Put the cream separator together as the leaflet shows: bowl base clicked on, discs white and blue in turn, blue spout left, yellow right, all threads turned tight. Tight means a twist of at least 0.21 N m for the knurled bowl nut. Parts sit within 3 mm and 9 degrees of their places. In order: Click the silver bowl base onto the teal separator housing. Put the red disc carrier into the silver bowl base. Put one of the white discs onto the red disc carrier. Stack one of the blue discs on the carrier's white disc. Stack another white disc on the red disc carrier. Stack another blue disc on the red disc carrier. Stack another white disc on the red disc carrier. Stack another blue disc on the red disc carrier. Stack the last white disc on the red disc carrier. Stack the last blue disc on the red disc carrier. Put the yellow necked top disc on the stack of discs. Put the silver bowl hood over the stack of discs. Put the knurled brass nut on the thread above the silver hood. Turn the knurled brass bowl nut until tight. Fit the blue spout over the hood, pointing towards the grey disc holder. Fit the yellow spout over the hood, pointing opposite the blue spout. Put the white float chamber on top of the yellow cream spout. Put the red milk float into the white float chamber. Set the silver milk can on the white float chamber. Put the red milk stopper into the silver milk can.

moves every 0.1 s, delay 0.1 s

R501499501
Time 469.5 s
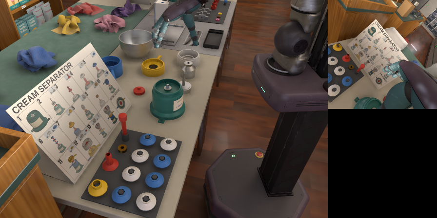C540 R511595438500600500400500494096t515488623i521606624m504606625r487607622l472604602e619521470

R501497501
R501490501e500491500
R500481501e500482500
R500473501e500475500
R501470501e501474500
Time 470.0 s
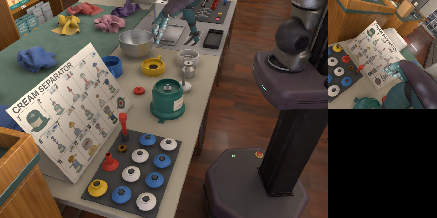C540 R511591438500600500400500494096t515488623i521606624m504606625r487607622l472604602e619518470

R501470501e501474500
R501472501e501474500
R500476501e499474500
R500482501e498475500
hold
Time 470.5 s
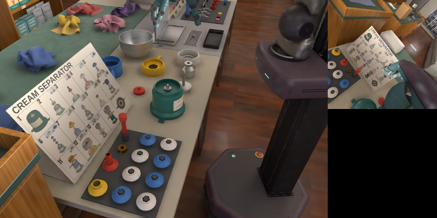C540 R510578438500600500400500494096t515488623i521606624m504606625r487607622l472604602e619504470

hold
hold
R501499501
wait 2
B501501498
B505504488
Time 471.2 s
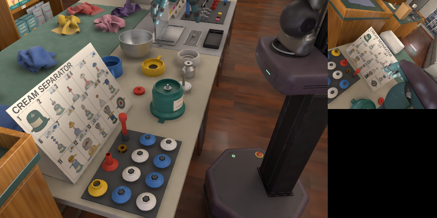C540 R510577438500600500400500494096t515488623i521606624m504606625r487607622l472604602e619503470

B513510472
B521516456
B526520444
B529522437
B530522435
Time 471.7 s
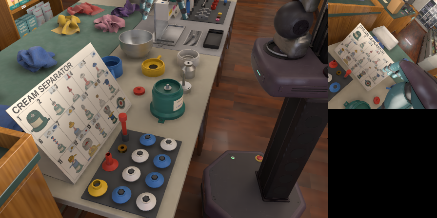C540 R500577446500600500400500507096t515488623i521606624m504606625r487607622l472604602e611503464

B528520439
B524517449
B517513463
B509507479
hold
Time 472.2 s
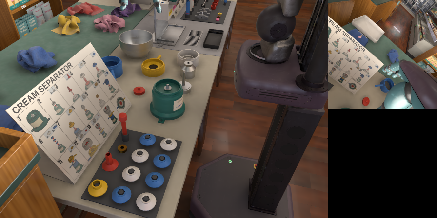C540 R483578463501600500404500528096t515488623i521606624m504606625r487607622l472604602e596503457

hold
hold
hold
hold
hold
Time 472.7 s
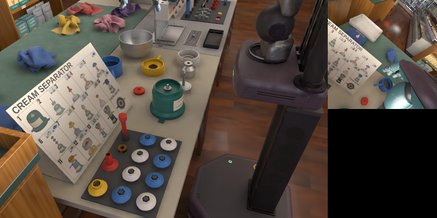C540 R483577463500600500404500528096t515488623i521606624m504606625r487607622l472604602e596503457

hold
R505506504500498500500t500505501i500495501m500494500r500494500l500496502
R509514509500495500500t500512501i500488501m500488500r500488500l500491505
R516527515500491501500i500486501m500488500r500488500l500492504
R521536521500488501500t500513500i500488500m500488500r500488500l501494503
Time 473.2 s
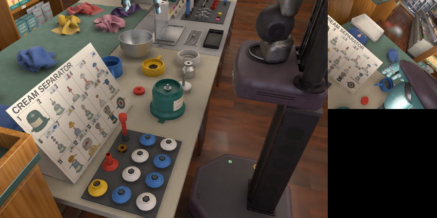C540 R486582466500600500403500523082t515498624i521594626m504596625r488596622l472597606e597503457

R525544524500486501500t500512500i500489500m500488500r500488500l501492503
R526547526500485501500t500513500i500489500m500488500r500488500l500492503
R525546526500485501500t500513500i500489500m500488500r500488500l500490502
R524543524500485501500t500511500i500488500m500488500r500488500l500487500
R523541523500486501500t500510500i500488500m500488500r500488500
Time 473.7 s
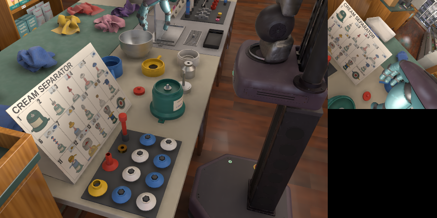C540 R495600475499600500400499503050t515515624i521579626m504580625r488580622l472585610e596503457

R523541522500486500500t500509500i500492500m500489500r500489500l500491499
R523541523501486501500t500508500i500494500m500495500r500495500l500495500
R524543524501485501500t500503500m500496500r500497500l500494500
R525546525500484501500t500503500l500495500
R526549527500484501500t500503499i500497499m500497499l500496500
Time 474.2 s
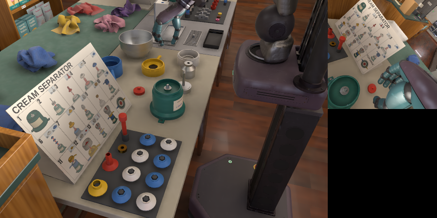C540 R507621486499600499402499479026t515526624i521567626m504567625r488568622l472571609e578503460

R526550527500483502500t500502500i500499500m500499500e431518529
R527551527500483502500
R527550527500483501500
R526548525500484501500
R523544522500486501500
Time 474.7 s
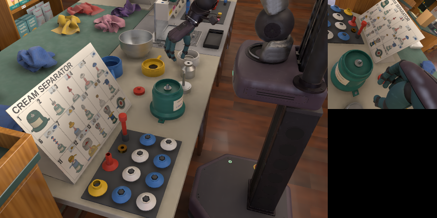C540 R518644498497600498411497455024t515528624i521566626m504566625r488567622l472569609e549514477

R518535517500489501500
R513524511500493500500
R508513506500496500500
hold
hold
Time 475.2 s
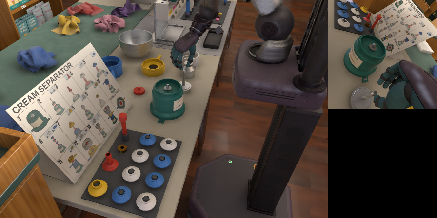C540 R524654503497600498416496445024t515528624i521566626m504566625r488567622l472569609e541523489

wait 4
R501499500
hold
hold
R502507499
R502515499
R502524499
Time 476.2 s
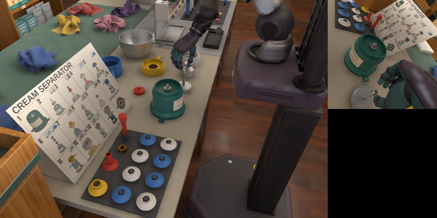C540 R524657503497600498416496445024t515528624i521566626m504566625r488567622l472569609e540525491

R501528500e482524517
R501530500
R501530499
R501529499e481528513
R502527499e459539489
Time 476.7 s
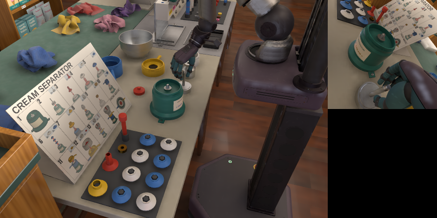C540 R524670503497600498416496445024t515528624i521566626m504566625r488567622l472569609e532536498

R501520499e454540475
R500512500e462532473
Re481517485
R502502500
hold
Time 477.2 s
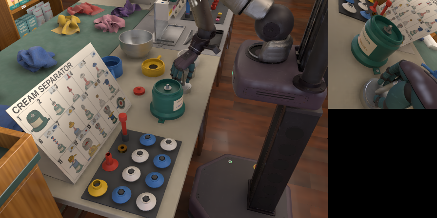C540 R524675503497600498416496445024t515528624i521566626m504566625r488567622l472569609e519548491

Rt500504500i500494500m500495500r500495500l500495500
Rt500505500
Ri500494500m500495500r500495500l500495500
Rt500504500i500494500m500494500r500494500l500495500
Rt500504500i500494500m500495500r500495500l500495500
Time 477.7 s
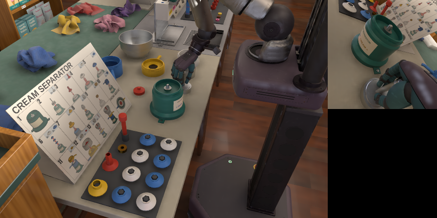C540 R524676502497600498416496445012t515533624i521559626m504560626r488561622l472563609e518548491

Rt500504500i500493500m500494500r500494500l500495500
Rt500505500i500493500m500494500r500494500l500495500
Rt500500499i500498499m500494500r500494500l500495500
Rt500504499i500495498m500499499r500493500l500492500
Rt501507498i499496498
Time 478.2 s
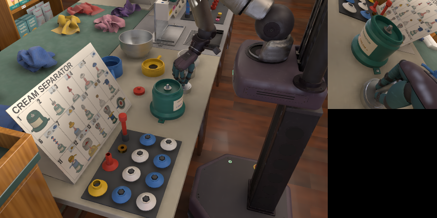C540 R524676502497600498416496445005t515533625i521552626m504553626r487552622l472554609e518548491

R501499501t501508498i500498499
R501494501i500500499
R501489500i500501499m500499499
R501486499i500503500m500497498
R500486500i500500499m500495498r500498500l501499500
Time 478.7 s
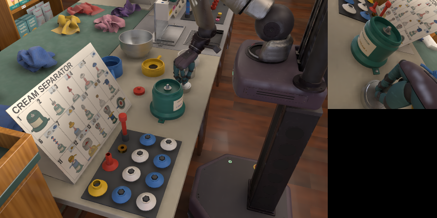C540 R524673502497600498416496445001t516536624i521548625m504556626r488549622l472550609e520546490

R500490500
hold
R501498500t500506499m501497499
hold
Rt500507499i500499500m500497500
R501500500t500507498m500497499
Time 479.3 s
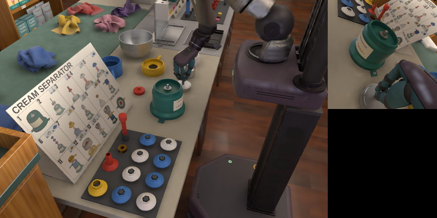C540 R524670502497600498416496445000t516537625i521547624m504554625r487547622l473549609e521543489

Rt500504499i500503501m500500499r500504500l499504501
Rt499496500i500511501m500507500r500511500l498510501
Rt499490500i501516501m500511500r500515500l499517500
Rt499488500i500516500m500511500r500516500
Rr500510500l501508499
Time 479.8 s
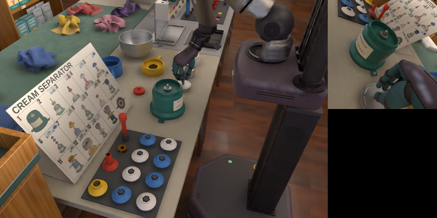C540 R524670502497600498416496445014t515532624i521560626m504562626r487559622l471562610e521544489

Rt500496500i500504499r500506500l501505500
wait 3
Rt500501500
hold
hold
R500502504
R500505508501500500500
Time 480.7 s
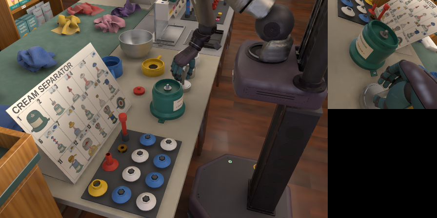C540 R524671502497600498416496445025t515527624i521567625m504567625r487567622l472569610e521544489

R500509508
R500512505
R500511502
R501509501
hold
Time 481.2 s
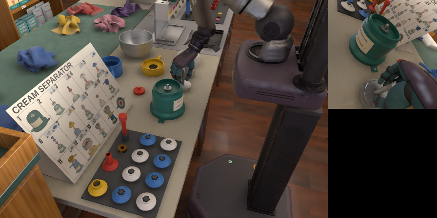C540 R523675505497600499416497445025t515527624i521567625m504567625r487567622l472569610e519548492

hold
hold
Rt500505500i500496500m500495500r500494500l500494500
hold
Rt500505500i500496500m500495500r500494500l500494500
Rt500504500i500496500m500495500r500494500l500494500
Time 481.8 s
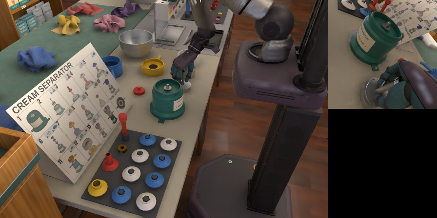C540 R523676505497600499416497445017t515531624i521563625m504562625r487562622l472564610e519548492

Rt500504500i500496500m500495500r500494500l500494500
Rt500504500i500496500m500495500r500494500l500494500
Rt500505500i500496500m500495500r500494500l500494500
Rt499500500i500496500m500495500r500495500
Rt500499500i500496500m500495500
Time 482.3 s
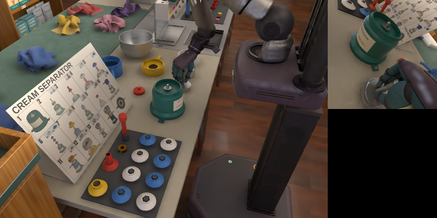C540 R524676505497600499416497445006t515535625i521558625m504555626r487553622l472555610e519548492

Rt500503499i499500500m500499499l501498500
Rt501508498i499499499
Rt501510497i499498499m500500499
Ri500497499
Rt500506499m500498499
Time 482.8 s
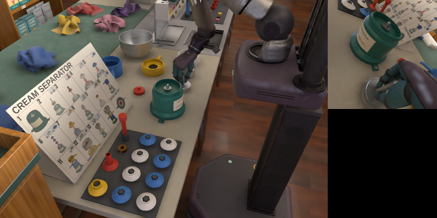C540 R524676505497600499416497445004t515537624i521558626m504555625r487551622l473552610e519549492

Rt500504499
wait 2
R501494500
R501489500
R501485500
R500486500
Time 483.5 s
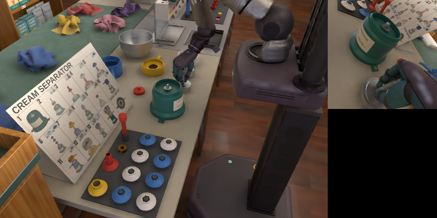C540 R523674505497600499416497445004t515537624i521558626m504554625r487551622l473552610e520546491

R501490500
Rt500506499i500496499r500499500
Rt500506498
Rt500507498i500495498
Rm501497499
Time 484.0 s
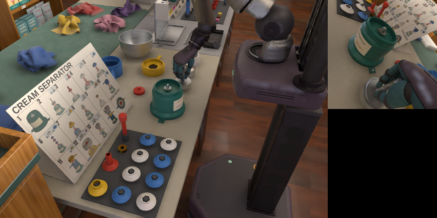C540 R523671505497600499416497445004t515537625i521558626m504554625r487550622l473552610e521544490

R501498499
R500490499e501494492
R500479498
R498463495
R495450490
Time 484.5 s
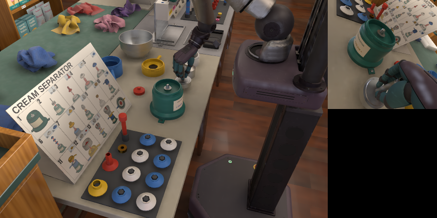C540 R523666505497600499416497445004t515537624i522557625m504554625r487550622l473552610e523538486

R491444481
R487446471e538451450
R482454461e540457448
R478463453499500501500e541464452
R475475447e537473459
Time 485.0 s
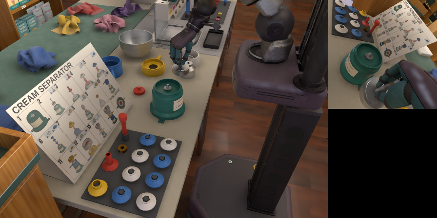C540 R518646495497600499416497445004t515537624i522557625m504554625r487550622l473552610e536521469

R474486445
R477497451500500501500
R482504460
R489509475
R495511487
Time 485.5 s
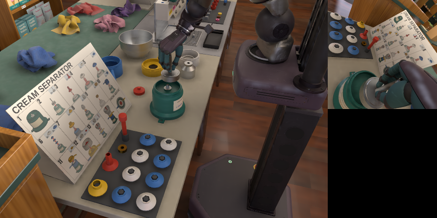C540 R507641472496600499416496445004t515537624i522557625m504554625r487550622l473552610e546513454

hold
R500503500
hold
R501499500500500501500
hold
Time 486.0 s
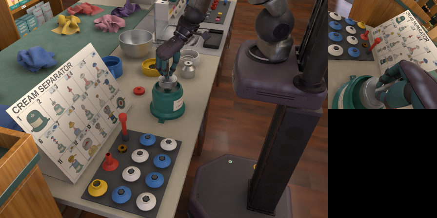C540 R506644470496600499416496445004t515537624i522557625m504554625r487550622l473552610e544515454

hold
R502502501500500501500
R502506501501500501500
R502507501501500501500
R501506500
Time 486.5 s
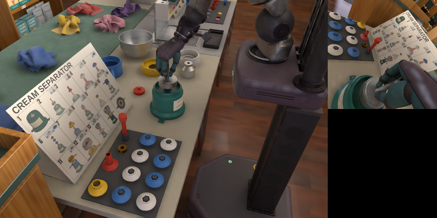C540 R506645470495600499416495445004t515537624i522557625m504554625r487550622l473552610e542516454

R501503500
hold
hold
R501501501500495500500
R501501501500489500500
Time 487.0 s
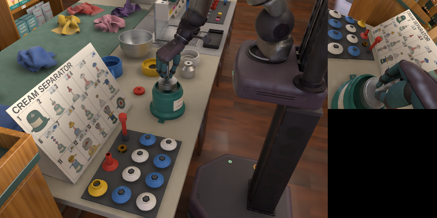C540 R506646470494600499416495445003t515537624i522557625m504554625r487550622l473552610e541516454

R501501501500485500500
R502501501500483500500
R502501501500482500500
R501501501500482500500e489509502
R501501501500483500500
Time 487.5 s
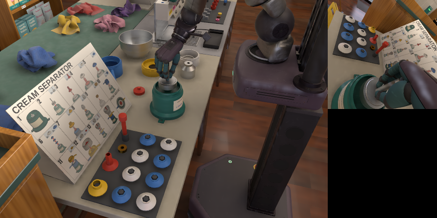C540 R506646470494600498432495427003t516537624i522557625m504554625r487550622l473552610e538519456

R501501501500485500500
hold
R502500500500495499500
hold
hold
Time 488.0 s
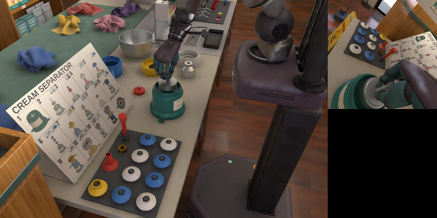C540 R506647470495600498444495417003t516537624i522557625m504554625r487550622l473552610e535520456

R501499501
R501500501
R501504501
R501509500
R501511500
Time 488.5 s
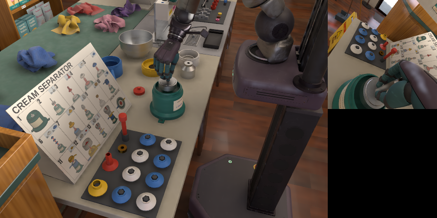C540 R506648470495600498445495417003t516537624i522557625m504554625r487550622l473552610e534521456

R501511500
R501510500
R501511500
R501511500
hold
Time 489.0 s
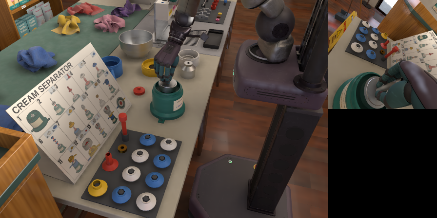C540 R506650470495600497445495417003t515538624i522557625m504553625r487550622l473552610e532523457

hold
R500506499
R501502499
R501498499
R501495500
R501495500
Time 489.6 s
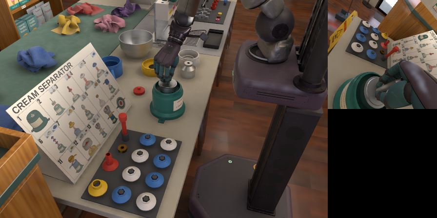C540 R506650470495600498445496417003t515537624i522557625m504554625r487550622l473552610e533522457

Rt501508498i499496499
hold
R501497500
hold
R501498500i499496499m500498499
R501499500t500502499i500504501m500501500r500499499
Rt499486502i501516503m500509502r502491491l501497498
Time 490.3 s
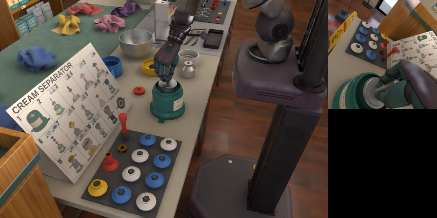C540 R506649470495600498445495417004t515537625i521558626m504554625r487550622l473552610e533522457

Rt499469502i502533502m500530504r504483471l508486485
Rt500457500i502535500m502542502r503488454l509483465
Rt501464497i501530496m502541498r501499458l505490458
Rt501478496i501518496l499501467
hold
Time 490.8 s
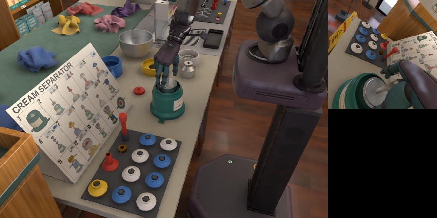C540 R506649470495600497445495417095t515491624i523600626m506602627r491538570l480536566e533522457

Rm500504498
R501498501t500509501i500495500m500496499r499502497l500501498
R501491500t500516501i500488501m500489499
R501481500i500487501m500488500e516488494
R501467499t499511500i500488500m500488500e529480491
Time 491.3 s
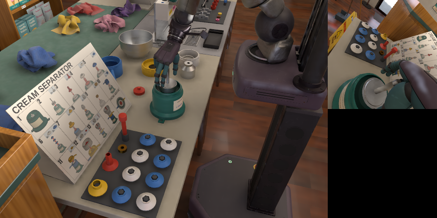C540 R505646470495600498445495417078t516502624i524594626m506596625r490540566l479539560e536520456

R500456498t499512500i500489500m500487501e541474490
R497450494t500514500i500490500m500488500e549472490
R493450489500499500500t500513500i500489500m500488500e551475491
R488457481500498500500t500510500i500488500m500488500e543482492
R484467474500497499500t500500499i500499500m500499500
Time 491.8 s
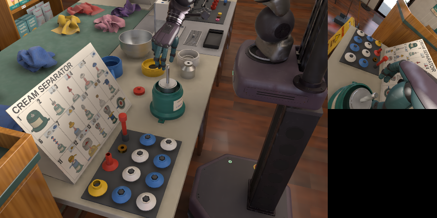C540 R503626466495600498446495416042t515520625i524577626m506577625r490540566l479539560e556509452

R479479466500497499500t501505499i500497499m500497499r500500498l500500499
R474490459500496499500t500499500i500498500m500499500r501500500l500499500
R470502453500495500500t500504500i500494500m500495500r500500499l500500499
R468512450500495500500t500501500i500497500r500500501l500500501e478512480
R468520450501495499500t500503500m500499500
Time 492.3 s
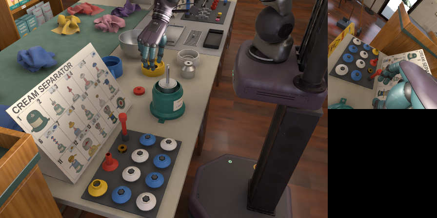C540 R491623448497600498451496413035t515522624i524572626m506573625r490540565l479539559e557509446

R469525450501495499500t500507499i500497499m500497499r500500499l500500499
R470529452500496500500t500501500i500499500m500499500r500500501l501500500
R471532453500496500500t500498500i500501500e466525476
R472534455500496500500t500496501r500500501l500500501e466529475
R472535455500495500500i500501500e467531475
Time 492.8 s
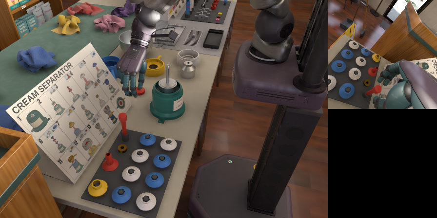C540 R477636426499600499457499410033t515523624i524571625m506572625r490540566l479539560e542519436

R473537456500495500500e468533477
R473538457500496500500e469536478
R473539458500496500500e470538478
R474540459500496500500e472541479
R476539462500496500500e475541480
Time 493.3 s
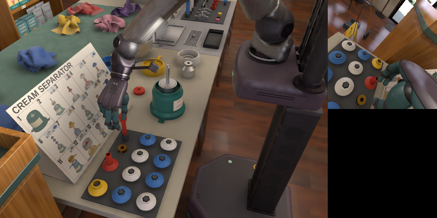C540 R464653407501600500464500407034t515523625i524571625m506572625r490540566l478539560e528535425

R478537465500497501500
R483529474500498501500
R489521482
R495511491500499501500
R498504497
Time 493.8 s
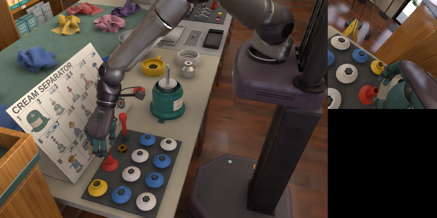C540 R457665396501600500467500406034t515523625i524571625m506572625r490540566l478539560e522547421

hold
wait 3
R502499502
hold
hold
hold
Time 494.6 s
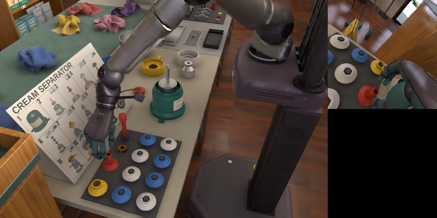C540 R456666395500600500467500405034t515523625i524571625m506572625r490540566l478539560e521549420

R501506501
R501514501
R501521501500499500500
R501521500
R501517500500499500500
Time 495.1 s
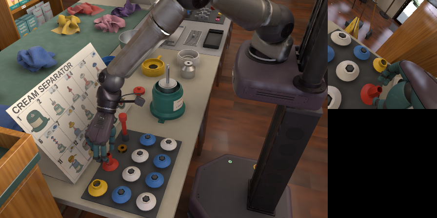C540 R456671396500600500468500405034t515523625i524571625m506572625r490540566l478539560e519551421

R501510500
R501505500
hold
hold
Rt500506500i500496500m500495500
hold
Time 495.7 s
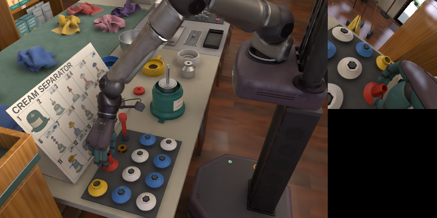C540 R456675395500600500469500405034t515523625i524571625m506572625r490540566l478539560e517555421

Ri500496500m500495500
Rt500505500i500496500m500495500
Rt500504500i500496500m500495500
Rt500504500i500496500m500495500
Rt500505500i500496500m500495500
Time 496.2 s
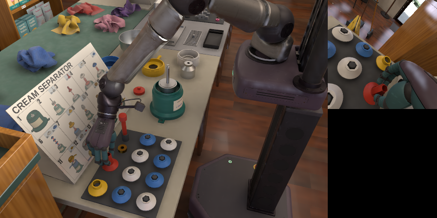C540 R456675395500600500469500405018t515531625i524565625m506563625r490540566l478539560e517555421

Rt500502500i500496500m500498500
Rt500500499i500498500m500500499
Rt500506498m500497498r500500499l500500499
Rt501512497i499497499m500495498r500500497l501500497
Rt501510498i499498499m500496499
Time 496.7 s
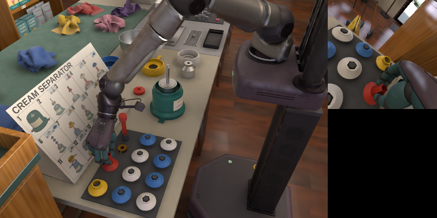C540 R456675395500600500469500405015t515532624i524562626m506561625r490540566l478539559e517555421

R501498501t501509498i499496499m500496499r500500497l501501497
R501493501t501509497i499495498r500500497l501500497e502499497
R501488501i499494498m500495498r500500497e505494497
R501486500r500500497l500500498e505493497
R502487501t501510497r500500497l500500498e504493499
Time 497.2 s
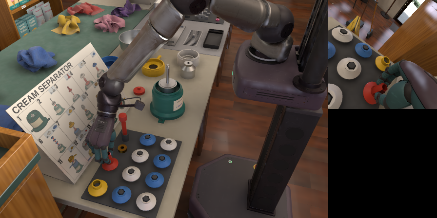C540 R456672395500600500469500405013t515534624i524563625m506561625r490540561l479539555e519553420

R502491501l500500498e503496499
Rr500501498l500501498
Rt501511497i499494498
Rr500501499l500501499
Rm500495498r499501499l500501499
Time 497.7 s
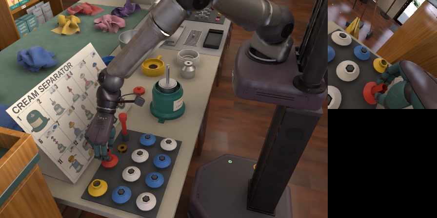C540 R456670395500600500469500405013t515534624i524563625m506560625r491540558l479540552e520552420

R501497501
R501491501r499501499l500501499
R503481503t501512496i499493498r500501499
R506467508
R510456514r500502499
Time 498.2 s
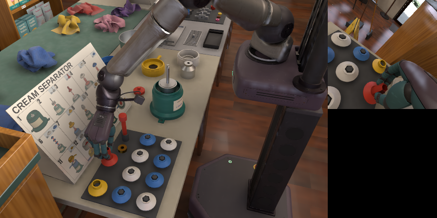C540 R457666396500600500469500405013t515534624i524563625m506560625r490542556l478542551e522547421

R515451522e522463509
R519451530e524462511
R523455536t501513496m500494498e525463515
R526459540e525464519
R529463544e525467521
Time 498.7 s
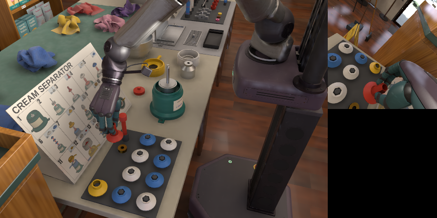C540 R463647406500600500468500405013t515534624i524563625m506560625r490543556l478542551e530533425

R530466546e525470521
R532470548e524473522
R532473549e523476522
R533476550499501500500e522478522
R533478550
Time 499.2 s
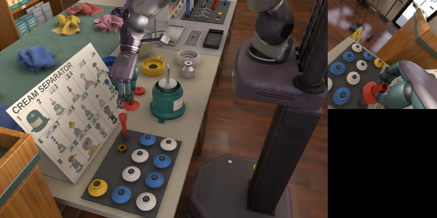C540 R476633426500600500468500405012t515534624i524563625m506560625r490543556l478542551e542520435

R533480551
R533482552
R534484552
R534486552e516490517
R534488552e512493515
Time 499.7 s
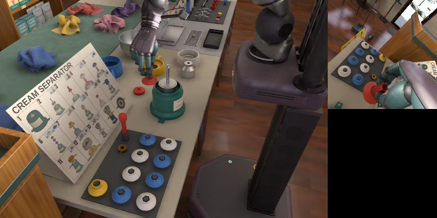C540 R492623450499600499468499405012t515534624i524563625m506560625r490543556l478542551e553511447

R532490549e508495513
R527494542
R522498532
R514503520
R507506511
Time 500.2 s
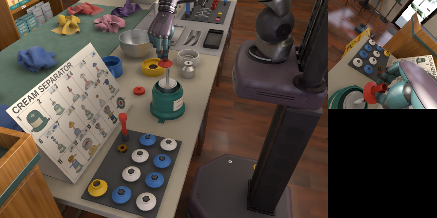C540 R504621469499600499468499405012t515534624i524563625m506560625r490543556l478542551e555509452

R503506505500500500500
hold
hold
hold
hold
hold
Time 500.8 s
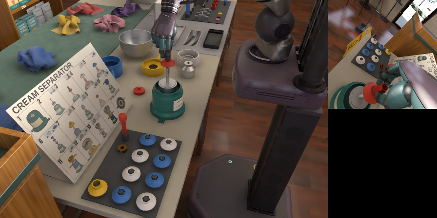C540 R505622471499600499467499405012t515534624i524563625m506560625r490543556l478542551e553510453

Rt502512496i498492497
R501499499
hold
hold
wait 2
R502505501501501501500
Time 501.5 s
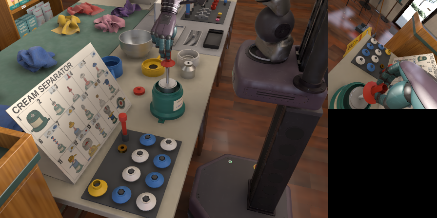C540 R505622470499600499467499405012t515534624i523562625m506560625r490543556l478542551e553510453

R502510501
R502513501501501502500
R502511500
R501508500
R501506500
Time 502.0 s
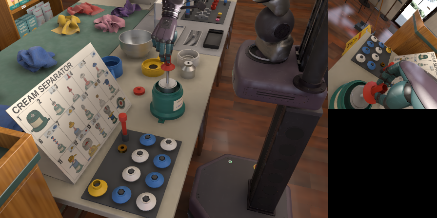C540 R505627470498600500466499406012t515534624i523562625m506560625r490543556l478542551e551511453

hold
hold
R502500501
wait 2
R501507500
R501515500
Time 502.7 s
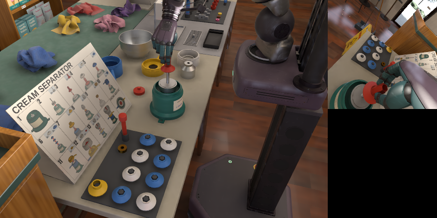C540 R505628470497600500466499406012t515534624i523562625m506560625r490543556l478542551e550511453

R502524500e478512500
R502527500e475515500
R502528501
R501526501
R501520501501501501500
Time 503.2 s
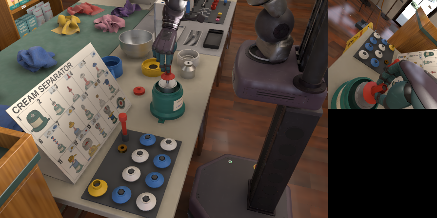C540 R505639470498600500466499406012t515534624i523562625m506560625r490543556l478542551e539518454

R501513500t501510497i500494498m500496498
R502506500t500503499i500498499m500499499
R502502500500500500500t500499500i500501500m500501500
R501500501t500497500i499503500m500503500
Rt500495500i499505500m500505500
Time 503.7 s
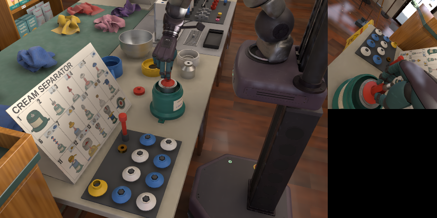C540 R505644470497600501466500406015t515532624i524563625m506561625r490543556l478542551e536520455

Rt500492500i500508500m500509500r500498504l500498504
Ri500504500l500499503
Rt500496500m500504500r500498507l501498506
Rt500499500r500500504
Rr500500504l500500503
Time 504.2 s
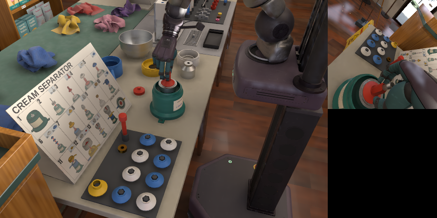C540 R505644470497600501466500406030t515524624i523570625m506570625r490541561l478540556e536520455

Rr500500502l500500502
Ri501500501r500500502l500500502
hold
Rr500499501
R501498500t500494500i500506500m500506500r500499501
R501490499t500484500i500516500m500516500
R501480498
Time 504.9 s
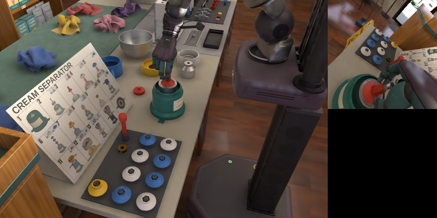C540 R505644470497600501466500406036t515522624i524573626m506573625r490540566l478539559e537519455

R500465494500499500500e530481492
R500454490m500503500e541476490
R499451481500498500500e547476489
R498456473499497500500
R495467463499495500500
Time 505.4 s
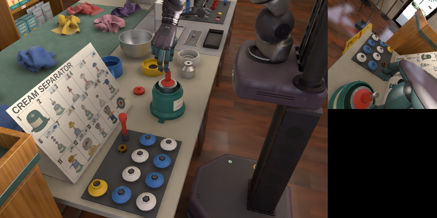C540 R505629467497600501467500406062t515508624i524585626m506585625r490540566l478540559e551511451

R493478455499495499500
R493492446500494499500
R493502440500493500500
R493512437499493500500e494505482
R492519438499493500500e486509478
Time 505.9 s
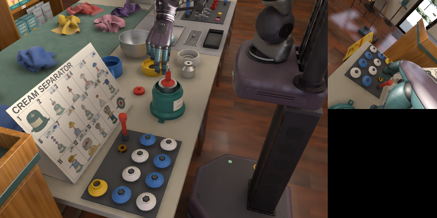C540 R501621443498600500476500403062t515508624i524585626m506585625r490540566l478540559e561507446

R492524439499493500500e480513475
R492527441499493500500
R493530442499493500500
R493532444499493500500
R493534445499494500500e474523471
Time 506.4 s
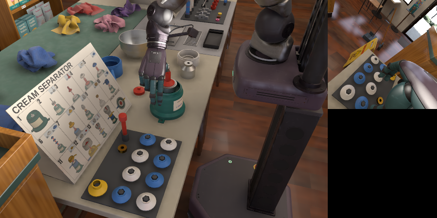C540 R497631418499600500486500401062t515508624i524585626m506585625r490540566l478540559e554513437

R493536445499494500500e474526469
R493537446500494501500e475529468
R494538447500494501500e476531469
R494538448499494500500e477534470
R493539448499494500500e478537471
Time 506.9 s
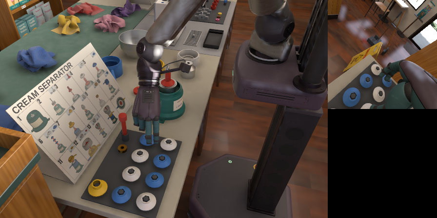C540 R493649391500600500497500400062t515508624i524585626m506585625r490540566l478540559e540527421

R493540449499494500500e479540471
R493540450499494501500e481541471
R494539452499495501500e484542473
R494537456499495501500e487541475
R496529466499496500500
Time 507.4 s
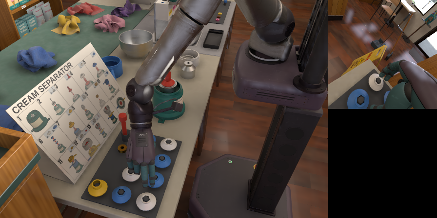C540 R489667368500600499506499400062t515508624i524585626m506585625r490540566l478540559e532545408

R497520477
R499511488
R500504495500499501500
hold
hold
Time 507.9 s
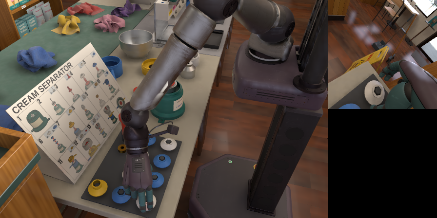C540 R488675360500600499509499400062t515508624i524585626m506585625r490540566l478540559e530552405

hold
R501504501
R501509500
R501513500
R500512499
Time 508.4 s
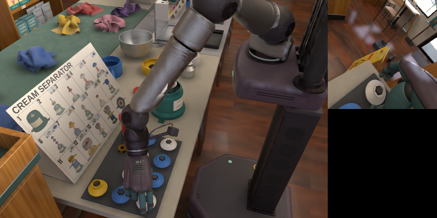C540 R488677360500600499509499400062t515508624i524585626m506585625r490540566l478540559e530553405

R501510500
R501506501
R501503501
hold
hold
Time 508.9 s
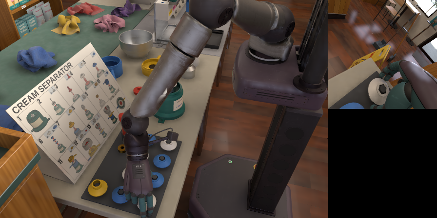C540 R488680360500600499509499400062t515508624i524585626m506585625r490540566l478540559e528556405

Rt500506500i500496500m500495500
hold
Rt500506500i500496500m500495500
Rt500504500i500495500m500496500
Ri500499500m500499500
Rm500499500r500500498l501500498
R501498501t500505500i499499500m500498500r500500497
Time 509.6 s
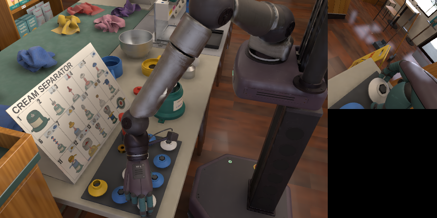C540 R488680360500600499509499400053t515513624i524581626m506581625r490540566l478540559e528556405

R501492501l500500497
R501486501r500501498
R501483500
R501484500
R501489501
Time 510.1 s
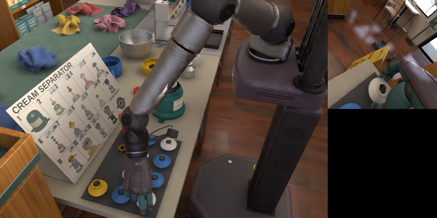C540 R488676360500600499509499400053t515513625i523581626m506581626r490541562l478540556e530552405

R501494501
hold
hold
R503495508e502496501
R504489518499500500500e502489506
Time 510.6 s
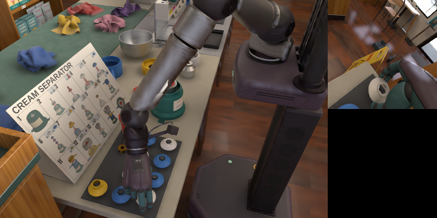C540 R488674360500600499509499400053t515513625i523581626m506581626r490541562l478540556e530551406

R506481533e502479515
R507475544498500501500e502472523
R509471553498499501500e503468527
R510469557498499501500e505467529
R510468558498499500500e506469530
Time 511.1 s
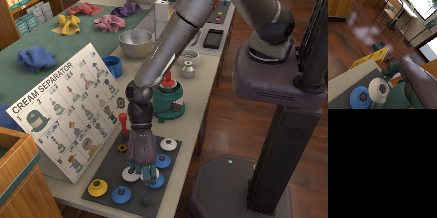C540 R491663379499600496510496401053t515513625i523581626m506581626r490541562l478540556e532539416

R510469559498499500500e508471530
R510469559498499500500e509473530
R510469560498499500500e510474530
R510469560498499500500e511476529
R510470560498499500500e511478529
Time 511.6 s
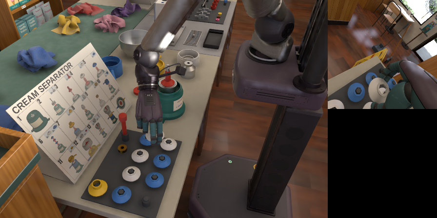C540 R495650405498600492511493401053t515513625i523581626m506581626r490541562l478540556e536526430

R510471560498499501500e511480528
R510471560e511482527
R510471560498499500500e511485526
R510472561498499500500e510487525
R510473562498499500500e508490525
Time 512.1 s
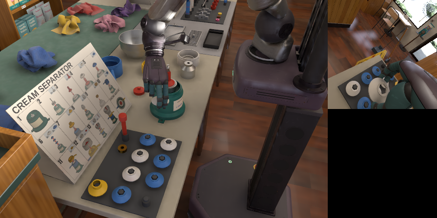C540 R499637431496599489513489401053t515513625i523581626m506581626r490541562l478540556e541518442

R510474562e506491524
R510475562498499500500e504494523
R510477562498499500500e500497522
R510482559498499501500e496500521
R509488552e492503519
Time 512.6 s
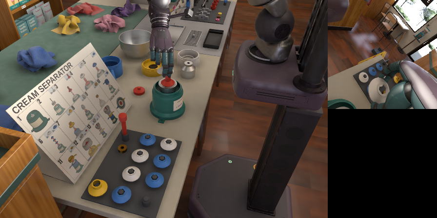C540 R503626458495599485514486402053t515513625i523581626m506581626r490541562l478540556e543515453

R507498540499499500500e489506516
R505507527e486509512
R503516515e484511508
R502522507500500500500e482513505
R501525502
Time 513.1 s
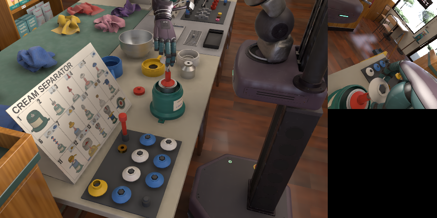C540 R505629470495599484514485402053t515513625i523581626m506581626r490541562l478540556e538518457

R501526501
R501524500
R502520500
R502513500
hold
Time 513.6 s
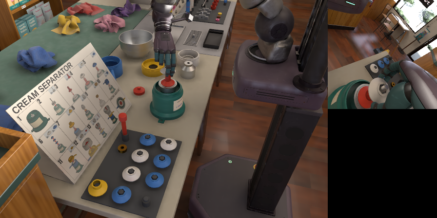C540 R505640470495599484514485402053t515513625i523581626m506581626r490541562l478540556e530524460

hold
Rt499504499i501498499m500497499r500500499l501501499
hold
hold
R501500501
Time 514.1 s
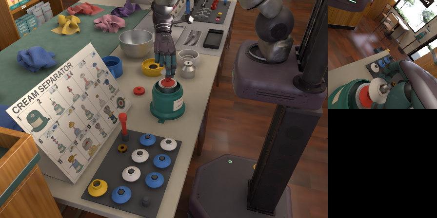C540 R505640470495599484514485402053t514513624i524581625m506581625r490541561l479540555e530525460

hold
R501501501
R501501501
R501501499
R501501498501501500500
R501501497504501499500
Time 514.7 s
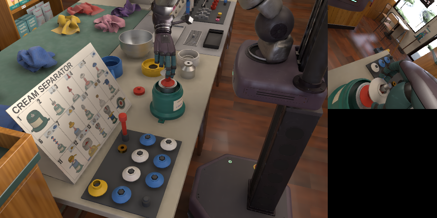C540 R505641470495599484514485402053t514513624i525581625m506581625r490541561l479540555e530525460

R500500498508500499500t501504500
R500500499511500498500e506495482
R500500500511500498500
R501500500508500498500
hold
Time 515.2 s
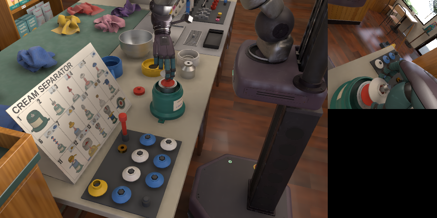C540 R505641470498600498514498401053t515513624i525581625m506580625r490541561l479540555e532523454

hold
hold
hold
R501499501497500501500
R502498501494500502500
R502498502493500502500
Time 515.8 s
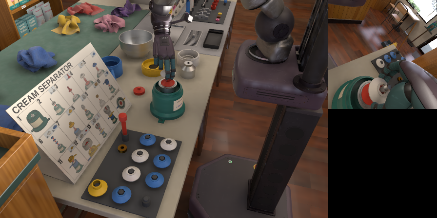C540 R505641470498600496514497401053t515513624i525581625m506580625r490541561l479540555e532523455

R502497502492500502500
R501497502492500502500
R501497502492500502500
hold
hold
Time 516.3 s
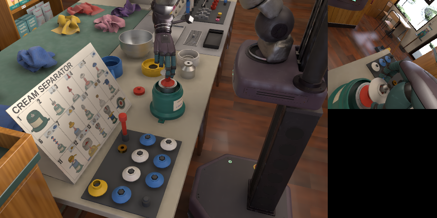C540 R505640470495599485514486402053t515513624i525581625m506580625r490541561l479540555e530524460

hold
R502501500500501502500
R502501501500501503500
R502502501
hold
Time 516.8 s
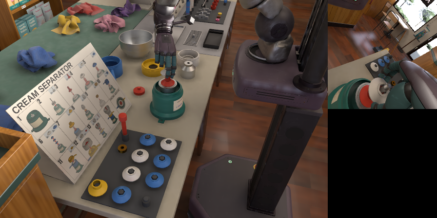C540 R505641470493599485513486402053t515513624i525581625m506580625r490541561l479540555e531524460

R501501499t501505500i499499501
R501500498501501500500
R501500498504501499500
R500500498507500499500
R501501499510500498500e506496482
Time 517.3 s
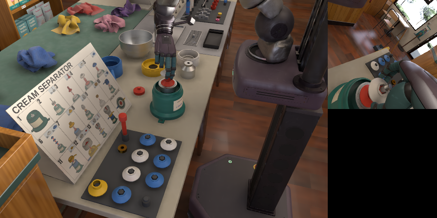C540 R505641470493599489513490401053t515513624i524581626m506580625r490541561l479540555e532523459

R501501499511500497500
R501501500508500498500
hold
hold
hold
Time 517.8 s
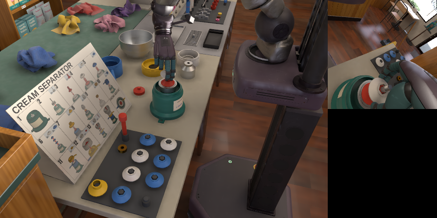C540 R505642470496600499513500401053t515513624i524581626m506580625r490541561l479540555e533522454

R501502500500499499500
R501506501500498498500
R501512501
R501516501
R502517500
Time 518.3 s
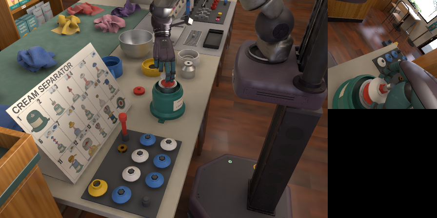C540 R505646470498600499515499401053t516513624i524581626m506580625r490541561l479540555e530525454

R502516501
R502513501
R501508500t500503500m500498500
R501504500t500501500i500499500m500499500
Rt500499500i500501500m500501500
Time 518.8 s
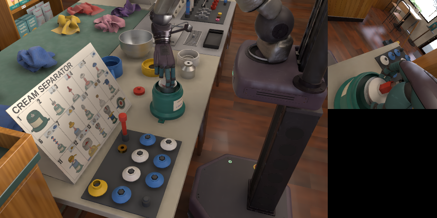C540 R505651470498600499514499401053t515513624i524581626m506581625r490541561l479540555e527528455

Rt500497500i500504500m500503500
Rt500496500i500505500m500505500
Rm500504500
Ri500501500
Rm500502500r500500501
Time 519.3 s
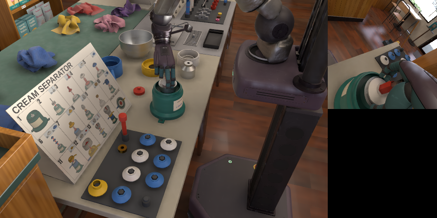C540 R505651470498600499514499401062t515508624i524585626m506585625r490541562l479540555e527528455

Rr500500502l500500502
Rl500499503
Rr500500502l500498503
Rr500500502l500499503
Rr500500502
hold
R501498501r500499501
R501491500e504496496
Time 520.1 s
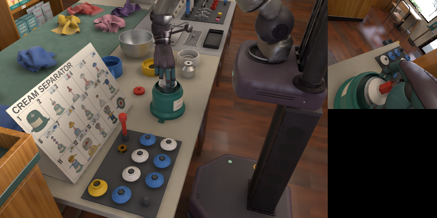C540 R505651470498600499514499401062t515508624i524585626m506586625r490541565l478539560e527528455

R501480499e511489494
R501464496e523480491
R500452493e534473490
R500448488e540471489
R499451480e540474489
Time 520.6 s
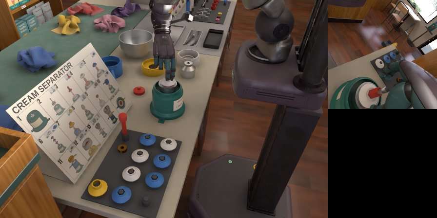C540 R505638468497600499514499401062t515508624i524585626m506586625r490540566l479539560e534521452

R498461471
R496472463
R495486455500501499500
R495497448
R495509443e504501481
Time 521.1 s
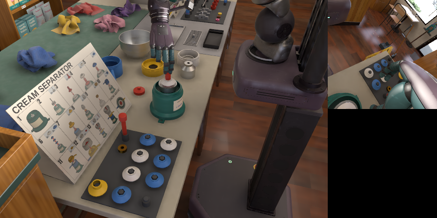C540 R503624453498600499514500401062t515508624i524585626m506586625r490540566l479539560e549512447

R495518441e496506478
R495526441499500500500e489511477
R494530443e485514478
R494533445e482517477
R495535447500501500500e480520476
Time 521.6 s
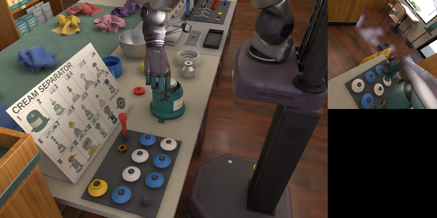C540 R500634427499600499514499401062t515508624i524585626m506586625r490540566l479539560e548515438

R495537448e479523475
R495539449e478526474
R495540450499500500500e478529474
R495541450e478531473
R495542451e479534473
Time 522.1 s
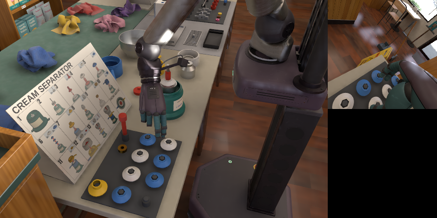C540 R497653401500600499513499401062t515508624i524585626m506586625r490540566l479539560e537528424

R496543453e481535474
R496542455e483536476
R496539459499501500500e485535478
R497531468
R498522479
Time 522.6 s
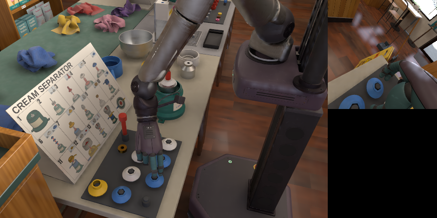C540 R494670383501600499513499401062t515508624i524585626m506586625r490540566l479539560e530540415

R499512489
hold
hold
hold
hold
R501504500
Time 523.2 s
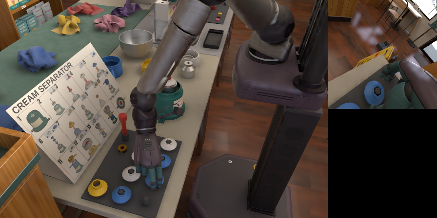C540 R494674379501600499512498401062t515508624i524585626m506586625r490540566l479539560e528546412

R501509500
R501513500
R500513500
R500510500
R501507501
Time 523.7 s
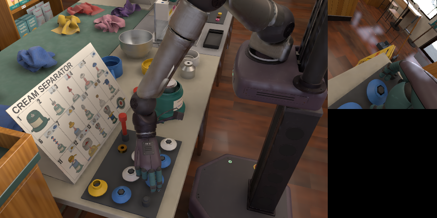C540 R494679378501600499512498401062t515508624i524585626m506586625r490540566l479539560e526550412

hold
hold
hold
Rt500505500i500497499m500495500
hold
Rt500505500i500496500m500495500
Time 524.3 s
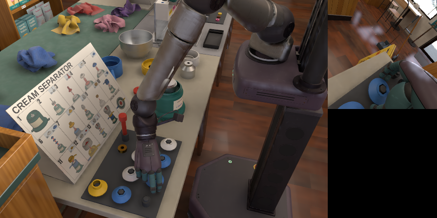C540 R494680378501600498512498401056t515512624i524583625m506582625r490540566l479539560e525551412

Rt499504500i500495500m500496500
Rt500503500i500498500m500499500r500500499l500500499
Rr500501498l500500498
R501498500t501505500i500499500m500499500r500500497l501500497
R501493500m500498500r500500497
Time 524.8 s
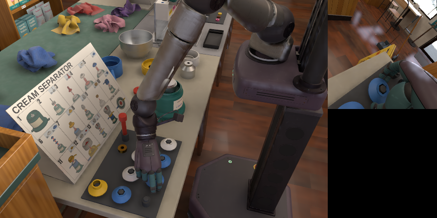C540 R494680378501600498512498401053t515513624i524581625m506581625r490540564l479539558e525550412

R501487500r500501498l500501498
R501483501e509489498
R501484501e509489498
R501489501
hold
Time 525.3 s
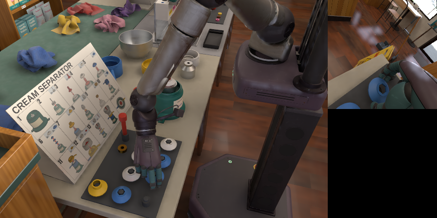C540 R494675378500600498512498401053t516513625i524581625m506581625r490541562l478540556e528547412

hold
hold
R502494508
R503488517500501501500
R504478530499502501500
R506471541498503500500
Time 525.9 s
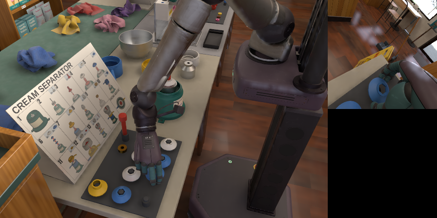C540 R494673380500600498512498401053t516513625i524581625m506581625r490541562l478540556e529544413

R507466549497504500500e508469527
R507464553498504500500e511469528
R508463554498504500500e513470528
R508463555498504500500e514471530
R508463556497504500500e515473530
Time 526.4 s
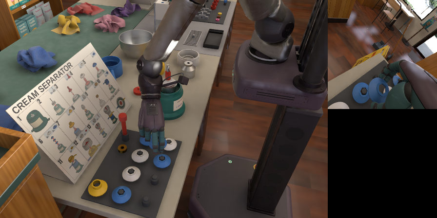C540 R496658401499600495506495400053t516513625i524581625m506581625r490541562l478540556e533531426

R508464556497504500500e516475529
R508465556498504500500e517478528
R508465556498504500500e517479527
R508466556498504500500e516482526
R508467557498505500500e515484525
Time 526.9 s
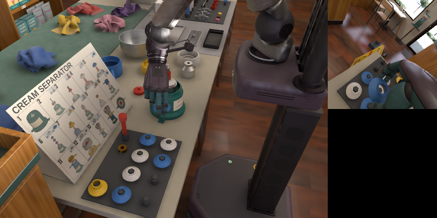C540 R500641428498600491499491400053t516513625i524581625m506581625r490541562l478540556e542518441

R508468558498505500500e514487524
R508469559498505500500e512490523
R508472559497504500500e508493522
R508475558497504501500e503496521
R507483553498504501500
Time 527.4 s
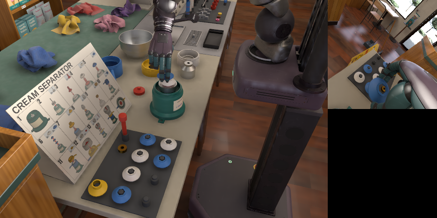C540 R503628451496599487493487401053t516513625i524581625m506581625r490541562l478540556e546514450

R507491545499503500500
R505503532499502500500
R504512522
R503519511
R502523505500501500500
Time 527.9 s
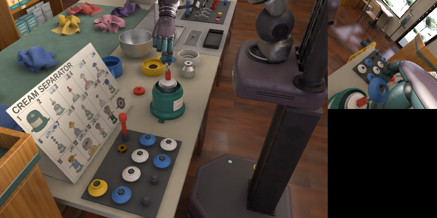C540 R505627470495599485489484402053t516513625i524581625m506581625r490541562l478540556e541516458

R501525502e479515503
R501526501
R501524500
R501520500
R502513500
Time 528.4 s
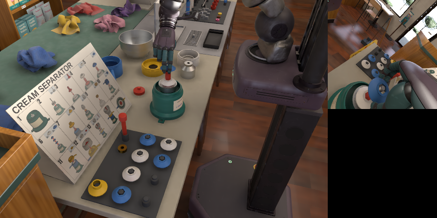C540 R505637470495599485488484402053t516513625i524581625m506581625r490541562l478540556e534521459

hold
R501501500
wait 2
R501500501
R501501501
hold
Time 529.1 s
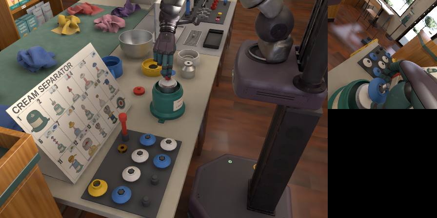C540 R505640470495599485488484402053t516513625i524581625m506581625r490541562l478540556e532523460

R501501500
R501501499
R501501498501500499500
R501501498504500499500
R501500498508500498500
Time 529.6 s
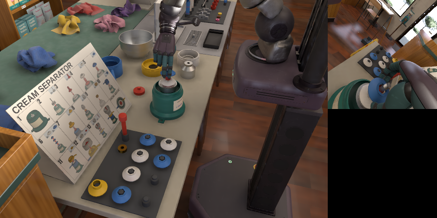C540 R505641470495599485488485402053t516513625i524581625m506581625r490541562l478540556e532523459

R501500499510500498500
R501500499511500497500
R501500500508500498500
hold
hold
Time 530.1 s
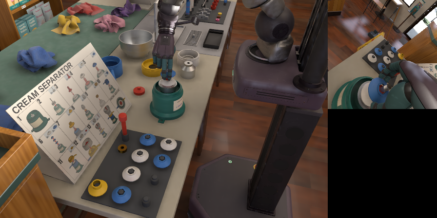C540 R505641470499600499487499401053t516513625i524581625m506581625r490541562l478540556e535521454

hold
R501504501500500501500e495504498
R501510501500500502500
R501517501
R502520501
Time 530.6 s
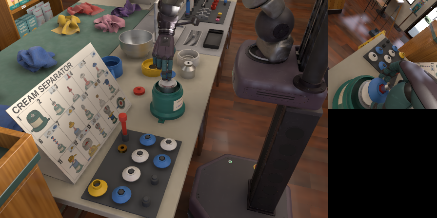C540 R505644470497600499487499401053t516513625i524581625m506581625r490541562l478540556e533522454

R502517501
R501512501t500503500r500500499
Rt500501500i500499500m500499500
R501502500t500499500i500501500m500501500r500500501
Rt500497500i500504500m500504500r500500501
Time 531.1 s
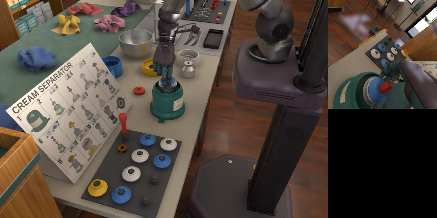C540 R505650470497600499487499401053t516513625i524581625m506581625r490541561l478540556e529525456

Rt500496500i500505500m500505500
Ri500503500m500503500
Rr500500502l500500502
Rl500499502
Rl501499503
Rr500500502l500500501
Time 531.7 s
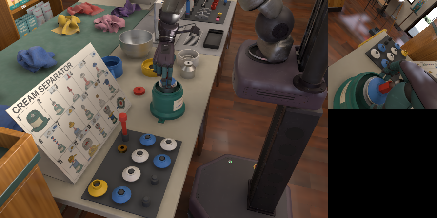C540 R505650470497600499487499401062t515509625i524585625m506585625r490541564l479539558e529525456

Rl500500501
Rr500499501l500500501
Rr500499501
hold
R501498500
R501491500
R501481500
R501467498500499500500e524481491
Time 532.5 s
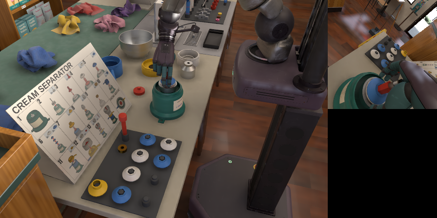C540 R505647470497600500487499401062t515509625i524585625m506585625r491540566l478539559e531524455

R502456494500498500500e534475488
R502453487500497500500e539474487
R502457481500495499500
R501468473500493499500
R500478467500491499500
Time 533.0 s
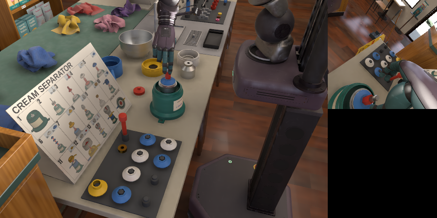C540 R505630465497600500492499400062t515509625i524585625m506585625r491540566l478539559e544515451

R501492458500489499500
R501504452500488499500e504500484
R502518449500487499500e493507481
R502527448499486499500e484512479
R501535450499487500500e478517478
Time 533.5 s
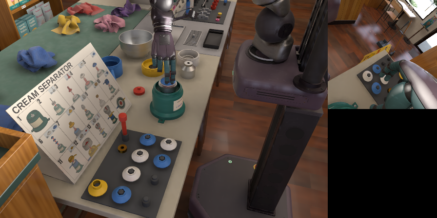C540 R505630445499600500510500400062t515509625i524585625m506585625r490540566l478539559e550512445

R501540453499488500500
R502545457500489500500
R502548461500490500500
R502551466500491500500e467534478
R502553470499492500500e467538478
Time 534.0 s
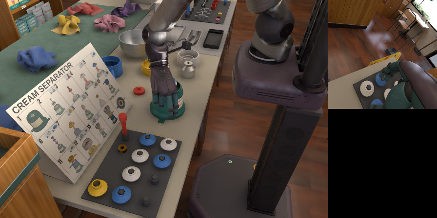C540 R505652423500600500529500404062t515509625i524585625m506585625r490540566l478539559e535525433

R502553477499494500500e468540481
R501550484499496500500
R501540491500497501500
R501528495
R501515498
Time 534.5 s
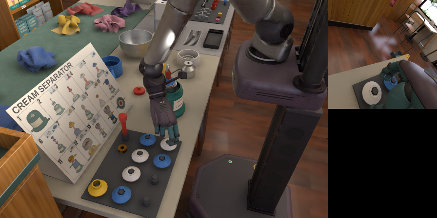C540 R505673416501600500535499406062t515509625i524585625m506585625r490540566l478539559e523540427

hold
hold
hold
R502504500
R502509500499500500500
R501513500
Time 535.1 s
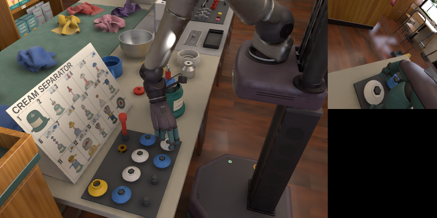C540 R505675416500600499535499406062t515509625i524585625m506585625r490540566l478539559e522542428

R501513500e493513497
R501510500
R501507500
R501503500500500500500
hold
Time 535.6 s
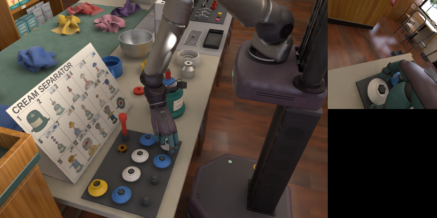C540 R505680415500600499535499406062t515509625i524585625m506585625r490540566l478539559e519547427

hold
Rt500504500i500495500m500495500
hold
Ri500495500m500495500
Rt499504500i500496500m500496500
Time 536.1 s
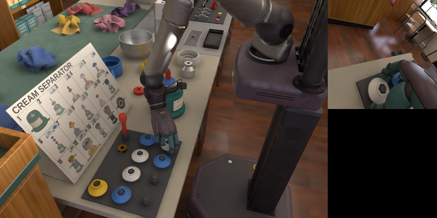C540 R505680415501600499535499406055t516511625i524581625m506581625r490540566l478539559e519547427

Rt500502500i500499500m500499500
Rt500504500i499499500r500500498l501500498
R501498501i499499500m500498500r500500497
R501493501l500500497
R501487501i500497499m500497499r500500497
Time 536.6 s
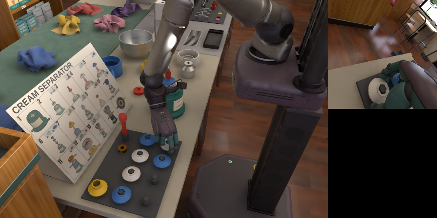C540 R505680415501600499535499406053t515512625i523580626m506580626r491540564l479539557e519546427

R501484500
R501484500
R502489500
Ri500499501m500499500r499501499l500501499
R501498501
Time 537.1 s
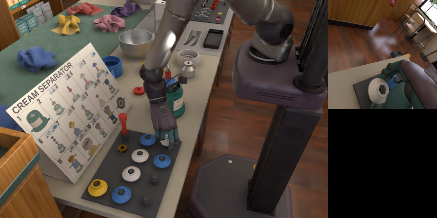C540 R505674415501600499535499406053t515512625i524580625m506580625r490540561l478539556e522542428

hold
hold
hold
R501491501
R501481502
R501465505e519475502
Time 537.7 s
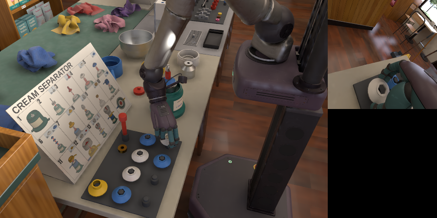C540 R505674415501600499535499406053t515512625i524580626m506580625r490541561l478540555e522541428

R501453509499501500500e526467505
R501445515e530463511
R501443522499501500500e531463516
R501445530498501500500e529467520
R501448537497502499500e526472523
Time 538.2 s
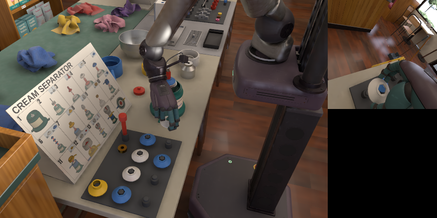C540 R505654420500600498535498406053t515512625i524580626m506580625r490541561l478540555e534527431

R501454544497502499500e520478524
R501459549497502499500e515483524
R501465553497503499500e509488524
R500470557497503499500e503493524
R500476560496503499500e497498524
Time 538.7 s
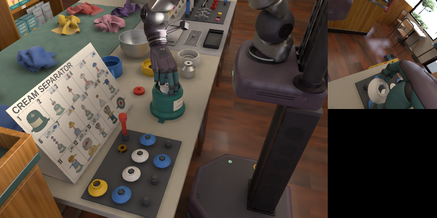C540 R505632442501600492531492405053t515512625i524580626m506580625r490541561l478540555e543516444

R501482561496503500500t501505500m500498500l501500500e491502524
R501489557496503500500
R501494550497502500500
R502501536
R502506523499501500500
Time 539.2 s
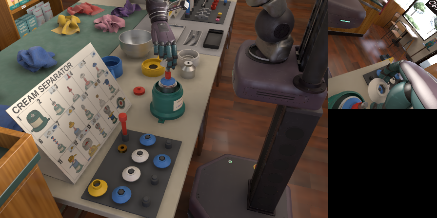C540 R505626466500599486527487405053t516512625i524580626m506580626r490541561l479540555e538518455

R501514511
R501520504
R501524501e482514501
R501524500e482515500
R501523500
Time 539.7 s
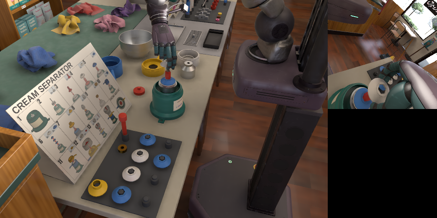C540 R505632470500599486526486404053t516512625i524580626m506580626r490541561l479540555e533522457

R501519500
R502512501
hold
hold
R501500500
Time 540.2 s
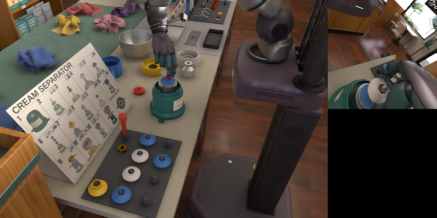C540 R505640470500599486526486404053t516512625i524580626m506580626r490541561l479540555e528526457

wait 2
R501500501
R501501502500499501500t499504499i500498499
hold
R501501501
R501501499
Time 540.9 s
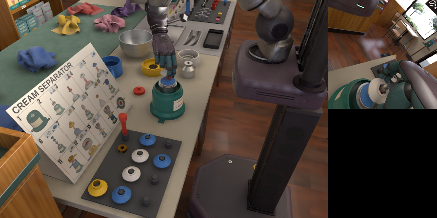C540 R505640470500599486527487405053t515512624i524580625m506580626r490541561l479540555e528526458

R500501498
R500501497503500499500
R500500498507500498500
R501500499510500497500
R501501499511500497500
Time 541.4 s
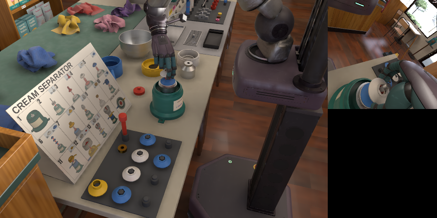C540 R505641470501600491527491404053t515512624i524580625m506580626r490541561l479540555e528526456

R501500500508500498500t501504500
hold
R501500501502500500500
hold
hold
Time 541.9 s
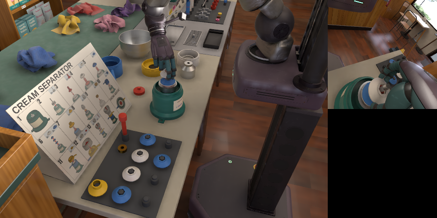C540 R505641470504600500527499404053t516512624i524580625m506580626r490541561l479540555e530525452

R502498501497500501500
R502498502494500502500
R502497502492500502500e496504509
R502497502492500502500
R502497502492500502500
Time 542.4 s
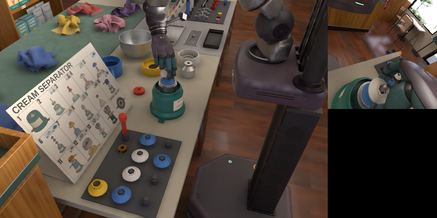C540 R505641470502600492527492404053t516512624i524580625m506580626r490541561l479540555e529526455

R502497502493500502500
R502498502495500501500
R501499501
hold
hold
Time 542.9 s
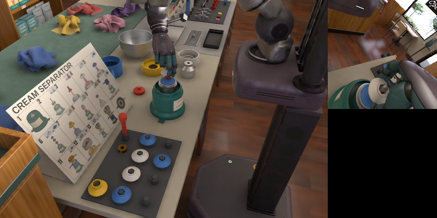C540 R505640470500599486527486405053t516512624i524580625m506580626r490541561l479540555e528526458

hold
R502500500499501502500
R502500501499501504500
R502500501498501506500
R502500501498501506500
R502500501
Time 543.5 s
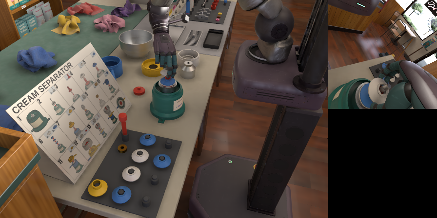C540 R505640470494599484527486405053t516512624i524580625m506580626r490541561l479540555e529525459

Re501498506
R501501501
hold
R501501499
R500501498
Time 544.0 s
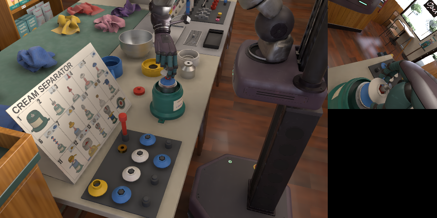C540 R505641470493598483526486405053t516512624i524580625m506580626r490541561l479540555e530525461

R500500497504500500500
R500500498507500499500
R501500499511500498500
R501501500511500497500
R501501500508500498500
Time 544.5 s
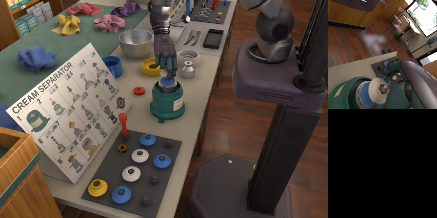C540 R505641470495600494526496404053t516512624i524580625m506580626r490541561l479540555e532523456

hold
hold
hold
R501503501
R501508501
R501514501
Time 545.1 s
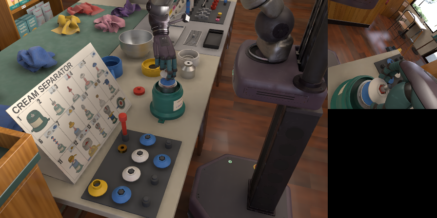C540 R505642470496600497526499404053t516512624i524580625m506580626r490541561l479540555e532523455

R501517500
R501515500500500500500
R501511500t500503500
Rt500501500i500499500m500499500
Rt500499500i500501500m500501500
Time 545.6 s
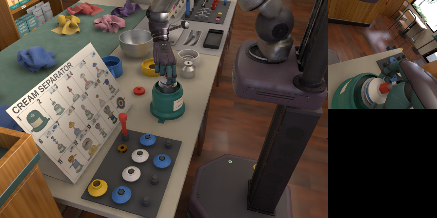C540 R505648470497600497526498404053t516512624i524580625m506580626r490541561l479540555e528527456

Rt500497500i500504500m500504500
Rt500496500i500505500m500505500
hold
Rt500499500r500500502l500500502
Rl500499503
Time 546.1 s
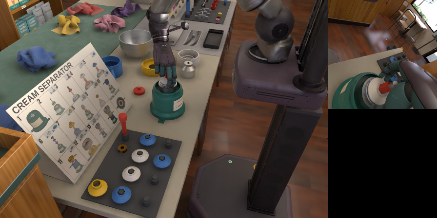C540 R505649470496600497526498403062t515508624i524585625m506585626r490541561l479540556e527527456

Rr500500502
Rr500500502l501499502
Rr500500502
Rr500500502l500500501
Rl500500501
hold
R501498501r500500501
R501491500
R501481499e511490494
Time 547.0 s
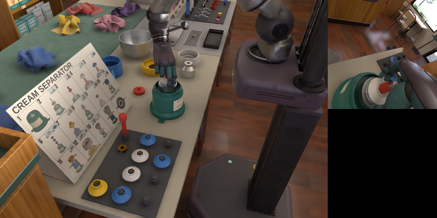C540 R505649470497600497526498404062t515508624i524585625m506585626r490541565l478539560e528527456

R500467496e521483490
R498457492e529478489
R496455484e532477488
R493460476
R490471466500500499500
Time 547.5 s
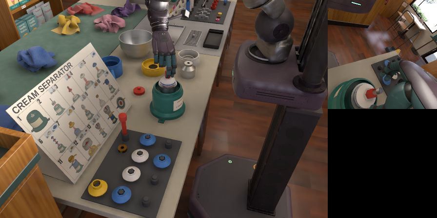C540 R504633466496600498526499403062t515508624i524585625m506585626r490541566l478539560e540517451

R487481458
R484492449500500499500
R482501444e501502480
R482510442e494508477
R482516442500500500500e490512476
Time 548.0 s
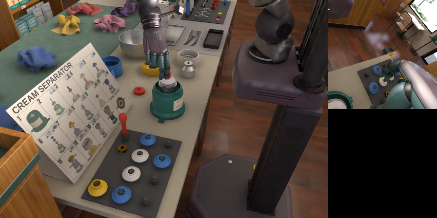C540 R496628445498600498526499404062t515508624i524585625m506585626r490541566l478539560e543516443

R482520443500500500500e487515477
R483523444e485517477
R483526445e483520477
R483528445500500500500e482522476
R483529446e481525476
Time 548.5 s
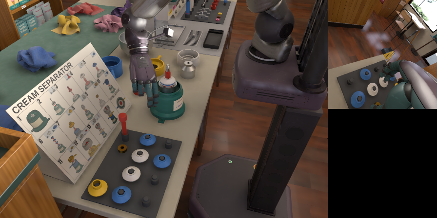C540 R488638420499600499526499404062t515508624i524585625m506585626r490541566l479539560e536524433

R484530448e481527476
R484532448499501500500e481530476
R484533449e482533476
R484534449e483536476
R484534449500500500500e484538476
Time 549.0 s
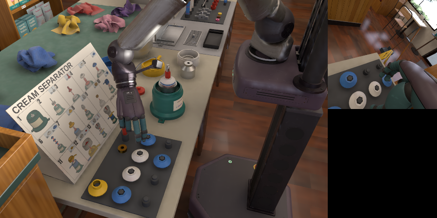C540 R480652396500600499526499403062t515508624i524585625m506585626r490541566l479539560e528538422

R484535450e485540476
R484535451e486543477
R485535454e487544479
R487532458e489543482
R490525467e492535486
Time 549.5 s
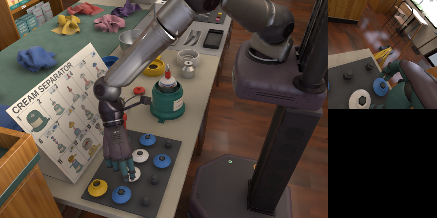C540 R472668374501600499526499403062t515508624i524585625m506585626r490541566l479539560e522557412

R493517478
R496508489
R499503496
hold
R501499500500500500500
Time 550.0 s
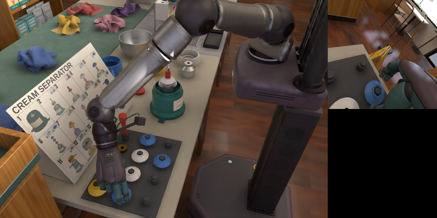C540 R469674366500600499526499403062t515508624i524585625m506585626r490541566l479539560e521563410

hold
hold
R501504501
R501510501
R501513500
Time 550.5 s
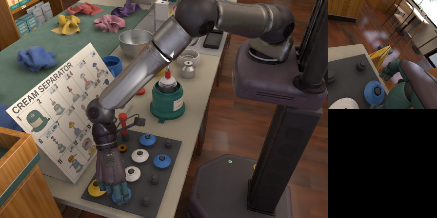C540 R469676366500600499526499403062t515508624i524585625m506585626r490541566l479539560e520564410

R501513500
R501510500
R501507501
hold
hold
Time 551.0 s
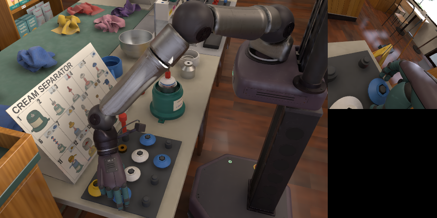C540 R469680365501600499526499403062t515508624i524585625m506585626r490541566l479539560e519567410

hold
Rt500505500i500494501m500495500
hold
Rt500505500m500495500
Rt499500500i499500500m500499500
Rt500504500i499499499m500498499r500500499l500500499
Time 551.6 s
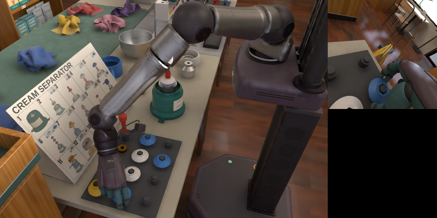C540 R469680365500600499526499403054t515512624i524580626m506580626r490541566l479539560e519568410

Rm500499499r500500497l501500498
R501496500i500498500m500498500l501500497
R501489500t500504500i500497500m500498500r500500497
R501484501l500501498
R501483501r500501498
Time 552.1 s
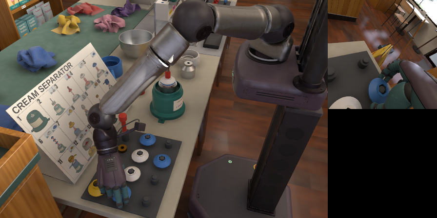C540 R469678365500600499526499403053t515512625i524580625m506580625r490541562l479539557e520566410

R501487501l500501499
R501492500
hold
hold
hold
R504494508499500500500e502494501
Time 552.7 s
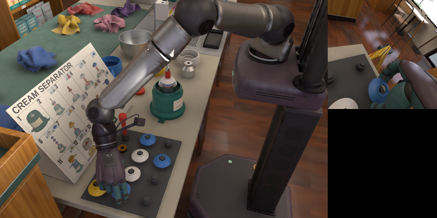C540 R469675365500600499526499403053t515512625i524580625m506580625r490541561l479540556e520563410

R507489518499501500500e503485505
R511481531499503500500e505472512
R515475542498505500500e506463518
R517470550498506500500e508458523
R519468554498506499500e509458526
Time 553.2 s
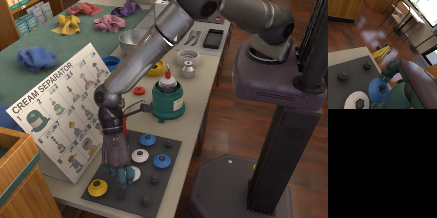C540 R474666379500600497521497402053t515512625i524580625m506580625r490541561l479540556e523550416

R519468556498506499500e511460528
R520468556498505499500e512463528
R520469556498505500500e514465528
R520469556499506500500t501504500e515467528
R520469557499506500500e516469528
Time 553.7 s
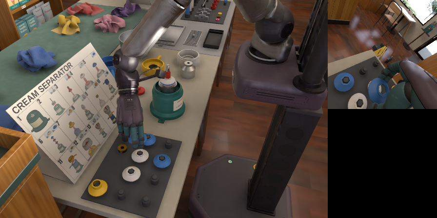C540 R482652403499600493512493401053t515512625i524580625m506580625r490541561l479540556e529533429

R520469557498506499500e517472528
R520470557498506499500e517475527
R520471557498506500500e518477526
R520471558498506500500e518478526
R520472558498506500500e518481525
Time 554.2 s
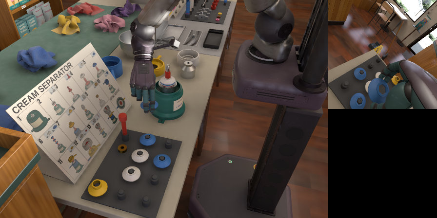C540 R490640426499600490503491401053t516512625i524580625m506580625r490541561l479540556e535523439

R520472558498506500500e517483524
R521473558498506500500e517486523
R521475559498506500500
R521478558498506500500
R519483555499505500500
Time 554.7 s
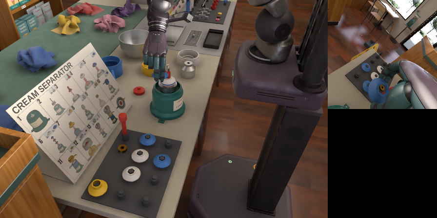C540 R500628454496599487493487401053t516512625i524580625m506580625r490541561l479540556e545514452

R517489548499504500500
R513498537499503499500e493503512
R509506525499503499500
R506516513
R503522506
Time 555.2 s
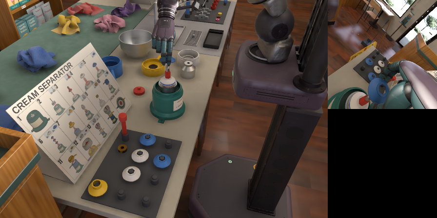C540 R505628469496599485487485402053t516512625i524580625m506580625r490541561l479540556e542516458

R502525502
R501525500
R501524500
R502521500
R502513500
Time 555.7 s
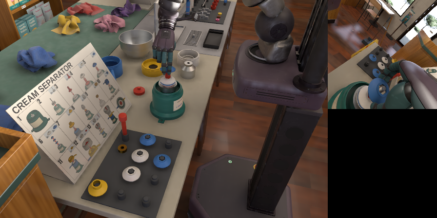C540 R505639470497599485487485402053t516512625i524580625m506580625r490541561l479540556e534521461

Re494504499
R501501501
hold
hold
R501500501501500501500
R501501501
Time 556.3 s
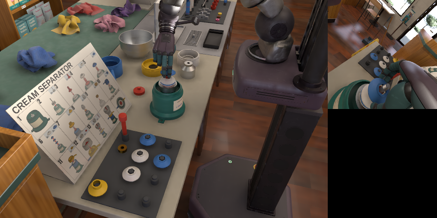C540 R505640470496599486487485402053t516512625i524580625m506580625r490541561l479540556e533522461

R501501501501500500500
R501501500
R500501499
R500501498501500500500
R500500498504500499500
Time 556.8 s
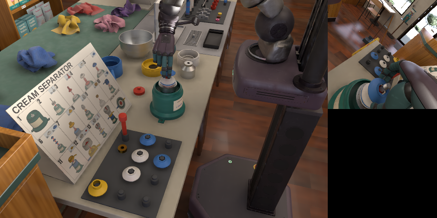C540 R505641470496599487487486402053t516512625i524580625m506580625r490541561l479540556e533522461

R501500498507500498500
R501500499510500498500
R501501499511500498500
R501501500508500498500
hold
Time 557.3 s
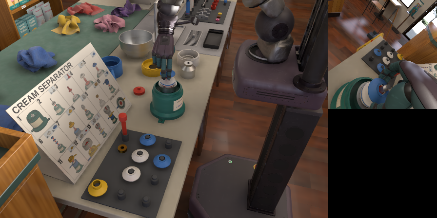C540 R505642470499600499487499401053t516512625i524580625m506580625r490541561l479540556e536520455

R501499501
hold
hold
R501503501
R501508501
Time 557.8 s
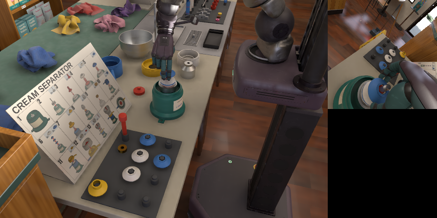C540 R505641470500600501487501401053t516512625i524580625m506580625r490541561l479540556e536520455

R501513501501500500500
R501515501e488510499
R501513501
R501509501t500503500i500498500m500499500
Rt500501500i500499500
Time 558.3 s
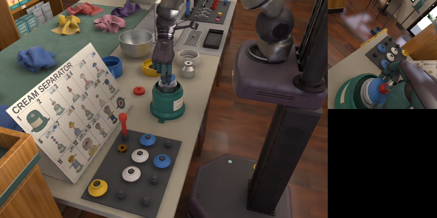C540 R505647470500600502487502401053t516512625i524580625m506580625r490541561l479540556e531523455

Rt500499500i500501500m500501500
Rt500497500i500503500m500503500
Rt500496500i500504500m500505500
hold
Ri500503500r500500502l500500501
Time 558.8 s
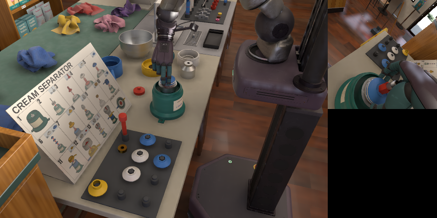C540 R505648470500600502487502401059t515509625i524583625m506584625r490541561l479540556e531524455

Rl500500502
hold
Rr500500502l500500502
hold
Rt500501500r500500502
Rr500499501l501499501
Rr500499501
R502498500r500499501
R501491500
R501481499
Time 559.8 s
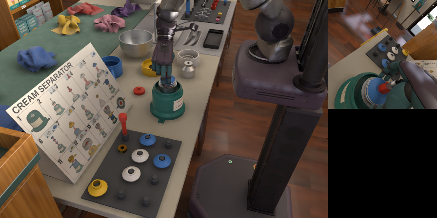C540 R505648470500600502487502401062t516508625i524585625m506585625r490540566l479539559e531524455

R500468497
R499458493499499500500
R497456487e534478489
R494460480e532482487
R491471472500499500500
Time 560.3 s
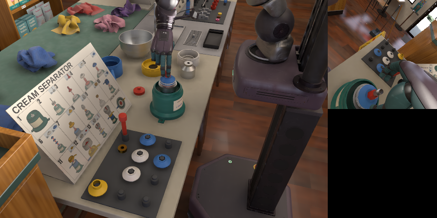C540 R504632467500600501488501401062t516508625i524585625m506585625r490540566l479539559e545514451

R489481464500498500500
R486494456499497500500
R484504449499497500500
R483514446499497500500e490508480
R483520446499497500500e485512478
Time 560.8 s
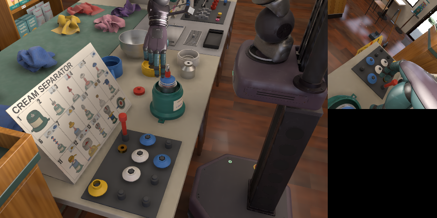C540 R497628448500600501492501400062t516508625i524585625m506585625r490540566l479539559e548513445

R483526447499497501500e481516477
R483529448499498501500
R484532449499498501500
R485533451499497501500
R485535452e476526477
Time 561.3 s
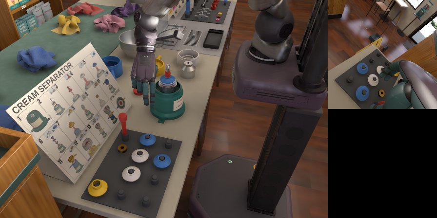C540 R490638427500600500495500400062t516508625i524585625m506585625r490540566l479539559e541520437

R485536452499498501500e476529475
R486537452499498500500e477532475
R486538454499497501500e477534477
R485539455e478536478
R486539456499498501500e480538478
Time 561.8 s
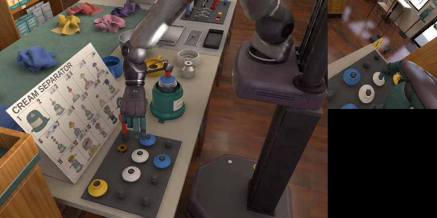C540 R482657403501600499500499400062t516508625i524585625m506585625r490540566l479539559e528536425

R486538458499498501500
R488535462499498501500
R491528471
R494519480
R497510490
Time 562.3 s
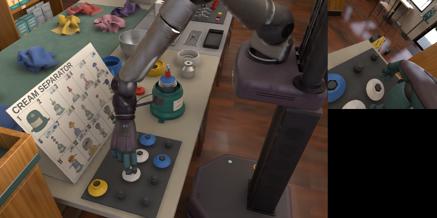C540 R476672386500600499503499400062t516508625i524585625m506585625r490540566l479539559e522550418

R499503496500499500500
R501500499
hold
hold
R501504501
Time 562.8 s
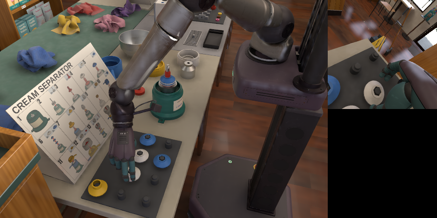C540 R475674384500600499503499400062t516508625i524585625m506585625r490540566l479539559e521551417

R501509501
R501513500
R501513500499501501500
R501510500
R501507501
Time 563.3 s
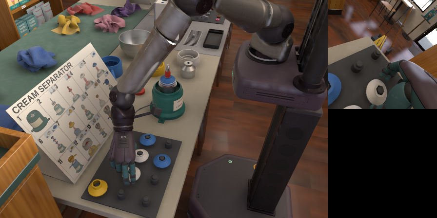C540 R475679384500600498503498400062t516508625i524585625m506585625r490540566l479539559e519555418

R501503501500500500500e500505496
hold
R501499500
Rt499504500i500495500m500495500
hold
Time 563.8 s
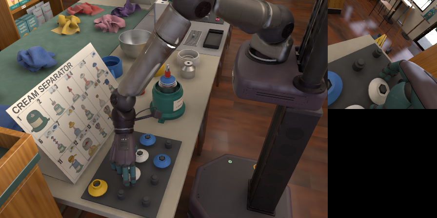C540 R475680384500600498503498400062t516508625i524585625m506585625r490540566l479539559e519556417

Rt500504500i500495500m500495500
Rt500504500i500496500m500496500
Rt500502500i500499500m500499500
Rt500503500i500499500m500499500r500500498l500500498
R501498501t500504500i500498500m500498500r500500497
R501493501l500500497
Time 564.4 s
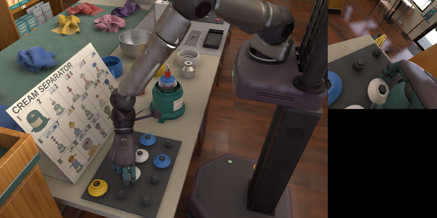C540 R475680384500600498503498400054t515511625i524580626m506580626r490540565l479539558e519556417

R501487501m500498499r500501498l500501498
R501483500
R502484500
R502489501t501505500m500498500r500500499
hold
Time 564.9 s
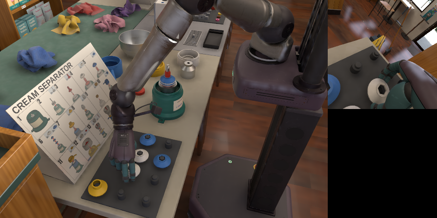C540 R475675384500600498503498400053t515512625i524580626m506580625r490541562l478540556e521552417

hold
R501499500
hold
R501498501
R503494507500501500500
R506488516499503500500
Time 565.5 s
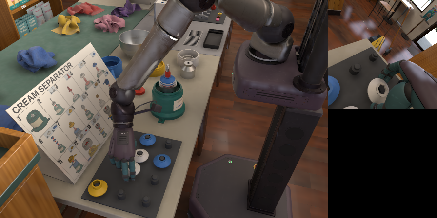C540 R475674384500600498503498400053t515512625i524580626m506580625r490541562l478540556e522551418

R510479528499505500500e506477513
R513471538498507499500e510469519
R516465545498508499500e513465523
R517463550498509499500e515464526
R518463552498509499500e517464527
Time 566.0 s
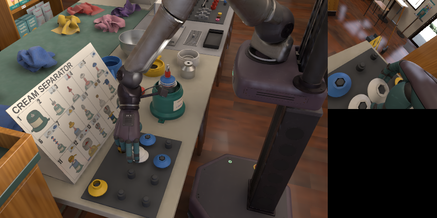C540 R479665396500600496495496400053t515512625i524580626m506580625r490541562l478540556e525541424

R519463552498509499500e519466527
R519464552497509499500e521468527
R519464552497509499500t499504499l500500499
R519464553498510499500
R519464553498510499500
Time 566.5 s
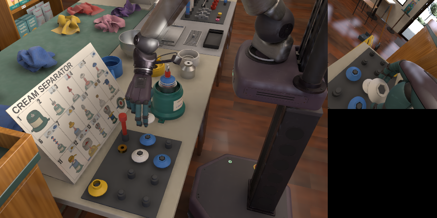C540 R488647421500600492479492403053t515512625i524580626m506580626r490541562l478540555e536523439

R519465553498509499500e525477523
R519467554497509499500e524480522
R519468554497510499500e523482521
R519470555497510500500e523484521
R520472556498510500500e520487520
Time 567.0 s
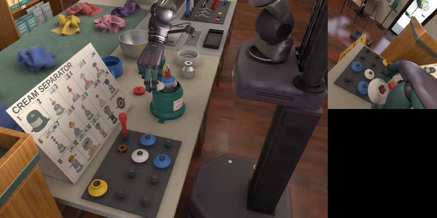C540 R495633443499599488466489407053t514512624i524580626m506580626r490541561l478540555e545515448

R520476555498510500500e516490518
R518483549498509499500t501504500
R515492541498507499500
R510503529499505500500
R507512519499503500500
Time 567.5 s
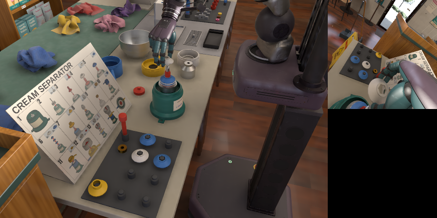C540 R504624466497599484452485414053t515512624i524580626m506580626r490541561l478540555e550511457

R505519510
R503523505
R502525502
R501526500
R501524500e478515503
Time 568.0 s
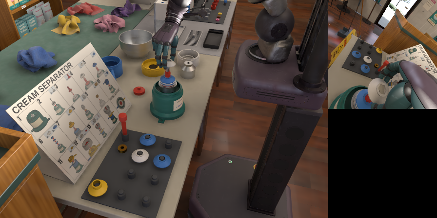C540 R505632470497599484450484415053t515512624i524580626m506580626r490541561l478540555e543515460

R501520500
R501513500
hold
hold
hold
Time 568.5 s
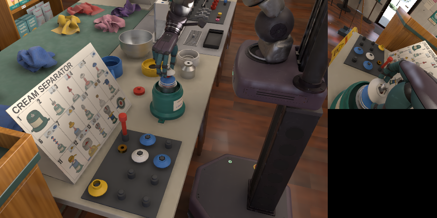C540 R505640470497599484450484415053t515512624i524580626m506580626r490541561l478540555e536520461

R502500501500501500500
R502501502
R502502502499501500500
hold
R500501499
R500500497501500500500
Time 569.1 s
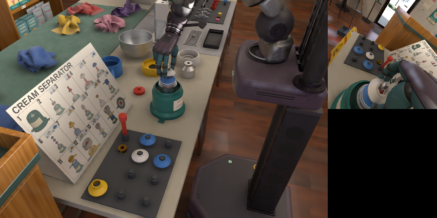C540 R505641470497599483449484415053t515512624i524580626m506580626r490541561l478540555e535521462

R500500497504500499500
R501500498507500498500
R501501499510500498500
R501501499511500498500
R501500500508500498500
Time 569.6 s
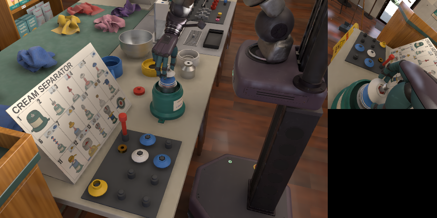C540 R505641470499600492449493414053t515512624i524580626m506580626r490541561l478540555e538518457

hold
hold
hold
hold
R501502501
R501506501501500501500
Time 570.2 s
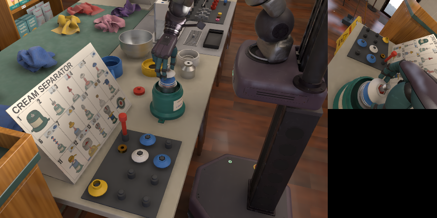C540 R505642470501600497449498414053t515512624i524580626m506580626r490541561l478540555e540517456

R501510501
R502512501
R502511501
R501508501t501503500i499498500
R501504500t500501500i500499500m500499500
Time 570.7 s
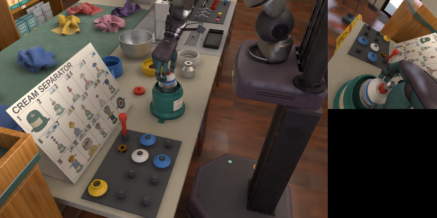C540 R505646470500600498449499414053t515512624i524580626m506580626r490541561l478540555e536520457

Rt500499500i500501500m500501500
Rt500497500i500503500m500504500
Rt500496500i500505500m500505500
hold
Rt500499500m500503500r500500502l500500502
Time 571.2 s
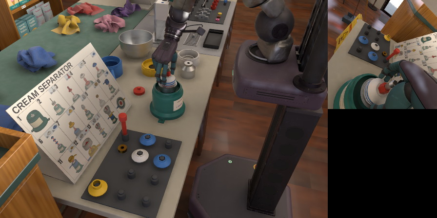C540 R505647470500600498449499414059t515509624i524583626m506583626r490541561l478540555e535520457

Rm500501500l501499503
hold
Rr500500502l500499502
Rr500500502l500500502
hold
Rr500500501
hold
R501498501e499501497
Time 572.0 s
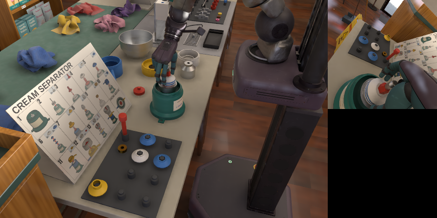C540 R505647470500600498449499414062t515508624i524585626m506585626r490541565l479539559e535520457

R501490501
R501480500
R501466497
R501457493
R501458486499499500500
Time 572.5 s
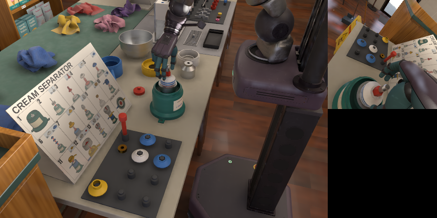C540 R505639470500600498449499414062t515508624i524585626m506585626r490541566l479539559e541517455

R500466478
R499480469500497500500e529488488
R498492460500497500500e519493487
R498507451500496500500e506499485
R498518445500495500500
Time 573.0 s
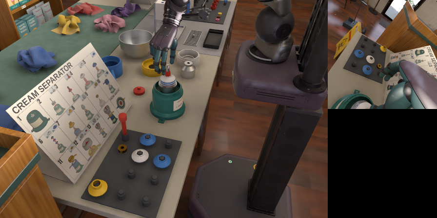C540 R504629454500600498452498412062t515508624i524585626m506585626r490541566l479539559e557509449

R498529443500495500500
R498534444500495500500
R498538446500496501500
R498540447500496501500e469522473
R498542448500496501500e468527470
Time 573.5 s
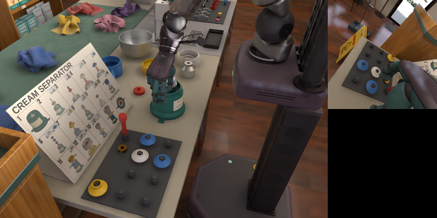C540 R502644429501600499459499409062t515508624i524585626m506585626r490541566l479539559e547515440

R498544449500496501500e468531468
R498545451500496501500e469534469
R498545452500496501500e471536468
R498544455499496501500e474538468
R498542458499496501500
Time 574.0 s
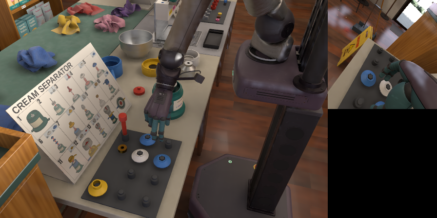C540 R500664407501600499465499406062t515508624i524585626m506585626r490541566l479539559e534529426

R499534467
R499524477
R500512489500499501500
hold
hold
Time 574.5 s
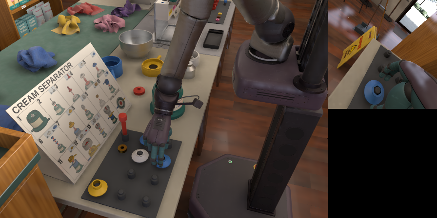C540 R500674397500600499468499405062t515508624i524585626m506585626r490541566l479539559e529539419

hold
R501505500
R501510499
R501513499
R501513500
R501510500
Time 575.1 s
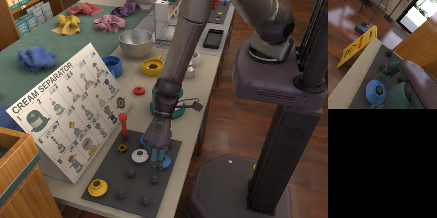C540 R499678397500600499468499405062t515508624i524585626m506585626r490541566l479539559e527542418

R501507500
hold
hold
hold
Rt500505500i500496500m500495500
hold
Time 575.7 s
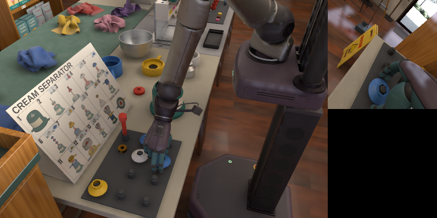C540 R500680397500600499468499405062t515508624i524585626m506585626r490541566l479539559e526544417

Rt500505500i500496500m500495500
Rt500499500i500499500m500499500
Rt500504500i500499500m500498500r500500499l500500499
Rr500500498l500500498
R501498501i500498500r500500497l500500497
R501493501t500504500m500497499
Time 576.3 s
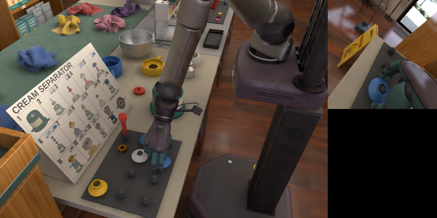C540 R500680397500600499468499405053t515513624i524581626m506581626r490541564l478539558e526544417

R501487501r500501498l500501498
R501484501
R501484501
R501489501
hold
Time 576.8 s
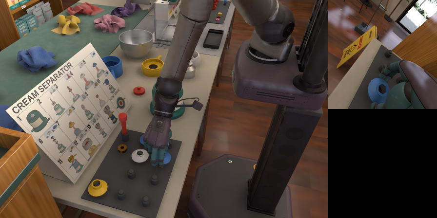C540 R500675397500600499468499405053t515513625i524581626m506580625r490541562l478540556e529539419

hold
hold
R501490501
R501480503
R501465508
R502455515499499500500
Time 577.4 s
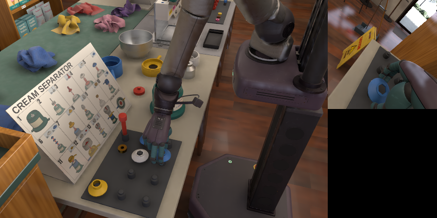C540 R499670397500600499468499405053t515513625i524581626m506580625r490541562l478540556e532534422

R503448525498498500500
R504448534498497500500
R504451542498497500500
R504455547498496500500e526473529
R504460552498496500500e523479527
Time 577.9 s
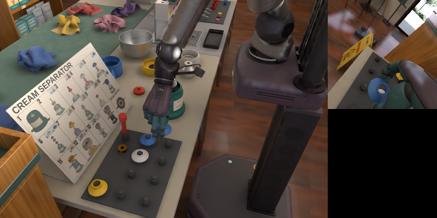C540 R500650408499600496471496405053t515513625i524581626m506580625r490541562l478540556e542520433

R505464555497495500500e518483525
R506469557497495500500
R505472559497495500500
R505475561497495500500
R505478562497495500500
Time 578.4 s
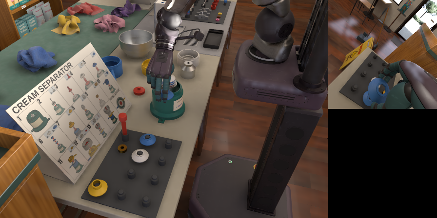C540 R502633435498600491478491403053t515513625i524581626m506580625r490541562l478540556e550512447

R505481564497494500500e492502519
R505484564497495499500e486506518
R505489560498495499500e482508518
R505494552498496500500e480510518
R504501539498496500500e481510515
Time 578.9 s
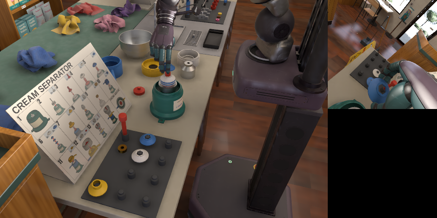C540 R504626459499599487485487402053t515513625i524581626m506580625r490541562l478540556e547513454

R503506525
R502514513
R501520505
R501524501
R501525500
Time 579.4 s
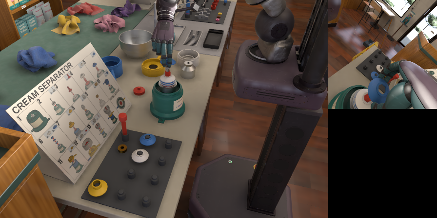C540 R505631470500599485488485402053t515513625i524581626m506580625r490541562l478540556e538518460

R501523500
R501520500
R501512501e489509500
hold
hold
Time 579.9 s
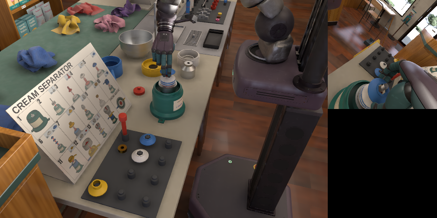C540 R505640470500599485488485402053t515513625i524581626m506580625r490541562l478540556e532523461

hold
R502501501
R502501501501499500500
R502502501
R501501500
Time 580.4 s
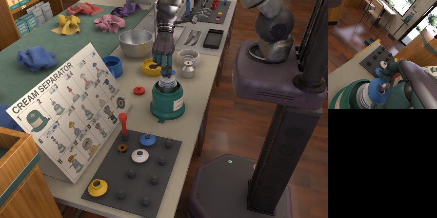C540 R505640471500599486489486402053t515513625i524581626m506580625r490541562l478540556e532523461

R501501499
R500500498
R500500498503500499500
R500501498507500498500
R501501499510500497500
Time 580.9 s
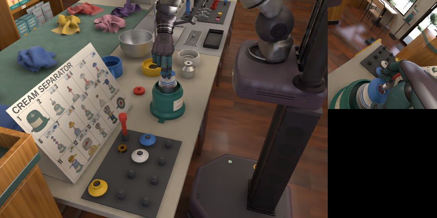C540 R505641470501599490489490401053t515513625i524581626m506580625r490541562l478540556e532523459

R501501499511500497500
R501500500508500498500
hold
hold
hold
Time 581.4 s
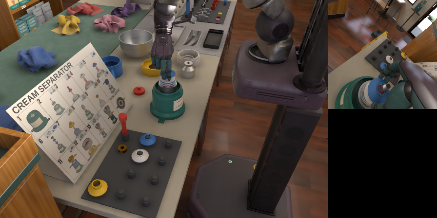C540 R505641470504600500488500401053t515513625i524581626m506580625r490541562l478540556e534521455

hold
R501502500501500500500
R501505501501501500500
R501508501
R501509501
R501508501
R501506500t500503500m500498500r500500499
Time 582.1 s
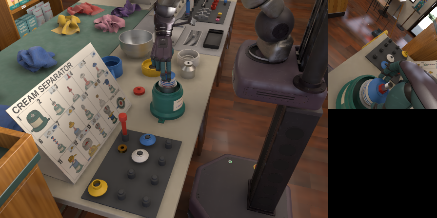C540 R505644470504600501488501401053t515513625i524581626m506580625r490541562l478540556e532523455

Rt500501500i500499500m500499500r500500499
Rt500499500i500501500m500501500r500500501
R502500501t500497500i500504500m500503500r500500501
Rt500496500i500505500m500504500
Rm500504500
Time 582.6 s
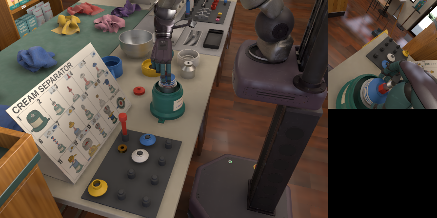C540 R505646470504600501488501401057t515511625i524583626m506582625r490541562l478540556e532523456

Rr500500502l500500502
Rl501499503
hold
Rr499500502l500499502
hold
Rr500499501l500500501
Rr500499501
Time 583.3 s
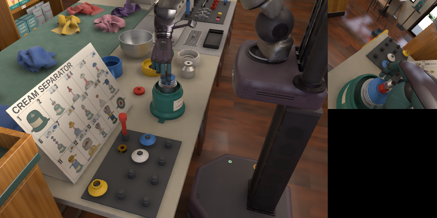C540 R505646470504600501488501401062t515508625i524586626m506585625r490541566l479539559e532523456

hold
R501498500
R501490500
R500480498e513490493
R499466495e524483490
R498458491500499500500e531479489
R496458484e533479490
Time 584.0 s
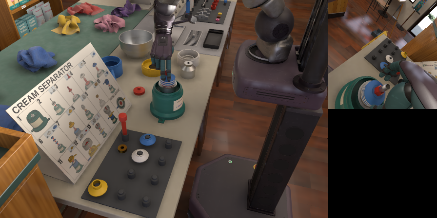C540 R504638469504600501488501401062t515508625i524586626m506585625r490540566l479539560e539518453

R493466478500498500500e528484490
R490479469500498500500e519490488
R488492462500497501500e509496487
R485507454499497501500e498503485
R484519450499497501500e489509483
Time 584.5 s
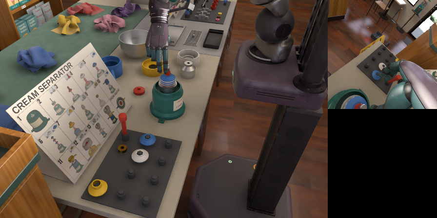C540 R500627456504600501491502400062t515508625i524586626m506585625r490540566l479539560e547513447

R483529448499497501500e481515481
R483535448499496502500e476519480
R484539450e473523480
R485541452499497502500e472526480
R485543454499497501500e471529480
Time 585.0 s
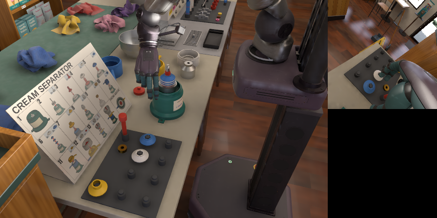C540 R492641433503600501496501400062t515508625i524586626m506585625r490540566l479539560e537522438

R486545455499497501500e471533480
R486547456499497502500e472535480
R486547457499497502500e474537480
R487545460499497502500e476538481
R488542463e479537483
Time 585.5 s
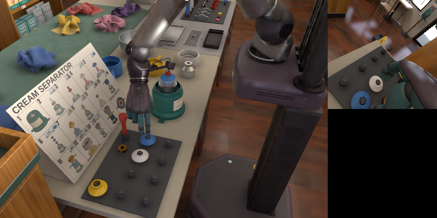C540 R485662413502600500501500400062t515508625i524586626m506585625r490540566l479539560e524538429

R491534472499498501500e484530487
R494524481e489522491
R498513490
hold
hold
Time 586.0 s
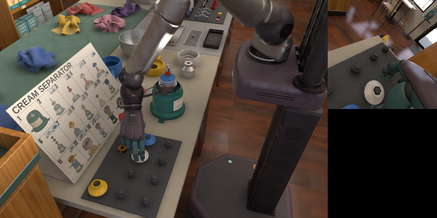C540 R481674403501600499504499400062t515508625i524586626m506585625r490540566l479539560e520547426

hold
hold
hold
R501504500
R501509500500500501500
R501513500
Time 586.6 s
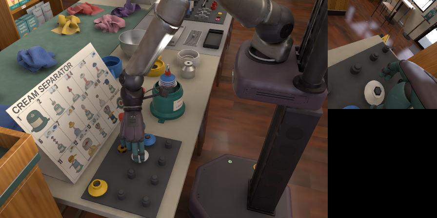C540 R481675403501600499503499400062t515508625i524586626m506585625r490540566l479539560e519547426

R500513500
R501510500
R501506500
hold
R501501501
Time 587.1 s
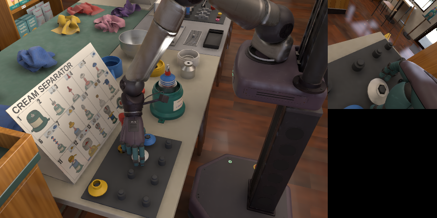C540 R481680402500600499504499400062t515508625i524586626m506585625r490540566l479539560e517551426

hold
Rt500504500i499496500m500495500
hold
Rt500504500i500496500m500495500
Rt500504500i500496500m500496500
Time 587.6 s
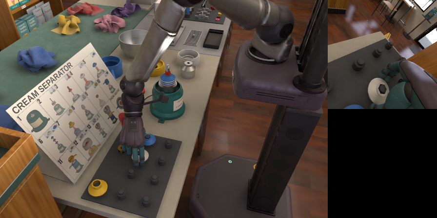C540 R481680403500600499504499400054t515512625i524581626m506580625r490540566l479539560e517551426

Rt500504500i500496500
Rt500501500i500499500m500499500
Rt500503500m500499500r500500498l500500498
Rr500500497
R501496501t500505499i500498499m500497499l500500497
R501489500r500501497
R501484500l501501498
R501483500
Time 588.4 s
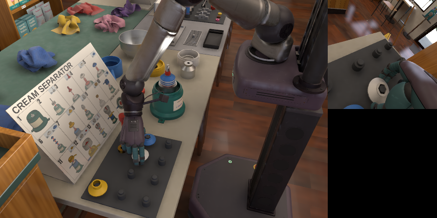C540 R481678403500600499503499400052t515512624i524580625m506579625r490541562l478539556e518549426

R501487501e506492497
R501492501
hold
hold
hold
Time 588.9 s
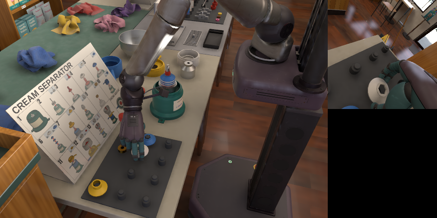C540 R481674403500600499504499400052t515512624i524580625m506579625r490541561l479540556e520547425

R503493507499502500500
R506486514499504500500
R510476525498507500500
R512468533498509500500
R514462541498511500500e518466522
R516459544498512499500e522465522
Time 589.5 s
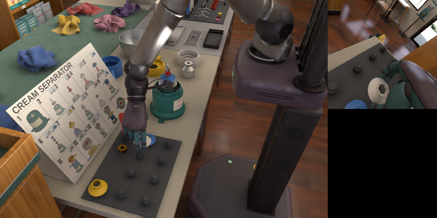C540 R483667410500600497496497400052t515512624i524580625m506579625r490541561l479540556e522539431

R517458546497513499500e525465523
R518458546497513499500e526466525
R518459547497514500500e528468525
R517460547498514500500e530470523
R517461548498514500500e531473522
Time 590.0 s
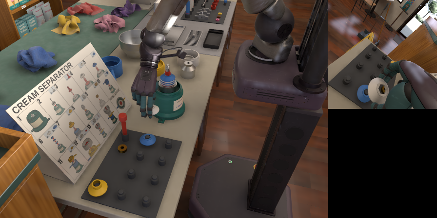C540 R491647432499600493474493404052t515512624i524580625m506579625r490541561l479540556e536521444

R518461548497513500500e532475521
R518462549497514500500
R519464550497514500500
R519467550498514500500
R518472549498514500500
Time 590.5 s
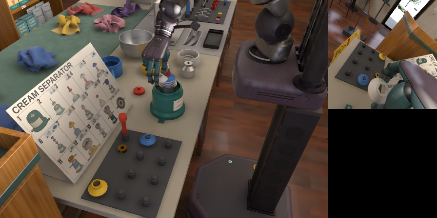C540 R498632451496599489456489411052t515512624i524580625m506579625r490541561l479540556e548512451

R516481542498512500500
R513492534498509501500
R509504523499506500500
R505513515499504500500e483507504
R503520508e476510502
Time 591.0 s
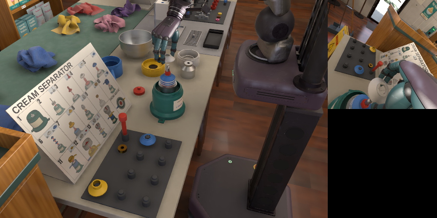C540 R504625468493599487442485420052t515512624i524580625m506579625r490541561l479540556e555509458

R502524504
R502525501
R502525500
R501523500
R501519500
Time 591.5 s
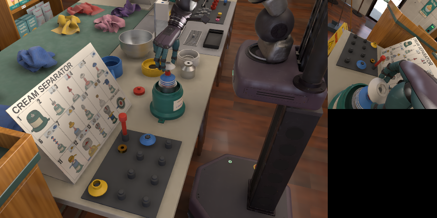C540 R505636470494599486440485421052t515512624i524580625m506579625r490541561l479540556e542516460

R501512500
hold
hold
hold
R502500501
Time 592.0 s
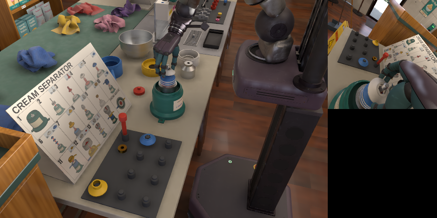C540 R505640470493599487440485421052t515512624i524580625m506579625r490541561l479540556e539518461

R502501501501500500500
R502502501
hold
R500501499
R500500498
R500501498503500499500
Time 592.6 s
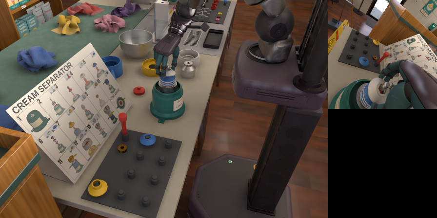C540 R505641470494599487440486421052t515512624i524580625m506579625r490541561l479540556e539518461

R501501498507500498500t501504500
R501501499510500498500
R501500499511500498500
R501500500509500498500
Re504498491
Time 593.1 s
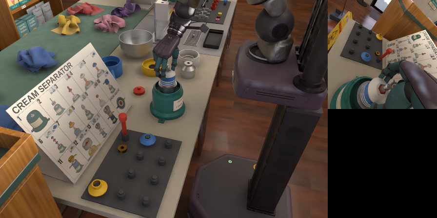C540 R505642470497600500440498420052t516512624i524580625m506579625r490541561l479540556e543515456

hold
hold
hold
R501503501
R501507501
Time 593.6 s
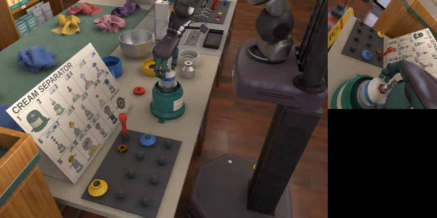C540 R505642470497600502440500420052t516512624i524580625m506579625r490541561l479540556e543515455

R501509501
R501507501t500503500m500498500
Rt500501500i500499500m500499500
Rt500499500i500501500m500501500
Rt500497500i500503500m500503500
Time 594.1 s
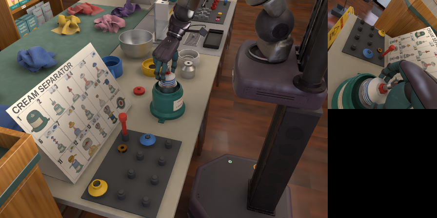C540 R505645470497600502440500420053t516512624i524580625m506579625r490541561l479540556e540517456

R501500500t500496500i500505500m500505500
Rt500496500
Rt500498500m500503500r500500502l500500502
Rm500502500l500499502
Rl500499503
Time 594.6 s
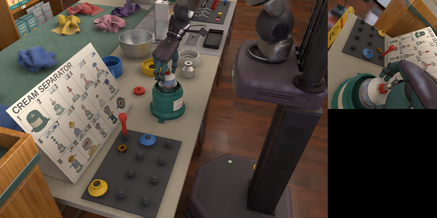C540 R505645470497600502440500420062t515508624i524585625m506585625r490541563l479540557e540517456

Rt500501500r500500502
hold
Rl500500501
Rr500499501
hold
R501498501r500499501
R501490501
R501480500500499500500
R500468496
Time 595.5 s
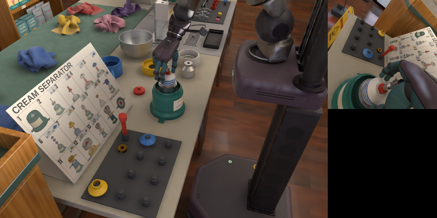C540 R505643470497600502440500420062t515508624i524585625m506585625r490540566l478539559e543515455

R499460492500498500500
R496461486500497500500
R493469479500496500500
R489483470499494500500e516495489
R487496463499493500500
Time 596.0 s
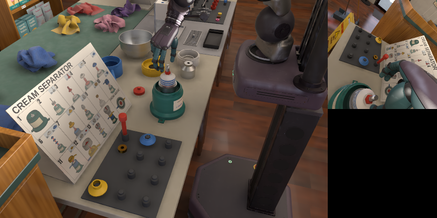C540 R502628464497600502443500418062t515508624i524585625m506585625r490540566l478539559e558508452

R485511455499492499500
R483523451499491499500
R483533451499490499500
R484539452499491500500e459524479
R485544456499492500500e457529478
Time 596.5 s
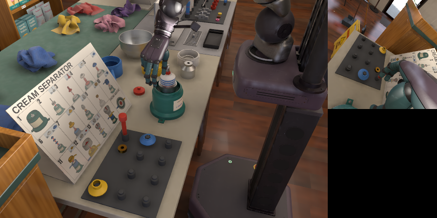C540 R496634446499600501454500411062t515508624i524585625m506585625r490540566l478539559e551512446

R486548458499492500500e457533479
R488552463499493500500e457538481
R489554467499493500500e458541483
R491555473499495501500e460543485
R493553479499496501500
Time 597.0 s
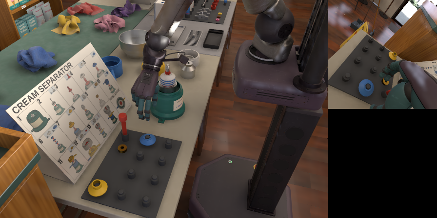C540 R488659426500600500466500406062t515508624i524585625m506585625r490540566l478539559e528531436

R497543487
R499530494
R500516498
hold
hold
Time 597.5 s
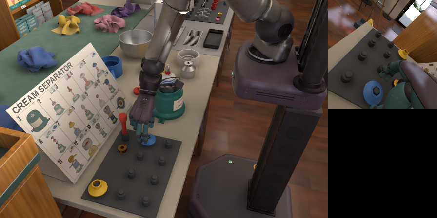C540 R487674421500600499468499405062t515508624i524585625m506585625r490540566l478539559e520541434

hold
R501505501
R501510501
R501513500
R501513500
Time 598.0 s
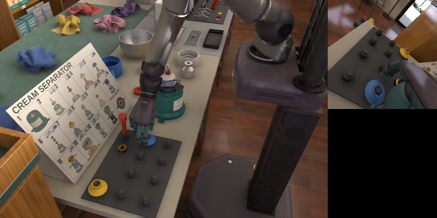C540 R486677421499600499468499405062t515508624i524585625m506585625r490540566l478539559e518543434

R501510500500499500500
R502507501
hold
hold
hold
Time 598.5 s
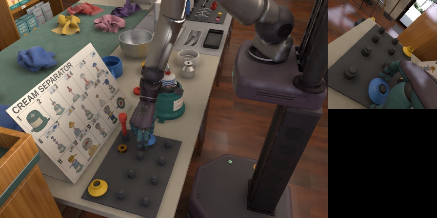C540 R487680421500600499469499405062t515508624i524585625m506585625r490540566l478539559e517546434

Rt500506500i500494500m500495500
hold
Ri500494500m500495500
Rt500501500i500499500m501500500
Rt500504500m500499500r500501498l501500499
R501493500r500500497l501500497
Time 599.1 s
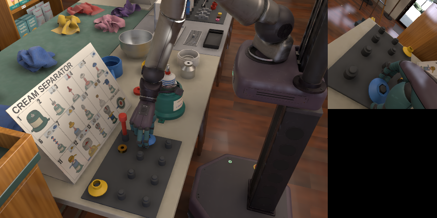C540 R487680421500600499469499405054t515512624i524581625m506581625r490540566l479539559e517546434

R501487500t500505500i499498500
R501483501i499497500m500498500r500500497
R501484501l500501498e508489497
R501489501i500497500r500501498
hold
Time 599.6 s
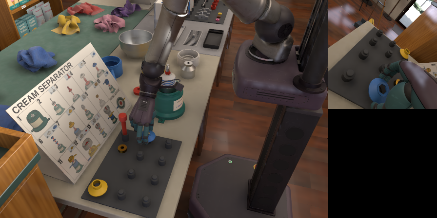C540 R487675421499600499469499405053t515513624i524580625m506581625r490540561l479540555e520541434

hold
hold
R501491501
R501480501
R502464503
R503453506
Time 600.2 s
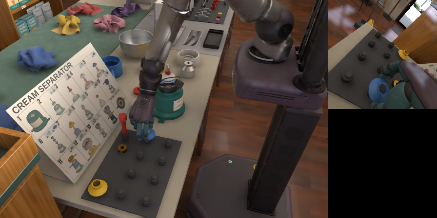C540 R487670421500600499469499405053t515513624i524580625m506581625r490541561l479540555e523536435

R505444511499500500500e535461508
R506441516e538461511
R509441522498500500500e539463514
R512444528497499500500e538467518
R515449536497499500500e534472521
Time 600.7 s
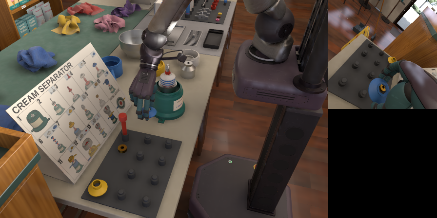C540 R488648426499600498469497405053t515513624i524580625m506581625r490541561l479540555e536522438

R517455543497499500500e530477522
R519463549496499501500e523483523
R520471554496498501500e515489523
R521479557495498501500e506495522
R522486559495498500500e497499522
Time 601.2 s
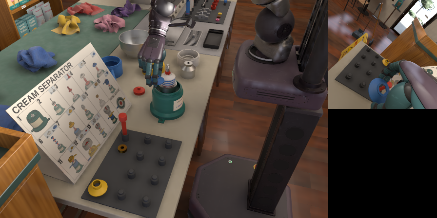C540 R496629445497600492471492405053t515513624i524580625m506581625r490541561l479540555e549512448

R522494556496499500500e490503521
R520500550496499500500e485506520
R515504537
R510508524498499500500
R505513512
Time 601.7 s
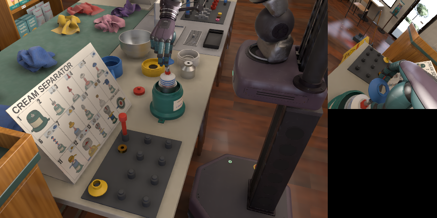C540 R505626469497599485473485405053t515513624i524580625m506581625r490541561l479540555e545514459

R503520505
R501523501
R501525500
R501523500
R502520500
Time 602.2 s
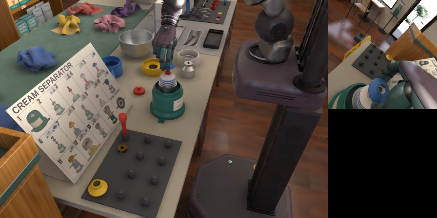C540 R505636470497599485473485405053t515513624i524580625m506581625r490541561l479540555e537519462

R501512500e489508501
Re494505499
hold
hold
R502500501
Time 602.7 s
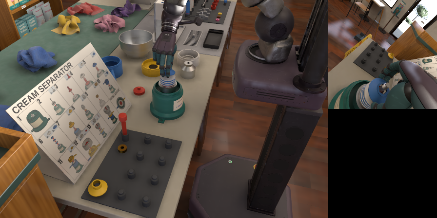C540 R505640470497599485473485405053t515513624i524580625m506581625r490541561l479540555e534521462

R502501501501499500500
R502502501
R501502500t502504500
R501501499
R500500498501500499500
R501500498504500499500
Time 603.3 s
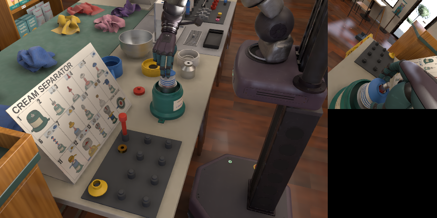C540 R505641470497599486474486404053t517513625i524580625m506581625r490541561l479540555e534522461

R500500498507500498500
R501501499510500498500t499504499
R501501499511500497500
R501500500508500498500
hold
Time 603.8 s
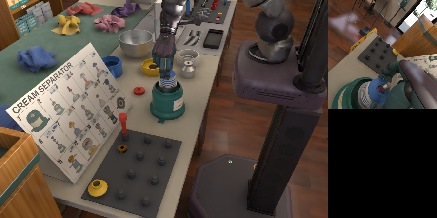C540 R505641470500600496474497404053t516513624i524580625m506581625r490541561l479540555e537519457

hold
hold
R501499501498500501500
R501498501495500502500
R501497502492500502500
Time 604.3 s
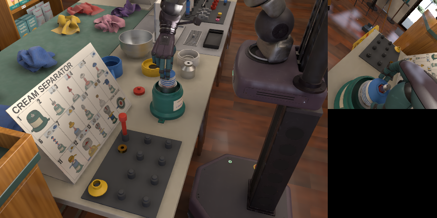C540 R505641470501600499474499403053t516513624i524580625m506581625r490541561l479540555e537519457

R501497502492500502500
R501497502492500502500
R501498502493500502500
R501499502495500501500
R501499501
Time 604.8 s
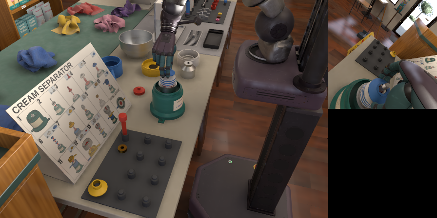C540 R505640470498599487474487404053t516513624i524580625m506581625r490541561l479540555e535521462

Re497502499
hold
hold
hold
R502500500499500499500
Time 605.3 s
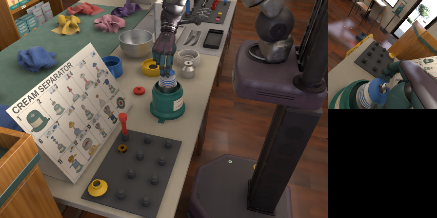C540 R505640470498599486474486404053t516513624i524580625m506581625r490541561l479540555e534521461

R502500501498500497500
R501500501498500495500
R501500501498500495500
R501501500
R501501501
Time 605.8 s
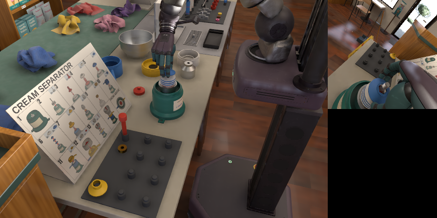C540 R505640470503599483473485405053t516513624i524580625m506581625r490541561l479540555e532523462

R501501501
R501501500
R501501499
R501500498501500500500
R500500498504500499500
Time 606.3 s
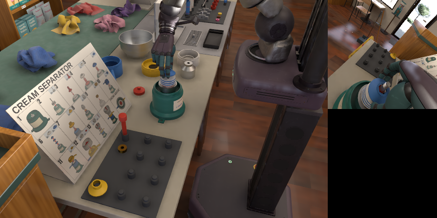C540 R505641470504599483473485405053t516513624i524580625m506581625r490541561l479540555e532523462

R500500498507500498500
R501501499510500498500
R501501499511500498500
R501500500509500498500
hold
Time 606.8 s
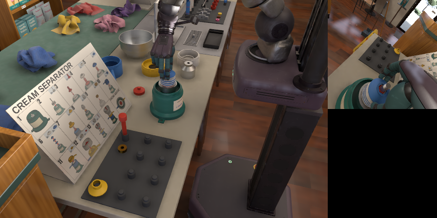C540 R505642470507600496473498404053t516513624i524580625m506581625r490541561l479540555e535521456

hold
hold
hold
R502502501
R502505501500500501500e495504499
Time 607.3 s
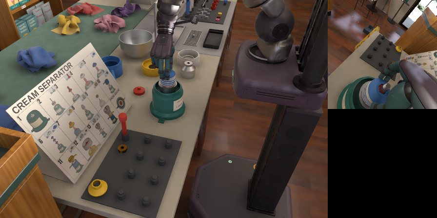C540 R505642470507600498473500404053t516513624i524580625m506581625r490541561l479540555e535520456

R502506501
R501505501t500503500i500499500
Rt500501500m500499500
Rt500499500i500501500m500501500
Rt500497500i500503500m500504500
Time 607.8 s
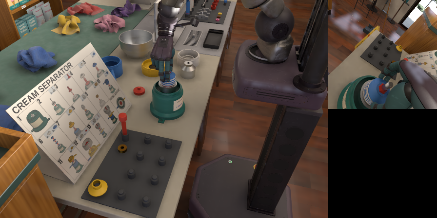C540 R505644470507600498473500404053t516513624i524580625m506581626r490541561l479540555e534522456

Rt500496500i500505500m500505500
Rm500503500
Rr500500502l500500502
Rr500499503
Rr500499504
Rr500500502l500500502
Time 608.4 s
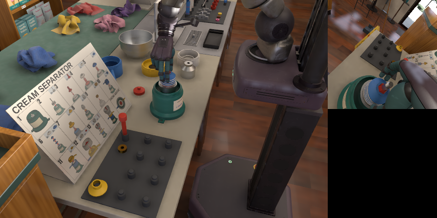C540 R505644470507600498473500404062t516509624i524585625m506585626r490540563l479540556e533522456

Rr500500502
hold
Rl500499501
hold
R501498500
R501491500
R500482499
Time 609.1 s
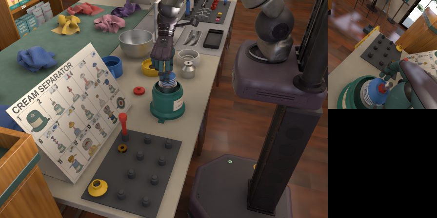C540 R505643470507600498473500404062t516508624i524585625m506585626r490540566l478539559e534521456

R498471495
R496463490t499506501i500495500m500495500
R491463482e529482488
R487469474500500501500i500495500m500495500e525487486
R481479463t500504500i500495500m500495500e517492484
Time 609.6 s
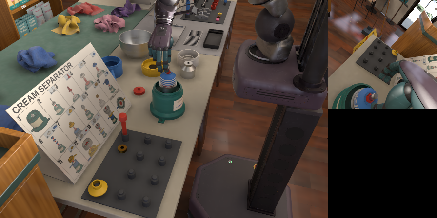C540 R502629464506600498473500404052t515514625i524581625m506581626r490540566l478539559e546514451

R477488456500499501500t500503500i500495500m500495500e510497484
R474498450t500503500e501502483
R473505447500499501500t500502499i500499500e495506482
R473512446500499501500t501507499i499497500m500496499r500501499l501500499e489510480
R473516446500499502500t500502500i500499500m500498500r499500500l501500500e485513479
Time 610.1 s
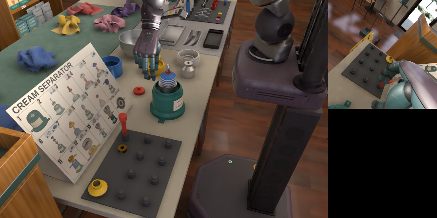C540 R490628443506600499474500403042t515518624i524576625m506575625r490540566l478539559e546515443

R473519447t500500501m500501500r500500501e482516479
R473522448500499502500t500498500m500502500r500500501l500500501e481519478
R474524449e479521478
R474525449500499502500e479524477
R474526450e479526477
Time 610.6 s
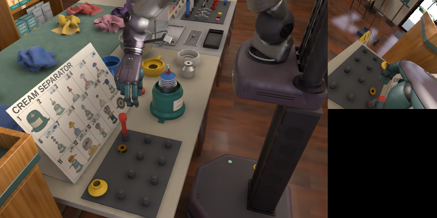C540 R478637421504600500476501403042t515519624i524575625m506575625r490540566l479539559e539521435

R474528451500499502500e479528477
R475529451499499502500e479531477
R475530452499499502500
R475530452500499502500
R475531452500499502500
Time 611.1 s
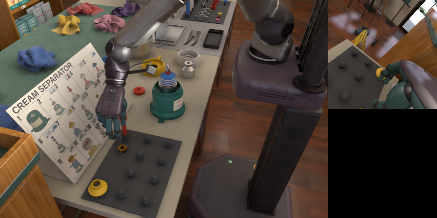C540 R466650399503600499477500403042t515519624i524575625m506575625r490540566l479539560e530534425

R475532453e483541477
R475532454500499502500e484544477
R477531457e486544479
R480529461e488543482
R485524471
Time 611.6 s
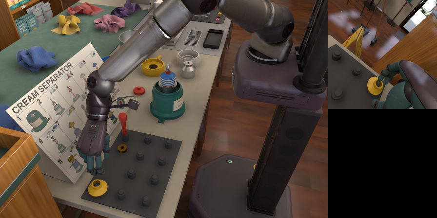C540 R454666376501600500479501402042t515519624i524575625m506575625r490540566l479539560e521556414

R490517481499500502500
R495509491
hold
hold
hold
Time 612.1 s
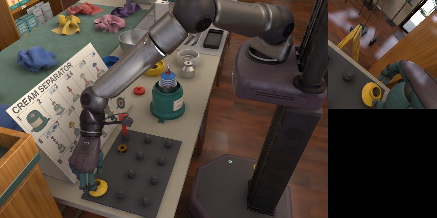C540 R451670371500600500479500402042t515519624i524575625m506575625r490540566l479539560e520562412

hold
hold
hold
R501498501
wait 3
R501507501
R501514501
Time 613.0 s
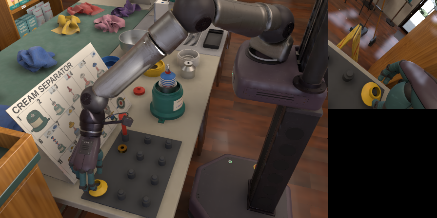C540 R451671371500600500479499402042t515519624i524575625m506575625r490540566l479539560e519562412

R500516501
R500512500500499500500
hold
hold
R501499501500500500500
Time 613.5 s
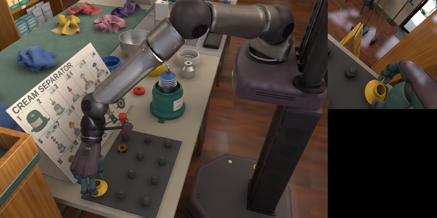C540 R451676371500600500480500402042t515519624i524575625m506575625r490540566l479539560e518566412

Rt500506500i500494500m500494500
Rt500502500i500499500m500499500
Rt500506500i499497500m500498500r500500498l500500499
Ri500495500m500495500r499500500l500499500
Ri500495500m500495500l500500501
Rt500503500i500495500m500495500r500500501l500500501
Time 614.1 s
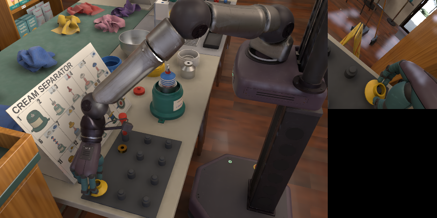C540 R451676371500600500480500402029t515525624i524568625m506569625r490540566l478539560e518566412

Rt500503500i500496500m500495500
Rt500503500
Rt500501500i500499500m500500499
Rt500505499i499498499m500499499r500500498l501500498
R501498500t500507498i499497499r500500497
R501493500i499495499m500497500l501500497
R501486500r500500497l501500497
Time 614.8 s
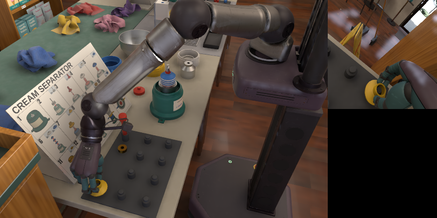C540 R451676371500600500480500402024t515527624i523566625m506566625r490540565l479539559e518566412

R501483501m500497499r500500497
R502483501t501506499r500500497l500500498
R502489501i500496499r500500497l500500498
hold
Rr500501498l500501498
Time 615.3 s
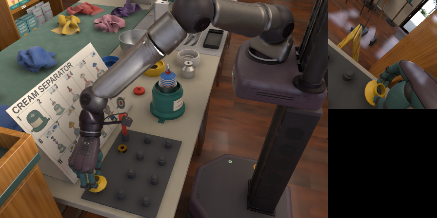C540 R451670371500600500480500402023t515527624i524565626m506565625r490540560l479539554e519562413

hold
hold
R505495508r499501499l500501499
R510490517e504485504
R516482530499500500500e506473510
R522476541498500499500e508464517
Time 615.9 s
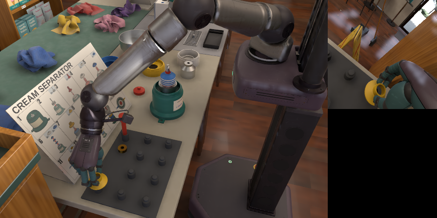C540 R453668375500600500480500402023t515527624i524565626m506565625r490541558l478541552e520557414

R526471549498500499500e509459523
R528470552498500499500e511459525
R529469553498500499500e513461526
R530470553498500499500e514464526
R530470554497500499500e515466527
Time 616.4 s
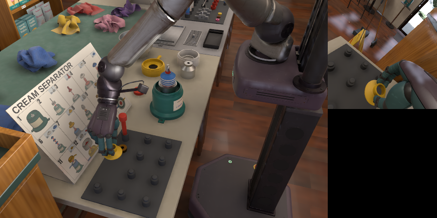C540 R464656396501600496479497402023t515527624i524565626m506565625r490541558l478541552e526538426

R530470554e515469527
R530470554498500498500e516471526
R530470554498500498500e517473526
R530471555498500498500e517476525
R530471555498499499500e518478525
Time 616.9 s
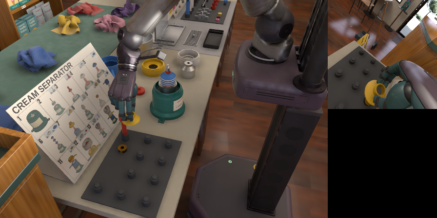C540 R477643419502600492479493402023t515527624i524565626m506565625r490541558l478541552e534525438

R529472556498500499500e518480524
R530472555498500498500e517482524
R530473556497500498500e516484523
R530473556e515486523
R530475557498500499500e514489522
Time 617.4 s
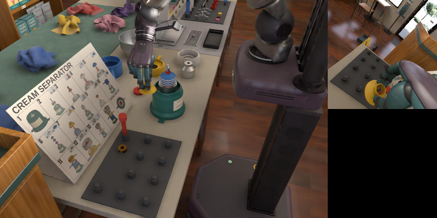C540 R490630444503599488479489403023t515527624i524565626m506565625r490541558l478541552e542516448

R530476556498499499500e511491521
R529481553498499498500e507495519
R526486548498500498500e502498517
R520495537
R514502526499500499500
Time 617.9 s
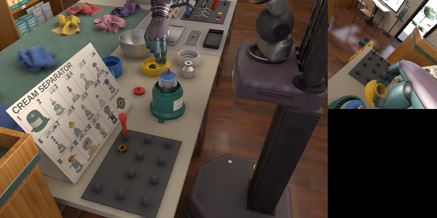C540 R501622464504599485479486403023t515527624i524565626m506565625r490541558l478541552e546514455

R508512514
R504520507
R502525502
R501526501
R501524500
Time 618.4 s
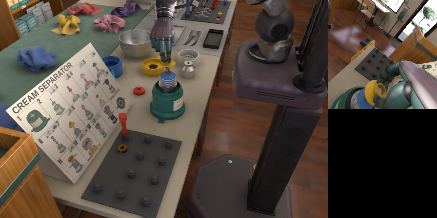C540 R505628471505599484479486403023t515527624i524565626m506565625r490541558l478541552e540517459

R501520500
R501513500
hold
hold
hold
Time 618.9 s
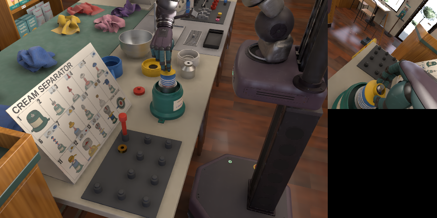C540 R505636471505599484479486403023t515527624i524565626m506565625r490541558l478541552e535521461

R501500501
R501501501
R501502501
Re496503497
R502501499
R502500498
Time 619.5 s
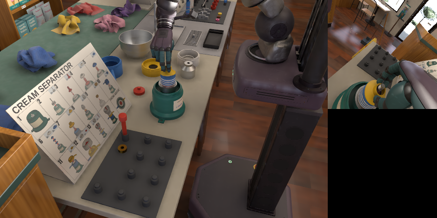C540 R505636471505599485479486403023t515527624i524565626m506565625r490541558l478541552e534521461

R502500497503500501500
R502500497507500502500
R502500497511500503500
R502500498512500503500
hold
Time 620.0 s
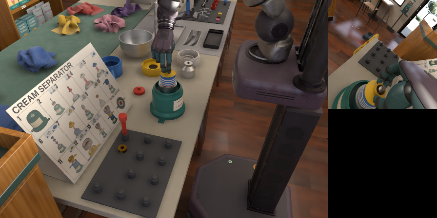C540 R505637470502600495479496402023t515527624i524565626m506565625r490541558l478541552e538518456

R501500500504500501500
hold
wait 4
R502500500
hold
R501500499
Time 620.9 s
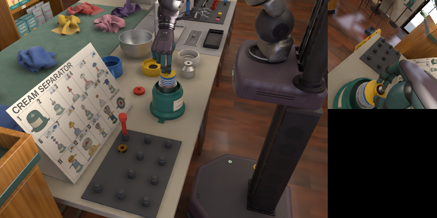C540 R505637470501600499479499402023t515527624i524565626m506565625r490541558l478541552e539517455

hold
R501500500
hold
hold
R501502501t502506499i499496499r500501499
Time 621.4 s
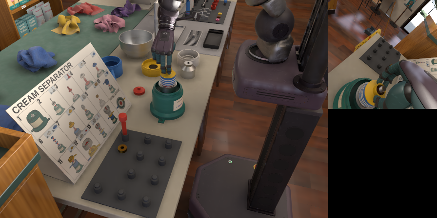C540 R505637470501600499479499402023t515527624i524565626m506565625r490541558l478541552e539517455

R501503501t502505499i499497499
R500503501t500502500i500499500m500499500r500501500
Rt499499500i500501500m500501500r500499501
R501500500t499497500i500503500m500504500
Rt499495500i500505500m500506500
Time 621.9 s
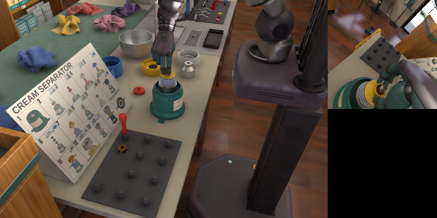C540 R505638470501600499479499402025t516526624i524566626m506565625r490542558l478541552e538518456

Rt499494500i500507500m500507500r500500502l500499503
Rt500496500r500500502l500499504
Rr500499506l500499503
hold
Rr500499505l500500502
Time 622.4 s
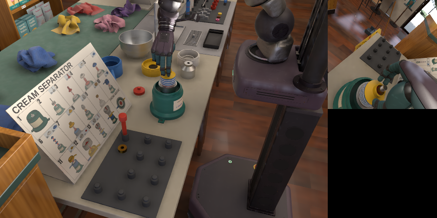C540 R505638470501600499479499402038t515520624i524574626m506573625r490540562l478540556e538518456

Rr500500502
Rr500500502
Rl501500502
hold
R501498501t500494500i500506500m500507501
R502491502t500482500i500518500m500519501l500499501
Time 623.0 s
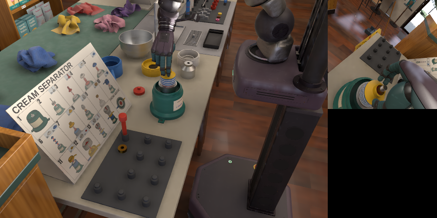C540 R505638470501600499479499402041t515519624i524575626m506574625r490540566l479540559e539518456

R502482503t500478500i500521500m500522500
R504474507500502500500
R506470513500503500500
R510475522500505500500m500502500e516491503
R512483530500507500500
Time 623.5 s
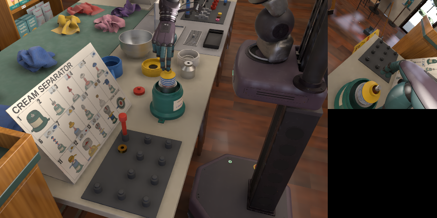C540 R507628474501600499476499403084t515497624i524596626m506596625r490540566l478539560e546513456

R516496539500509500500
R519507546500511500500
R522518550500512500500e478514525
R522525552500512500500e472520530
R521530552501512500500e470524535
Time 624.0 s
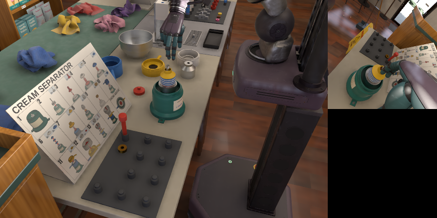C540 R515632494501600498460499408084t515497624i524596626m506596625r490540566l478539560e541517465

R521533551501512500500e472527540
R521535549501512500500e475530543
R521537548501511500500e479532546
R520538547501511500500e483535547
R519539545501511500500e487536548
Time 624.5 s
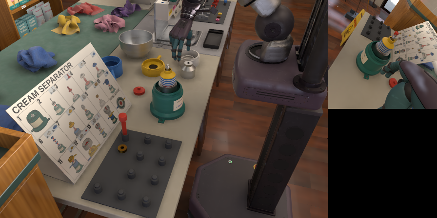C540 R523648516501600499445500417084t515497624i524596626m506596625r490540566l478539560e530530485

R518538542501510501500e491536545
R517535538501509501500e495534542
R514528530501507501500
R510520521501505500500
R505511511501503500500
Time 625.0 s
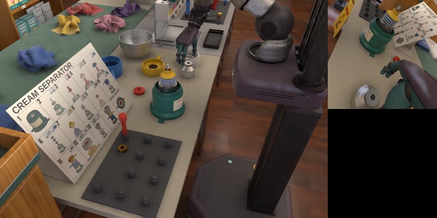C540 R530662532500600499434500425084t515497624i524596626m506596625r490540566l478539560e528544502

R502504504
hold
hold
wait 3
R500499498
hold
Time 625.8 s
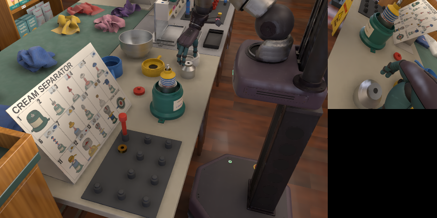C540 R530663533500600500433500425084t515497624i524596626m506596625r490540566l478539560e528545503

hold
hold
hold
R501506500
R501512499
R502520499
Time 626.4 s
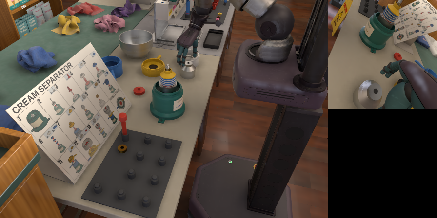C540 R530665533500600500433500425084t515497624i524596626m506596625r490540566l478539560e528546504

R502524499e495519509
R502524499
R501521499
R501515499
R501509499
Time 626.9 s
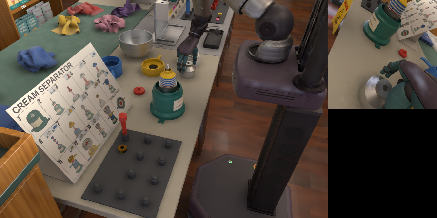C540 R530675532500600500433500425084t515497624i524596626m506596625r490540566l478539560e526553507

R501504500
hold
hold
Rt500506500i500495500m500494500
Rt500512500i500489500m500488500
Rt500512500m500488500
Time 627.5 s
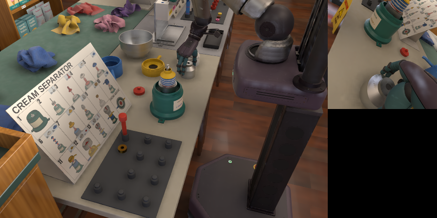C540 R531676532500600500433500425078t515500624i524593626m506593625r490540566l478539560e526554508

Rt500512500i500490500m500489500
Rt500502500i500502500m500501500r500500499
Rt500506500i499500500m500499499r500501498l501501498
Rt500511500i499498500m500497499r500500497
Rm500495499r500500497l501501497
R501499499t500512500i500494500m500492500r500500497
R501494499i500493500r500500497l500500498
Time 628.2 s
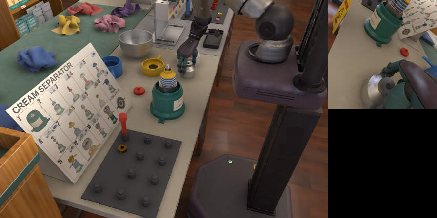C540 R531676532500600500433500425065t515507624i523588626m506587625r490540563l479540557e526554508

R501489499r500500497l500500498
R500486499m500493499r500500497l500500498
R500487499i499495500l500501498
R500490500r500501497l500501498
R501495500
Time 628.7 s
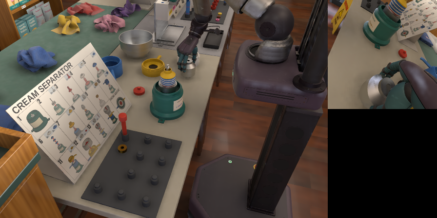C540 R531672532500600500433500425065t515507625i524587626m506586625r490540559l478541554e527550506

Rr500501498l500501498
hold
hold
R500490499i500495500r500501499l500500499e499495495
R500479498e500487489
R499462495e504474481
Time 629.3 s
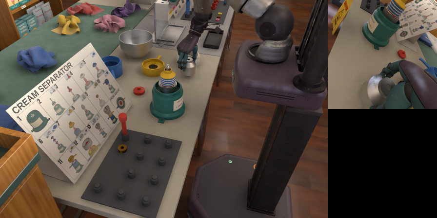C540 R531671532500600500433500425065t515507625i524587626m506586625r490541557l478542551e527550506

R498451492r499501499e509464474
R495442486e513457466
R494440480e516455459
R490441472e519455454
R488445466e523457451
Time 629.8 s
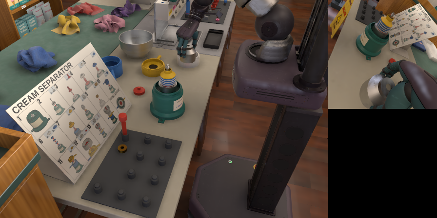C540 R529649528500600500433500425065t515507625i524587626m506586625r490543556l478542551e531534493

R485451459e527460449
R483457454e531463449
R481463449e535467451
R479469446e539471454
R478475443e542475460
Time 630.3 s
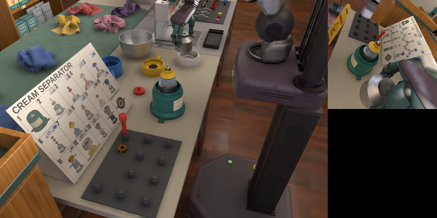C540 R520627508500600500433501425065t515507625i524587626m506586625r489543556l478542551e547513466

R478481441e543479466
R478487440e540483473
R478492440e536487480
R479497445500500501500e526491485
R483501454
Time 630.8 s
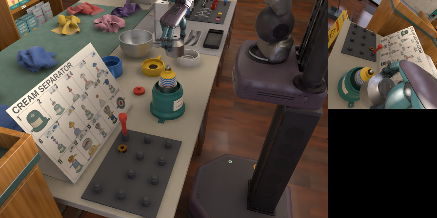C540 R511620484501600500433501425065t515507625i524587626m506586625r489543556l478542551e561507456

R489506468
R494510481
R497517492
R499521498
R500523500
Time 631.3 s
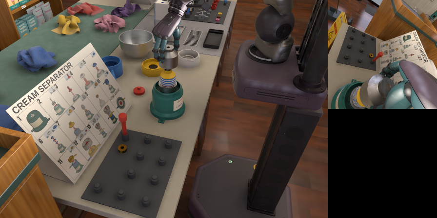C540 R505625470500600501434501425065t515507625i524587626m506586625r489543556l478542551e560507452

R501520500
R502513501
hold
hold
hold
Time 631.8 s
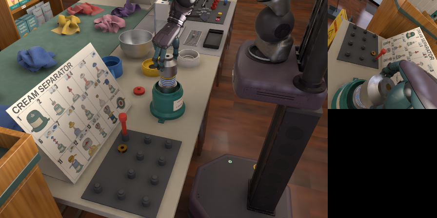C540 R505632470500600501434500425065t515507625i524587626m506586625r489543556l478542551e554509453

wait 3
R502499501
hold
hold
R501501501
R501502501t501512500i499495500
R501507501
R501513501
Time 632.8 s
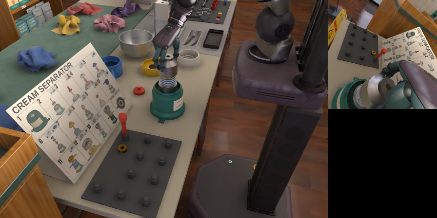C540 R505632470500600501433500425065t516507625i524587626m506586625r489543556l478542551e553510453

R501519501
R501522500e475514500
R501521501e476514500
R502518500e480512500
R502513500500500501500
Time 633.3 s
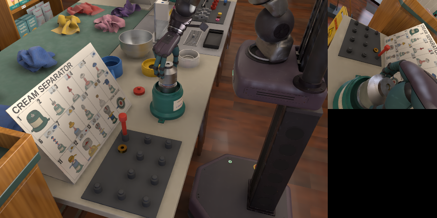C540 R505642470500600501433500425065t516507625i523587626m506586625r489543556l478542551e543515453

R502509500
hold
hold
hold
R501500501
R500499501500500499500
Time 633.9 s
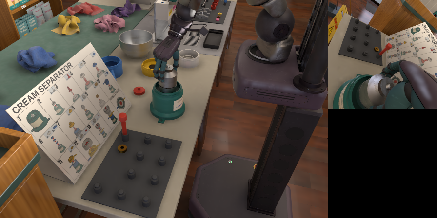C540 R505644470499600500433500425065t516507625i523587626m506586625r489543556l478542551e541516454

hold
hold
hold
R502500500
R502501500
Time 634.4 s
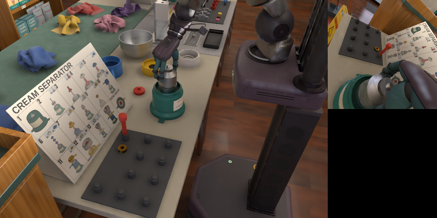C540 R505644470500600500433500425065t516507625i523587626m506586625r489543556l478542551e541517453

hold
R501501501
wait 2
Rt499509500i500496500m500495500
Rt500503500i500499500m500498500
Rt500499500i500501500m500501500
R501500500t500497500i500503500m500503500
Rt500495500i500505500m500505500
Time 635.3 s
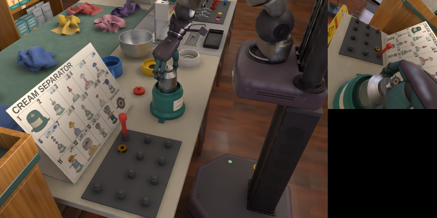C540 R505644470500600500433500425067t516505625i524588626m506587625r489543556l478542551e540517454

Rt500492500i500508500m500508500r500500503l501498504
Rt499494500i500505500r500499504l500499503
Rt499497500r500498507l501498506
Rm500501500r500500504l500500503
Rt500501500r500501504l500500503
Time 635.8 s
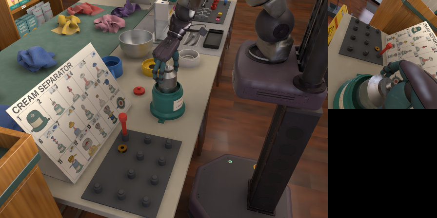C540 R505644470500600500433500425083t515498625i524595626m506596625r490541561l478540556e540517454

Rr500500502l500500502
Rr500500502
hold
Rr500499501l501500501
R501498501
R501490501r500499501
R501480500
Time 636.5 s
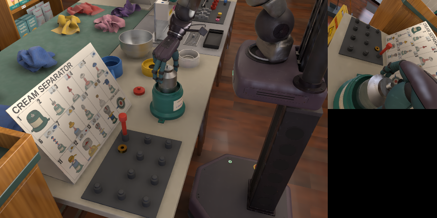C540 R505643470500600500433500425082t515499625i524595626m506596625r490541565l479539559e541516454

R500467498500498500500
R499459496500495500500r500500501
R495459490500489500500
R491464486500483500500t500505500i500495500m500494500
R488472482500479499500t500511500i500489500m500488500e508497493
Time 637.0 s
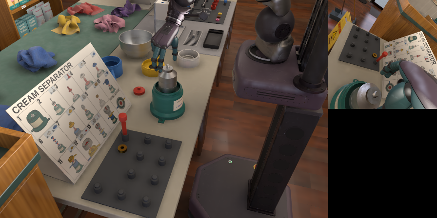C540 R503628467500600501443500418080t515500625i524594626m506595625r490540566l479540559e556509452

R487480481500478499500i500489500m500488500e498501492
R487486481500478500500t500510500i500490500m500488500e492504492
R488490481499477500500t500510500i500490500m500493500
R488493480499477500500t500509500i500496500m500495500
R488495481499477500500t500502500i500495500m500496500
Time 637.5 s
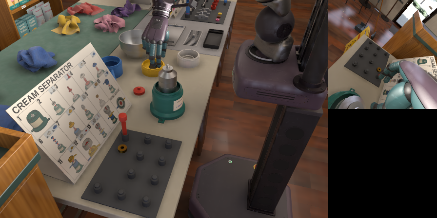C540 R497621459500600501471501404049t515514625i524578626m506579626r490540566l479540559e555510449

R488497481500478500500t500503500
R488499481500478500500t500502499i500496499m500498499r500500499
R488500480500478500500t500502500i500499500m500499500r501500500
R488502481500477500500
R488503481499477500500i500501500
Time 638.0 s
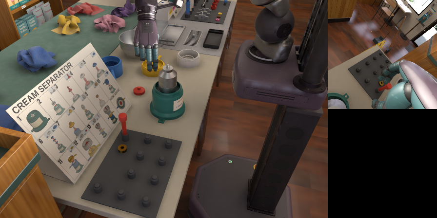C540 R491621450500600501506501400042t515518624i524574625m506575625r490540566l479540559e547513447

R488504481499477500500r499500500e480515489
R488505481500478500500r499500500
R488506481500478500500
R488507481500478500500
R488509481499477500500
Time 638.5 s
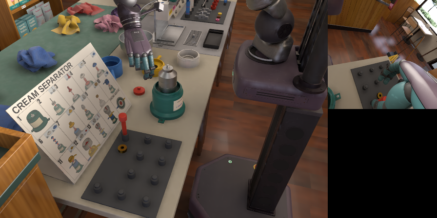C540 R485623441500600501543500410042t515518625i524575625m506575625r490540566l479540559e537521442

R488510481500477500500
R488512481500478500500
R488513480500478500500e481521486
R488514481500478500500e481523485
R488516481500477500500e482524485
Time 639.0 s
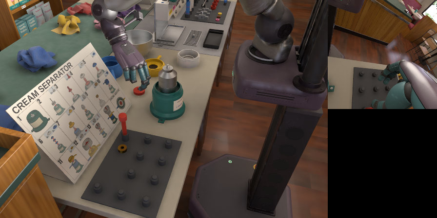C540 R479629432501600501571500430042t515518625i524575625m506575625r490540566l479540559e529530437

R488518481500477501500e482525486
R488520481499478501500e482527486
R488522481499478500500
R488525481500478500500
R488528481500477500500
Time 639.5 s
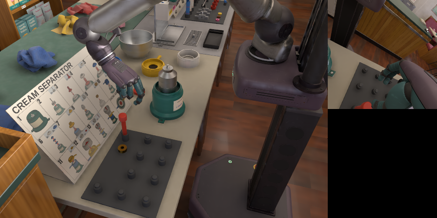C540 R472639423500600500591500459042t515518625i524575625m506575625r490540566l479540559e521542431

R488533481500477500500
R488539481500478500500
R489547481500479501500e480546491
R490554483500480501500e483550491
R492557487500485501500e485552492
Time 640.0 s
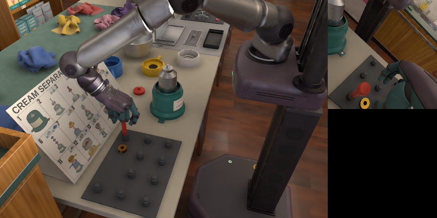C540 R467657414500600501600500492042t515518625i524575625m506575625r490540566l479540559e513561426

R495555491500489501500e489550491
R498544495500494501500
R499530498
R500516500499499501500
R501506501499499500500
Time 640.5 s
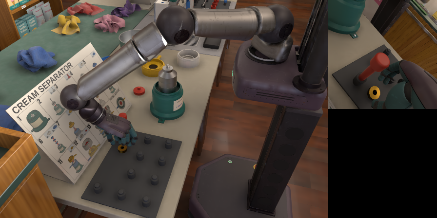C540 R465676412500600501600500502042t515518625i524575625m506575625r490540566l479540559e509577424

hold
hold
hold
R501507500
R501513500
R502515500
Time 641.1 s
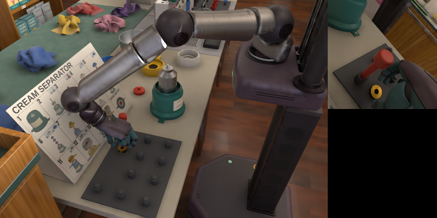C540 R465678412500600500600500503042t515518625i524575625m506575625r490540566l479540559e509579424

R502510500
R502505500
hold
hold
R501499501t500507500i500494500m500494500
Rt500513500i500488500m500488500
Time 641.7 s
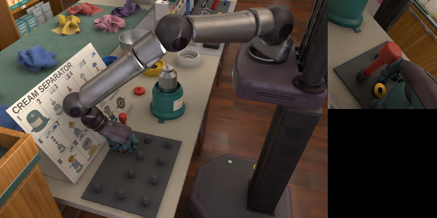C540 R465681412500600500600500503042t515518625i524575625m506575625r490540566l479540559e508581424

Ri500488500m500488500
Rt500505499i500498500m500498499
Rt500508497i499500499m500499498r500500498l500500498
Rt501512496i499498498m500497497r500500497
R501498501l501500497
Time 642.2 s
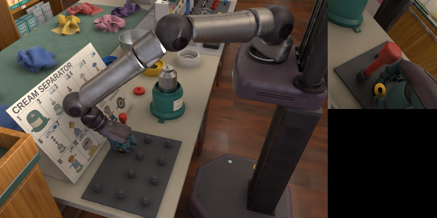C540 R465681412500600500600500503026t515527624i524568625m506568625r490540565l479540558e508581424

R501493501t501510498i499494499m500493498r500500497
R501488500r500500497l501501498
R501486500l500500498
R502486500r500500497l500500498
hold
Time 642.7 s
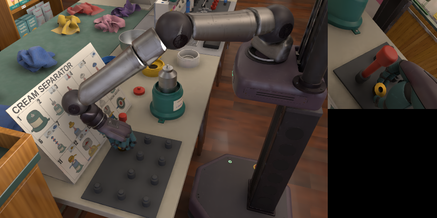C540 R465678412500600500600500503025t515527624i523567625m506567625r490540561l479540555e509578424

Rr500501497l500501498
R501498501
hold
Rm500495499r500501498l500501498
R501497501
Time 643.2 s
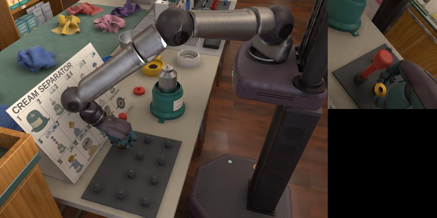C540 R465676412500600500600500503025t515527624i523567625m506567625r490541558l478541552e509577424

R502490501
R502480501500499500500r500502499
R503464503
R504451505e507462507
R507441509500498500500e508452517
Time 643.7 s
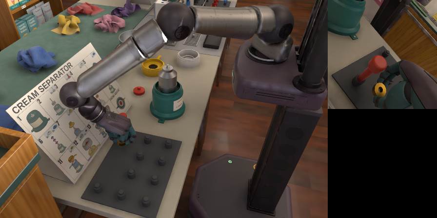C540 R465668412500600500600500504025t515527624i523567625m506568625r490543556l478542551e511568425

R510438513500497500500e508449527
R514439519501496500500e510449535
R517441524501494500500e513450538
R521446531501493500500e516452539
R525451536501492500500e519455542
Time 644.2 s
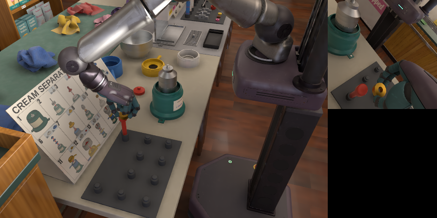C540 R470642419500600500600500510025t515527624i523567625m506567625r490543556l478542551e516544440

R529459542501490500500e521460546
R532466546501489500500e524463546
R534474549501488500500e526467544
R536481551501488499500e525473549
R537488553501488499500e524481557
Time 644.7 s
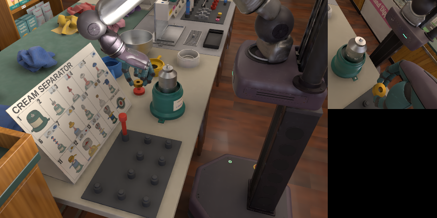C540 R483626439498600502597501526025t515527624i523567625m506567625r490543556l478542551e528527460

R537494555501488499500e523489564
R537500554500487500500e523496567
R536504552500488500500e523502565
R532507545501489500500e520506556
R526508536501492500500e515509545
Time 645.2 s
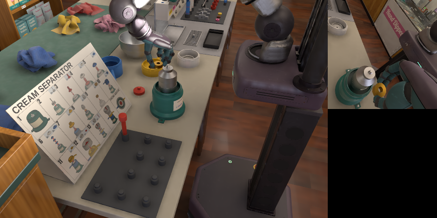C540 R499625462498600502590501544025t515527624i523567625m506568625r490543556l478542551e539525488

R517509522501495500500e507511531
R509510512e500511520
R504507504500499500500e497508510
hold
hold
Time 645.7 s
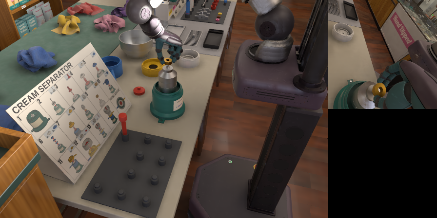C540 R505629470498600502587500549025t515527624i523567625m506567625r490543556l478542551e540528497

hold
R501500501499500499500
R501502501498500499500
R501505501
R502507500
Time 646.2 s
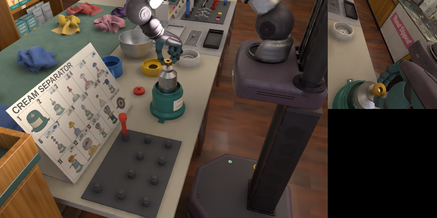C540 R505629470499600501587500549025t515527624i523567625m506567625r490543556l478542551e540529498

R502507500
R501506500
hold
hold
hold
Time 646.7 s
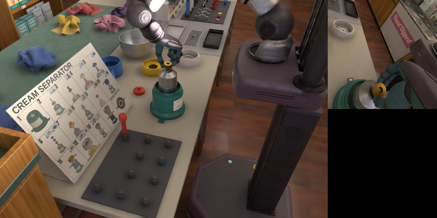C540 R505632470499600501587500549025t515527624i523567625m506567625r490543556l478542551e538530498

R502500500499524500500t502516496i500493498m499492497
R502500500499549499500t502519494i499491497m499491496
R502499501499566499500t502520494i499490497m499490496
R502499501499570499500
R502499500500571500500m500492497
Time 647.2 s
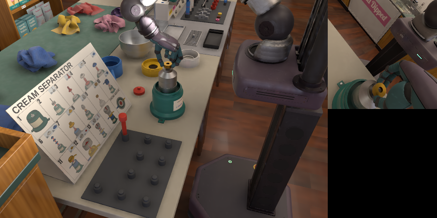C540 R505632470500600500599500484024t514527624i524566625m505565624r490543556l478542551e542531503

R502499500500571500500
R502499500499571500500
R501499500499571500500
R501499500499572500500
R501499500499572501500
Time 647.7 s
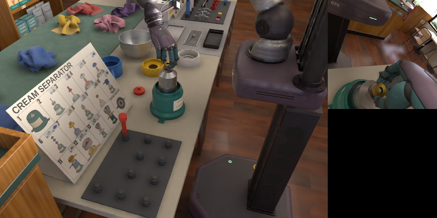C540 R505632470501600500531500405024t514527624i524565625m505565624r490543556l478542551e559524507

R501498500500572501500
R501498500500571501500
R501499500500571500500t504521494
R501498500500571501500
R501499500500571501500
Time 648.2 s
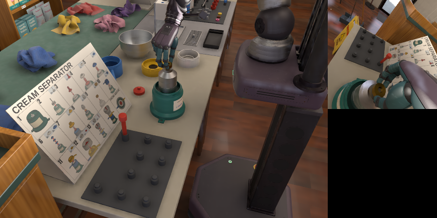C540 R505632470500600500429500429024t515527625i524565625m505565624r490543556l478542551e577512498

R502499501500567500500t502516496i499493499m500495499
R503499501500548500500t501506499i500498500m500499500
R502499501501522500500t500499500i500501500m500501500
R500500500501485500500t500496500i500503500m500503500
R499499499500454501500i500503499m500503499e487500496
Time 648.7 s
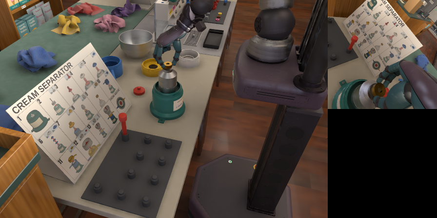C540 R505632470500600500402500478027t515525625i525567625m505567625r490543556l478542551e583510495

R500499499500435501500
R502499500500429500500i499500500
R503500501501427499500
R503501502501427499500i500499500
R502501502500427499500
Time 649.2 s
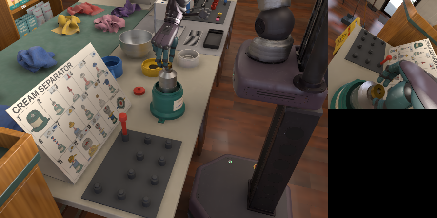C540 R505631470499600500470500405032t515522625i524569625m505569624r490543556l478542551e571516502

R502501501500427499500t500499500i500501500r500499502l500499501
R502501500500427499500t500499500m501501501
R502500500501427499500t500500499r500498506l501498505
R502500500501427499500t500501500i500501501r500499504l501499504
R501499499501427500500i500501500r500497504l501498504
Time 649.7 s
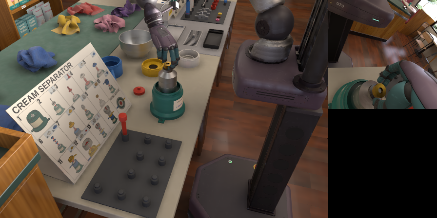C540 R505632470500600500572500431033t515522624i524570625m506570625r490541561l479540555e551528507

R501499499501427500500r500498503l501498503
R501499499501427500500r500499503
R501499500501427499500r500500502l500500502
R501499500501430499500t500506500i500495500m500494500r500501503l500501502
R501500500501450499500i500490500m500490500e491502493
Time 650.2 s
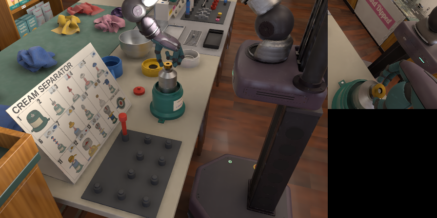C540 R505632470500600500594500533031t515523625i524570625m506569625r490540565l479538558e539531500

R501500499501477500500t500501500m500495500
R501501500500515500500t500503499i499500500m500499500
R500500500500545500500t500511497i498499499m500498498r500500499l500500499
R500500500500564500500t502519495i498495498m500494497r500500497l500500498
R501500500500571500500t503523494i499491497m500490496l501500497e519502521
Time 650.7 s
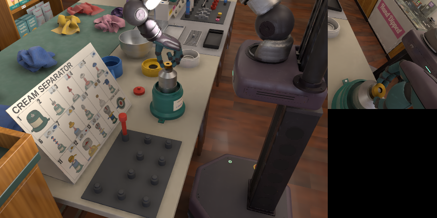C540 R505632470500600500599500511025t514526624i523567625m506566625r491540565l479539558e540532502

R501499501500572500500t503521494i499490497r500500497
R501499501499573500500r500500497l501501497
R501499501499573500500t504521494
R501499501499573500500r499500497l500500498
R502499501499573500500r499500497l500500498
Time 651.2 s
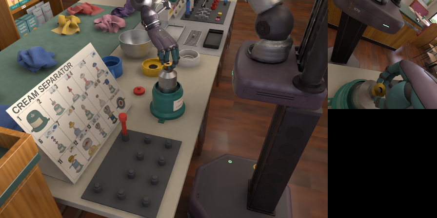C540 R505632470500600500554500416024t514526624i524566625m507565625r490540561l479540555e555528510

R502499501500573500500
R502498501500573500500r500501497l500501498
R502498501500573501500
R502499501500573501500
R502499500500573501500t505521494r500501499l500501499
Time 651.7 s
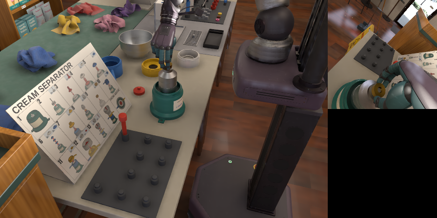C540 R505632470500600500458500409024t514526624i524566625m507565625r490541557l479540552e572518505

R502499500500573500500
R503499500500569500500t503516496i499493498m499493497
R504499500500549500500t500506499i500498499m500498499
R503499500501526500500t499499500i500501500m500502500r500499500l500499501e505498497
Rt500497500i500503500m500503500e502500501
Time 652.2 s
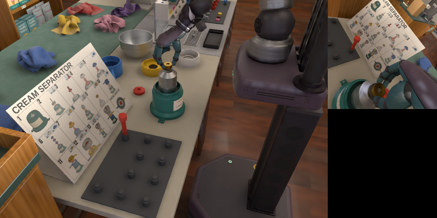C540 R505632470500600499401500483026t514526624i524567625m507566625r490542557l478541551e583510494

Rt501496500i500504500m500503500e501500501
Ri500503500e500499500
Ri500501500e500499500
Rm500502500r500500502l500500503e500500500
Rt500501500r500501505e500500500
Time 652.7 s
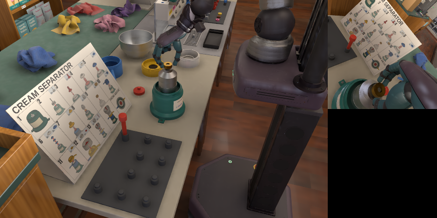C540 R505632470500600500401500487033t515522624i524570625m507570626r490540557l478540553e583510494

Rr500500505l501499503e500500500
Ri500501500l501498503e500500500
Rr500500502l501499503e500500500
Rr500500502l501499502e500500500
R500500500500487500500r500500502l500500502
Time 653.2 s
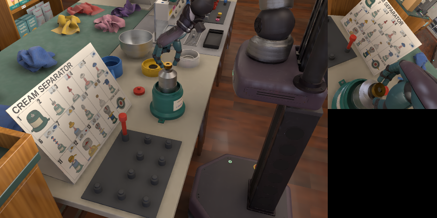C540 R505632470500600500401500487033t515523625i524571625m507571626r490541563l479539557e583510494

R499499500499463501500r500500502
R499499500499443501500r500500502
R501499501500432500500l500501501
R503500502500428500500
R503501502500427499500
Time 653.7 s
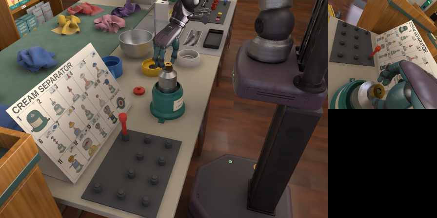C540 R505632470499600500440499420034t515522625i524571625m507571626r490541566l478539559e576513499

R503501502500427499500
R502501501501428499500
R501500500501428499500
R501500500501428499500e450526504
R501499499500427499500
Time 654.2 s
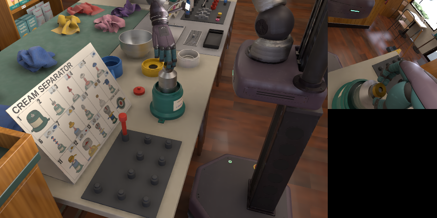C540 R505632470500600500546500411034t515523625i524571625m507571626r490541566l478539559e556526508

R501499499500427499500
R501499499500427500500
R501499499501428500500
R501499499501428500500
R501499499501427500500
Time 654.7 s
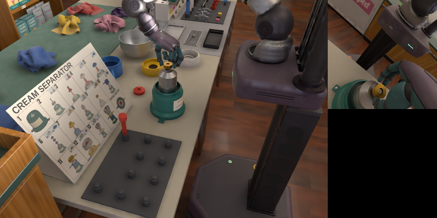C540 R506632470500600500600500502034t515523625i524571625m507571626r490541566l478539559e541531503

R501500499501440500500t500511500i500489500m500489500
R501500498501462500500t500506499i499498500m500497499e494501494
R501500499501496499500t501512497i499496499m499496498r500500498l500500498
R501500499500532500500t501518494i498497498m499495496r500500497l501500497
R501500500500557500500t500519494i499494498m499493497
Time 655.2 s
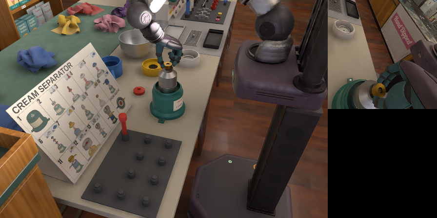C540 R505632470500600501588500547026t516526624i524567625m506567625r490541565l478539558e538531500

R502500500500569500500t501519495i499492498m500492498r500500497l501501497
R502499500499572500500i499491498r500500497
R502499500499574500500i499492498l500500498
R502499500499574500500t502519494r500500497l500500498
R501499500499574500500l500500498
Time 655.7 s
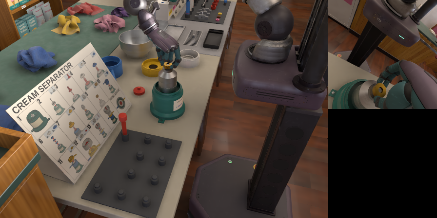C540 R505632470500600501579500439024t514527624i524566625m506566625r491540560l479540554e549530508

R501499500499574500500
R501499500499574500500r499501498l500501498
R501499500499574500500
R501499500500574500500
R500499500500574501500r500501499l500501499
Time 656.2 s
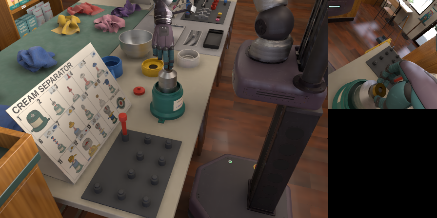C540 R505632470501600500479500402024t514527624i524566625m506566625r490541557l478541552e569519506

R500499500500573501500
R500499500500573501500
R501499501500574500500r500501499
R502499501500561500500t501510498i499497499m500497499
R502499502500538500500t500501500i500501500m500501500r500499500
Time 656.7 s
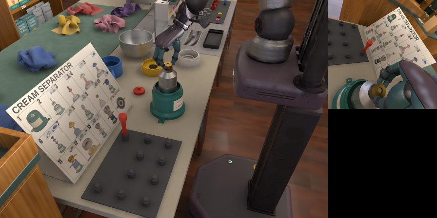C540 R505632470500600500404500472024t514527624i524566625m506566625r490543556l478542551e582511495

R501499501500504500500t500498500i500502500m500502500r500499501
R500499500500469500500t500497500i500503500m500503500
R500499500500444501500m500502500
R501499501500432500500i500501500e477512519
R502500502500428500500i500499500
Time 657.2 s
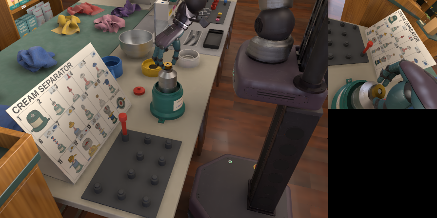C540 R505632470499600500424499435032t515522624i524569625m506569625r490541557l478542551e579513499

R502501501500427499500
R502501501500427499500
R502501501501428499500
R502500501501428500500e450528511
R502500500500427499500i500501500r500500502l500499501
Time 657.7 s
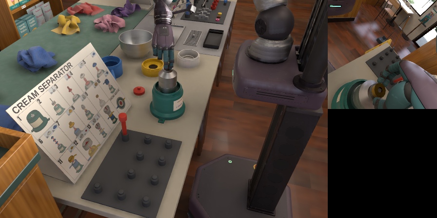C540 R505632470499600500525500403031t514523624i524568625m506570625r490541557l478542551e561524509

R501500499500427499500
R501500499501427499500m500501500r500499504l500499501
R501499499501428500500t501500500i500501500r500499504l501498505
R501499499501427500500r500499504l500500504
R501499499501427499500r500500504l500500503
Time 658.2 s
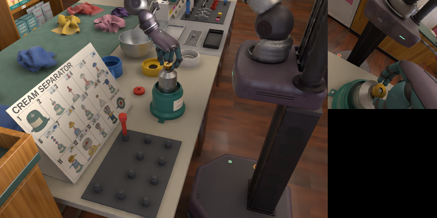C540 R505632470499600500598501480032t515523624i524570625m506570625r490540562l478540555e543532506

R501499499501427499500r500500502l500500502
R501499499501440499500i500490500m500490500r500500503l501499504
R501500499501463500500t500505499i500499500m500498499l501499503
R501500500500497500500t501512497i499497499m500496498r500500499l501500500
R500500500500532500500t501520495i499495498m500495497r500500497l501500497
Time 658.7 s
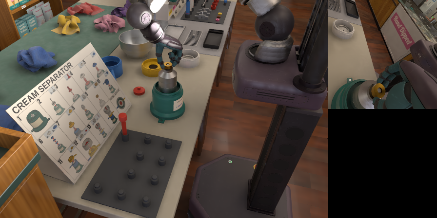C540 R506632470500600500587500550027t515525624i524567625m506567624r490540566l479539559e538532500

R501500501500556500500t501519495i499492498m500493498
R502500501500568500500r500500497l500500498
R502499501500572500500t503517496i499491498m500492498r500500497l500500498
R502499501500573500500l500500498
R501499501499574500500t504518495r500500497l500501498
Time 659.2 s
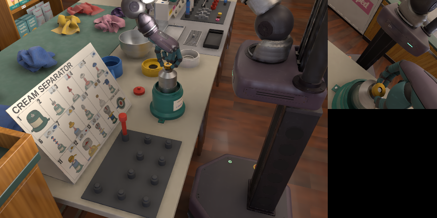C540 R505632470500600501591500458024t513526624i524566625m507565624r490540561l479539555e545531506

R501500501499574500500t505519495i498493498l500501498
R502499501499574500500m499493497r500501497l500501498
R502499501499573500500
R502499501499573500500
R502499501499573500500r499501499l500501499
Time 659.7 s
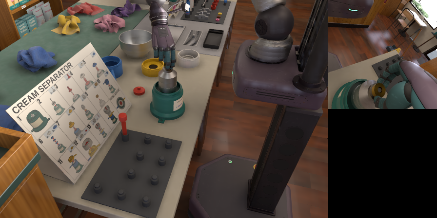C540 R505632470500600500502500400024t514527624i523566625m506565624r491541557l479541552e565522508

R502499501499574500500
R502499500500574500500
R502499500500574500500r500501499
R502499500500573500500
R503500500500560500500t502510498i500496499m500497499
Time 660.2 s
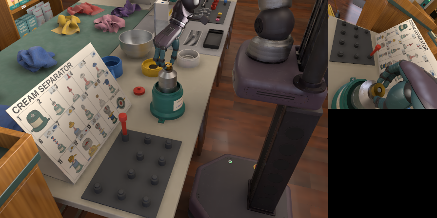C540 R505632470500600499411500455024t515526624i523566625m506565624r490542556l478542551e581512497

R503500500501538500500t500501500i500501500m500501500r500499500
Rt500498500i500502500m500502500
R502499500500506501500t501497500i500503500m500502500
hold
Ri500501500
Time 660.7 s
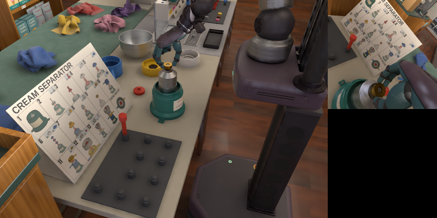C540 R505632470500600500401500487030t514524624i523569625m506568624r490541557l478542551e583511495

Ri500499500
hold
hold
R501500500
R501500499
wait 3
R500500500500475499500
R499500500501450500500
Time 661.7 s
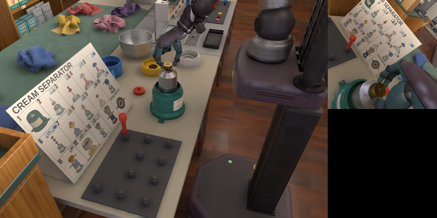C540 R505632470500600500401499486031t515523624i524569625m506568624r490541557l478542551e583511496

R499499501501433500500e480507511
R501500502500429500500m500501500r500500501l500500501
R502500502500428499500
R502501502500427499500t499501500
R502500501500427499500
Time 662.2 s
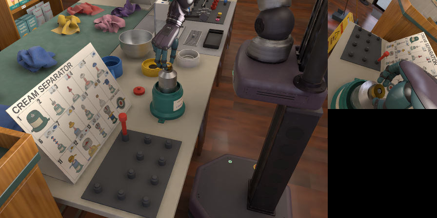C540 R505632470499600500459500409032t515522624i524569625m506569624r490541557l478542552e571518505

R501500501500427500500e451528515
R501500501501428500500i500501500r500499503l500500502
R501500500501428500500i500502500m501501500r500499506l501497503
R501499499501428499500t501500500m501501501l500499503
R501499499501427499500r500500504
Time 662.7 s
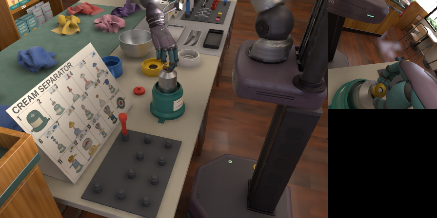C540 R505633470499600500564500423032t514523624i524570625m506570624r490540562l478540555e550529508

R500499500501427500500r500500502l500500502
R500499500501427500500r500500502
R501499499501427500500r500500502
R501499499501431500500t500506500i500496500m500495500l501499503
R501499499501451500500t500510500i500490500
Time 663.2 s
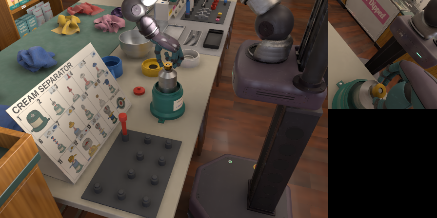C540 R506633470499600499597501524033t515523624i524571625m507570625r490540565l478540557e539532501

R501500499501478500500t499500500m500495500
R501500499500515500500t499502499i500501500m500499499e498506505
R501501499500545500500t500510497i499499499m500496498r500500499l500500499
R500500500500564500500t501519495i499495498m499494497r500500497l500500498
R500499501500571500500t503520495i499491498m499492498l501500497
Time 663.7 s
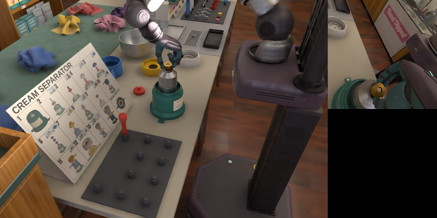C540 R505633469499600500598501522026t514526624i524567625m507566625r490540566l479539559e539533503

R501499501499573500500t504521494i499490497m499491497r500500497
R501499501499573500500r500500497l501501497
R501499501499573500500t505520494m500493497r500500497
R502499501499573500500r500500497l500500498
R502499501499573500500t506521494r500500497l500500498
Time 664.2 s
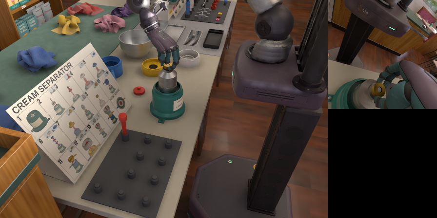C540 R505633470500600501563501422023t513527624i524566625m506564625r490540561l479540555e554528509

R502499501500573500500
R502498501500573500500
R503498500500573500500r500501498l500501498
R503499500499573501500
R503499499500573501500
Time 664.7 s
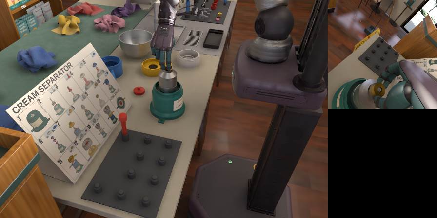C540 R505633470501600500458501409023t513527624i524566625m506564625r490540558l479540552e575516503

R503499499500573500500t507521494i498491497m500494498r499501499l500501499
R503499499500568500500t505516496i498493498m500495498
R503499499500549500500t502506499i499498500m500499500r500501500
R503499499501522500500t500499500i501501500m500501500r501499501l500499501
R502499498501485500500t500497500i501503500m500503500
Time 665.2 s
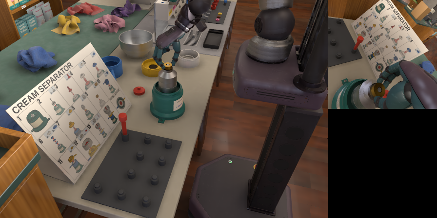C540 R505633470500600499402500482025t513526624i524567625m505565625r490541557l478541551e582511495

R500499498500454501500t501496500i500503500m500503500
R501499499500435501500e483510517
R502500501500429500500i500501500
R502500501500428500500
R502501501500427499500
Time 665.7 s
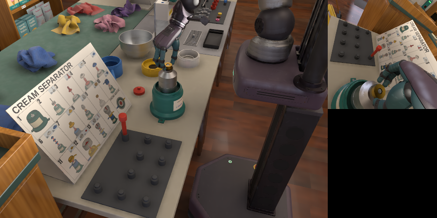C540 R505633469499600500440500420032t514522624i524570625m505568625r491540558l478540552e574515502

R502501501501427499500
R502500501501427500500
R501500500501427500500m500502500r500499502l501499503
R501500500500427500500t501501500i499501500m501502500r499501505
R501500499501427499500m501502500r499500505
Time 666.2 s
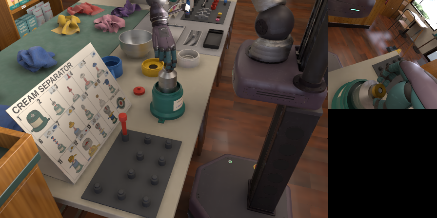C540 R505633470499600500546500411033t514522624i525570625m505569625r491540559l479539553e554528510

R501499499501428499500r499500503l500500504
R501499499501428500500m500501500r500500502l500500504
R501499499500427500500r500500502
R501499499500427500500r500500502
R501499499501431500500t500506500i500495500m500494500r500500502l500500501
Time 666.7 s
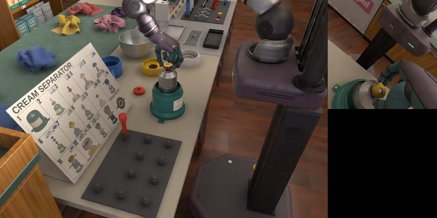C540 R506633470499600499600501502033t515523624i524571625m506571625r490540564l479539559e540533504

R500500499501451500500t500502500i500499500m500499500
R501500499501477500500t501509498i500497499m500497499r500501500l501500500
R501500500500514500500t501515496i499495499m500496498r500500497l501500497
R501500500500545500500t501520494i499492498m500492497r500500497
R501500500500564500500m500494498r500500497
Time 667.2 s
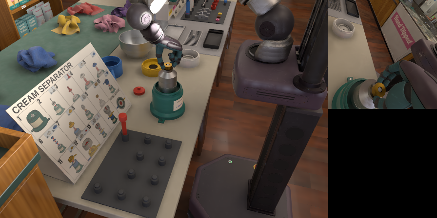C540 R505633470500600500592501540025t515527624i524568625m506567624r490540564l479539558e538533502

R502499500500571500500t503519495i499491498m500493498r500500497l501500498
R502499500500573500500l501501498
R502499500499574500500r500500497l500501498
R501499500499574500500r500500497l500500498
R501499500499573500500t504520494l500500498
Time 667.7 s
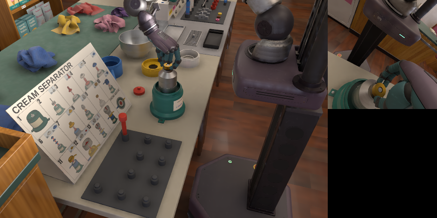C540 R505633470500600501579501438024t514527624i524566625m507565624r490540560l479540554e550529509

R501499500499573500500
R501499500499573500500r500501498l500501498
R502499500499574501500
R502499500500574501500
R502499500500574500500m499494498r499502499l500501499
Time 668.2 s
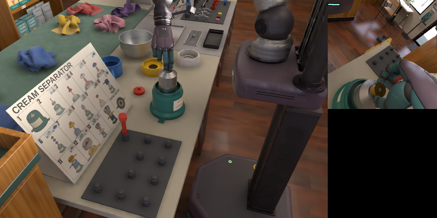C540 R505633470500600500479500402024t514527624i524566625m507565624r491541557l479541551e571518506

R501499499500573500500
R501499499500573500500
R502499500500569500500t504515496i499495498m500496498
R503499500500550500500t501506499i500499500m500499500
R502499500501527501500t500499500i500502500m500502500r500499500
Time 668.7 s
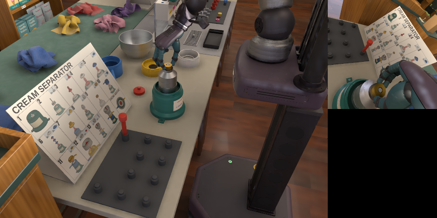C540 R505633470501600499404501472024t514526624i524566625m506565624r490542556l478542551e582511496

Rt500497500i500503500m500503500
hold
R501500500500501500500
Rt501499500r500500502l500499501
Rm500501500r500499504l501497503
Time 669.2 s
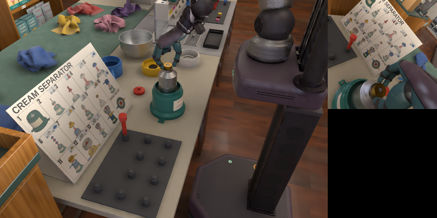C540 R505633470500600500401500487031t514524624i524570625m506569624r490541556l478541551e582511496

R501499501500496500500i500501500m501502500r500501505l501498505
R500499500500475500500r500499506
R500499500500452500500m500501500e493504507
R500499501500435500500m500501500r500499504l500500502
R501500501500429500500m500500501
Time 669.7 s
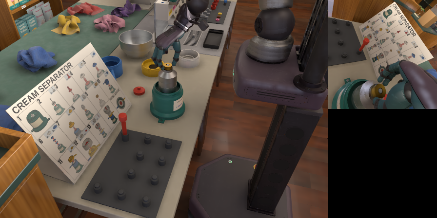C540 R505633470500600500417500444033t515522624i524571625m506571624r490540564l479539556e579512498

R502500501500428500500r500500502l500500502
R502501501500428499500l500500502
R502500501500428499500
R501500501500427499500e451529515
R501500501500427499500
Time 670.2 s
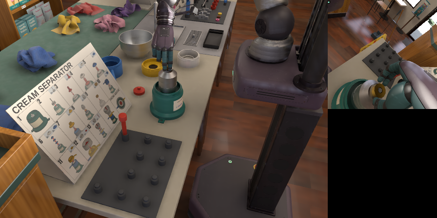C540 R505633470499600500503500400033t515523624i524571625m506571625r490540566l478539559e567521508

R501500500501427500500l501500501
R501500499501428500500
R501499499501428500500
R501499499501428499500
R501499499501427499500
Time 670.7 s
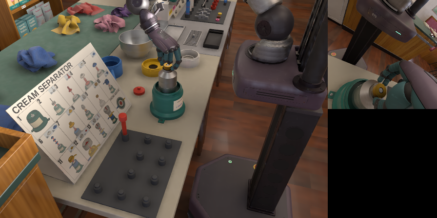C540 R505633470499600500595501469033t515523624i524571625m506571625r490540566l479539560e544532507

R501499499501427500500
R501499499500431500500t500506500i500496500m500495500
R501499499501451500500t500511500i500490500
R501500498501477500500t500501500m500494499
R501500499501515500500t499498500i500499501m500497500
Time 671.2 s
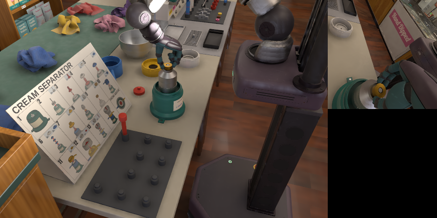C540 R505633470500600500587501550027t516525625i524566625m506567626r490540566l479539560e538532501

R501500499500545500500t500509498i499499499m500496499l500500499
R500500499499564500500t501519495i498496498m499494498r500500497l500500497
R500500500499571500500t502523494i498491497m499491496
R501499500500573500500m499490496r500500497
R501499500500573500500i499489497m500490496r500500497l501501497
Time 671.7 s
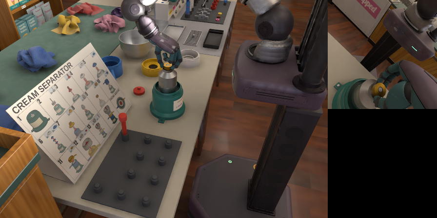C540 R505633470500600501594501467024t514527624i524566625m506565625r490540563l479539557e543532506

R501499500499572500500
R501499500499572500500r500500497
R501499500499573501500r500500497l500500498
R501499500500573501500
R501498500500573501500t503521494i498491497r500501497l500500498
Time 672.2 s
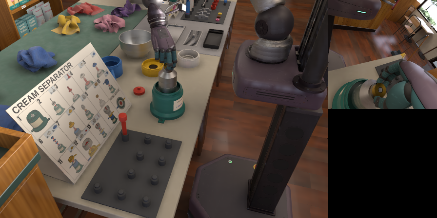C540 R505633470500600501523501403024t514527624i524565625m506565625r490540559l479540554e558526509

R501498500499573500500
R501499500499573501500
R501499500500573501500r499501499l500501499
R502499500500573500500
R502499501501569500500t502517495i499493498m500494497
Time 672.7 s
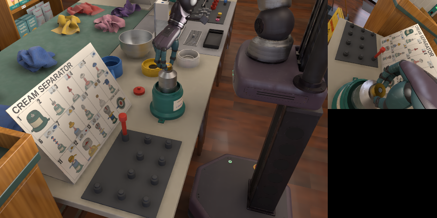C540 R505633470500600500416500446024t514526625i524565625m506564625r490541557l478541551e579513498

R503499501501549500500t501506499i500498500m500498500r501500500
R503499501501522500500t500499500i500501500m500501500l500499501
R501499500500485501500t501496500i500503500m500503500
R500499499500454501500t501495500i500504500m500504500
R501499500500436501500m500503500e483509515
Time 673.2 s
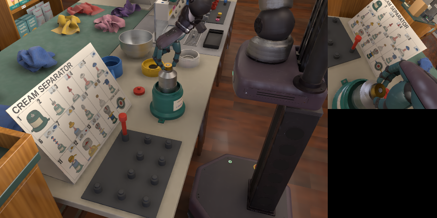C540 R505633470500600500407500462031t514522625i524568625m506568625r491541557l478540552e581512497

R502500501500429500500i500501500
R502500501500427500500m500501500r500499502l501500501
R502501501501427499500t500501500i499500500r499499502l501499502
R503501501501427499500r499499506l501499505
R502500500501427499500i500501500m500501500r499500504
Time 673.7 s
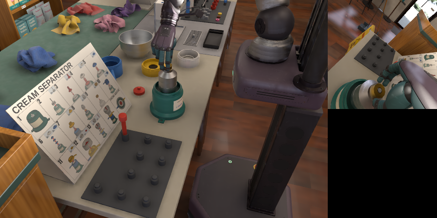C540 R505633470499600500481500402034t515521625i524570625m506570626r490540559l479539554e571518505

R502500500500427499500t500501500i500501500r500500503
R501500500500427499500r500500502l500500502
R501500500501427500500r500500502l500500502
R501499499501427500500r500500502
R501499499501427500500r500500502
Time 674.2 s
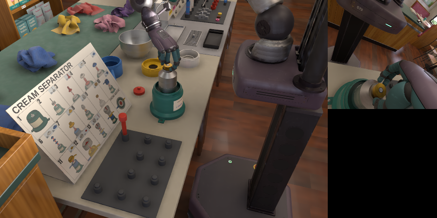C540 R505633470499600500586501449034t515522625i524571625m506571626r490540564l479539559e547531508

R501499499501427499500r500500502l500500501
R501499499501427499500
R501499499501431500500t500506500i500494500m500494500
R501500499501451500500i500489500
R501500499500477500500t500506500i500495500m500494500
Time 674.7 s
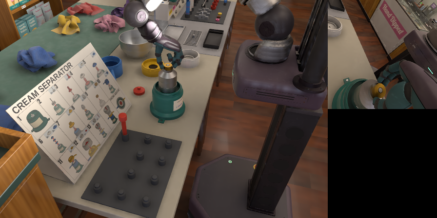C540 R505633470499600500588501547027t515524625i524566626m506567626r490540566l478539560e538532501

R501500499500513500500t500503499m500499499
R501500500500542500500t501511497i499496498m500497498r500500499l500500499
R501500500500560500500t502518495i499492497m500493497r500500497l501500497
R501500500500566500500t503522494i498489497m500490497
R501499501500567500500r500500497l501501497
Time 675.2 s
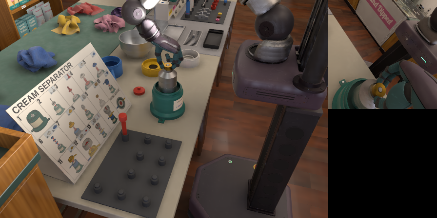C540 R505634470499600500600501504025t514526624i524566625m506565625r490540564l479539558e539533503

R501499501499567500500t504521494r500500497l501501497
R501499501499568500500m499492497
R501499501499568500500t505522494r500500497l500500498
R501499501500568500500r500501497l500500498
R502499501500568500500
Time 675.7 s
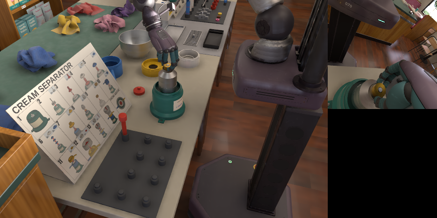C540 R505634470500600501545500411024t513526624i524566626m506565625r490540559l479540554e556527510

R502499500500568501500t506521494r500501498l500501498
R502499500499568501500
R502499500500567501500
R502499500500567500500r499501499l500501499
R501499500500568500500
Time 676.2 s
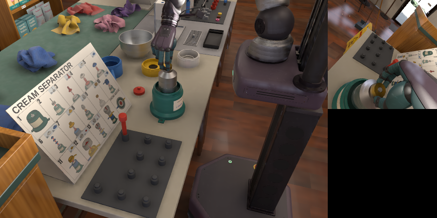C540 R505633470501600500447500415024t514526625i524565626m506565625r490541557l478541552e574516503

R501499500500565501500t504516496i499492498m500494498r500501499
R502500501501546501500t502506499i499498499m500498499r501500500
R504500500500525500500t502499500i500502500m500502500r501499501l500499501
Rt504496500i500504500m500504500r500499501
Rt504494500i500505500m500505500
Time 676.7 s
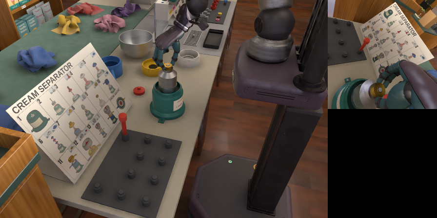C540 R505633470500600500407500463028t512525624i524568626m506567625r491541557l478541552e581512498

Rt502496500
hold
Rt501500500r500500502l501500502
R501500500501497500500t501501500m500501500r500500504l500500502
R500500500501486500500r500499503l501499505
R500499499501473500500t500501500i499499500r500500502e491503503
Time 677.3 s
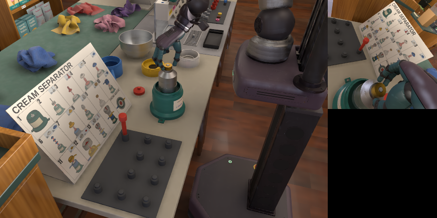C540 R505634470500600500408500461034t515521624i524571626m506570625r490541560l478541554e581512498

R500499500500464500500t500501500m501500500r500500502l501499504
R501500500500462500500t500505500i500494500m501496500r500500505l500499503e486508510
R502500501500473500500i500494500
Rt500505500i500494500m500496500l500500501
Rt500499500i500499500m500496501
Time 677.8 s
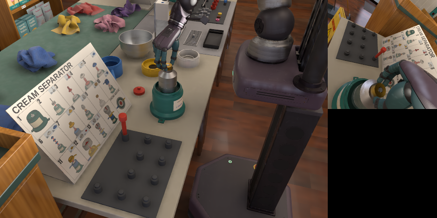C540 R505634470500600501436501423027t515525625i524567626m507568625r490540566l479539560e577514501

Rt501507498i499494498m500497499
Rt502522493i498487496m499490496r500500497l500500498
Rt504536486i497481493m499484492l501500497
Rt504537484i497480493m499483492
R501499500500501500500i497479492m499482492r500500497l501501497
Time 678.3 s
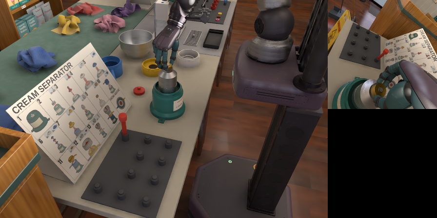C540 R505634470500600501437501423023t515528624i524566625m506566625r491540563l479539557e577515501

R500499500500508500500t504536484
R500499500500515500500r500500497l500500498
R500499500500521500500r500500497l500500498
R500499500500523500500
R500499501500523501500t508536484i496480493r499501497l500501498
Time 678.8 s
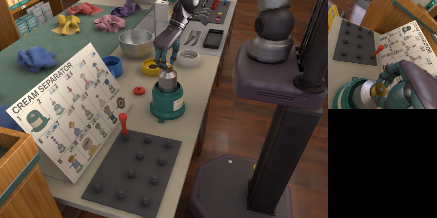C540 R506634470501600500421501438022t510528624i525564625m505566625r491540559l479540554e579513499

R500499501500521501500
R500499502500515500500t512537484i496482493l500501498
R499499502500509500500
Rt514536484r500501499l500501499
hold
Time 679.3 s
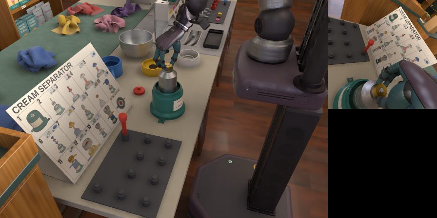C540 R506634469500600500411500455022t508528623i524563625m505566625r490541557l478541551e581512498

Rt516537484i496481493r500501499
hold
R500499502501506500500
R500499502501512500500t517537483r500501499
R499499503500516500500
R499500503500517500500
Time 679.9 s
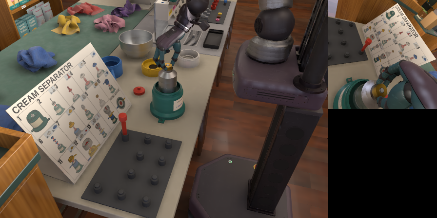C540 R506634469501600500408501461022t507528623i524563625m505567625r490542556l478542551e581512497

R500500503500513500500t519538483i496481492m500480491
Rt517537483i496478491m501485493
hold
hold
hold
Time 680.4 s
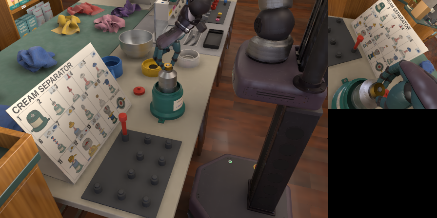C540 R505634471500600500404500474022t510529624i523566626m506564624r490543556l478542551e582512497

Rt514529488i499484495m499487495
R503499496500500500500t512513498i501502499m499500499r500497503
R503499496t509482503i501534496m500527500r499501530l502495513
Rt505448492i500555486m500551494r497534557l501507541
Rt504439484i498551485m499558487r496580548l495546552
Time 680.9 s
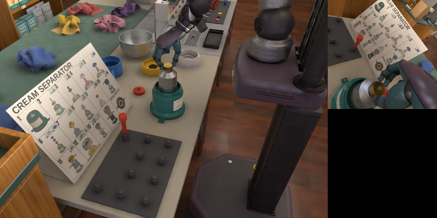C540 R506633471500600500403500474044t519522626i523585625m506576625r490538573l479537558e582511496

Rt496456483r497582522l488585521
Rt495479486i498512492r501553496l492574495
Rt496493493i499507495m499510494
Rt498496496r501510494l500511490
Rl500504495
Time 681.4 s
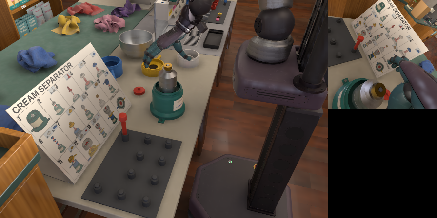C540 R505633470500600500403500474096t515464607i521629607m504629609r488625608l470621588e582511496

R497502503t500507507i500488509m500489509r500498503l501499502
R491504509t500509509i500496504m500497503r500495504
R481508518500499500500t500504503i500497502m500499501r500494505l501496505
R471512529500498500500t500502501i500495504m500495504r500495504l501497503
R463516537500497500500t500501500i500494504m500494504l501496504
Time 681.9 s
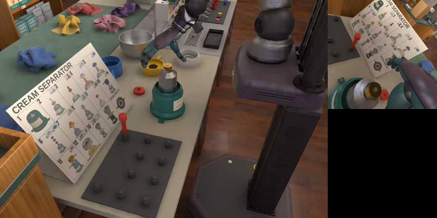C540 R500636476500600500404500473096t515470612i521624612m504626613r488623611l471619590e576514500

R458518542500497500500m500494504r500496503
R456519543500497500500t500502501i500498501m500497502l500498502
R456520544501497501500t500502502e461523515
R456520544501497501500t500503502e462524513
R456519544501497501500t500502501i500498501m500499501e463526512
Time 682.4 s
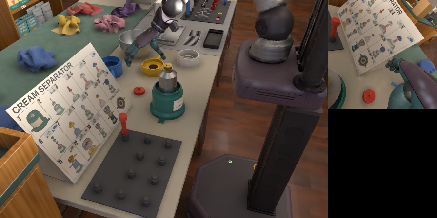C540 R480645495501600500405501468096t515474615i521618616m504619618r488619614l472616594e559524507

R456519543500497500500i500500501
R456519544500497500500t500501500
R456519544500497501500
R456519544501498501500m500500499
R456519543501497501500
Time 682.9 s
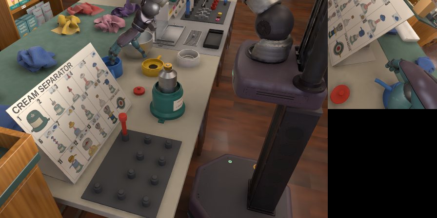C540 R462653513501600500407500464096t515476616i521618617m504618619r488619614l472616594e546535512

R456519543
R457518542500497501500
R459517541500498501500
R465515534501498500500
R474511526501498500500
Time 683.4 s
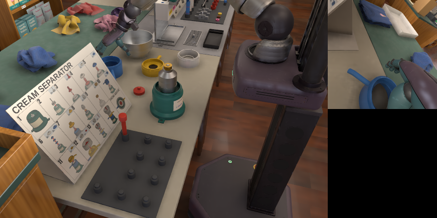C540 R441662534501600500409501460096t515476616i521618617m504618618r488619614l472616594e530560516

R484506515
R493502508
hold
hold
hold
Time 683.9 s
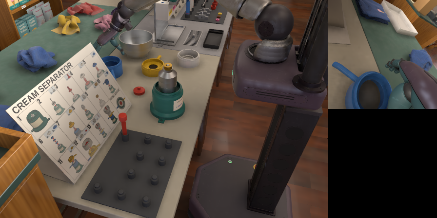C540 R437664538501600500409501459096t515476616i521618617m504618618r488619614l472616594e527567516

hold
R501507499
R501515499500500501500
R501522499
R501523500
R501519499
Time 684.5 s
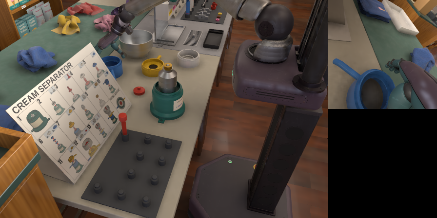C540 R437671538500600500409500459096t515476616i521618617m504618618r488619614l472616594e526572517

R501512499
R501505499
hold
hold
Rt500502502i501491505m500495504r500494504l500494505
Rt500511507i501485508m500489507r500488507l500489508
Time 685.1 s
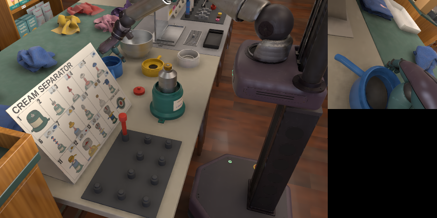C540 R437674538500600500409500459096t515476616i521618617m504618618r488619614l472616594e526574517

Ri500486507m500489507r500488507l500489508
Rt500507504i500498501m500488504r500488504l501490506
Rt500498497m500488501r500489501l501492505
Rt501510504i499492503m500499500r500496500l500497502
Rt500519506i499491503
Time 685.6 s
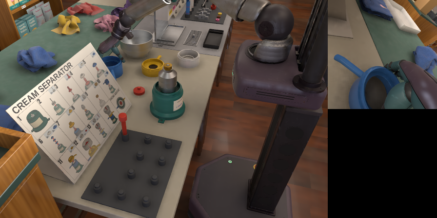C540 R437674538500600500409500459096t515477619i522612622m504606625r488602622l472601604e526574517

R501499500t499522508i500493503r500503500
Ri500492503m500499501r500501500
R500500499i500489504m501495501r500497501
R501500499
hold
hold
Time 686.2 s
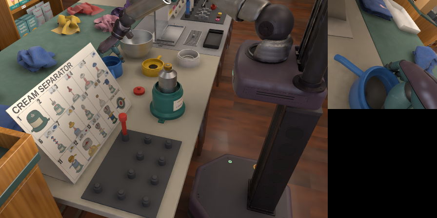C540 R437673538500600500409500459096t514481620i522611622m504608625r488602622l472601604e526574517

R501497499
R501492499t501520506i499488505
R501487499
R501485499
R501488499
R501492499
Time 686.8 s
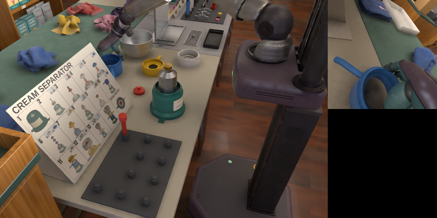C540 R437670538500600500409500459096t515480620i522611622m504607625r488602622l472601604e526571517

hold
hold
hold
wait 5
R502490498
R503479496500501500500
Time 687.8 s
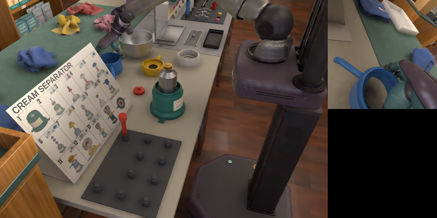C540 R437668537500600500409500459096t515480620i522610622m504607625r488602622l472601604e527569517

R508464493500502500500e506466492
R513454487500503500500
R520448480500505500500
R527448474499506500500
R532452469499508500500
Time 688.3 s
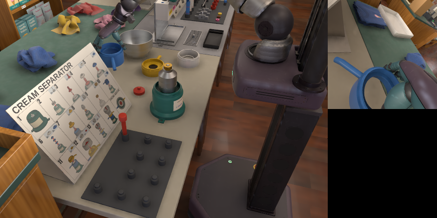C540 R443649531500600500407500464096t515480620i522610622m504607625r488602622l472601604e533548512

R536456466499508499500
R538461463499509499500
R540464461498509499500t500521506i497488504r501498500
R542467460498510499500
R543469460499510500500
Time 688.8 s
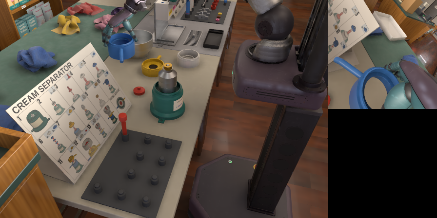C540 R459632515500600498403500478096t514480620i521610622m504607625r488602622l472601604e549524500

R543472458499510500500
R544475458499510499500
R545478457498510499500
R545480457498511499500
R546482456499511500500
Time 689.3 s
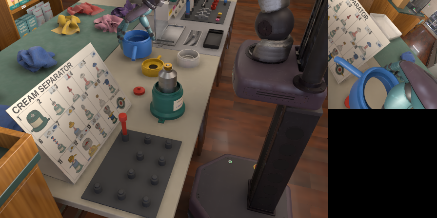C540 R479621495500600497400499494096t514480620i521610622m504607625r488602622l472601604e567509483

R546484456499511500500
R547487455499510500500
R546491457499510500500
R541497461499509500500
R535502468499508500500
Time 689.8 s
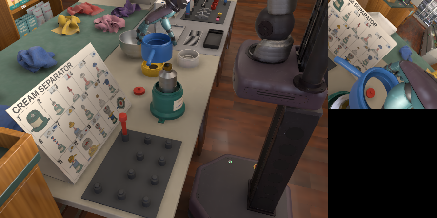C540 R498616476498600496401498510096t514480620i521610622m504607625r488602622l472601604e587502460

R524509478499506499500
R515514487
R506515495499501500500
R503514499t499520506i499489504m501495501r501497501
R501511501499500500500
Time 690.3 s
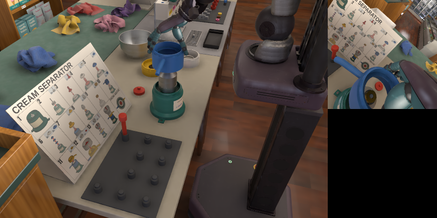C540 R504621469498600495401499516096t514480620i521610622m504607625r488602622l472601604e589502458

R501511500
R502511500
R502512500t500520506r500498500e486501506
R502513501
R501515501
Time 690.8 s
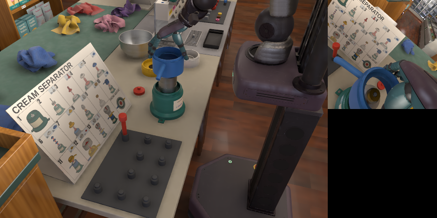C540 R505624469498600494401499515096t514480620i521610623m504607625r488602622l472601604e585503461

R501522502
R500525503
R500524503
R501522502e465507494
R501518501
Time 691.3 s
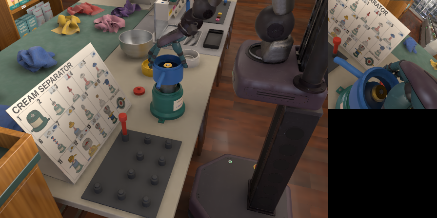C540 R505635469498600494401499516096t514480620i521610623m504607625r488602622l472601604e570504462

R501511501501500500500
R501504501t501521507i499489504r500497501
Rt501522507i499488504m500494501
Rt501524507
Rt501522504i500488503m500493500r500499500l501498501
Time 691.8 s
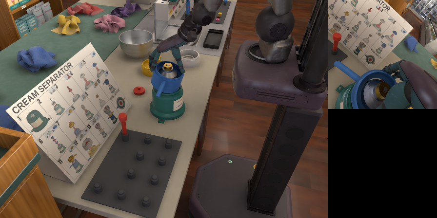C540 R505638469498600495401499516092t515496625i521602626m504603626r488600623l472601604e565505460

Rt501516502i500490502m500494500l501497501
Rt500513501i500489502l500497501
Rt500510499i499490501m500495500l500498501
Rt500508499i499490501r500499500
Rt500507499i499489501m500495500l500498501
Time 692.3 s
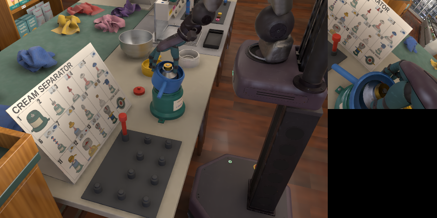C540 R504637469498600495401498516064t516517627i521595627m504597625r488599622l472597606e566505460

Rt500508498i499488500m500494500l500497501
Ri499488500r500499500
Rt500507498i499488500m500494500l500498501
R504503501t500511497i500485500m500492500r500499500l500496502
Rt499487498i500493499m500491500r500490499l500494502
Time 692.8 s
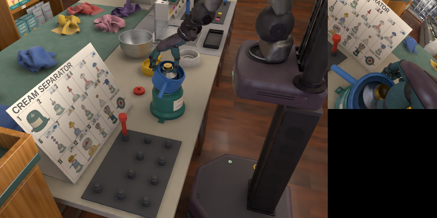C540 R504637469497600495401498516058t516519626i521591626m504593625r488598622l472594608e566505460

Rt499471497i500506499m500504500r500501499l500505498
Rt499457493i499521496m500520498r500515497l500517491
Rt500465491i498533487m500534489r500526493l500524486
Rt500478490i499527485m500530486
Rt501489493i500511492m500514491r500512493
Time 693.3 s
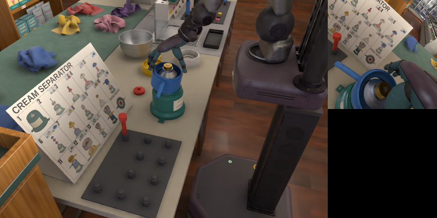C540 R505638469498600495401499516096t515479619i520617619m504618620r488613618l472609599e565505460

Rt498497497i501500498m500500499r500507496l500505495
Rt500500499m500495502l499504496
Ri500498501m500496502
Rl499503497
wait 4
R501500501
hold
hold
R501501500501495502500
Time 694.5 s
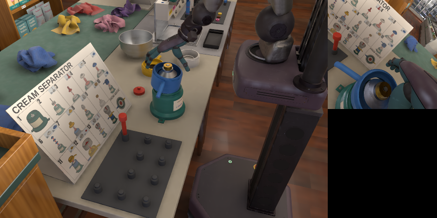C540 R505638469498600495401499516096t515473614i521621615m504622616r488622612l472615594e565505460

R501503500503489503500e492503498
R502504500505485504500
R502504499506483505500e485504494
R502504499506482505500e484505497
R502505500506482505500
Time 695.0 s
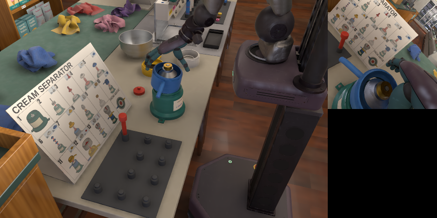C540 R505639470495600500400495500096t515473614i521621615m504622616r488622612l472615594e562507460

R502505500506482505500
R502505500505483504500
R502506500504486503500
R501508501503490503500
R500508501
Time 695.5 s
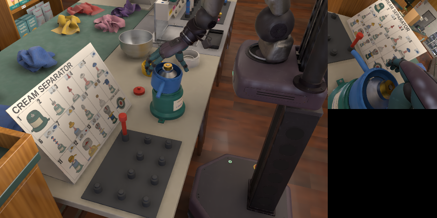C540 R505642469487599506405489471096t515473614i521621615m504622616r488622612l472615594e553510461

R500507501
Re492504496
hold
hold
Rt500503502i500493504m500494504r500492505l500494505
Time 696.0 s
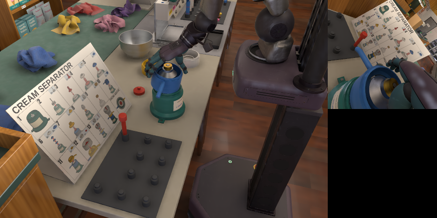C540 R505644470485599507406488468096t515473614i521621615m504622616r488622612l472615594e550511460

Rt500512507i500487508m500488508r500486508l500489508
Rt500512507i500488508m500488508r500487508l500489508
R501499500i500489507m500488506r500488505l500487508
Rt501498499i500500499m500487502r500488502l500490505
Rt501495496i500497500m500499500r500492501l500494503
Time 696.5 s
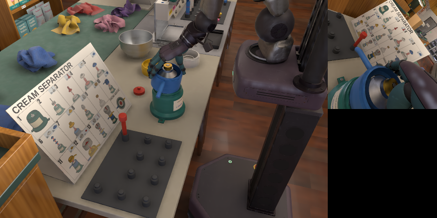C540 R504644470485599507406488469096t514480619i521614621m504608625r488606621l472599605e550511460

Rt501507502i500487505m500499500r500499500l500504498
Rt500520506i500483506m500499501
Rt501527507i500479506m500492501r500499500
R503501502r500496501
Rt500519505i499481506m500493501
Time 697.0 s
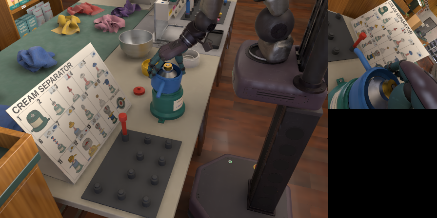C540 R504643469485599507406487469096t515480618i521612622m504606625r488602622l472601604e550511460

R501502501t500515504i499482506
Rt499516504m500491501
hold
R501501500500500499500i499480506
R501500500499500497500t499517503i499479506m500490501
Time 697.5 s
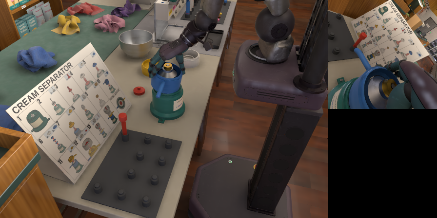C540 R505643470485599507406488468096t516483621i521612622m504607625r488602622l472601604e551511460

R501497500498500495500t499518503m500489501
R502495499497500493500
R502494500497501491500
R501493500496501491500
R501493501497501492500t496517503i499479506m501489501r501495501
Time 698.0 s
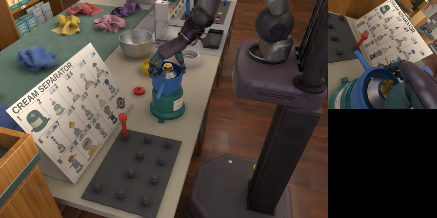C540 R505642469494600502405495468096t517484621i521610622m503607625r487602622l472601604e556509461

R501495502498500494500
Rt495517503i499486504m501488502r502494501
Rt496518503i499485503m500485501l500498501
Rt496523503l500496502
hold
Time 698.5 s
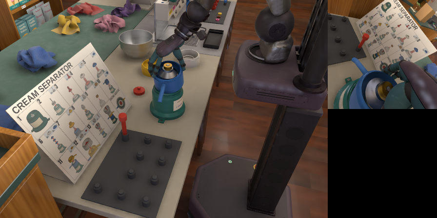C540 R505640469500600500405500469096t516485621i521603625m504604625r488600622l472600605e559508462

Rt497517503i499488503m500489501r500496501
Rt499505501i500496501m500496500r500499500l500501499
Rt500498499i500501500m500501500r500501500l500503498
Rt500496498i500502499m500503499r500503500l500505497
Rt499494497i500504498m500505498r500505500l500506497
Rt499490494i500514491m500513492r500515493l500514491
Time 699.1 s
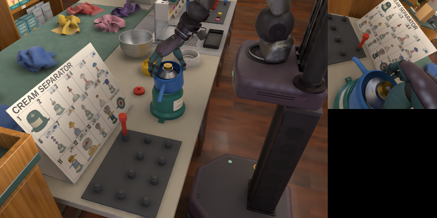C540 R505640469500600500405500469096t516482620i521606624m504607625r488603622l472601604e559508462

Rt499494496i500515490r500511494l500513491
Ri500509494m500507495r500510494l500508494
Rt500501500i500502499m500502499r500505497l500503497
hold
hold
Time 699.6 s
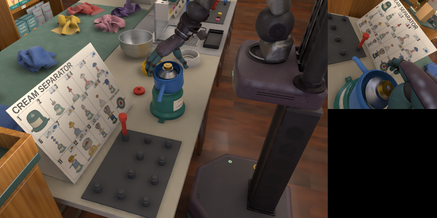C540 R505640469500600500405500469096t515476616i521619616m504618617r488617615l472614595e559508462

Rl500501499
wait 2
R501490500
R501481500
R501475500
R502477501
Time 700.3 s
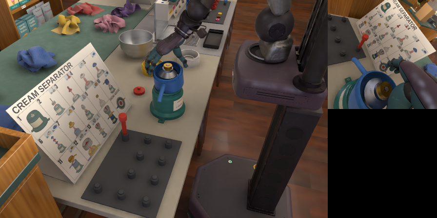C540 R505636469500600500405500469096t515476616i521618617m504619618r488618614l472615594e565506461

R501484501
hold
hold
hold
hold
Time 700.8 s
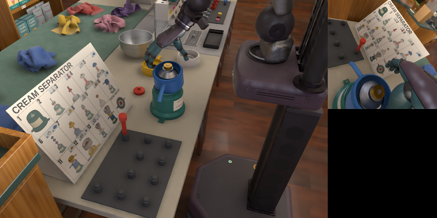C540 R505631469500600500405500469096t515476616i521618617m504619618r488618614l472615594e570504460

Ri500499501
Rt500502502i501497503m501498502r500491503l500499502
Rt501506504i502492505m501494504r500458502l500484510
Rt503509506i502490506m502490506r501428477l505443508
Rt502509505i501491505m502490506r502437456l507427481
Rt500507503r502465455l505444455
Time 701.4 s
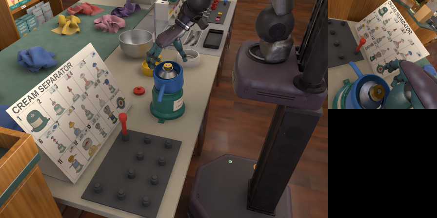C540 R505631469501600500405500469096t517482621i523610622m505611623r488559606l475576609e570504460

Rt498504501r501491476l502480460
Rr501498489
Rr500500494l501500494
R499500496502503500500t499517502i501488501m500488500l501500496
R497500488504507501500t500518502
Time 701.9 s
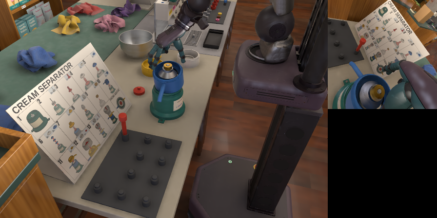C540 R505631469500600500405500469096t515488623i523606624m507606625r490540567l479539562e570504460

R495500482506509501500t500516501i500487500m500489500
R496500480507510501500t500511500i500489500m500488500
R497501482506509500500t500512500i500488500m500488500
R497501483506509500500t500515500i500488500m500488500
R498502484505509499500t500512500i500488500m500488500
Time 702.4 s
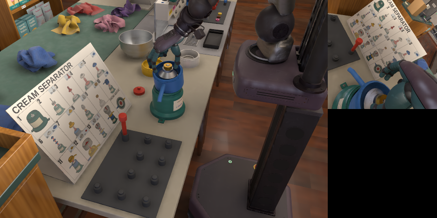C540 R503632462500600509402502482057t515513625i524584625m506585626r490540566l479539560e573504457

R498503484505508499500t500508500i500488500m500488500
R498501485504507500500t500502500i500495500m500494500
R498501486504507500500t500502500i500496500m500494500
R497500487505507501500t500503499m500498499r500500499
R496501484506508501500t500501500r500500499
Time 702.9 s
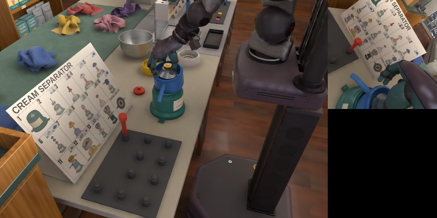C540 R502633455503599517400504496033t515523625i524571625m506572625r490540566l479539560e573506439

R493500478508511501500m500499500r501500500
R492502473509514501500r500500501
R492506473510515501500
R494512478510515501500
R497520488509513501500
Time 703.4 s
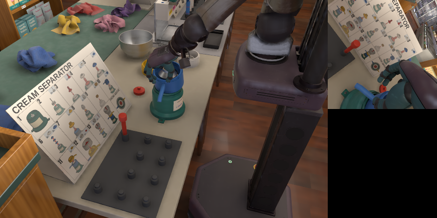C540 R498634446506596527401503514032t515523625i524570625m506571625r490540566l479539560e577515414

R499525496507510501500
R501525501505507500500
R501520503503505500500
R501511503
R501504502
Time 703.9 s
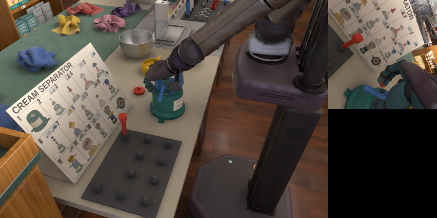C540 R498644445510593535404500527032t515523625i524570625m506571625r490540566l479539560e574530396

hold
hold
hold
R501504503e496502499
R502509504e493505496
R502512506500499500500e491509494
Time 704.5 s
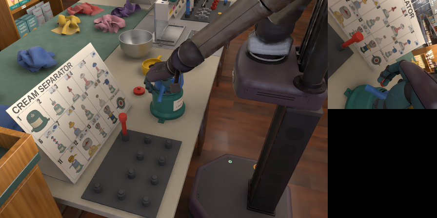C540 R498646445510593535404500527032t515523625i524570625m506571625r490540566l479539560e573531395

R502512506e492511492
R502510505e493509494
R502507503e495506496
R501504502500500500500
hold
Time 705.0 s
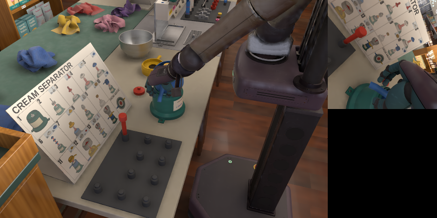C540 R499650447510593535404500527032t515523625i524570625m506571625r490540566l479539560e570535393

hold
Rt500506500i500495500m500495500
R501499501
Rt500506500i500495500m500495500
Rt500505500i500495500m500495500
Rt500505500i500495500m500495500
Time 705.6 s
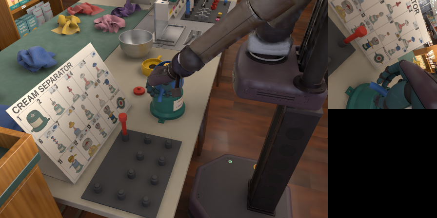C540 R499650447510593535404500527021t515529625i524565625m506565625r490540566l479539560e570535393

Rt500505500i500494500m500495500
Rt500505500i500494500m500494500
Rt500501500i500498500m500494500
Rt500505498i499498499m500498499r500500499
Rt501510496i499497498m500498497r500500497l500500498
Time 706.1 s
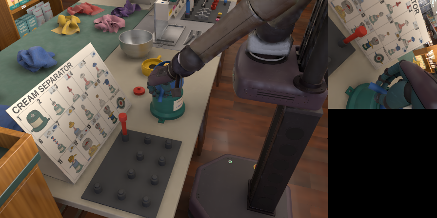C540 R499650447510593535404500527012t515533625i524560626m507559626r490540566l479539560e570535393

Rt501513496i499496498m499497497
R500498500498500501500r500500497l501500497
R500496500496501501500t501510497i499495498r500500497
R500494500495501501500m500495498r500500497l501501497
R500494500495501501500r500500497
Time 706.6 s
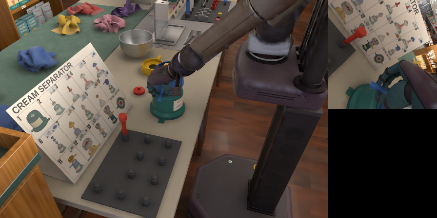C540 R499649447509594533404500527010t515535624i523560625m506560625r490540562l479539556e570532395

R500494500495501502500
R499494500494501502500r500501497l500500498
R500494500493501503500
R500495500492500503500
R500495500491500503500r500501498l500501498
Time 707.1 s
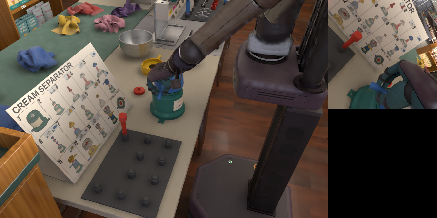C540 R498648446508596525404500528010t515535624i523560625m506560625r490540559l479540553e569529398

R501496501492500502500e497491511
R501497501494500501500e498495507
Rr499501499l500501499
hold
hold
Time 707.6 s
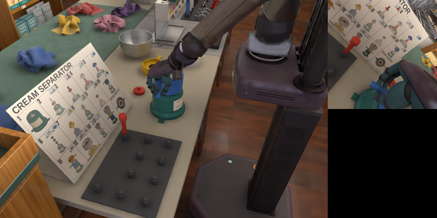C540 R498646446505599515404500528010t515535624i523560625m506560625r490542556l478541551e568526402

hold
R501501500
R501502500499500501500
R500503500
R500503501498500501500
R501502501
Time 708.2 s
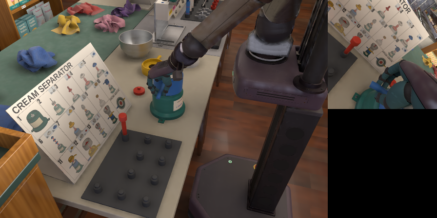C540 R498647446504599514404500528010t515535624i523560625m506560625r490542556l478542551e568528400

R501501501
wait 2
Rt500505499i500497500m500498500
Rt500501500i500499500m500499500
Rt500498500i500502500m500502500
Rt500496500i500504500m500504500
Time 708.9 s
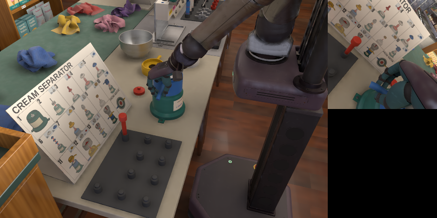C540 R498648446504599513404500528013t515533625i524561625m506561625r490542556l478542551e567528400

Rt500492500i500508500m500508500r500499502l500499501
Rt500492500r501497503l501497503
Rt500495500i500504500m500504500r500499506l501498505
hold
Rr500500503l500500502
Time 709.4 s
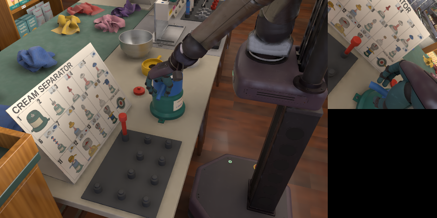C540 R498648446504599513404500528028t515525624i524568625m506568625r490540561l479539555e567528400

Rr500500502l500500502
Rr500500502
Rr500500502
Rr500500502l500500502
Rr500500502
hold
Rr500500501l501500501
hold
Re503504494
Re505509490
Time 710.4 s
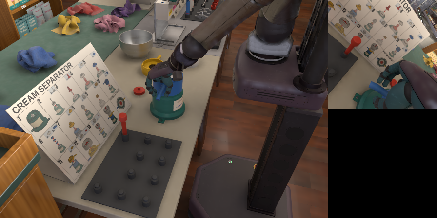C540 R498648446504599513404500528028t515525624i524568625m506568625r490540566l479539559e567528400

Re507512486
Re508515483
Re509519480
Re511524477
R501498501t500501500i500499500e512526477
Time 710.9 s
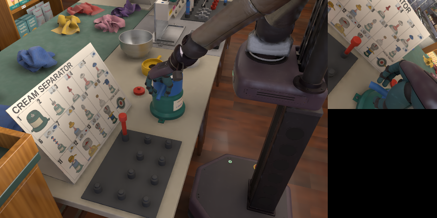C540 R498648446504599513404500528028t515525624i524568625m506568625r490540566l479539559e571536391

R501491502t500505499i500498499m500498499r500500499e511507492
R500481503t500503500i500497500m500497500r500500501e509482512
R500472506500499500500t500504500i500498500m500498500r500500499e507459533
R499466509499497499500t501506498i500497499m500497499r500501498l500500498e508450545
R497464514499496499500t500501500i500499500m500499500r500501500l500500501e507452550
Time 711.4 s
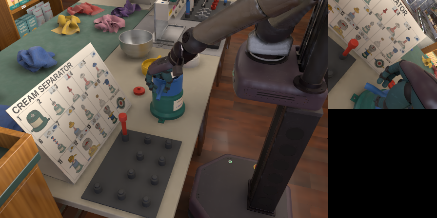C540 R498641447504599513404500528022t515529624i524566625m506566625r490540566l479539559e575528397

R495465522499494499500t500498500r500500501l500500501e503459550
R493471532499491498500i500501501l500500501e493464553
R491481542498488497500e480466564
R489490550497486497500e469474564
R488500552497485497500
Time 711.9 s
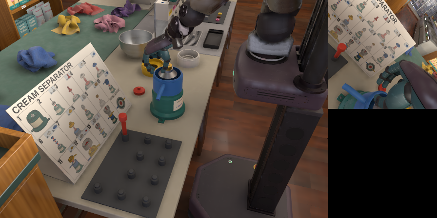C540 R495628459506599511401504515022t515529624i524565625m506565625r490540566l479539560e570511424

R488506550498485497500
R488514551498485497500
R488520555498484497500
R487526558498483497500e426533524
R487529559498483496500e428539531
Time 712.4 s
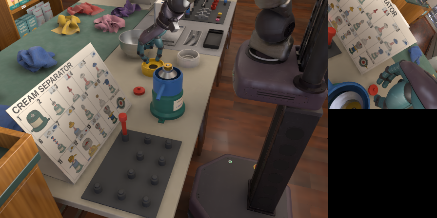C540 R489634482509599510401510491022t515528624i524565625m506565625r490540566l479539560e544518435

R488532557498483496500e434542539
R489534556498484496500e442543545
R490535555498485496500e450544548
R489537554499485496500e457546549
R489538552499485496500e464548550
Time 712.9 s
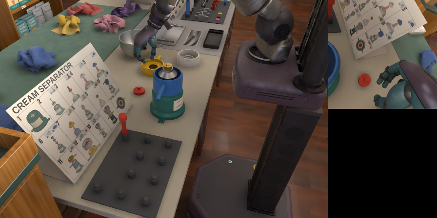C540 R484648507513599510407516466022t515528624i524565625m506565625r490540566l479539560e519537454

R489539551499485496500e470549550
R490538549500485497500e476549548
R490536546500486497500e483547545
R492530537500489498500e489540536
R494523527500492498500
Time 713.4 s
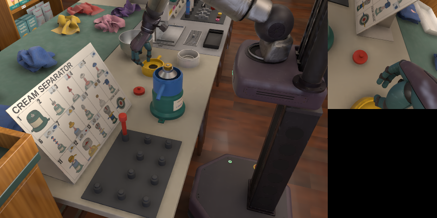C540 R479666529517598512419521446022t515528624i524565625m506565625r490540566l479539560e509558475

R497513515
R499506507501498500500
hold
R501499500
hold
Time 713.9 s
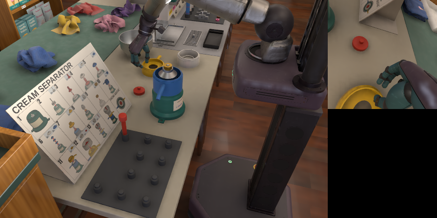C540 R477670535518597513422522441022t515528624i524565625m506565625r490540566l479539560e508563479

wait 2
R501505500
R502511500
R502516500
R502516499
R501512499
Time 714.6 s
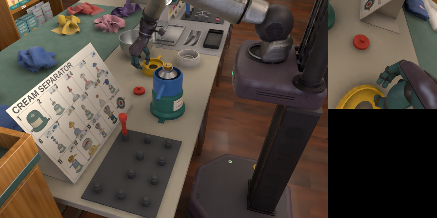C540 R478674535518597514422522441022t515528624i524565625m506565625r490540566l479539560e507565480

R501508499
hold
hold
hold
Rt500504500i500495500m500495500
hold
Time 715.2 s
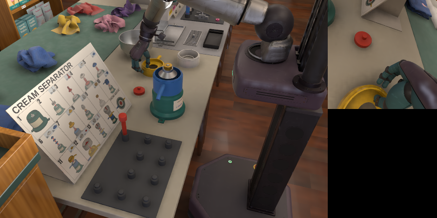C540 R478677535518597514422522441022t515528624i524565625m506565625r490540566l479539560e507567481

Ri500495500m500495500
Rt500503501i500494500m500495500
Rt500503500i500495500m500495500
Rt500504500i500494500m500495500
Rt500505500i500494500m500495500
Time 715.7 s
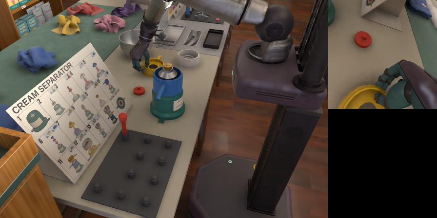C540 R478677535518597514422522441009t515533625i524557626m506558625r490540566l479539560e507567481

Rt500501500i500497500m500499500
Rt500507498i499497498m500497498r500500499l500500499
Rt501515494i498495496m499494496r500500497l501500497
R501499500t502519492i498492496m499492495
R501494500t502517493r500500497
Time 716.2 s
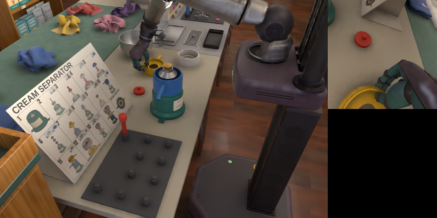C540 R478677535518597514422522441004t515536624i524554625m506555625r490540564l479539558e507567481

R501489500t502517494i498491497m500492496r500500497l501500497
R501485500
R501486500r500500497e500495496
R501490500r500500497l500500498
hold
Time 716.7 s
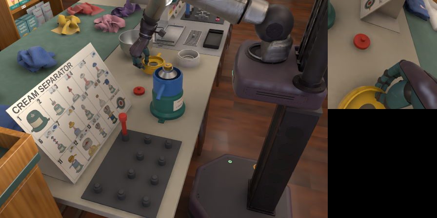C540 R478673535517598514422522441003t515536624i524553625m507554624r490540560l480539554e508564479

hold
Rr500501498l500501498
hold
R500498500
R500491499t502518493r499501499l500501499
R501481499
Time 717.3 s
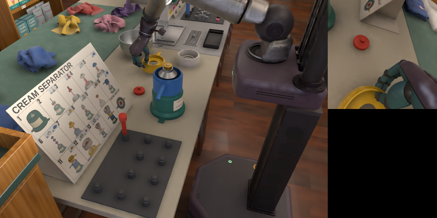C540 R478672535518598514422522441003t515536624i524553625m507555625r490541557l479540551e508563479

R502466497
R502453494r500502499l500501500e508472485
R503445488e510467479
R505442482e513464473
R507443475e516461469
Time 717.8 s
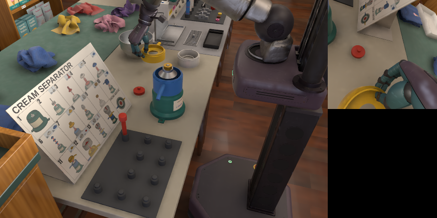C540 R478655532517598514422522441003t515536624i524554625m507555625r490543556l478542551e510554474

R509446468500501499500e519461465
R510451461e522462461
R511457456500501499500e525464459
R512463451500501499500e529467458
R513468447e532469457
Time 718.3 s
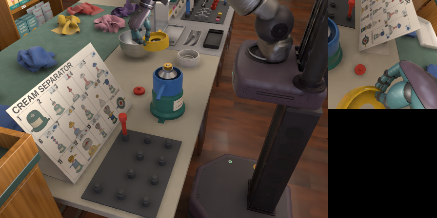C540 R482631514518597514421523442002t515537624i524554625m507554624r490543556l478542551e522533454

R513474444500501499500e535472457
R514479442500501499500e538474459
R515484441500501499500e540476462
R515488440500501499500e542479465
R515492440500501499500e542482468
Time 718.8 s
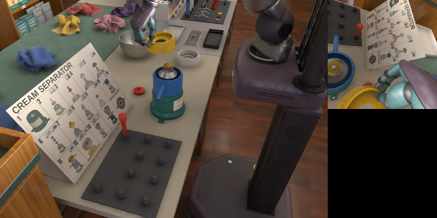C540 R487622490519597514421523444002t515537624i524554625m507554624r490543556l478542551e536523439

R515496440500501499500e542485471
R514499445500501499500e538488476
R512501452e532492481
R509504466e521496487
R506507480e510500491
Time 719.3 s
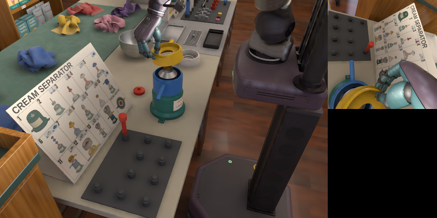C540 R493622464520597514420524445002t515537624i524554625m507554624r490543556l478542551e555516426

R503513491
R502519497
R501521500
R502519501
R501511501m499494498
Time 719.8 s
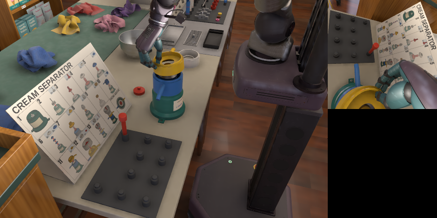C540 R494629462520597514420524445002t515537624i524554625m507554624r490543556l478542551e553517425

R501505500
hold
hold
R501499501500501500500
hold
hold
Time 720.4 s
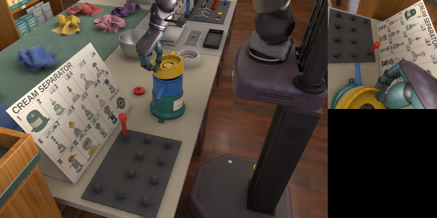C540 R493631462520597513420524445002t515537624i524554625m507554625r490543556l478542551e551518425

R502499501502500503500
R502499501503500505500
R502499501503499506500
R502501501503499506500e507496499
R502504500
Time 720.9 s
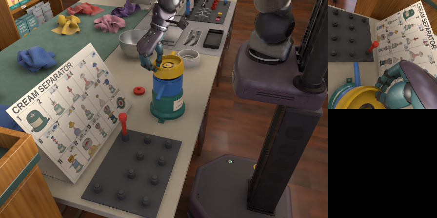C540 R493631462515598516419521445002t515537624i524554625m507554625r490543556l478542551e554517425

R502508500502500502500
R501509501
R501507501
R501504501
hold
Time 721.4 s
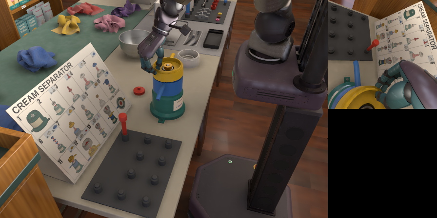C540 R493634462512598519418520446002t515537624i524554625m507554625r490543556l478542551e552518424

R502500501
hold
hold
Rt501509497i499496498m499497498
Rt500501500i500499500m500499500
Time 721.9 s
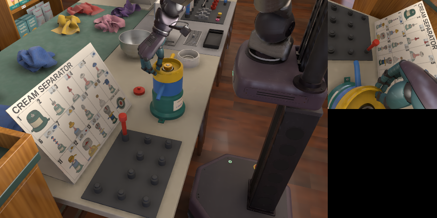C540 R493635462512598519418520446002t515537624i524554625m507554625r490543556l478542551e552518424

Rt500498500i500502500m500502500
Rt500496500i500504500m501505500
Rt500492500i501511500m500512500r500499502l500499501
Rt500491500i500511500r500497503l501497503
Rt500496500i500507500m500507501r500499505l500499504
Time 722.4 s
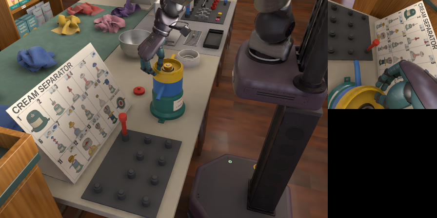C540 R494635462512597519418521446016t515530624i524561625m507562625r490542557l478541551e552518424

Rr500499503l500499503
Rt500502500r500500502l500501504
Rr500501504l501499504
Rr500500504l501499504
hold
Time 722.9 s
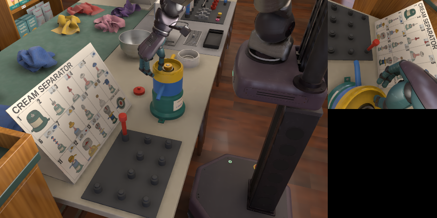C540 R494635462512597519418521446023t515528624i524565625m507566625r490541563l479540558e552518424

hold
R501492501r500499501
R501484502
R502480505r500499501
R505481512499500500500r500500501e510493505
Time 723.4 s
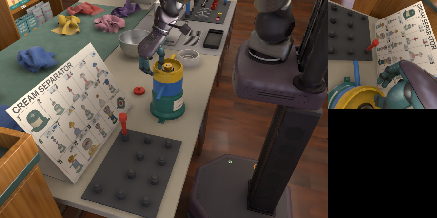C540 R494631462512598519418520446022t515528624i524565625m507566625r490540565l479539559e555516425

R508484524e503495510
R512488537499501499500e494497515
R515493549e485499520
R517497557499501499500e476502524
R518502561499500499500e469506528
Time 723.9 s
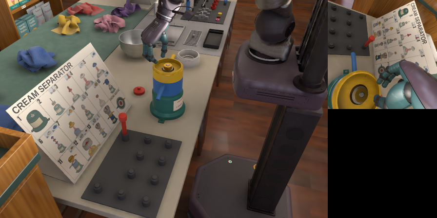C540 R498626476513598517418520446022t515528624i524565625m507566625r490540566l479539559e552514432

R519505562499500499500e466510531
R519508561499500499500e464513534
R519510561499501499500e463516538
R519513560499501499500e463519542
R519515560499501499500e465522546
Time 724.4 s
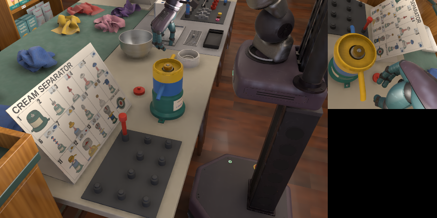C540 R506629503515598515418521446022t515528624i524565625m507566625r490540566l479539559e536520448

R519517559499500499500e468524549
R519519558499500499500e472526551
R518523556499500499500e475529553
R517526555499501499500e479531554
R517529554499501499500e483534554
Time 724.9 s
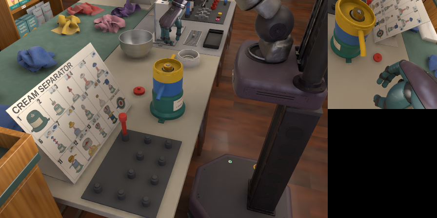C540 R514638529516598514418521446022t515528624i524565625m507566625r490540566l479539559e524532471

R517533552e487536553
R515538547499500499500e490539551
R514543542e493540548
R511547533e495539541
R508547524e497536534
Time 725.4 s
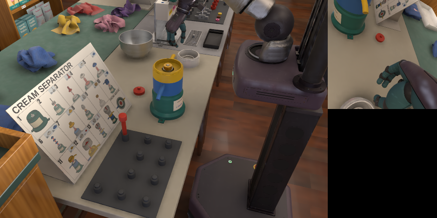C540 R520654551518598511418522446022t515528624i524565625m507566625r490540566l479539559e519550494

R505538514e497529523
R503527507
R502515502
hold
hold
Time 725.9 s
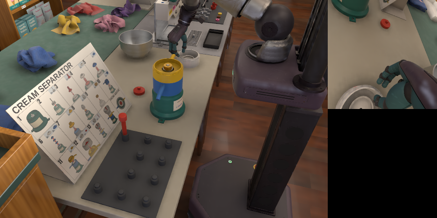C540 R522668556518598512418522446022t515528624i524565625m507566625r490540566l479539559e519558501

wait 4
R500499499
hold
hold
R501499499
hold
hold
R501506499
R501513499
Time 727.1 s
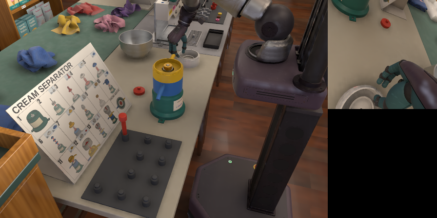C540 R522668556518598512418522446022t515528624i524565625m507566625r490540566l479539559e519558500

R501520499
R501521499
R501517499
R502511499
R501505499
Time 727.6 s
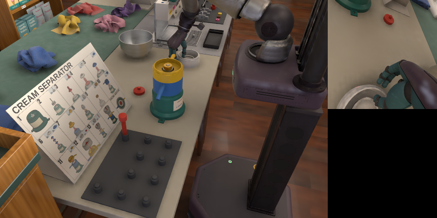C540 R522676556518598512418522446022t515528624i524565625m507566625r490540566l479539559e518563503

hold
hold
Rt500504500i500496500m500495500
hold
Rt500504500i500496500m500494500
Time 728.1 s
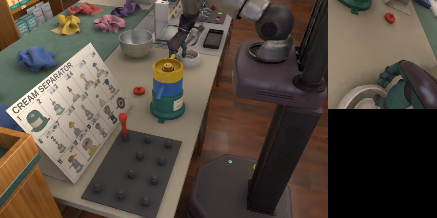C540 R522677555518598512418522446017t515531624i524563625m507562626r490540566l479539559e518563503

Rt500504500i500496500m500494500
Ri500496500m500494500
Rt500503500i500496500m500494499
Rt500504500i500495500m500494499
Rt500499500i500495500m499499499
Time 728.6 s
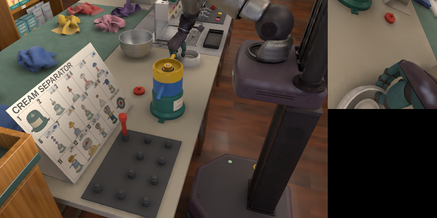C540 R522677555518598512418522446007t515535624i524557625m507555626r490540566l479539559e518563503

Ri500495500
Rt500502499i500497500m499498499
Rt500510498i499498499m500495499r500500499l500500499
Rt501517495i498496497m500492497r500500497l500500497
R501498499m500494497l501500497
R501494499i499494498m499493497r500500497e498499496
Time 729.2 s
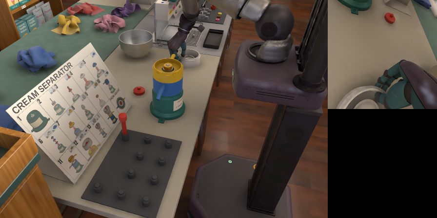C540 R522677555518598512418522446003t515536624i523554625m506554625r490540564l479539558e518563503

R501489499i499494498r500500497l501501497
R501486500m499492496
R501486500t501515495r500500497
R501491500t501516495i498494498m500492496r500500497l500500498
Rt502518494i498493498m500491496l500500498
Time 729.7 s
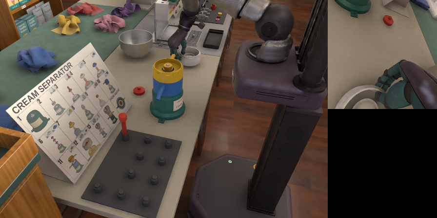C540 R522673555518598512418522446003t515536624i524554625m506554625r490540560l479540554e518560502

R500498499t502519493i498492497m500490495r500501497
Rm499490495l500501499
Rl500501499
R501497500t501519493r499501499
R501490499
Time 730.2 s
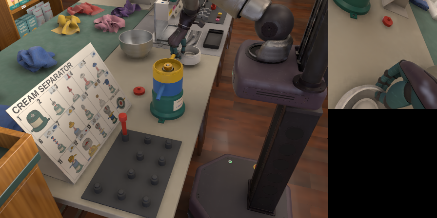C540 R522672555518598512418522446003t516536624i523554625m506553625r491541557l479541552e518560502

R500481498r499501499l500501499
R499467494e501479485
R498455490500500499500e502472478
R495446483e503465469
R493444476e506461464
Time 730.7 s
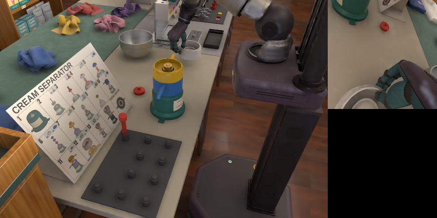C540 R521660553518598512418522446002t516536624i523554625m506553625r490542556l478542551e520550494

R491447468e507461458
R490451462e509462455
R488456457e512464451
R487460453e515466450
R485466449499500500500e518469449
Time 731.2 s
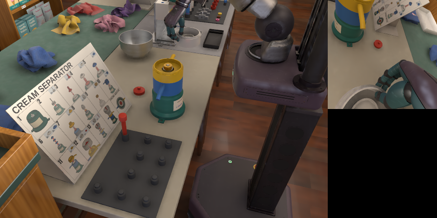C540 R516638538518598512418522447002t516536624i523554625m506553625r490542556l478542551e524533474

R484470446e521472449
R484475444e524475450
R484478443e527477451
R484481442e529479454
R483484442e531482457
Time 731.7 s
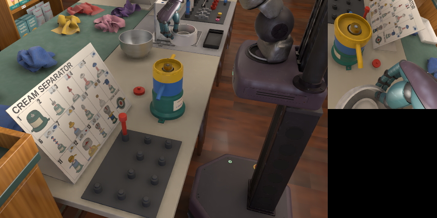C540 R509626513518598512418522446002t516536624i523554625m506553625r490542556l478542551e535521451

R483487441t500518493i499493497m499490494r500501500e532485460
R483490441499500500500e532487463
R483492440e532490467
R483493441499500501500e530492470
R483496441e528495472
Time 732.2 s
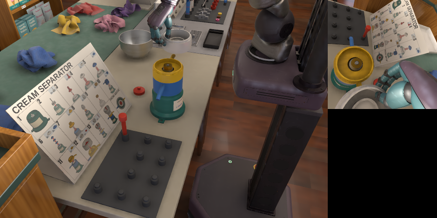C540 R500621487518598511418521446002t515536624i524554625m505553625r490543556l478542551e549515435

R484497443e524497474
R486500451e518500479
R490502462e512501484
R494505477e504503490
R498506489
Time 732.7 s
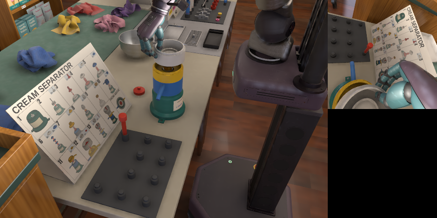C540 R493621465518598511418521446002t515536624i524554625m505553625r490543556l478542551e557515426

R500505497
hold
hold
hold
hold
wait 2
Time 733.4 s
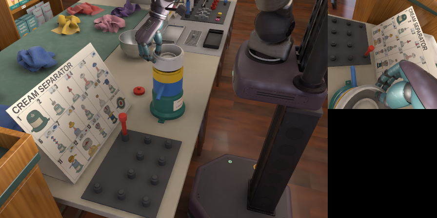C540 R493622463518598511418520446002t515536624i524554625m505553625r490543556l478542551e556516425

R501499502
hold
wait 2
R502503500
R502507500499500500500
R502508500
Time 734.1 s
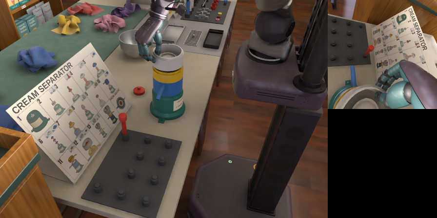C540 R493623463517598510418520446002t515536624i524554625m505553625r490543556l478542551e555516426

R501507501
R501506501499501500500
R502505501
R502503501
hold
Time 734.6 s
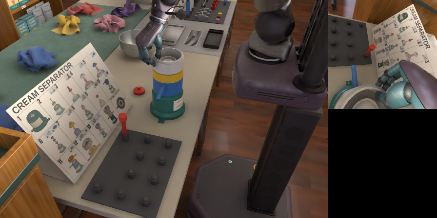C540 R493626463518598509418520446002t515536624i524554625m505553625r490543556l478542551e553517426

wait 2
Rt500509497i499497499m500495497
Rt499500500i500499500m500499500
Rt500498500i500502500m500502500
Rt500496500i500504500m500504500
Rt500492500i501511500m500511500r500499502l500499501
Ri500510500m500511500r500497503l501497503
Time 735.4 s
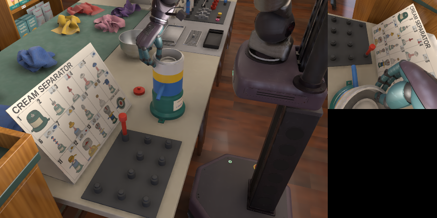C540 R493627463518598509418520447009t515533625i524557625m506556625r490543556l478542551e553517426

Rt500496500m500507500r500498506l501498505
R501500501i500502500m501502500r500499504
Rt500501500r500500503l500500502
Rr500500502l500500503
Rr500500502
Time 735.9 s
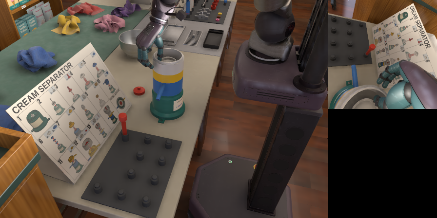C540 R493627463518598509418520447023t515528625i524565625m506565625r490540562l479539556e552517426

Rr500500502l500500503
Rr500500502
Rr500500502
Rr500500502l501500501
hold
R501495500
R501487500
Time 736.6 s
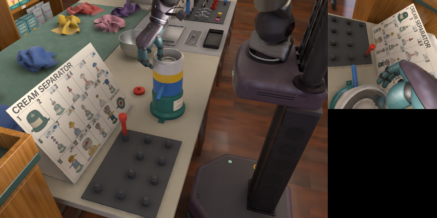C540 R493627463518598509418520447022t515528625i524565625m507565625r490540566l479539560e552517426

R501480501500499500500e512494500
R501479502e512494500
R498481507500496501500e504496504
R493486516499492502500e492499511
R488490526498487503500t500497500i500503500m500503500e478503518
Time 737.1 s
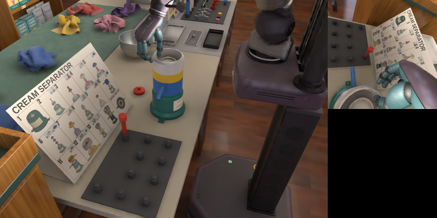C540 R492619464517598509419519444022t515528625i524565625m507565625r490540566l479539560e556514428

R484495534496483504500e466509524
R482501538496480505500e457514529
R481509540495479505500e452520532
R481518540495479505500e449526535
R481529539495480504500e447532539
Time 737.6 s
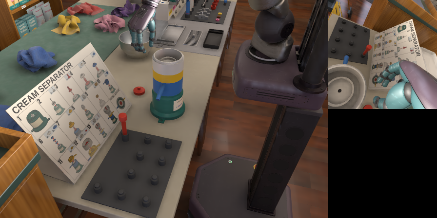C540 R484619479508599508437511423028t515525625i524568625m507568625r490540566l479539560e537521440

R482539537495482504500e449537540
R485547532496484504500e453541539
R488554527496486503500e459544536
R491557521497489502500e464545532
R494560516498492502500e469545528
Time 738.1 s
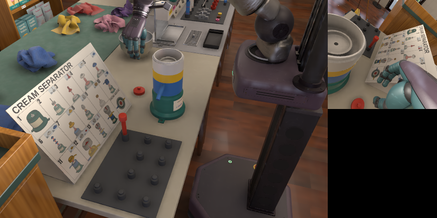C540 R476639494502600502459503409028t515525625i524568625m507568625r490540566l479539560e517540457

R495561512499494502500e474544524
R497560508499496501500e478543520
R498557505499497501500e482541517
R500548503
R501536502
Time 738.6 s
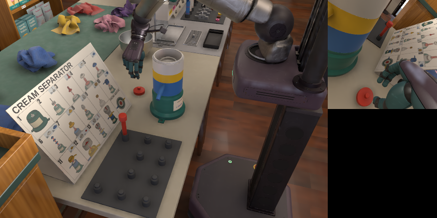C540 R474663498501600500466500406028t515525625i524568625m507568625r490540566l479539560e508555465

R501522501
hold
hold
hold
hold
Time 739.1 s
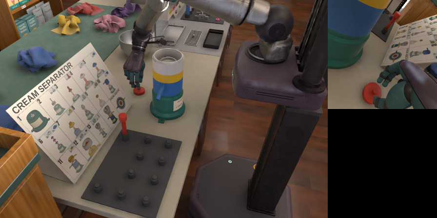C540 R474673498500600500467500406028t515525625i524568625m507568625r490540566l479539560e506562468

R501506500
R501513500
R501514500
R500510500
R501505500
hold
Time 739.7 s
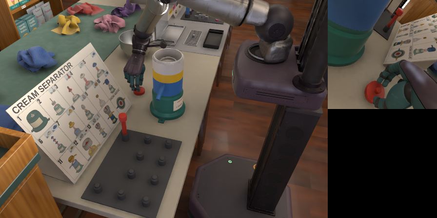C540 R474678498500600500467500406028t515525625i524568625m507568625r490540566l479539560e505564469

hold
Rt500507500i500495500m500495500
hold
Rt500507500i500495500m500495500
Rt500506500i500495500m500495500
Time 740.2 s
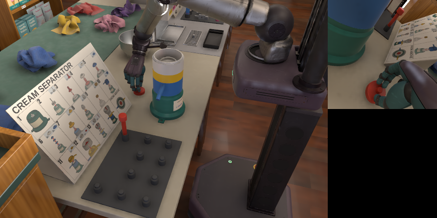C540 R474678498500600500467500406017t515532625i524564625m507563625r490540566l479539560e505565469

Rt500505500i500495500m500495500
Rt500506500i500495500m500495500
Rt500506500i499495500m500495500
Rt500501499i499494500m500499500
Rt500504498i499498499m500499499
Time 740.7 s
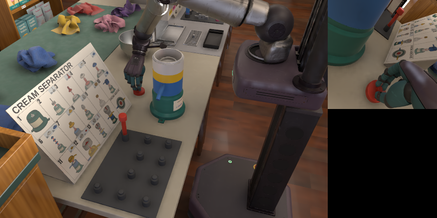C540 R474678498500600500467500406007t515536625i524558626m507558626r490540566l479539560e505565469

Rt501509497i499497498m499497498r500500498l500500498
R501499500t501509498i500500499m500498499r500500497
R501494500t501507498i500498499l500500497e500499496
R501489500m500497499r500500497
R501486500r500500497l500500498
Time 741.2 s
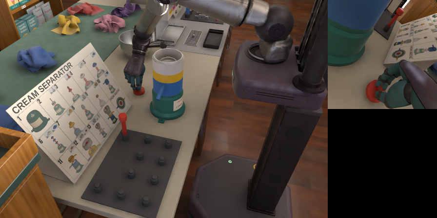C540 R474677498500600500467500406006t515538625i524559625m507559625r490540563l479539557e505565469

R501487500
R501491500i499497499r500501498l500501498
R501495501
R501498501
Rr500501499
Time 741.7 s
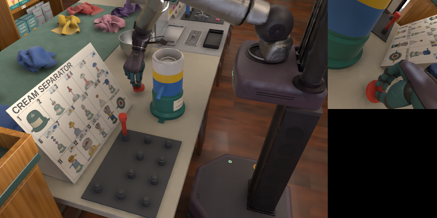C540 R474673498500600500467500406006t515537624i524558625m506559625r490541560l478540554e506562468

hold
R501498500
R501490500l500500499
R501480499
R502464499e508477491
R503451499e511470487
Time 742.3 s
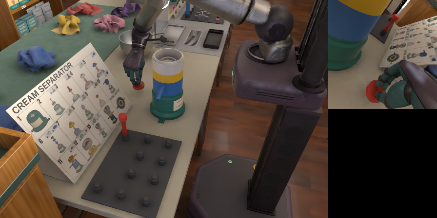C540 R474667498500600500467500406006t515537624i524558625m506559625r490542559l478540554e508557466

R504441498e516464485
R506437496e520461486
R508436494i499496499m500496498e523460485
R510436493t500507498r500500499e525461484
R513437490l501501499e528461483
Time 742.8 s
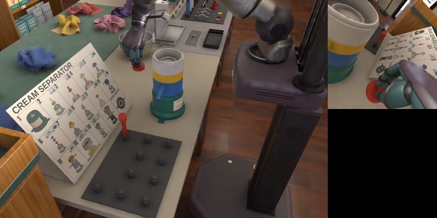C540 R476640496500600500467500406006t515537624i524558625m506558625r490542559l478540554e517539459

R517438487r500501498e532461483
R523441482e537461481
R528446478499500500500e541462480
R533456473e544464480
R537467470499500500500e547467481
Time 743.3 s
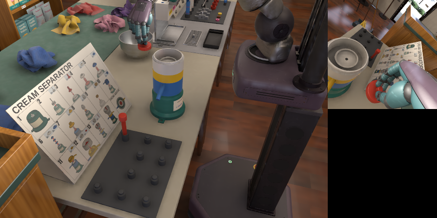C540 R485617489499600500467500406006t515537624i524558625m506558625r490543558l479541552e530525452

R541481467e549470483
R543493465499499501500e548474487
R539504468
R533511474
R521516484
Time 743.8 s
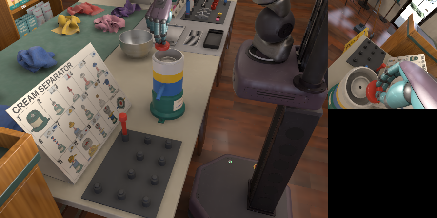C540 R502611474498600499467499406006t515537624i524558625m506558625r490543558l479541552e551512445

R512517492
R504518497
R502518499
R501512500
hold
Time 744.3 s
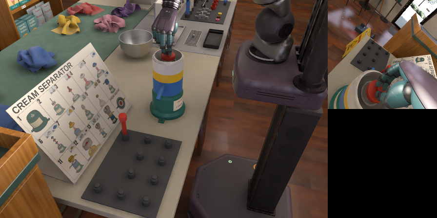C540 R506619470499600499467499405006t515537624i524558625m506558625r490543558l479541552e552511444

hold
hold
R502501500499500501500
R502502500499500502500
R503506500
R502509501500500502500e493504498
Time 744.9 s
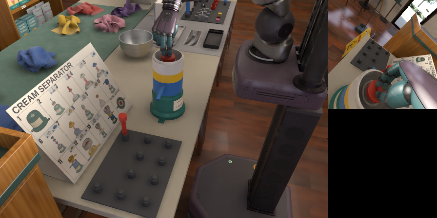C540 R506621470497600498467497405006t515537624i524558625m506558625r490543558l479541552e550512445

R502509501e492505497
R501507501t501505499i500497499m500497499
R501504500t500502500i500499500m500499500
Rt500499500i500501500m500501500
Rt500497500i500504500m500503500
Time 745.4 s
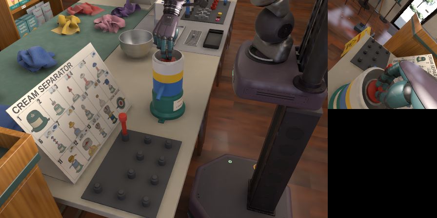C540 R506624470496600498467497406007t515536625i524558626m507559625r490543558l479541552e548514444

Rt500495500i500505500m500505500
Rt500490500i500509500m500509500r500498503l500498502
Rt500493500i500506500m500506500r500498504l501498503
Ri500503500m500503500r500499503l500499505
Rr500500502l500500504
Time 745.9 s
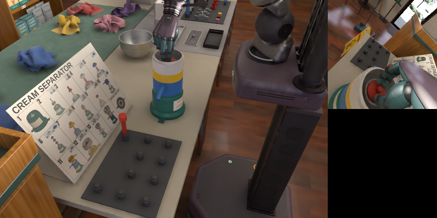C540 R506624470496600498467497406024t514528625i524566626m507567625r490541560l479539554e548514444

Rr500500502
R502498500l500500502
R502493500r500500502
R502486501r500500502l500500501
R501482501
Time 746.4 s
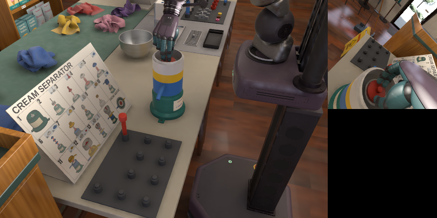C540 R506623470496600498467497406025t514527625i524567626m507567625r490541563l478539559e548513444

R501483501r500500502
R501489501
hold
R501498500
hold
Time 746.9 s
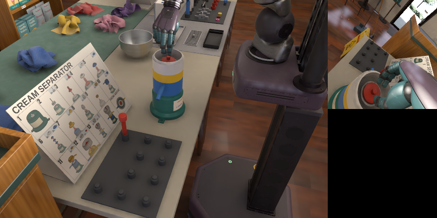C540 R506618470496600498467497406025t514527625i524567626m507567625r490541566l478539559e554511445

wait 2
Rt500496500i500506501m500502500r500499501
Rt500484502i499518503m500512502r500497512l501498506
Rt500471500i498527501m499525502r498509538l501500526
Rt501467498i497532497m498528501r496542554l497523546
Rt501475497m498528498r496568541l492558539
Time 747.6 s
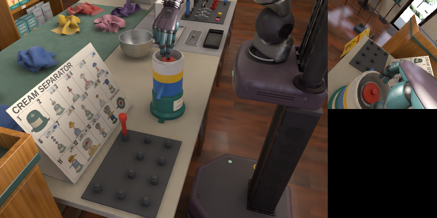C540 R506618470496600498467497406076t514501626i522594627m506589628r489548605l479540587e554511445

Rr499550518l492562517
Rm499509498r501525500l497539498
Rr501510498l500514495
R501499502t500505501i500493501m500494500r500498499l501490503
R499497508501498500500t500516501i500486501m500488500r500490499l500495502
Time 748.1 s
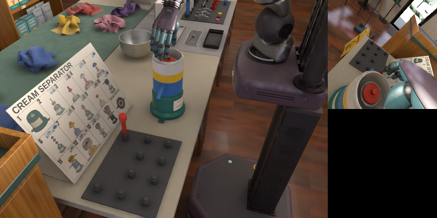C540 R506618470496600498467497406096t515489623i521604625m504605625r487603622l472598605e554511445

R496496517502496500500i500486501m500488500r500489500l500494503
R491495531503492499500t500512500i500489500m500488500r500489500l500489502e474512505
R487495544505488498500t500512500i500489500m500488500r500488500l500482502e464517509
R484496553506485498500t500514500i500489500m500488500r500488500l500486501e458522515
R483497558507484498500t500513500i500489500m500488500r500488500l500490500e459524520
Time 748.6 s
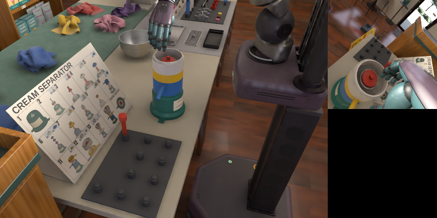C540 R501616485497600504481503402057t515511624i521583626m504585625r488582622l472577609e543516448

R483499560507484498500t500510500i500488500m500488500r500488500l500496500e461526524
R483500560507484499500t500509500i500493500m500488500r500495500l500496500e464526527
R483502559507484500500t500502500i500494500m500495500r500495500e467527530
R483504559507484500500t500503500i500497500m500496500r500497500e475523536
R483506559507484500500i500497500m500499500e482521541
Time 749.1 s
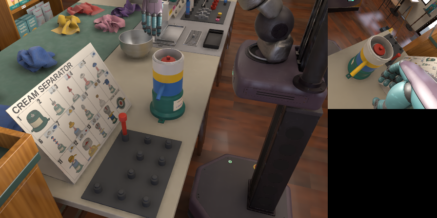C540 R493616512497599513506513401034t515522624i521570626m504571625r488571622l472572610e527527461

R483508559507484500500t500507499i500495499m500498500e488518546
R484511559507484501500t500502500i500498500e492519547
R484513558508484502500i500501500e493521547
R484517557508484502500e496523547
R484520555507484502500t500499500
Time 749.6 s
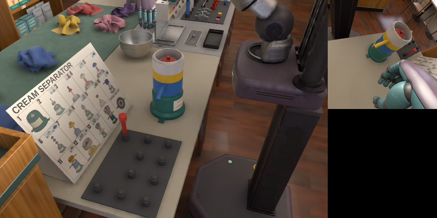C540 R486621536493597522527523407029t515525624i521568626m504570625r488570622l472572610e524534478

R485526553506485502500
R486531550506486503500e493537539
R487539545506488503500e500536542
R490544539505489503500e506534544
R492548530504492502500e506534538
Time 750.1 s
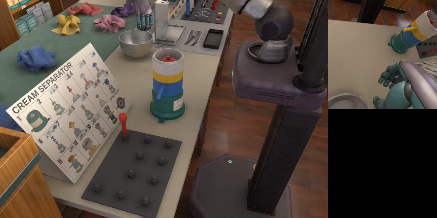C540 R479637560484595528547532418030t515525624i521569626m504569625r488570622l472572610e522552501

R495547521503494502500e504531529
R497539511e501525518
R499528505e500518510
R500515501e500510505
hold
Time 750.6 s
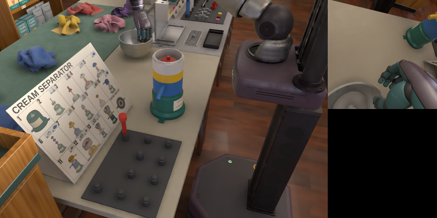C540 R477653567481594529551535421030t515525624i521569626m504569625r488570622l472572610e523562510

hold
hold
R501499499
hold
R501499498
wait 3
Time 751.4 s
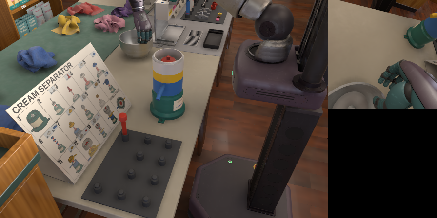C540 R477653566481594529551535421030t515525624i521569626m504569625r488570622l472572610e523562510

R501508499
R501516499
R501525499
R501529499
R501531499
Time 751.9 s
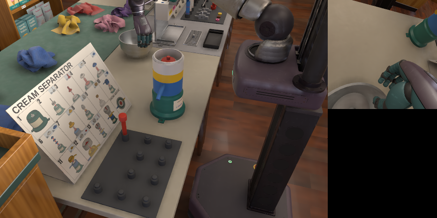C540 R477661566481594529551535421030t515525624i521569626m504569625r488570622l472572610e522567511

R501528499500499500500
R501521499
R501513499
hold
hold
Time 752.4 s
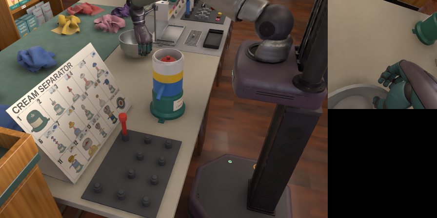C540 R477669566481594529552535422030t515525624i521569626m504569625r488570622l472572610e522572512

hold
Rt500505500i500494500m500495500r500495500l500495500
hold
Ri500494500m500495500r500494500l500494500
Rt500504500i500494500m500495500r500494500l500494500
Rt500504500i500494500m500495500r500495500l501494500
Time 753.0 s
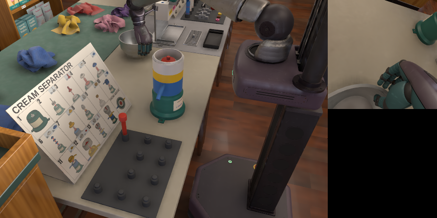C540 R477669566481594529552535422018t515530624i521562626m504563625r488563622l472565610e522572512

Ri500494500m500495500r500494500l501494500
Rt500504500i500494500m500495500r500494500l500494500
Rt500504500i500494500m500495500r500494500l500494500
Rt500504500i500494500m500495500r500494500l500494500
Rt499500500m500495500r500495500l500495500
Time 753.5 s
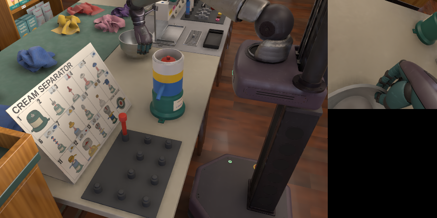C540 R477669566481594529552535422005t515535625i521553626m504556626r487554622l472556610e522572512

R501500499t500501500r500496500l500496499
Rt500507498i500495498m500499499r500495500l500496499
Rt502514495i499492497m500499498
Rt502519493i499491496m500498498
R501496499t502516494i499490496
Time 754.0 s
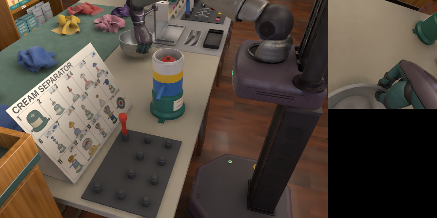C540 R477670566481594529552535422000t515538624i521552626m504552624r487548622l472550609e522573512

R501491499i499488495m500497499l500499500
R501486500r500499499
R501485500
R501487500
R500491499
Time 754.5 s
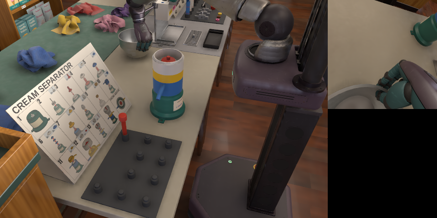C540 R477666566481594529552534422000t515538623i522552626m504552624r487547621l472549609e522570512

hold
R500498499501500501500
hold
hold
hold
R502490499
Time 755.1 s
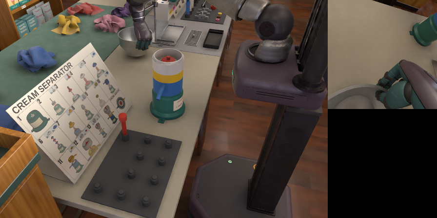C540 R477665566481594529552535422000t515538623i522552626m504552624r487547621l472549609e522569512

R502479497
R503463493
R504452487501501500500
R506444480501502500500e505454478
R509443472501502500500t502514495m500497498r501498499
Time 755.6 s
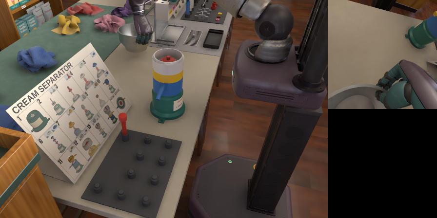C540 R478652563481594529551535421000t515538623i522552626m504552624r487547621l472549609e524556507

R511446465501502501500
R513450460501503500500
R515454455501503500500
R516458451501503500500
R516462448500503500500
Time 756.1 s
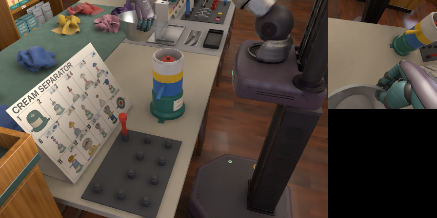C540 R482629547482593531548536420000t515538623i522552626m504552624r488547621l472549609e532532492

R517466446500504500500e523463462
R517469445500504500500e525466462
R518472443500504500500
R519474442500504500500
R519476442500504500500
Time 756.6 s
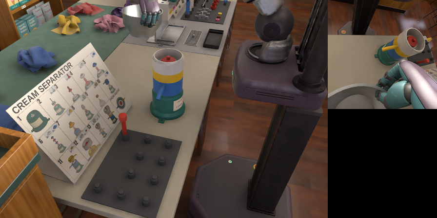C540 R490615522484593532543536417000t515538624i522552626m504552624r488547621l472549609e544516475

R519478441501504500500
R519480441501504500500
R519483440500504500500
R519484440500504500500
R520486439500504500500
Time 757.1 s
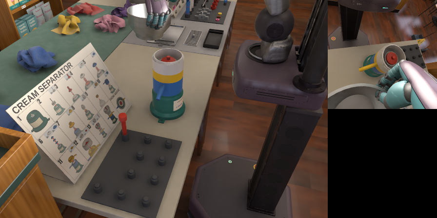C540 R497607498485593533539536415000t516538624i522552626m504552624r488547621l472549609e558508465

R520487439500504500500
R520489439500504500500
R520490439500504500500
R520493440501504500500
R519495442501504500500
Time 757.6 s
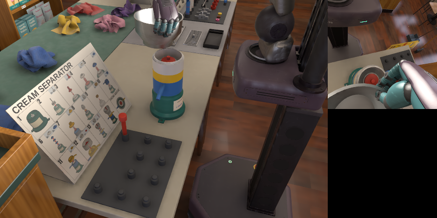C540 R506602468488593534533536413000t516538624i522552626m504552624r488547621l472549609e577503458

R517499451
R513502461500502501500
R509506476
R505507487
R503506495500501500500
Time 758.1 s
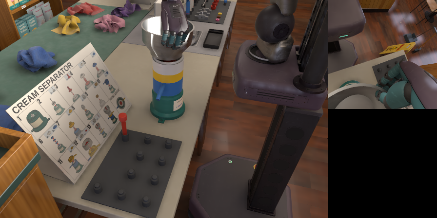C540 R511603450489593535530537412000t515538624i522552626m504552624r488547621l472549609e582503458

hold
hold
hold
R502500502500500499500
R503501502499500498500
R503503502
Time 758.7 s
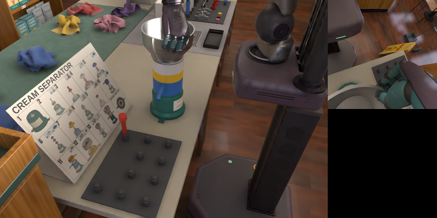C540 R512604449490593535529536412000t515538624i522552626m504552624r488547621l472549609e582503458

R502505502
Rt503514496m501497499r500499499
hold
R501500501500500500500
hold
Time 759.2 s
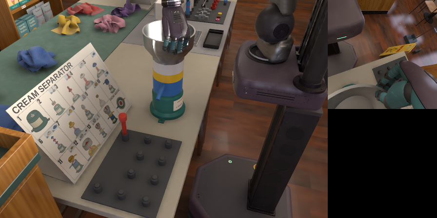C540 R512606449492594534530535411000t515538624i522551626m505551624r488547621l472549609e580503457

hold
R501499501
hold
R501499502
R501500503
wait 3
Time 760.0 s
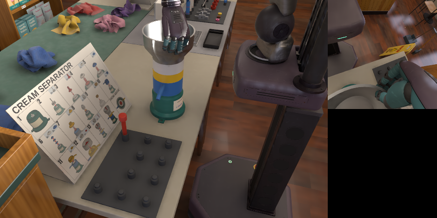C540 R512606449492594533530534411000t515537624i522552626m505552624r488547621l472549609e580503458

R501500501500500500500t502508497i499493497m500498499r500501500
Rt500501500i500499500m500499500r500500501
Rt500498500i500502500m500502500r500502500l500502500
Rt500496500i500504500m500504500r500504500l500504500
Rt500491500i500513499m500511500r500516501l499512501
Rt500489500i500518499m500513501r500518501l499515501
Rt500494500i500511499r500513500
Ri499503500m499505501r500506500l500508500
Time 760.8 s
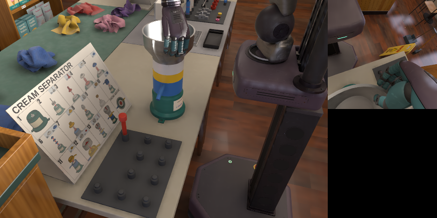C540 R512606449492594534530534411023t515527624i522566625m505563625r488563622l471562610e580503458

Rl501505499
hold
Rr500501500
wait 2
R502491501
R501481501
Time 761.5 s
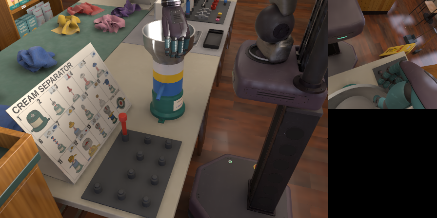C540 R512606449492594534530534411024t515527624i521566625m504566625r488567622l472569609e580503458

R500467501500501500500
R499460500500502500500
R496459498499506500500
R492464496498510499500t500494500i500506500m500506500r500506500l501506500
R486475493497515499500t500491500i500509500m500509500r500509500l501509500
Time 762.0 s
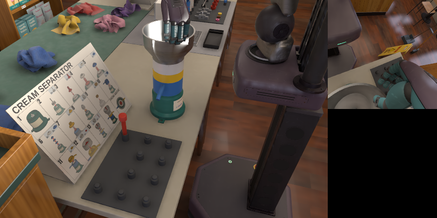C540 R511591449493594533526534410024t515527624i521566625m504566625r488567622l472569609e586502458

R482486492496519499500
R480498491495521500500
R480505491495522500500
R480511490495522501500
R480514490496522501500
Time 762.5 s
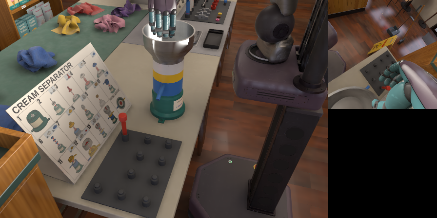C540 R503587444503596528499528404042t515518624i521575625m504575625r488576622l473578609e581503458

R480517490496522501500
R480519490496522502500
R481521491495522502500
R481523491495522503500
R481525491496521503500
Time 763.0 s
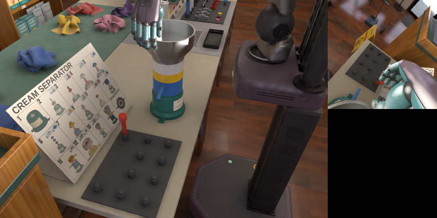C540 R494596439510598519466521409042t515518624i521575625m504575625r488576622l473578609e574504457

R481526490496521503500e485503493
R481527490496521503500
R481528490497522504500
R482530490497522504500
R482531490497522504500
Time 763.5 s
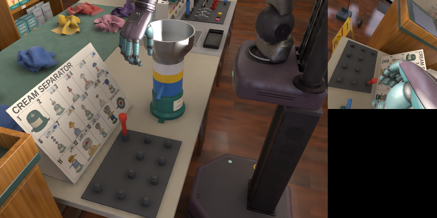C540 R485607435511599511439515422042t515518624i521575625m504575625r488576622l473578609e568505455

R482532490497522504500
R482533490497522505500
R482535490498522505500
R482537490498522505500
R481540489498521505500
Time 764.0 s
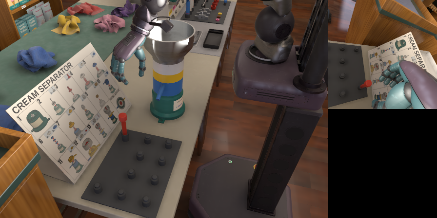C540 R475624429507600503414508450042t515518624i521575625m504575625r488576622l473578609e555509451

R482542490499521505500
R484546491499520505500
R486546492500518504500
R491538494499512503500
R495527496499506502500
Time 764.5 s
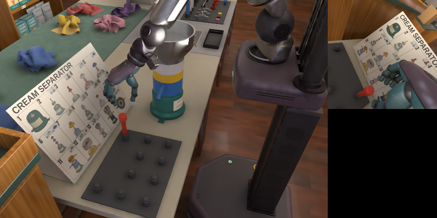C540 R468642426502600500403502476042t515518624i521575625m504575625r488576622l473578609e540517453

R499515498
hold
hold
hold
R502505501
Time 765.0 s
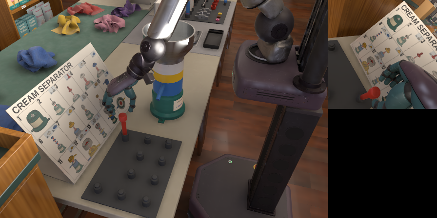C540 R466649424500600499402500481042t515518624i521575625m504575625r488576622l473578609e532523459

R502511501
R502515500501500500500
R501515500
R501511500
R501507500
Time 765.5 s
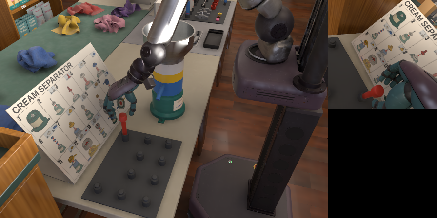C540 R466655424500600500402500481042t515518624i521575625m504575625r488576622l473578609e528527460

hold
hold
R501500501
Rt500506500i500495500m500495500r500495500l500494500
hold
Ri500495500m500495500r500495500l500494500
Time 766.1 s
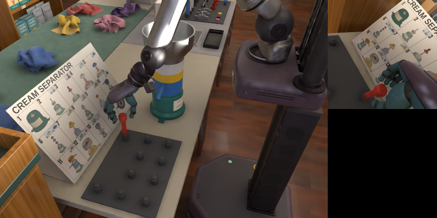C540 R466656424500600500402500481037t515521624i521573625m504573625r488573622l473575609e527528461

Rt500504500i500495500m500495500r500495500l500495500
Rt500504500i500495500m500495500r500495500l500495500
Ri500495500m500495500r500495500l500495500
Rt500504500i500495500m500495500r500495500l500495500
Rt500504500i500495500m500495500r500495500l500496500
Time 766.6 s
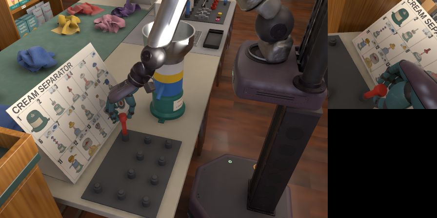C540 R466656424500600500402500481024t515526624i521566625m504565625r488566622l473567609e527528461

Rt500499500i501500500m500498500r500495500l500496500
Rt500505498i500498499m500500499r500496500l500496500
Rt500510497i500496498m500499499r500497500
hold
R501498501
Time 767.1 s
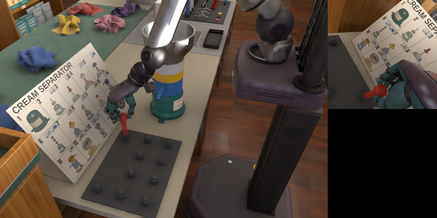C540 R466656424500600500402500481022t515528624i521564625m504564625r488559622l472561609e527528461

R501493501m500497499
R501487501t501507499
R501481500
R502478500
R501479501e516486492
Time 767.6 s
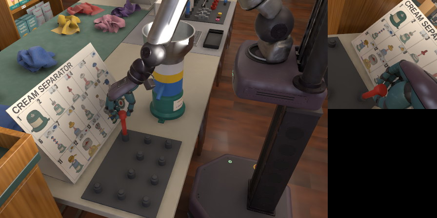C540 R466652424500600500402500481021t515528624i521565625m504564625r488559622l472561609e531524458

R501483500e513489494
R501490501e507494496
Re503497497
hold
hold
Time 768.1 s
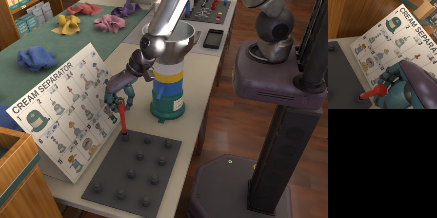C540 R466646424500600500402500481021t515528624i521565625m504564625r488559622l472561609e535521457

R502490501
R502481502
R503474501
R503472502
R502471502
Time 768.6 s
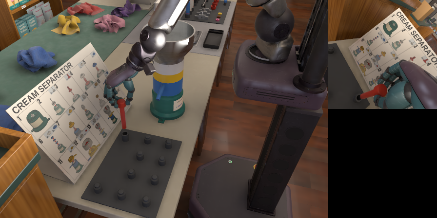C540 R467639425500600500402500481021t515528624i521565625m504564625r488559622l472561609e543516449

R501468501
R503459502500499500500
R505448506500498500500
R508440510500498500500
R510436513500497500500
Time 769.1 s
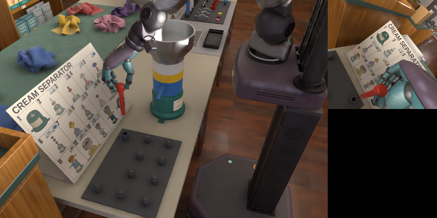C540 R468620426500600500402500479021t515528624i521565625m504564625r488559622l472561609e561511432

R512436515501496500500
R513436517501495500500
R516437520501494500500
R518439523500493499500
R522442527500492499500
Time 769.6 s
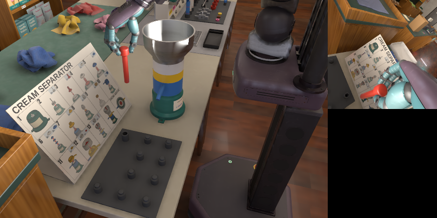C540 R473594432500600500404500472021t515528624i521565625m504564625r488559622l472561609e577505440

R524445530501491500500
R528449534501490500500e535500575
R531453537501489500500e534507574
R534459541501487499500t502508498i499495499m501497499e534511560
R537465544501486500500e536511540
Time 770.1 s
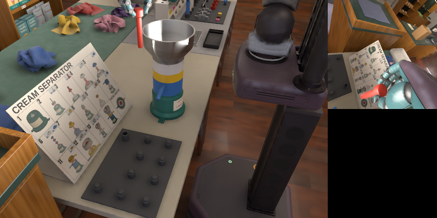C540 R487570448500600501410501457021t515528624i521565625m504564625r488559622l472561609e596504474

R538474546501485500500e536509518
R539484545501485500500e533505497
R535497539501486500500e524502485
R529509532500488500500e516499482
R520519523500491500500e507498483
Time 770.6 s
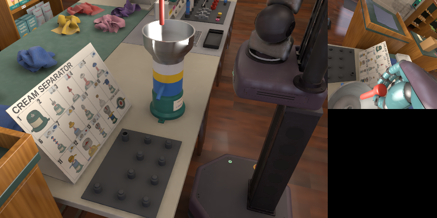C540 R502565466500600502421501439021t517528624i521565625m504564625r488559622l472561609e609507476

R513526515e500497484
R507528508501497500500t499507499e495496484
R503528503e491495484
R501527501e489495485
R500527500e488496488
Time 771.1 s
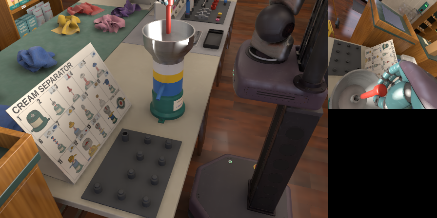C540 R506577470500600503424501435021t515528625i521564625m504564625r488559622l472561609e608505469

R500525500
R501523500
R501516501
hold
hold
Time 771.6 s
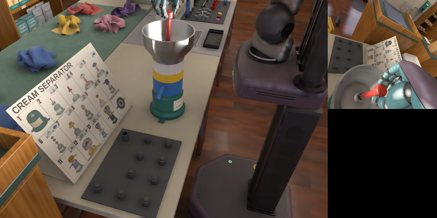C540 R506585470500600503424501435021t515528625i521564625m504564625r488559622l472561609e604504466

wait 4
R500499499
hold
hold
hold
R501503501499500498500
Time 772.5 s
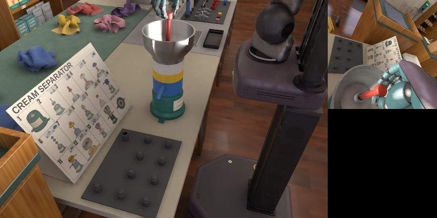C540 R505586470500600503424502435021t515528625i521564625m504564625r488559622l472561609e604504466

R501506501499500497500t501508498
R500508501
R500507500
R501505500
hold
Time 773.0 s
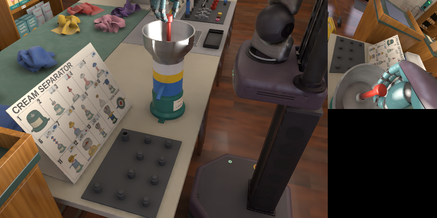C540 R506589470503600502424503435021t516528625i521565625m504564625r488559622l472561609e601503465

hold
hold
R500506501
R500513501
R501515500
R501512500t500506498i500497499m500498499
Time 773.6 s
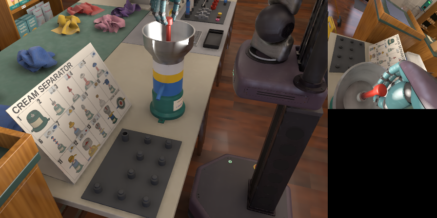C540 R505592470502600502424503435021t516528625i521565625m504564625r488559622l472561609e598503463

Rt500502500i500499500m500499500
R501502501t500499500i500501500m500501500r500501500l500501500
Rt500497500i500503500m500503500r500504500l500504500
Rt500495500i500505500m500506500r500506500l500506500
Rt500491500i500509500m500510500r500514500l499514500
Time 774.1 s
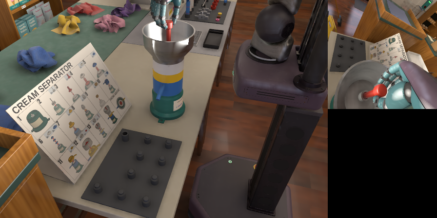C540 R506594470502600502424503435026t516526625i521567625m504566625r488561622l472563609e597503463

Rt500493500i500507500m500508500l500512500
Rt500496500i500504500m500504500r500509500l500509500
hold
Rt500501500
hold
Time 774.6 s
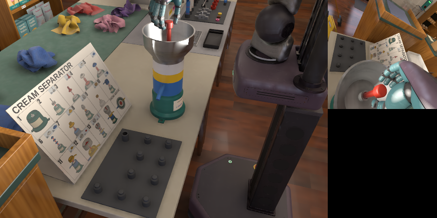C540 R506594470502600502424503435040t515519625i521574625m504574625r488575622l472576609e597503463

hold
R501491501
R501482501
R504473506
R509469512
R515472522
R522478530e518504500
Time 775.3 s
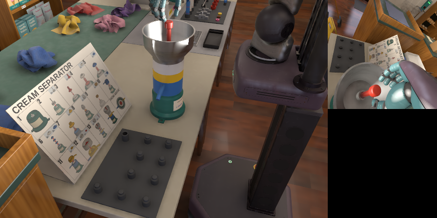C540 R507584472502600502424503435040t516520625i521574625m504574625r488575622l472576609e605504466

R528483540e512502491
R532485546e505500485
R533487548e499499485
R531489545
R525491536
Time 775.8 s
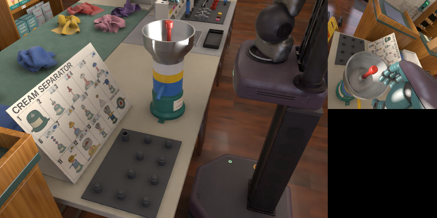C540 R520577491502600502424502435040t516520625i521574625m504574625r488575622l472576609e608505462

R518494525
R510497514
hold
hold
hold
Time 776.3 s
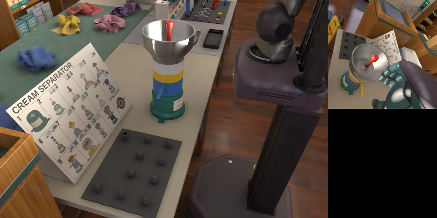C540 R526575499502600502424503435040t516520625i521574625m504574625r488575622l472576609e606504461

R500499500
hold
hold
hold
hold
hold
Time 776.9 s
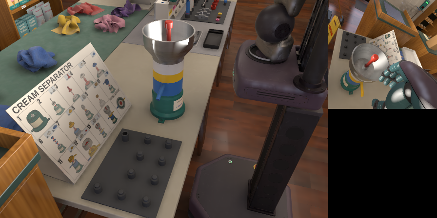C540 R526575499502600502424503435040t516520625i521574625m504574625r488575622l472576609e606504461

hold
hold
hold
hold
hold
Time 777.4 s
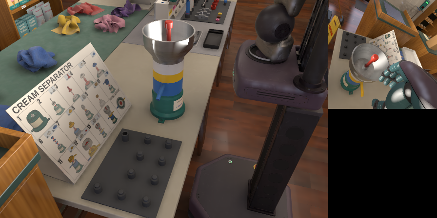C540 R526575499502600502424503435040t516520625i521574625m504574625r488575622l472576609e606504461

done
